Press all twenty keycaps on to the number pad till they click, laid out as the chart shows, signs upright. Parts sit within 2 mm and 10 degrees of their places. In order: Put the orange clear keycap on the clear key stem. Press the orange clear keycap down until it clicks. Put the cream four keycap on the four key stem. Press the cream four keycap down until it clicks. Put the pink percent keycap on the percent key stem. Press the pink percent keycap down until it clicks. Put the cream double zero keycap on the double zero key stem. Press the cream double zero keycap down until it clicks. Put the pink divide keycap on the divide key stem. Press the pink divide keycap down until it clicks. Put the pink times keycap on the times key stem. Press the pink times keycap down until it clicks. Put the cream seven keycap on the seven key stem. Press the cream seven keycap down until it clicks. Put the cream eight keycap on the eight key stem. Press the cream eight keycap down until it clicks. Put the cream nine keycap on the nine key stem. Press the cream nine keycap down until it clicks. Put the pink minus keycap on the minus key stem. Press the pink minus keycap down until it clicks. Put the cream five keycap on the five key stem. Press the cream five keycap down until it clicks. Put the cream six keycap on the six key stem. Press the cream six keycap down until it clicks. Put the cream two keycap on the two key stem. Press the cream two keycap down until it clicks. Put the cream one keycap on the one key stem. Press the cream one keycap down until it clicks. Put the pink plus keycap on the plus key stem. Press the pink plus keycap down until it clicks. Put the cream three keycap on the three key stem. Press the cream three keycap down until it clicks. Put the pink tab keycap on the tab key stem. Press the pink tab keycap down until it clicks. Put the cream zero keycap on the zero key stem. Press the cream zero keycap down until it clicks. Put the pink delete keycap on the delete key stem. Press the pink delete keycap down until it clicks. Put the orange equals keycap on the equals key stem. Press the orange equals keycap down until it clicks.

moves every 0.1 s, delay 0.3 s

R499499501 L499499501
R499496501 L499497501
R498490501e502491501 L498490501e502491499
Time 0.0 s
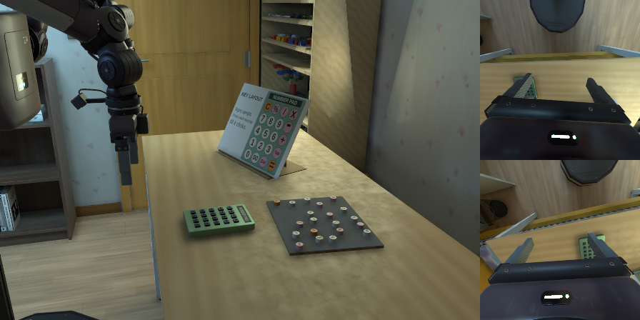C520 R441586462500600500489500599110e387482421 L420566548500600500488500599110e365459595

R498481501e502482501 L498482501e502482499
R499476501e501478502 L498477501e501479499
R499475501e500479502 L498475501e500480500
R499477501e501480501 L499477501e501480500
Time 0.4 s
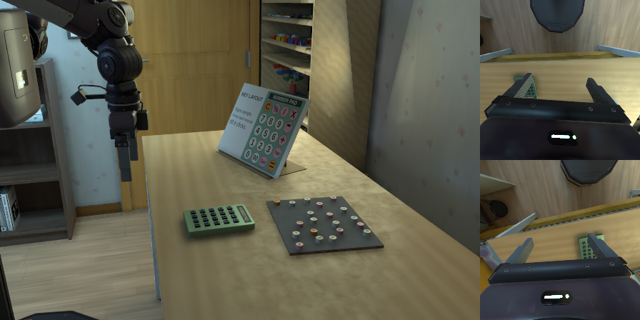C520 R441582462500600500489500599110e387480421 L420562548500600500488500599110e365457595

R499482501e503481501 L499483501e504481498
R499489500e505485502 L499490501e506485498
R499496500 Le505493498
hold
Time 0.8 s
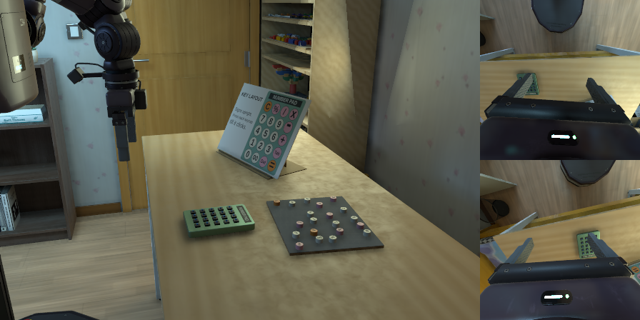C520 R441572462500600500489500599110e386470421 L420552548500600500488500599110e364448595

hold
hold
hold
B502499498
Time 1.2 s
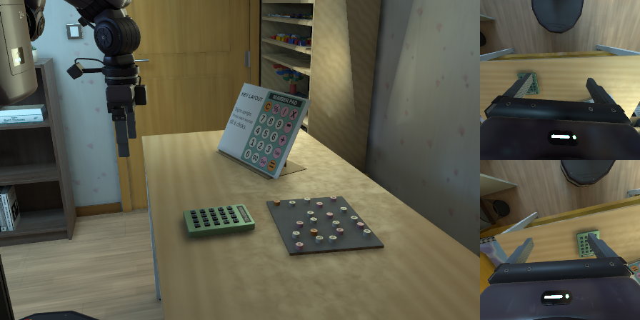C520 R442571462500600500489500599110e387467421 L420551548500600500488500599110e365444595

B507495492
B513490484
B520484476
B527478469
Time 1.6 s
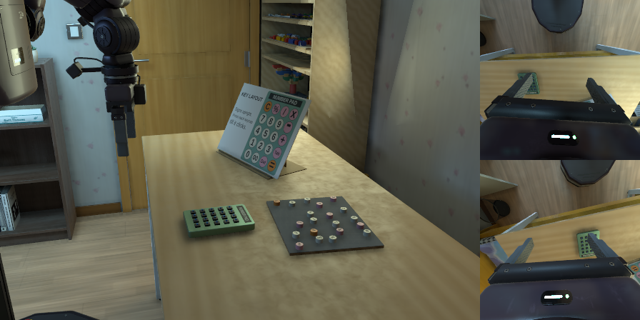C520 R441570461500600500489500599110e387467421 L420551547500600500489500599110e365444595

B533473462
B538470456
B542467451
B544464447
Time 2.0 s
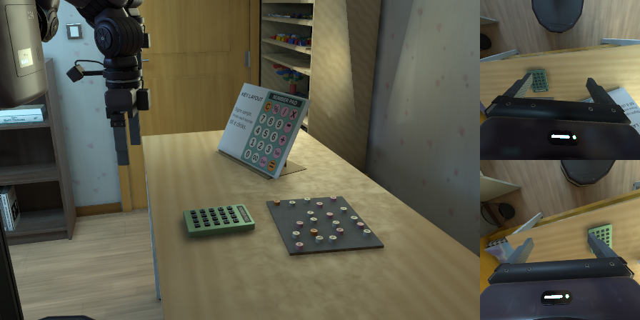C520 R448571442500600500499500600110e390466407 L435551530500600500499500600110e386444582

B546461444
B547460442
B548460442
B548461443
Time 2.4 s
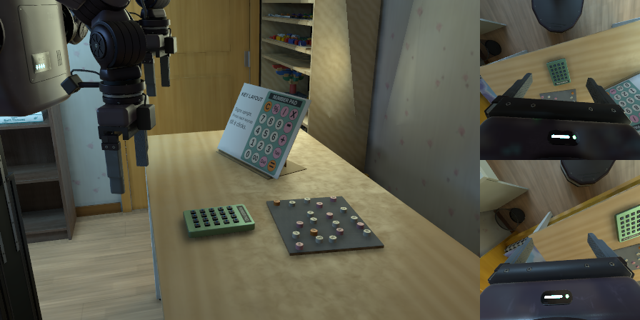C520 R454571414500600500513500599110e391466391 L453551503500600500513500599110e408444565

B546462445
B543464448
B540468452
B536472457
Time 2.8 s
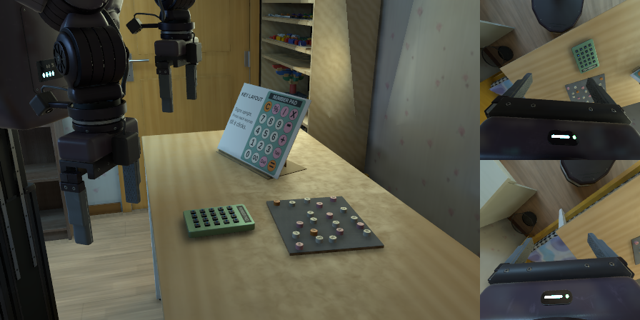C520 R455571373499600500533500594110e387467360 L472551460500600501532499595110e442444526

B530475464
B524480471
B519486478
B512491486
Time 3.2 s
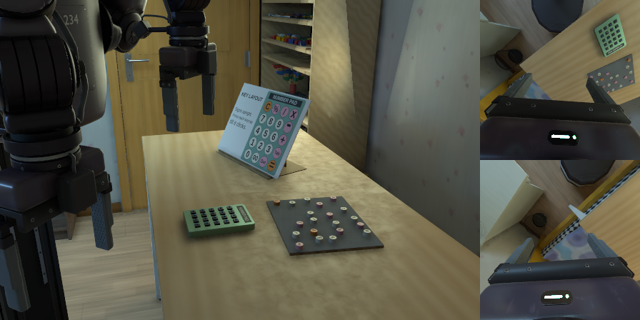C520 R451571348500600500544500590110e383466345 L479551432500600501544499590110e456443505

B505496494
hold
hold
hold
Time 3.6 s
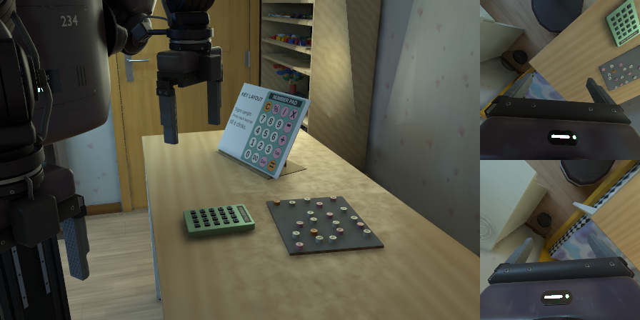C520 R448571336500600500549500587110e380466336 L481551418500600501549499587110e464443490

hold
hold
L502502504500493500500e510504503
L505504512500485500500e521509510
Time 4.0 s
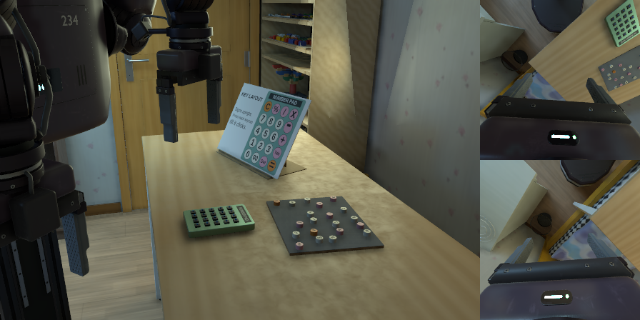C520 R448570337500600500549500587110e380466336 L481551420500600500549500587110e464444489

L511508521499472500500e537519519
L516512528499460500500e549531527
L519515533500452500500e552541531
L521517534501448500500e539539531
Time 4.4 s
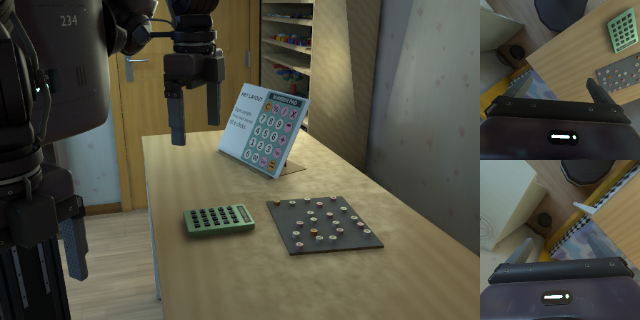C520 R448571336500600500549500587110e380466336 L482552422500600500534500594110e468445491

L520517534501448500500e528536531
R498499501 L519516534500448500500
L519515535500447499500
L519516535501447499500
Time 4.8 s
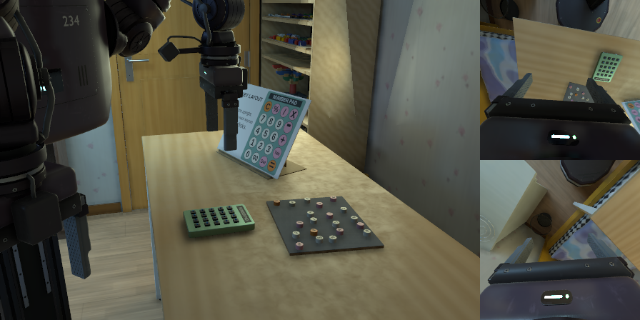C520 R448571337500600500549500587110e380467336 L492560436499600500460500592110e488461505

L520517534501447500500
L521516533500447500500e499520526
L521516533500448500500e496519526
L520516533500448500500e496522523
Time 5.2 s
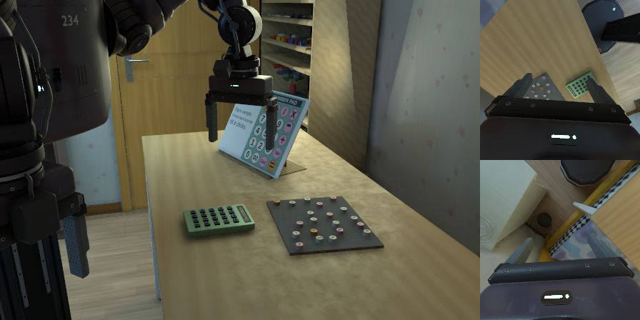C520 R448570337500600500549500587110e380466336 L500567451500600500406500534110e494474520

L519516534501447500500e495522524
L519516534501447499500e494522522
L520516534501448499500e493522520
L520516533500448500500e492522518
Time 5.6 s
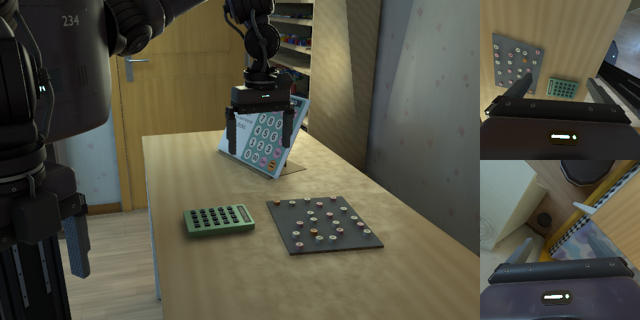C520 R448571337500600500549500587110e380466336 L511575467499600500416499445110e491486536

L520516533500447500500e492527518
L519516533501447499500e492525516
L519516533501448499500e492523513
L520515533500448500500e493522510
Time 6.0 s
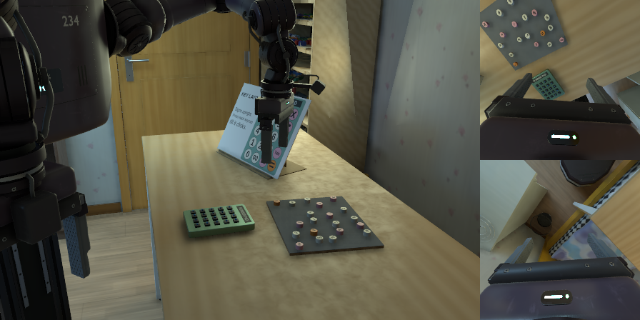C520 R448571337500600500549500587110e380467336 L520582480499600499472499404110e488494543

L519516534500447500500
L519516533501448500500
L519515531501449500500
L518514529501452499500
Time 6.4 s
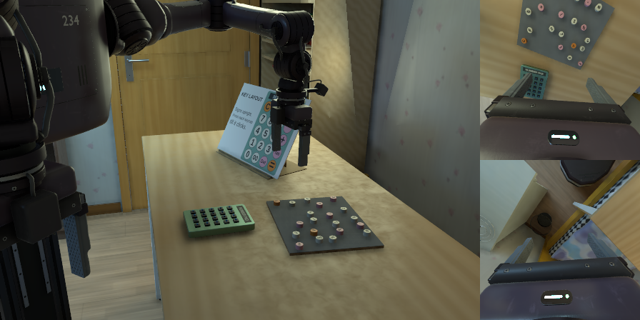C520 R448570337500600500549500587110e380466336 L530591497499600499560500420110e483508551

L515512526500458499500
L512509522500465499500
L508507516500474500500
L506505510500483500500
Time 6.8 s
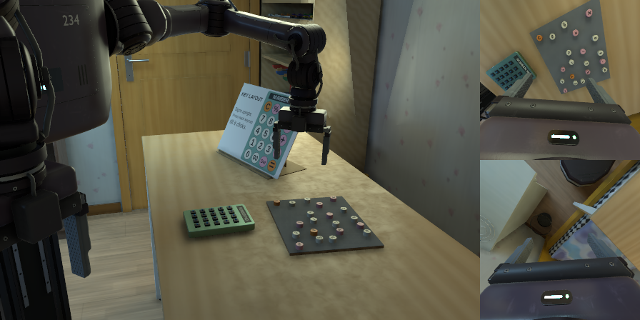C520 R448571337500600500549500587110e380466336 L539597510500600500598500481110e481511553

L503502505501490499500
L500500502501495499500
L499499500500499500500
hold
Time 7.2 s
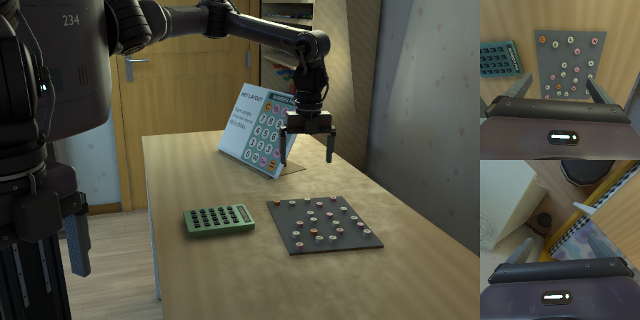C520 R448570337500600500549500587110e380466336 L542600515500600500599500510110e482511552

hold
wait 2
L497498500
L497497500
hold
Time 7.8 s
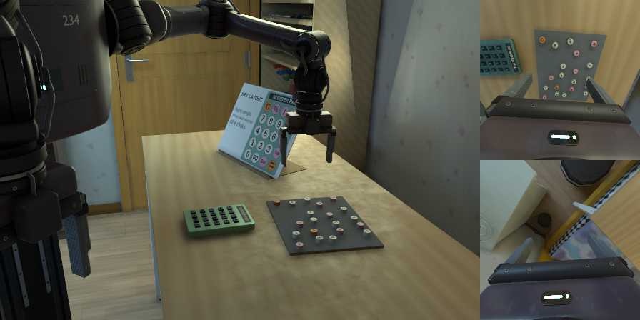C520 R448570337500600500549500587110e380466336 L542600516500600500599500511110e482511552

hold
L498499500
hold
L497502501500501500460
L494507503500503500460
L489516507500507499460
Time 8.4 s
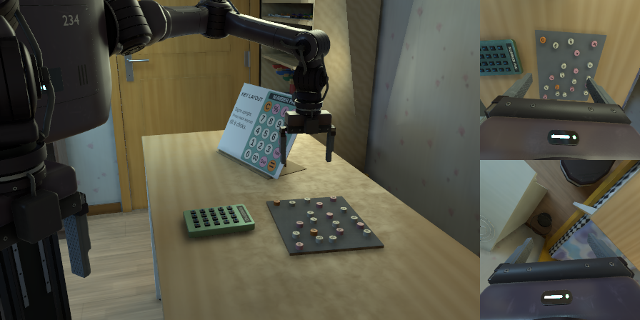C520 R448570337500600500549500587110e380466336 L542600516500600500599500511110e481511553

L483528513500512499500
L477537517500516500500
L476540519500517500460
L477538518500516500460
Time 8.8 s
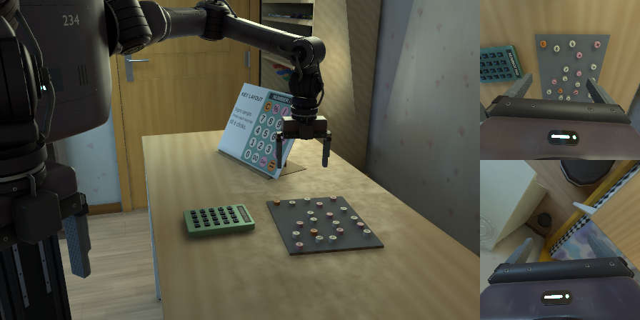C520 R448571337500600500549500587110e380466336 L539605518500600500600500503105e480512554

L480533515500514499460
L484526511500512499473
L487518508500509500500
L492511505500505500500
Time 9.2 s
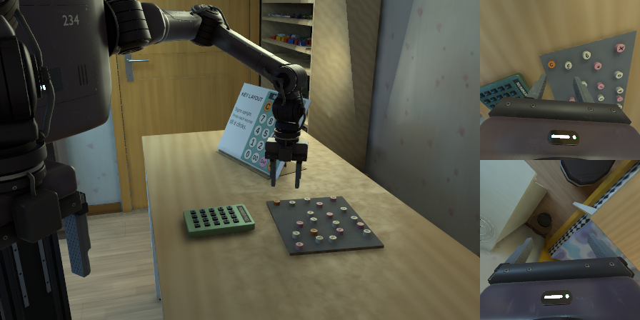C520 R448570337500600500549500587110e380466336 L528625527500600500597500476040e473516558

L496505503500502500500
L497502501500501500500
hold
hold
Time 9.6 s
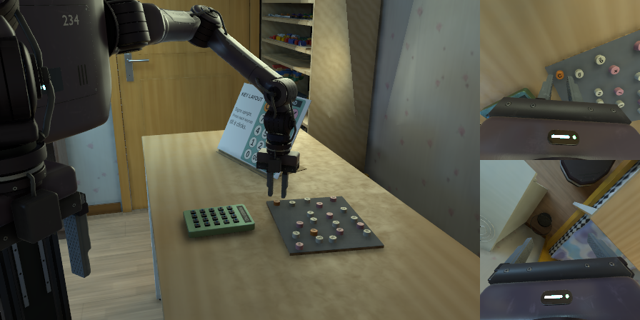C520 R448570337500600500549500587110e380466336 L525631530500600500594500467027e473517558

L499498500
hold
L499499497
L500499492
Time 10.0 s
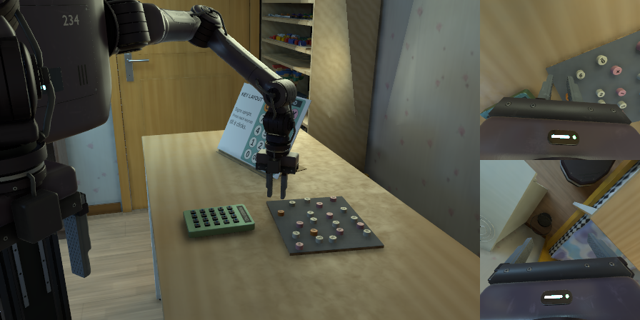C520 R448570337500600500549500587110e380466336 L524631530500600500594500467027e472517558

L501499485
L501499476
L501499471
L502498473e516499488
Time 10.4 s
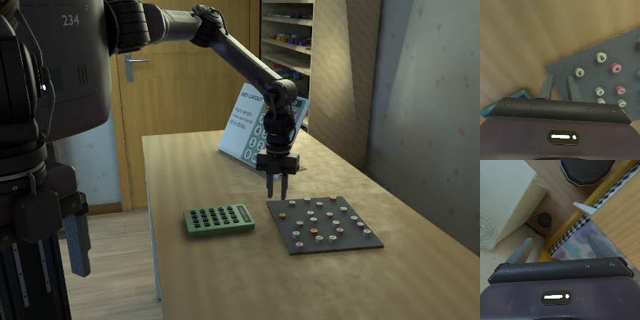C520 R448570337500600500549500587110e380466336 L525631527500600500594500467027e473516558

Re501502500 L501498479e511502492
L500499488e506502494
L499499496
hold
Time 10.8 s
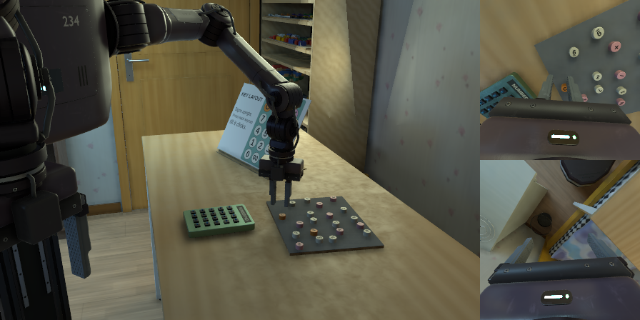C520 R448571337499600500549500587110e380467336 L526631516500600500594500467027e480515554

hold
hold
hold
hold
L499499498500501499500
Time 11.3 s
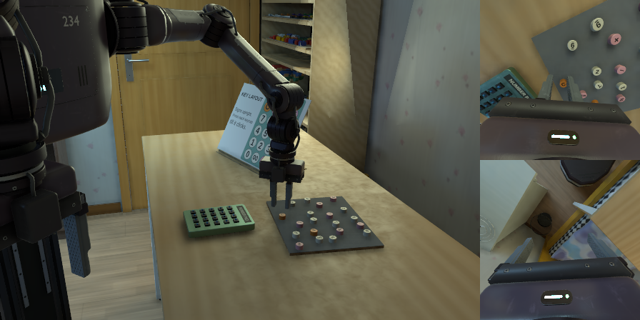C520 R448570337500600500549500587110e380467336 L526631514500600500594500467027e481516552

L499499496500502499500
L499500493500503500500
L500500490500503500500
L500499490500503500500
L499499492
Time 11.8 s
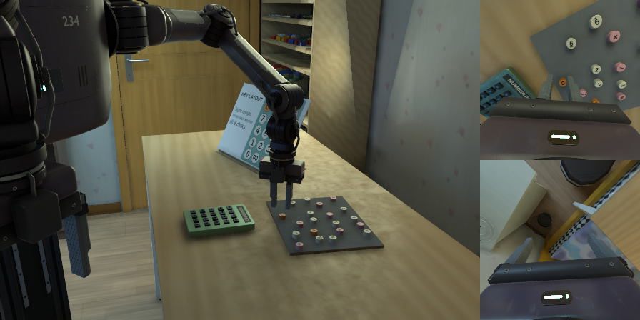C520 R448570337500600500549500587110e380467336 L526631513500600500594500465027e482516552

L499499495500501500500
L499499498500501500500
hold
hold
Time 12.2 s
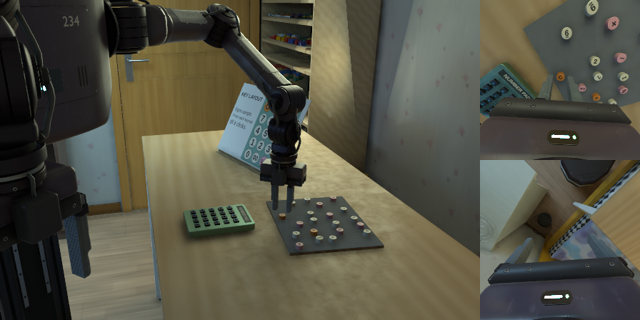C520 R448571337500600500549500587110e380467336 L527631508500600500592500461027e484516550

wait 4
L499506500
L499513500
L499511500
L499505500500500500486
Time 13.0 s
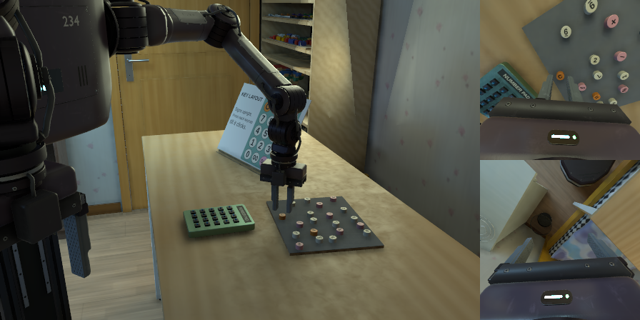C520 R448571337500600500549500587110e380467336 L527631508500600500592500461027e485516550

L499502500
hold
hold
hold
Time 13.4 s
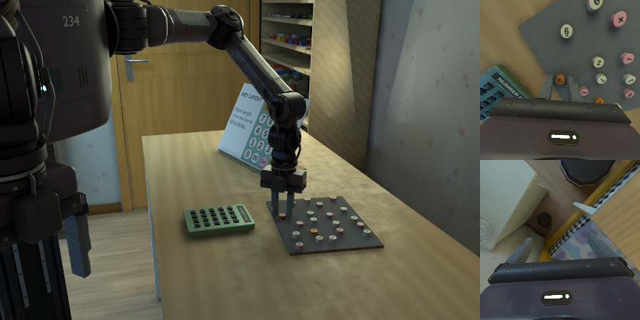C520 R448571337500600500549500587110e380467336 L527636508500600500592500461027e487517548

hold
hold
hold
hold
hold
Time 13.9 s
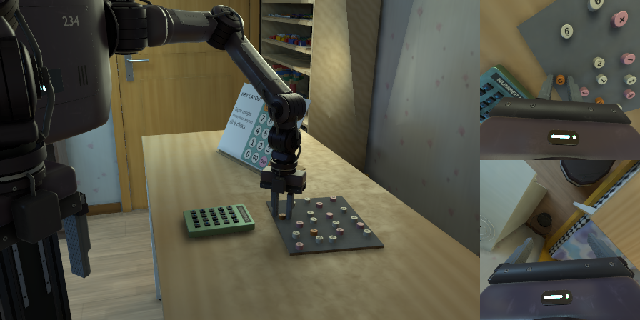C520 R448571337500600500549500587110e380467336 L527636508500600500592500461027e487517548

L499497500
L499491500500500499495
L498484500500501499500
L493483501500506500500
L487485503500513501500
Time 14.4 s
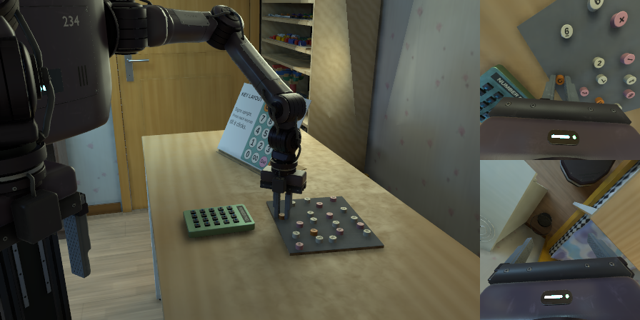C520 R448571337500600500549500587110e380467336 L527636508500600500592500461017e487517548

L478485505500524500500
L470484507500535500500
L463487508500542500500
L460491509500545500500
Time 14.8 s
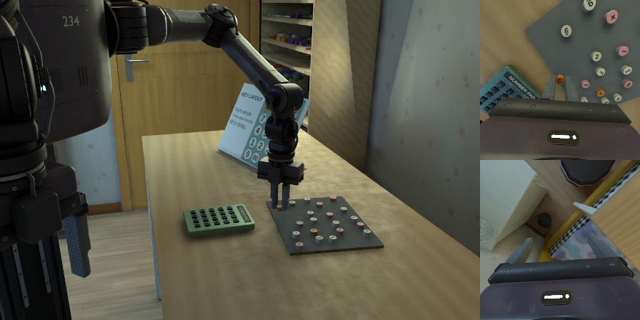C520 R448571337500600500549500587110e380467336 L524629509500600500587500451017e482516552

L461496509500544500500
L464501508500542500500
L468505507500537500500
L474507506500531500500
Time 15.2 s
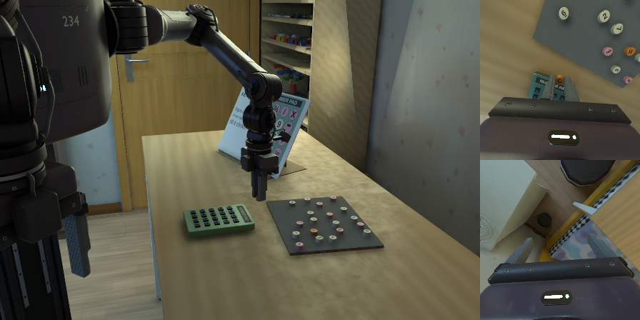C520 R448570337500600500549500587110e380467336 L509624513500600500544500410017e467516561

L480507504500523500500
L486507503500516500500
L491505502500509500500
L496503501500504500500
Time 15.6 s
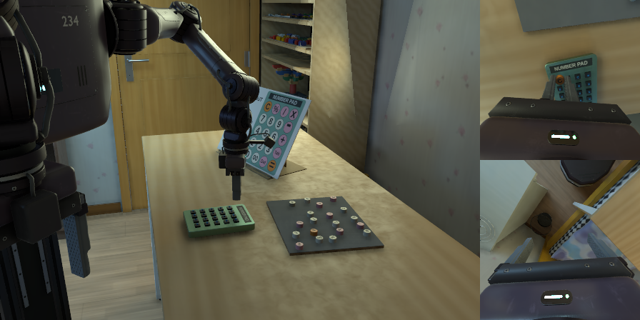C520 R448570337500600500549500587110e380467336 L495626516500600500488500401017e457514565

L498502500
hold
hold
hold
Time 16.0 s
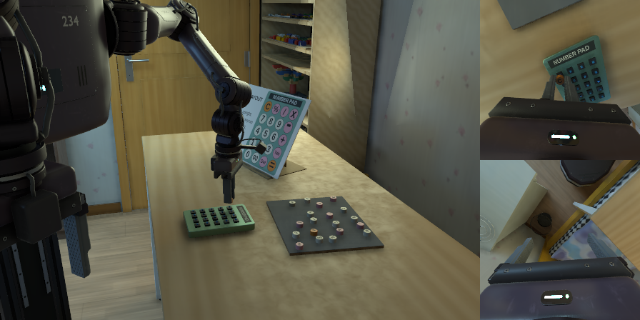C520 R448571337500600500549500587110e380467336 L491628517500600500472500404017e456513565

L500503500
L500506500
L499507500
L499506500
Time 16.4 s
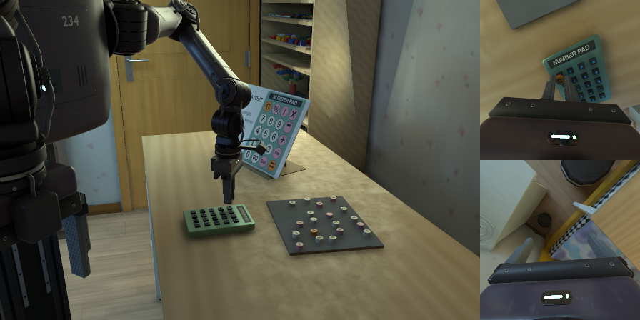C520 R448570337500600500549500587110e380467336 L491629517500600500472500404017e457513565

L499503500
hold
hold
hold
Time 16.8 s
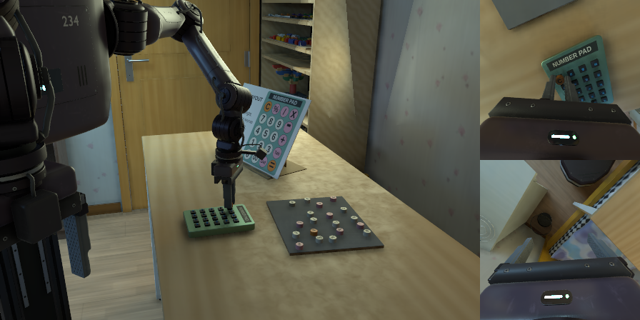C520 R448571337500600500549500587110e380467336 L491632517500600500472500404017e459513564

L499500500500501500510
L499500500500500500508
hold
hold
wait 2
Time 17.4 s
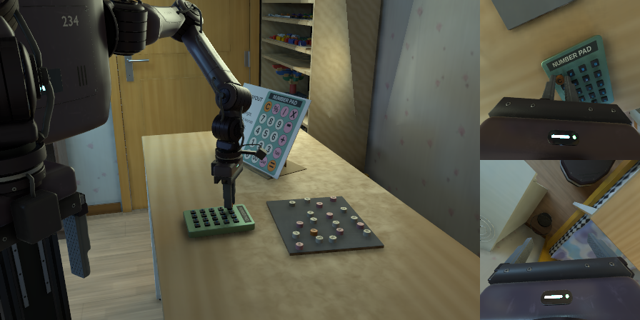C520 R448571337500600500549500587110e380467336 L491632517500600500472500404019e459513564

L499495500
L499488500
L499488500
L498494500
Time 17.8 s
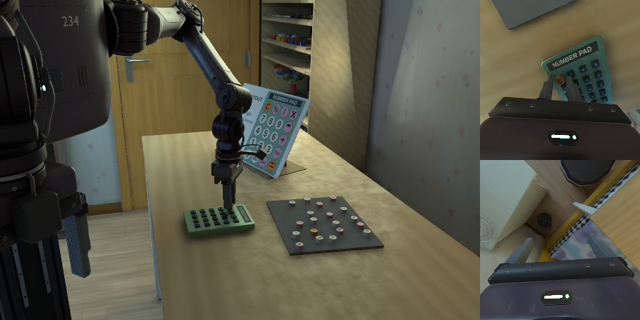C520 R448571337500600500549500587110e380467336 L491632517500600500472500404025e459513564

L499498500
hold
L499499500500500500481
hold
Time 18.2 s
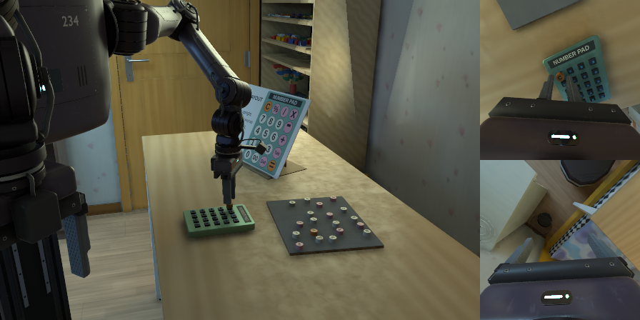C520 R448570337500600500549500587110e380467336 L491628517500600500472500404025e456513565

hold
hold
hold
hold
hold
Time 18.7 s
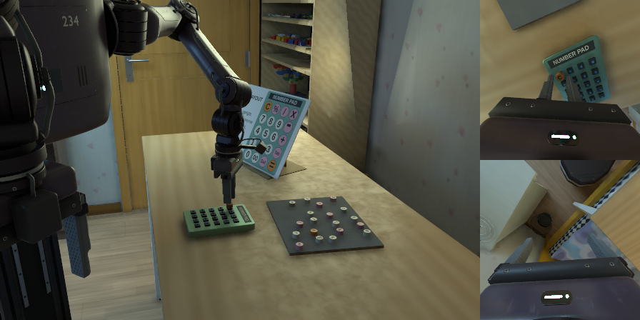C520 R448571337500600500549500587110e380467336 L491628517500600500472500404018e456513565

hold
L499502500
L499507500
L499511500
L499513500
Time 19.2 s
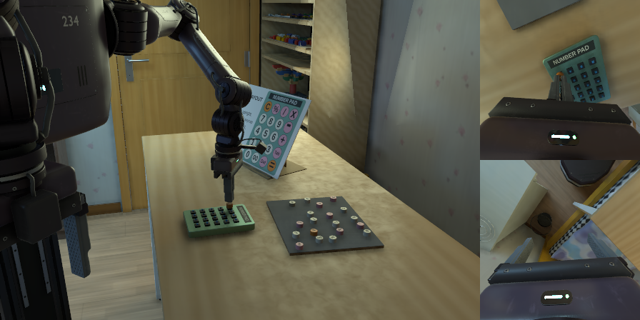C520 R448571337500600500549500587110e380467336 L491628517500600500472500404002e456513565

L499513500
L499514501
hold
hold
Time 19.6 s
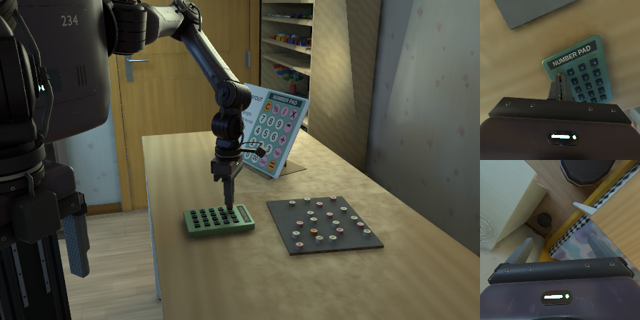C520 R448570337500600500549500587110e380467336 L491630517501600500472500404002e458513565

hold
R501498502 L499503501
L500493501500500501525
L507489499500500500500
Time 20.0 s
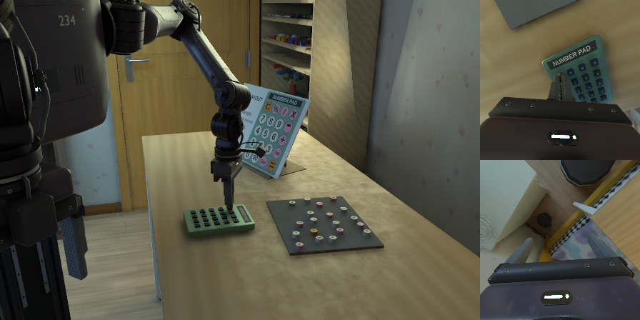C520 R447571337500600500549500587110e381467336 L491630517501600500472501404002e459513564

L515488497499498500500
L530490494500496500500
L545492492500495500500
L555495491500494500500
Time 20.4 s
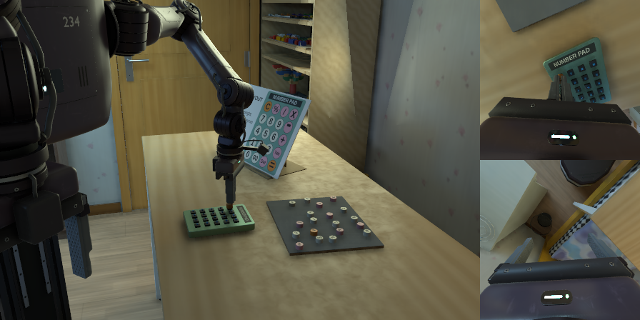C520 R448570337499600500549500587110e380467336 L494628517500600500473500404004e459513564

L560497491500493500500
L560498491500493500500
L559499491500493499500e543502471
L559501490500493499500e541502465
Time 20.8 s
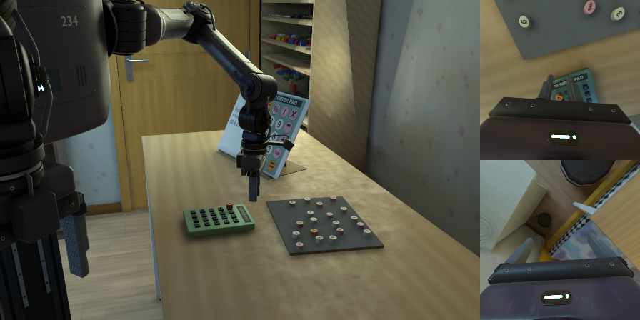C520 R448570337500600500549500587110e380467336 L512625514500600500480500402027e470515560

L560502491500493499500e541504460
L556506492501493500500e536508456
L554506492501494499500
L547507493500495499500
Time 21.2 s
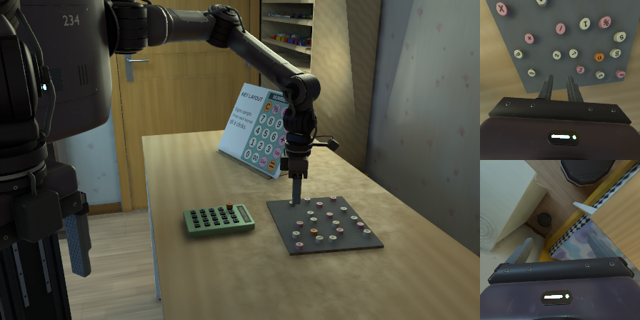C520 R448570337500600500549500587110e380466336 L539625509500600499491499400027e488516547

L539507495500495499500
L528506496500496499500
L518505498501498499500
L509504500501499499500
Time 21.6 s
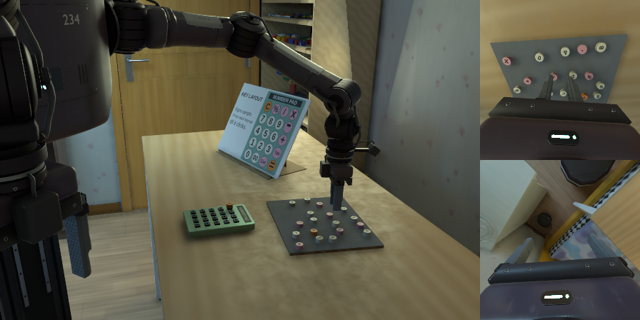C520 R448571337500600500549500587110e380466336 L563628505499600500500500400027e502521527

L504502500
hold
hold
hold
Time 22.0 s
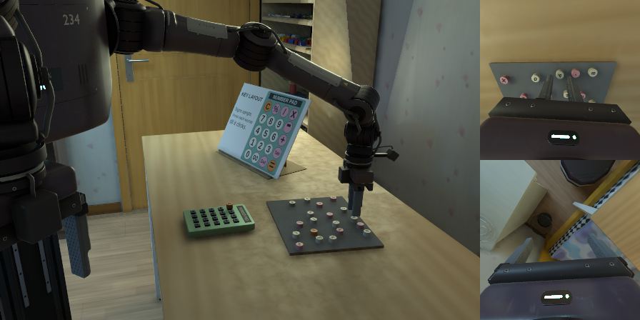C520 R448570337500600500549500587110e380466336 L573631504500600500504500400027e507526514

hold
hold
hold
L497498500
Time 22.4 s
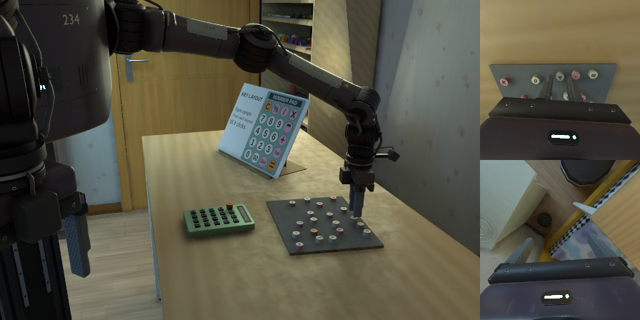C520 R448570337500600500549500587110e380466336 L574631504500600500504500400027e507527513

hold
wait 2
L498506500500502500500
L498513500500505500500
L498511499
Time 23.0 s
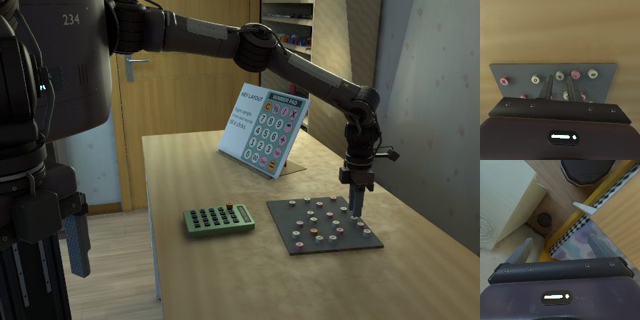C520 R448570337500600500549500587110e380466336 L574631504500600500504500400027e507526513

L498505500500501500486
L498501500
hold
hold
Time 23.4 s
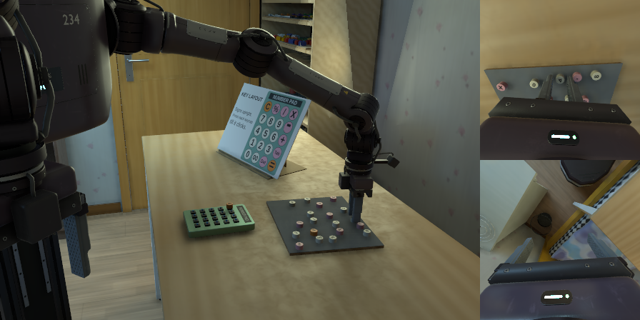C520 R448570337500600500549500587110e380466336 L573635504500600500500500400027e507529510

hold
hold
L498497500
L498490500500500500496
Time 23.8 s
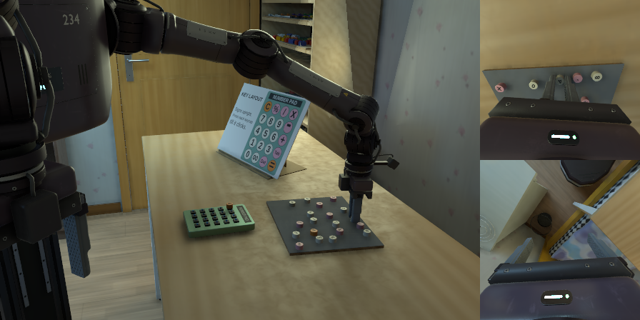C520 R448570337500600500549500587110e380466336 L573636504500600500500500400017e507530510

L497484500500499500500
L490484501500493500500
L480488502500485500500
L465489503500472500500
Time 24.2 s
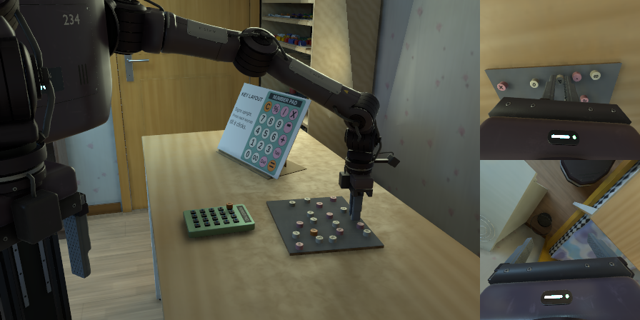C520 R448571337500600500549500587110e380466336 L574633504500600500500500400017e507529511

L452488505500461500500
L444487506499453500500
L440489505499449501500
L439492505499448501500
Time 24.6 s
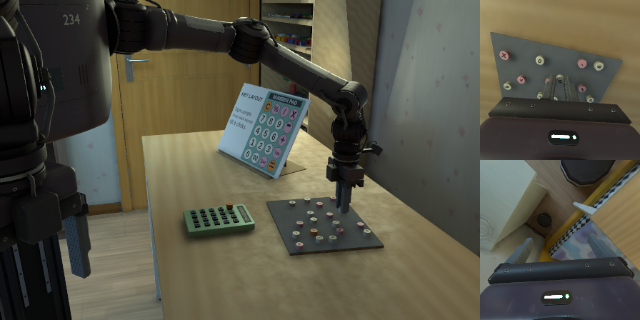C520 R448571337499600500549500587110e380466336 L560628506501600501540500408017e499522532

L439494505500447501500
L438496505500447501500
L438498505499447501500
L439500505499447500500
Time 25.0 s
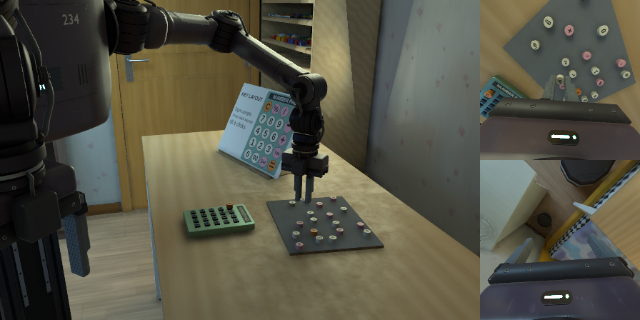C520 R448570337500600500549500587110e380466336 L537624508501600500589499455017e487519547

L439502505500448501500
L441503505500449501500e471490515
L444504505499452500500
L452505504499458500500
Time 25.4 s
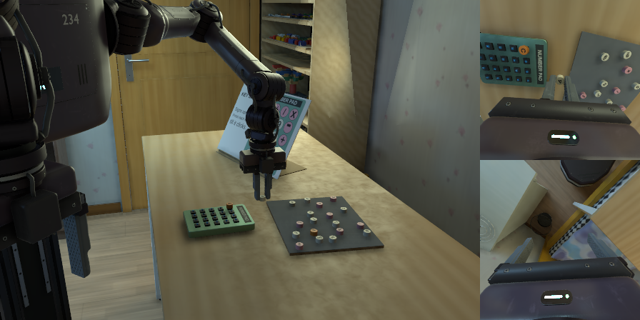C520 R448570337500600500549500587110e380466336 L507624511500600500590499543017e470512560

L459506504500465501500
L469506503500473500500
L479506502500482500500
L488506501500490500500
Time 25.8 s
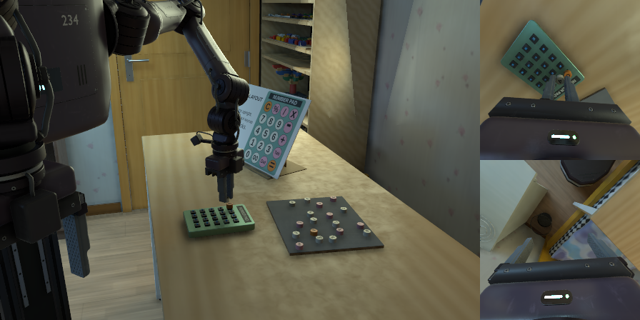C520 R448570337500600500549500587110e380467336 L485626513500600500546500589017e459508564

L494506501500495500500
L497505501
hold
L499500500
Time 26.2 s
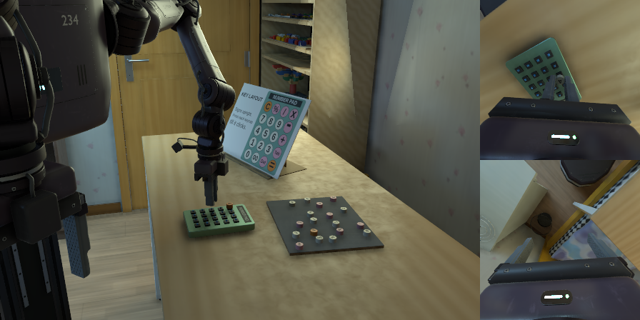C520 R448570337500600500549500587110e380467336 L479629514500600500528500596017e458507564

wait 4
L500500500
hold
hold
hold
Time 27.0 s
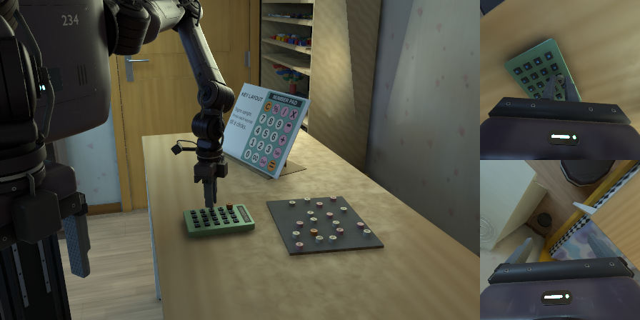C520 R448570337500600500549500587110e380467336 L479630514500600500528500596017e459507564

L500501500
L500502500
L499504500
L499505501
hold
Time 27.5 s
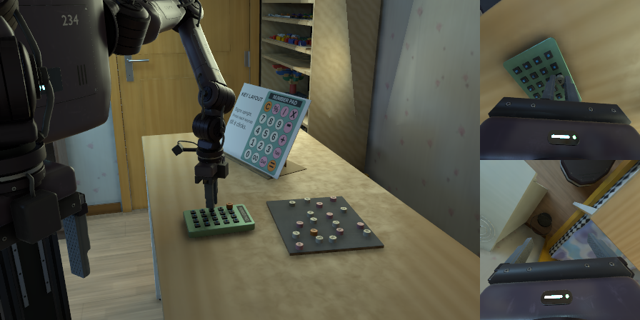C520 R448570337500600500549500587110e380467336 L480630514500600500528500596017e459507564

hold
hold
L499501501500500500510
L499501501500500500508
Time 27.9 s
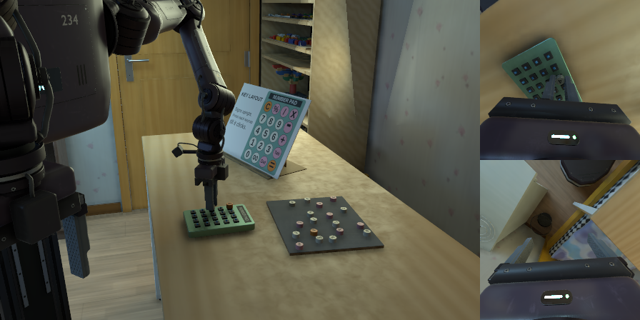C520 R448571337500600500549500587110e380466336 L479631514500600500528500596017e460508564

hold
hold
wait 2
L499498500
L499492500
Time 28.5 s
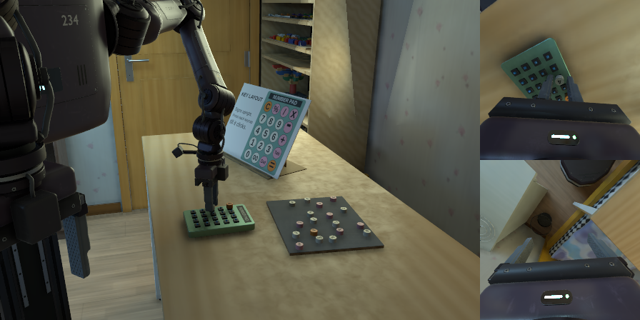C520 R448571337500600500549500587110e380467336 L479632514500600500528500596025e460508564

L499486500
L499489499
hold
hold
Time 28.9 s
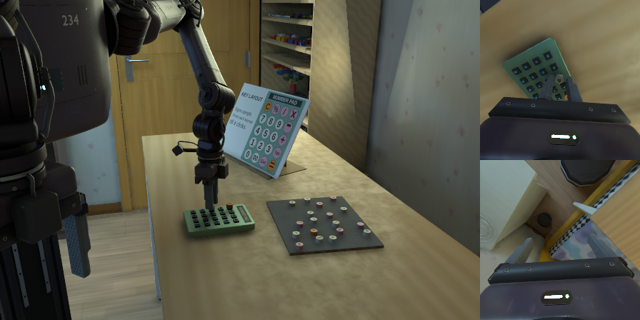C520 R448570337500600500549500587110e380467336 L479629514500600500528500596025e458506564

L500500501500500500481
hold
hold
hold
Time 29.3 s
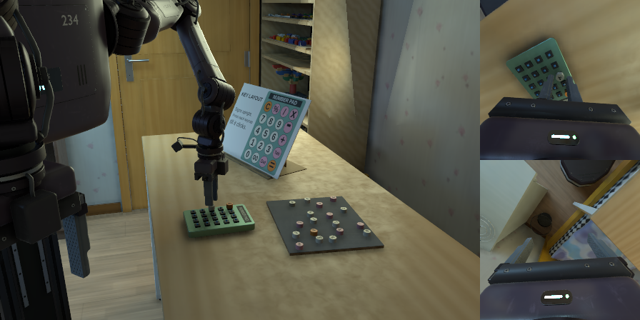C520 R448570337500600500549500587110e380467336 L479628514500600500528500596025e458506564

hold
hold
L499501500
L499505499
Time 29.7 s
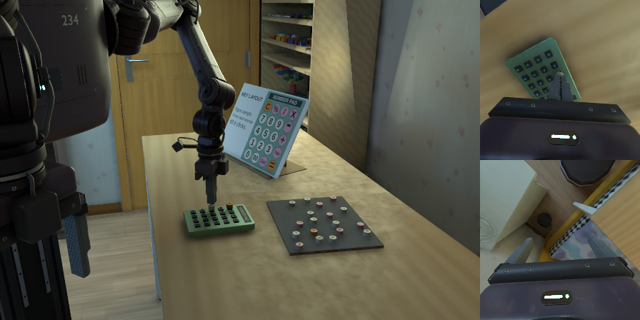C520 R448570337500600500549500587110e380467336 L480628514500600500528500596002e458506564

L499509499
L499512499
L499513500
L499514501
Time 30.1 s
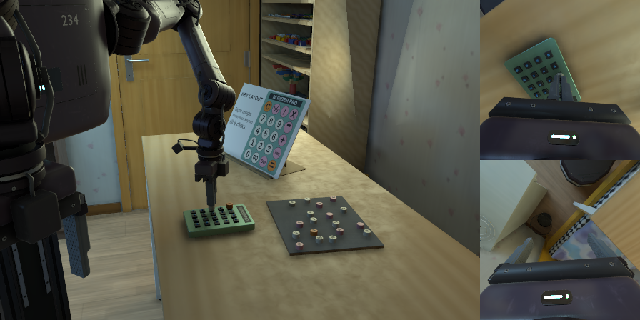C520 R448570337500600500549500587110e380467336 L480630514500600500528500596002e459507564

hold
hold
hold
L499503501
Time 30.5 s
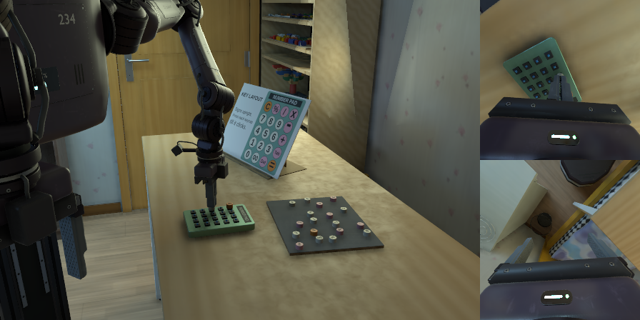C520 R447571337500600500549500587110e381466336 L480630514501600501528499596002e460507564

L500493500499500500525e491500503
L506489498499502500500
L515489495500506500500
L530491490500511500500
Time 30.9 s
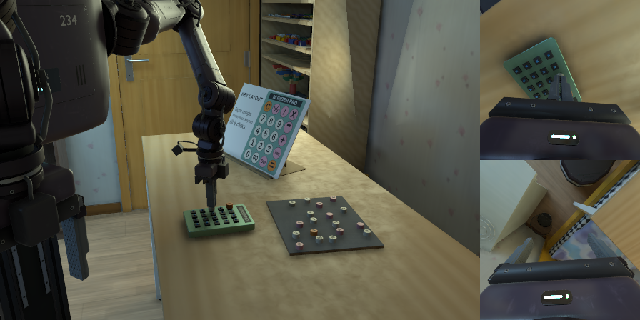C520 R448571337500600500549500587110e381467336 L480630514500600500528500596002e460507564

L545492484500515500500
L555494482500518500500
L559496482500520500500
L559498482500520500500
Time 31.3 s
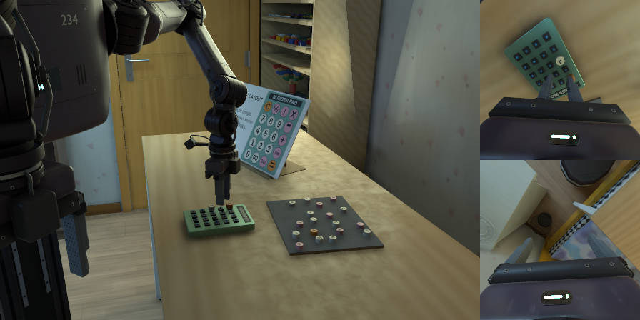C520 R448570337500600500549500587110e380466336 L493625510500600500543500590027e465511562

L558500481500520499500
L558502481500520499500
L558503481501520499500
L557505482501519499500e536510461
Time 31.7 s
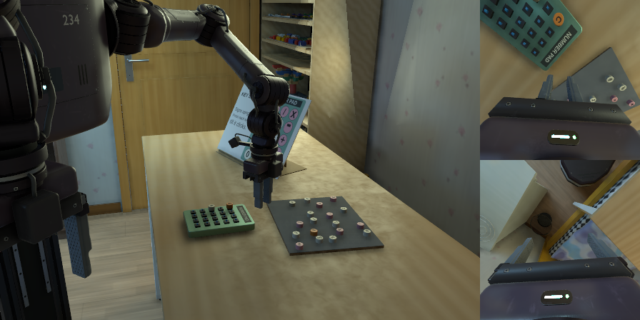C520 R448570337500600500549500587110e380466336 L517625502499600500565501576027e477516555

L554506483500518500500
L548506486500516499500
L538507489500514499500
L528506492500510499500
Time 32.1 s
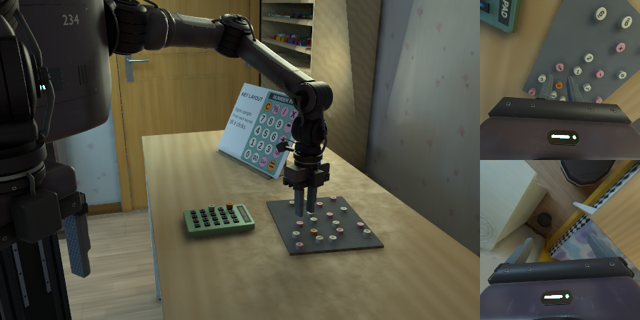C520 R448570337500600500549500587110e380466336 L543627494499600500585500553027e493522540

L519505494500506499500
L510504498500504499500
L503503500
L500501500
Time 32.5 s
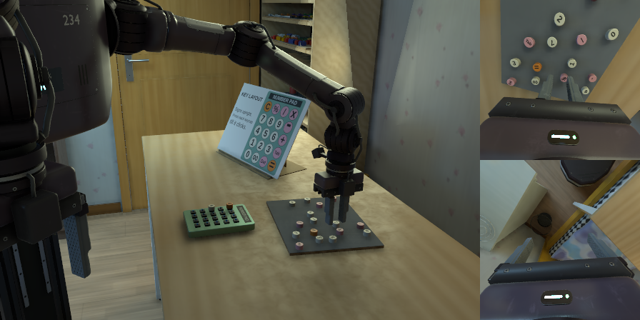C520 R448570337500600500549500587110e380466336 L559630488499600499593501536027e502525525

hold
hold
L498506500501502500500
L498513500501503500500
L499511500500502500500
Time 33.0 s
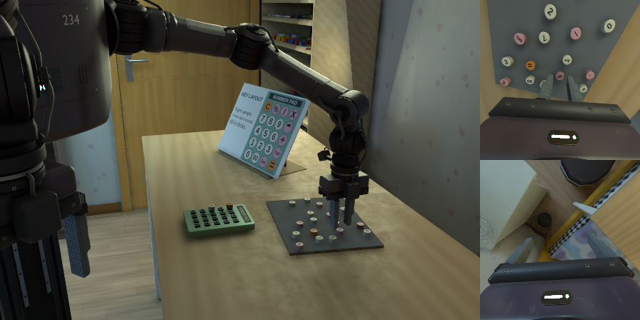C520 R448570337500600500549500587110e380466336 L561631488500600499594500533027e504526521

L500505500500501500486
L498502500500500500500
hold
hold
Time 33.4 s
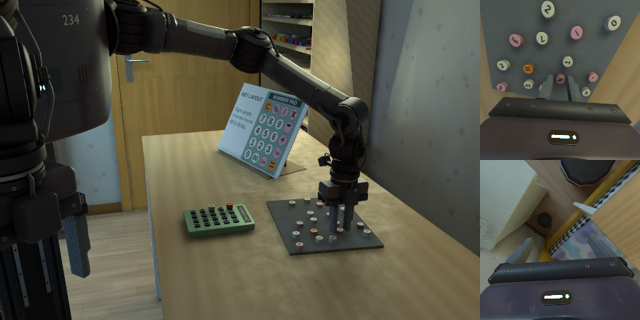C520 R448571337500600500549500587110e380466336 L561635488500600500595500530027e504529519

hold
hold
L499498500
L499491500
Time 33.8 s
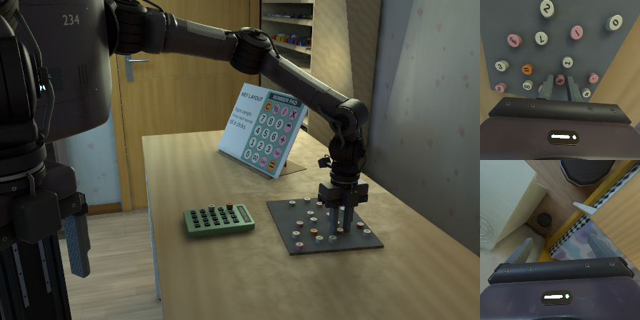C520 R448570337500600500549500587110e380466336 L561636488500600500595500531019e504529519

L498484501500501499500
L493484502500506499500
L486487504500514500500
L476488508500526500500e493486520
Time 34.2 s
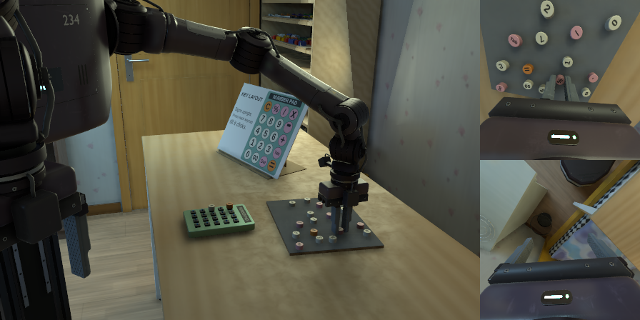C520 R448571337500600500549500587110e380466336 L561635488500600500595500530017e504528520

L467487511500537500500
L459489513500544501500
L456491514500548501500
L456492514500549500500
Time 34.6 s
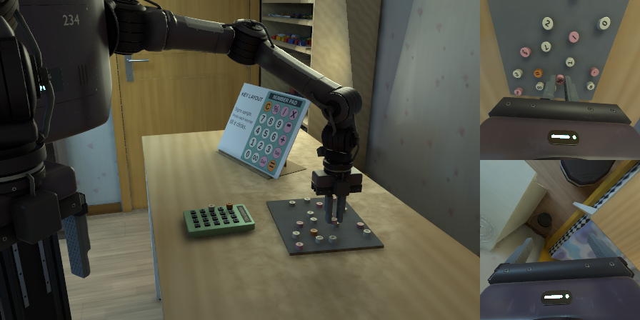C520 R448571337500600500549500587110e380467336 L553628491501600500600499500017e500521532

L456494514500549500500
L456496514500549500500
L456497514500549501500
L456499514500549501500
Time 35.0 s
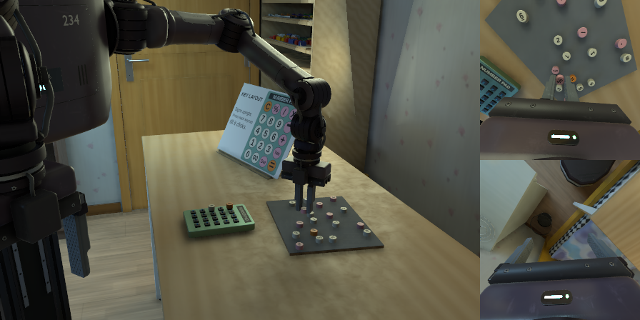C520 R448570337500600500549500587110e380467336 L534624497501600500574500433017e489517546

L457501514500549500500
L458503514500548500500
L460504513500545500500
L465505511500539500500e476497512
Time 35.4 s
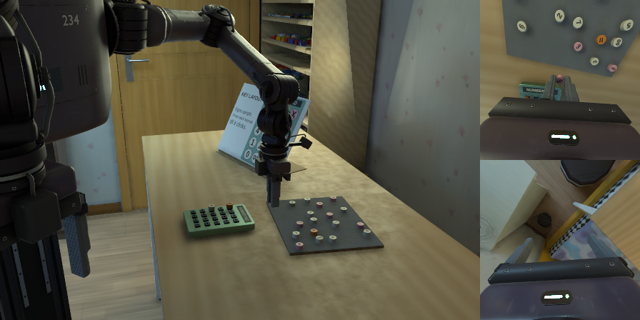C520 R448570337500600500549500587110e380467336 L517623502500600500517500402017e480516554

L470506510500533500500
L478506507500525500500
L484506505500517500500
L491506503500510500500
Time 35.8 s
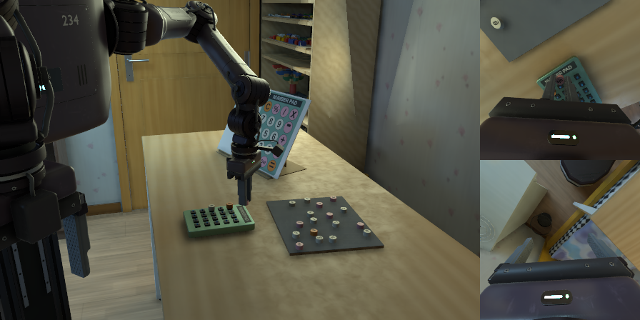C520 R448570337500600500549500587110e380467336 L500625508500600500452500412017e468514561

L496506501500505500500
L498504500
L499502500
hold
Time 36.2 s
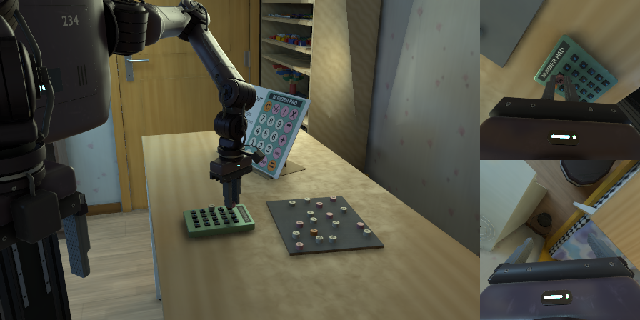C520 R448570337500600500549500587110e380467336 L493628511500600500429500430017e464513563

hold
hold
L499500500
L499502500
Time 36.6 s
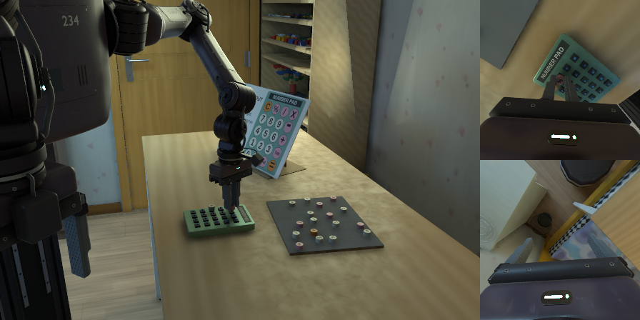C520 R448570337500600500549500587110e380467336 L493630511500600500428500431017e465513562

L499504500
L499504500
L499503500
hold
hold
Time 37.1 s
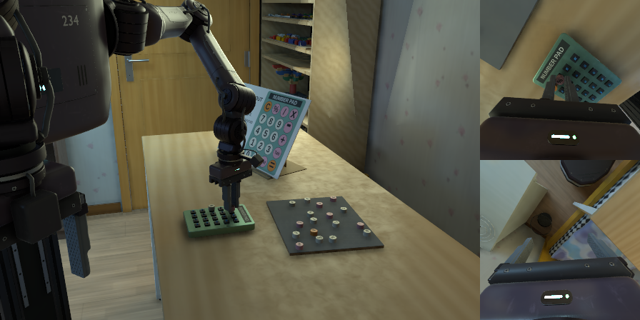C520 R448570337500600500549500587110e380467336 L493631511500600500428500431017e466513562

L499501500500500500510
L499501500500500500508
hold
hold
hold
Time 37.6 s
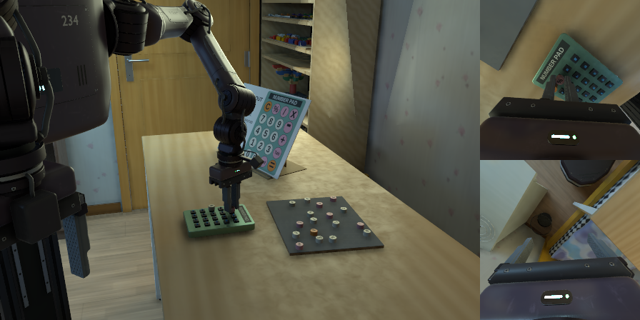C520 R448571337500600500549500587110e380467336 L493632511500600500428500431017e466514562

hold
L499494500
L499487500
L499487500
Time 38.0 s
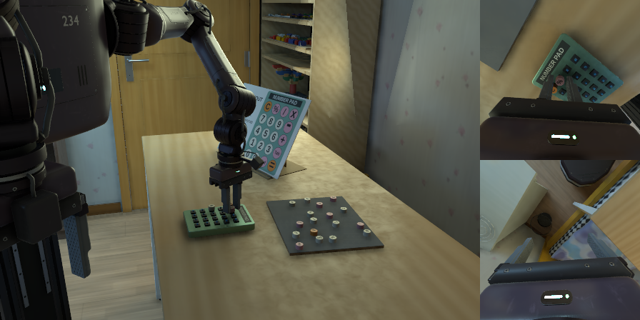C520 R448571337500600500549500587110e380467336 L493632511500600500428500431025e466514562

L499493500
hold
hold
L499500500500500500481
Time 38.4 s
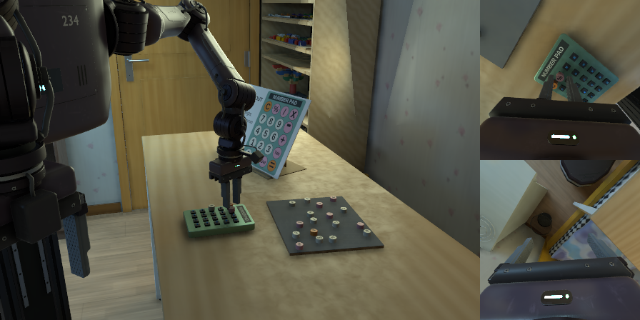C520 R448570337500600500549500587110e380467336 L493628511500600500428500431025e464513563

hold
hold
hold
L499499500
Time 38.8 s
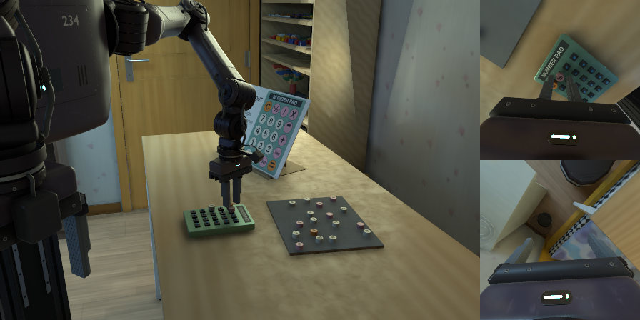C520 R448571337500600500549500587110e380467336 L493628511500600500428500431025e463513563

hold
L499502500
L499507500
L499511500
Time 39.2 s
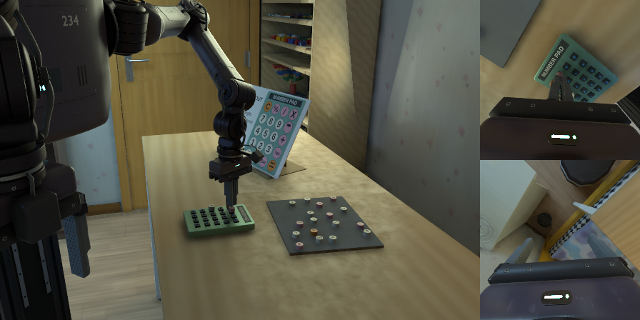C520 R448570337500600500549500587110e380467336 L493628511500600500428500431002e463513563

L499513501
L499513501
L499514501
hold
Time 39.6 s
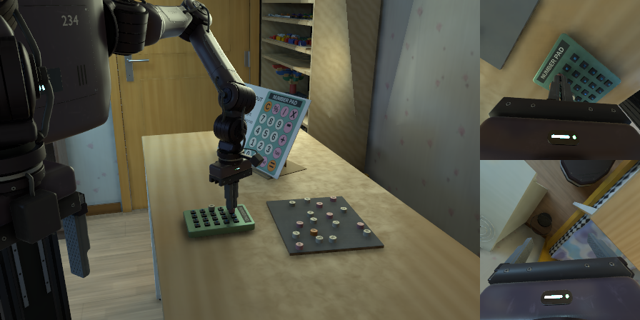C520 R448570337500600500549500587110e380467336 L493630511500600500428500431002e465513562

hold
hold
L499502501
L500493500499500501525
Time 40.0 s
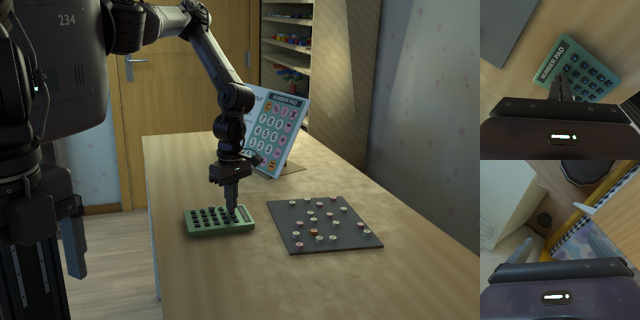C520 R447571337500600500549500587110e381467336 L493630511501600501428501431002e466513562

L506488496
L515487490
L529489481
L544492472500499500500
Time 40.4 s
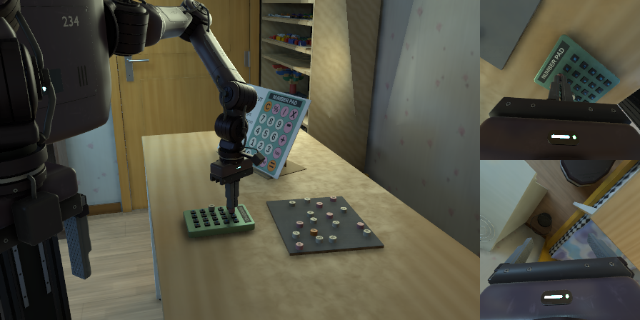C520 R448571337499600500549500587110e380467336 L495628510500600500428499431002e465513562

L554496467
L558499465500499500500e550506463
L556502466500499499500e547503457
L553504468501499499500
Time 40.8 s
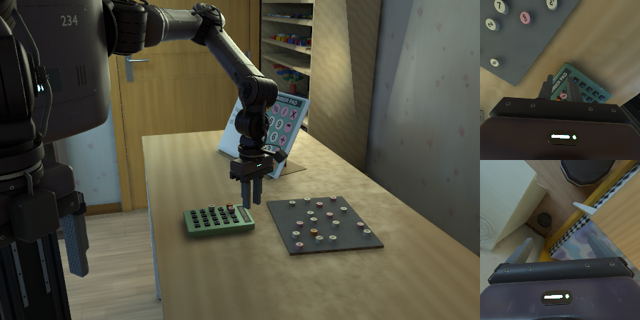C520 R448570337500600500549500587110e380467336 L509625501500600500428499430027e475516557

L543508472
L536509476500499499500
L527508483
L519507489
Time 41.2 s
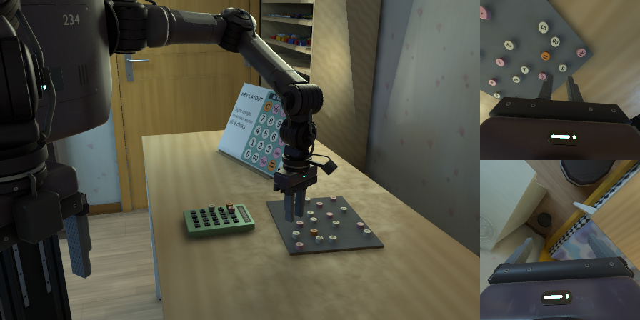C520 R448570337500600500549500587110e380466336 L536627484499600500429500429027e498519535

L510506494
L504503497
hold
L499500500
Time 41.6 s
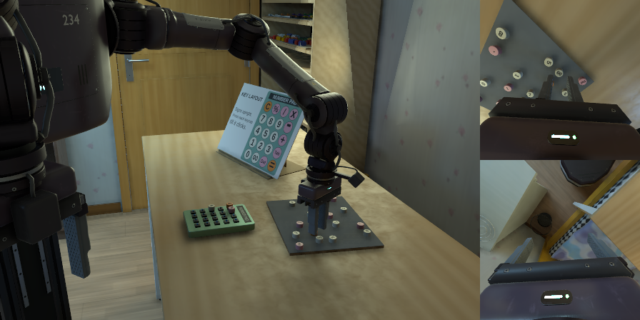C520 R448570337500600500549500587110e380466336 L546631479500600500430500429027e503522525

hold
hold
L499506501500499500500
L499512501
L499511501
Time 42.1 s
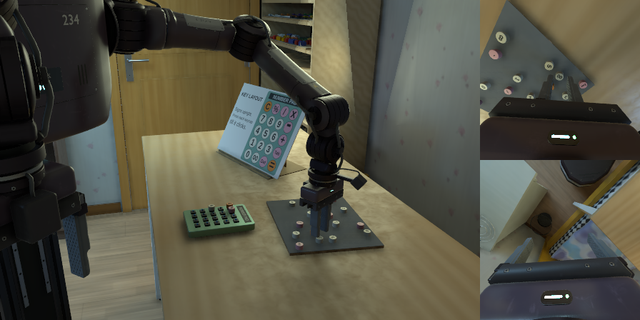C520 R448570337500600500549500587110e380466336 L546631478500600500430500429027e503522525

L499506500500500500486
L499502500
hold
hold
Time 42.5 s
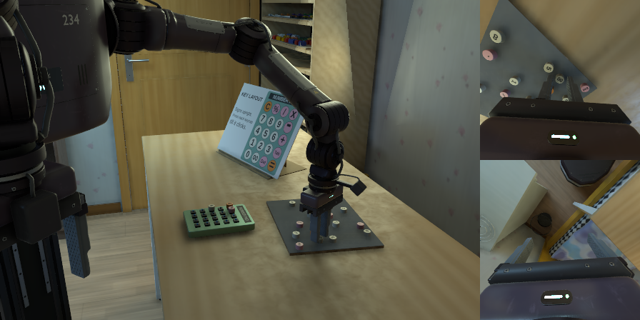C520 R448570337500600500549500587110e380466336 L546635479500600500431500428027e504524523

hold
hold
L499498500
L499491500
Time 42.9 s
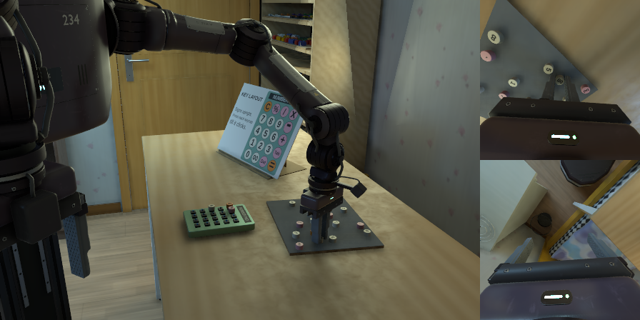C520 R448570337500600500549500587110e380466336 L546636478500600500431500428017e504524523

L498484501499499500500
L492484503499496500500
L483487506500491500500
L468488511501483500500
L455487515500475500500
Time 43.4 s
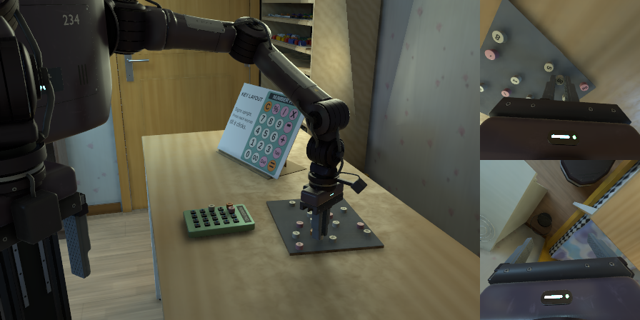C520 R448571337500600500549500587110e380466336 L546633479500600500431500428017e503523525

L446488518500470500500
L442490519500468500500
L442492519500468500500
L442495518500468501500
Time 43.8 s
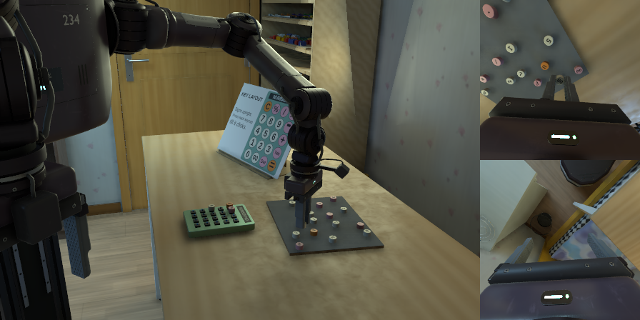C520 R448571337500600500549500587110e380466336 L530626484500600500457500410017e493520541

L442498518500467501500
L442500519500467500500
L443502519500468500500
L446504517500470500500e469492517
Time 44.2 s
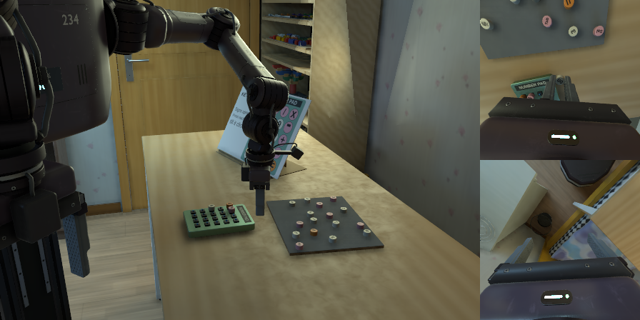C520 R448570337500600500549500587110e380466336 L508624492500600500499500400017e483518551

L454505515500474500500e472494512
L462506512499479501500
L471507510500485501500
L480507507500489500500
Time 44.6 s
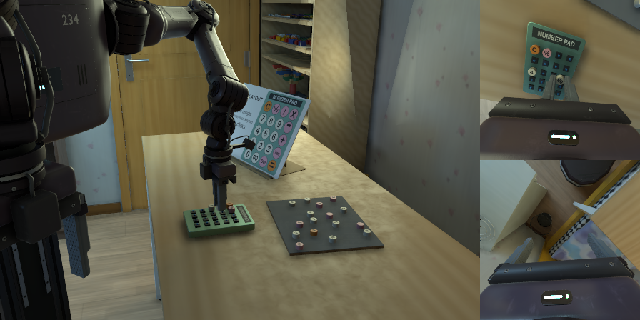C520 R448571337500600500549500587110e380467336 L481625501501600500551500414017e465513562

L488507504500494500500
L494507502500498500500
L497505501500499500500
L499502500
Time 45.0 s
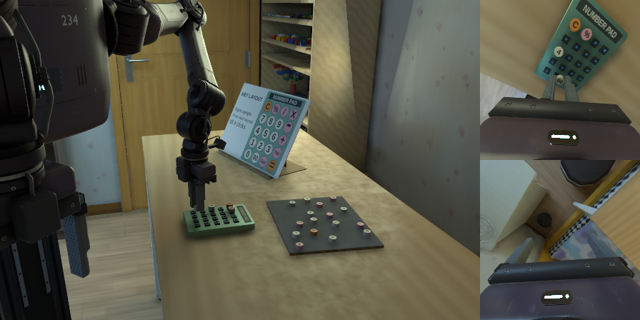C520 R448571337500600500549500587110e380467336 L469628505500600500568500427017e461510564

hold
hold
L500500500
L500502500
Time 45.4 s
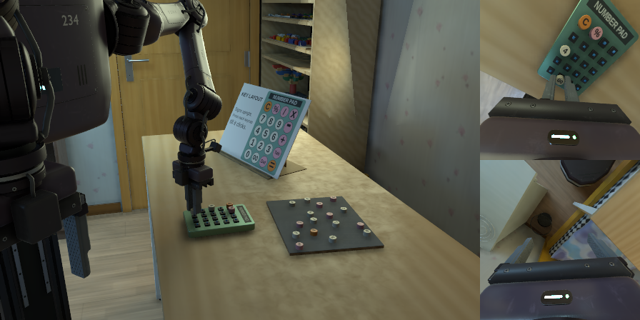C520 R448570337500600500549500587110e380467336 L469630505500600500569500428017e462511563

L500504500
L499505500
L499503500
hold
hold
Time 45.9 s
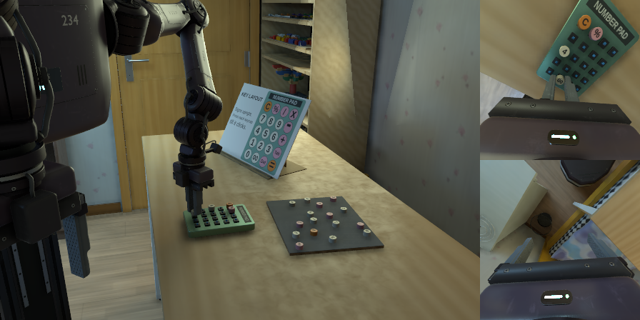C520 R448570337500600500549500587110e380467336 L469631505500600500569500428017e463511563

L499501500500499500510
L499501500500499500508
hold
hold
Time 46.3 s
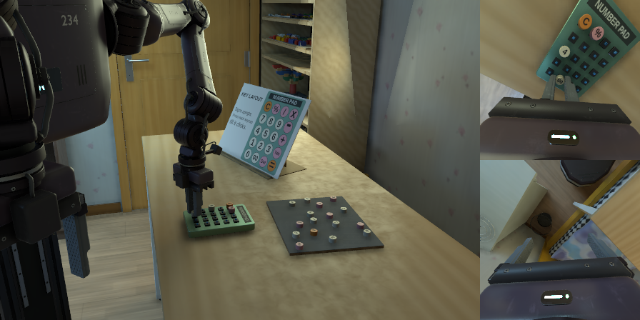C520 R448571337500600500549500587110e380467336 L469631505500600500570500428017e464512563

hold
hold
L499495501
L499488501
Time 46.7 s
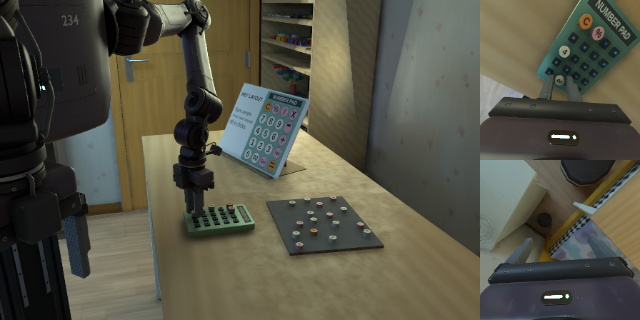C520 R448571337500600500549500587110e380467336 L469632505500600500570500428025e464512562

L499487500
hold
hold
hold
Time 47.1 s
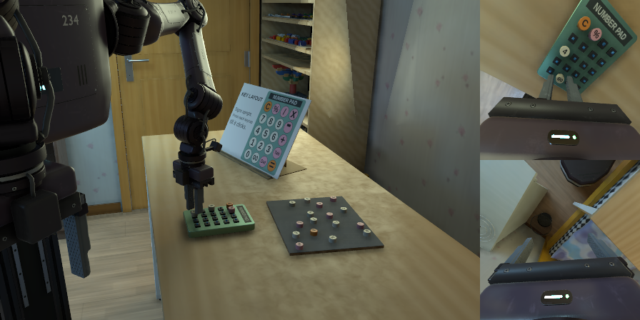C520 R448570337500600500549500587110e380467336 L469628505500600500570500429025e461510564

L499499500500501500481
L499499500
hold
hold
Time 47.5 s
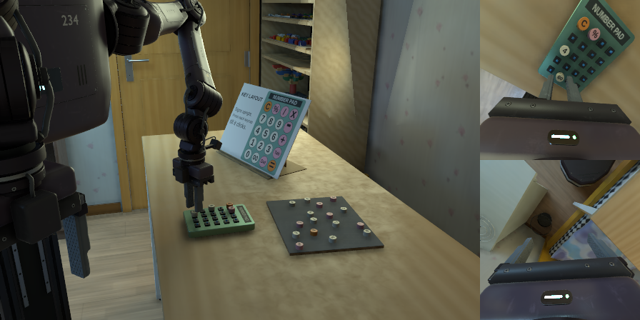C520 R448571337500600500549500587110e380467336 L469628505500600500570500428025e461510564

hold
hold
L499503500
L499507500
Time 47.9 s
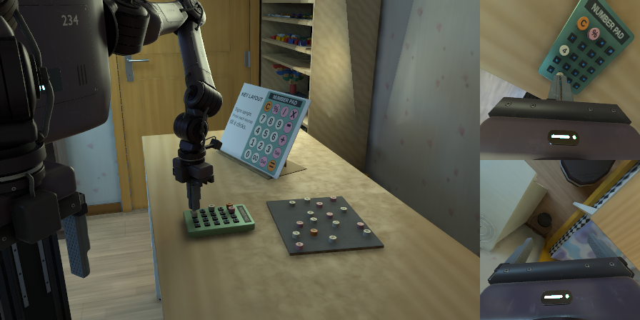C520 R448570337500600500549500587110e380467336 L469628505500600500569500428002e461510564

L498511500
L499513501
L499514501
hold
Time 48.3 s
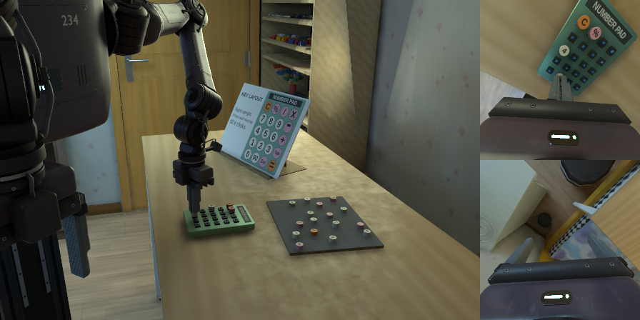C520 R448570337500600500549500587110e380467336 L469630505500600500569500428002e462511563

hold
hold
hold
L499503501
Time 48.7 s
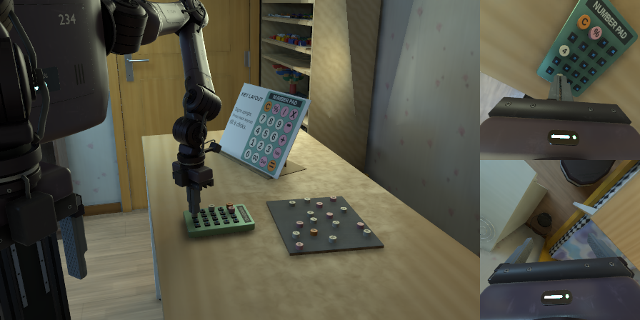C520 R447571337500600500549500587110e381467336 L469630505501600501569500428002e464511563

L500493501499499500525
L507489501
L517489502
L533491502
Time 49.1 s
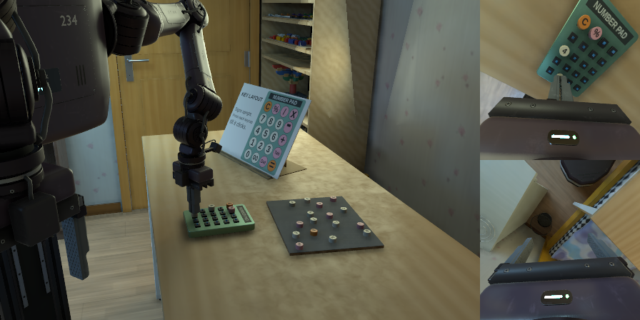C520 R448571337499600500549500587110e380467336 L469629505500600500570500428002e462511563

L550493503
L560495503500501501500
L565496504
L566498504
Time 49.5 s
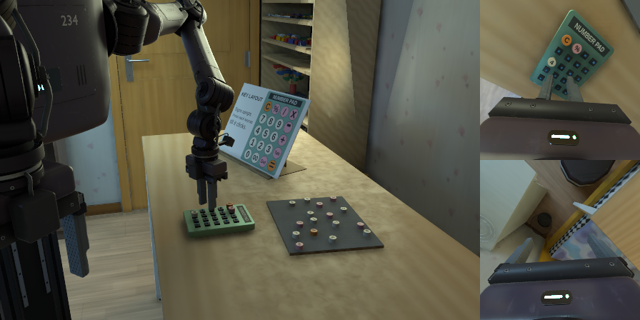C520 R448570337500600500549500587110e380467336 L480626505501600500570500428027e462510563

L564500504
L564501504
L564503504
L563505503e536508471
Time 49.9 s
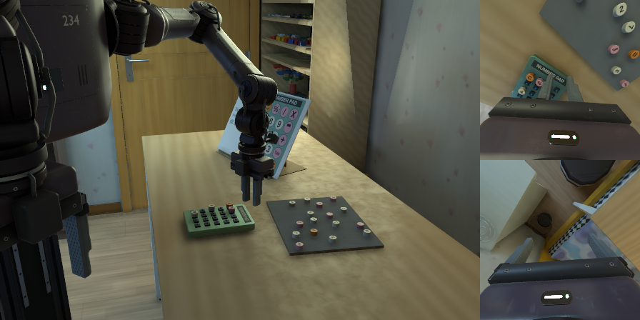C520 R448570337500600500549500587110e380467336 L513625507499600500569500428027e475515557

L560507504
L553506504
L541508504
L530507503
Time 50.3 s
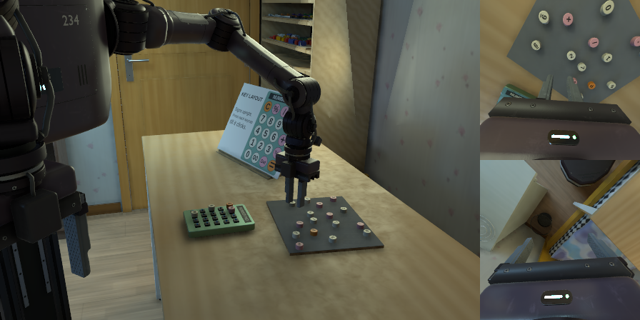C520 R448570337500600500549500587110e380467336 L538627508499600500569500428027e486518548

L520505502
L511503501
L504502501500501499500
L501501500
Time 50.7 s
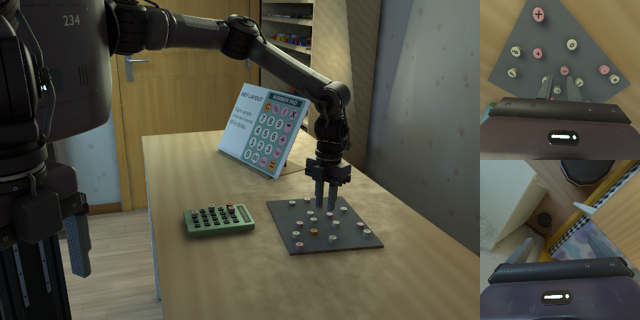C520 R448570337500600500549500587110e380467336 L556630509499600500569500428027e497522536

hold
hold
hold
hold
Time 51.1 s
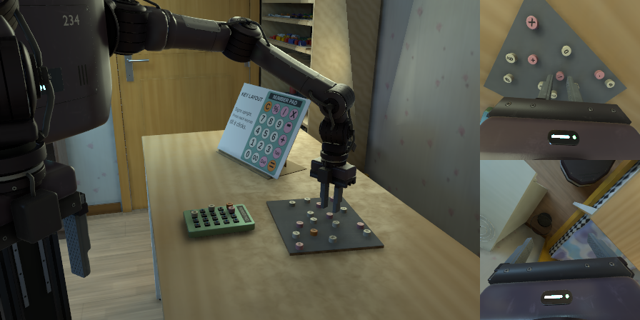C520 R448570337500600500549500587110e380467336 L559631509500600500569500427027e499523533

hold
L498499500
hold
L498498500
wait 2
L498506500
L498513500
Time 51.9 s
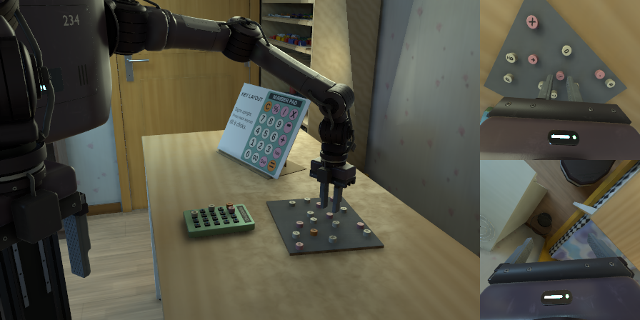C520 R448570337500600500549500587110e380467336 L558631509500600500569500427027e498523533

L498511500
L499505500500499500486
L499501500
hold
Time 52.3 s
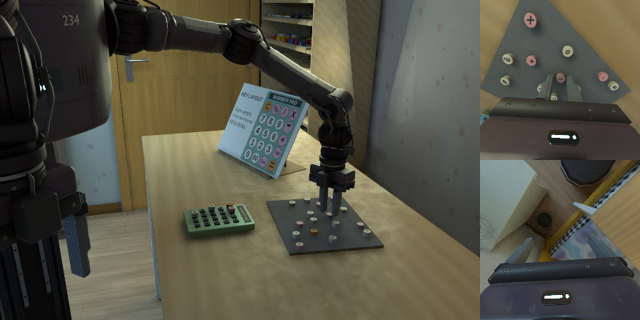C520 R448570337500600500549500587110e380467336 L558635509500600500569500427027e499525532

hold
L499498500
L499491500
L497484499
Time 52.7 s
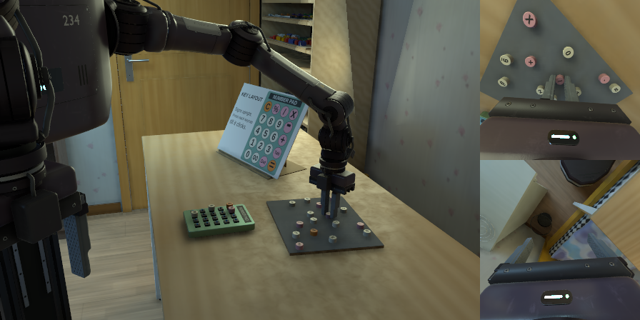C520 R448570337500600500549500587110e380467336 L558636509500600500569500428017e499525531

L491483499500499499500
L482486499500496500500
L469486497500493500500
L456485496500490500500
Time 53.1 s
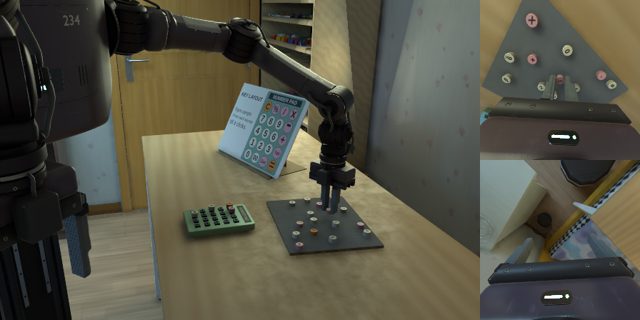C520 R448570337500600500549500587110e380467336 L558632509500600500569500428017e498524533

L447487496500488500500
L443490496500487501500
L442493495500487501500
L443497494500487500500
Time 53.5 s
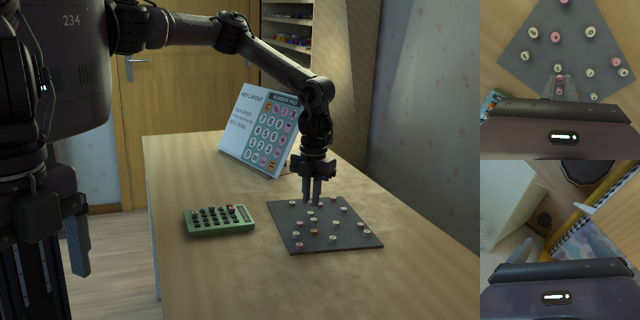C520 R448570337500600500549500587110e380467336 L542626508501600500578499437017e491520544

L445501495500487500500
L448503496499488501500
L454505496499489501500
L461506497500491500500
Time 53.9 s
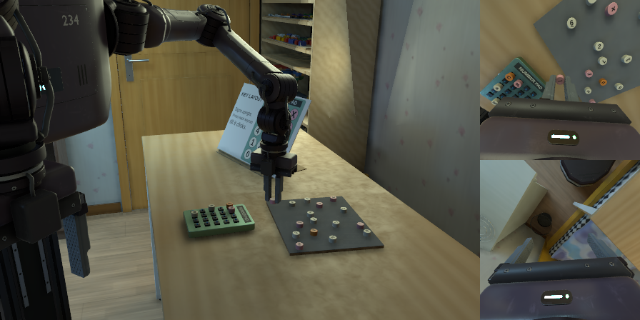C520 R448570337500600500549500587110e380467336 L517624506501600501589500454017e478516555

L471507498500494500500
L480507498500496500500
L488507499500497500500
L495507500
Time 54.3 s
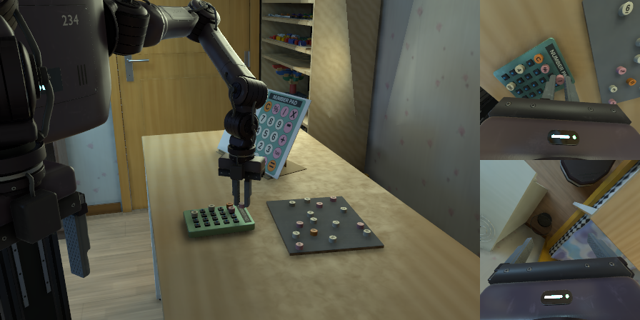C520 R448570337500600500549500587110e380467336 L498626505500600500595500469017e471513559

L497505500
hold
L499500500
hold
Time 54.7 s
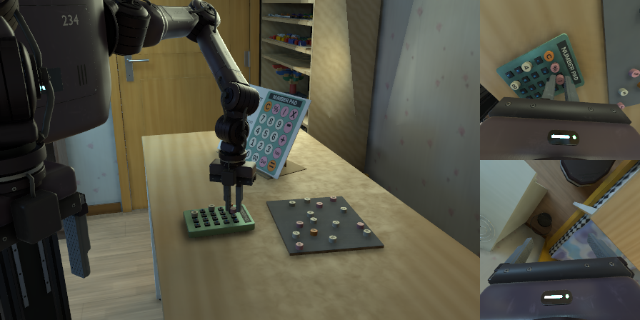C520 R448571337500600500549500587110e380467336 L494630505500600500596500472017e471514559

hold
hold
hold
L500499500
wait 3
L500501500
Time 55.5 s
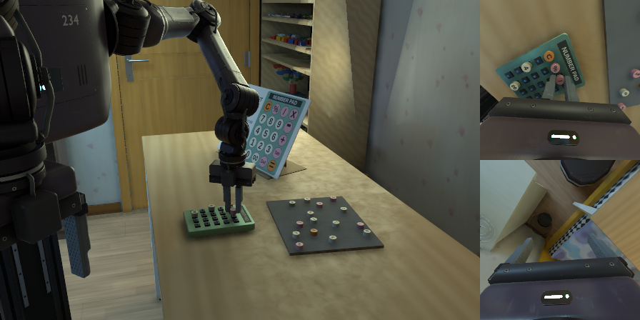C520 R448570337500600500549500587110e380467336 L494630505500600500596500472017e471514559

L500503500
L499504500
L499504500
L500503500
hold
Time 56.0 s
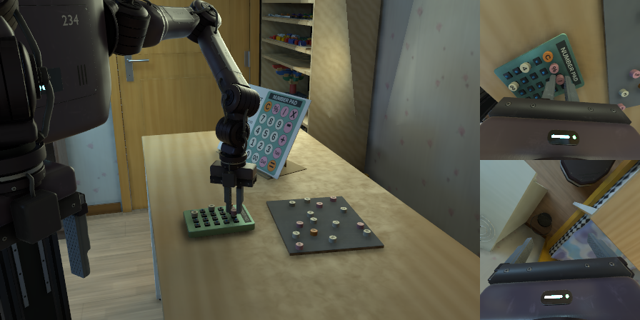C520 R448570337500600500549500587110e380467336 L495630505500600500596500472017e472514559

hold
hold
L499501500500500500510
L499501500500500500508
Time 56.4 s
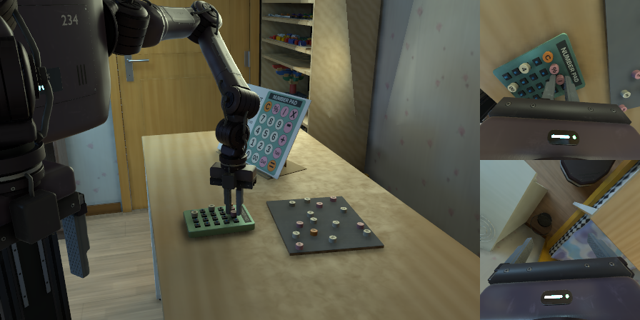C520 R448571337500600500549500587110e380467336 L495631505500600500596500472017e472514558

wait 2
L499496501
L499488501
L499487500500500500481
L499493499
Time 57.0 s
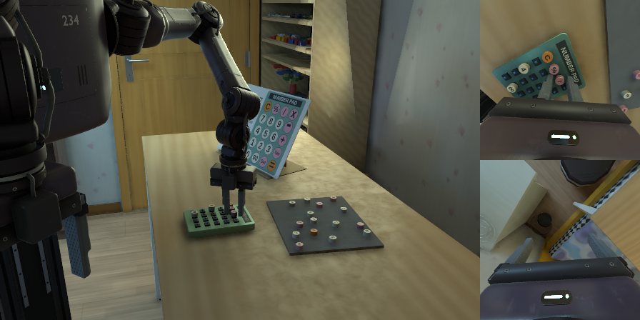C520 R448571337500600500549500587110e380467336 L495632505500600500596500472025e472514559

hold
hold
L499502500
L498507501
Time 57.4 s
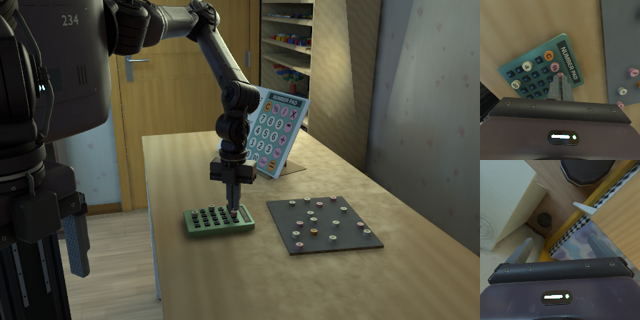C520 R448570337500600500549500587110e380467336 L494628505500600500596500472002e471513559

L498511501
L499513500
L499514500
L499514500
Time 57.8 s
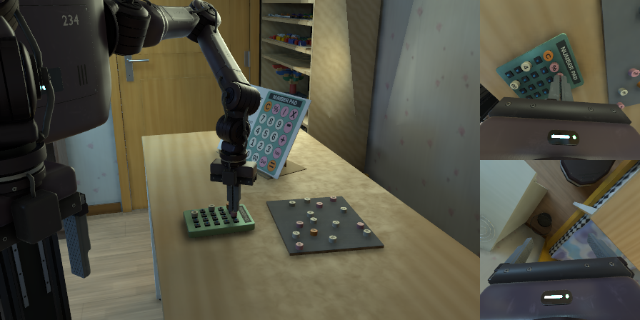C520 R448570337500600500549500587110e380466336 L495630505500600500596500472002e472514559

hold
hold
hold
L499503500
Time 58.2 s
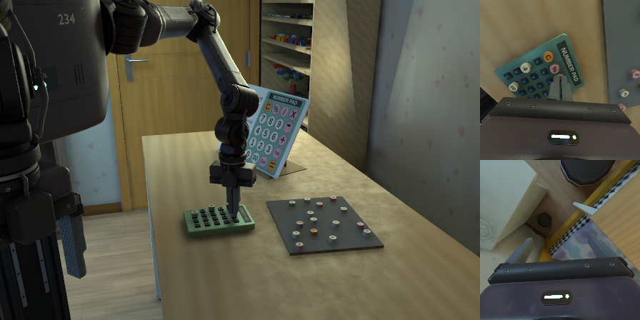C520 R447571337500600500549500587110e381466336 L495630505501600501596499472002e472514559

L500493501499500500525
L507488503499500500500
L515488507499499500500
L531490515500498500500
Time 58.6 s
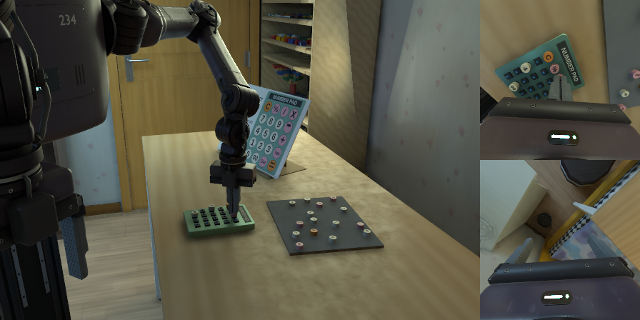C520 R448571337500600500549500587110e381467336 L495630505500600501596500472002e472514559

L547492521500498500500
L558495524500497500500
L562498527500497500500
L562500527500497500500
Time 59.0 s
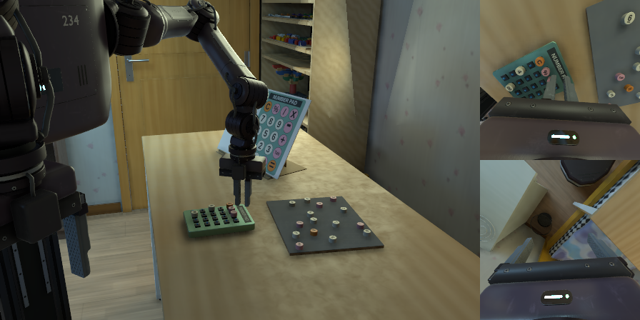C520 R448570337500600500549500587110e380467336 L503626508500600500596500474022e470513560

L561502527500497499500
L560504527501497499500
L556506526501497499500
L549507522500497499500e533512466
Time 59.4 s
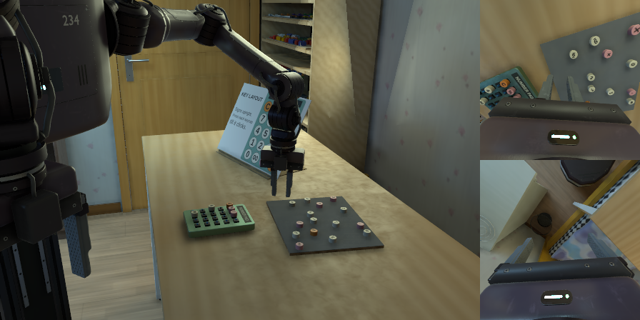C520 R448570337500600500549500587110e380467336 L530625520499600500598501478027e478516555

L540508519501497499500e531513464
L531506514
L519506510
L511504506
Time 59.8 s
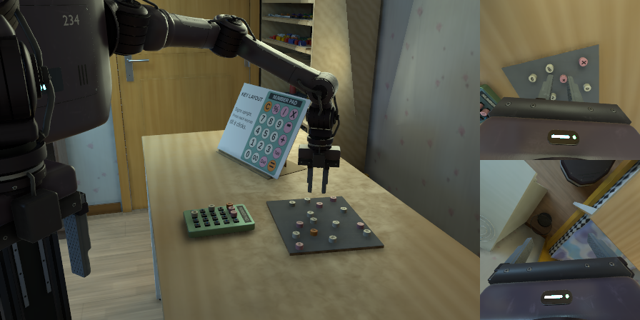C520 R448570337500600500549500587110e380466336 L555628531499600499598501482027e491522543

L504502503
L500501501500499500500
hold
hold
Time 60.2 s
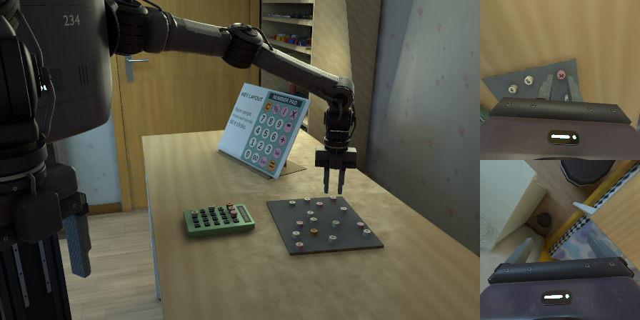C520 R448570337500600500549500587110e380467336 L566631535500600500599500484027e499527531

hold
hold
L498498500
L497498499
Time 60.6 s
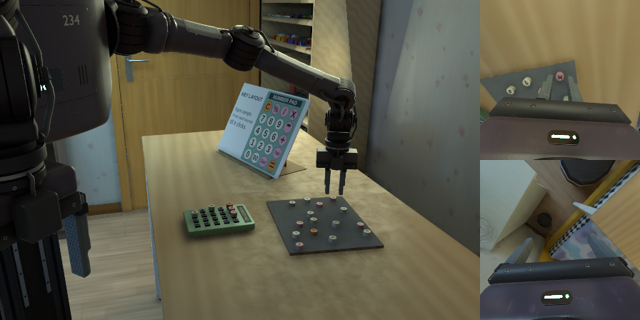C520 R448570337500600500549500587110e380467336 L566631535500600500599500485027e500528529

L497498499
hold
hold
L498506499
L498512498
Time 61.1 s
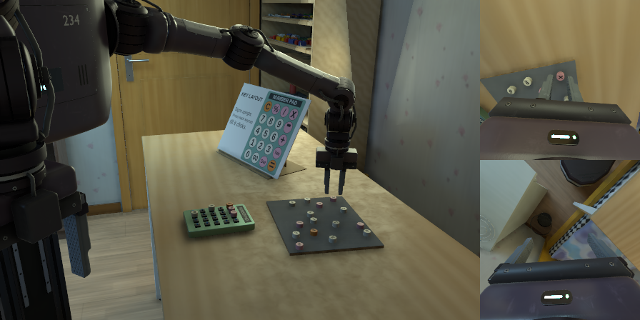C520 R448570337500600500549500587110e380467336 L566631535500600500599500484027e499528530

L497511499
L498505500500500499486
hold
hold
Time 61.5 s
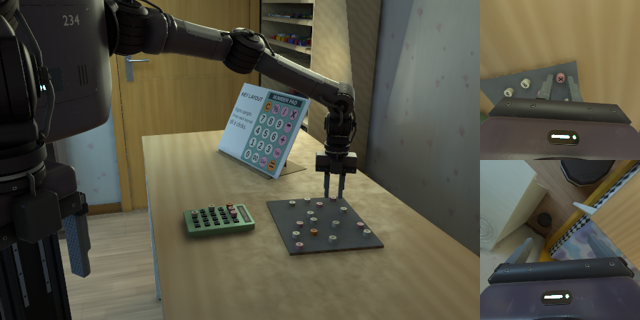C520 R448570337500600500549500587110e380467336 L566635535499600500599500485027e500530528

hold
L498499499
hold
L498498500501500500495
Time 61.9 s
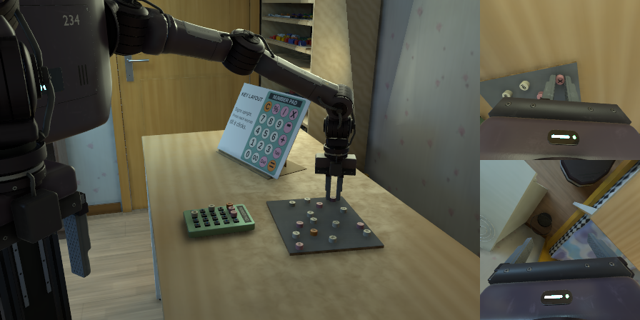C520 R448570337500600500549500587110e380467336 L566636535500600499599500484017e500531528

L498491500
L497483499
L491483496499499500500
L483487492499498500500
L472488486500496500500
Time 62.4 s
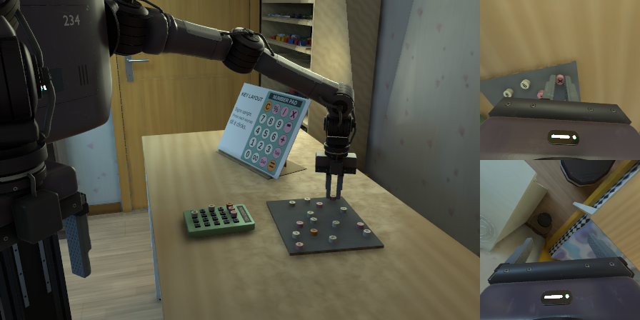C520 R448570337499600500549500587110e380467336 L566634535500600500599500484017e499530529

L461486480500495500500
L453487475500495500500
L448489472500494501500
L447492471499494501500
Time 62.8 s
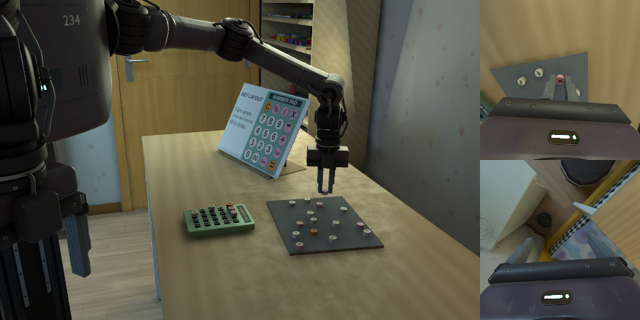C520 R448570337499600500549500587110e380467336 L557628530500600500599500489017e493524540

L447495472499494501500
L447498472500493501500
L447499472500493500500
L448502473499494500500
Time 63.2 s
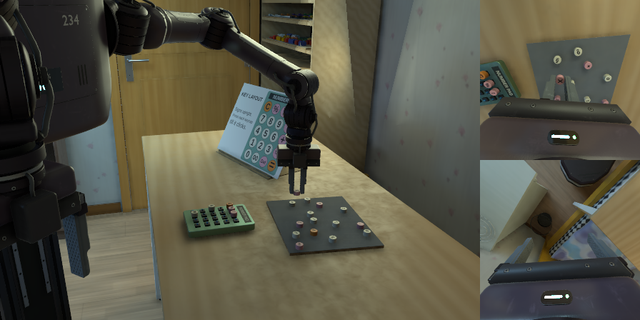C520 R448570337500600500549500587110e380467336 L532624518500600500600500500017e479517554

L451504474499495501500
L457505477500495501500
L464506481500496500500
L473506486499497500500
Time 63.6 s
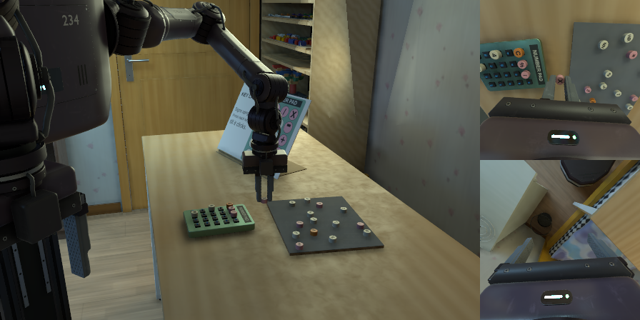C520 R448570337500600500549500587110e380467336 L509624506500600500600500509017e474514557

L481506490499498500500
L488507495500498500500
L494507498
L498505499
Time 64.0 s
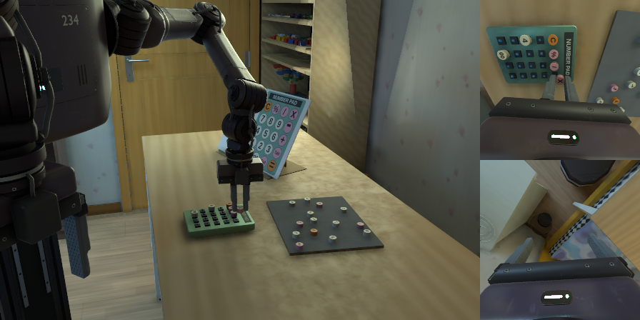C520 R448571337500600500549500587110e380467336 L498627500500600500599500514017e475515557

L499502500
hold
hold
hold
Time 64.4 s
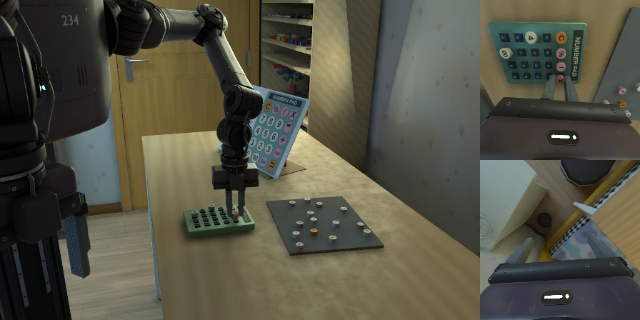C520 R448570337500600500549500587110e380467336 L496630499500600500599500516017e476516556

hold
L500500500
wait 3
L500501501
L500502501
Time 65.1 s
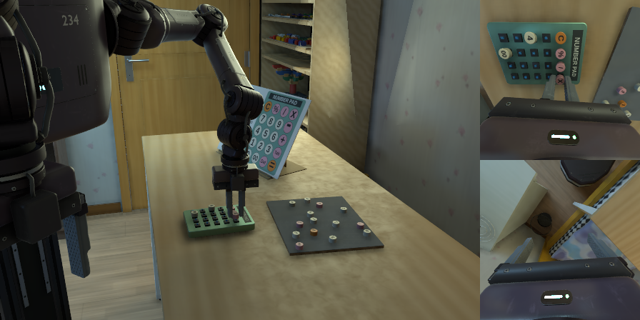C520 R448570337500600500549500587110e380467336 L496630499500600500599500516017e476516556

L499504500
L499505500
hold
hold
L499502501500500500510
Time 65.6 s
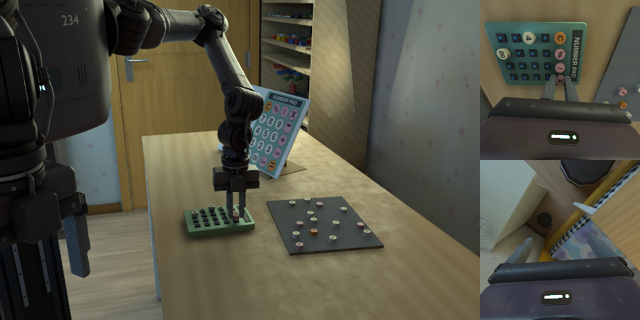C520 R448570337500600500549500587110e380466336 L496631499500600500599500516017e477517556

L499502501500501500508
hold
hold
L500500500
hold
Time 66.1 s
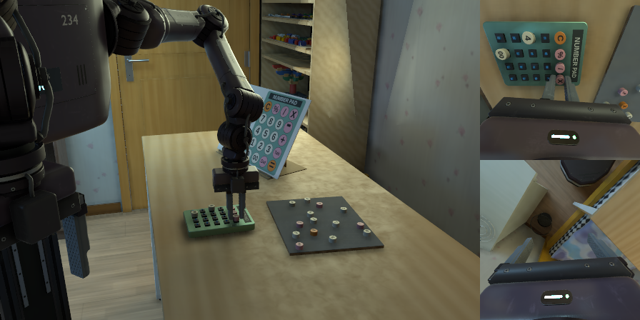C520 R448571337500600500549500587110e380467336 L496631499500600500599500515020e477517556

L499495500
L498488500
L499487500500500500481
L499493500
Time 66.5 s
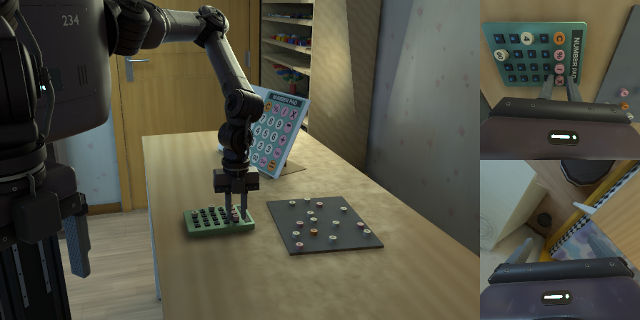C520 R448570337500600500549500587110e380467336 L496632499500600500599500515025e477517556

L499498500
hold
L499502500
L499507500
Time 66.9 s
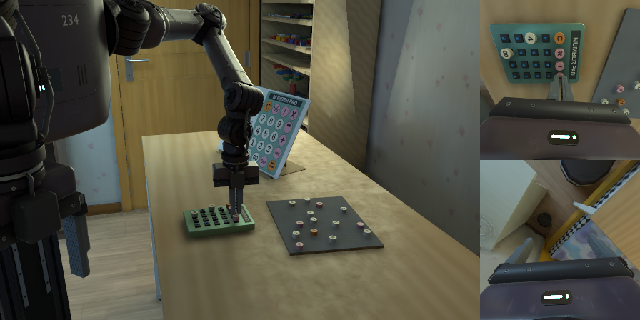C520 R448570337500600500549500587110e380467336 L496628499500600500599500515002e475516557

L499511500
L499513500
L499514500
hold
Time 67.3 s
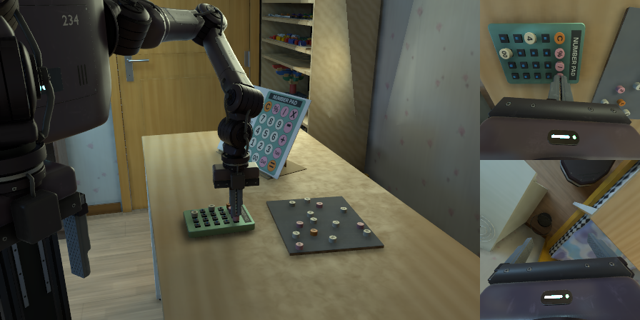C520 R448570337500600500549500587110e380466336 L496630499500600500599500515002e476516556

hold
hold
hold
L499503500
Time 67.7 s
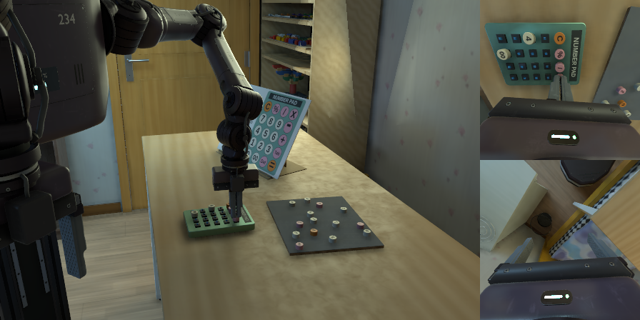C520 R447571337500600500549500587110e381466336 L496630499501600500599499515002e477517556

L500493500499499501525
L506488500
L513487502500499500500
L527490503500498499500
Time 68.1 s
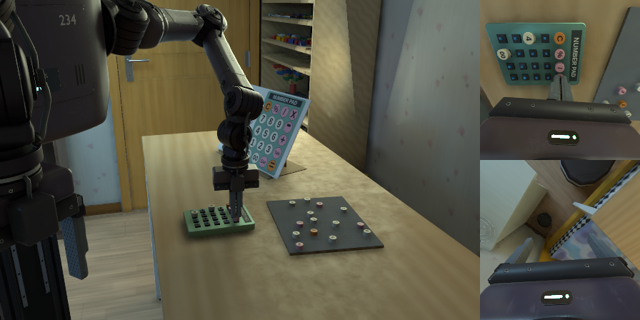C520 R448571337500600500549500587110e381467336 L496630499500600500599500515002e477517556

L541492503500497499500
L550495503500497500500
L554499504500497500500
L553503504500496500500
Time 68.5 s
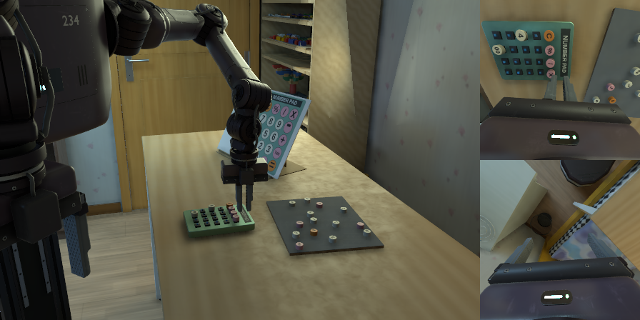C520 R448570337500600500549500587110e380467336 L506625500500600500598500518026e478517555

L550506504500496500500e523511479
L543508504e522510478
L535508503500498499500e518510480
L525508502e513508484
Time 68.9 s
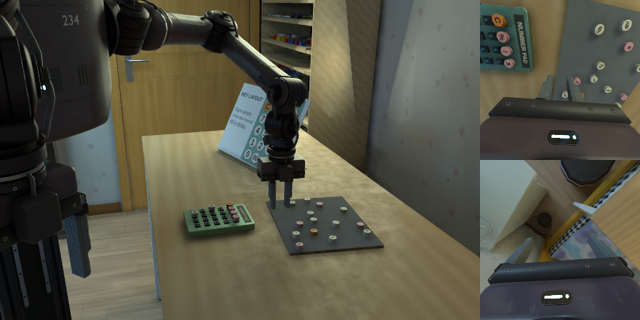C520 R448570337500600500549500587110e380466336 L530626501499600500597501523027e486522548

L518507502501499499500
L510505501
L503503500
hold
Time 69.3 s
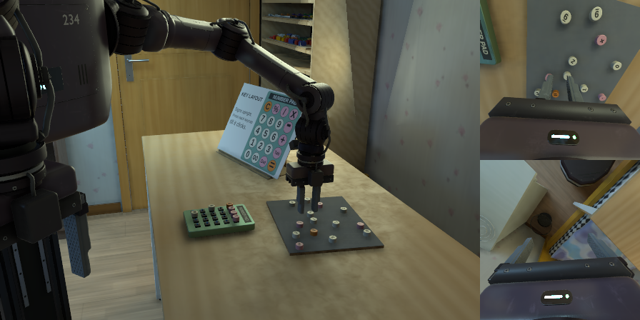C520 R448570337500600500549500587110e380466336 L543629502499600499597501525027e492524542

L499500500
hold
hold
L499506500
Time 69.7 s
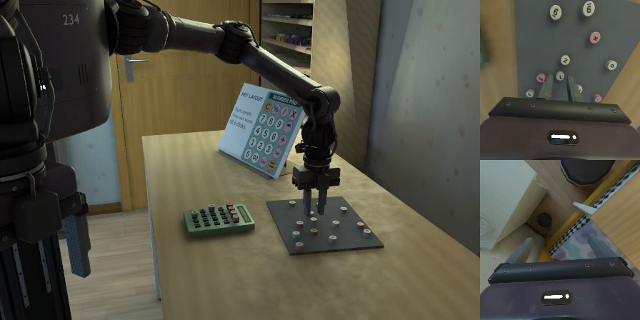C520 R448570337500600500549500587110e380466336 L547631502500600500597500526027e493526539

L499512500
L498511500
L499506500500499500486
hold
hold
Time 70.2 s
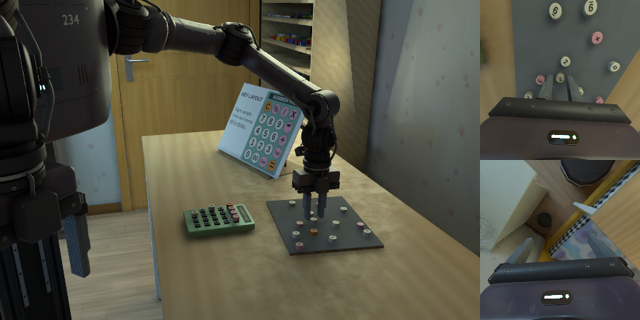C520 R448570337500600500549500587110e380466336 L547634502500600500597500526027e494527538

hold
hold
hold
L499498500500500500496
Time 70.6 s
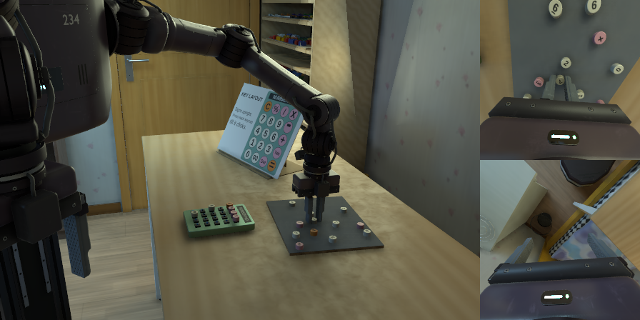C520 R448570337500600500549500587110e380466336 L547636502500600500596500527017e494528538

L498491500
L497484500
L490483502500496500500
L480484504500491500500
L462484508500483500500
L447484511500475500500
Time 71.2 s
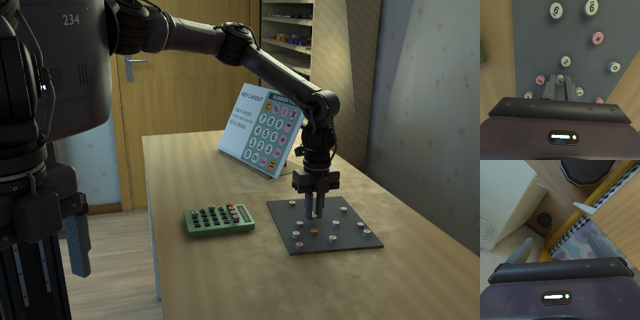C520 R448570337500600500549500587110e380466336 L546632502500600500596500528017e492525541

L437487513499471500500
L433491514499469500500
L433496513500469500500
L437501511500470501500e469481517
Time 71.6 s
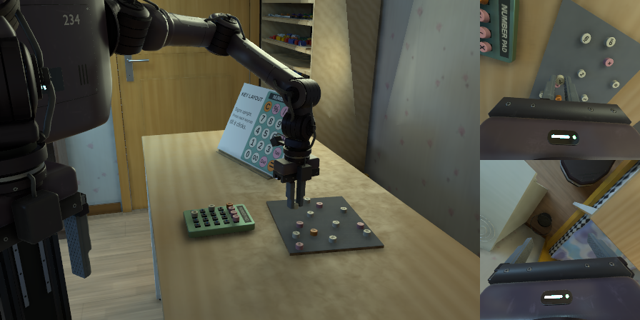C520 R448570337500600500549500587110e380466336 L528625507500600500583499555017e479517554

L446505510499474501500e475486511
L455507508499478500500e481488507
L465507507500484500500e486492505
L476507505500489500500
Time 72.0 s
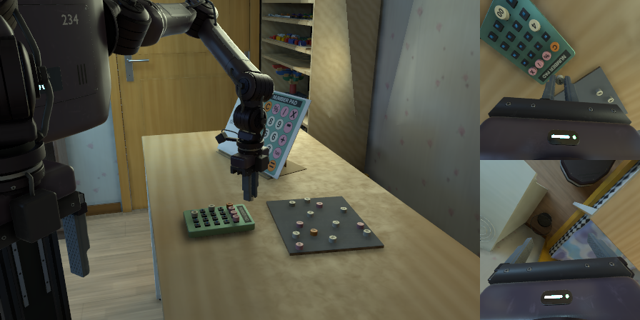C520 R448570337500600500549500587110e380466336 L502624512500600500554499584017e468510561

L486508503500494500500
L493508502500497501500
L498505500
L499502500500500500500
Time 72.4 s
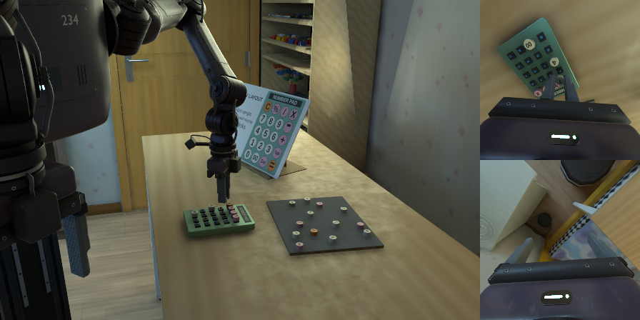C520 R448570337500600500549500587110e380466336 L487627515501600500530500595017e461506563

hold
L498499500
hold
hold
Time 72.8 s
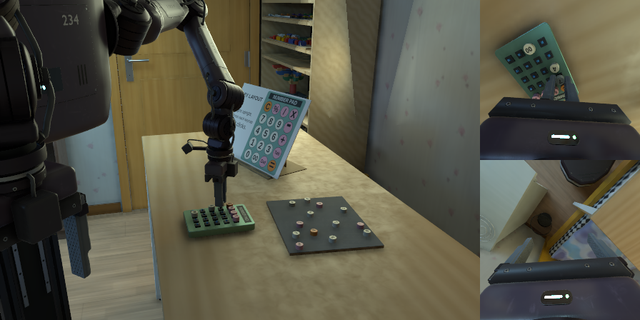C520 R448571337500600500549500587110e380466336 L486630515500600500528500596017e462506563

L499501500
L498502501
L498504501500499500500
L499505500
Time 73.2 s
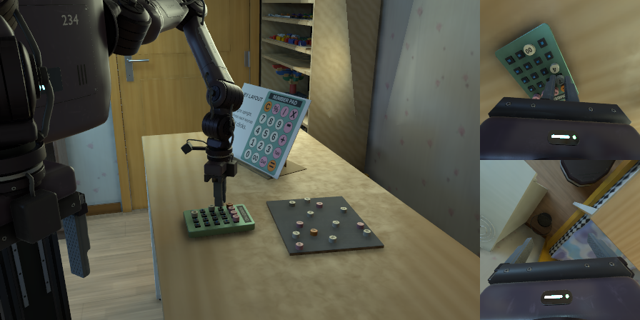C520 R448570337500600500549500587110e380466336 L485630515500600500528500596017e462506563

L499503500
hold
hold
L499501500500500500510
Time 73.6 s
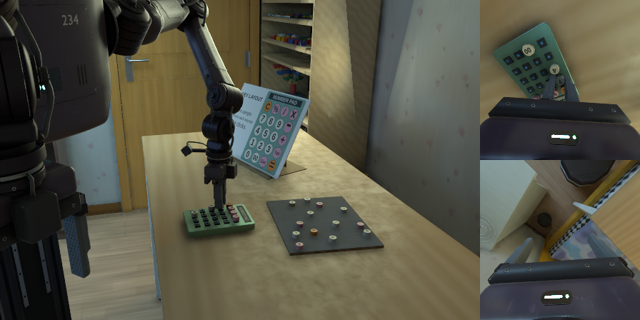C520 R448570337500600500549500587110e380466336 L485632515500600500527500596017e463507563

L499501500500500500508
hold
hold
L499495500
L499487500
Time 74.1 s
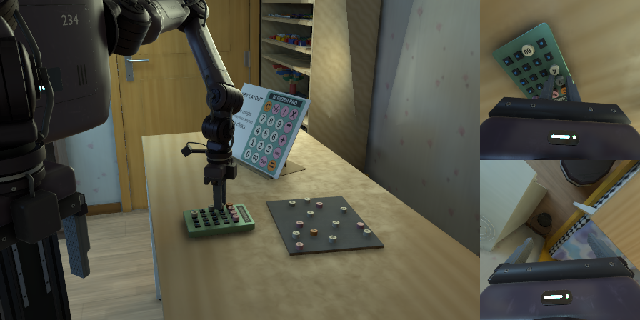C520 R448571337500600500549500587110e380466336 L485632516500600500527500596027e463507563

L499486500500500500481
hold
hold
hold
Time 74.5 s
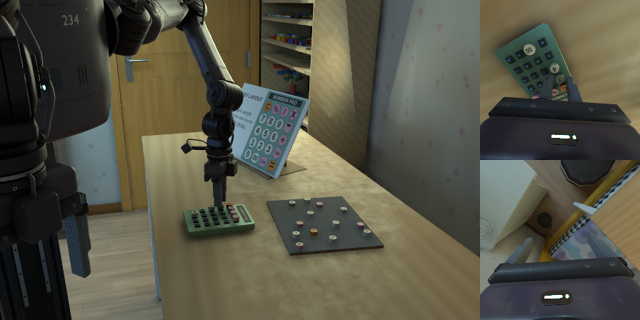C520 R448570337500600500549500587110e380466336 L485629516500600500527500596018e462506563

L500502500
L500507500
L499511500
L499513500
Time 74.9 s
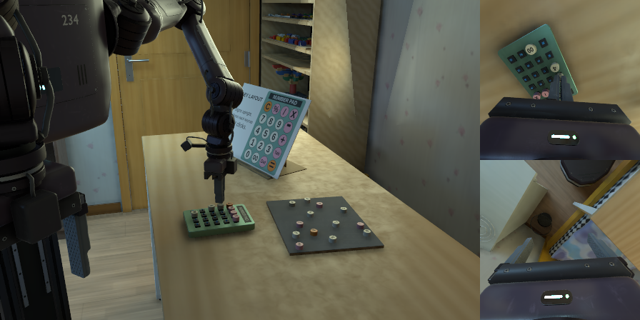C520 R448570337500600500549500587110e380466336 L485628516500600500527500596002e461505563

L499513499
L499514500500500500500
hold
hold
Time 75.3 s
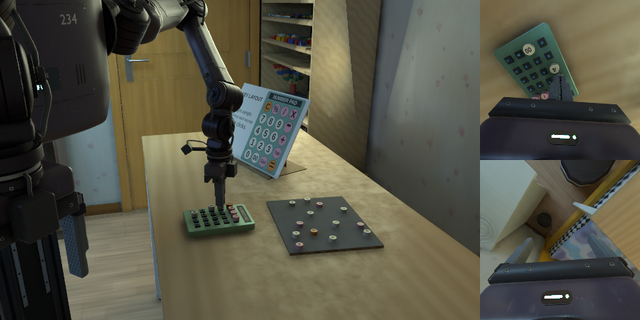C520 R447571337500600500549500587110e380466336 L485630516501600500527499596002e463507563

hold
L499503500
L500493499499500501525
L506489497499501500500
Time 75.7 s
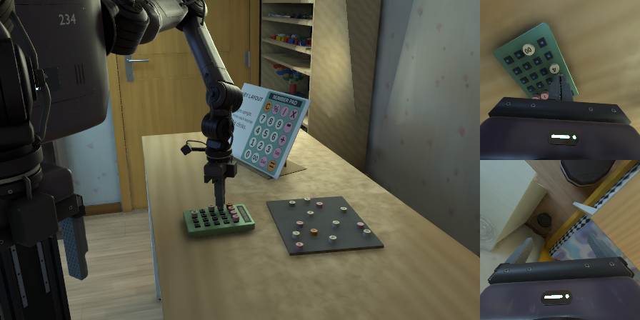C520 R447571337500600500549500587110e381466336 L485630516501600501527499596002e463507563

L515489495499502499500
L529491490500504500500
L544492485500505500500
L554495482500505500500
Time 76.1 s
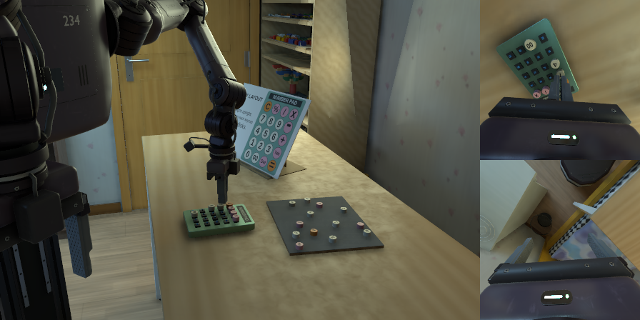C520 R448570337499600500549500587110e380467336 L488628515500600500528500596002e462506563

L557497482500506500500
L558497481500507500500
L557498482501506500500
L557500481501506499500
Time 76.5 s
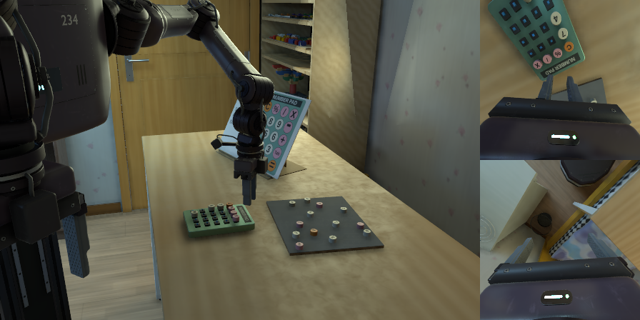C520 R448570337500600500549500587110e380466336 L508625508500600500535500594027e471512559

L557501481500507499500e535517465
L558502482500507499500e535513460
L558504482500506499500e534513454
L556506482500506499500e532513448
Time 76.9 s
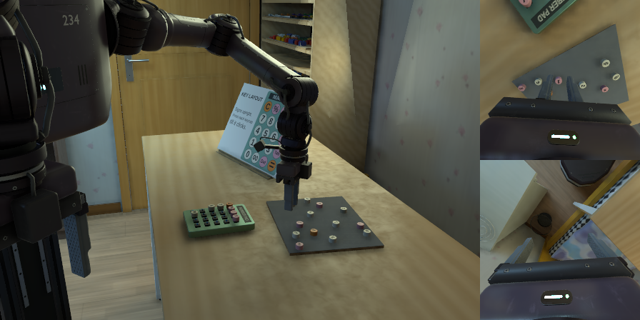C520 R448570337500600500549500587110e380466336 L534625499500600500545500590027e486522548

L551507484500505500500e528510442
L544506487501504499500e524507440
L536506490501504499500e518507437
L527506493500503499500e511509439
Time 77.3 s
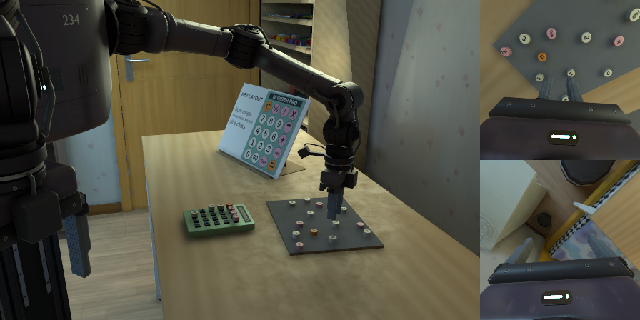C520 R448570337500600500549500587110e380466336 L560627491499600499553501585027e500527528

L520505495500502499500e504512440
L512502497e498512454
L506499498501501498500e497510473
hold
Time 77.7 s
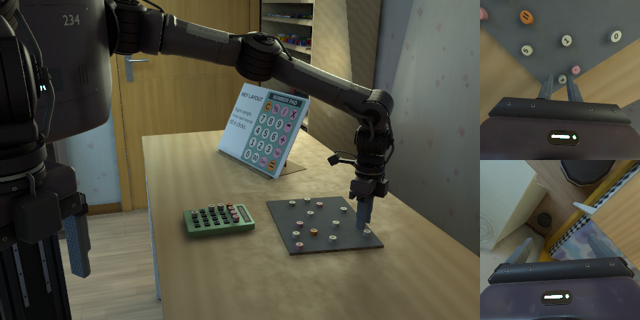C520 R448570337500600500549500587110e380466336 L575631486499600499558501582027e508530502

hold
hold
hold
hold
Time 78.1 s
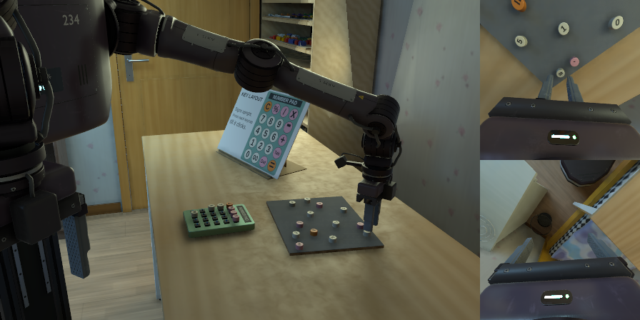C520 R448570337500600500549500587110e379466336 L579631485500600500559500581027e508534490

hold
L497505500
L497512501e496511491
L497510500e498507497
L496504501500500500486e499502500
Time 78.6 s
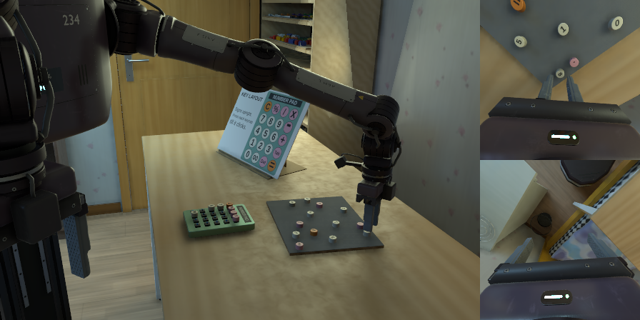C520 R448571337500600500549500587110e380466336 L579632485500600500558500581027e507535488

L496501500
hold
hold
hold
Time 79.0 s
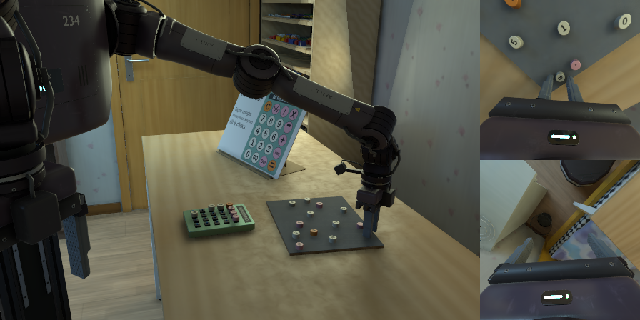C520 R448570337500600500549500587110e379467336 L578636485500600500559500581027e507536488

hold
L497497500499500500495
L497490501
L495484502500500500500
L488484504500503500500
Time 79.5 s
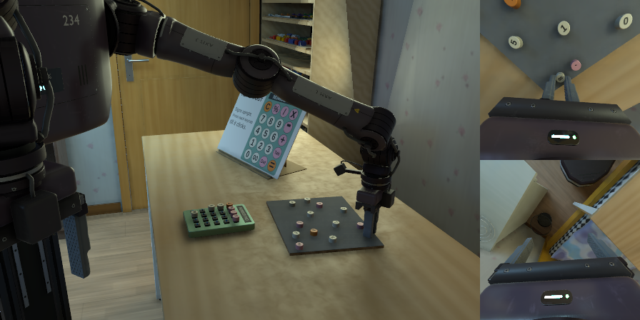C520 R448571337500600500549500587110e380466336 L578636485500600500559500581017e507536488

L480487505500507500500
L472489507500511500500
L465490507500515500500e490491550
L461490507500517500500e487496546
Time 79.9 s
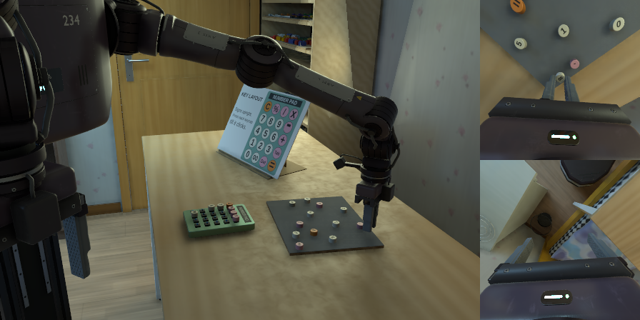C520 R448571337500600500549500587110e379467336 L576631486500600500561500579017e509528503

L454491509500521501500e481494545
L446491511500525501500e478490545
L442492512499527500500
L439494513499527501500
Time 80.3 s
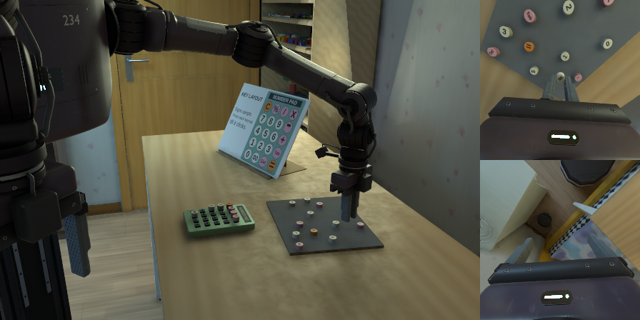C520 R448570337500600500549500587110e380467336 L564627490501600500575499566017e504524521

L439496514500527501500
L440498513500528501500
L440500513500527501500
L441502513500527500500
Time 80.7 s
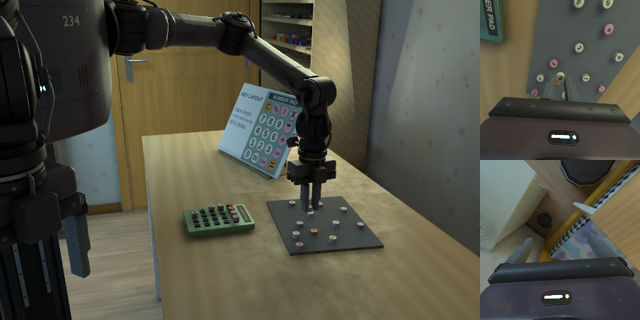C520 R448570337500600500549500587110e380467336 L539624495501600500595499531017e492520542

L443503513500526500500
L445504513500524501500
L452505511500522501500
L461506509500518500500
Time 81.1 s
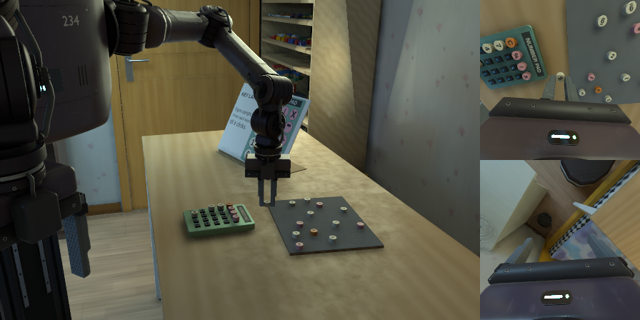C520 R448570337500600500549500587110e380467336 L513624502501600500599499489017e478516555

L470506507500513500500
L480505505500509500500
L488506503500506500500
L494507502
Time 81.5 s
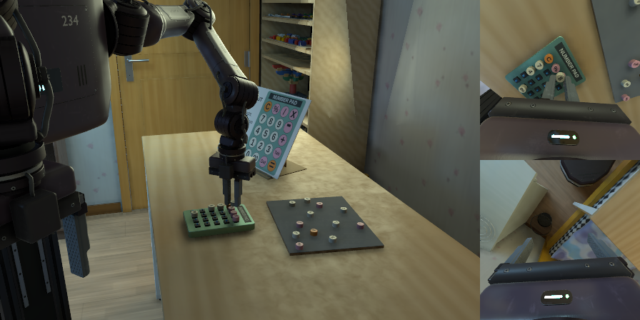C520 R448570337500600500549500587110e380467336 L492626507500600500590500457017e467512561

L498505501
hold
hold
hold
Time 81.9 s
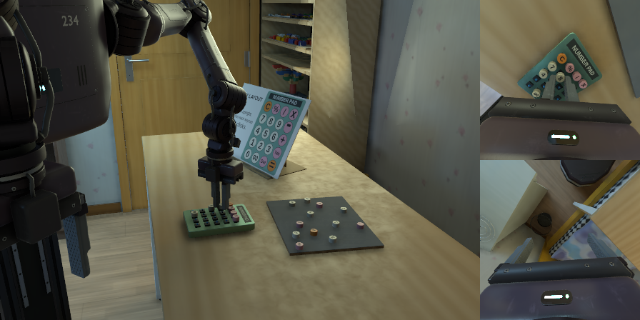C520 R448570337500600500549500587110e380467336 L486629508500600500586500448017e465511562

L498501500
L499502500500501500500
L499504500
L499505500
hold
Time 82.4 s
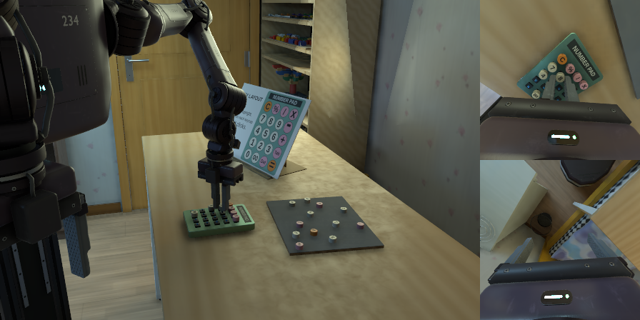C520 R448570337500600500549500587110e380467336 L486630508500600500586500448017e466511562

L499501500
hold
hold
L499500500500500500510
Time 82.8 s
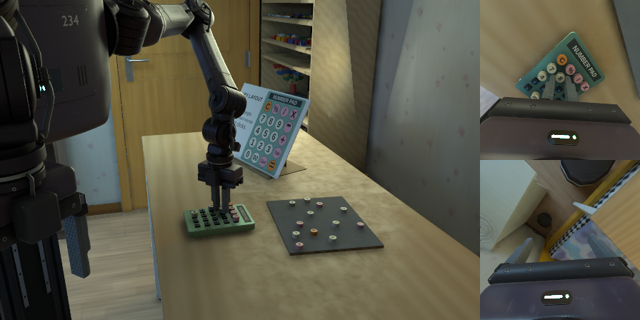C520 R448571337500600500549500587110e380467336 L486632508500600500585500448017e467512561

L499500500500500500508
hold
hold
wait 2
L499495500
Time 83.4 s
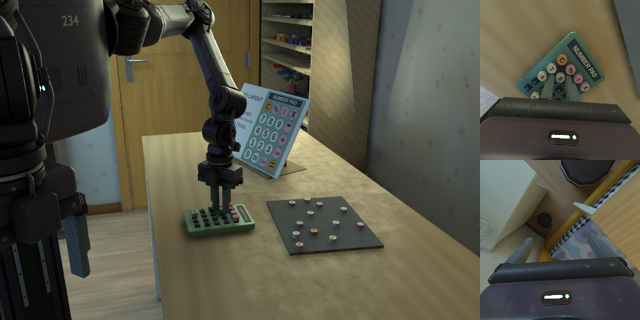C520 R448571337500600500549500587110e380467336 L486632508500600500585500448027e467512561

L499488500
L499487500500500500481e490498504
L499493501
L499498500
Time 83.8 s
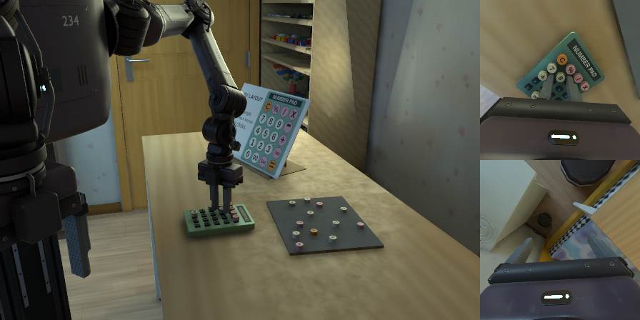C520 R448570337500600500549500587110e380467336 L486630508500600500585500448025e467512561

hold
L500502501
L501507503
L501511504
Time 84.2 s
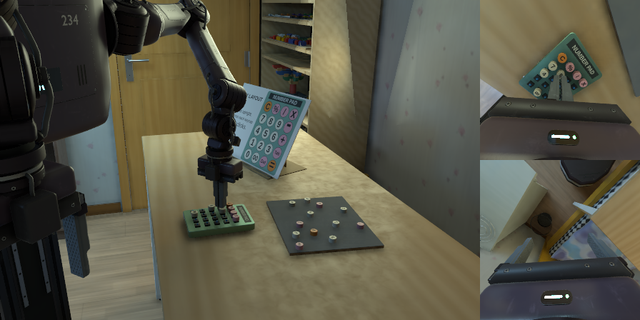C520 R448570337500600500549500587110e380467336 L486628508500600500585500448003e464511563

L500513502
L500513502
hold
L500513502
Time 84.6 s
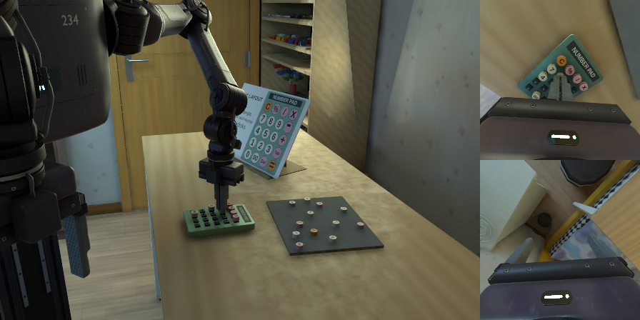C520 R448570337500600500549500587110e380466336 L486630509500600500585500447003e465512562

hold
hold
L499502502
L501492503499500500524
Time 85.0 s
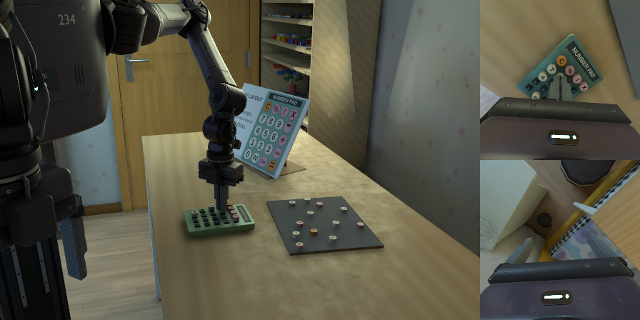C520 R447571337500600500549500587110e381467336 L486630509500600501585500447003e466512562

L508488505499505500500
L516488508500512500500
L532490514500523499500
L548492520500533499500
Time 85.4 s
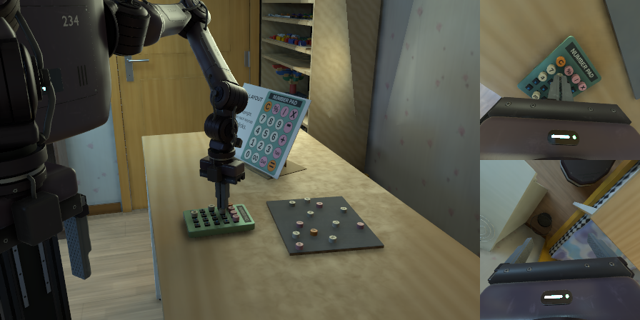C520 R448571337499600500549500587110e380467336 L489628510500600500583500445003e463511563

L559495525500539500500
L563499526500541500500
L562503525500541500500
L558506524501540500500
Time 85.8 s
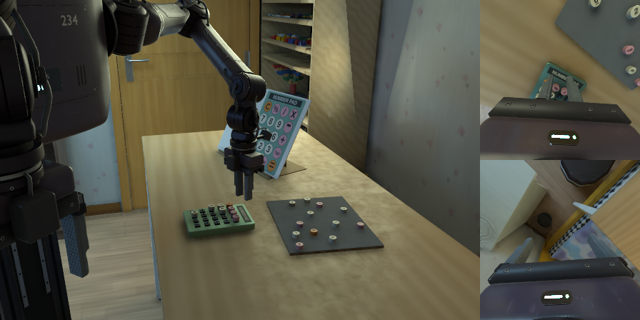C520 R448570337500600500549500587110e380467336 L505625517500600500557500418027e464511562

L550507522501535499500
L541508518500529499500
L530508513500522499500
L521507509500515499500
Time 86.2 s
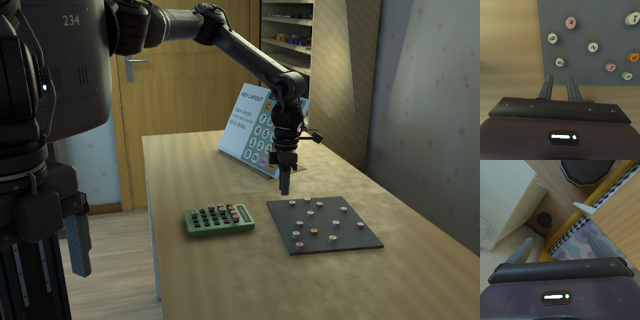C520 R448570337500600500549500587110e380467336 L532627528499600500499500400027e475515557

L511505506501508499500e510502491
L504503503501504499500
hold
hold
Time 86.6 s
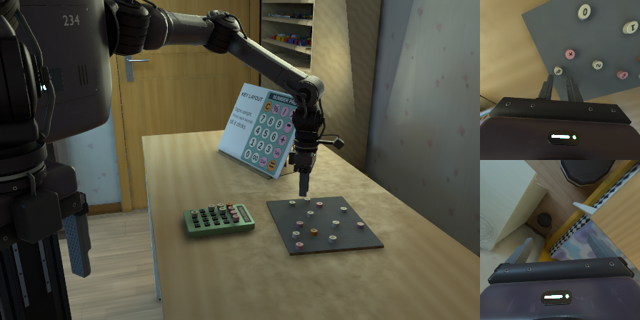C520 R448570337500600500549500587110e380467336 L545631533500600499470499405027e484520550

hold
hold
L499507500
L499513500
L499510500
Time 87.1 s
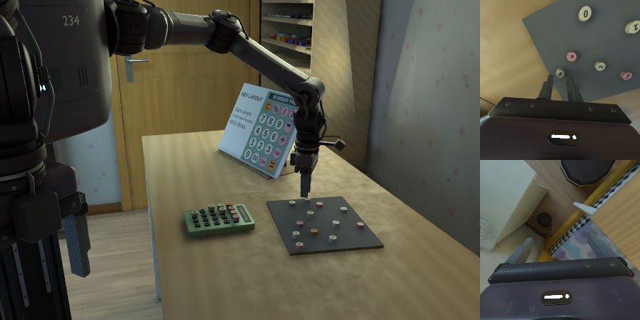C520 R448570337500600500549500587110e380467336 L545631533500600500468500405027e485520549

L499505499500500500486
hold
hold
L498499500
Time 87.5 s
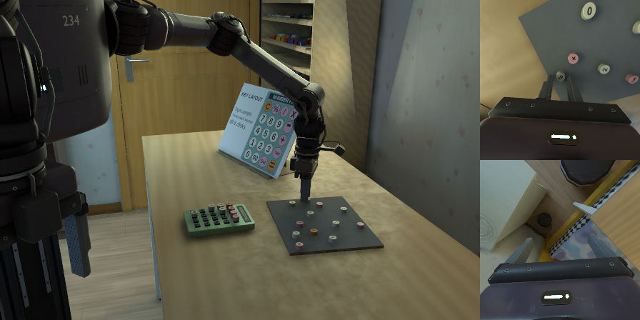C520 R448570337500600500549500587110e380467336 L546635533500600500468500405027e487521547

hold
hold
L499498500
L499491500
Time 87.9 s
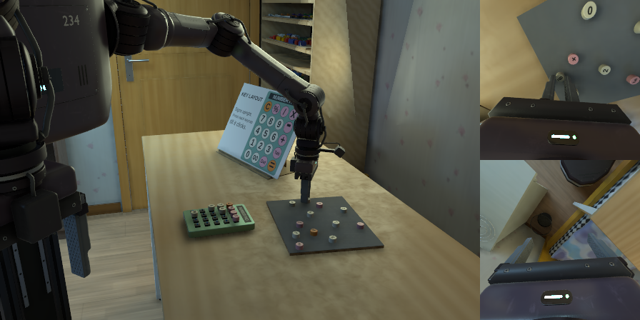C520 R448570337500600500549500587110e380467336 L545636533500600500468500405017e487521547

L498483499
L492483496500496500500
L484486492500490500500
L472486484500482500500
L460485478500474500500
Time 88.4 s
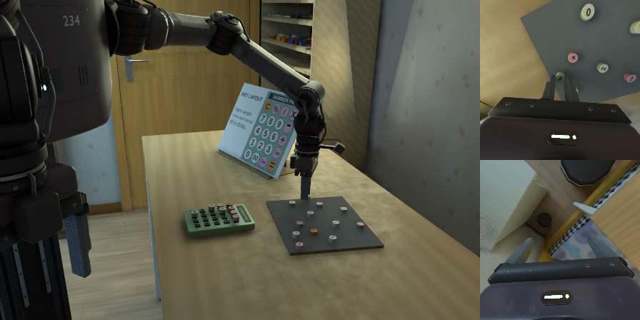C520 R448570337499600500549500587110e380467336 L545632533500600500468500405017e486520549

L451487474500468500500
L448490472499466500500
L448494472499466500500
L448497472500465501500
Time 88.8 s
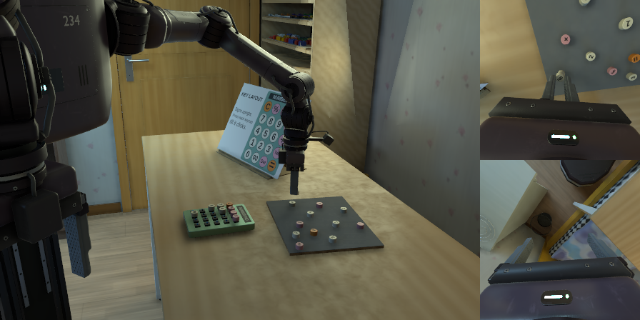C520 R448570337499600500549500587110e380467336 L534626527500600500494500400017e478516555

L450500472500466501500
L452503474500468500500
L458505478499472500500
L465507482499477501500
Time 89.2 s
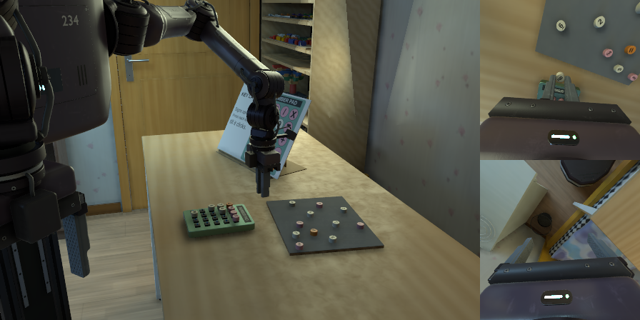C520 R448570337500600500549500587110e380467336 L511623515501600500546500411017e469512560

L474507486500483500500
L482507491500488500500
L490507495500493500500
L494507498500497500500
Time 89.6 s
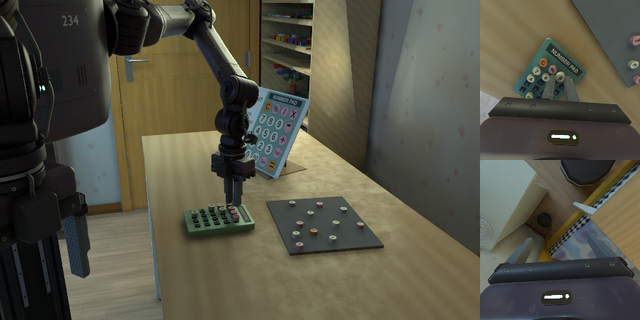C520 R448570337500600500549500587110e380467336 L493626505500600500578500438017e468512561

L497505499
hold
L500500500
hold
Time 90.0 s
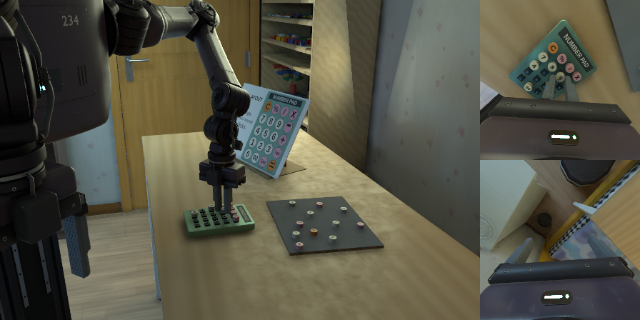C520 R448571337500600500549500587110e380467336 L487629502500600500586500448017e471514559

hold
L499500500
L499502499500499500500
L499504500
L499505500500500500500
L499503500
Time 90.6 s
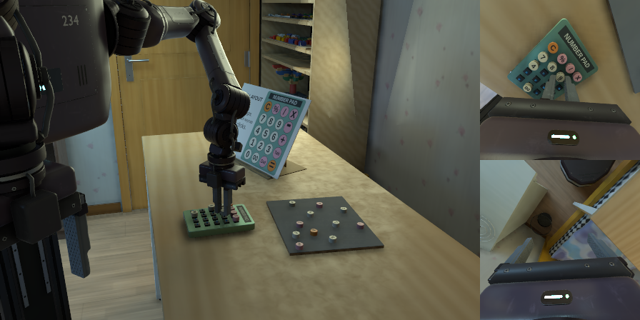C520 R448570337500600500549500587110e380467336 L487630502500600500586500448017e471514559

hold
hold
L499501500500500500510
L499501500500500500508
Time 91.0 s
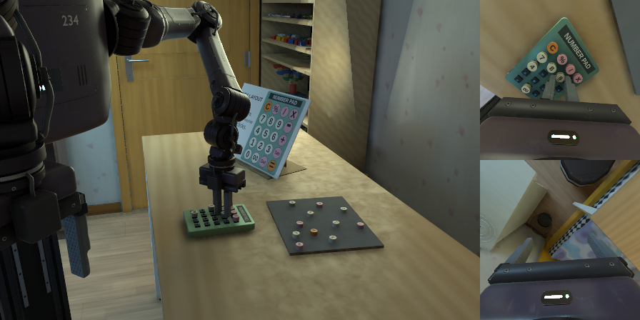C520 R448571337500600500549500587110e380467336 L488631502500600500586500449017e472514559

hold
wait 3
L499495500
L498488500
L499487500500500500481
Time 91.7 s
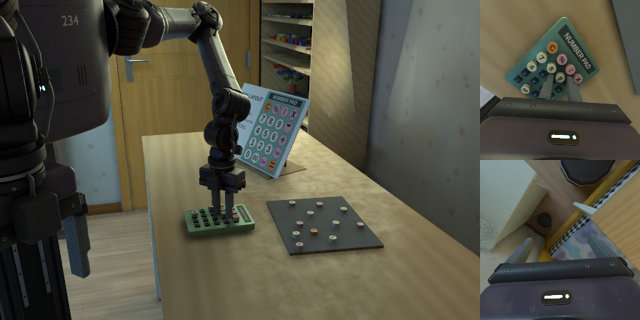C520 R448571337500600500549500587110e380467336 L488632502500600500586500449025e472515558

L499493501
hold
hold
L500502501
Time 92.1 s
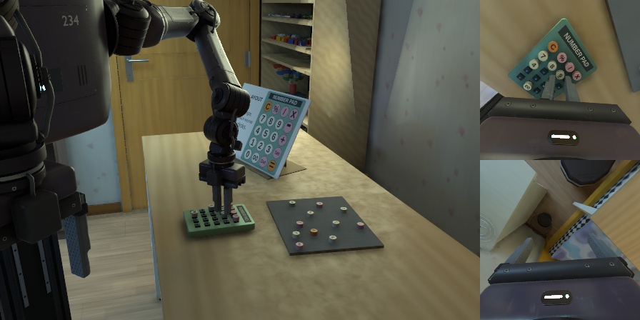C520 R448570337500600500549500587110e380467336 L488628502500600500586500449011e470513560

L501507503
L501511504
L500513503
L500513502
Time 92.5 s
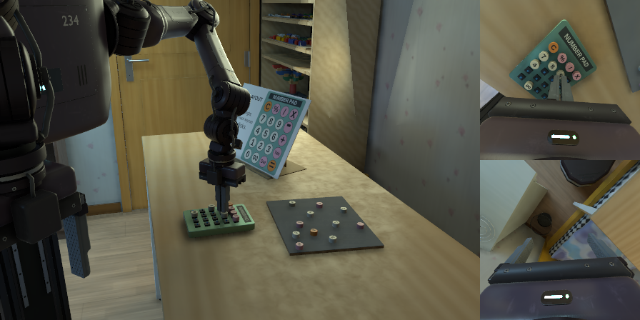C520 R448570337500600500549500587110e380467336 L488628502500600500586500449003e470513560

L500514502
hold
hold
hold
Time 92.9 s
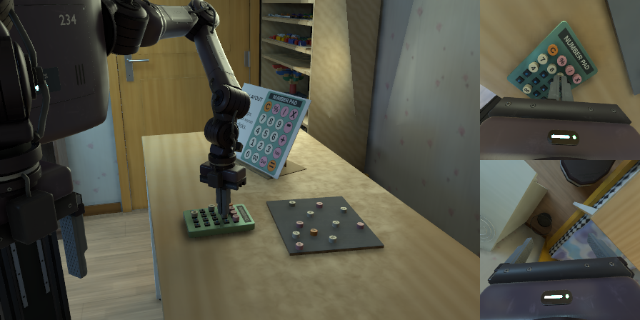C520 R447571337500600500549500587110e380467336 L488630503501600500586499449003e471514559

L500502502
L501493502499500500524
L508488501499501500500
L516488499500503500500
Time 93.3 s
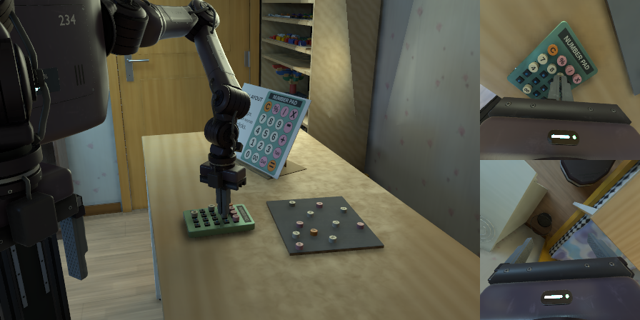C520 R447571337500600500549500587110e381467336 L488630503501600501586500449003e471514559

L532491497500506500500
L549493496500508500500
L560495495500510500500
L564496495500510500500e530510480
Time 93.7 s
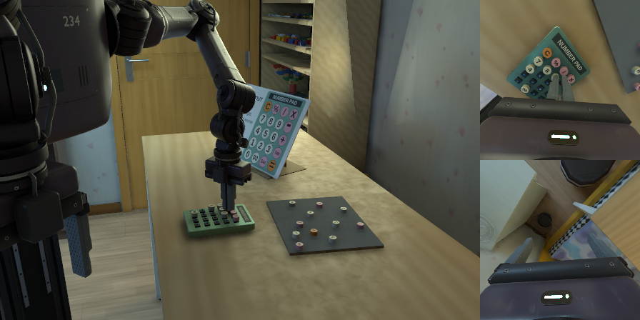C520 R448570337500600500549500587110e380467336 L492627503500600500585500447012e470513560

L564498495500510499500e532507476
L564499495500511499500
L563501495500511499500
L562503495500510499500
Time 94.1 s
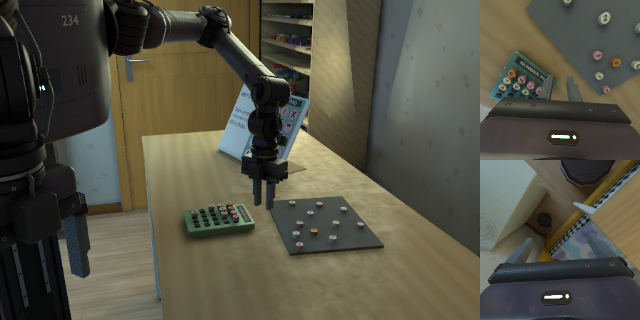C520 R448570337500600500549500587110e380466336 L521625501499600500575500434027e484518550

L562505496501510499500
L559507496501510499500
L550508497500508500500e527511446
L540507498500506500500e520511446
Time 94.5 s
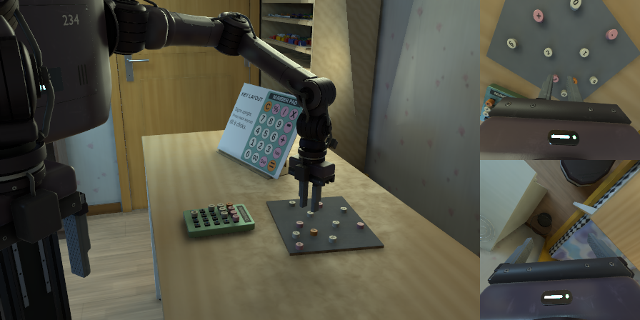C520 R448570337500600500549500587110e380466336 L546625498500600499565500424027e494521539

L531505499501505499500e513512450
L521506499501504498500e509514456
L512503499
L504502501500501499500
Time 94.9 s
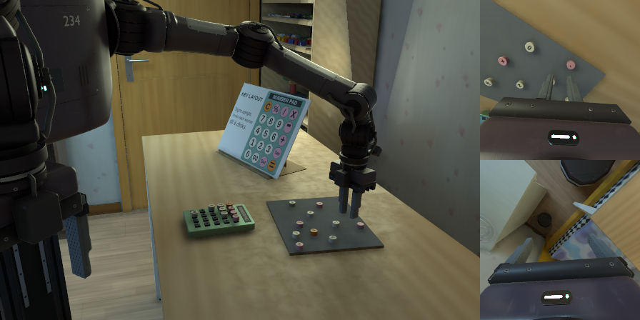C520 R448571337499600500549500587110e380467336 L569629496499600499554500416027e506526516

hold
hold
hold
hold
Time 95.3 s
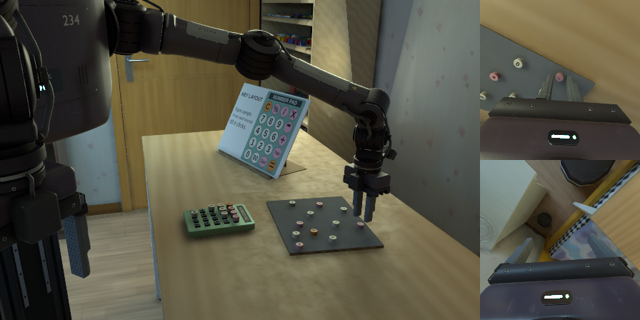C520 R448570337500600500549500587110e380466336 L576631496500600500551500414027e508530504

hold
L496499500
hold
hold
hold
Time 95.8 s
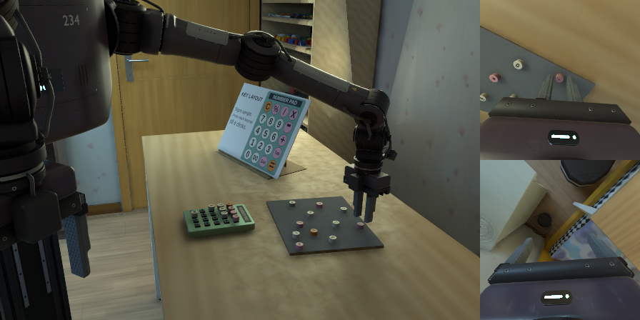C520 R448570337500600500549500587110e380467336 L577631496500600500551500414027e508530504

L497506500500501500500
L497512500
L497510500500501500500
L497505500500501500486
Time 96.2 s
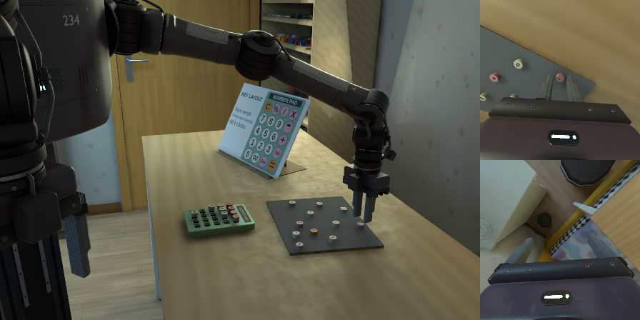C520 R448570337500600500549500587110e380466336 L576631496500600500550500414027e508531503

hold
hold
hold
hold
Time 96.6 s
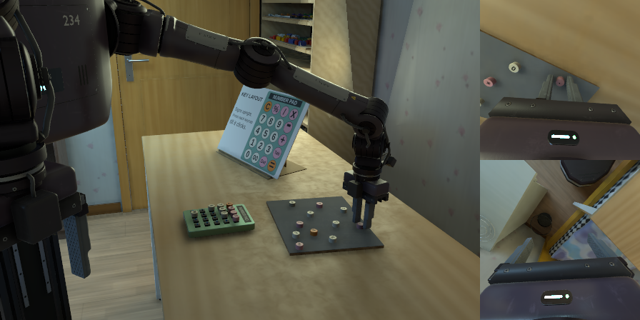C520 R448571337500600500549500587110e380466336 L576636496500600500549500413027e508534500

hold
L497497500
L497491500
L495484500500501500500
L490484500500506500500
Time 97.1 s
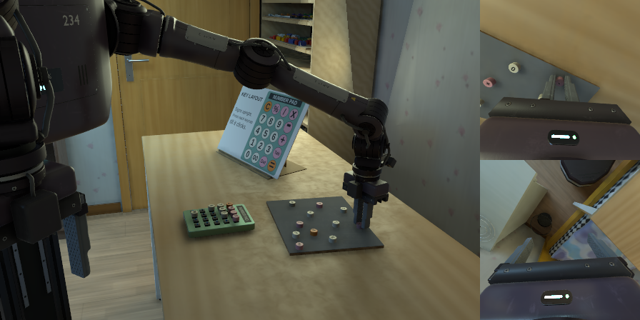C520 R448570337500600500549500587110e380467336 L576636496500600500549500413017e508534500

L482487501500512500500
L471489500500522500500e491489541
L462489500500531500500e485491545
L455489499500538500500
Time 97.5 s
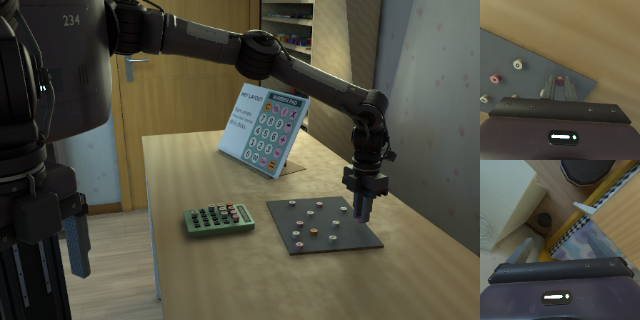C520 R448571337500600500549500587110e380467336 L574631496500600500543500410017e507527512

L448489498499544501500
L444491498499547501500
L442493499500548501500
L442496499500548501500
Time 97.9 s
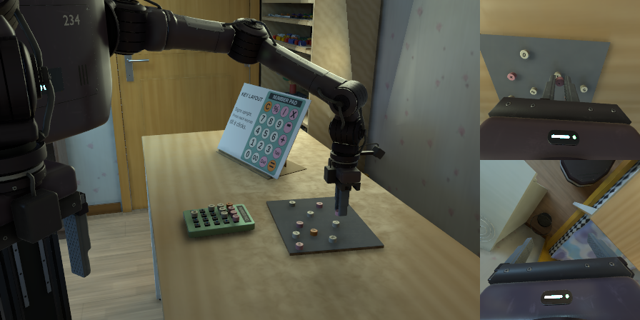C520 R448570337500600500549500587110e380466336 L560627497501600501502501400017e501523528

L443497499500548501500
L443499499500548500500
L443501499500548500500
L445502499500547501500
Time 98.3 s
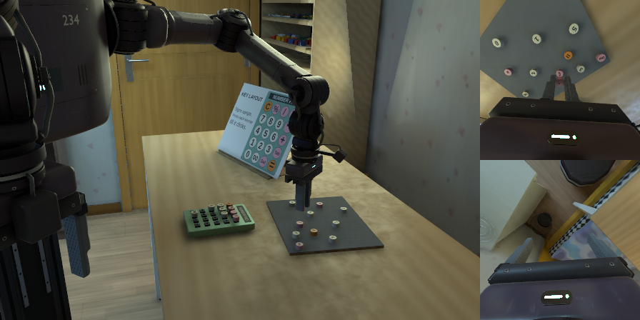C520 R448570337500600500549500587110e380466336 L535624496500600500435500424017e490518544

L447503500500546501500
L452505500500541500500
L460506499500535500500
L469506500500527501500
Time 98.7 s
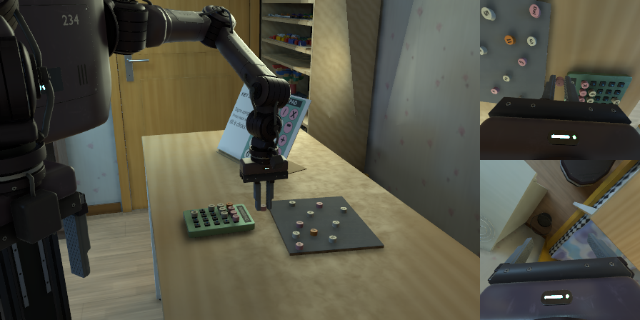C520 R448570337500600500549500587110e380466336 L510624496500600500401500488017e481517553

L477506500500519501500
L485506500500512500500
L492506500500506500500
L497505500500502500500
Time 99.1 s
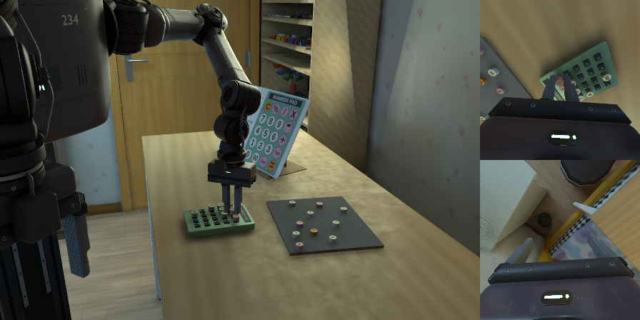C520 R448570337500600500549500587110e380466336 L493626496500600500409500541017e476516556

L499503500
hold
hold
hold
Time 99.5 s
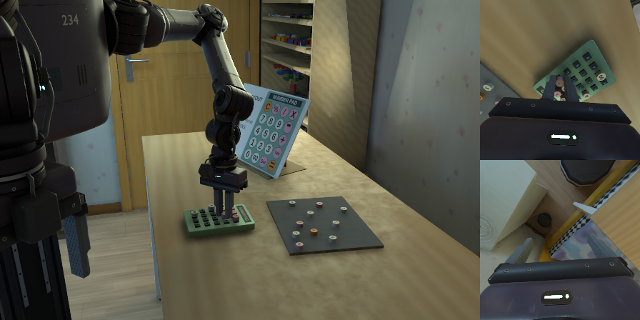C520 R448571337500600500549500587110e380466336 L489629496500600500414500552017e476516556

hold
hold
L501500500
hold
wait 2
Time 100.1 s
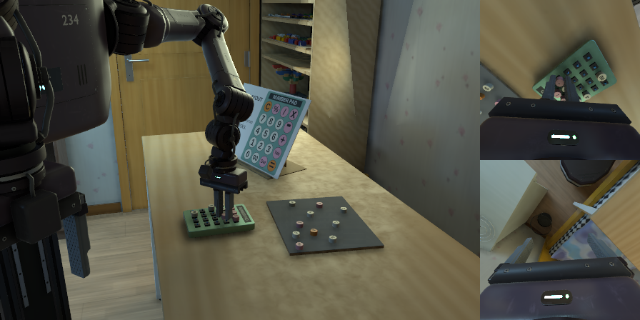C520 R448570337500600500549500587110e380466336 L489630496500600500414500551017e476517556

L500500501
L500502501500501500500
L499504501
L499505501
hold
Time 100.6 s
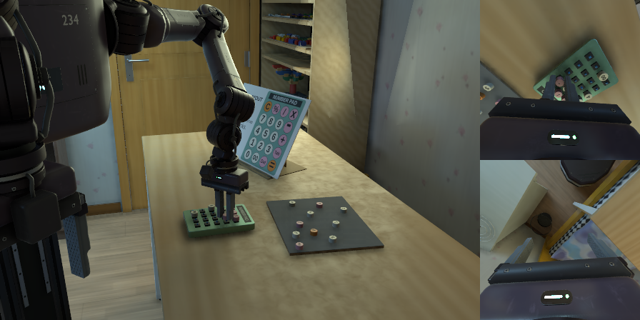C520 R448570337500600500549500587110e380466336 L489630496500600500414500552017e476517556

L499501500
hold
hold
L499501500499500500510
L499501500499500500508
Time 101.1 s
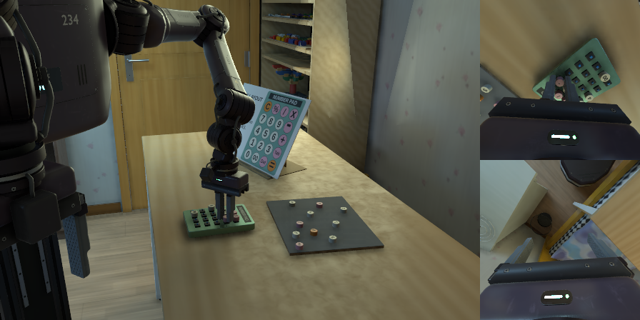C520 R448570337500600500549500587110e380466336 L489631496500600500415500552017e477517555

hold
hold
hold
hold
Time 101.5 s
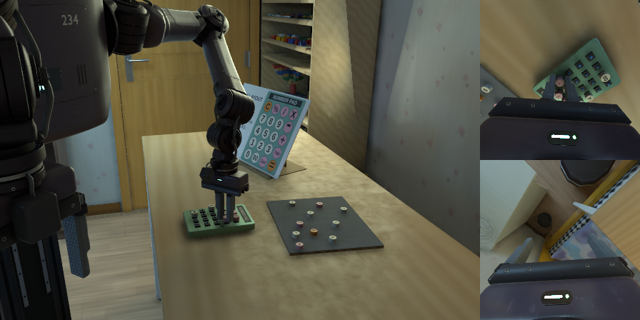C520 R448571337500600500549500587110e380466336 L489631496500600500415500552017e477517556

L498495501
L498487501
L499487500
L499493499
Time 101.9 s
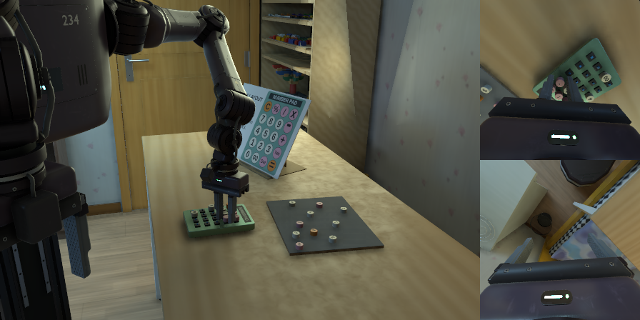C520 R448571337500600500549500587110e380466336 L489631497500600500415500552025e476517556

L500498500
hold
L499500500500500500481
hold
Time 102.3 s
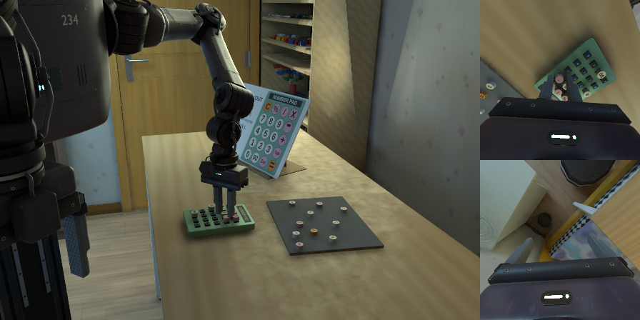C520 R448570337500600500549500587110e380466336 L489628496500600499415500552025e475516557

hold
hold
hold
hold
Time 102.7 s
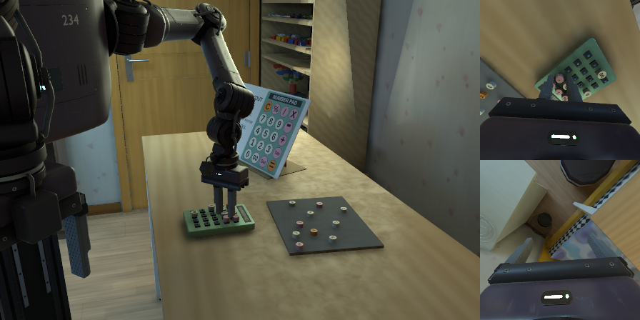C520 R448570337500600500549500587110e380466336 L489628496500600499415500552011e475516557

L500502501
L502507503
L502511503
L500513502
L499513501
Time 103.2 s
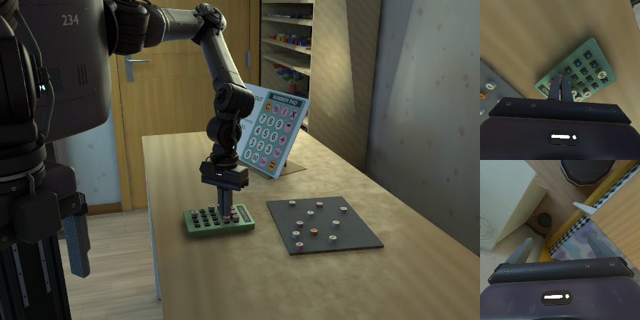C520 R448570337500600500549500587110e380466336 L489628497500600500415500552003e475516557

hold
hold
hold
L499513501500500500500
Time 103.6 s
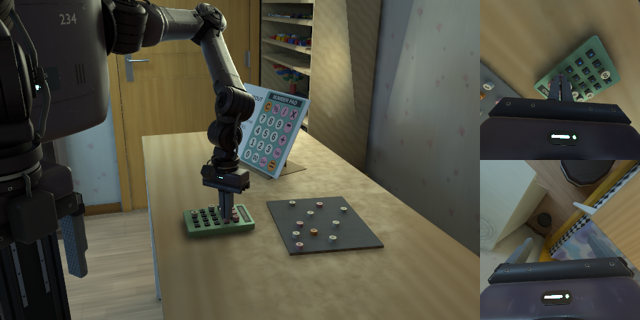C520 R447571337500600500549500587110e381466336 L490630497501600500415501552003e476516556

hold
hold
L499502502
L500492501499500501524
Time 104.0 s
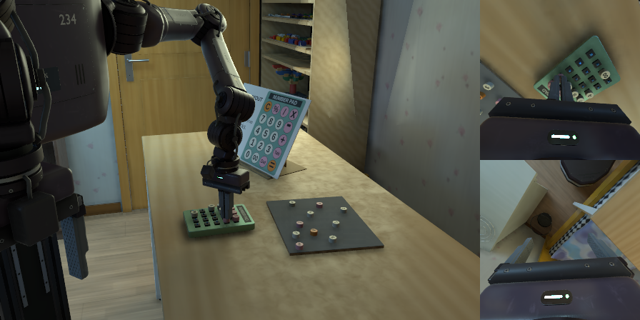C520 R447571337500600500549500587110e381466336 L490630497501600500415500552003e476517556

L506488499500499500500
L514488496500498500500
L528490492500497500500
L543492488500495500500
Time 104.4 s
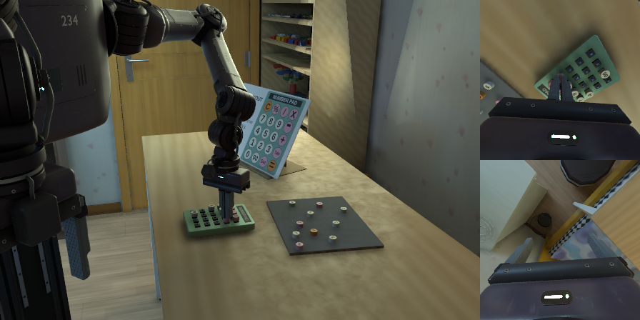C520 R448571337499600500549500587110e380467336 L491629497500600500415500552003e475516557

L552495486500494500500e529504479
L556498485500494500500e531503474
L557499485500494499500e530505471
L555502485500494499500e529504469
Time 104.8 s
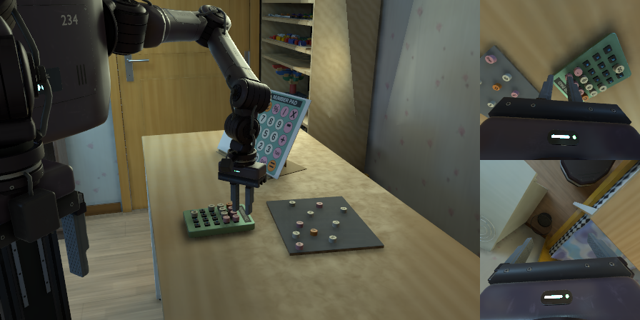C520 R448570337500600500549500587110e380467336 L506625493500600500412500547027e483518551

L553504486500495499500
L551506487500495500500
L544508488500495500500
L537508490500496499500
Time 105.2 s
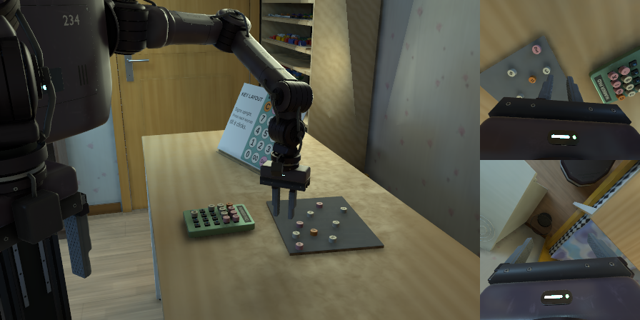C520 R448570337500600500549500587110e380467336 L532625486500600500408500538027e496519537

L527507493500497499500
L518506496500498499500
L510504498
L504502499
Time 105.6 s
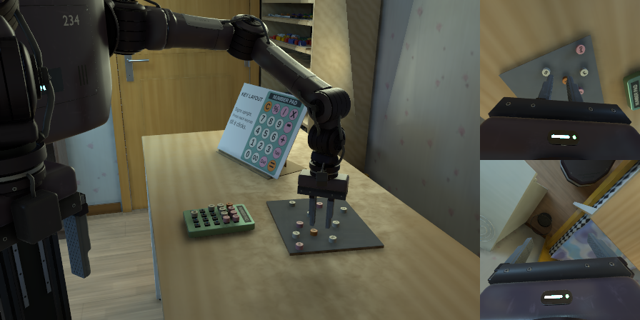C520 R448571337500600500549500587110e380467336 L550629481499600500405499532027e503523524

L500501500
hold
hold
hold
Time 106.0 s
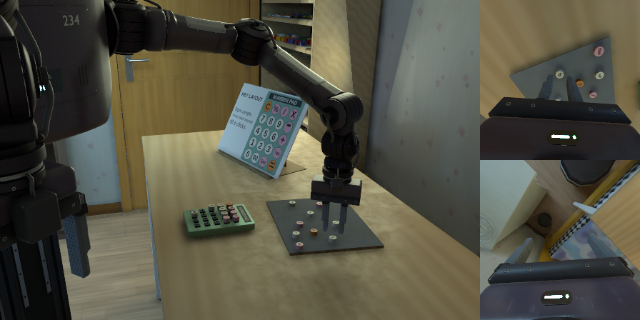C520 R448570337500600500549500587110e380467336 L555631480500600500405500531027e505524521

L499506501
L499513501500499500500
L499512500
L499506500500500500487
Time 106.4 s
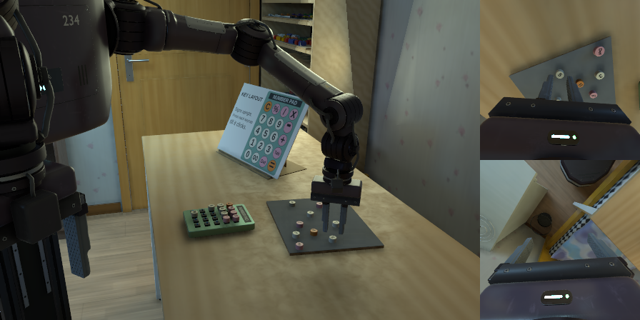C520 R448570337500600500549500587110e380467336 L555632480500600500405500531027e505524520

hold
hold
hold
hold
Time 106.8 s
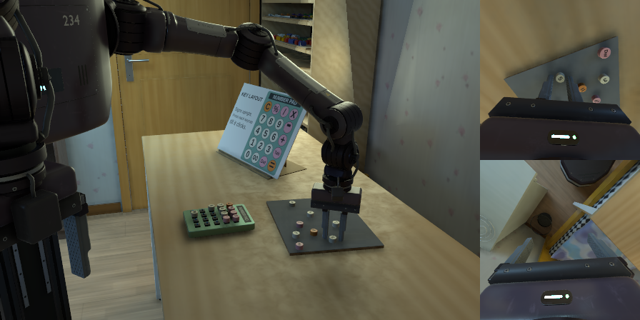C520 R448571337500600500549500587110e380467336 L555636480500600500405500530027e505526519

hold
L499498500
L499491500500500500495
L498484501500499500500
L493484502500493500500
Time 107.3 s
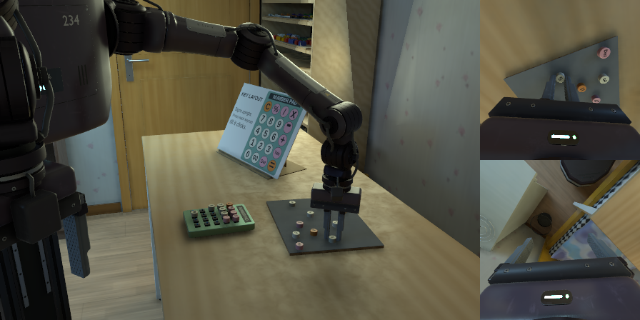C520 R448570337500600500549500587110e380467336 L555636480500600500405500530017e505526519

L486487505500485500500
L473489510500472500500
L462489513500460500500
L455489516500452500500
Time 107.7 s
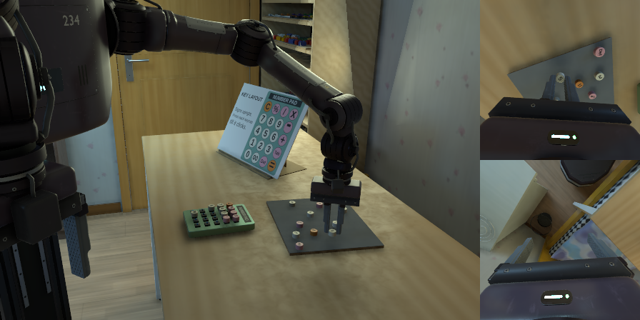C520 R448571337500600500549500587110e380467336 L554631480500600500403500526017e504524522

L453490517500448500500
L452492517500446500500
L452494516500446501500
L452496516500446501500
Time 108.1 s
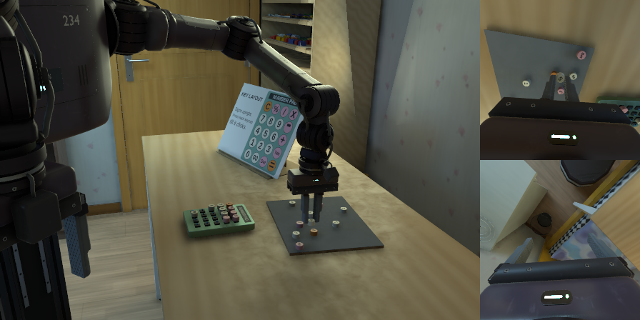C520 R448570337500600500549500587110e380467336 L536626487500600500408500461017e493522540

L451498517500446500500
L452499517500447500500
L452501517500447500500
L453503516500448500500
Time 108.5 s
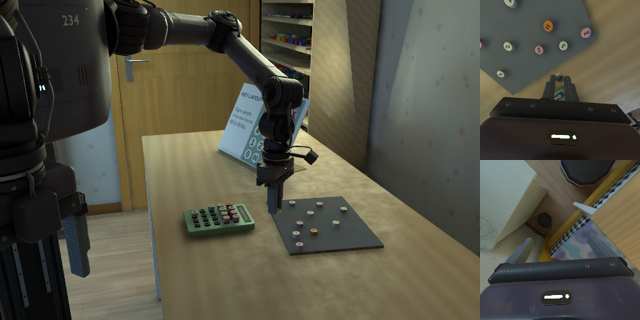C520 R448570337500600500549500587110e380467336 L518624494500600500457500410017e484519550

L456504515499451500500
Re503500500 L462505513499457501500e479492511
L468506511500464501500e483496508
L476506508500474500500
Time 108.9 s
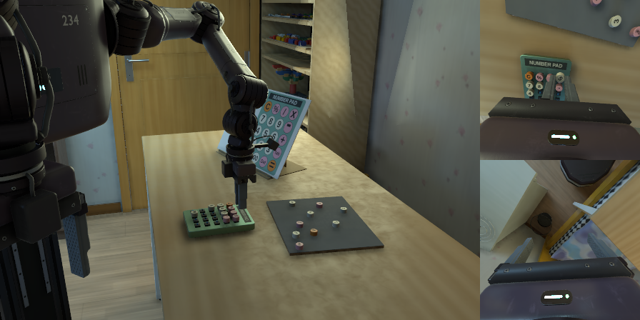C520 R448570337500600500549500587110e380467336 L497624501501600500536500407017e472514558

L483506506500482500500
L490506504500489500500
L495506501500495500500
L498505500
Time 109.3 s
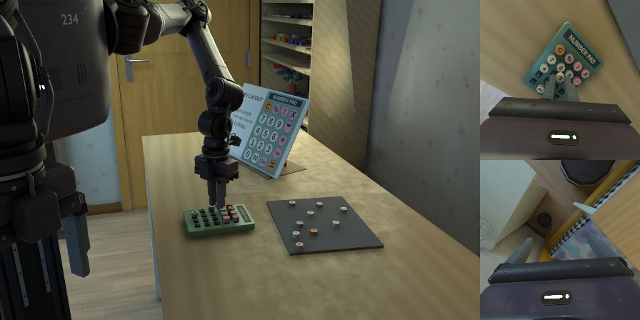C520 R448570337500600500549500587110e380466336 L483627506500600500580500440017e464510562

hold
hold
hold
L499501500
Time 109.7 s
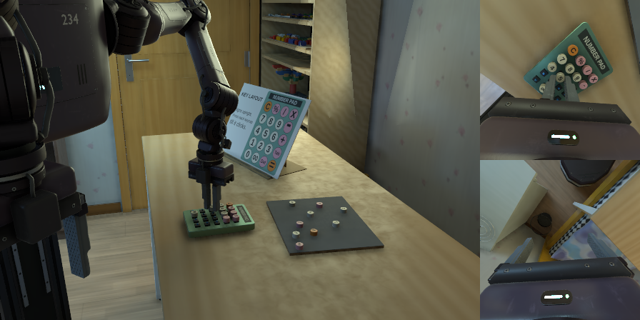C520 R448571337500600500549500587110e380466336 L480629507500600500586500449017e465510562

L499502500
L499504500500501500500
L499505500
L499503500
hold
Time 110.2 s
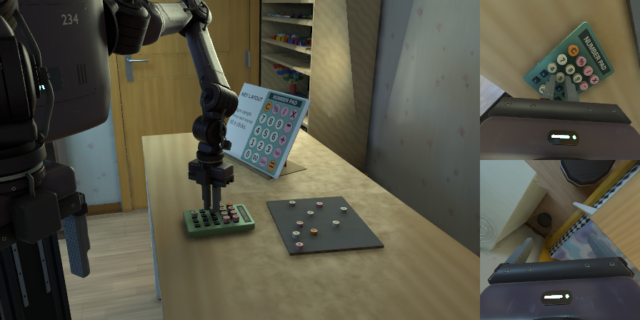C520 R448570337500600500549500587110e380466336 L480630507500600500586500449017e465511562

hold
L499501500500500500510
L499501500500500500508
hold
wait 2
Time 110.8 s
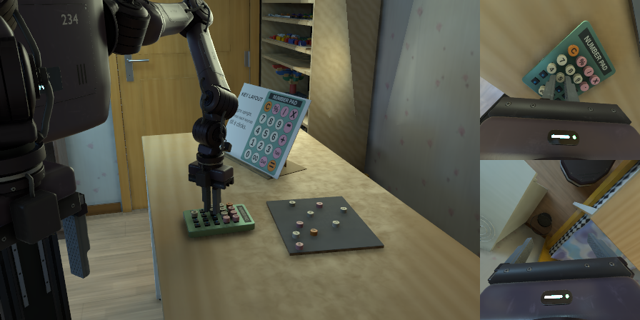C520 R448571337500600500549500587110e380466336 L480631507500600500585500448017e466511562

hold
L500495501
L499488501
L499487500500500500481
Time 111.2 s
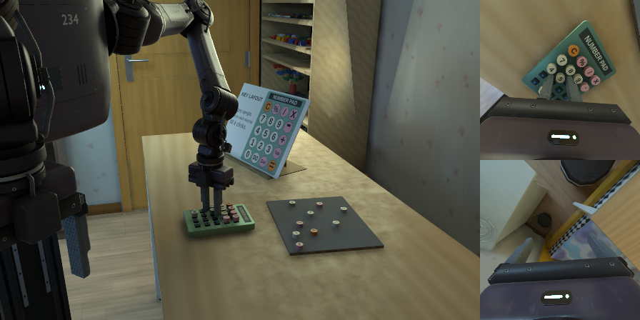C520 R448571337500600500549500587110e380466336 L480632507500600500585500448025e466511562

hold
hold
hold
L499502501
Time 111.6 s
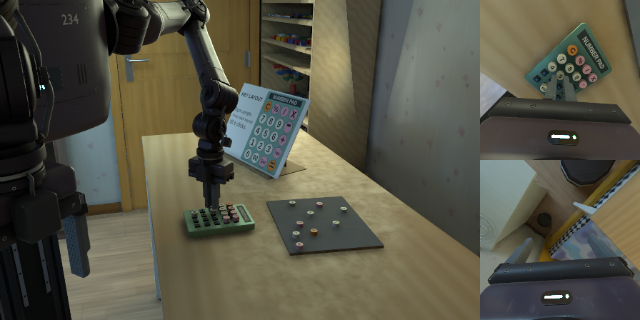C520 R448570337500600500549500587110e380466336 L480628507500600500585500448002e464510563

L500507503
L500511504
L500513502
L500513501
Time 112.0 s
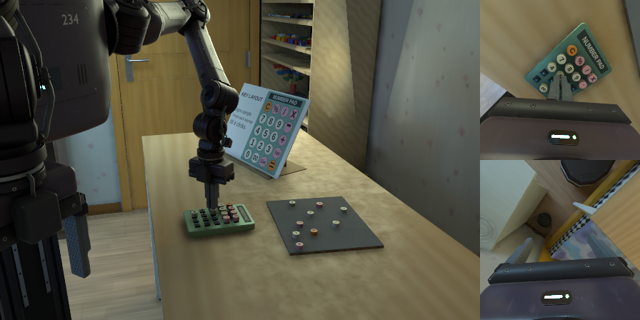C520 R448571337500600500549500587110e380466336 L480629507500600500585500448002e464510563

hold
hold
hold
hold
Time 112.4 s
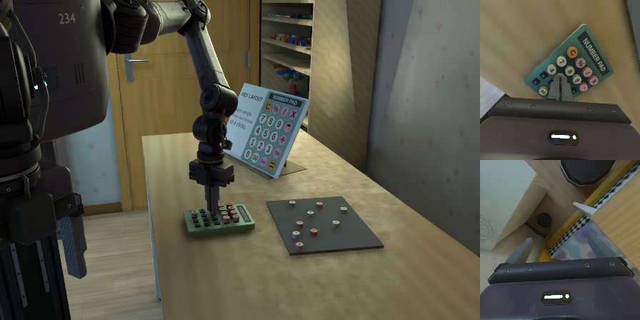C520 R447571337500600500549500587110e381466336 L481630508501600500585500448003e465510562

L499502502
L501492502499499500524
L507487504500495500500
L515488506500490500500
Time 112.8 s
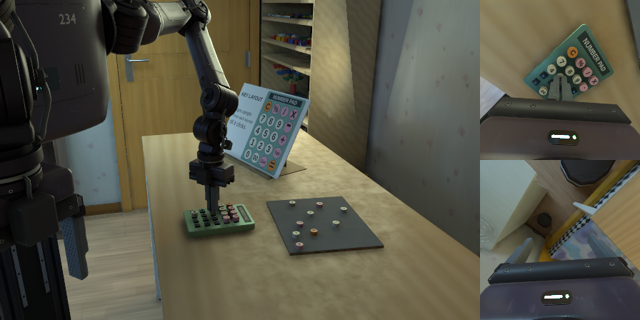C520 R448571337500600500549500587110e381466336 L481630508500600500585500448003e465510562

L531491511500481500500
L545492516500473500500
L555495519500468500500
L559499521500466500500
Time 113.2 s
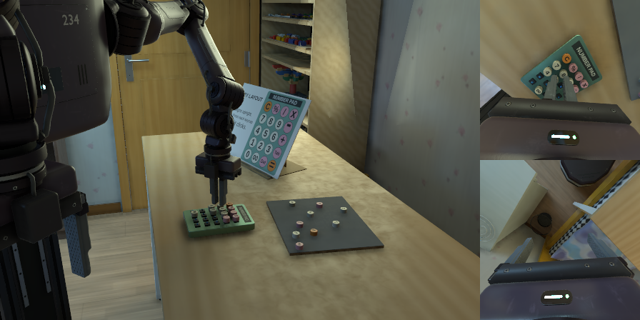C520 R448570337500600500549500587110e380466336 L489626511500600500593500463026e463509563

L558503520500466500500
L554506519500468499500
L548508516500472499500
L539508514500477500500
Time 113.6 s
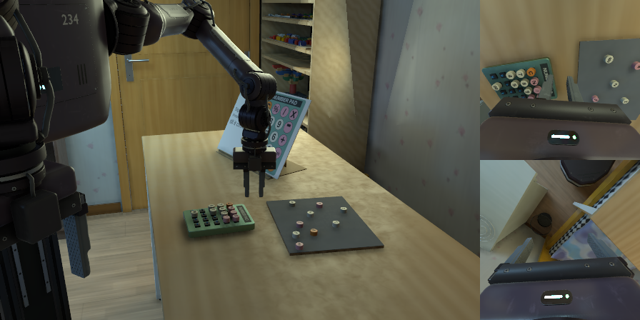C520 R448570337500600500549500587110e380466336 L514625519499600500599501513027e470512560

L528508510501483500500
L519507507501488499500
L511505504500493499500
L504503502500497499500
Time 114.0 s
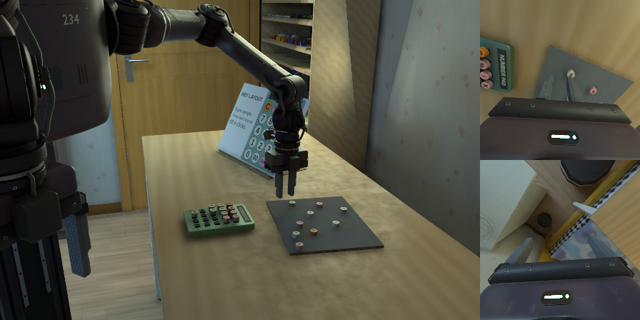C520 R448570337500600500549500587110e380466336 L532629525499600499589501545027e477516555

hold
hold
hold
hold
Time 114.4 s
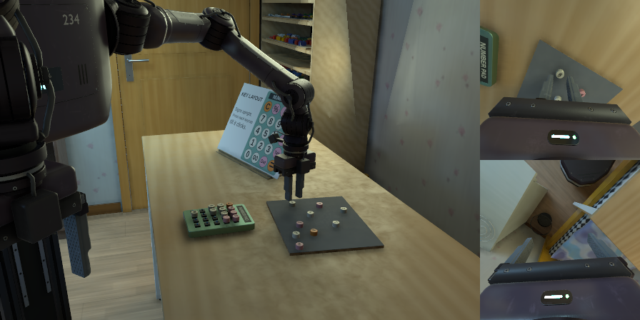C520 R448570337500600500549500587110e380466336 L536631527500600500584500554027e481518553

L499506499
L499513499
L499511500
L499505501500500500487
L498502500
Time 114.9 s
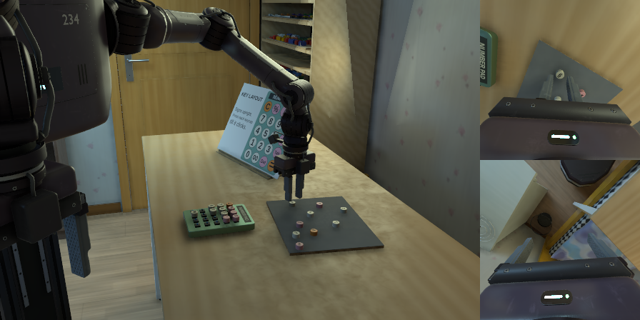C520 R448570337500600500549500587110e380466336 L536632527500600500584500554027e481518552

L498500499
hold
hold
hold
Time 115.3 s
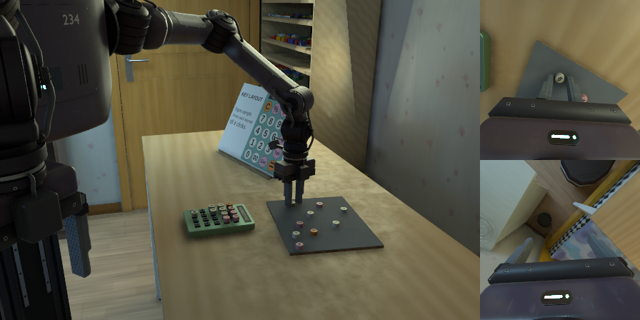C520 R448570337500600500549500587110e380466336 L536636527500600500584500554027e483520551

L499497500
L499491500500500500495
L498484499500501500500
L491482496500504500500
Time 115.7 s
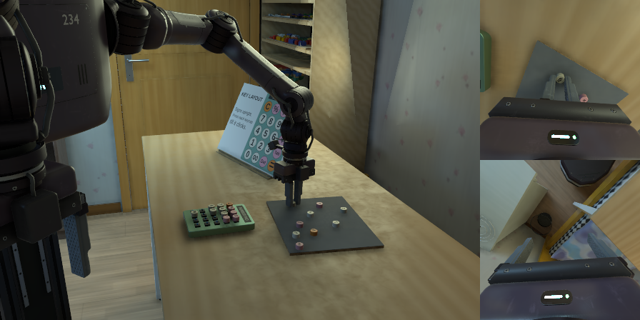C520 R448570337500600500549500587110e380466336 L536636527500600500584500554017e483520551

L482484492500510500500
L467485484500519500500
L453485478500526500500
L443487474500532500500
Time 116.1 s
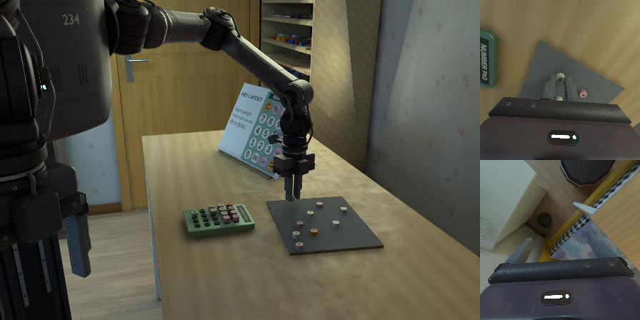C520 R448570337499600500549500587110e380466336 L535631526500600500586500551017e480518553

L440490472500534500500e480494512
L441496471500534500500e486497508
L445501473500532500500e493498503
L452504477500528501500
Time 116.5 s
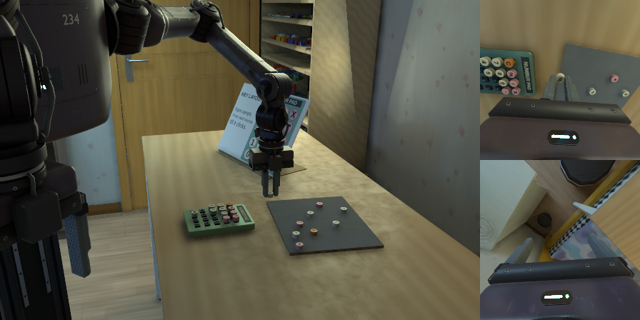C520 R448570337500600500549500587110e380467336 L513624516500600500600500509017e469512560

L459507481500523501500
L469508485500517500500
L478507490500512500500
L487508495499507500500
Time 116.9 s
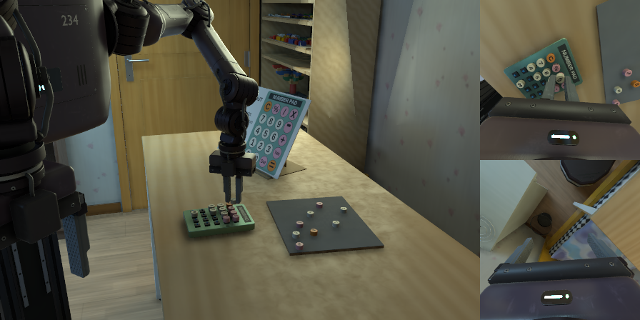C520 R448570337500600500549500587110e380467336 L492624506500600500594500467017e467511561

L494508498499503500500
L497505499
L499502500
hold
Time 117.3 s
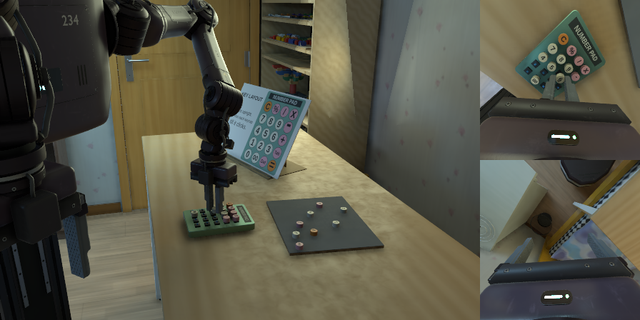C520 R448570337500600500549500587110e380467336 L482629501500600500586500449017e470513560

hold
hold
L500500501
L501502502
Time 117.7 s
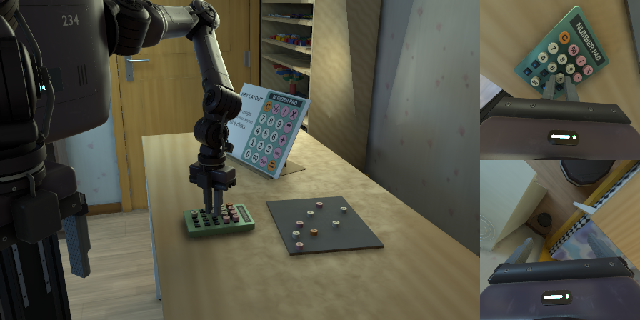C520 R448570337500600500549500587110e380467336 L481630501500600500586500448017e470513560

L500504501
L499505500
L499503500
hold
hold
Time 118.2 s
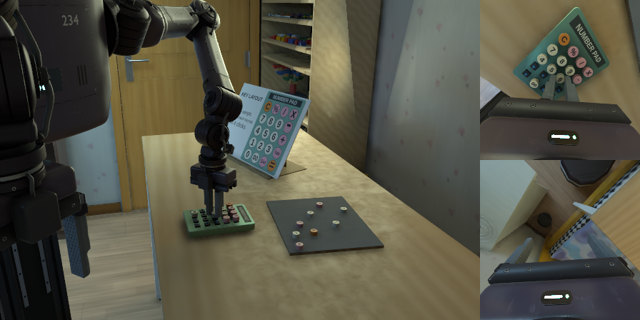C520 R448570337500600500549500587110e380467336 L482631501500600500586500448017e471514559

L499501501500500500510
L499501501500500500508
hold
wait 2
L499499500
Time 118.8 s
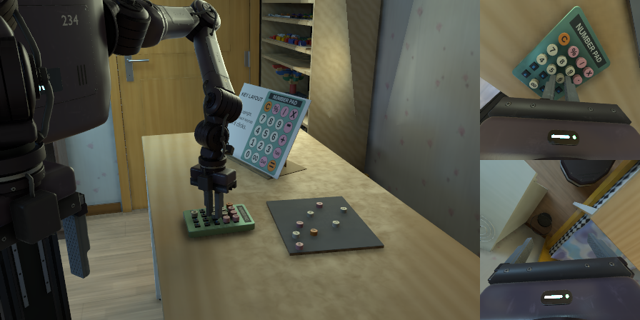C520 R448571337500600500549500587110e380467336 L482631501500600500586500448017e471514559

L499495500
L499488500
L499487500
L499493500
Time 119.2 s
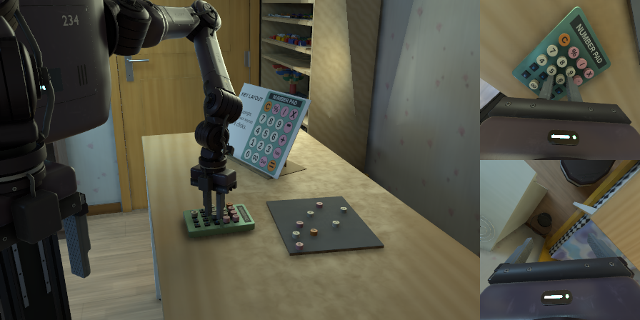C520 R448570337500600500549500587110e380467336 L482632501500600500586500448025e471514559

hold
hold
L499499500500500500481
L499499500
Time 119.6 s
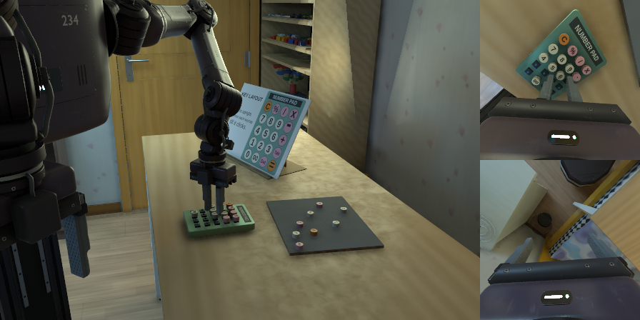C520 R448570337500600500549500587110e380467336 L482628501500600500586500448025e469512560

hold
hold
hold
hold
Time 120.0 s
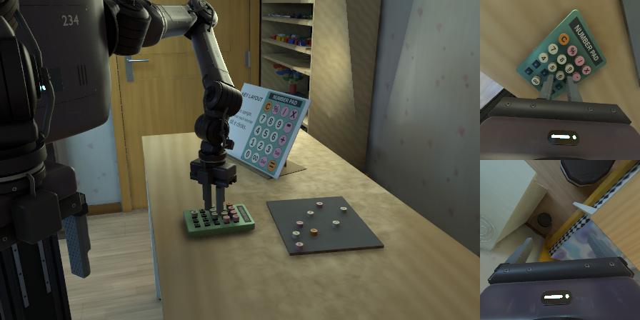C520 R448570337500600500549500587110e380467336 L482628501500600500586500448025e469512560

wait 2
L499502501
L500507502
L500511502
L500513501
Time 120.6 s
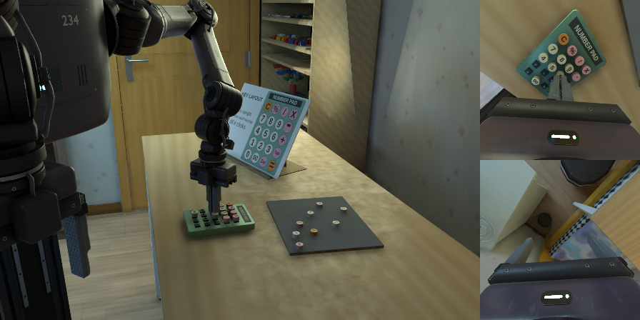C520 R448570337500600500549500587110e380467336 L482628501500600500586500448003e469512560

L499513501
hold
L499513501
hold
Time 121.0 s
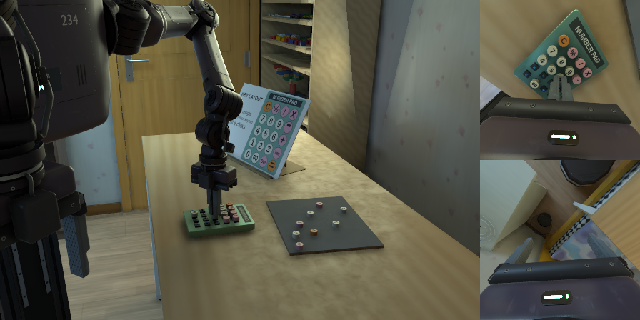C520 R448570337500600500549500587110e380466336 L482630502500600500586500448003e470513560

hold
L499502501
L500492501500500500524
L506488502500500500500
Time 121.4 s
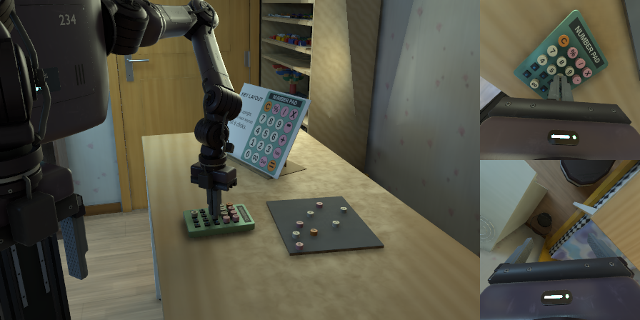C520 R448571337500600500549500587110e381467336 L482630502501600500586500448003e471513559

L514488503
L528491505500498500500
L542492507
L551495508500498500500
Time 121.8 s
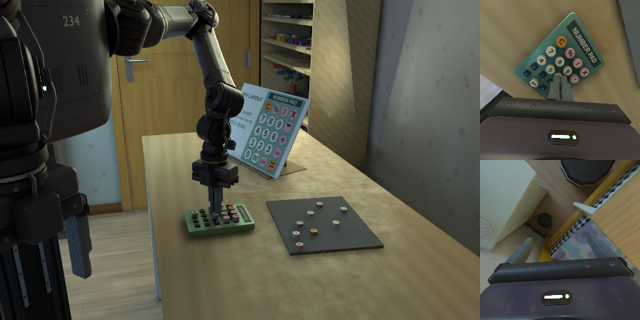C520 R448570337499600500549500587110e380467336 L485627502500600500586500448004e469512560

L555497508500497500500
L555500509500497500500
L555502509500498499500
L552504509500498499500
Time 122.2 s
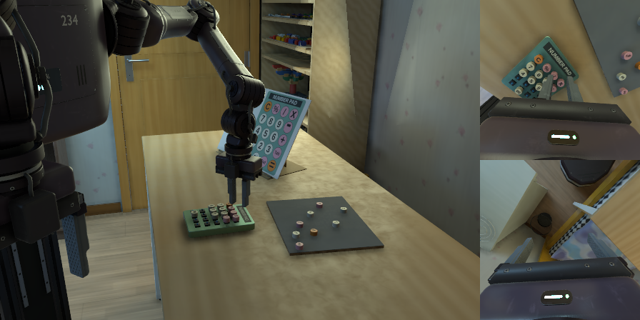C520 R448570337500600500549500587110e380467336 L504624505500600500587500451027e474514558

L549506508500497500500e527508480
L544508507
L538507506500499499500
L525508505500499499500
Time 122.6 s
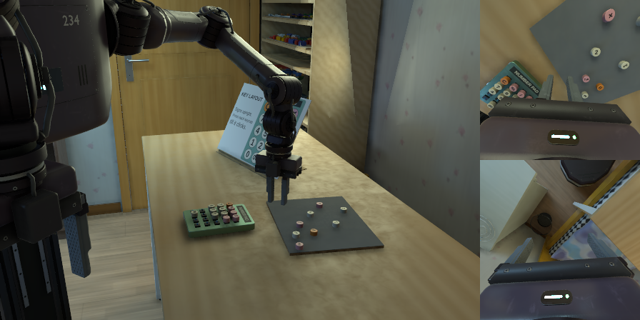C520 R448570337500600500549500587110e380467336 L526626509500600500589500454027e480518553

L517506503500499499500
L509504502
L503502500
hold
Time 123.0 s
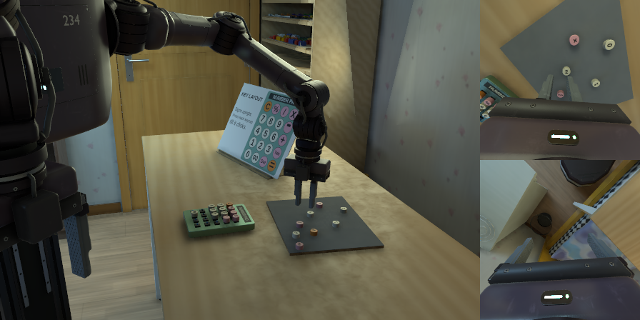C520 R448570337500600500549500587110e380467336 L544630511499600499590500456027e490521544

hold
L499499500
hold
L499500500
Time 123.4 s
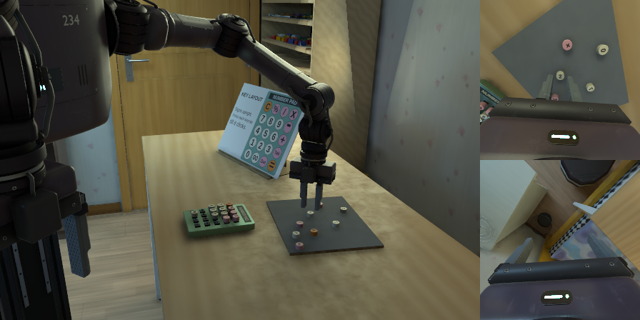C520 R448570337500600500549500587110e380467336 L546631512500600500590500457027e491522543

L499506500
L499512500
L499511499
L498506500500499500486
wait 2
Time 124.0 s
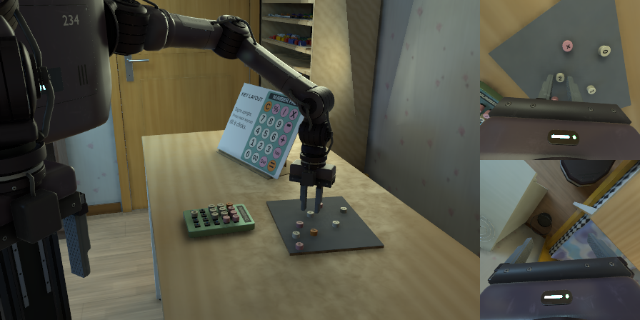C520 R448570337500600500549500587110e380467336 L546634512500600500590500457027e492523542

L499499499
hold
hold
L499498500
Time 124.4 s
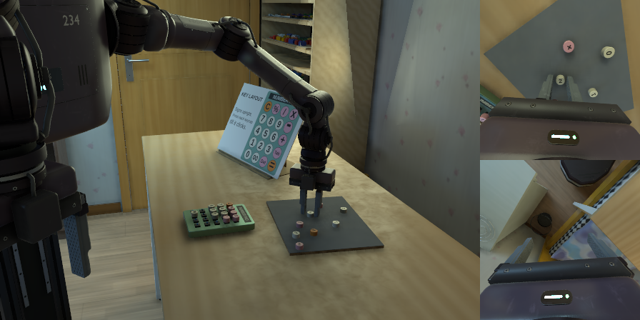C520 R448570337500600500549500587110e380466336 L546636512500600500591500458017e492524541

L499491500
L497484500500501499500
L491483499501504500500
L481486499501508500500
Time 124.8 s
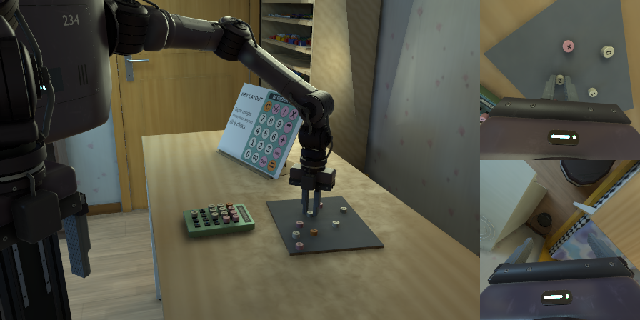C520 R448570337500600500549500587110e380467336 L546635512500600500591500458017e492524541

L465486498500514500500
L450485496500520500500
L441487495500524500500
L437490495500526500500
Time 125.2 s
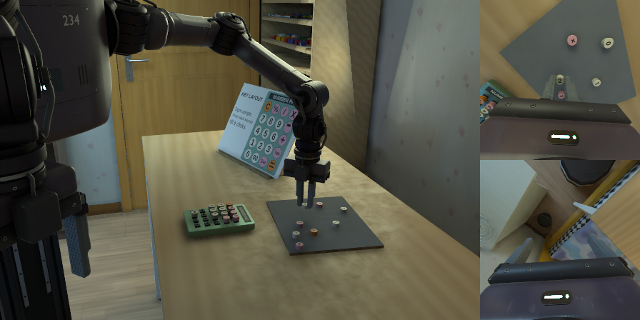C520 R448571337499600500549500587110e380467336 L537628511500600500584500446017e486519548

L436494495500527501500
L436497495500527501500
L438500494499526501500
L442503495499525500500e481493510
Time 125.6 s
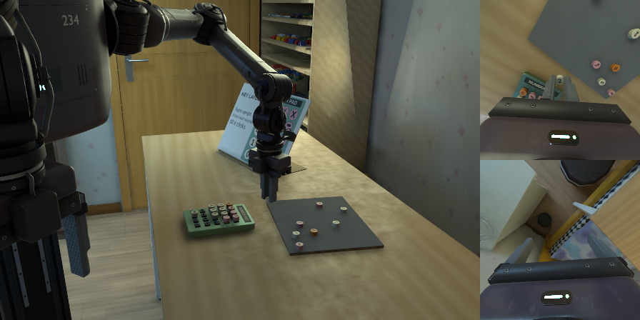C520 R448570337500600500549500587110e380467336 L514624510501600500561500421017e475515557

L449505496500522500500e485495506
L457506496500518500500e491496503
L468507498500513501500
L478507499500509500500
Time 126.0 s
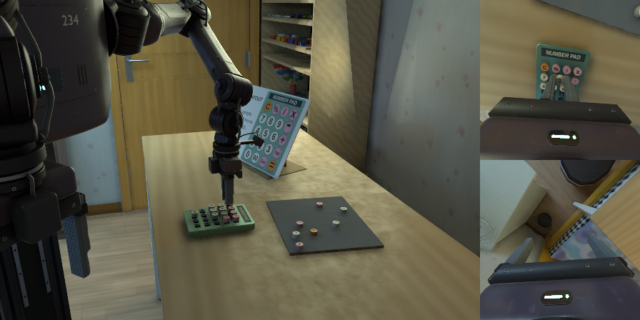C520 R448570337500600500549500587110e380467336 L485625507501600500522500403017e463510563

L487508499500505500500
L494508500500502500500
L497505501
L499502500
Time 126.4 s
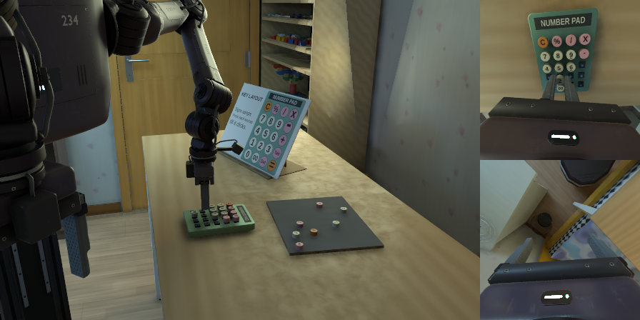C520 R448570337500600500549500587110e380467336 L475628506500600500508500400017e462509563

hold
hold
hold
L499500500
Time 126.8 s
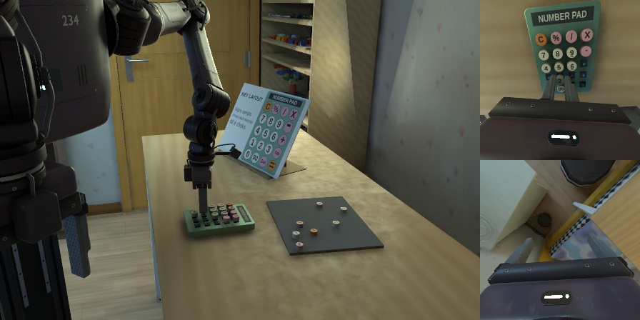C520 R448570337500600500549500587110e380467336 L475630506500600500507500400017e464510563

L500502499
L500504500
L499505500
L499503500
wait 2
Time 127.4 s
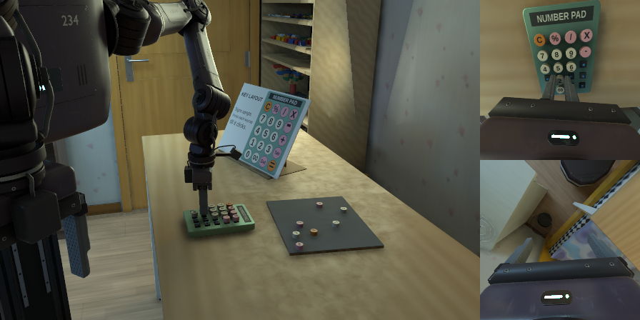C520 R448570337500600500549500587110e380467336 L475631506500600500507500400017e465510562

L499501500500499500510
L499501500500499500508
hold
hold
hold
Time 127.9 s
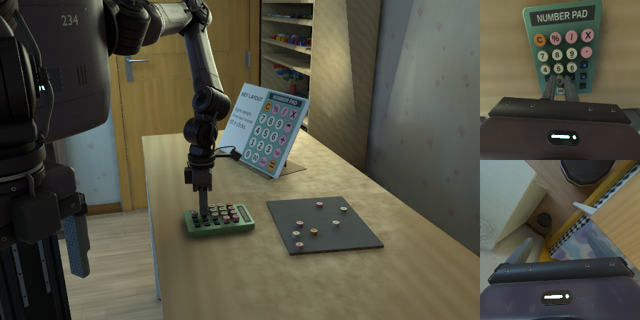C520 R448571337500600500549500587110e380467336 L475631506500600500507500400017e465511562

hold
L499495500
L499488500
L499487501
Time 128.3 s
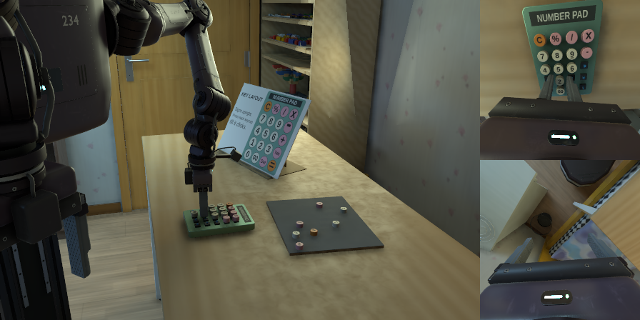C520 R448570337500600500549500587110e380467336 L475632506500600500508500400025e466511562

hold
hold
hold
L499500500500500500481
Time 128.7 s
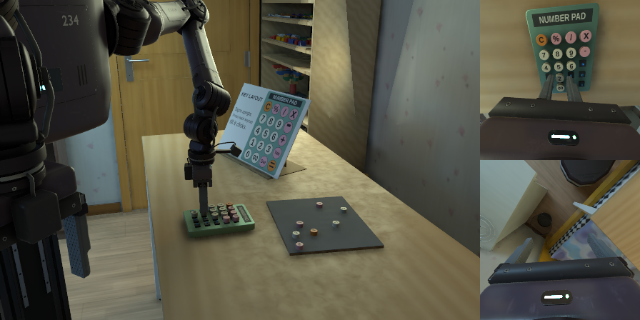C520 R448570337500600500549500587110e380467336 L475628506500600500508500400025e463509563

L499499500
L499499500
hold
hold
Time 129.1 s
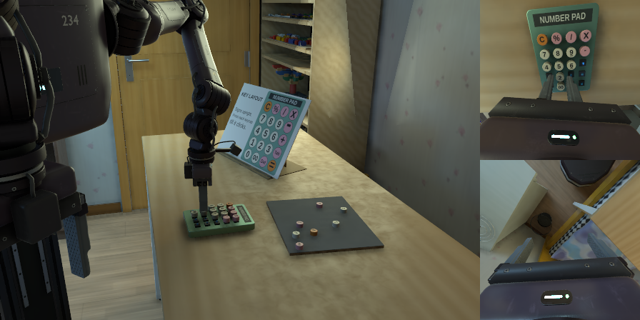C520 R448571337500600500549500587110e380467336 L475628506500600500508500400025e463509563

hold
L499502500
L499507500
L499512501
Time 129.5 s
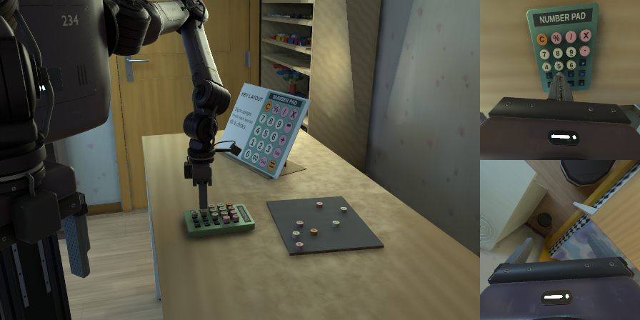C520 R448570337500600500549500587110e380467336 L475628506500600500508500400002e463509563

L498513501
L498513500
hold
L498513501499500501500
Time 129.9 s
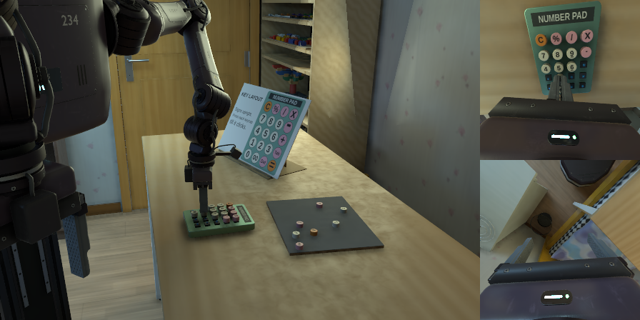C520 R448570337500600500549500587110e380466336 L475630506501600500508500400002e465510562

hold
hold
L498502501
L500492500499499501525
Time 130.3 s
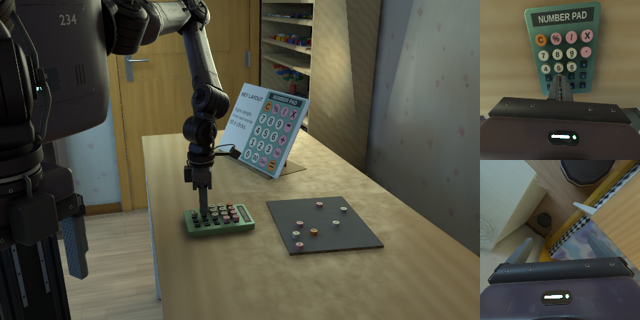C520 R448571337500600500549500587110e381467336 L475630506501600500508500400002e465510562

L506488499500494501500
L516489498500486500500
L532492497500472499500
L548493495500460500500
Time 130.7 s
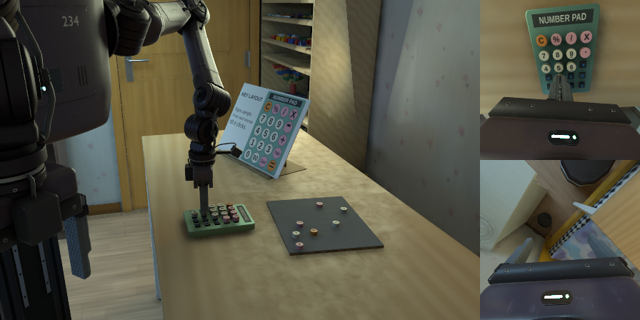C520 R448571337499600500549500587110e380467336 L476628506500600500509500400002e463510563

L558494494500453500500
L563496493500448500500
L563498493500447500500
L562500494500447500500
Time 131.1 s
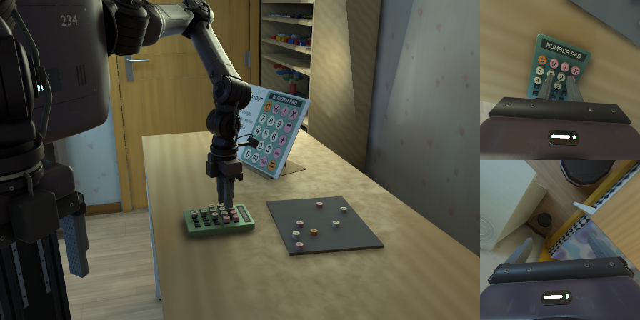C520 R448570337500600500549500587110e380467336 L492625504500600500555500416027e467512561

L562502494500447500500e535510474
L562503493500448499500
L562504494501449499500
L556507495501452500500
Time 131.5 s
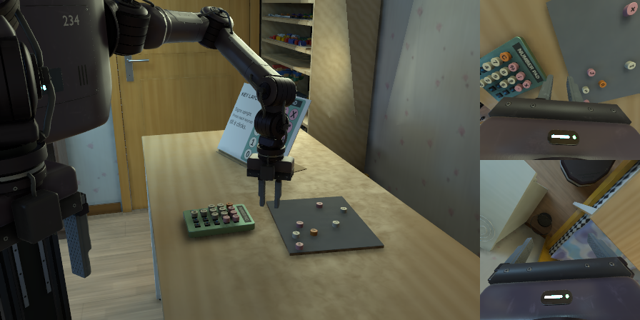C520 R448570337500600500549500587110e380467336 L521625501499600500598501482027e480517553

L549507495500458499500
L541507496500465499500
L530506498500474499500
L520506499500482499500
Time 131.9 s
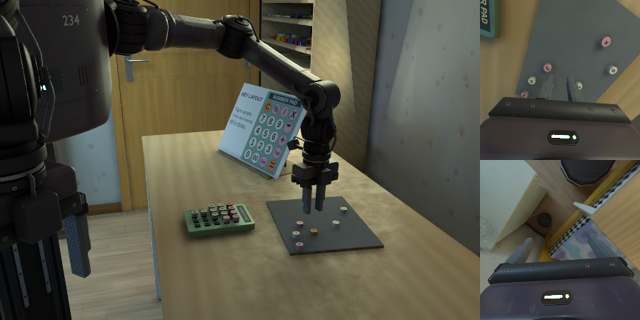C520 R448570337500600500549500587110e380467336 L548627498499600500584501554027e494522539

L511504500500490499500
L504502500500495500500
hold
hold
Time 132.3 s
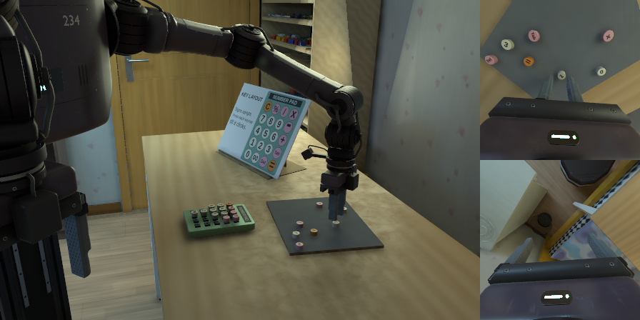C520 R448570337500600500549500587110e380467336 L560631497500600499559501581027e501527528

hold
hold
L499507500
L499513500
L499511500
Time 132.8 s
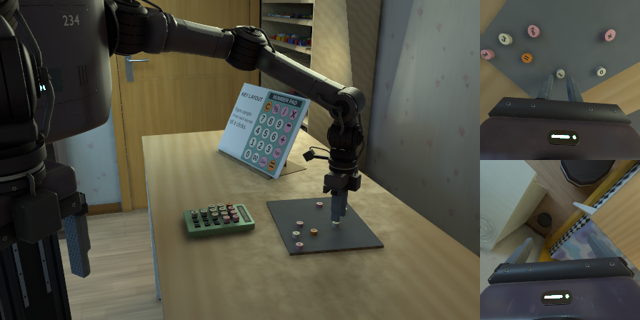C520 R448570337500600500549500587110e380467336 L561631497500600499557501582027e501528526

L499505500501500499486
hold
L498499500500500500500
hold
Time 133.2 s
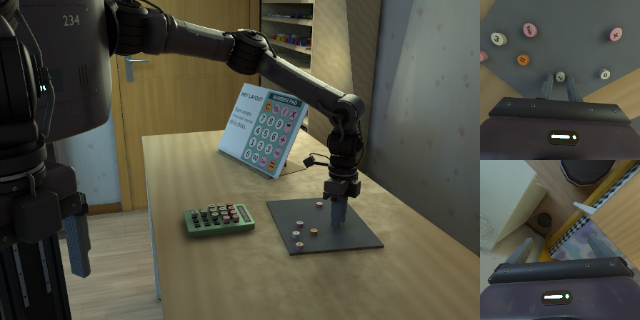C520 R448570337500600500549500587110e380467336 L561636497500600500557500582027e502530524

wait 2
L499498500500500500495
L499491500
L498484500500501500500
L492484501500506500500e498489508
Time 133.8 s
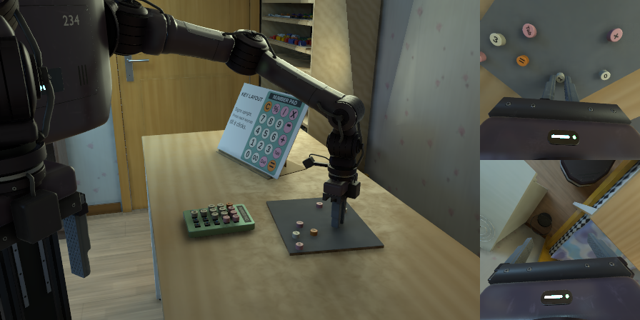C520 R448570337500600500549500587110e380467336 L561636497500600500557500582017e502530524

L484488502500514500500
L472489505500526500500
L461489507500537500500
L454489508500544500500
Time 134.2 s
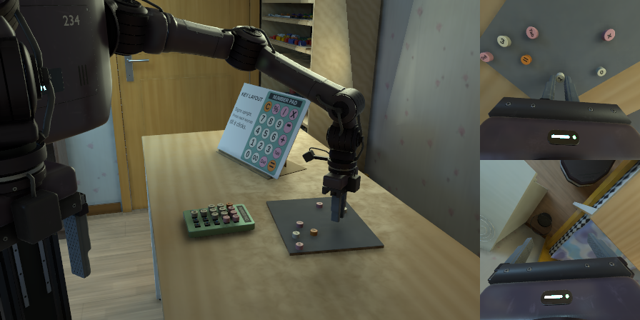C520 R448571337500600500549500587110e380467336 L559630497500600500563500578017e500526529

L450490509500548500500
L449492508500550500500
L449494508500549501500
L449496508500549501500
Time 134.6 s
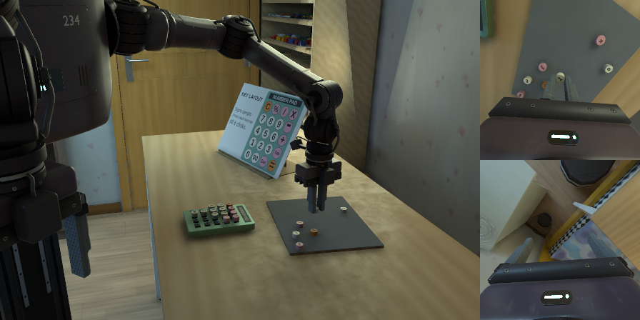C520 R448570337500600500549500587110e380467336 L545627500500600500592500539017e493522541

L450497508500550501500
L450498508500550500500
L449499509500549500500
L450500509500549500500
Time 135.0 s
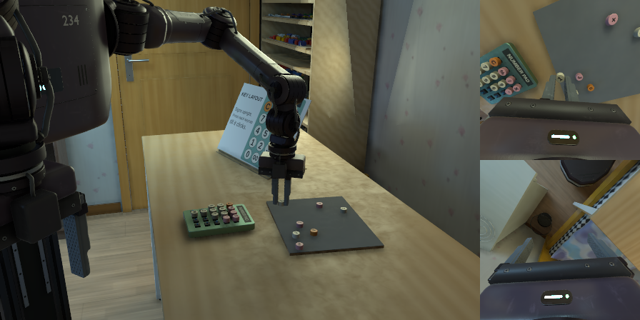C520 R448570337500600500549500587110e380467336 L522624504500600500593500464017e481517553

L450502509500549500500e473491513
L452503508500548500500e474491511
L455504507500545500500e477490508
L460505507500540501500e483489505
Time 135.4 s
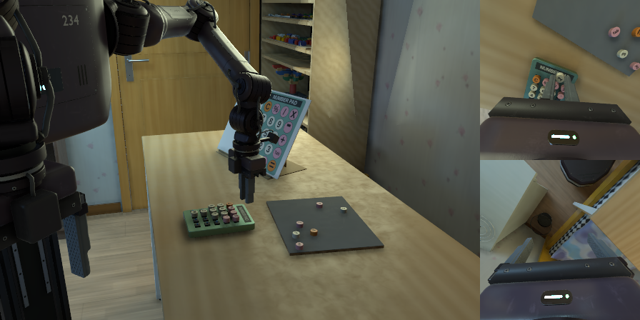C520 R448570337500600500549500587110e380467336 L497624509500600500534500406017e465511562

L466506506500534501500e488491503
L475505504500525500500e492495502
L482505503500517500500
L490506502500510500500
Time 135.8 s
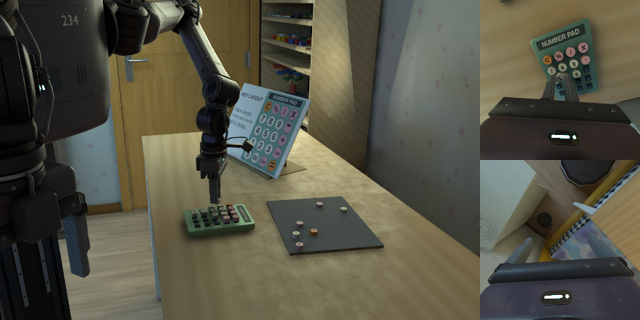C520 R448570337500600500549500587110e380467336 L479626512500600500470500405017e457507565

L494507502500505500500
L498504501
L499502500
hold
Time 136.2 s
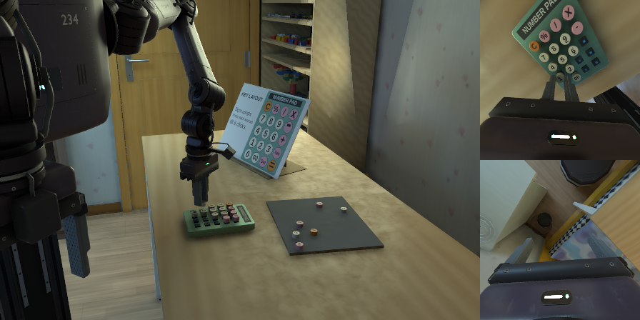C520 R448571337500600500549500587110e380466336 L472629513500600500449500414017e456506565

hold
L499499500
hold
hold
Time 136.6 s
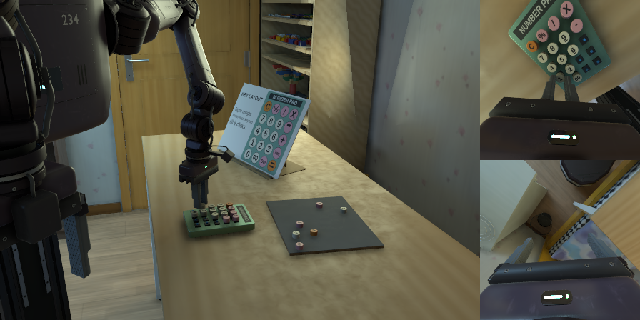C520 R448570337500600500549500587110e380466336 L472630513500600500448500414017e457506565

L499501500
L499502500500499500500
L499504500
L499505500
L499503500
hold
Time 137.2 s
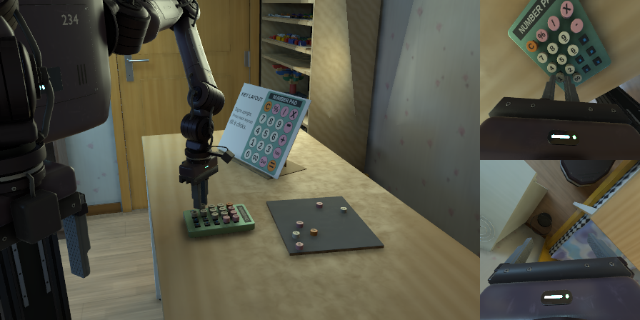C520 R448570337500600500549500587110e380466336 L472630513500600500449500414017e458507564

hold
hold
hold
L499500500500500500510
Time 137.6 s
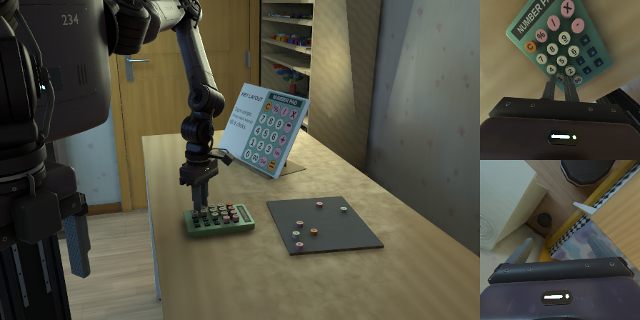C520 R448570337500600500549500587110e380466336 L472632513500600500449500414017e458507564

L499500500500500500508
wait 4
L499495500
L499488500
L499487500
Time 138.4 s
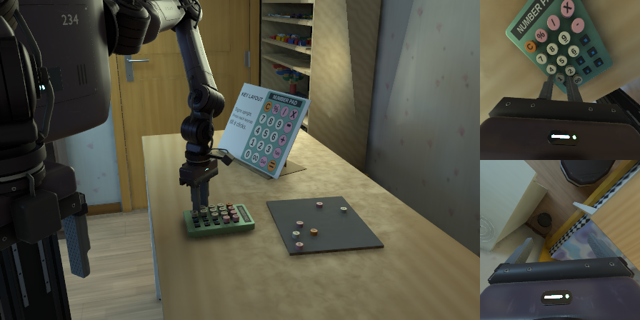C520 R448570337500600500549500587110e380466336 L472632513500600500449500414025e459507564

hold
hold
L499500501
L499500501500500500481
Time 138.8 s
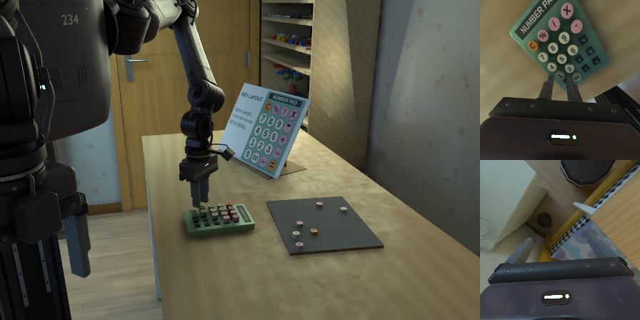C520 R448570337500600500549500587110e380466336 L472628513500600500449500414025e455505565

hold
hold
L499499500
hold
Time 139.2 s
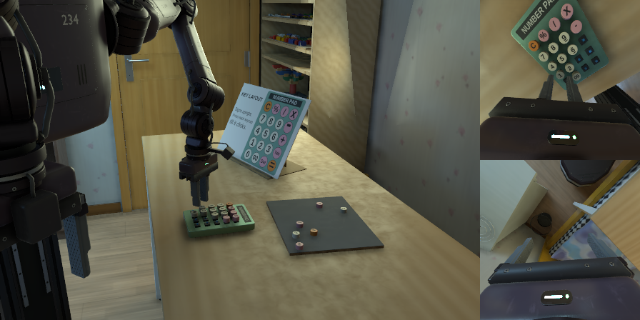C520 R448571337500600500549500587110e380466336 L472628513500600500449500414025e455505565

hold
hold
hold
L500502499
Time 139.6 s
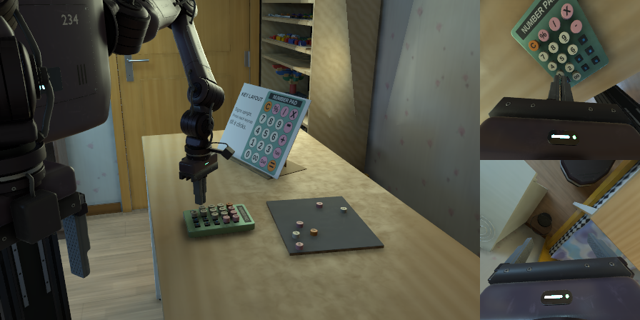C520 R448570337500600500549500587110e380466336 L472628513500600500449500414003e455505565

L502507498
L502511499
L501513499
L500513500
hold
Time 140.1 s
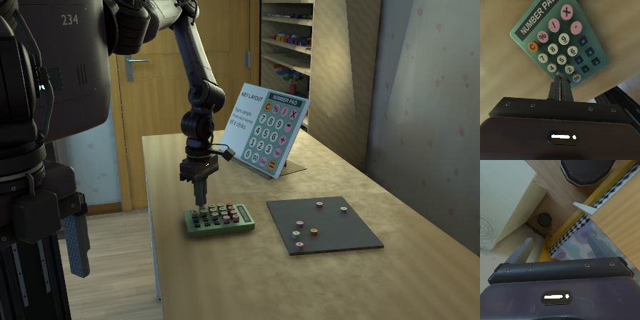C520 R448570337500600500549500587110e380466336 L473630513500600500449500414003e458507564

hold
hold
hold
L500502500
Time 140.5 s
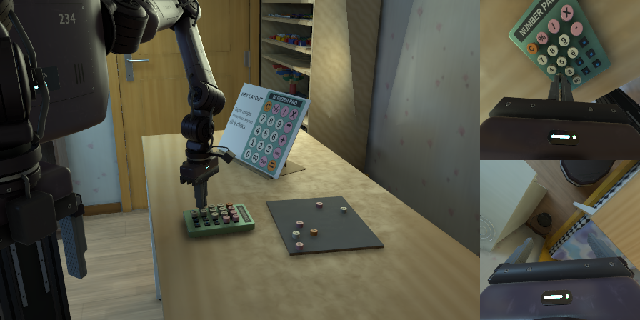C520 R447571337500600500549500587110e381466336 L473630513501600501449501414003e459507564

L501493500499500500525
L507488501499499500500
L515488503499497500500
L530491505500494500500e502506500
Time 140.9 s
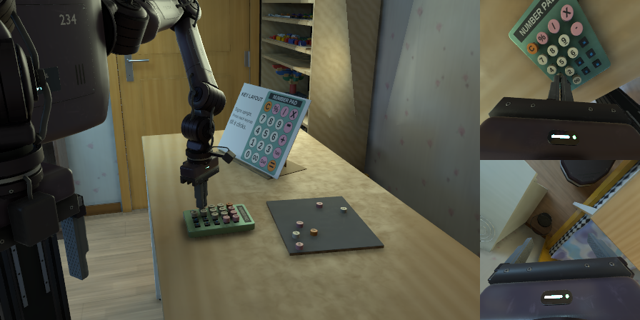C520 R448571337500600500549500587110e380467336 L473630512500600501449501414003e458507564

L544493507500492500500
L554495509500490500500
L557497510500489500500
L558498510500489500500
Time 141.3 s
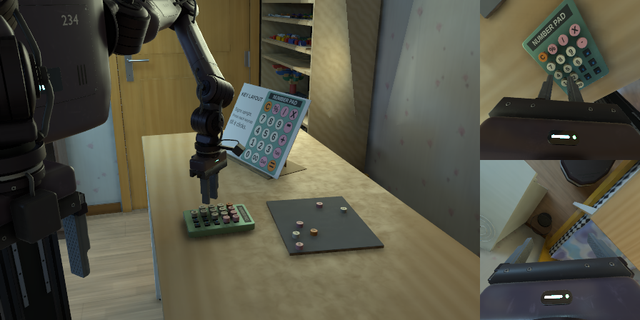C520 R448570337500600500549500587110e380467336 L484625514500600500455500411028e458508565

L558500510500490500500
L558502510500490499500
L557503509501489499500
L555504509501489500500
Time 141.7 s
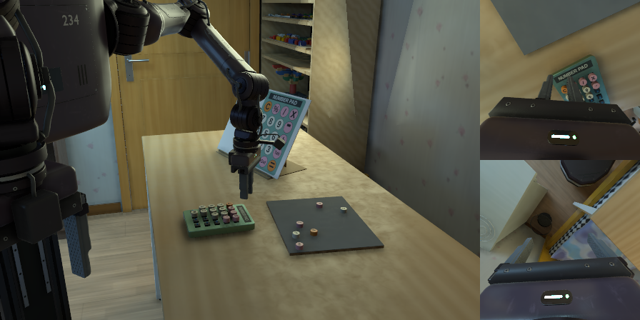C520 R448570337500600500549500587110e380466336 L506624518500600500468499405028e465511562

L553506509500490499500
L546507508500492499500
L537507507501493499500
L528506505501495499500e521507479
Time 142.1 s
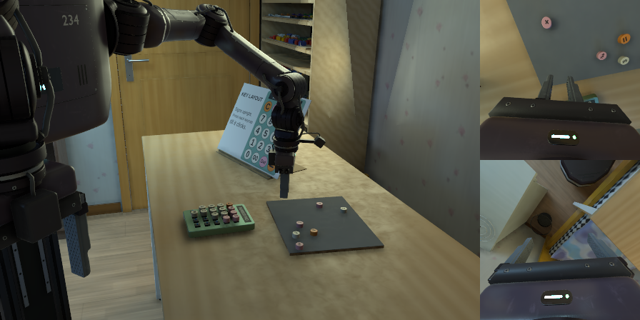C520 R448570337500600500549500587110e380466336 L535627522499600500486499401028e482518552

L519505504500497499500
L510503503500498499500
L503502502
hold
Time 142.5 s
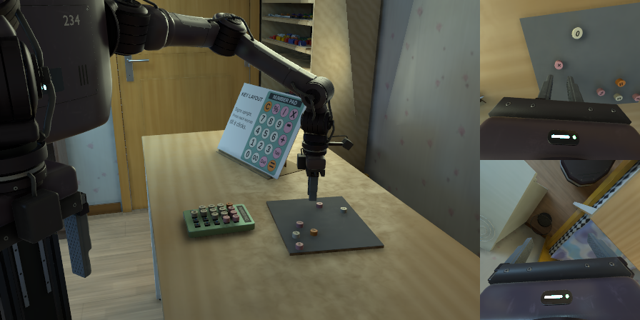C520 R448570337500600500549500587110e380467336 L551630525500600500496500400028e491521543

hold
hold
hold
hold
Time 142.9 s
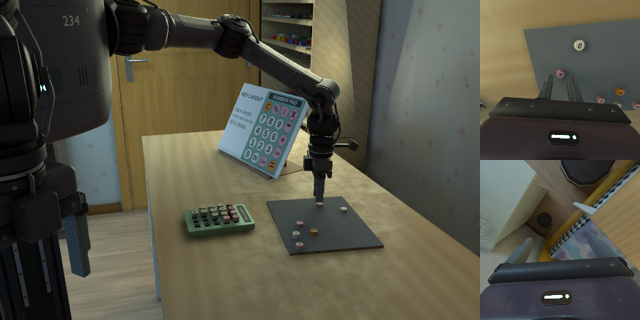C520 R448570337500600500549500587110e380467336 L553631525500600500497500400028e492522542

L498499499
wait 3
L498506500
L498513500
L499511499
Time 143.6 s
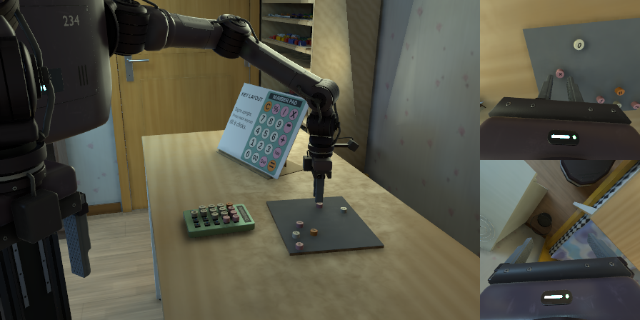C520 R448570337500600500549500587110e380467336 L553631525500600500497500400028e492522542

L499505499500500500486
hold
hold
hold
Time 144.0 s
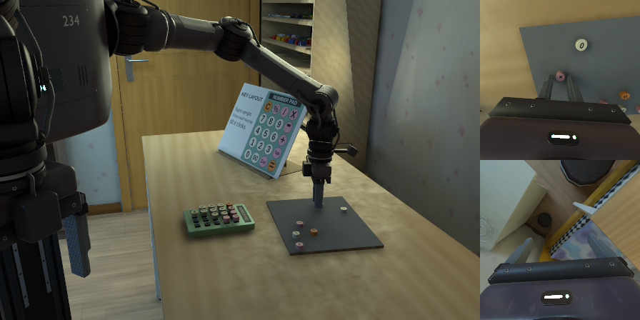C520 R448570337500600500549500587110e380467336 L553635525500600500497500400028e493524541

L499499500
hold
L499498500500500500495
L499491500
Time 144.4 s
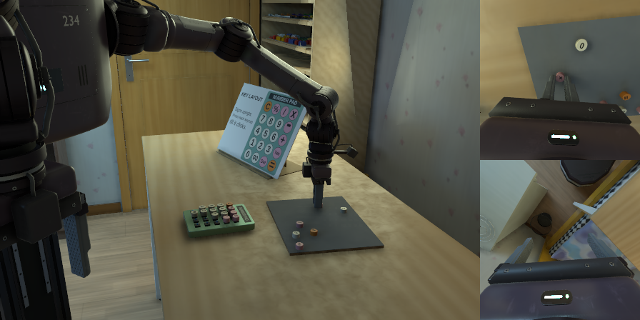C520 R448570337500600500549500587110e380467336 L553636525500600500497500400017e493524541

L497483499500499500500
L490483496500496500500
L481486492500492500500
L466486485500486500500
L452485479500480500500
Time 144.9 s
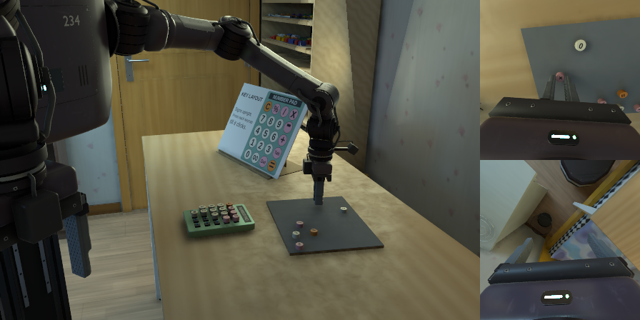C520 R448570337499600500549500587110e380467336 L552631525500600500498500400017e491522544

L442487475500476500500
L438490472500474500500
L437494471500473501500
L437497471499473501500
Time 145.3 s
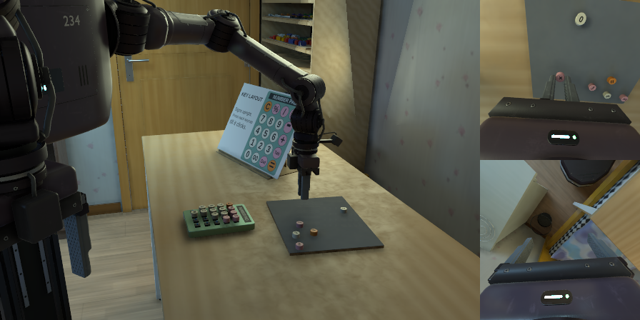C520 R448570337499600500549500587110e380467336 L536626518501600500523500403017e480517553

L439500473499474501500
L442503475500475500500
L449506478500478500500
L458507481499482501500
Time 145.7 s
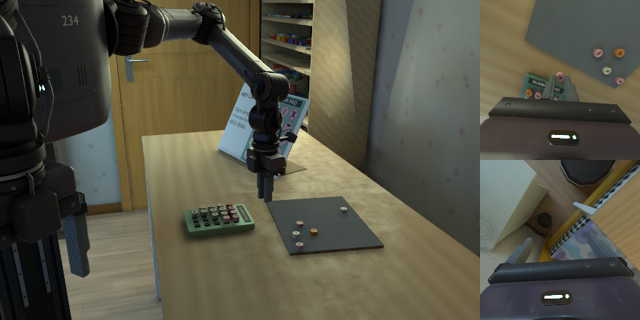C520 R448570337500600500549500587110e380467336 L511623507500600500556500417017e474514558

L469507486499486501500
L479506491500490500500
L487507495500495500500
L494507498500498500500
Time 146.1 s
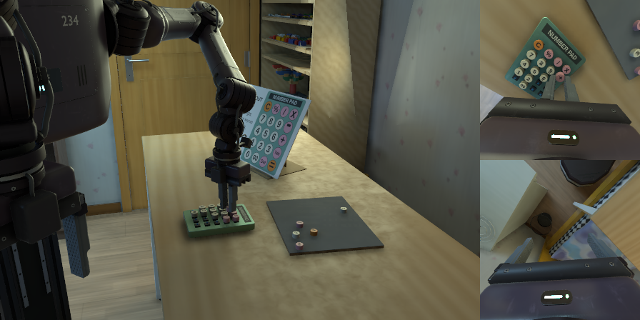C520 R448570337500600500549500587110e380467336 L487626497500600500582500442017e474515557

L497505500
L499502500
hold
hold
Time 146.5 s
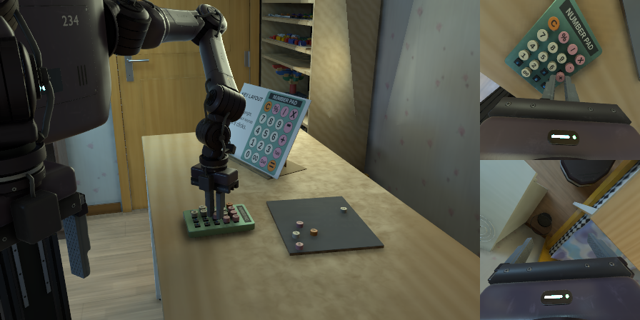C520 R448571337500600500549500587110e380467336 L483629495500600500586500448017e476517556

hold
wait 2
L500500501
hold
hold
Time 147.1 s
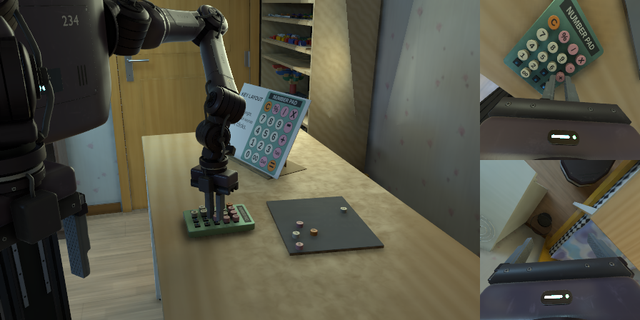C520 R448570337500600500549500587110e380467336 L483630495500600500586500448017e476517556

hold
L499501500
L499502500
L499504500
L499505500
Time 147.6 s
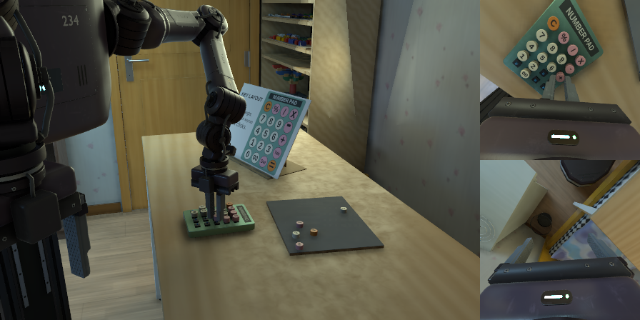C520 R448570337500600500549500587110e380467336 L483630495500600500586500448017e476517556

L499503500
hold
hold
L499501501500500500510
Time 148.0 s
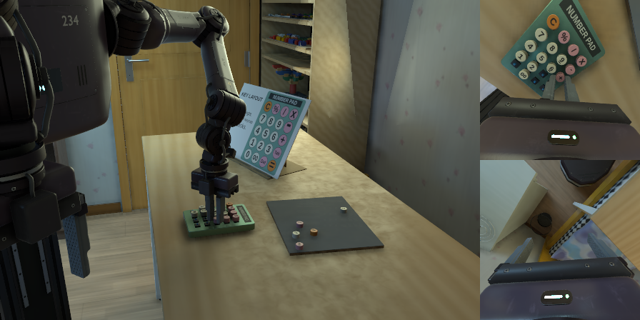C520 R448570337500600500549500587110e380467336 L483631495500600500586500448017e477518556

L499501501500500500508
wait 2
L499499500
L499492500
L499486500
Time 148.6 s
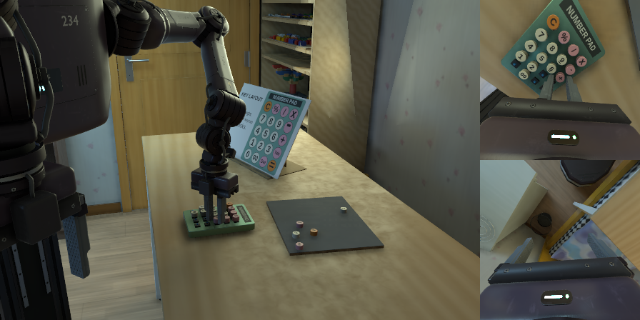C520 R448571337500600500549500587110e380467336 L483632495500600500586500448027e477518556

L499489500
L499496500
hold
L499500500500500500481
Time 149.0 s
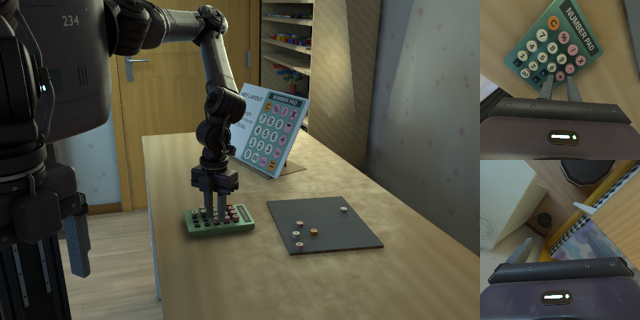C520 R448570337500600500549500587110e380467336 L483629495500600500586500448025e476517556

hold
hold
hold
hold
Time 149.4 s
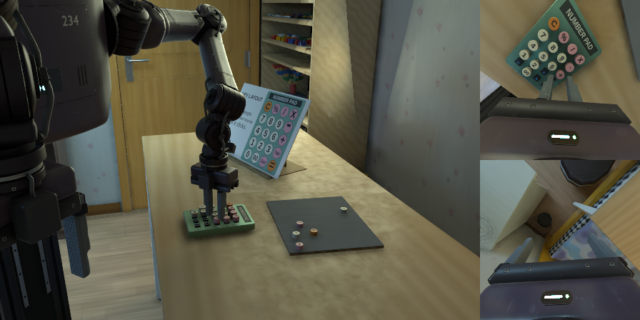C520 R448570337500600500549500587110e380467336 L483628495500600500586500448025e475516557

hold
L500500501
L501505503
L502510505
L501512503
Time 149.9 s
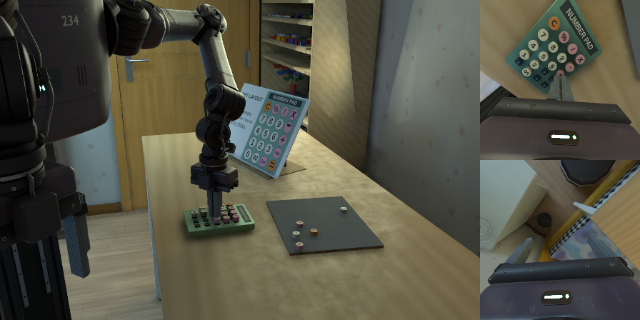C520 R448570337500600500549500587110e380467336 L483628495500600500586500448003e475516557

L500513501
L500514502
hold
hold
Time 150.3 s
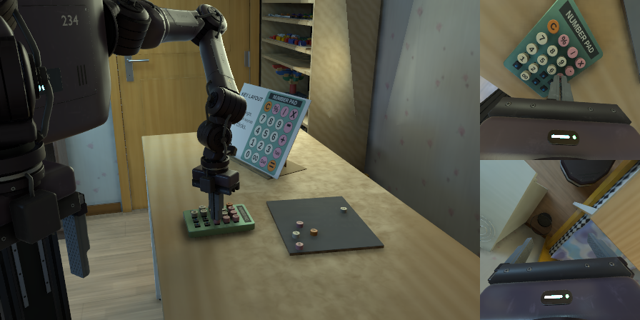C520 R448570337500600500549500587110e380467336 L484630496500600500586500448003e476517556

hold
L500503502
L500493501499498500525
L505488500500494500500
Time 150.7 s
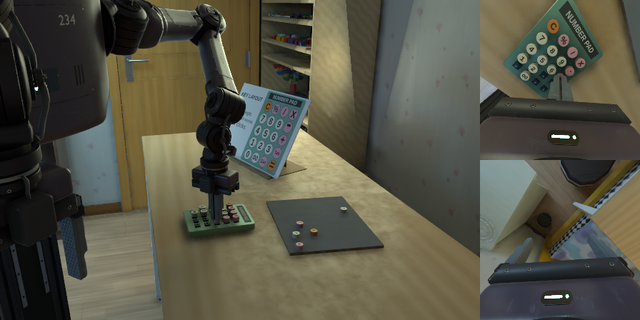C520 R447571337500600500549500587110e381467336 L484630496501600500585500448003e476517556

L510488498500487500500
L522491494500476500500
L533492492500465500500
L540495490500458500500
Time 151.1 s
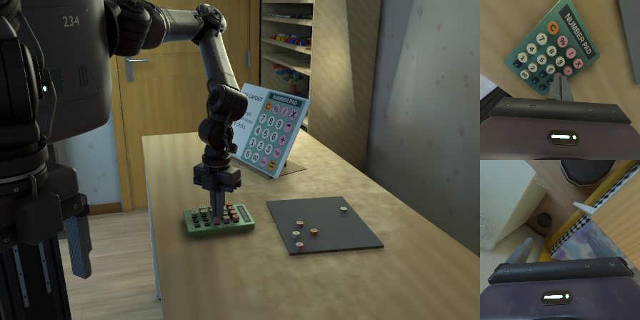C520 R448570337499600500549500587110e380467336 L486627496500600500589500454003e475516557

L544497489500455500500e522506484
L544500490500454500500e523505482
L544502490500454499500
L541504490500456499500
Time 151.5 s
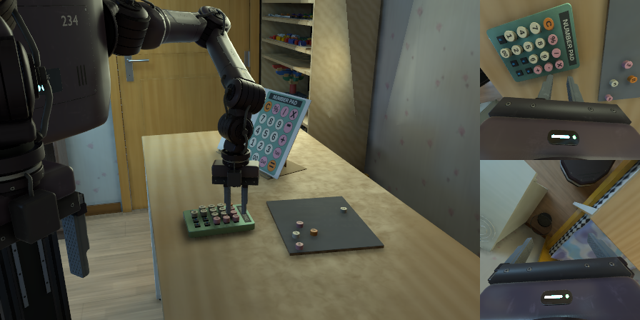C520 R448570337500600500549500587110e380467336 L499625492500600500600500499028e479518554

L539506491500458500500
L534508492500463500500
L528508493500469500500
L520507495500477499500
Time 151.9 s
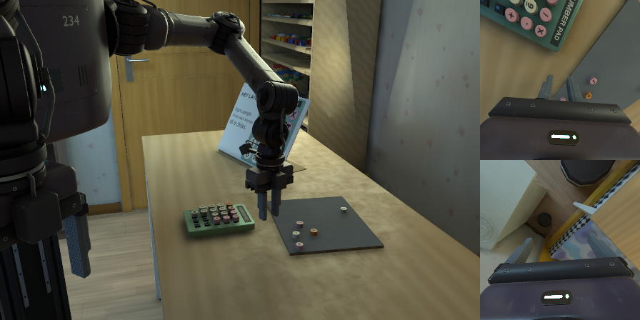C520 R448570337500600500549500587110e380467336 L521626487500600500572500570028e491522543

L514506497500485499500
L507505499500491499500
L502503499500496500500
L500501500500499500500
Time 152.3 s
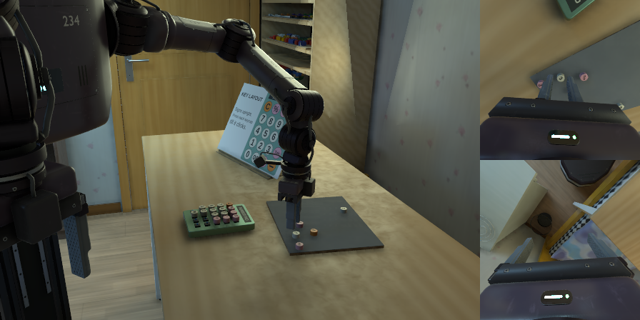C520 R448571337500600500549500587110e380467336 L532629484500600500539500592028e495525538

hold
hold
L499506500
L500512500
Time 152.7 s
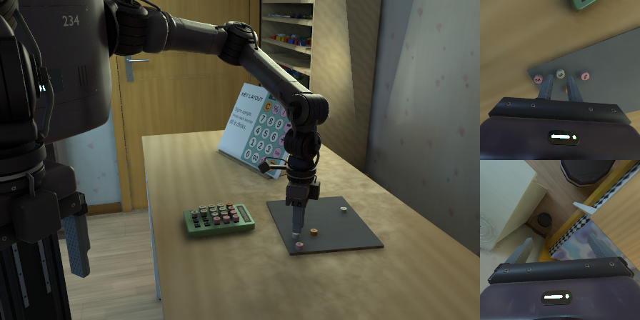C520 R448570337500600500549500587110e380467336 L534631484500600500530500595028e496526536

L499511500
L499506500500500500486
hold
hold
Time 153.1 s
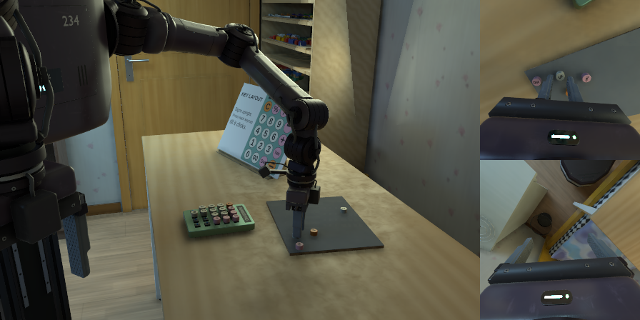C520 R448570337500600500549500587110e380467336 L534635484500600500531500595028e496527535

hold
hold
L499500500
L499498500500500500495e502497498
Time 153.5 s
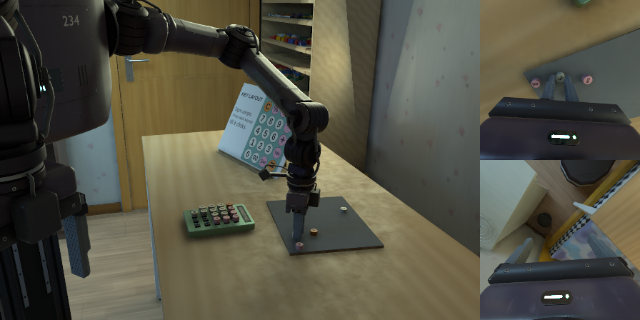C520 R448570337500600500549500587110e380467336 L534636484500600500530500595017e496528535

L499491500e501494500
L498484500500501499500
L492484502500506499500
L484487504500513500500
L471486508500524501500
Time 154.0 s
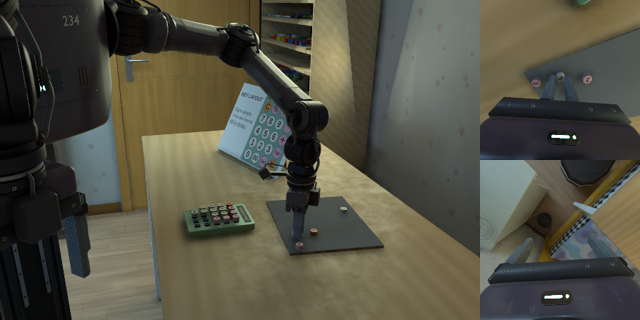C520 R448570337500600500549500587110e380466336 L534633484500600500531500595017e496526536

L459486511500535500500
L452488512500542500500
L448490513500544500500
L447493514500545500500
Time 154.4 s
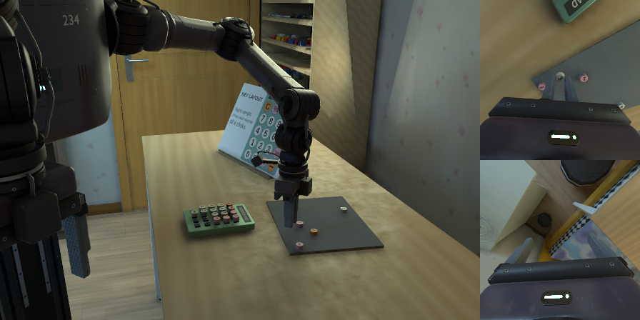C520 R448571337500600500549500587110e380466336 L527628486500600500550500586017e492523541

L447497513500546500500
L449501512500545500500
L452503512500542500500
L458505511500537501500
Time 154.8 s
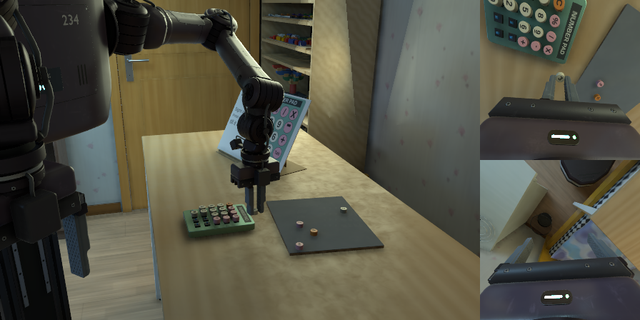C520 R448570337500600500549500587110e380466336 L505624492501600500593500537017e481518552

L465507509500531501500
L474507507500523500500
L482507505500516499500
L489507503500509500500
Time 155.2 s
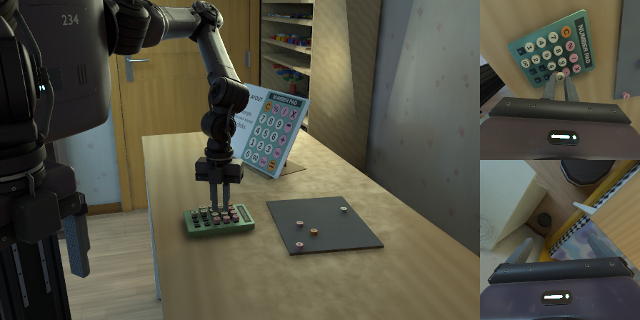C520 R448570337500600500549500587110e380466336 L482625497500600500595500468017e471513559

L495507502500504500500
L498505501
L499502500
hold
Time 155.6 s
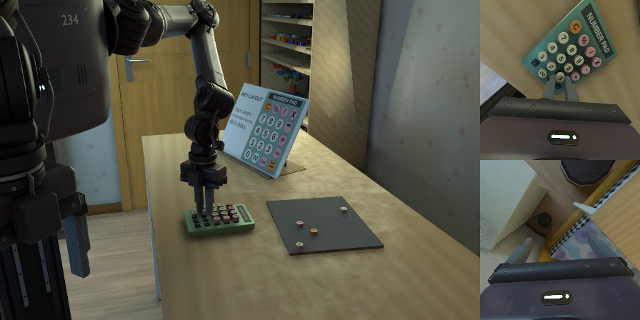C520 R448570337500600500549500587110e380466336 L476629499500600500586500449017e471513559

hold
L499501500
L499502499
L499504499
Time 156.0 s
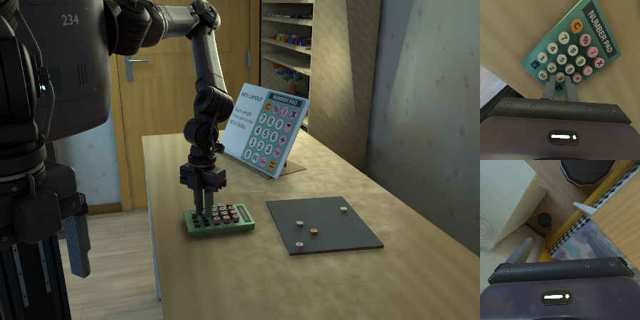C520 R448570337500600500549500587110e380466336 L476630499500600500586500449017e471513559

L499505500
hold
hold
L499501500500500500510
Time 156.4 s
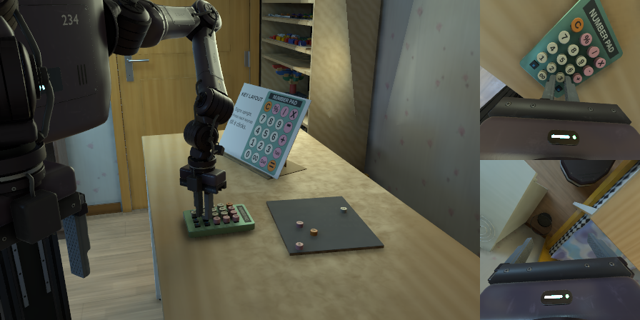C520 R448570337500600500549500587110e380466336 L475631499500600500586500449017e472514559

L499501500500500500508
hold
hold
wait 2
L499498501
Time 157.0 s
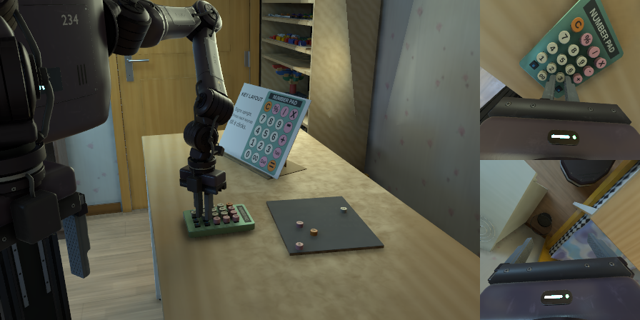C520 R448571337500600500549500587110e380466336 L475631499500600500586500449020e472514559

L499492501
L499486500
L499490499
L499497500
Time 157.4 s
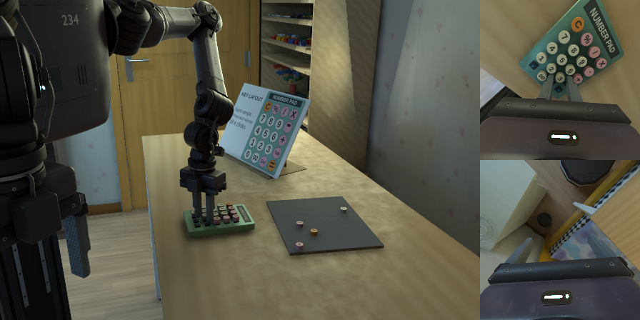C520 R448570337500600500549500587110e380466336 L475632499500600500586500449025e472514559

hold
L500499500500500500481
hold
hold
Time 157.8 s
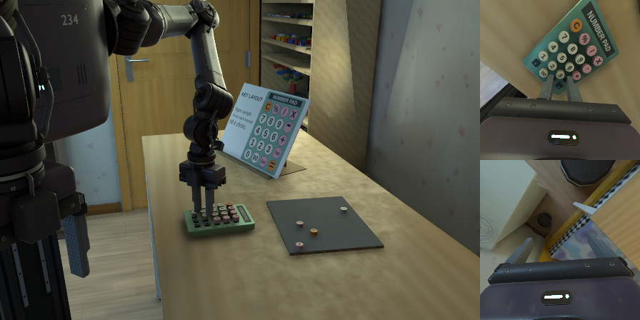C520 R448570337500600500549500587110e380466336 L475628499500600500586500449025e470513560

hold
hold
hold
L499501501
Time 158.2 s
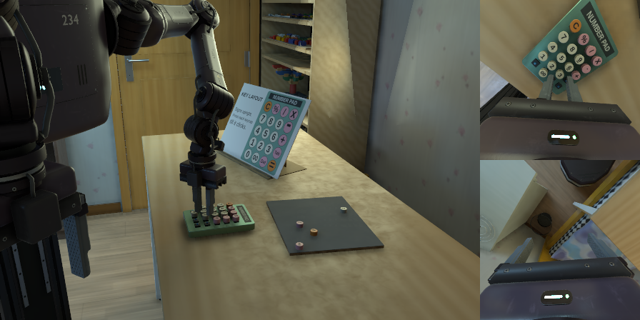C520 R448570337500600500549500587110e380466336 L476628499500600500586500449022e470513560

L500505503
L501509505
L501512503
L499513501
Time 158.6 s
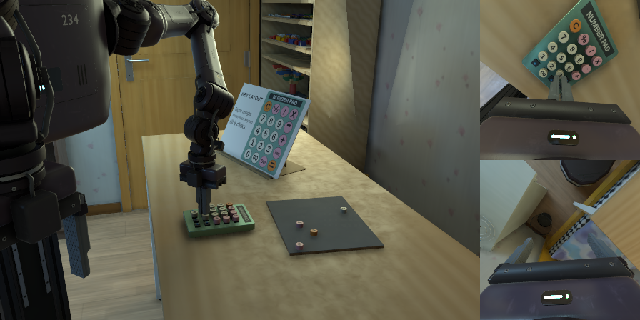C520 R448570337500600500549500587110e380466336 L476628499500600500586500449003e470513560

L499514501
hold
hold
hold
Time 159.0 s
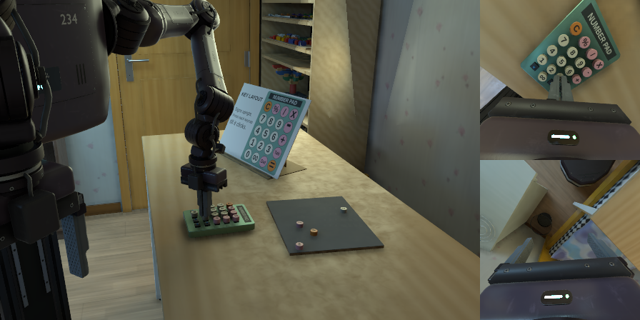C520 R447570337500600500549500587110e380466336 L476630500501600500586499448003e471513559

L499503502
L501493502499499501524e493498505
L508488501500496500500e493498504
L517487499500491500500
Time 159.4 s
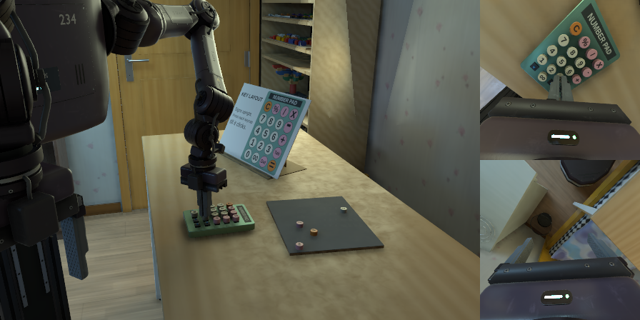C520 R448571337500600500549500587110e381466336 L476630500501600500586500448003e471513559

L534490497500482500500
L550493496500475500500
L562496495500470500500
L566499496500467500500
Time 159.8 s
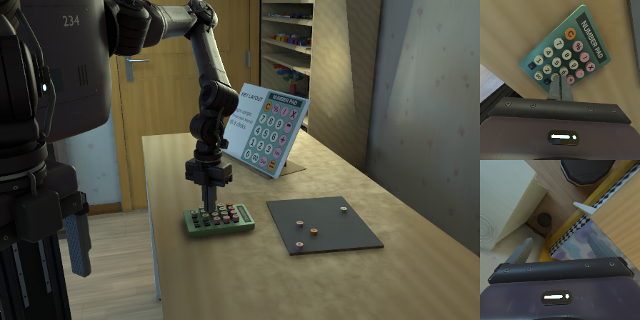C520 R448570337500600500549500587110e380467336 L481626500500600500589500455003e469513560

L564502496500468500500
L560505497500470500500
L552507497500473499500
L543509497500478499500e523507478
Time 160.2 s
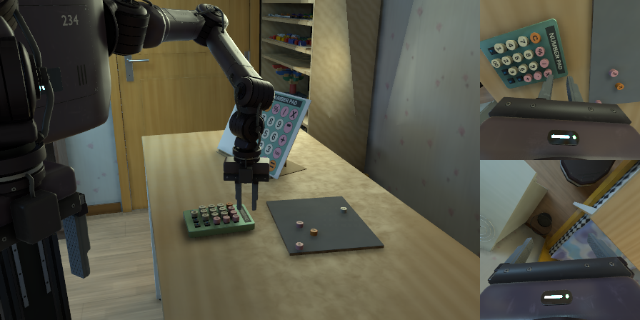C520 R448571337500600500549500587110e380467336 L510625498500600500600500504027e481518553

L532509498500484499500e519506480
L523506499500489499500
L510506500501493500500
L504503500
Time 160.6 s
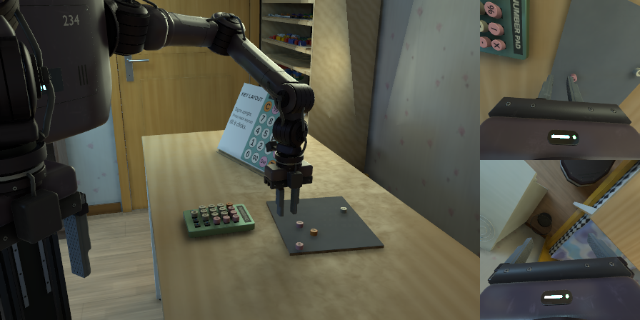C520 R448570337500600500549500587110e380467336 L533629496500600499591501541027e491522543

L501501500500499499500
hold
hold
L499506500
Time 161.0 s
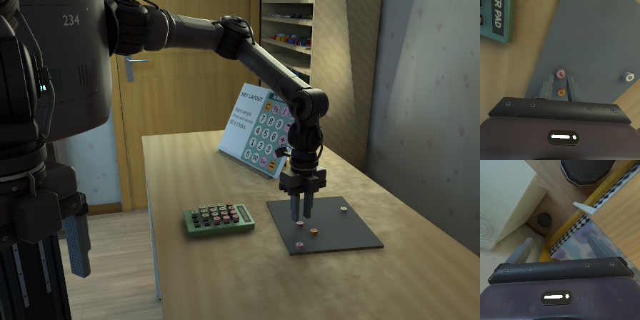C520 R448570337500600500549500587110e380466336 L538631496500600500587500549027e493523541

L499513501
L499511500
L499505500500500500487
L498502500
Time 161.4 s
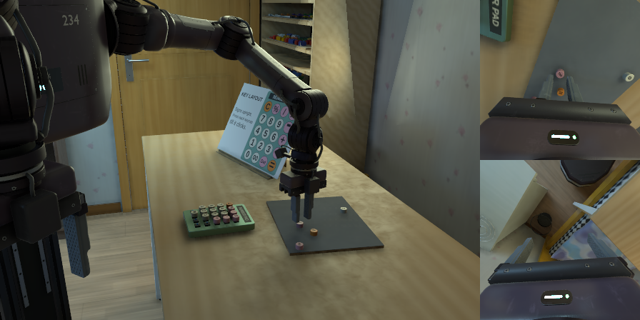C520 R448570337500600500549500587110e380466336 L538632496500600500587500549027e493523541

hold
hold
hold
hold
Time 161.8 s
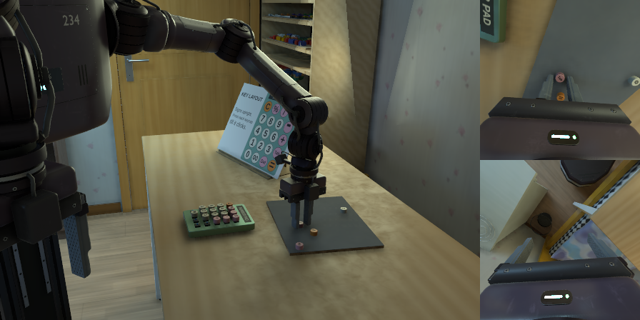C520 R448570337500600500549500587110e380466336 L538636496500600500587500549027e493525540

L499498500
L499491500500500500495
L498483500500501500500
L491482499500504500500
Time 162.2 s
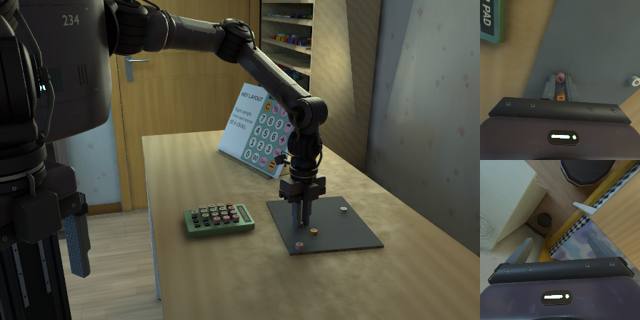C520 R448570337500600500549500587110e380466336 L538636496500600500587500549017e493525540

L480485499500509500500
L463485498500518500500
L448484498500526500500
L438487497500530500500
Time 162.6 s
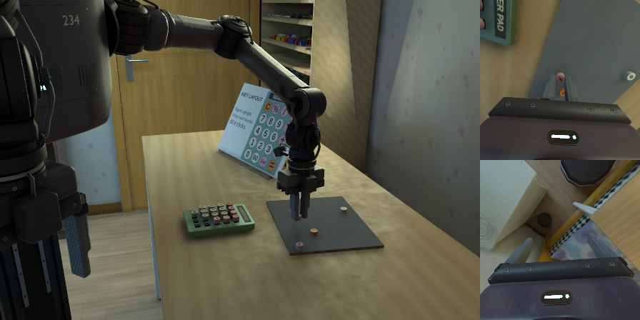C520 R448570337500600500549500587110e380466336 L535630496500600500589500545017e492523542

L433492496500532500500
L434497496500532500500
L438501496500531501500
L447504497500527501500
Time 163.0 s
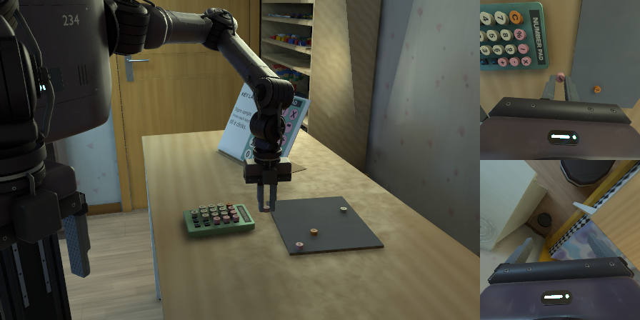C520 R448570337500600500549500587110e380467336 L508624495501600500600499500017e480517553

L456506498500522500500
L466507498500516500500
L476508499500511500500
L486508499500506500500
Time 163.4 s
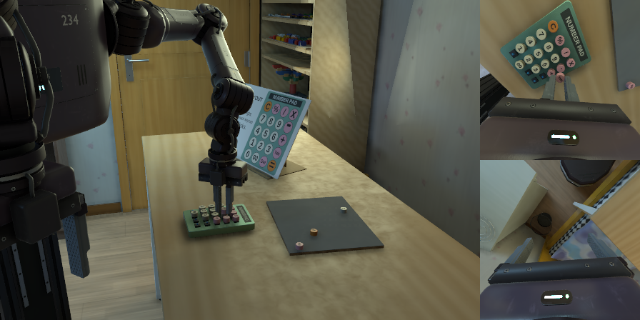C520 R448570337500600500549500587110e380466336 L486625494500600500593500462017e476516556

L494508500500503500500
L498505500
L499502500
hold
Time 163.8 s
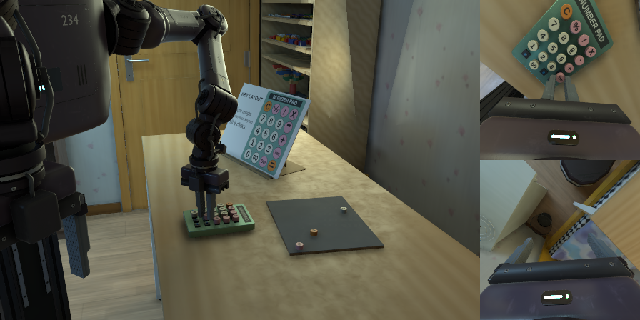C520 R448570337500600500549500587110e380466336 L477628493500600500586500449017e476517556

hold
hold
L499501501
L499502501
L499504500
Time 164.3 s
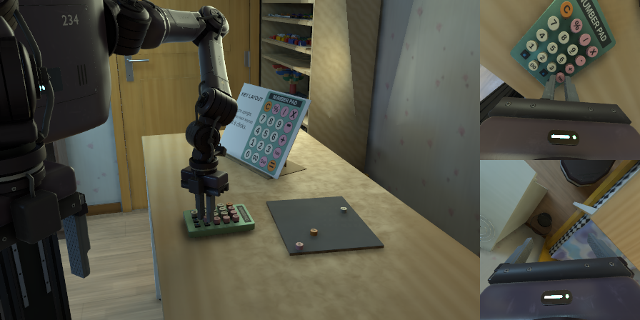C520 R448570337500600500549500587110e380466336 L477630493500600500586500449017e477518556

L500505500
L500503500
hold
hold
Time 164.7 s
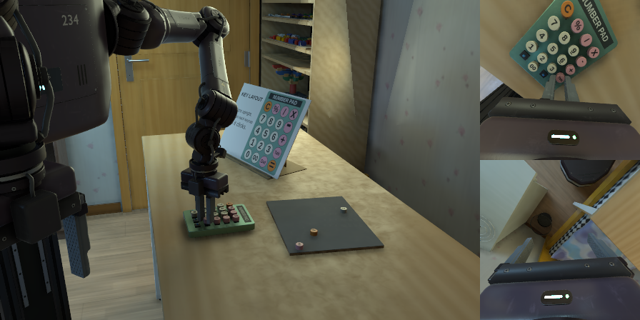C520 R448570337500600500549500587110e380466336 L477631493500600500586500449017e477518555

L499501500499500500510
L499501500499500500508
hold
hold
hold
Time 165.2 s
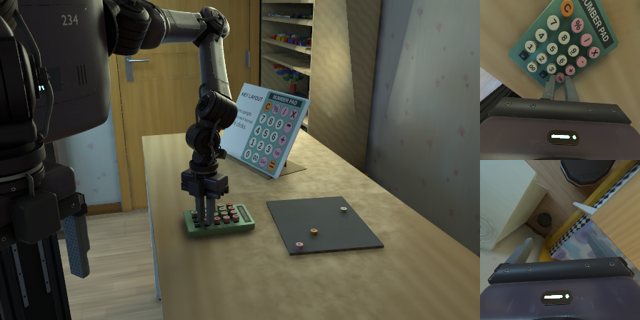C520 R448571337500600500549500587110e380466336 L477631493500600500586500449017e477518555

hold
L499498500
L499491500
L499486500
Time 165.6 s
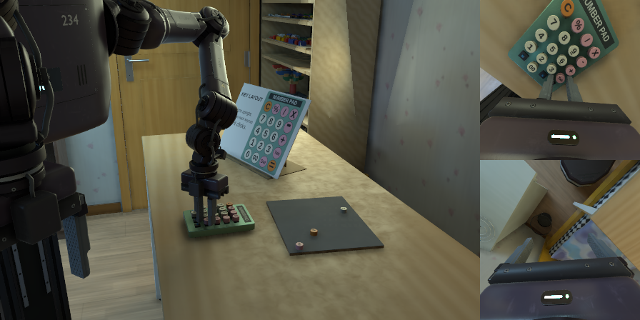C520 R448571337500600500549500587110e380467336 L477632493500600500586500449025e477518555

L499490501
hold
hold
L500500500500500500481
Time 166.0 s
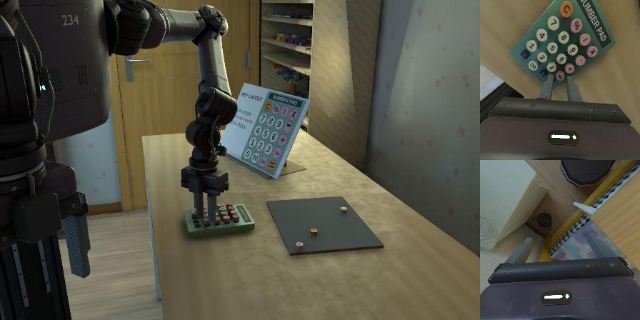C520 R448570337500600500549500587110e380466336 L477629493500600500586500449025e476517556

hold
L499499500
hold
hold
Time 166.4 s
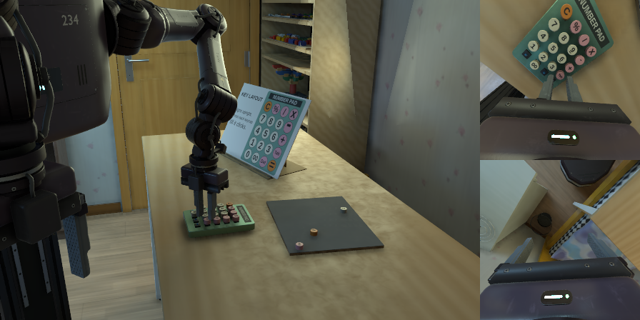C520 R448570337500600500549500587110e380466336 L477628493500600500586500449025e475516557

hold
L499501501
L500505502
L501509504
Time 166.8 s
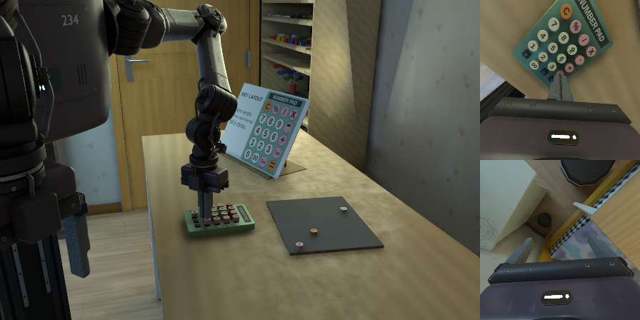C520 R448570337500600500549500587110e380466336 L477628493500600500586500449003e475516557

L500512503
L499513501
L500513501
hold
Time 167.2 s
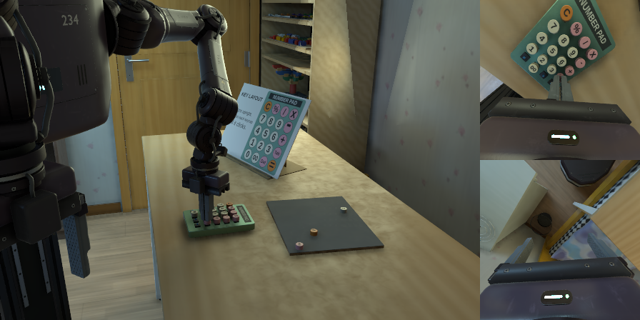C520 R448570337500600500549500587110e380466336 L478630494500600499586500448003e476517556

hold
hold
L499502501
L501493502500499500525
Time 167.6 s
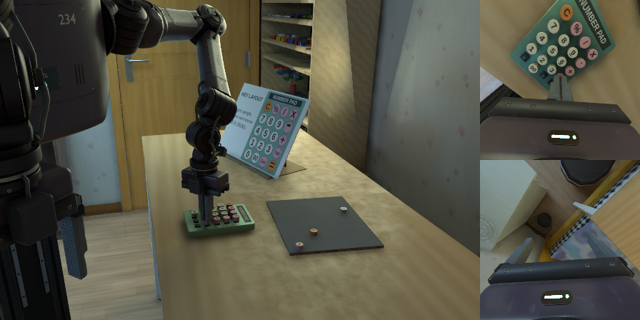C520 R447571337500600500549500587110e381466336 L478630494501600500586500448003e476517556

L507488503500497500500
L515489504500494500500
L529492508500489500500
L544493511500485500500
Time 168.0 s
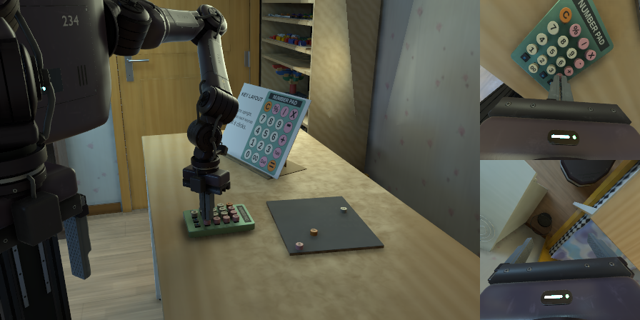C520 R448571337499600500549500587110e380467336 L479628494500600500586500450003e475517557

L553494513500482500500
L557496514500481500500
L558498515500480500500
L557499514500480499500
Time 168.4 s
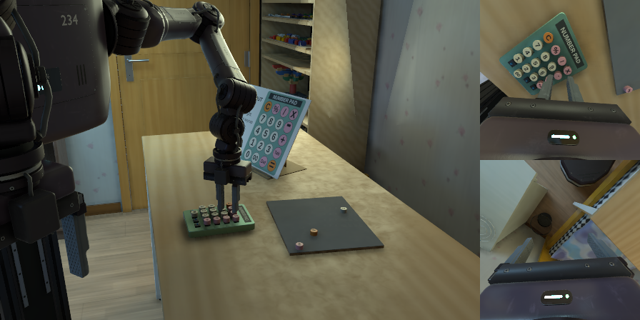C520 R448570337500600500549500587110e380466336 L494625498500600500594500467028e474515557

L556500514500480499500
L557501514500480500500e523506483
L558502514500480500500e527507477
L559503514501481499500e528508473
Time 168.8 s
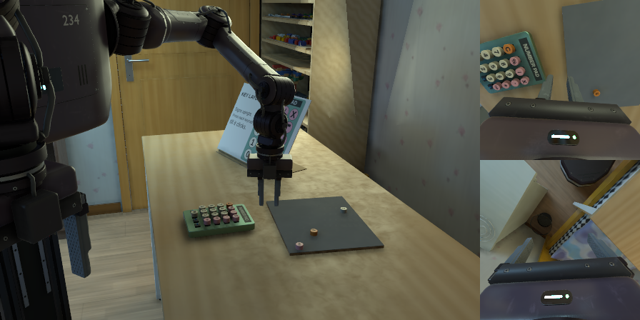C520 R448570337500600500549500587110e380466336 L524625505500600500600500501028e481518553

L554506515501481499500
L552506514500482499500
L545507513500484499500
L537507510501487499500
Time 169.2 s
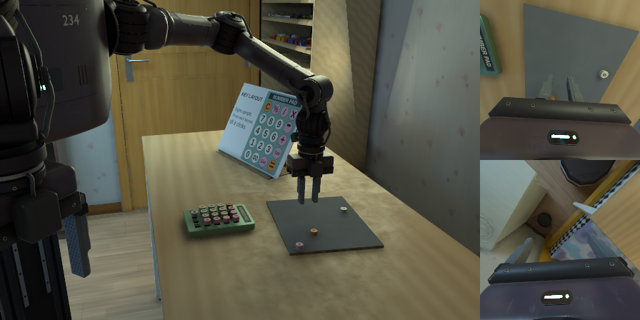C520 R448570337500600500549500587110e380467336 L547626510499600500596501527028e489520545

L526506508501490500500
L518505505501493500500
L510503503500496499500
L503501502
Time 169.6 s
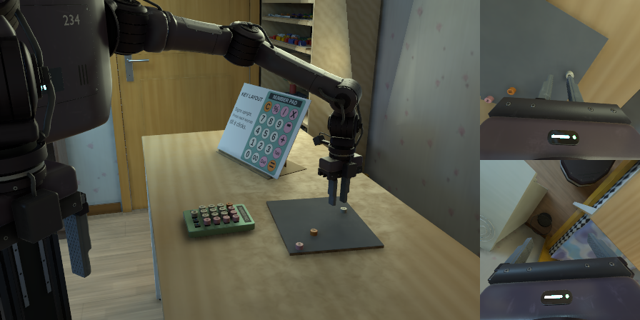C520 R448570337500600500549500587110e380466336 L567630515499600500587501550028e501527526

hold
hold
hold
hold
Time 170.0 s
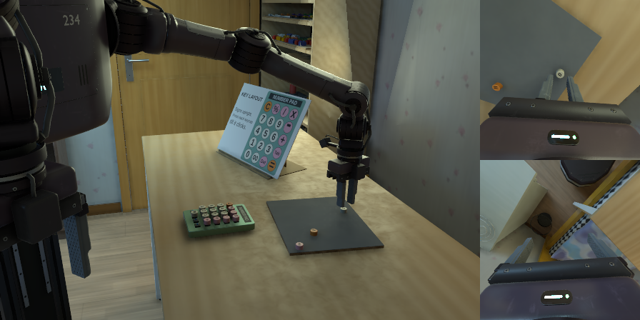C520 R448570337500600500549500587110e380466336 L570631516500600499585501553028e503529522

hold
hold
L497499499
hold
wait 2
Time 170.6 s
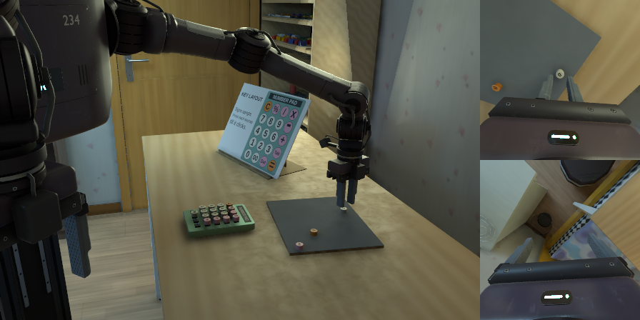C520 R448570337500600500549500587110e380466336 L570631516500600499585500553028e503529522

L498506499
L498512499
L498510499
L499505499501500500486
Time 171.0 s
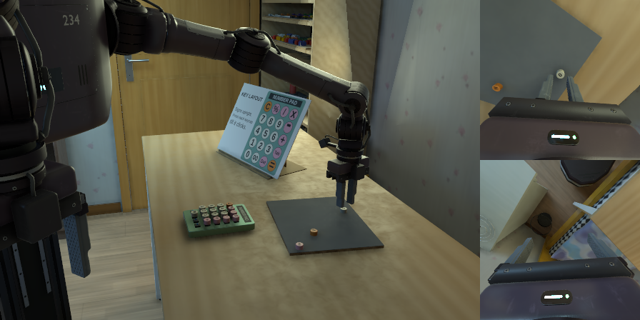C520 R448570337500600500549500587110e380466336 L570631516500600499585500553028e503529522

L498501500
hold
hold
hold
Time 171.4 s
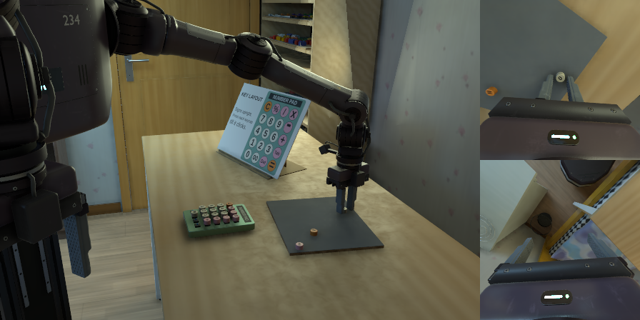C520 R448570337500600500549500587110e380466336 L570636516500600500585500553028e504532519

hold
L498498499500500500495
L498491499
L497484500
L489483500500506500500
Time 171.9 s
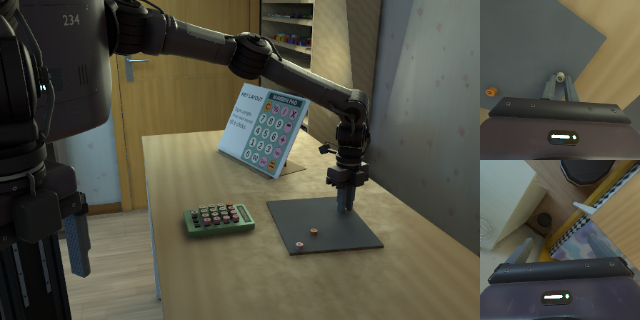C520 R448570337500600500549500587110e380466336 L570636516500600500585500553017e504532519

L479487499500513500500
L465490498499523500500
L454489497499532500500e473489543
L445488497500540500500e468489542
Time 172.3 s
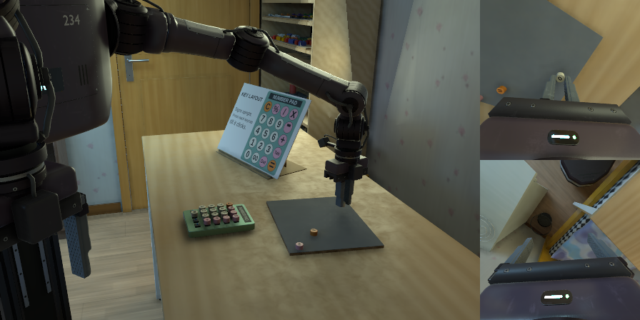C520 R448571337499600500549500587110e380466336 L567630516500600500588500547017e502528524

L438489496500546500500
L434491495500548500500
L432493495500549501500
L431496495500549501500
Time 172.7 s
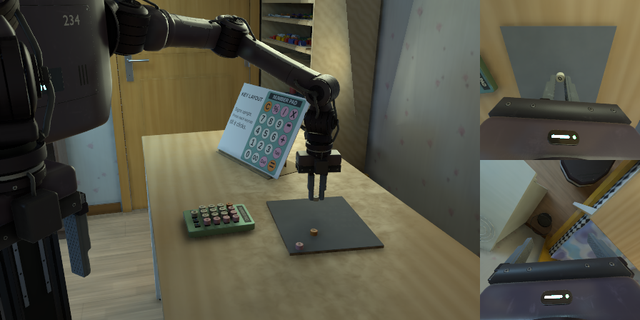C520 R448570337500600500549500587110e380466336 L543625515501600500599499486017e486520548

L432497496499549501500
L432499496499549501500
L433501496500549500500e474488512
L435502496500548500500
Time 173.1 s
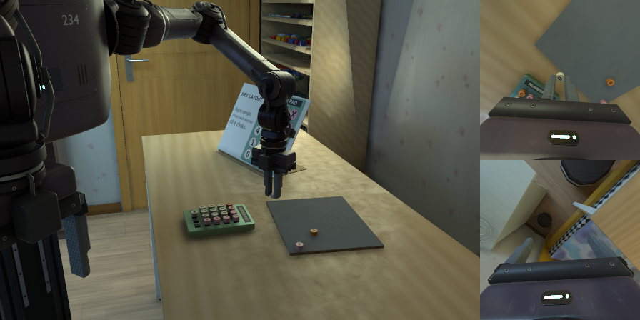C520 R448570337500600500549500587110e380466336 L517623514501600500570500428017e475514557

L438503496500546500500
L443505497500541501500
L452506497500535501500
L464506498500527500500
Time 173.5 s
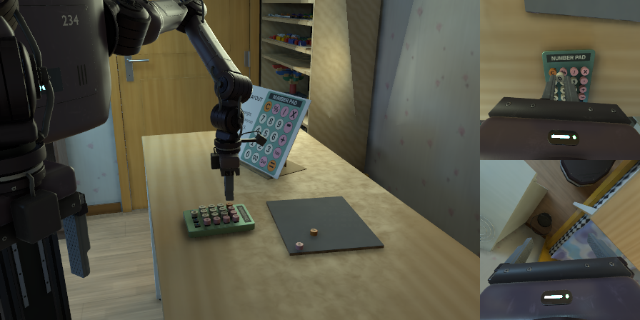C520 R448570337500600500549500587110e380467336 L488624513501600500503500400017e462507563

L474506499500519500500
L484506500500512500500
L492507500499506500500
L496505501
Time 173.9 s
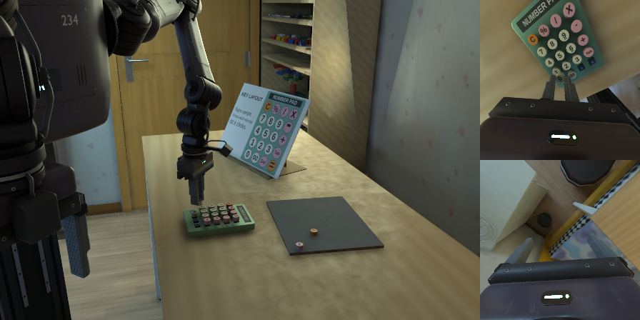C520 R448570337500600500549500587110e380467336 L468627512500600501453501411017e459502564

L498502500
L499501500
hold
hold
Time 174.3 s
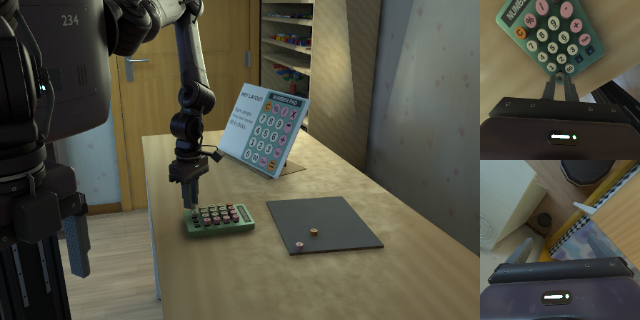C520 R448570337500600500549500587110e380467336 L466629512500600500449500414017e460503563

hold
hold
hold
L500500501
Le498502501
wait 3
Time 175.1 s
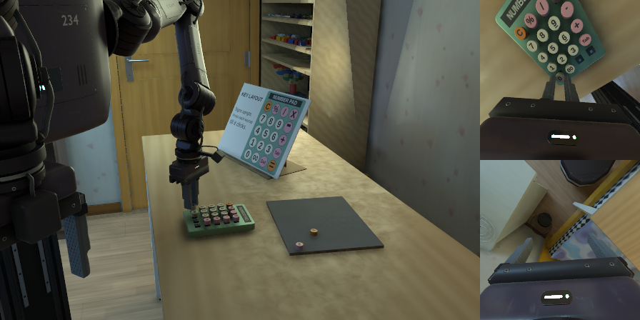C520 R448570337500600500549500587110e380467336 L466630512500600500449500414017e460503563

L498501500
L498502500
L499504500
L499505500
L499503500
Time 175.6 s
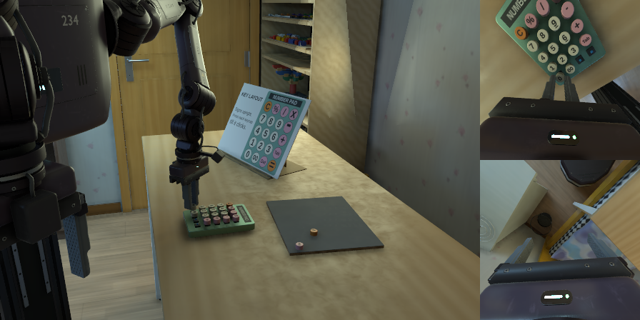C520 R448570337500600500549500587110e380467336 L466630512500600500449500414017e459504564

hold
hold
L499501500500499500510
L499501500500499500508
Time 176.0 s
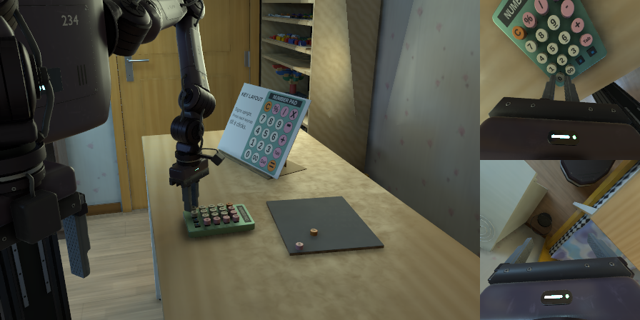C520 R448570337500600500549500587110e380467336 L466631512500600500449500414017e461505563

L499501500500500500500
hold
hold
hold
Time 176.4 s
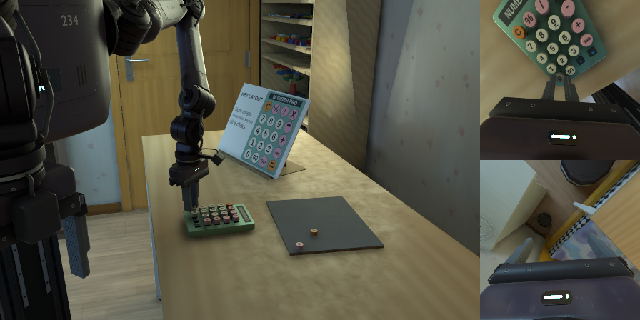C520 R448571337500600500549500587110e380467336 L466631512500600500450500414018e461505563

L498496500
L498488500
L499487500500500500481
L499493501
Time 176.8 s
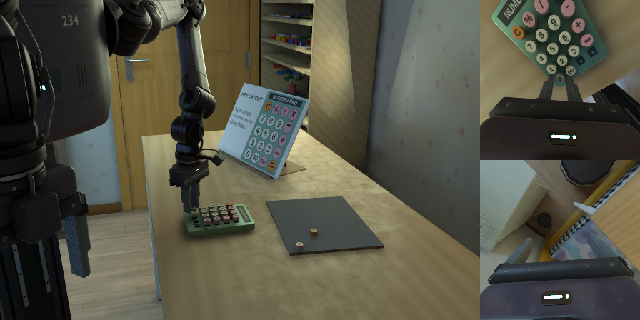C520 R448570337500600500549500587110e380467336 L466632512500600500449500414025e461505563

hold
hold
L501503499
L503508498
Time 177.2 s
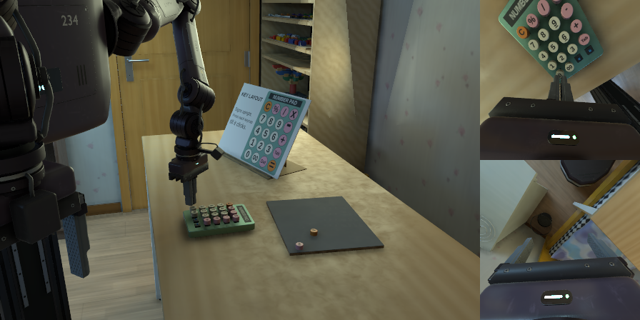C520 R448570337500600500549500587110e380467336 L466628512500600500449500414003e458502564

L503511498
L501513499
L500513500
hold
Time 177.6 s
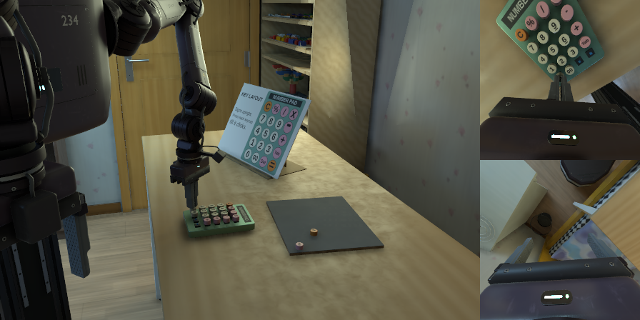C520 R448570337500600500549500587110e380467336 L467630511500600500449500414003e461504563

hold
hold
hold
L500502500
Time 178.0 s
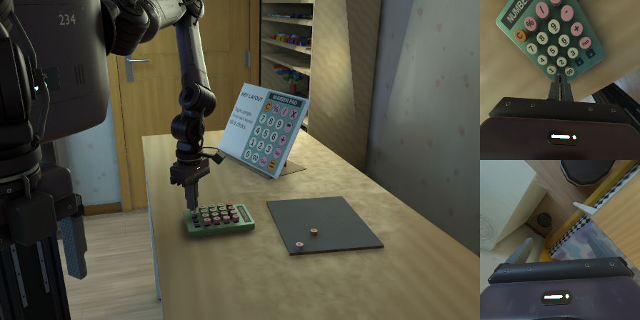C520 R447571337500600500549500587110e381467336 L467630511501600501449501414003e461505563

L501492500499499500524
L507488496499496500500
L515489491500491500500
L530491481500483500500
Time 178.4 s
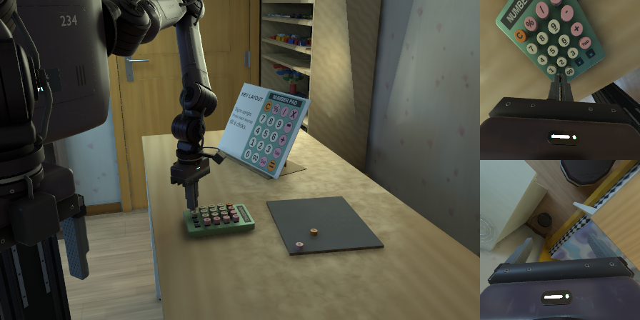C520 R448571337500600500549500587110e380467336 L467630511500600500450500414003e461505563

L545492473500476500500
L555495469500471500500
L558498467500469500500
L559500466500468500500
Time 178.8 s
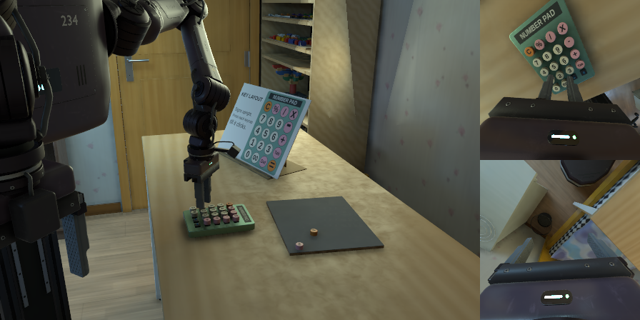C520 R448570337500600500549500587110e380467336 L478625505500600500467500405027e463507563

L558502466500468500500e543520466
L556504467500469500500e540518462
L554505469501471499500
L544508473500475500500
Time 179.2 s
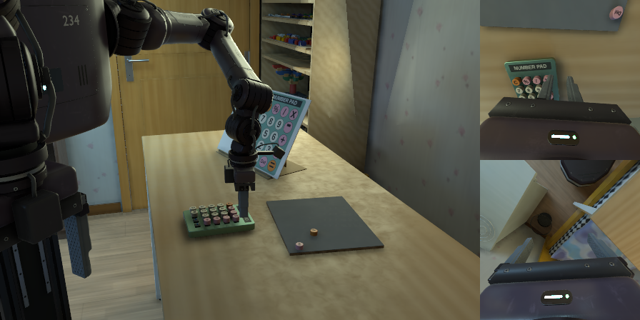C520 R448570337500600500549500587110e380467336 L504625490500600499514500401027e480519553

L538508477500479499500
L528508484500484499500
L519506490500489499500
L510505495500494499500
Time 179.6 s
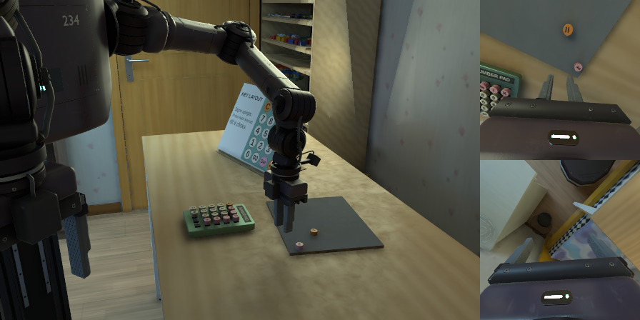C520 R448571337500600500549500587110e380467336 L526628476499600500553500415027e495526538

L504503498500497500500
hold
hold
hold
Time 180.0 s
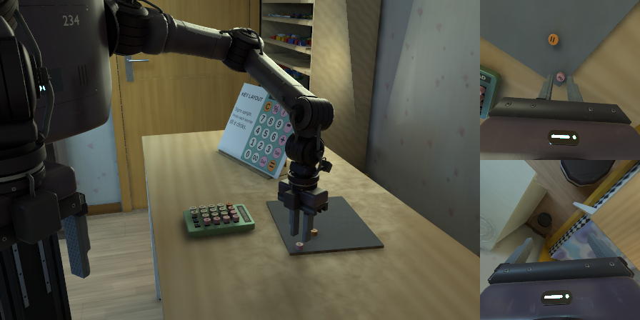C520 R448570337500600500549500587110e380467336 L534631472500600500565500424027e499529530

L499507500
L500513500500500499500
L500511500
L499506500500500500487
hold
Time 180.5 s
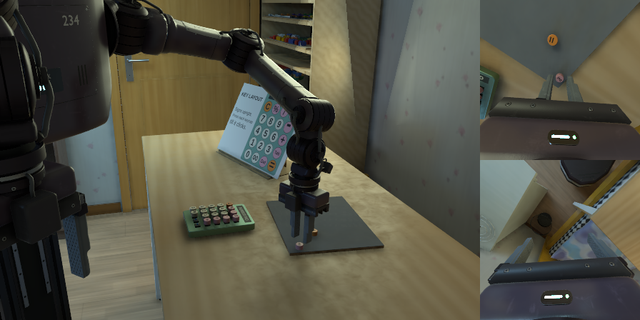C520 R448570337500600500549500587110e380467336 L534633472500600500566500425027e500531528

hold
hold
hold
hold
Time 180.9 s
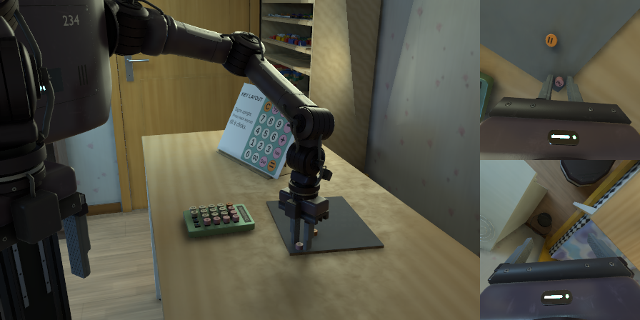C520 R448571337500600500549500587110e380467336 L534636472500600500566500425027e500532527

L499498500500500500495
L499491500
L498484501500501500500
L494485503500507500500
L487488504500514500500
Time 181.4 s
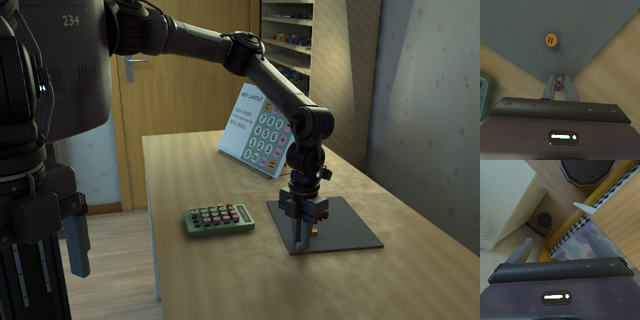C520 R448571337500600500549500587110e380467336 L534635472500600500566500425017e500532528

L477489509500527500500
L468488513500540500500e490488519
L461489515500547500500e487486522
L458490516500550500500
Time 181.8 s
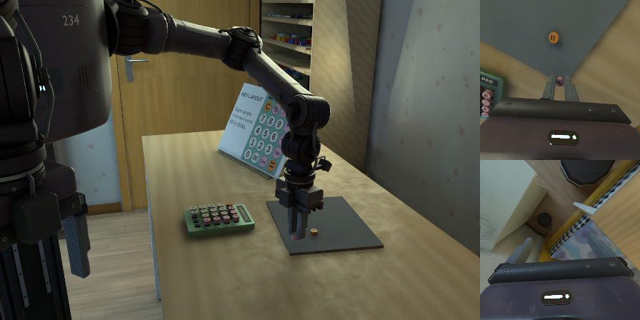C520 R448571337500600500549500587110e380467336 L531629473500600500552500415017e499529531

L458492516500551500500
L458495516500552501500
L458497516500552501500
L458498516500552500500
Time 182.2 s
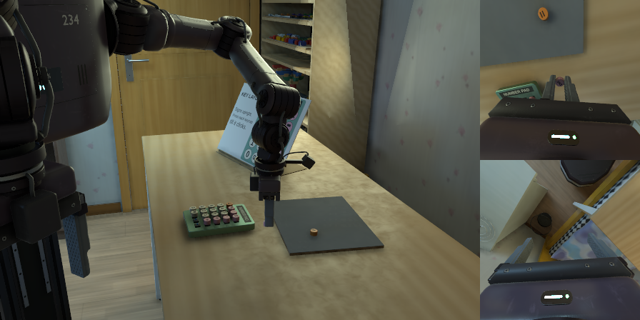C520 R448570337500600500549500587110e380466336 L514625480501600500482500402017e492523541

L458499516500552500500
L458501517500552500500
L459503516500550500500
L461504515500547501500
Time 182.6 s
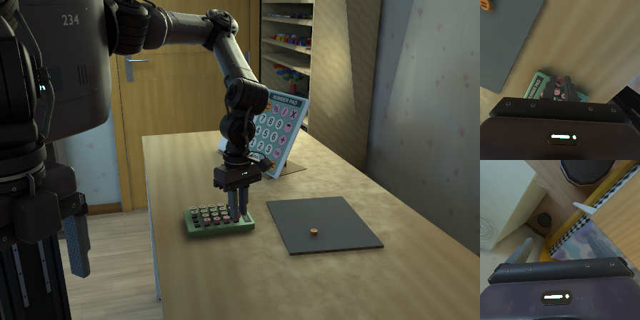C520 R448570337500600500549500587110e380466336 L493623488500600500412500453017e481518553

L467505513500542501500
L472506511500535500500
L479506508500526500500
L485506506500518500500
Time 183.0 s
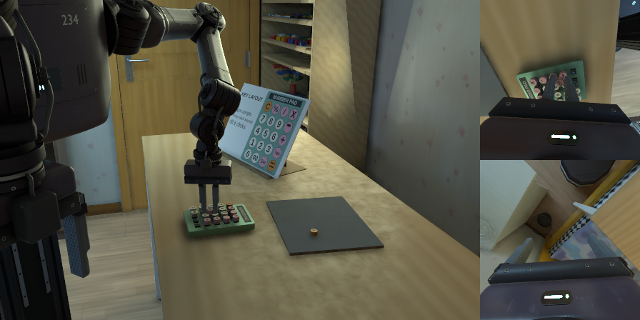C520 R448570337500600500549500587110e380466336 L478625494500600500401500515017e474515557

L491506503500511500500
L496507502500505500500
L498505501
hold
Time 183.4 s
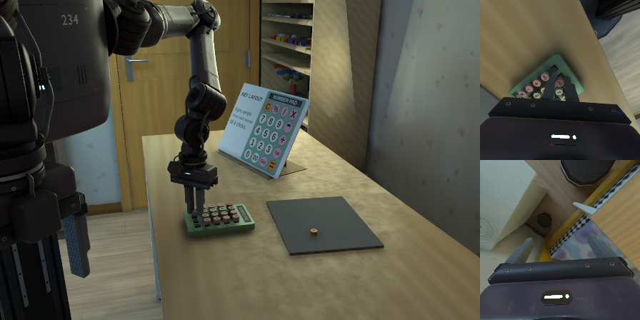C520 R448570337500600500549500587110e380466336 L470628498500600500413500549017e471513559

L499500500
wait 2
L499501500
L499502500
L500504500
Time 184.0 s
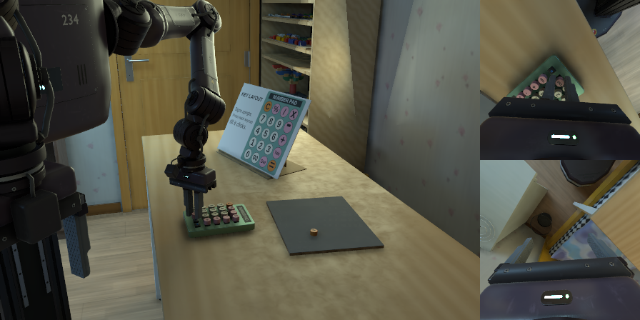C520 R448570337500600500549500587110e380466336 L469630498500600500414500551017e472514559

L500505500
L499503500
hold
hold
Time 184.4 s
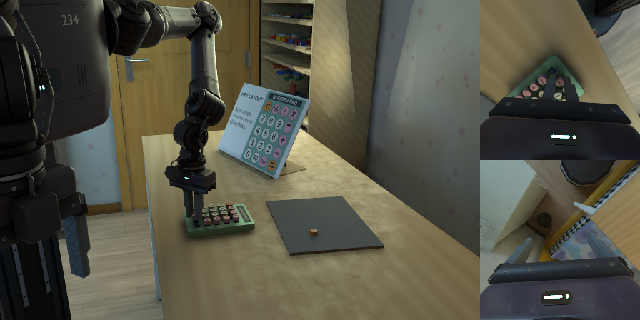C520 R448570337500600500549500587110e380466336 L469631498500600500414500551017e472515558

L498501500500500500510
L498501500500500500508
hold
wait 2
L499501500
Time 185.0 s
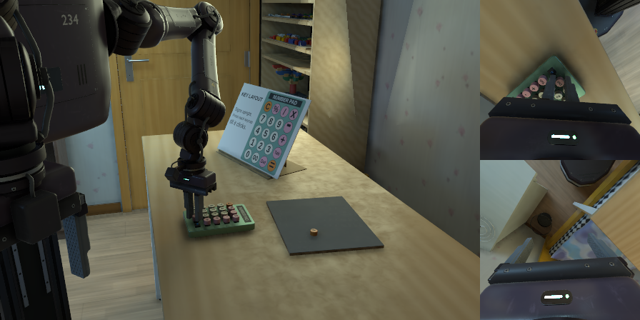C520 R448571337500600500549500587110e380466336 L470631498500600501414500551017e473515558

L499496501
L499488501
L499487500499499500481
L499493500
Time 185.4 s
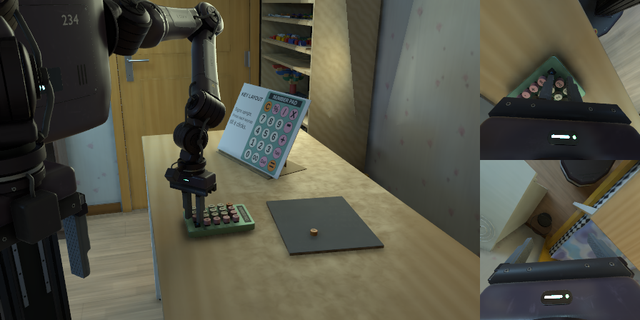C520 R448571337500600500549500587110e380466336 L469632498500600500414500551025e473515558

L499498500500500500500
hold
L500503501
L501507504
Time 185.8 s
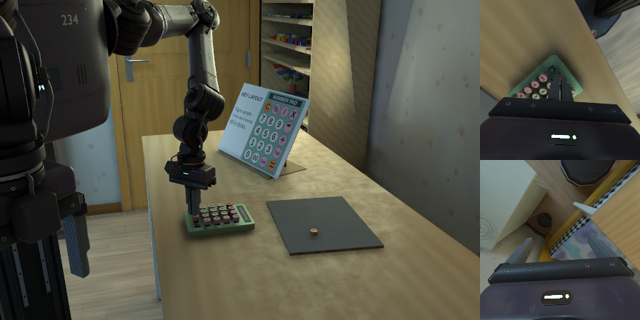C520 R448570337500600500549500587110e380466336 L469628498500600500414500551003e470513560

L501511504
L500513502
L500513501
L500514501500500500500
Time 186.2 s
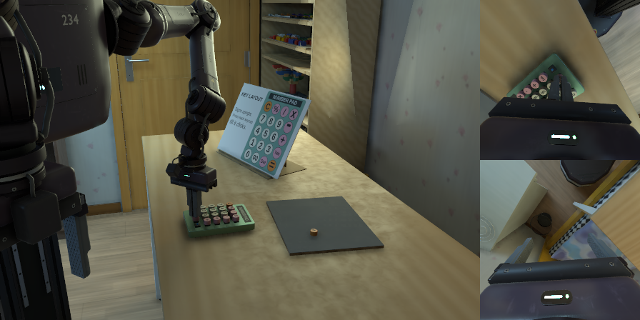C520 R448570337500600500549500587110e380466336 L470630499500600500414500551003e471513559

hold
hold
hold
L500502502
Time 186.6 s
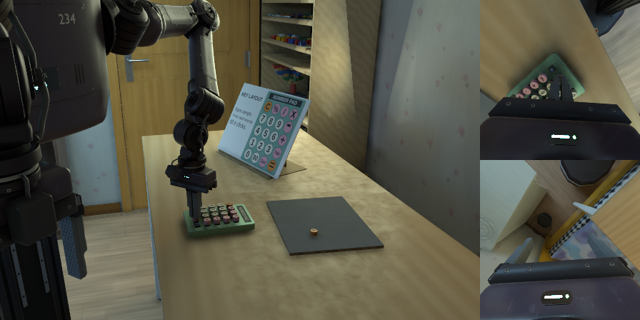C520 R447571337500600500549500587110e381466336 L470630499501600500414500551003e472514559

L500493502499499501524e492497505
L503489501500493500500e493497505
L506490499500485499500
L513493497500472500500
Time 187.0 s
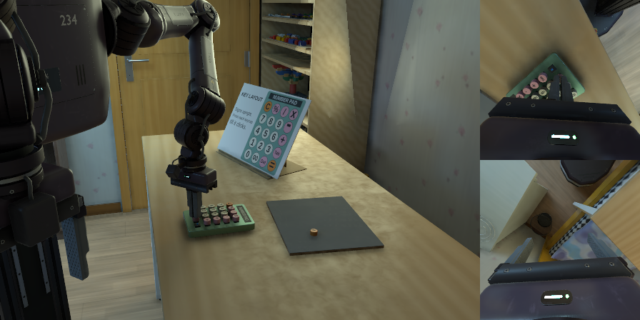C520 R448571337500600500549500587110e381467336 L470630499500600500414500551003e471513559

L520495496500460500500
L525496496500453500500
L527497496500449500500
L528497496500447500500
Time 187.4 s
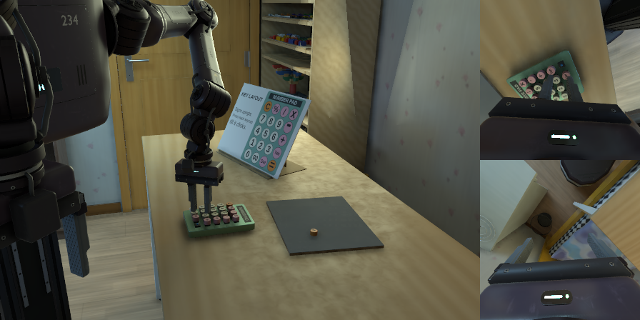C520 R448570337500600500549500587110e380467336 L476626498500600500401500512027e470513560

L527497496500446500500
L527497496500446499500
L527498495500447499500
L527499496500447500500
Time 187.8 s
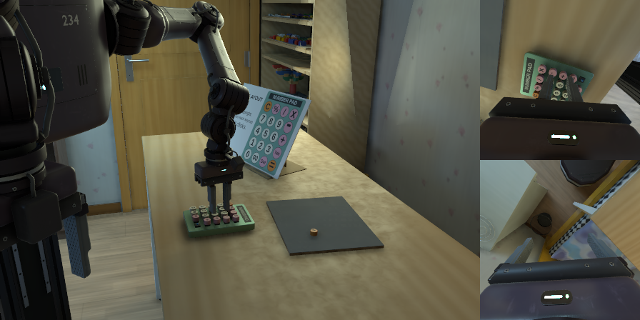C520 R448570337500600500549500587110e380466336 L487625496500600500416500445027e473515558

L527500496500447500500
L527500496500447500500
L527500496500447500500
L526500496500447500500e515504488
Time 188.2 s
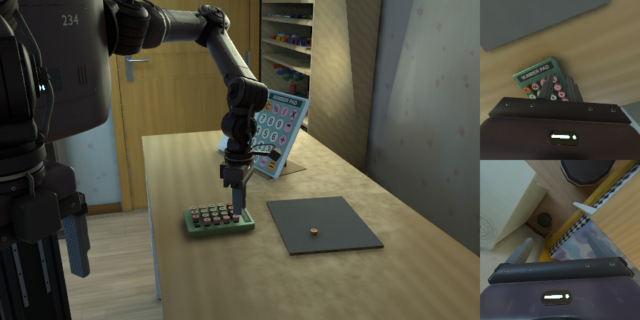C520 R448570337500600500549500587110e380466336 L500624494500600500483500401027e478517555

L526501495500447500500e516502487
L528501495500447499500
L527502496500447500500
L526503496500447500500
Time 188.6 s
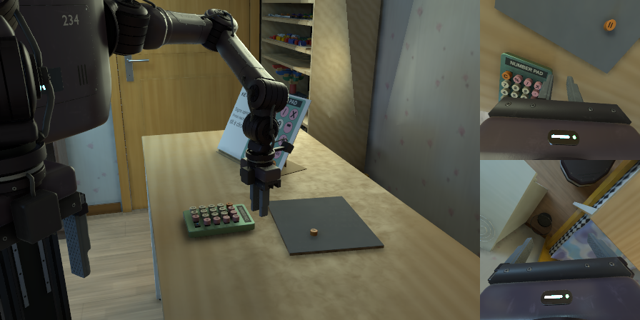C520 R448570337500600500549500587110e380466336 L512625492500600500560500420027e483519551

L526503496501447500500
L526503496500447500500
L527504496500447499500
L526505496500449500500
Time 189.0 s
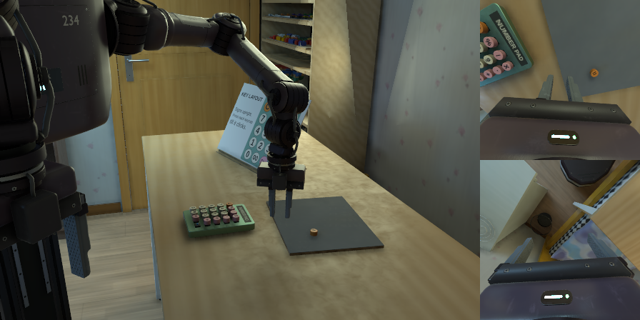C520 R448570337500600500549500587110e380467336 L525626490500600500599500489027e489521546

L524504496500452500500
L521504497500457500500e511506484
L517504497500464499500
L513503498500474499500
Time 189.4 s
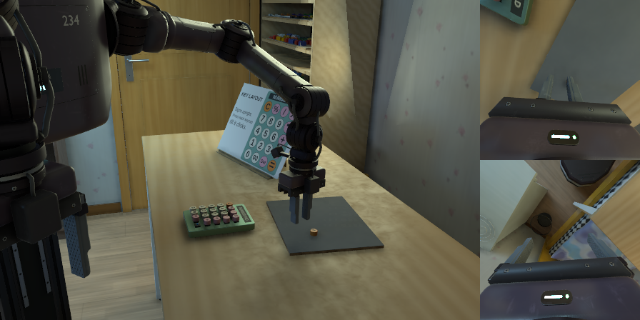C520 R448570337500600500549500587110e380467336 L538629488500600500571500570027e495526538

L508504499500482500500
L505502499500490500500
L501501500500495499500
hold
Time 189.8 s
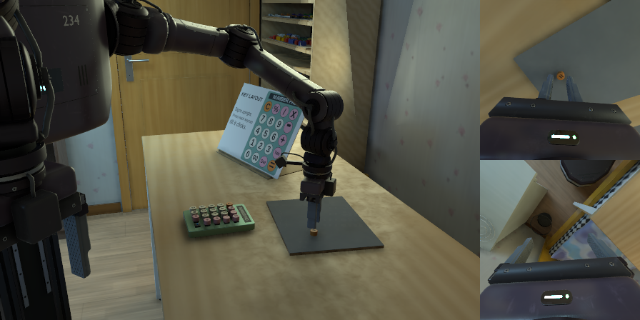C520 R448570337500600500549500587110e380467336 L544630487500600500538500593027e497528534

L499499500500500500500
L499499500
hold
L499500500
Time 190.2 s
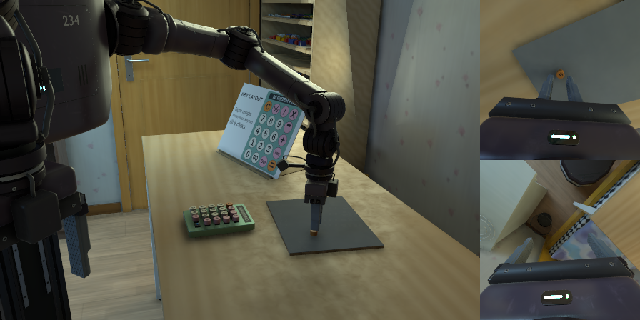C520 R448570337500600500549500587110e380467336 L545631487500600500531500595027e497528533

L499506500
L499512500
L499511500
L499506500500500500487
hold
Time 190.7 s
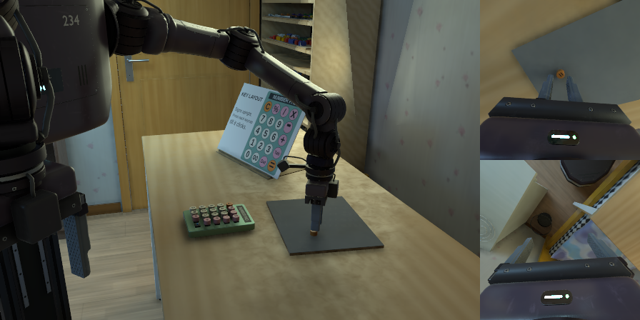C520 R448570337500600500549500587110e380467336 L546633487500600500531500595027e498530532

hold
hold
hold
hold
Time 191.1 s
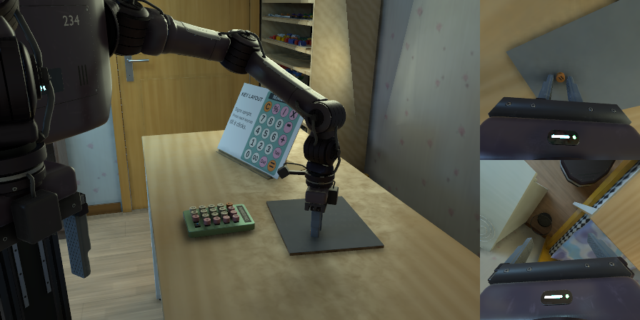C520 R448571337500600500549500587110e380467336 L546636487500600500531500595027e498531531

L499498500500500500495
L499491500
L498484500500501499500
L490483501500506499500
L480486501500513500500
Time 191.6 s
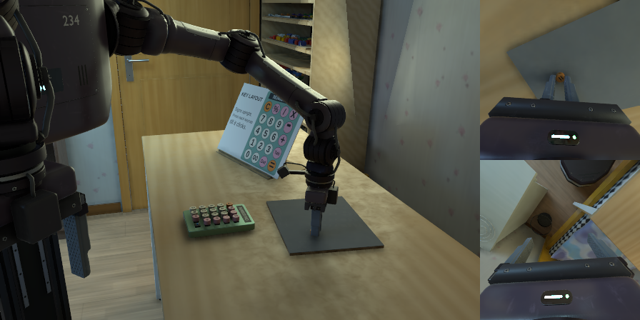C520 R448570337500600500549500587110e380467336 L545635487500600500531500595017e498530531

L464486502500524500500
L448486503500535500500
L438488504500542501500
L434490504500544501500
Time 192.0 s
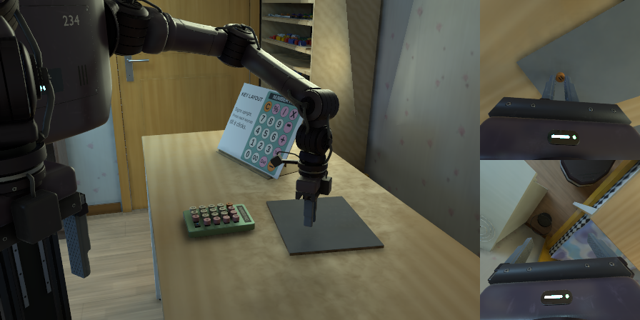C520 R448571337500600500549500587110e380467336 L540629487501600500545500589017e496527536

L433494504500545500500
L433497504500546500500
L436500503500544500500
L439503503500542501500
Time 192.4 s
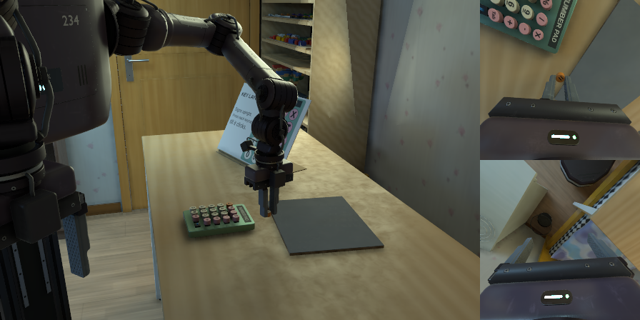C520 R448570337500600500549500587110e380467336 L509624490501600500593500536017e483520551

L446505503500537501500
L455507503500530500500
L467507502500523500500
L477507502500516500500
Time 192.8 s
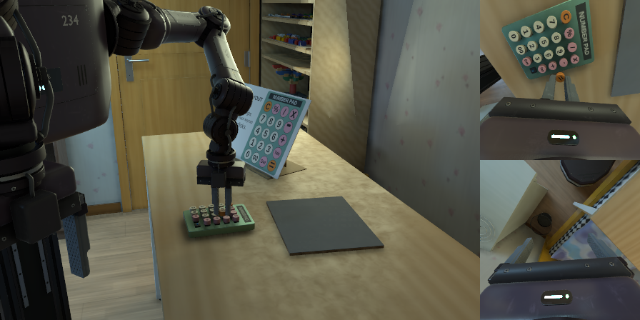C520 R448570337500600500549500587110e380467336 L485624491500600500598500479017e478518555

L487508501500509500500
L493508501500504500500
hold
L499502500
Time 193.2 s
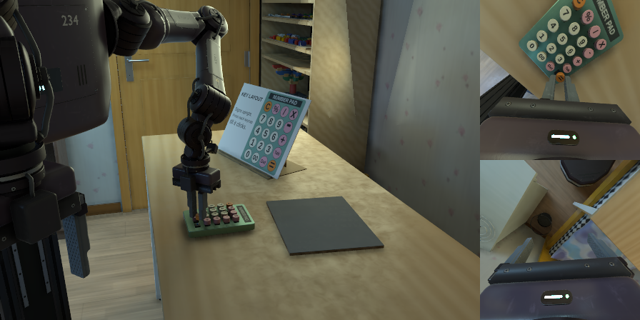C520 R448570337500600500549500587110e380467336 L472628492500600500587500450017e476518556

hold
hold
hold
L499500500
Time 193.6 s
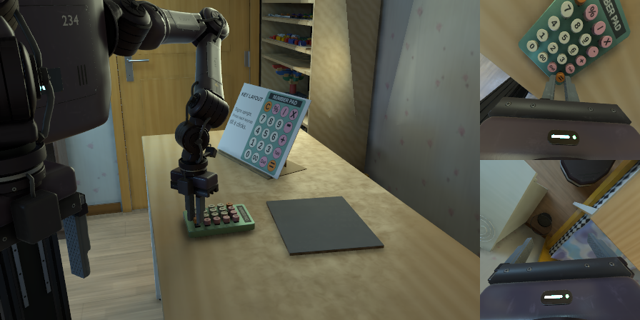C520 R448571337500600500549500587110e380467336 L471630492500600500586500448017e477519556

L500502500500499500500
L500504500
L499505500
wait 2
L499501500500500500510
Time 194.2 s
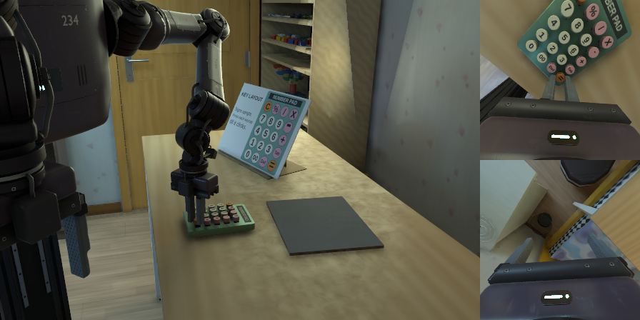C520 R448570337500600500549500587110e380467336 L471631492500600500586500449017e477519555

L499501500500500500508
hold
hold
L499499501
L499492501
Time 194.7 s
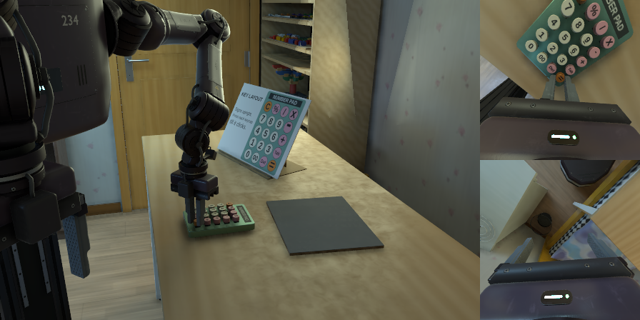C520 R448571337500600500549500587110e380467336 L471631492500600500586500449023e478520555

L499486500
L499489500
hold
hold
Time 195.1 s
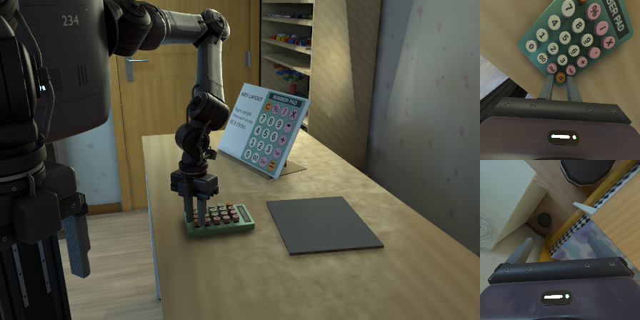C520 R448571337500600500549500587110e380467336 L471630492500600500586500449025e477519555

L499500500500500500481
hold
hold
hold
hold
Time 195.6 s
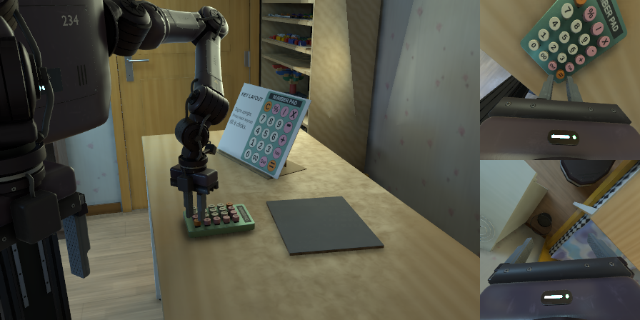C520 R448571337500600500549500587110e380467336 L471628492500600500586500449025e476518556

hold
L500501501
L501505503
L501509504
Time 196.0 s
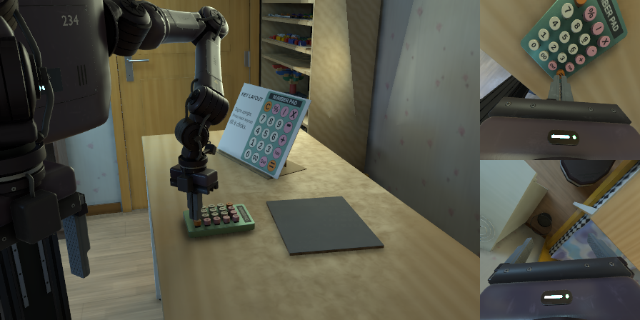C520 R448570337500600500549500587110e380467336 L471628492500600500586500449003e476518556

L501512503
L500513502
L500514502
hold
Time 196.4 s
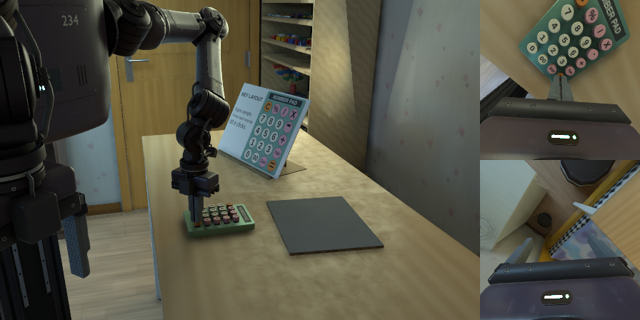C520 R448570337500600500549500587110e380466336 L471630492500600500586500449003e476518556

hold
hold
L500502502
L501490503500500500540
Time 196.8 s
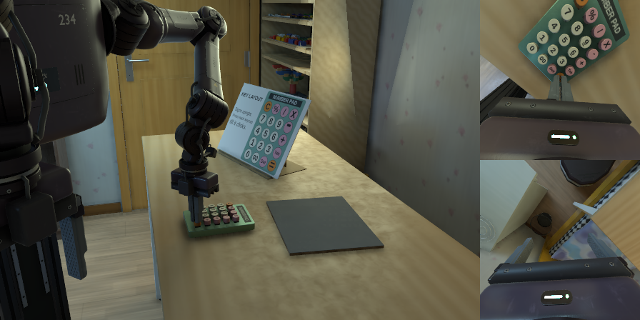C520 R447571337500600500549500587110e381467336 L471630492501600500586500449003e477518556

L506481506500500500540
L511477509499500500540
L519471515500500500540e476481513
L526463520500500500540
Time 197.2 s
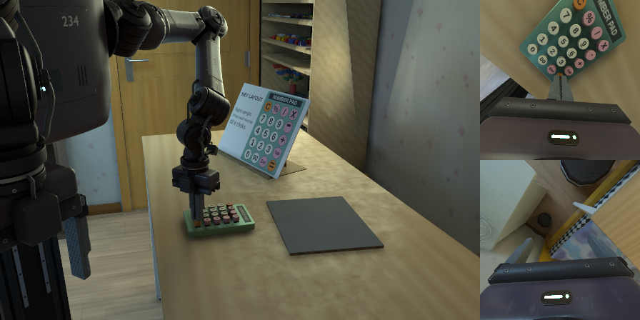C520 R448571337499600500549500587110e380467336 L472627493500600500586500449003e476518556

L529460520500500500540
L528463521500500500540
L523470517500500500540
L516478512500500500540
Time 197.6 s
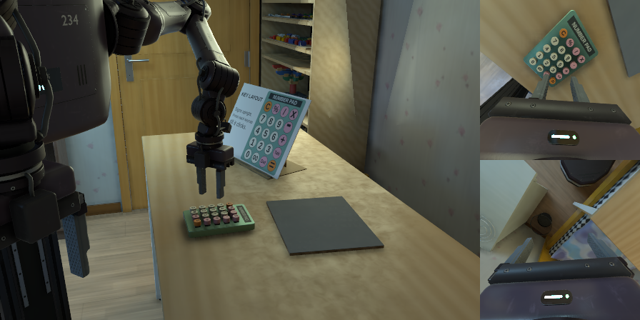C520 R448570337500600500549500587110e380466336 L482613500500600500586500449045e465509562

L508488506501500500529
hold
L499500500
hold
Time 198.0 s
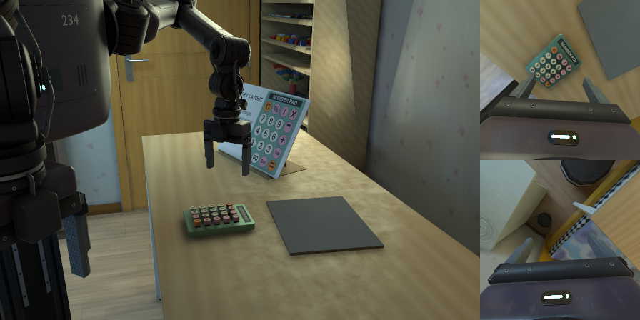C520 R448570337500600500549500587110e380466336 L491601507500600499586500449103e456505565

hold
hold
hold
hold
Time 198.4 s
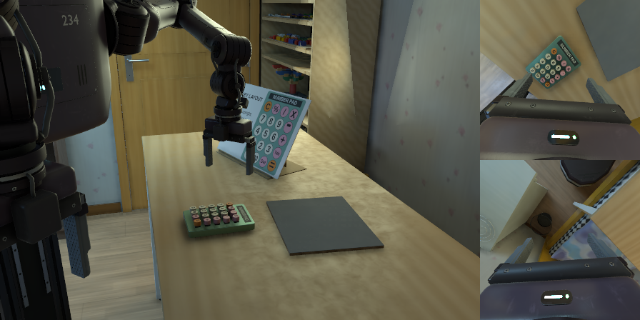C520 R448570337500600500549500587110e380466336 L492601507500600500586500449110e456505565

hold
hold
hold
hold
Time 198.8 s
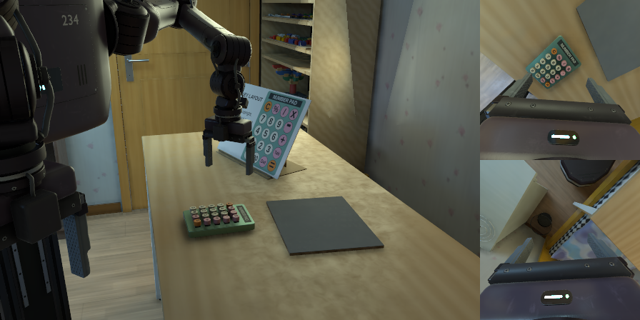C520 R448570337500600500549500587110e380466336 L492601507500600500586500449110e456505565

done
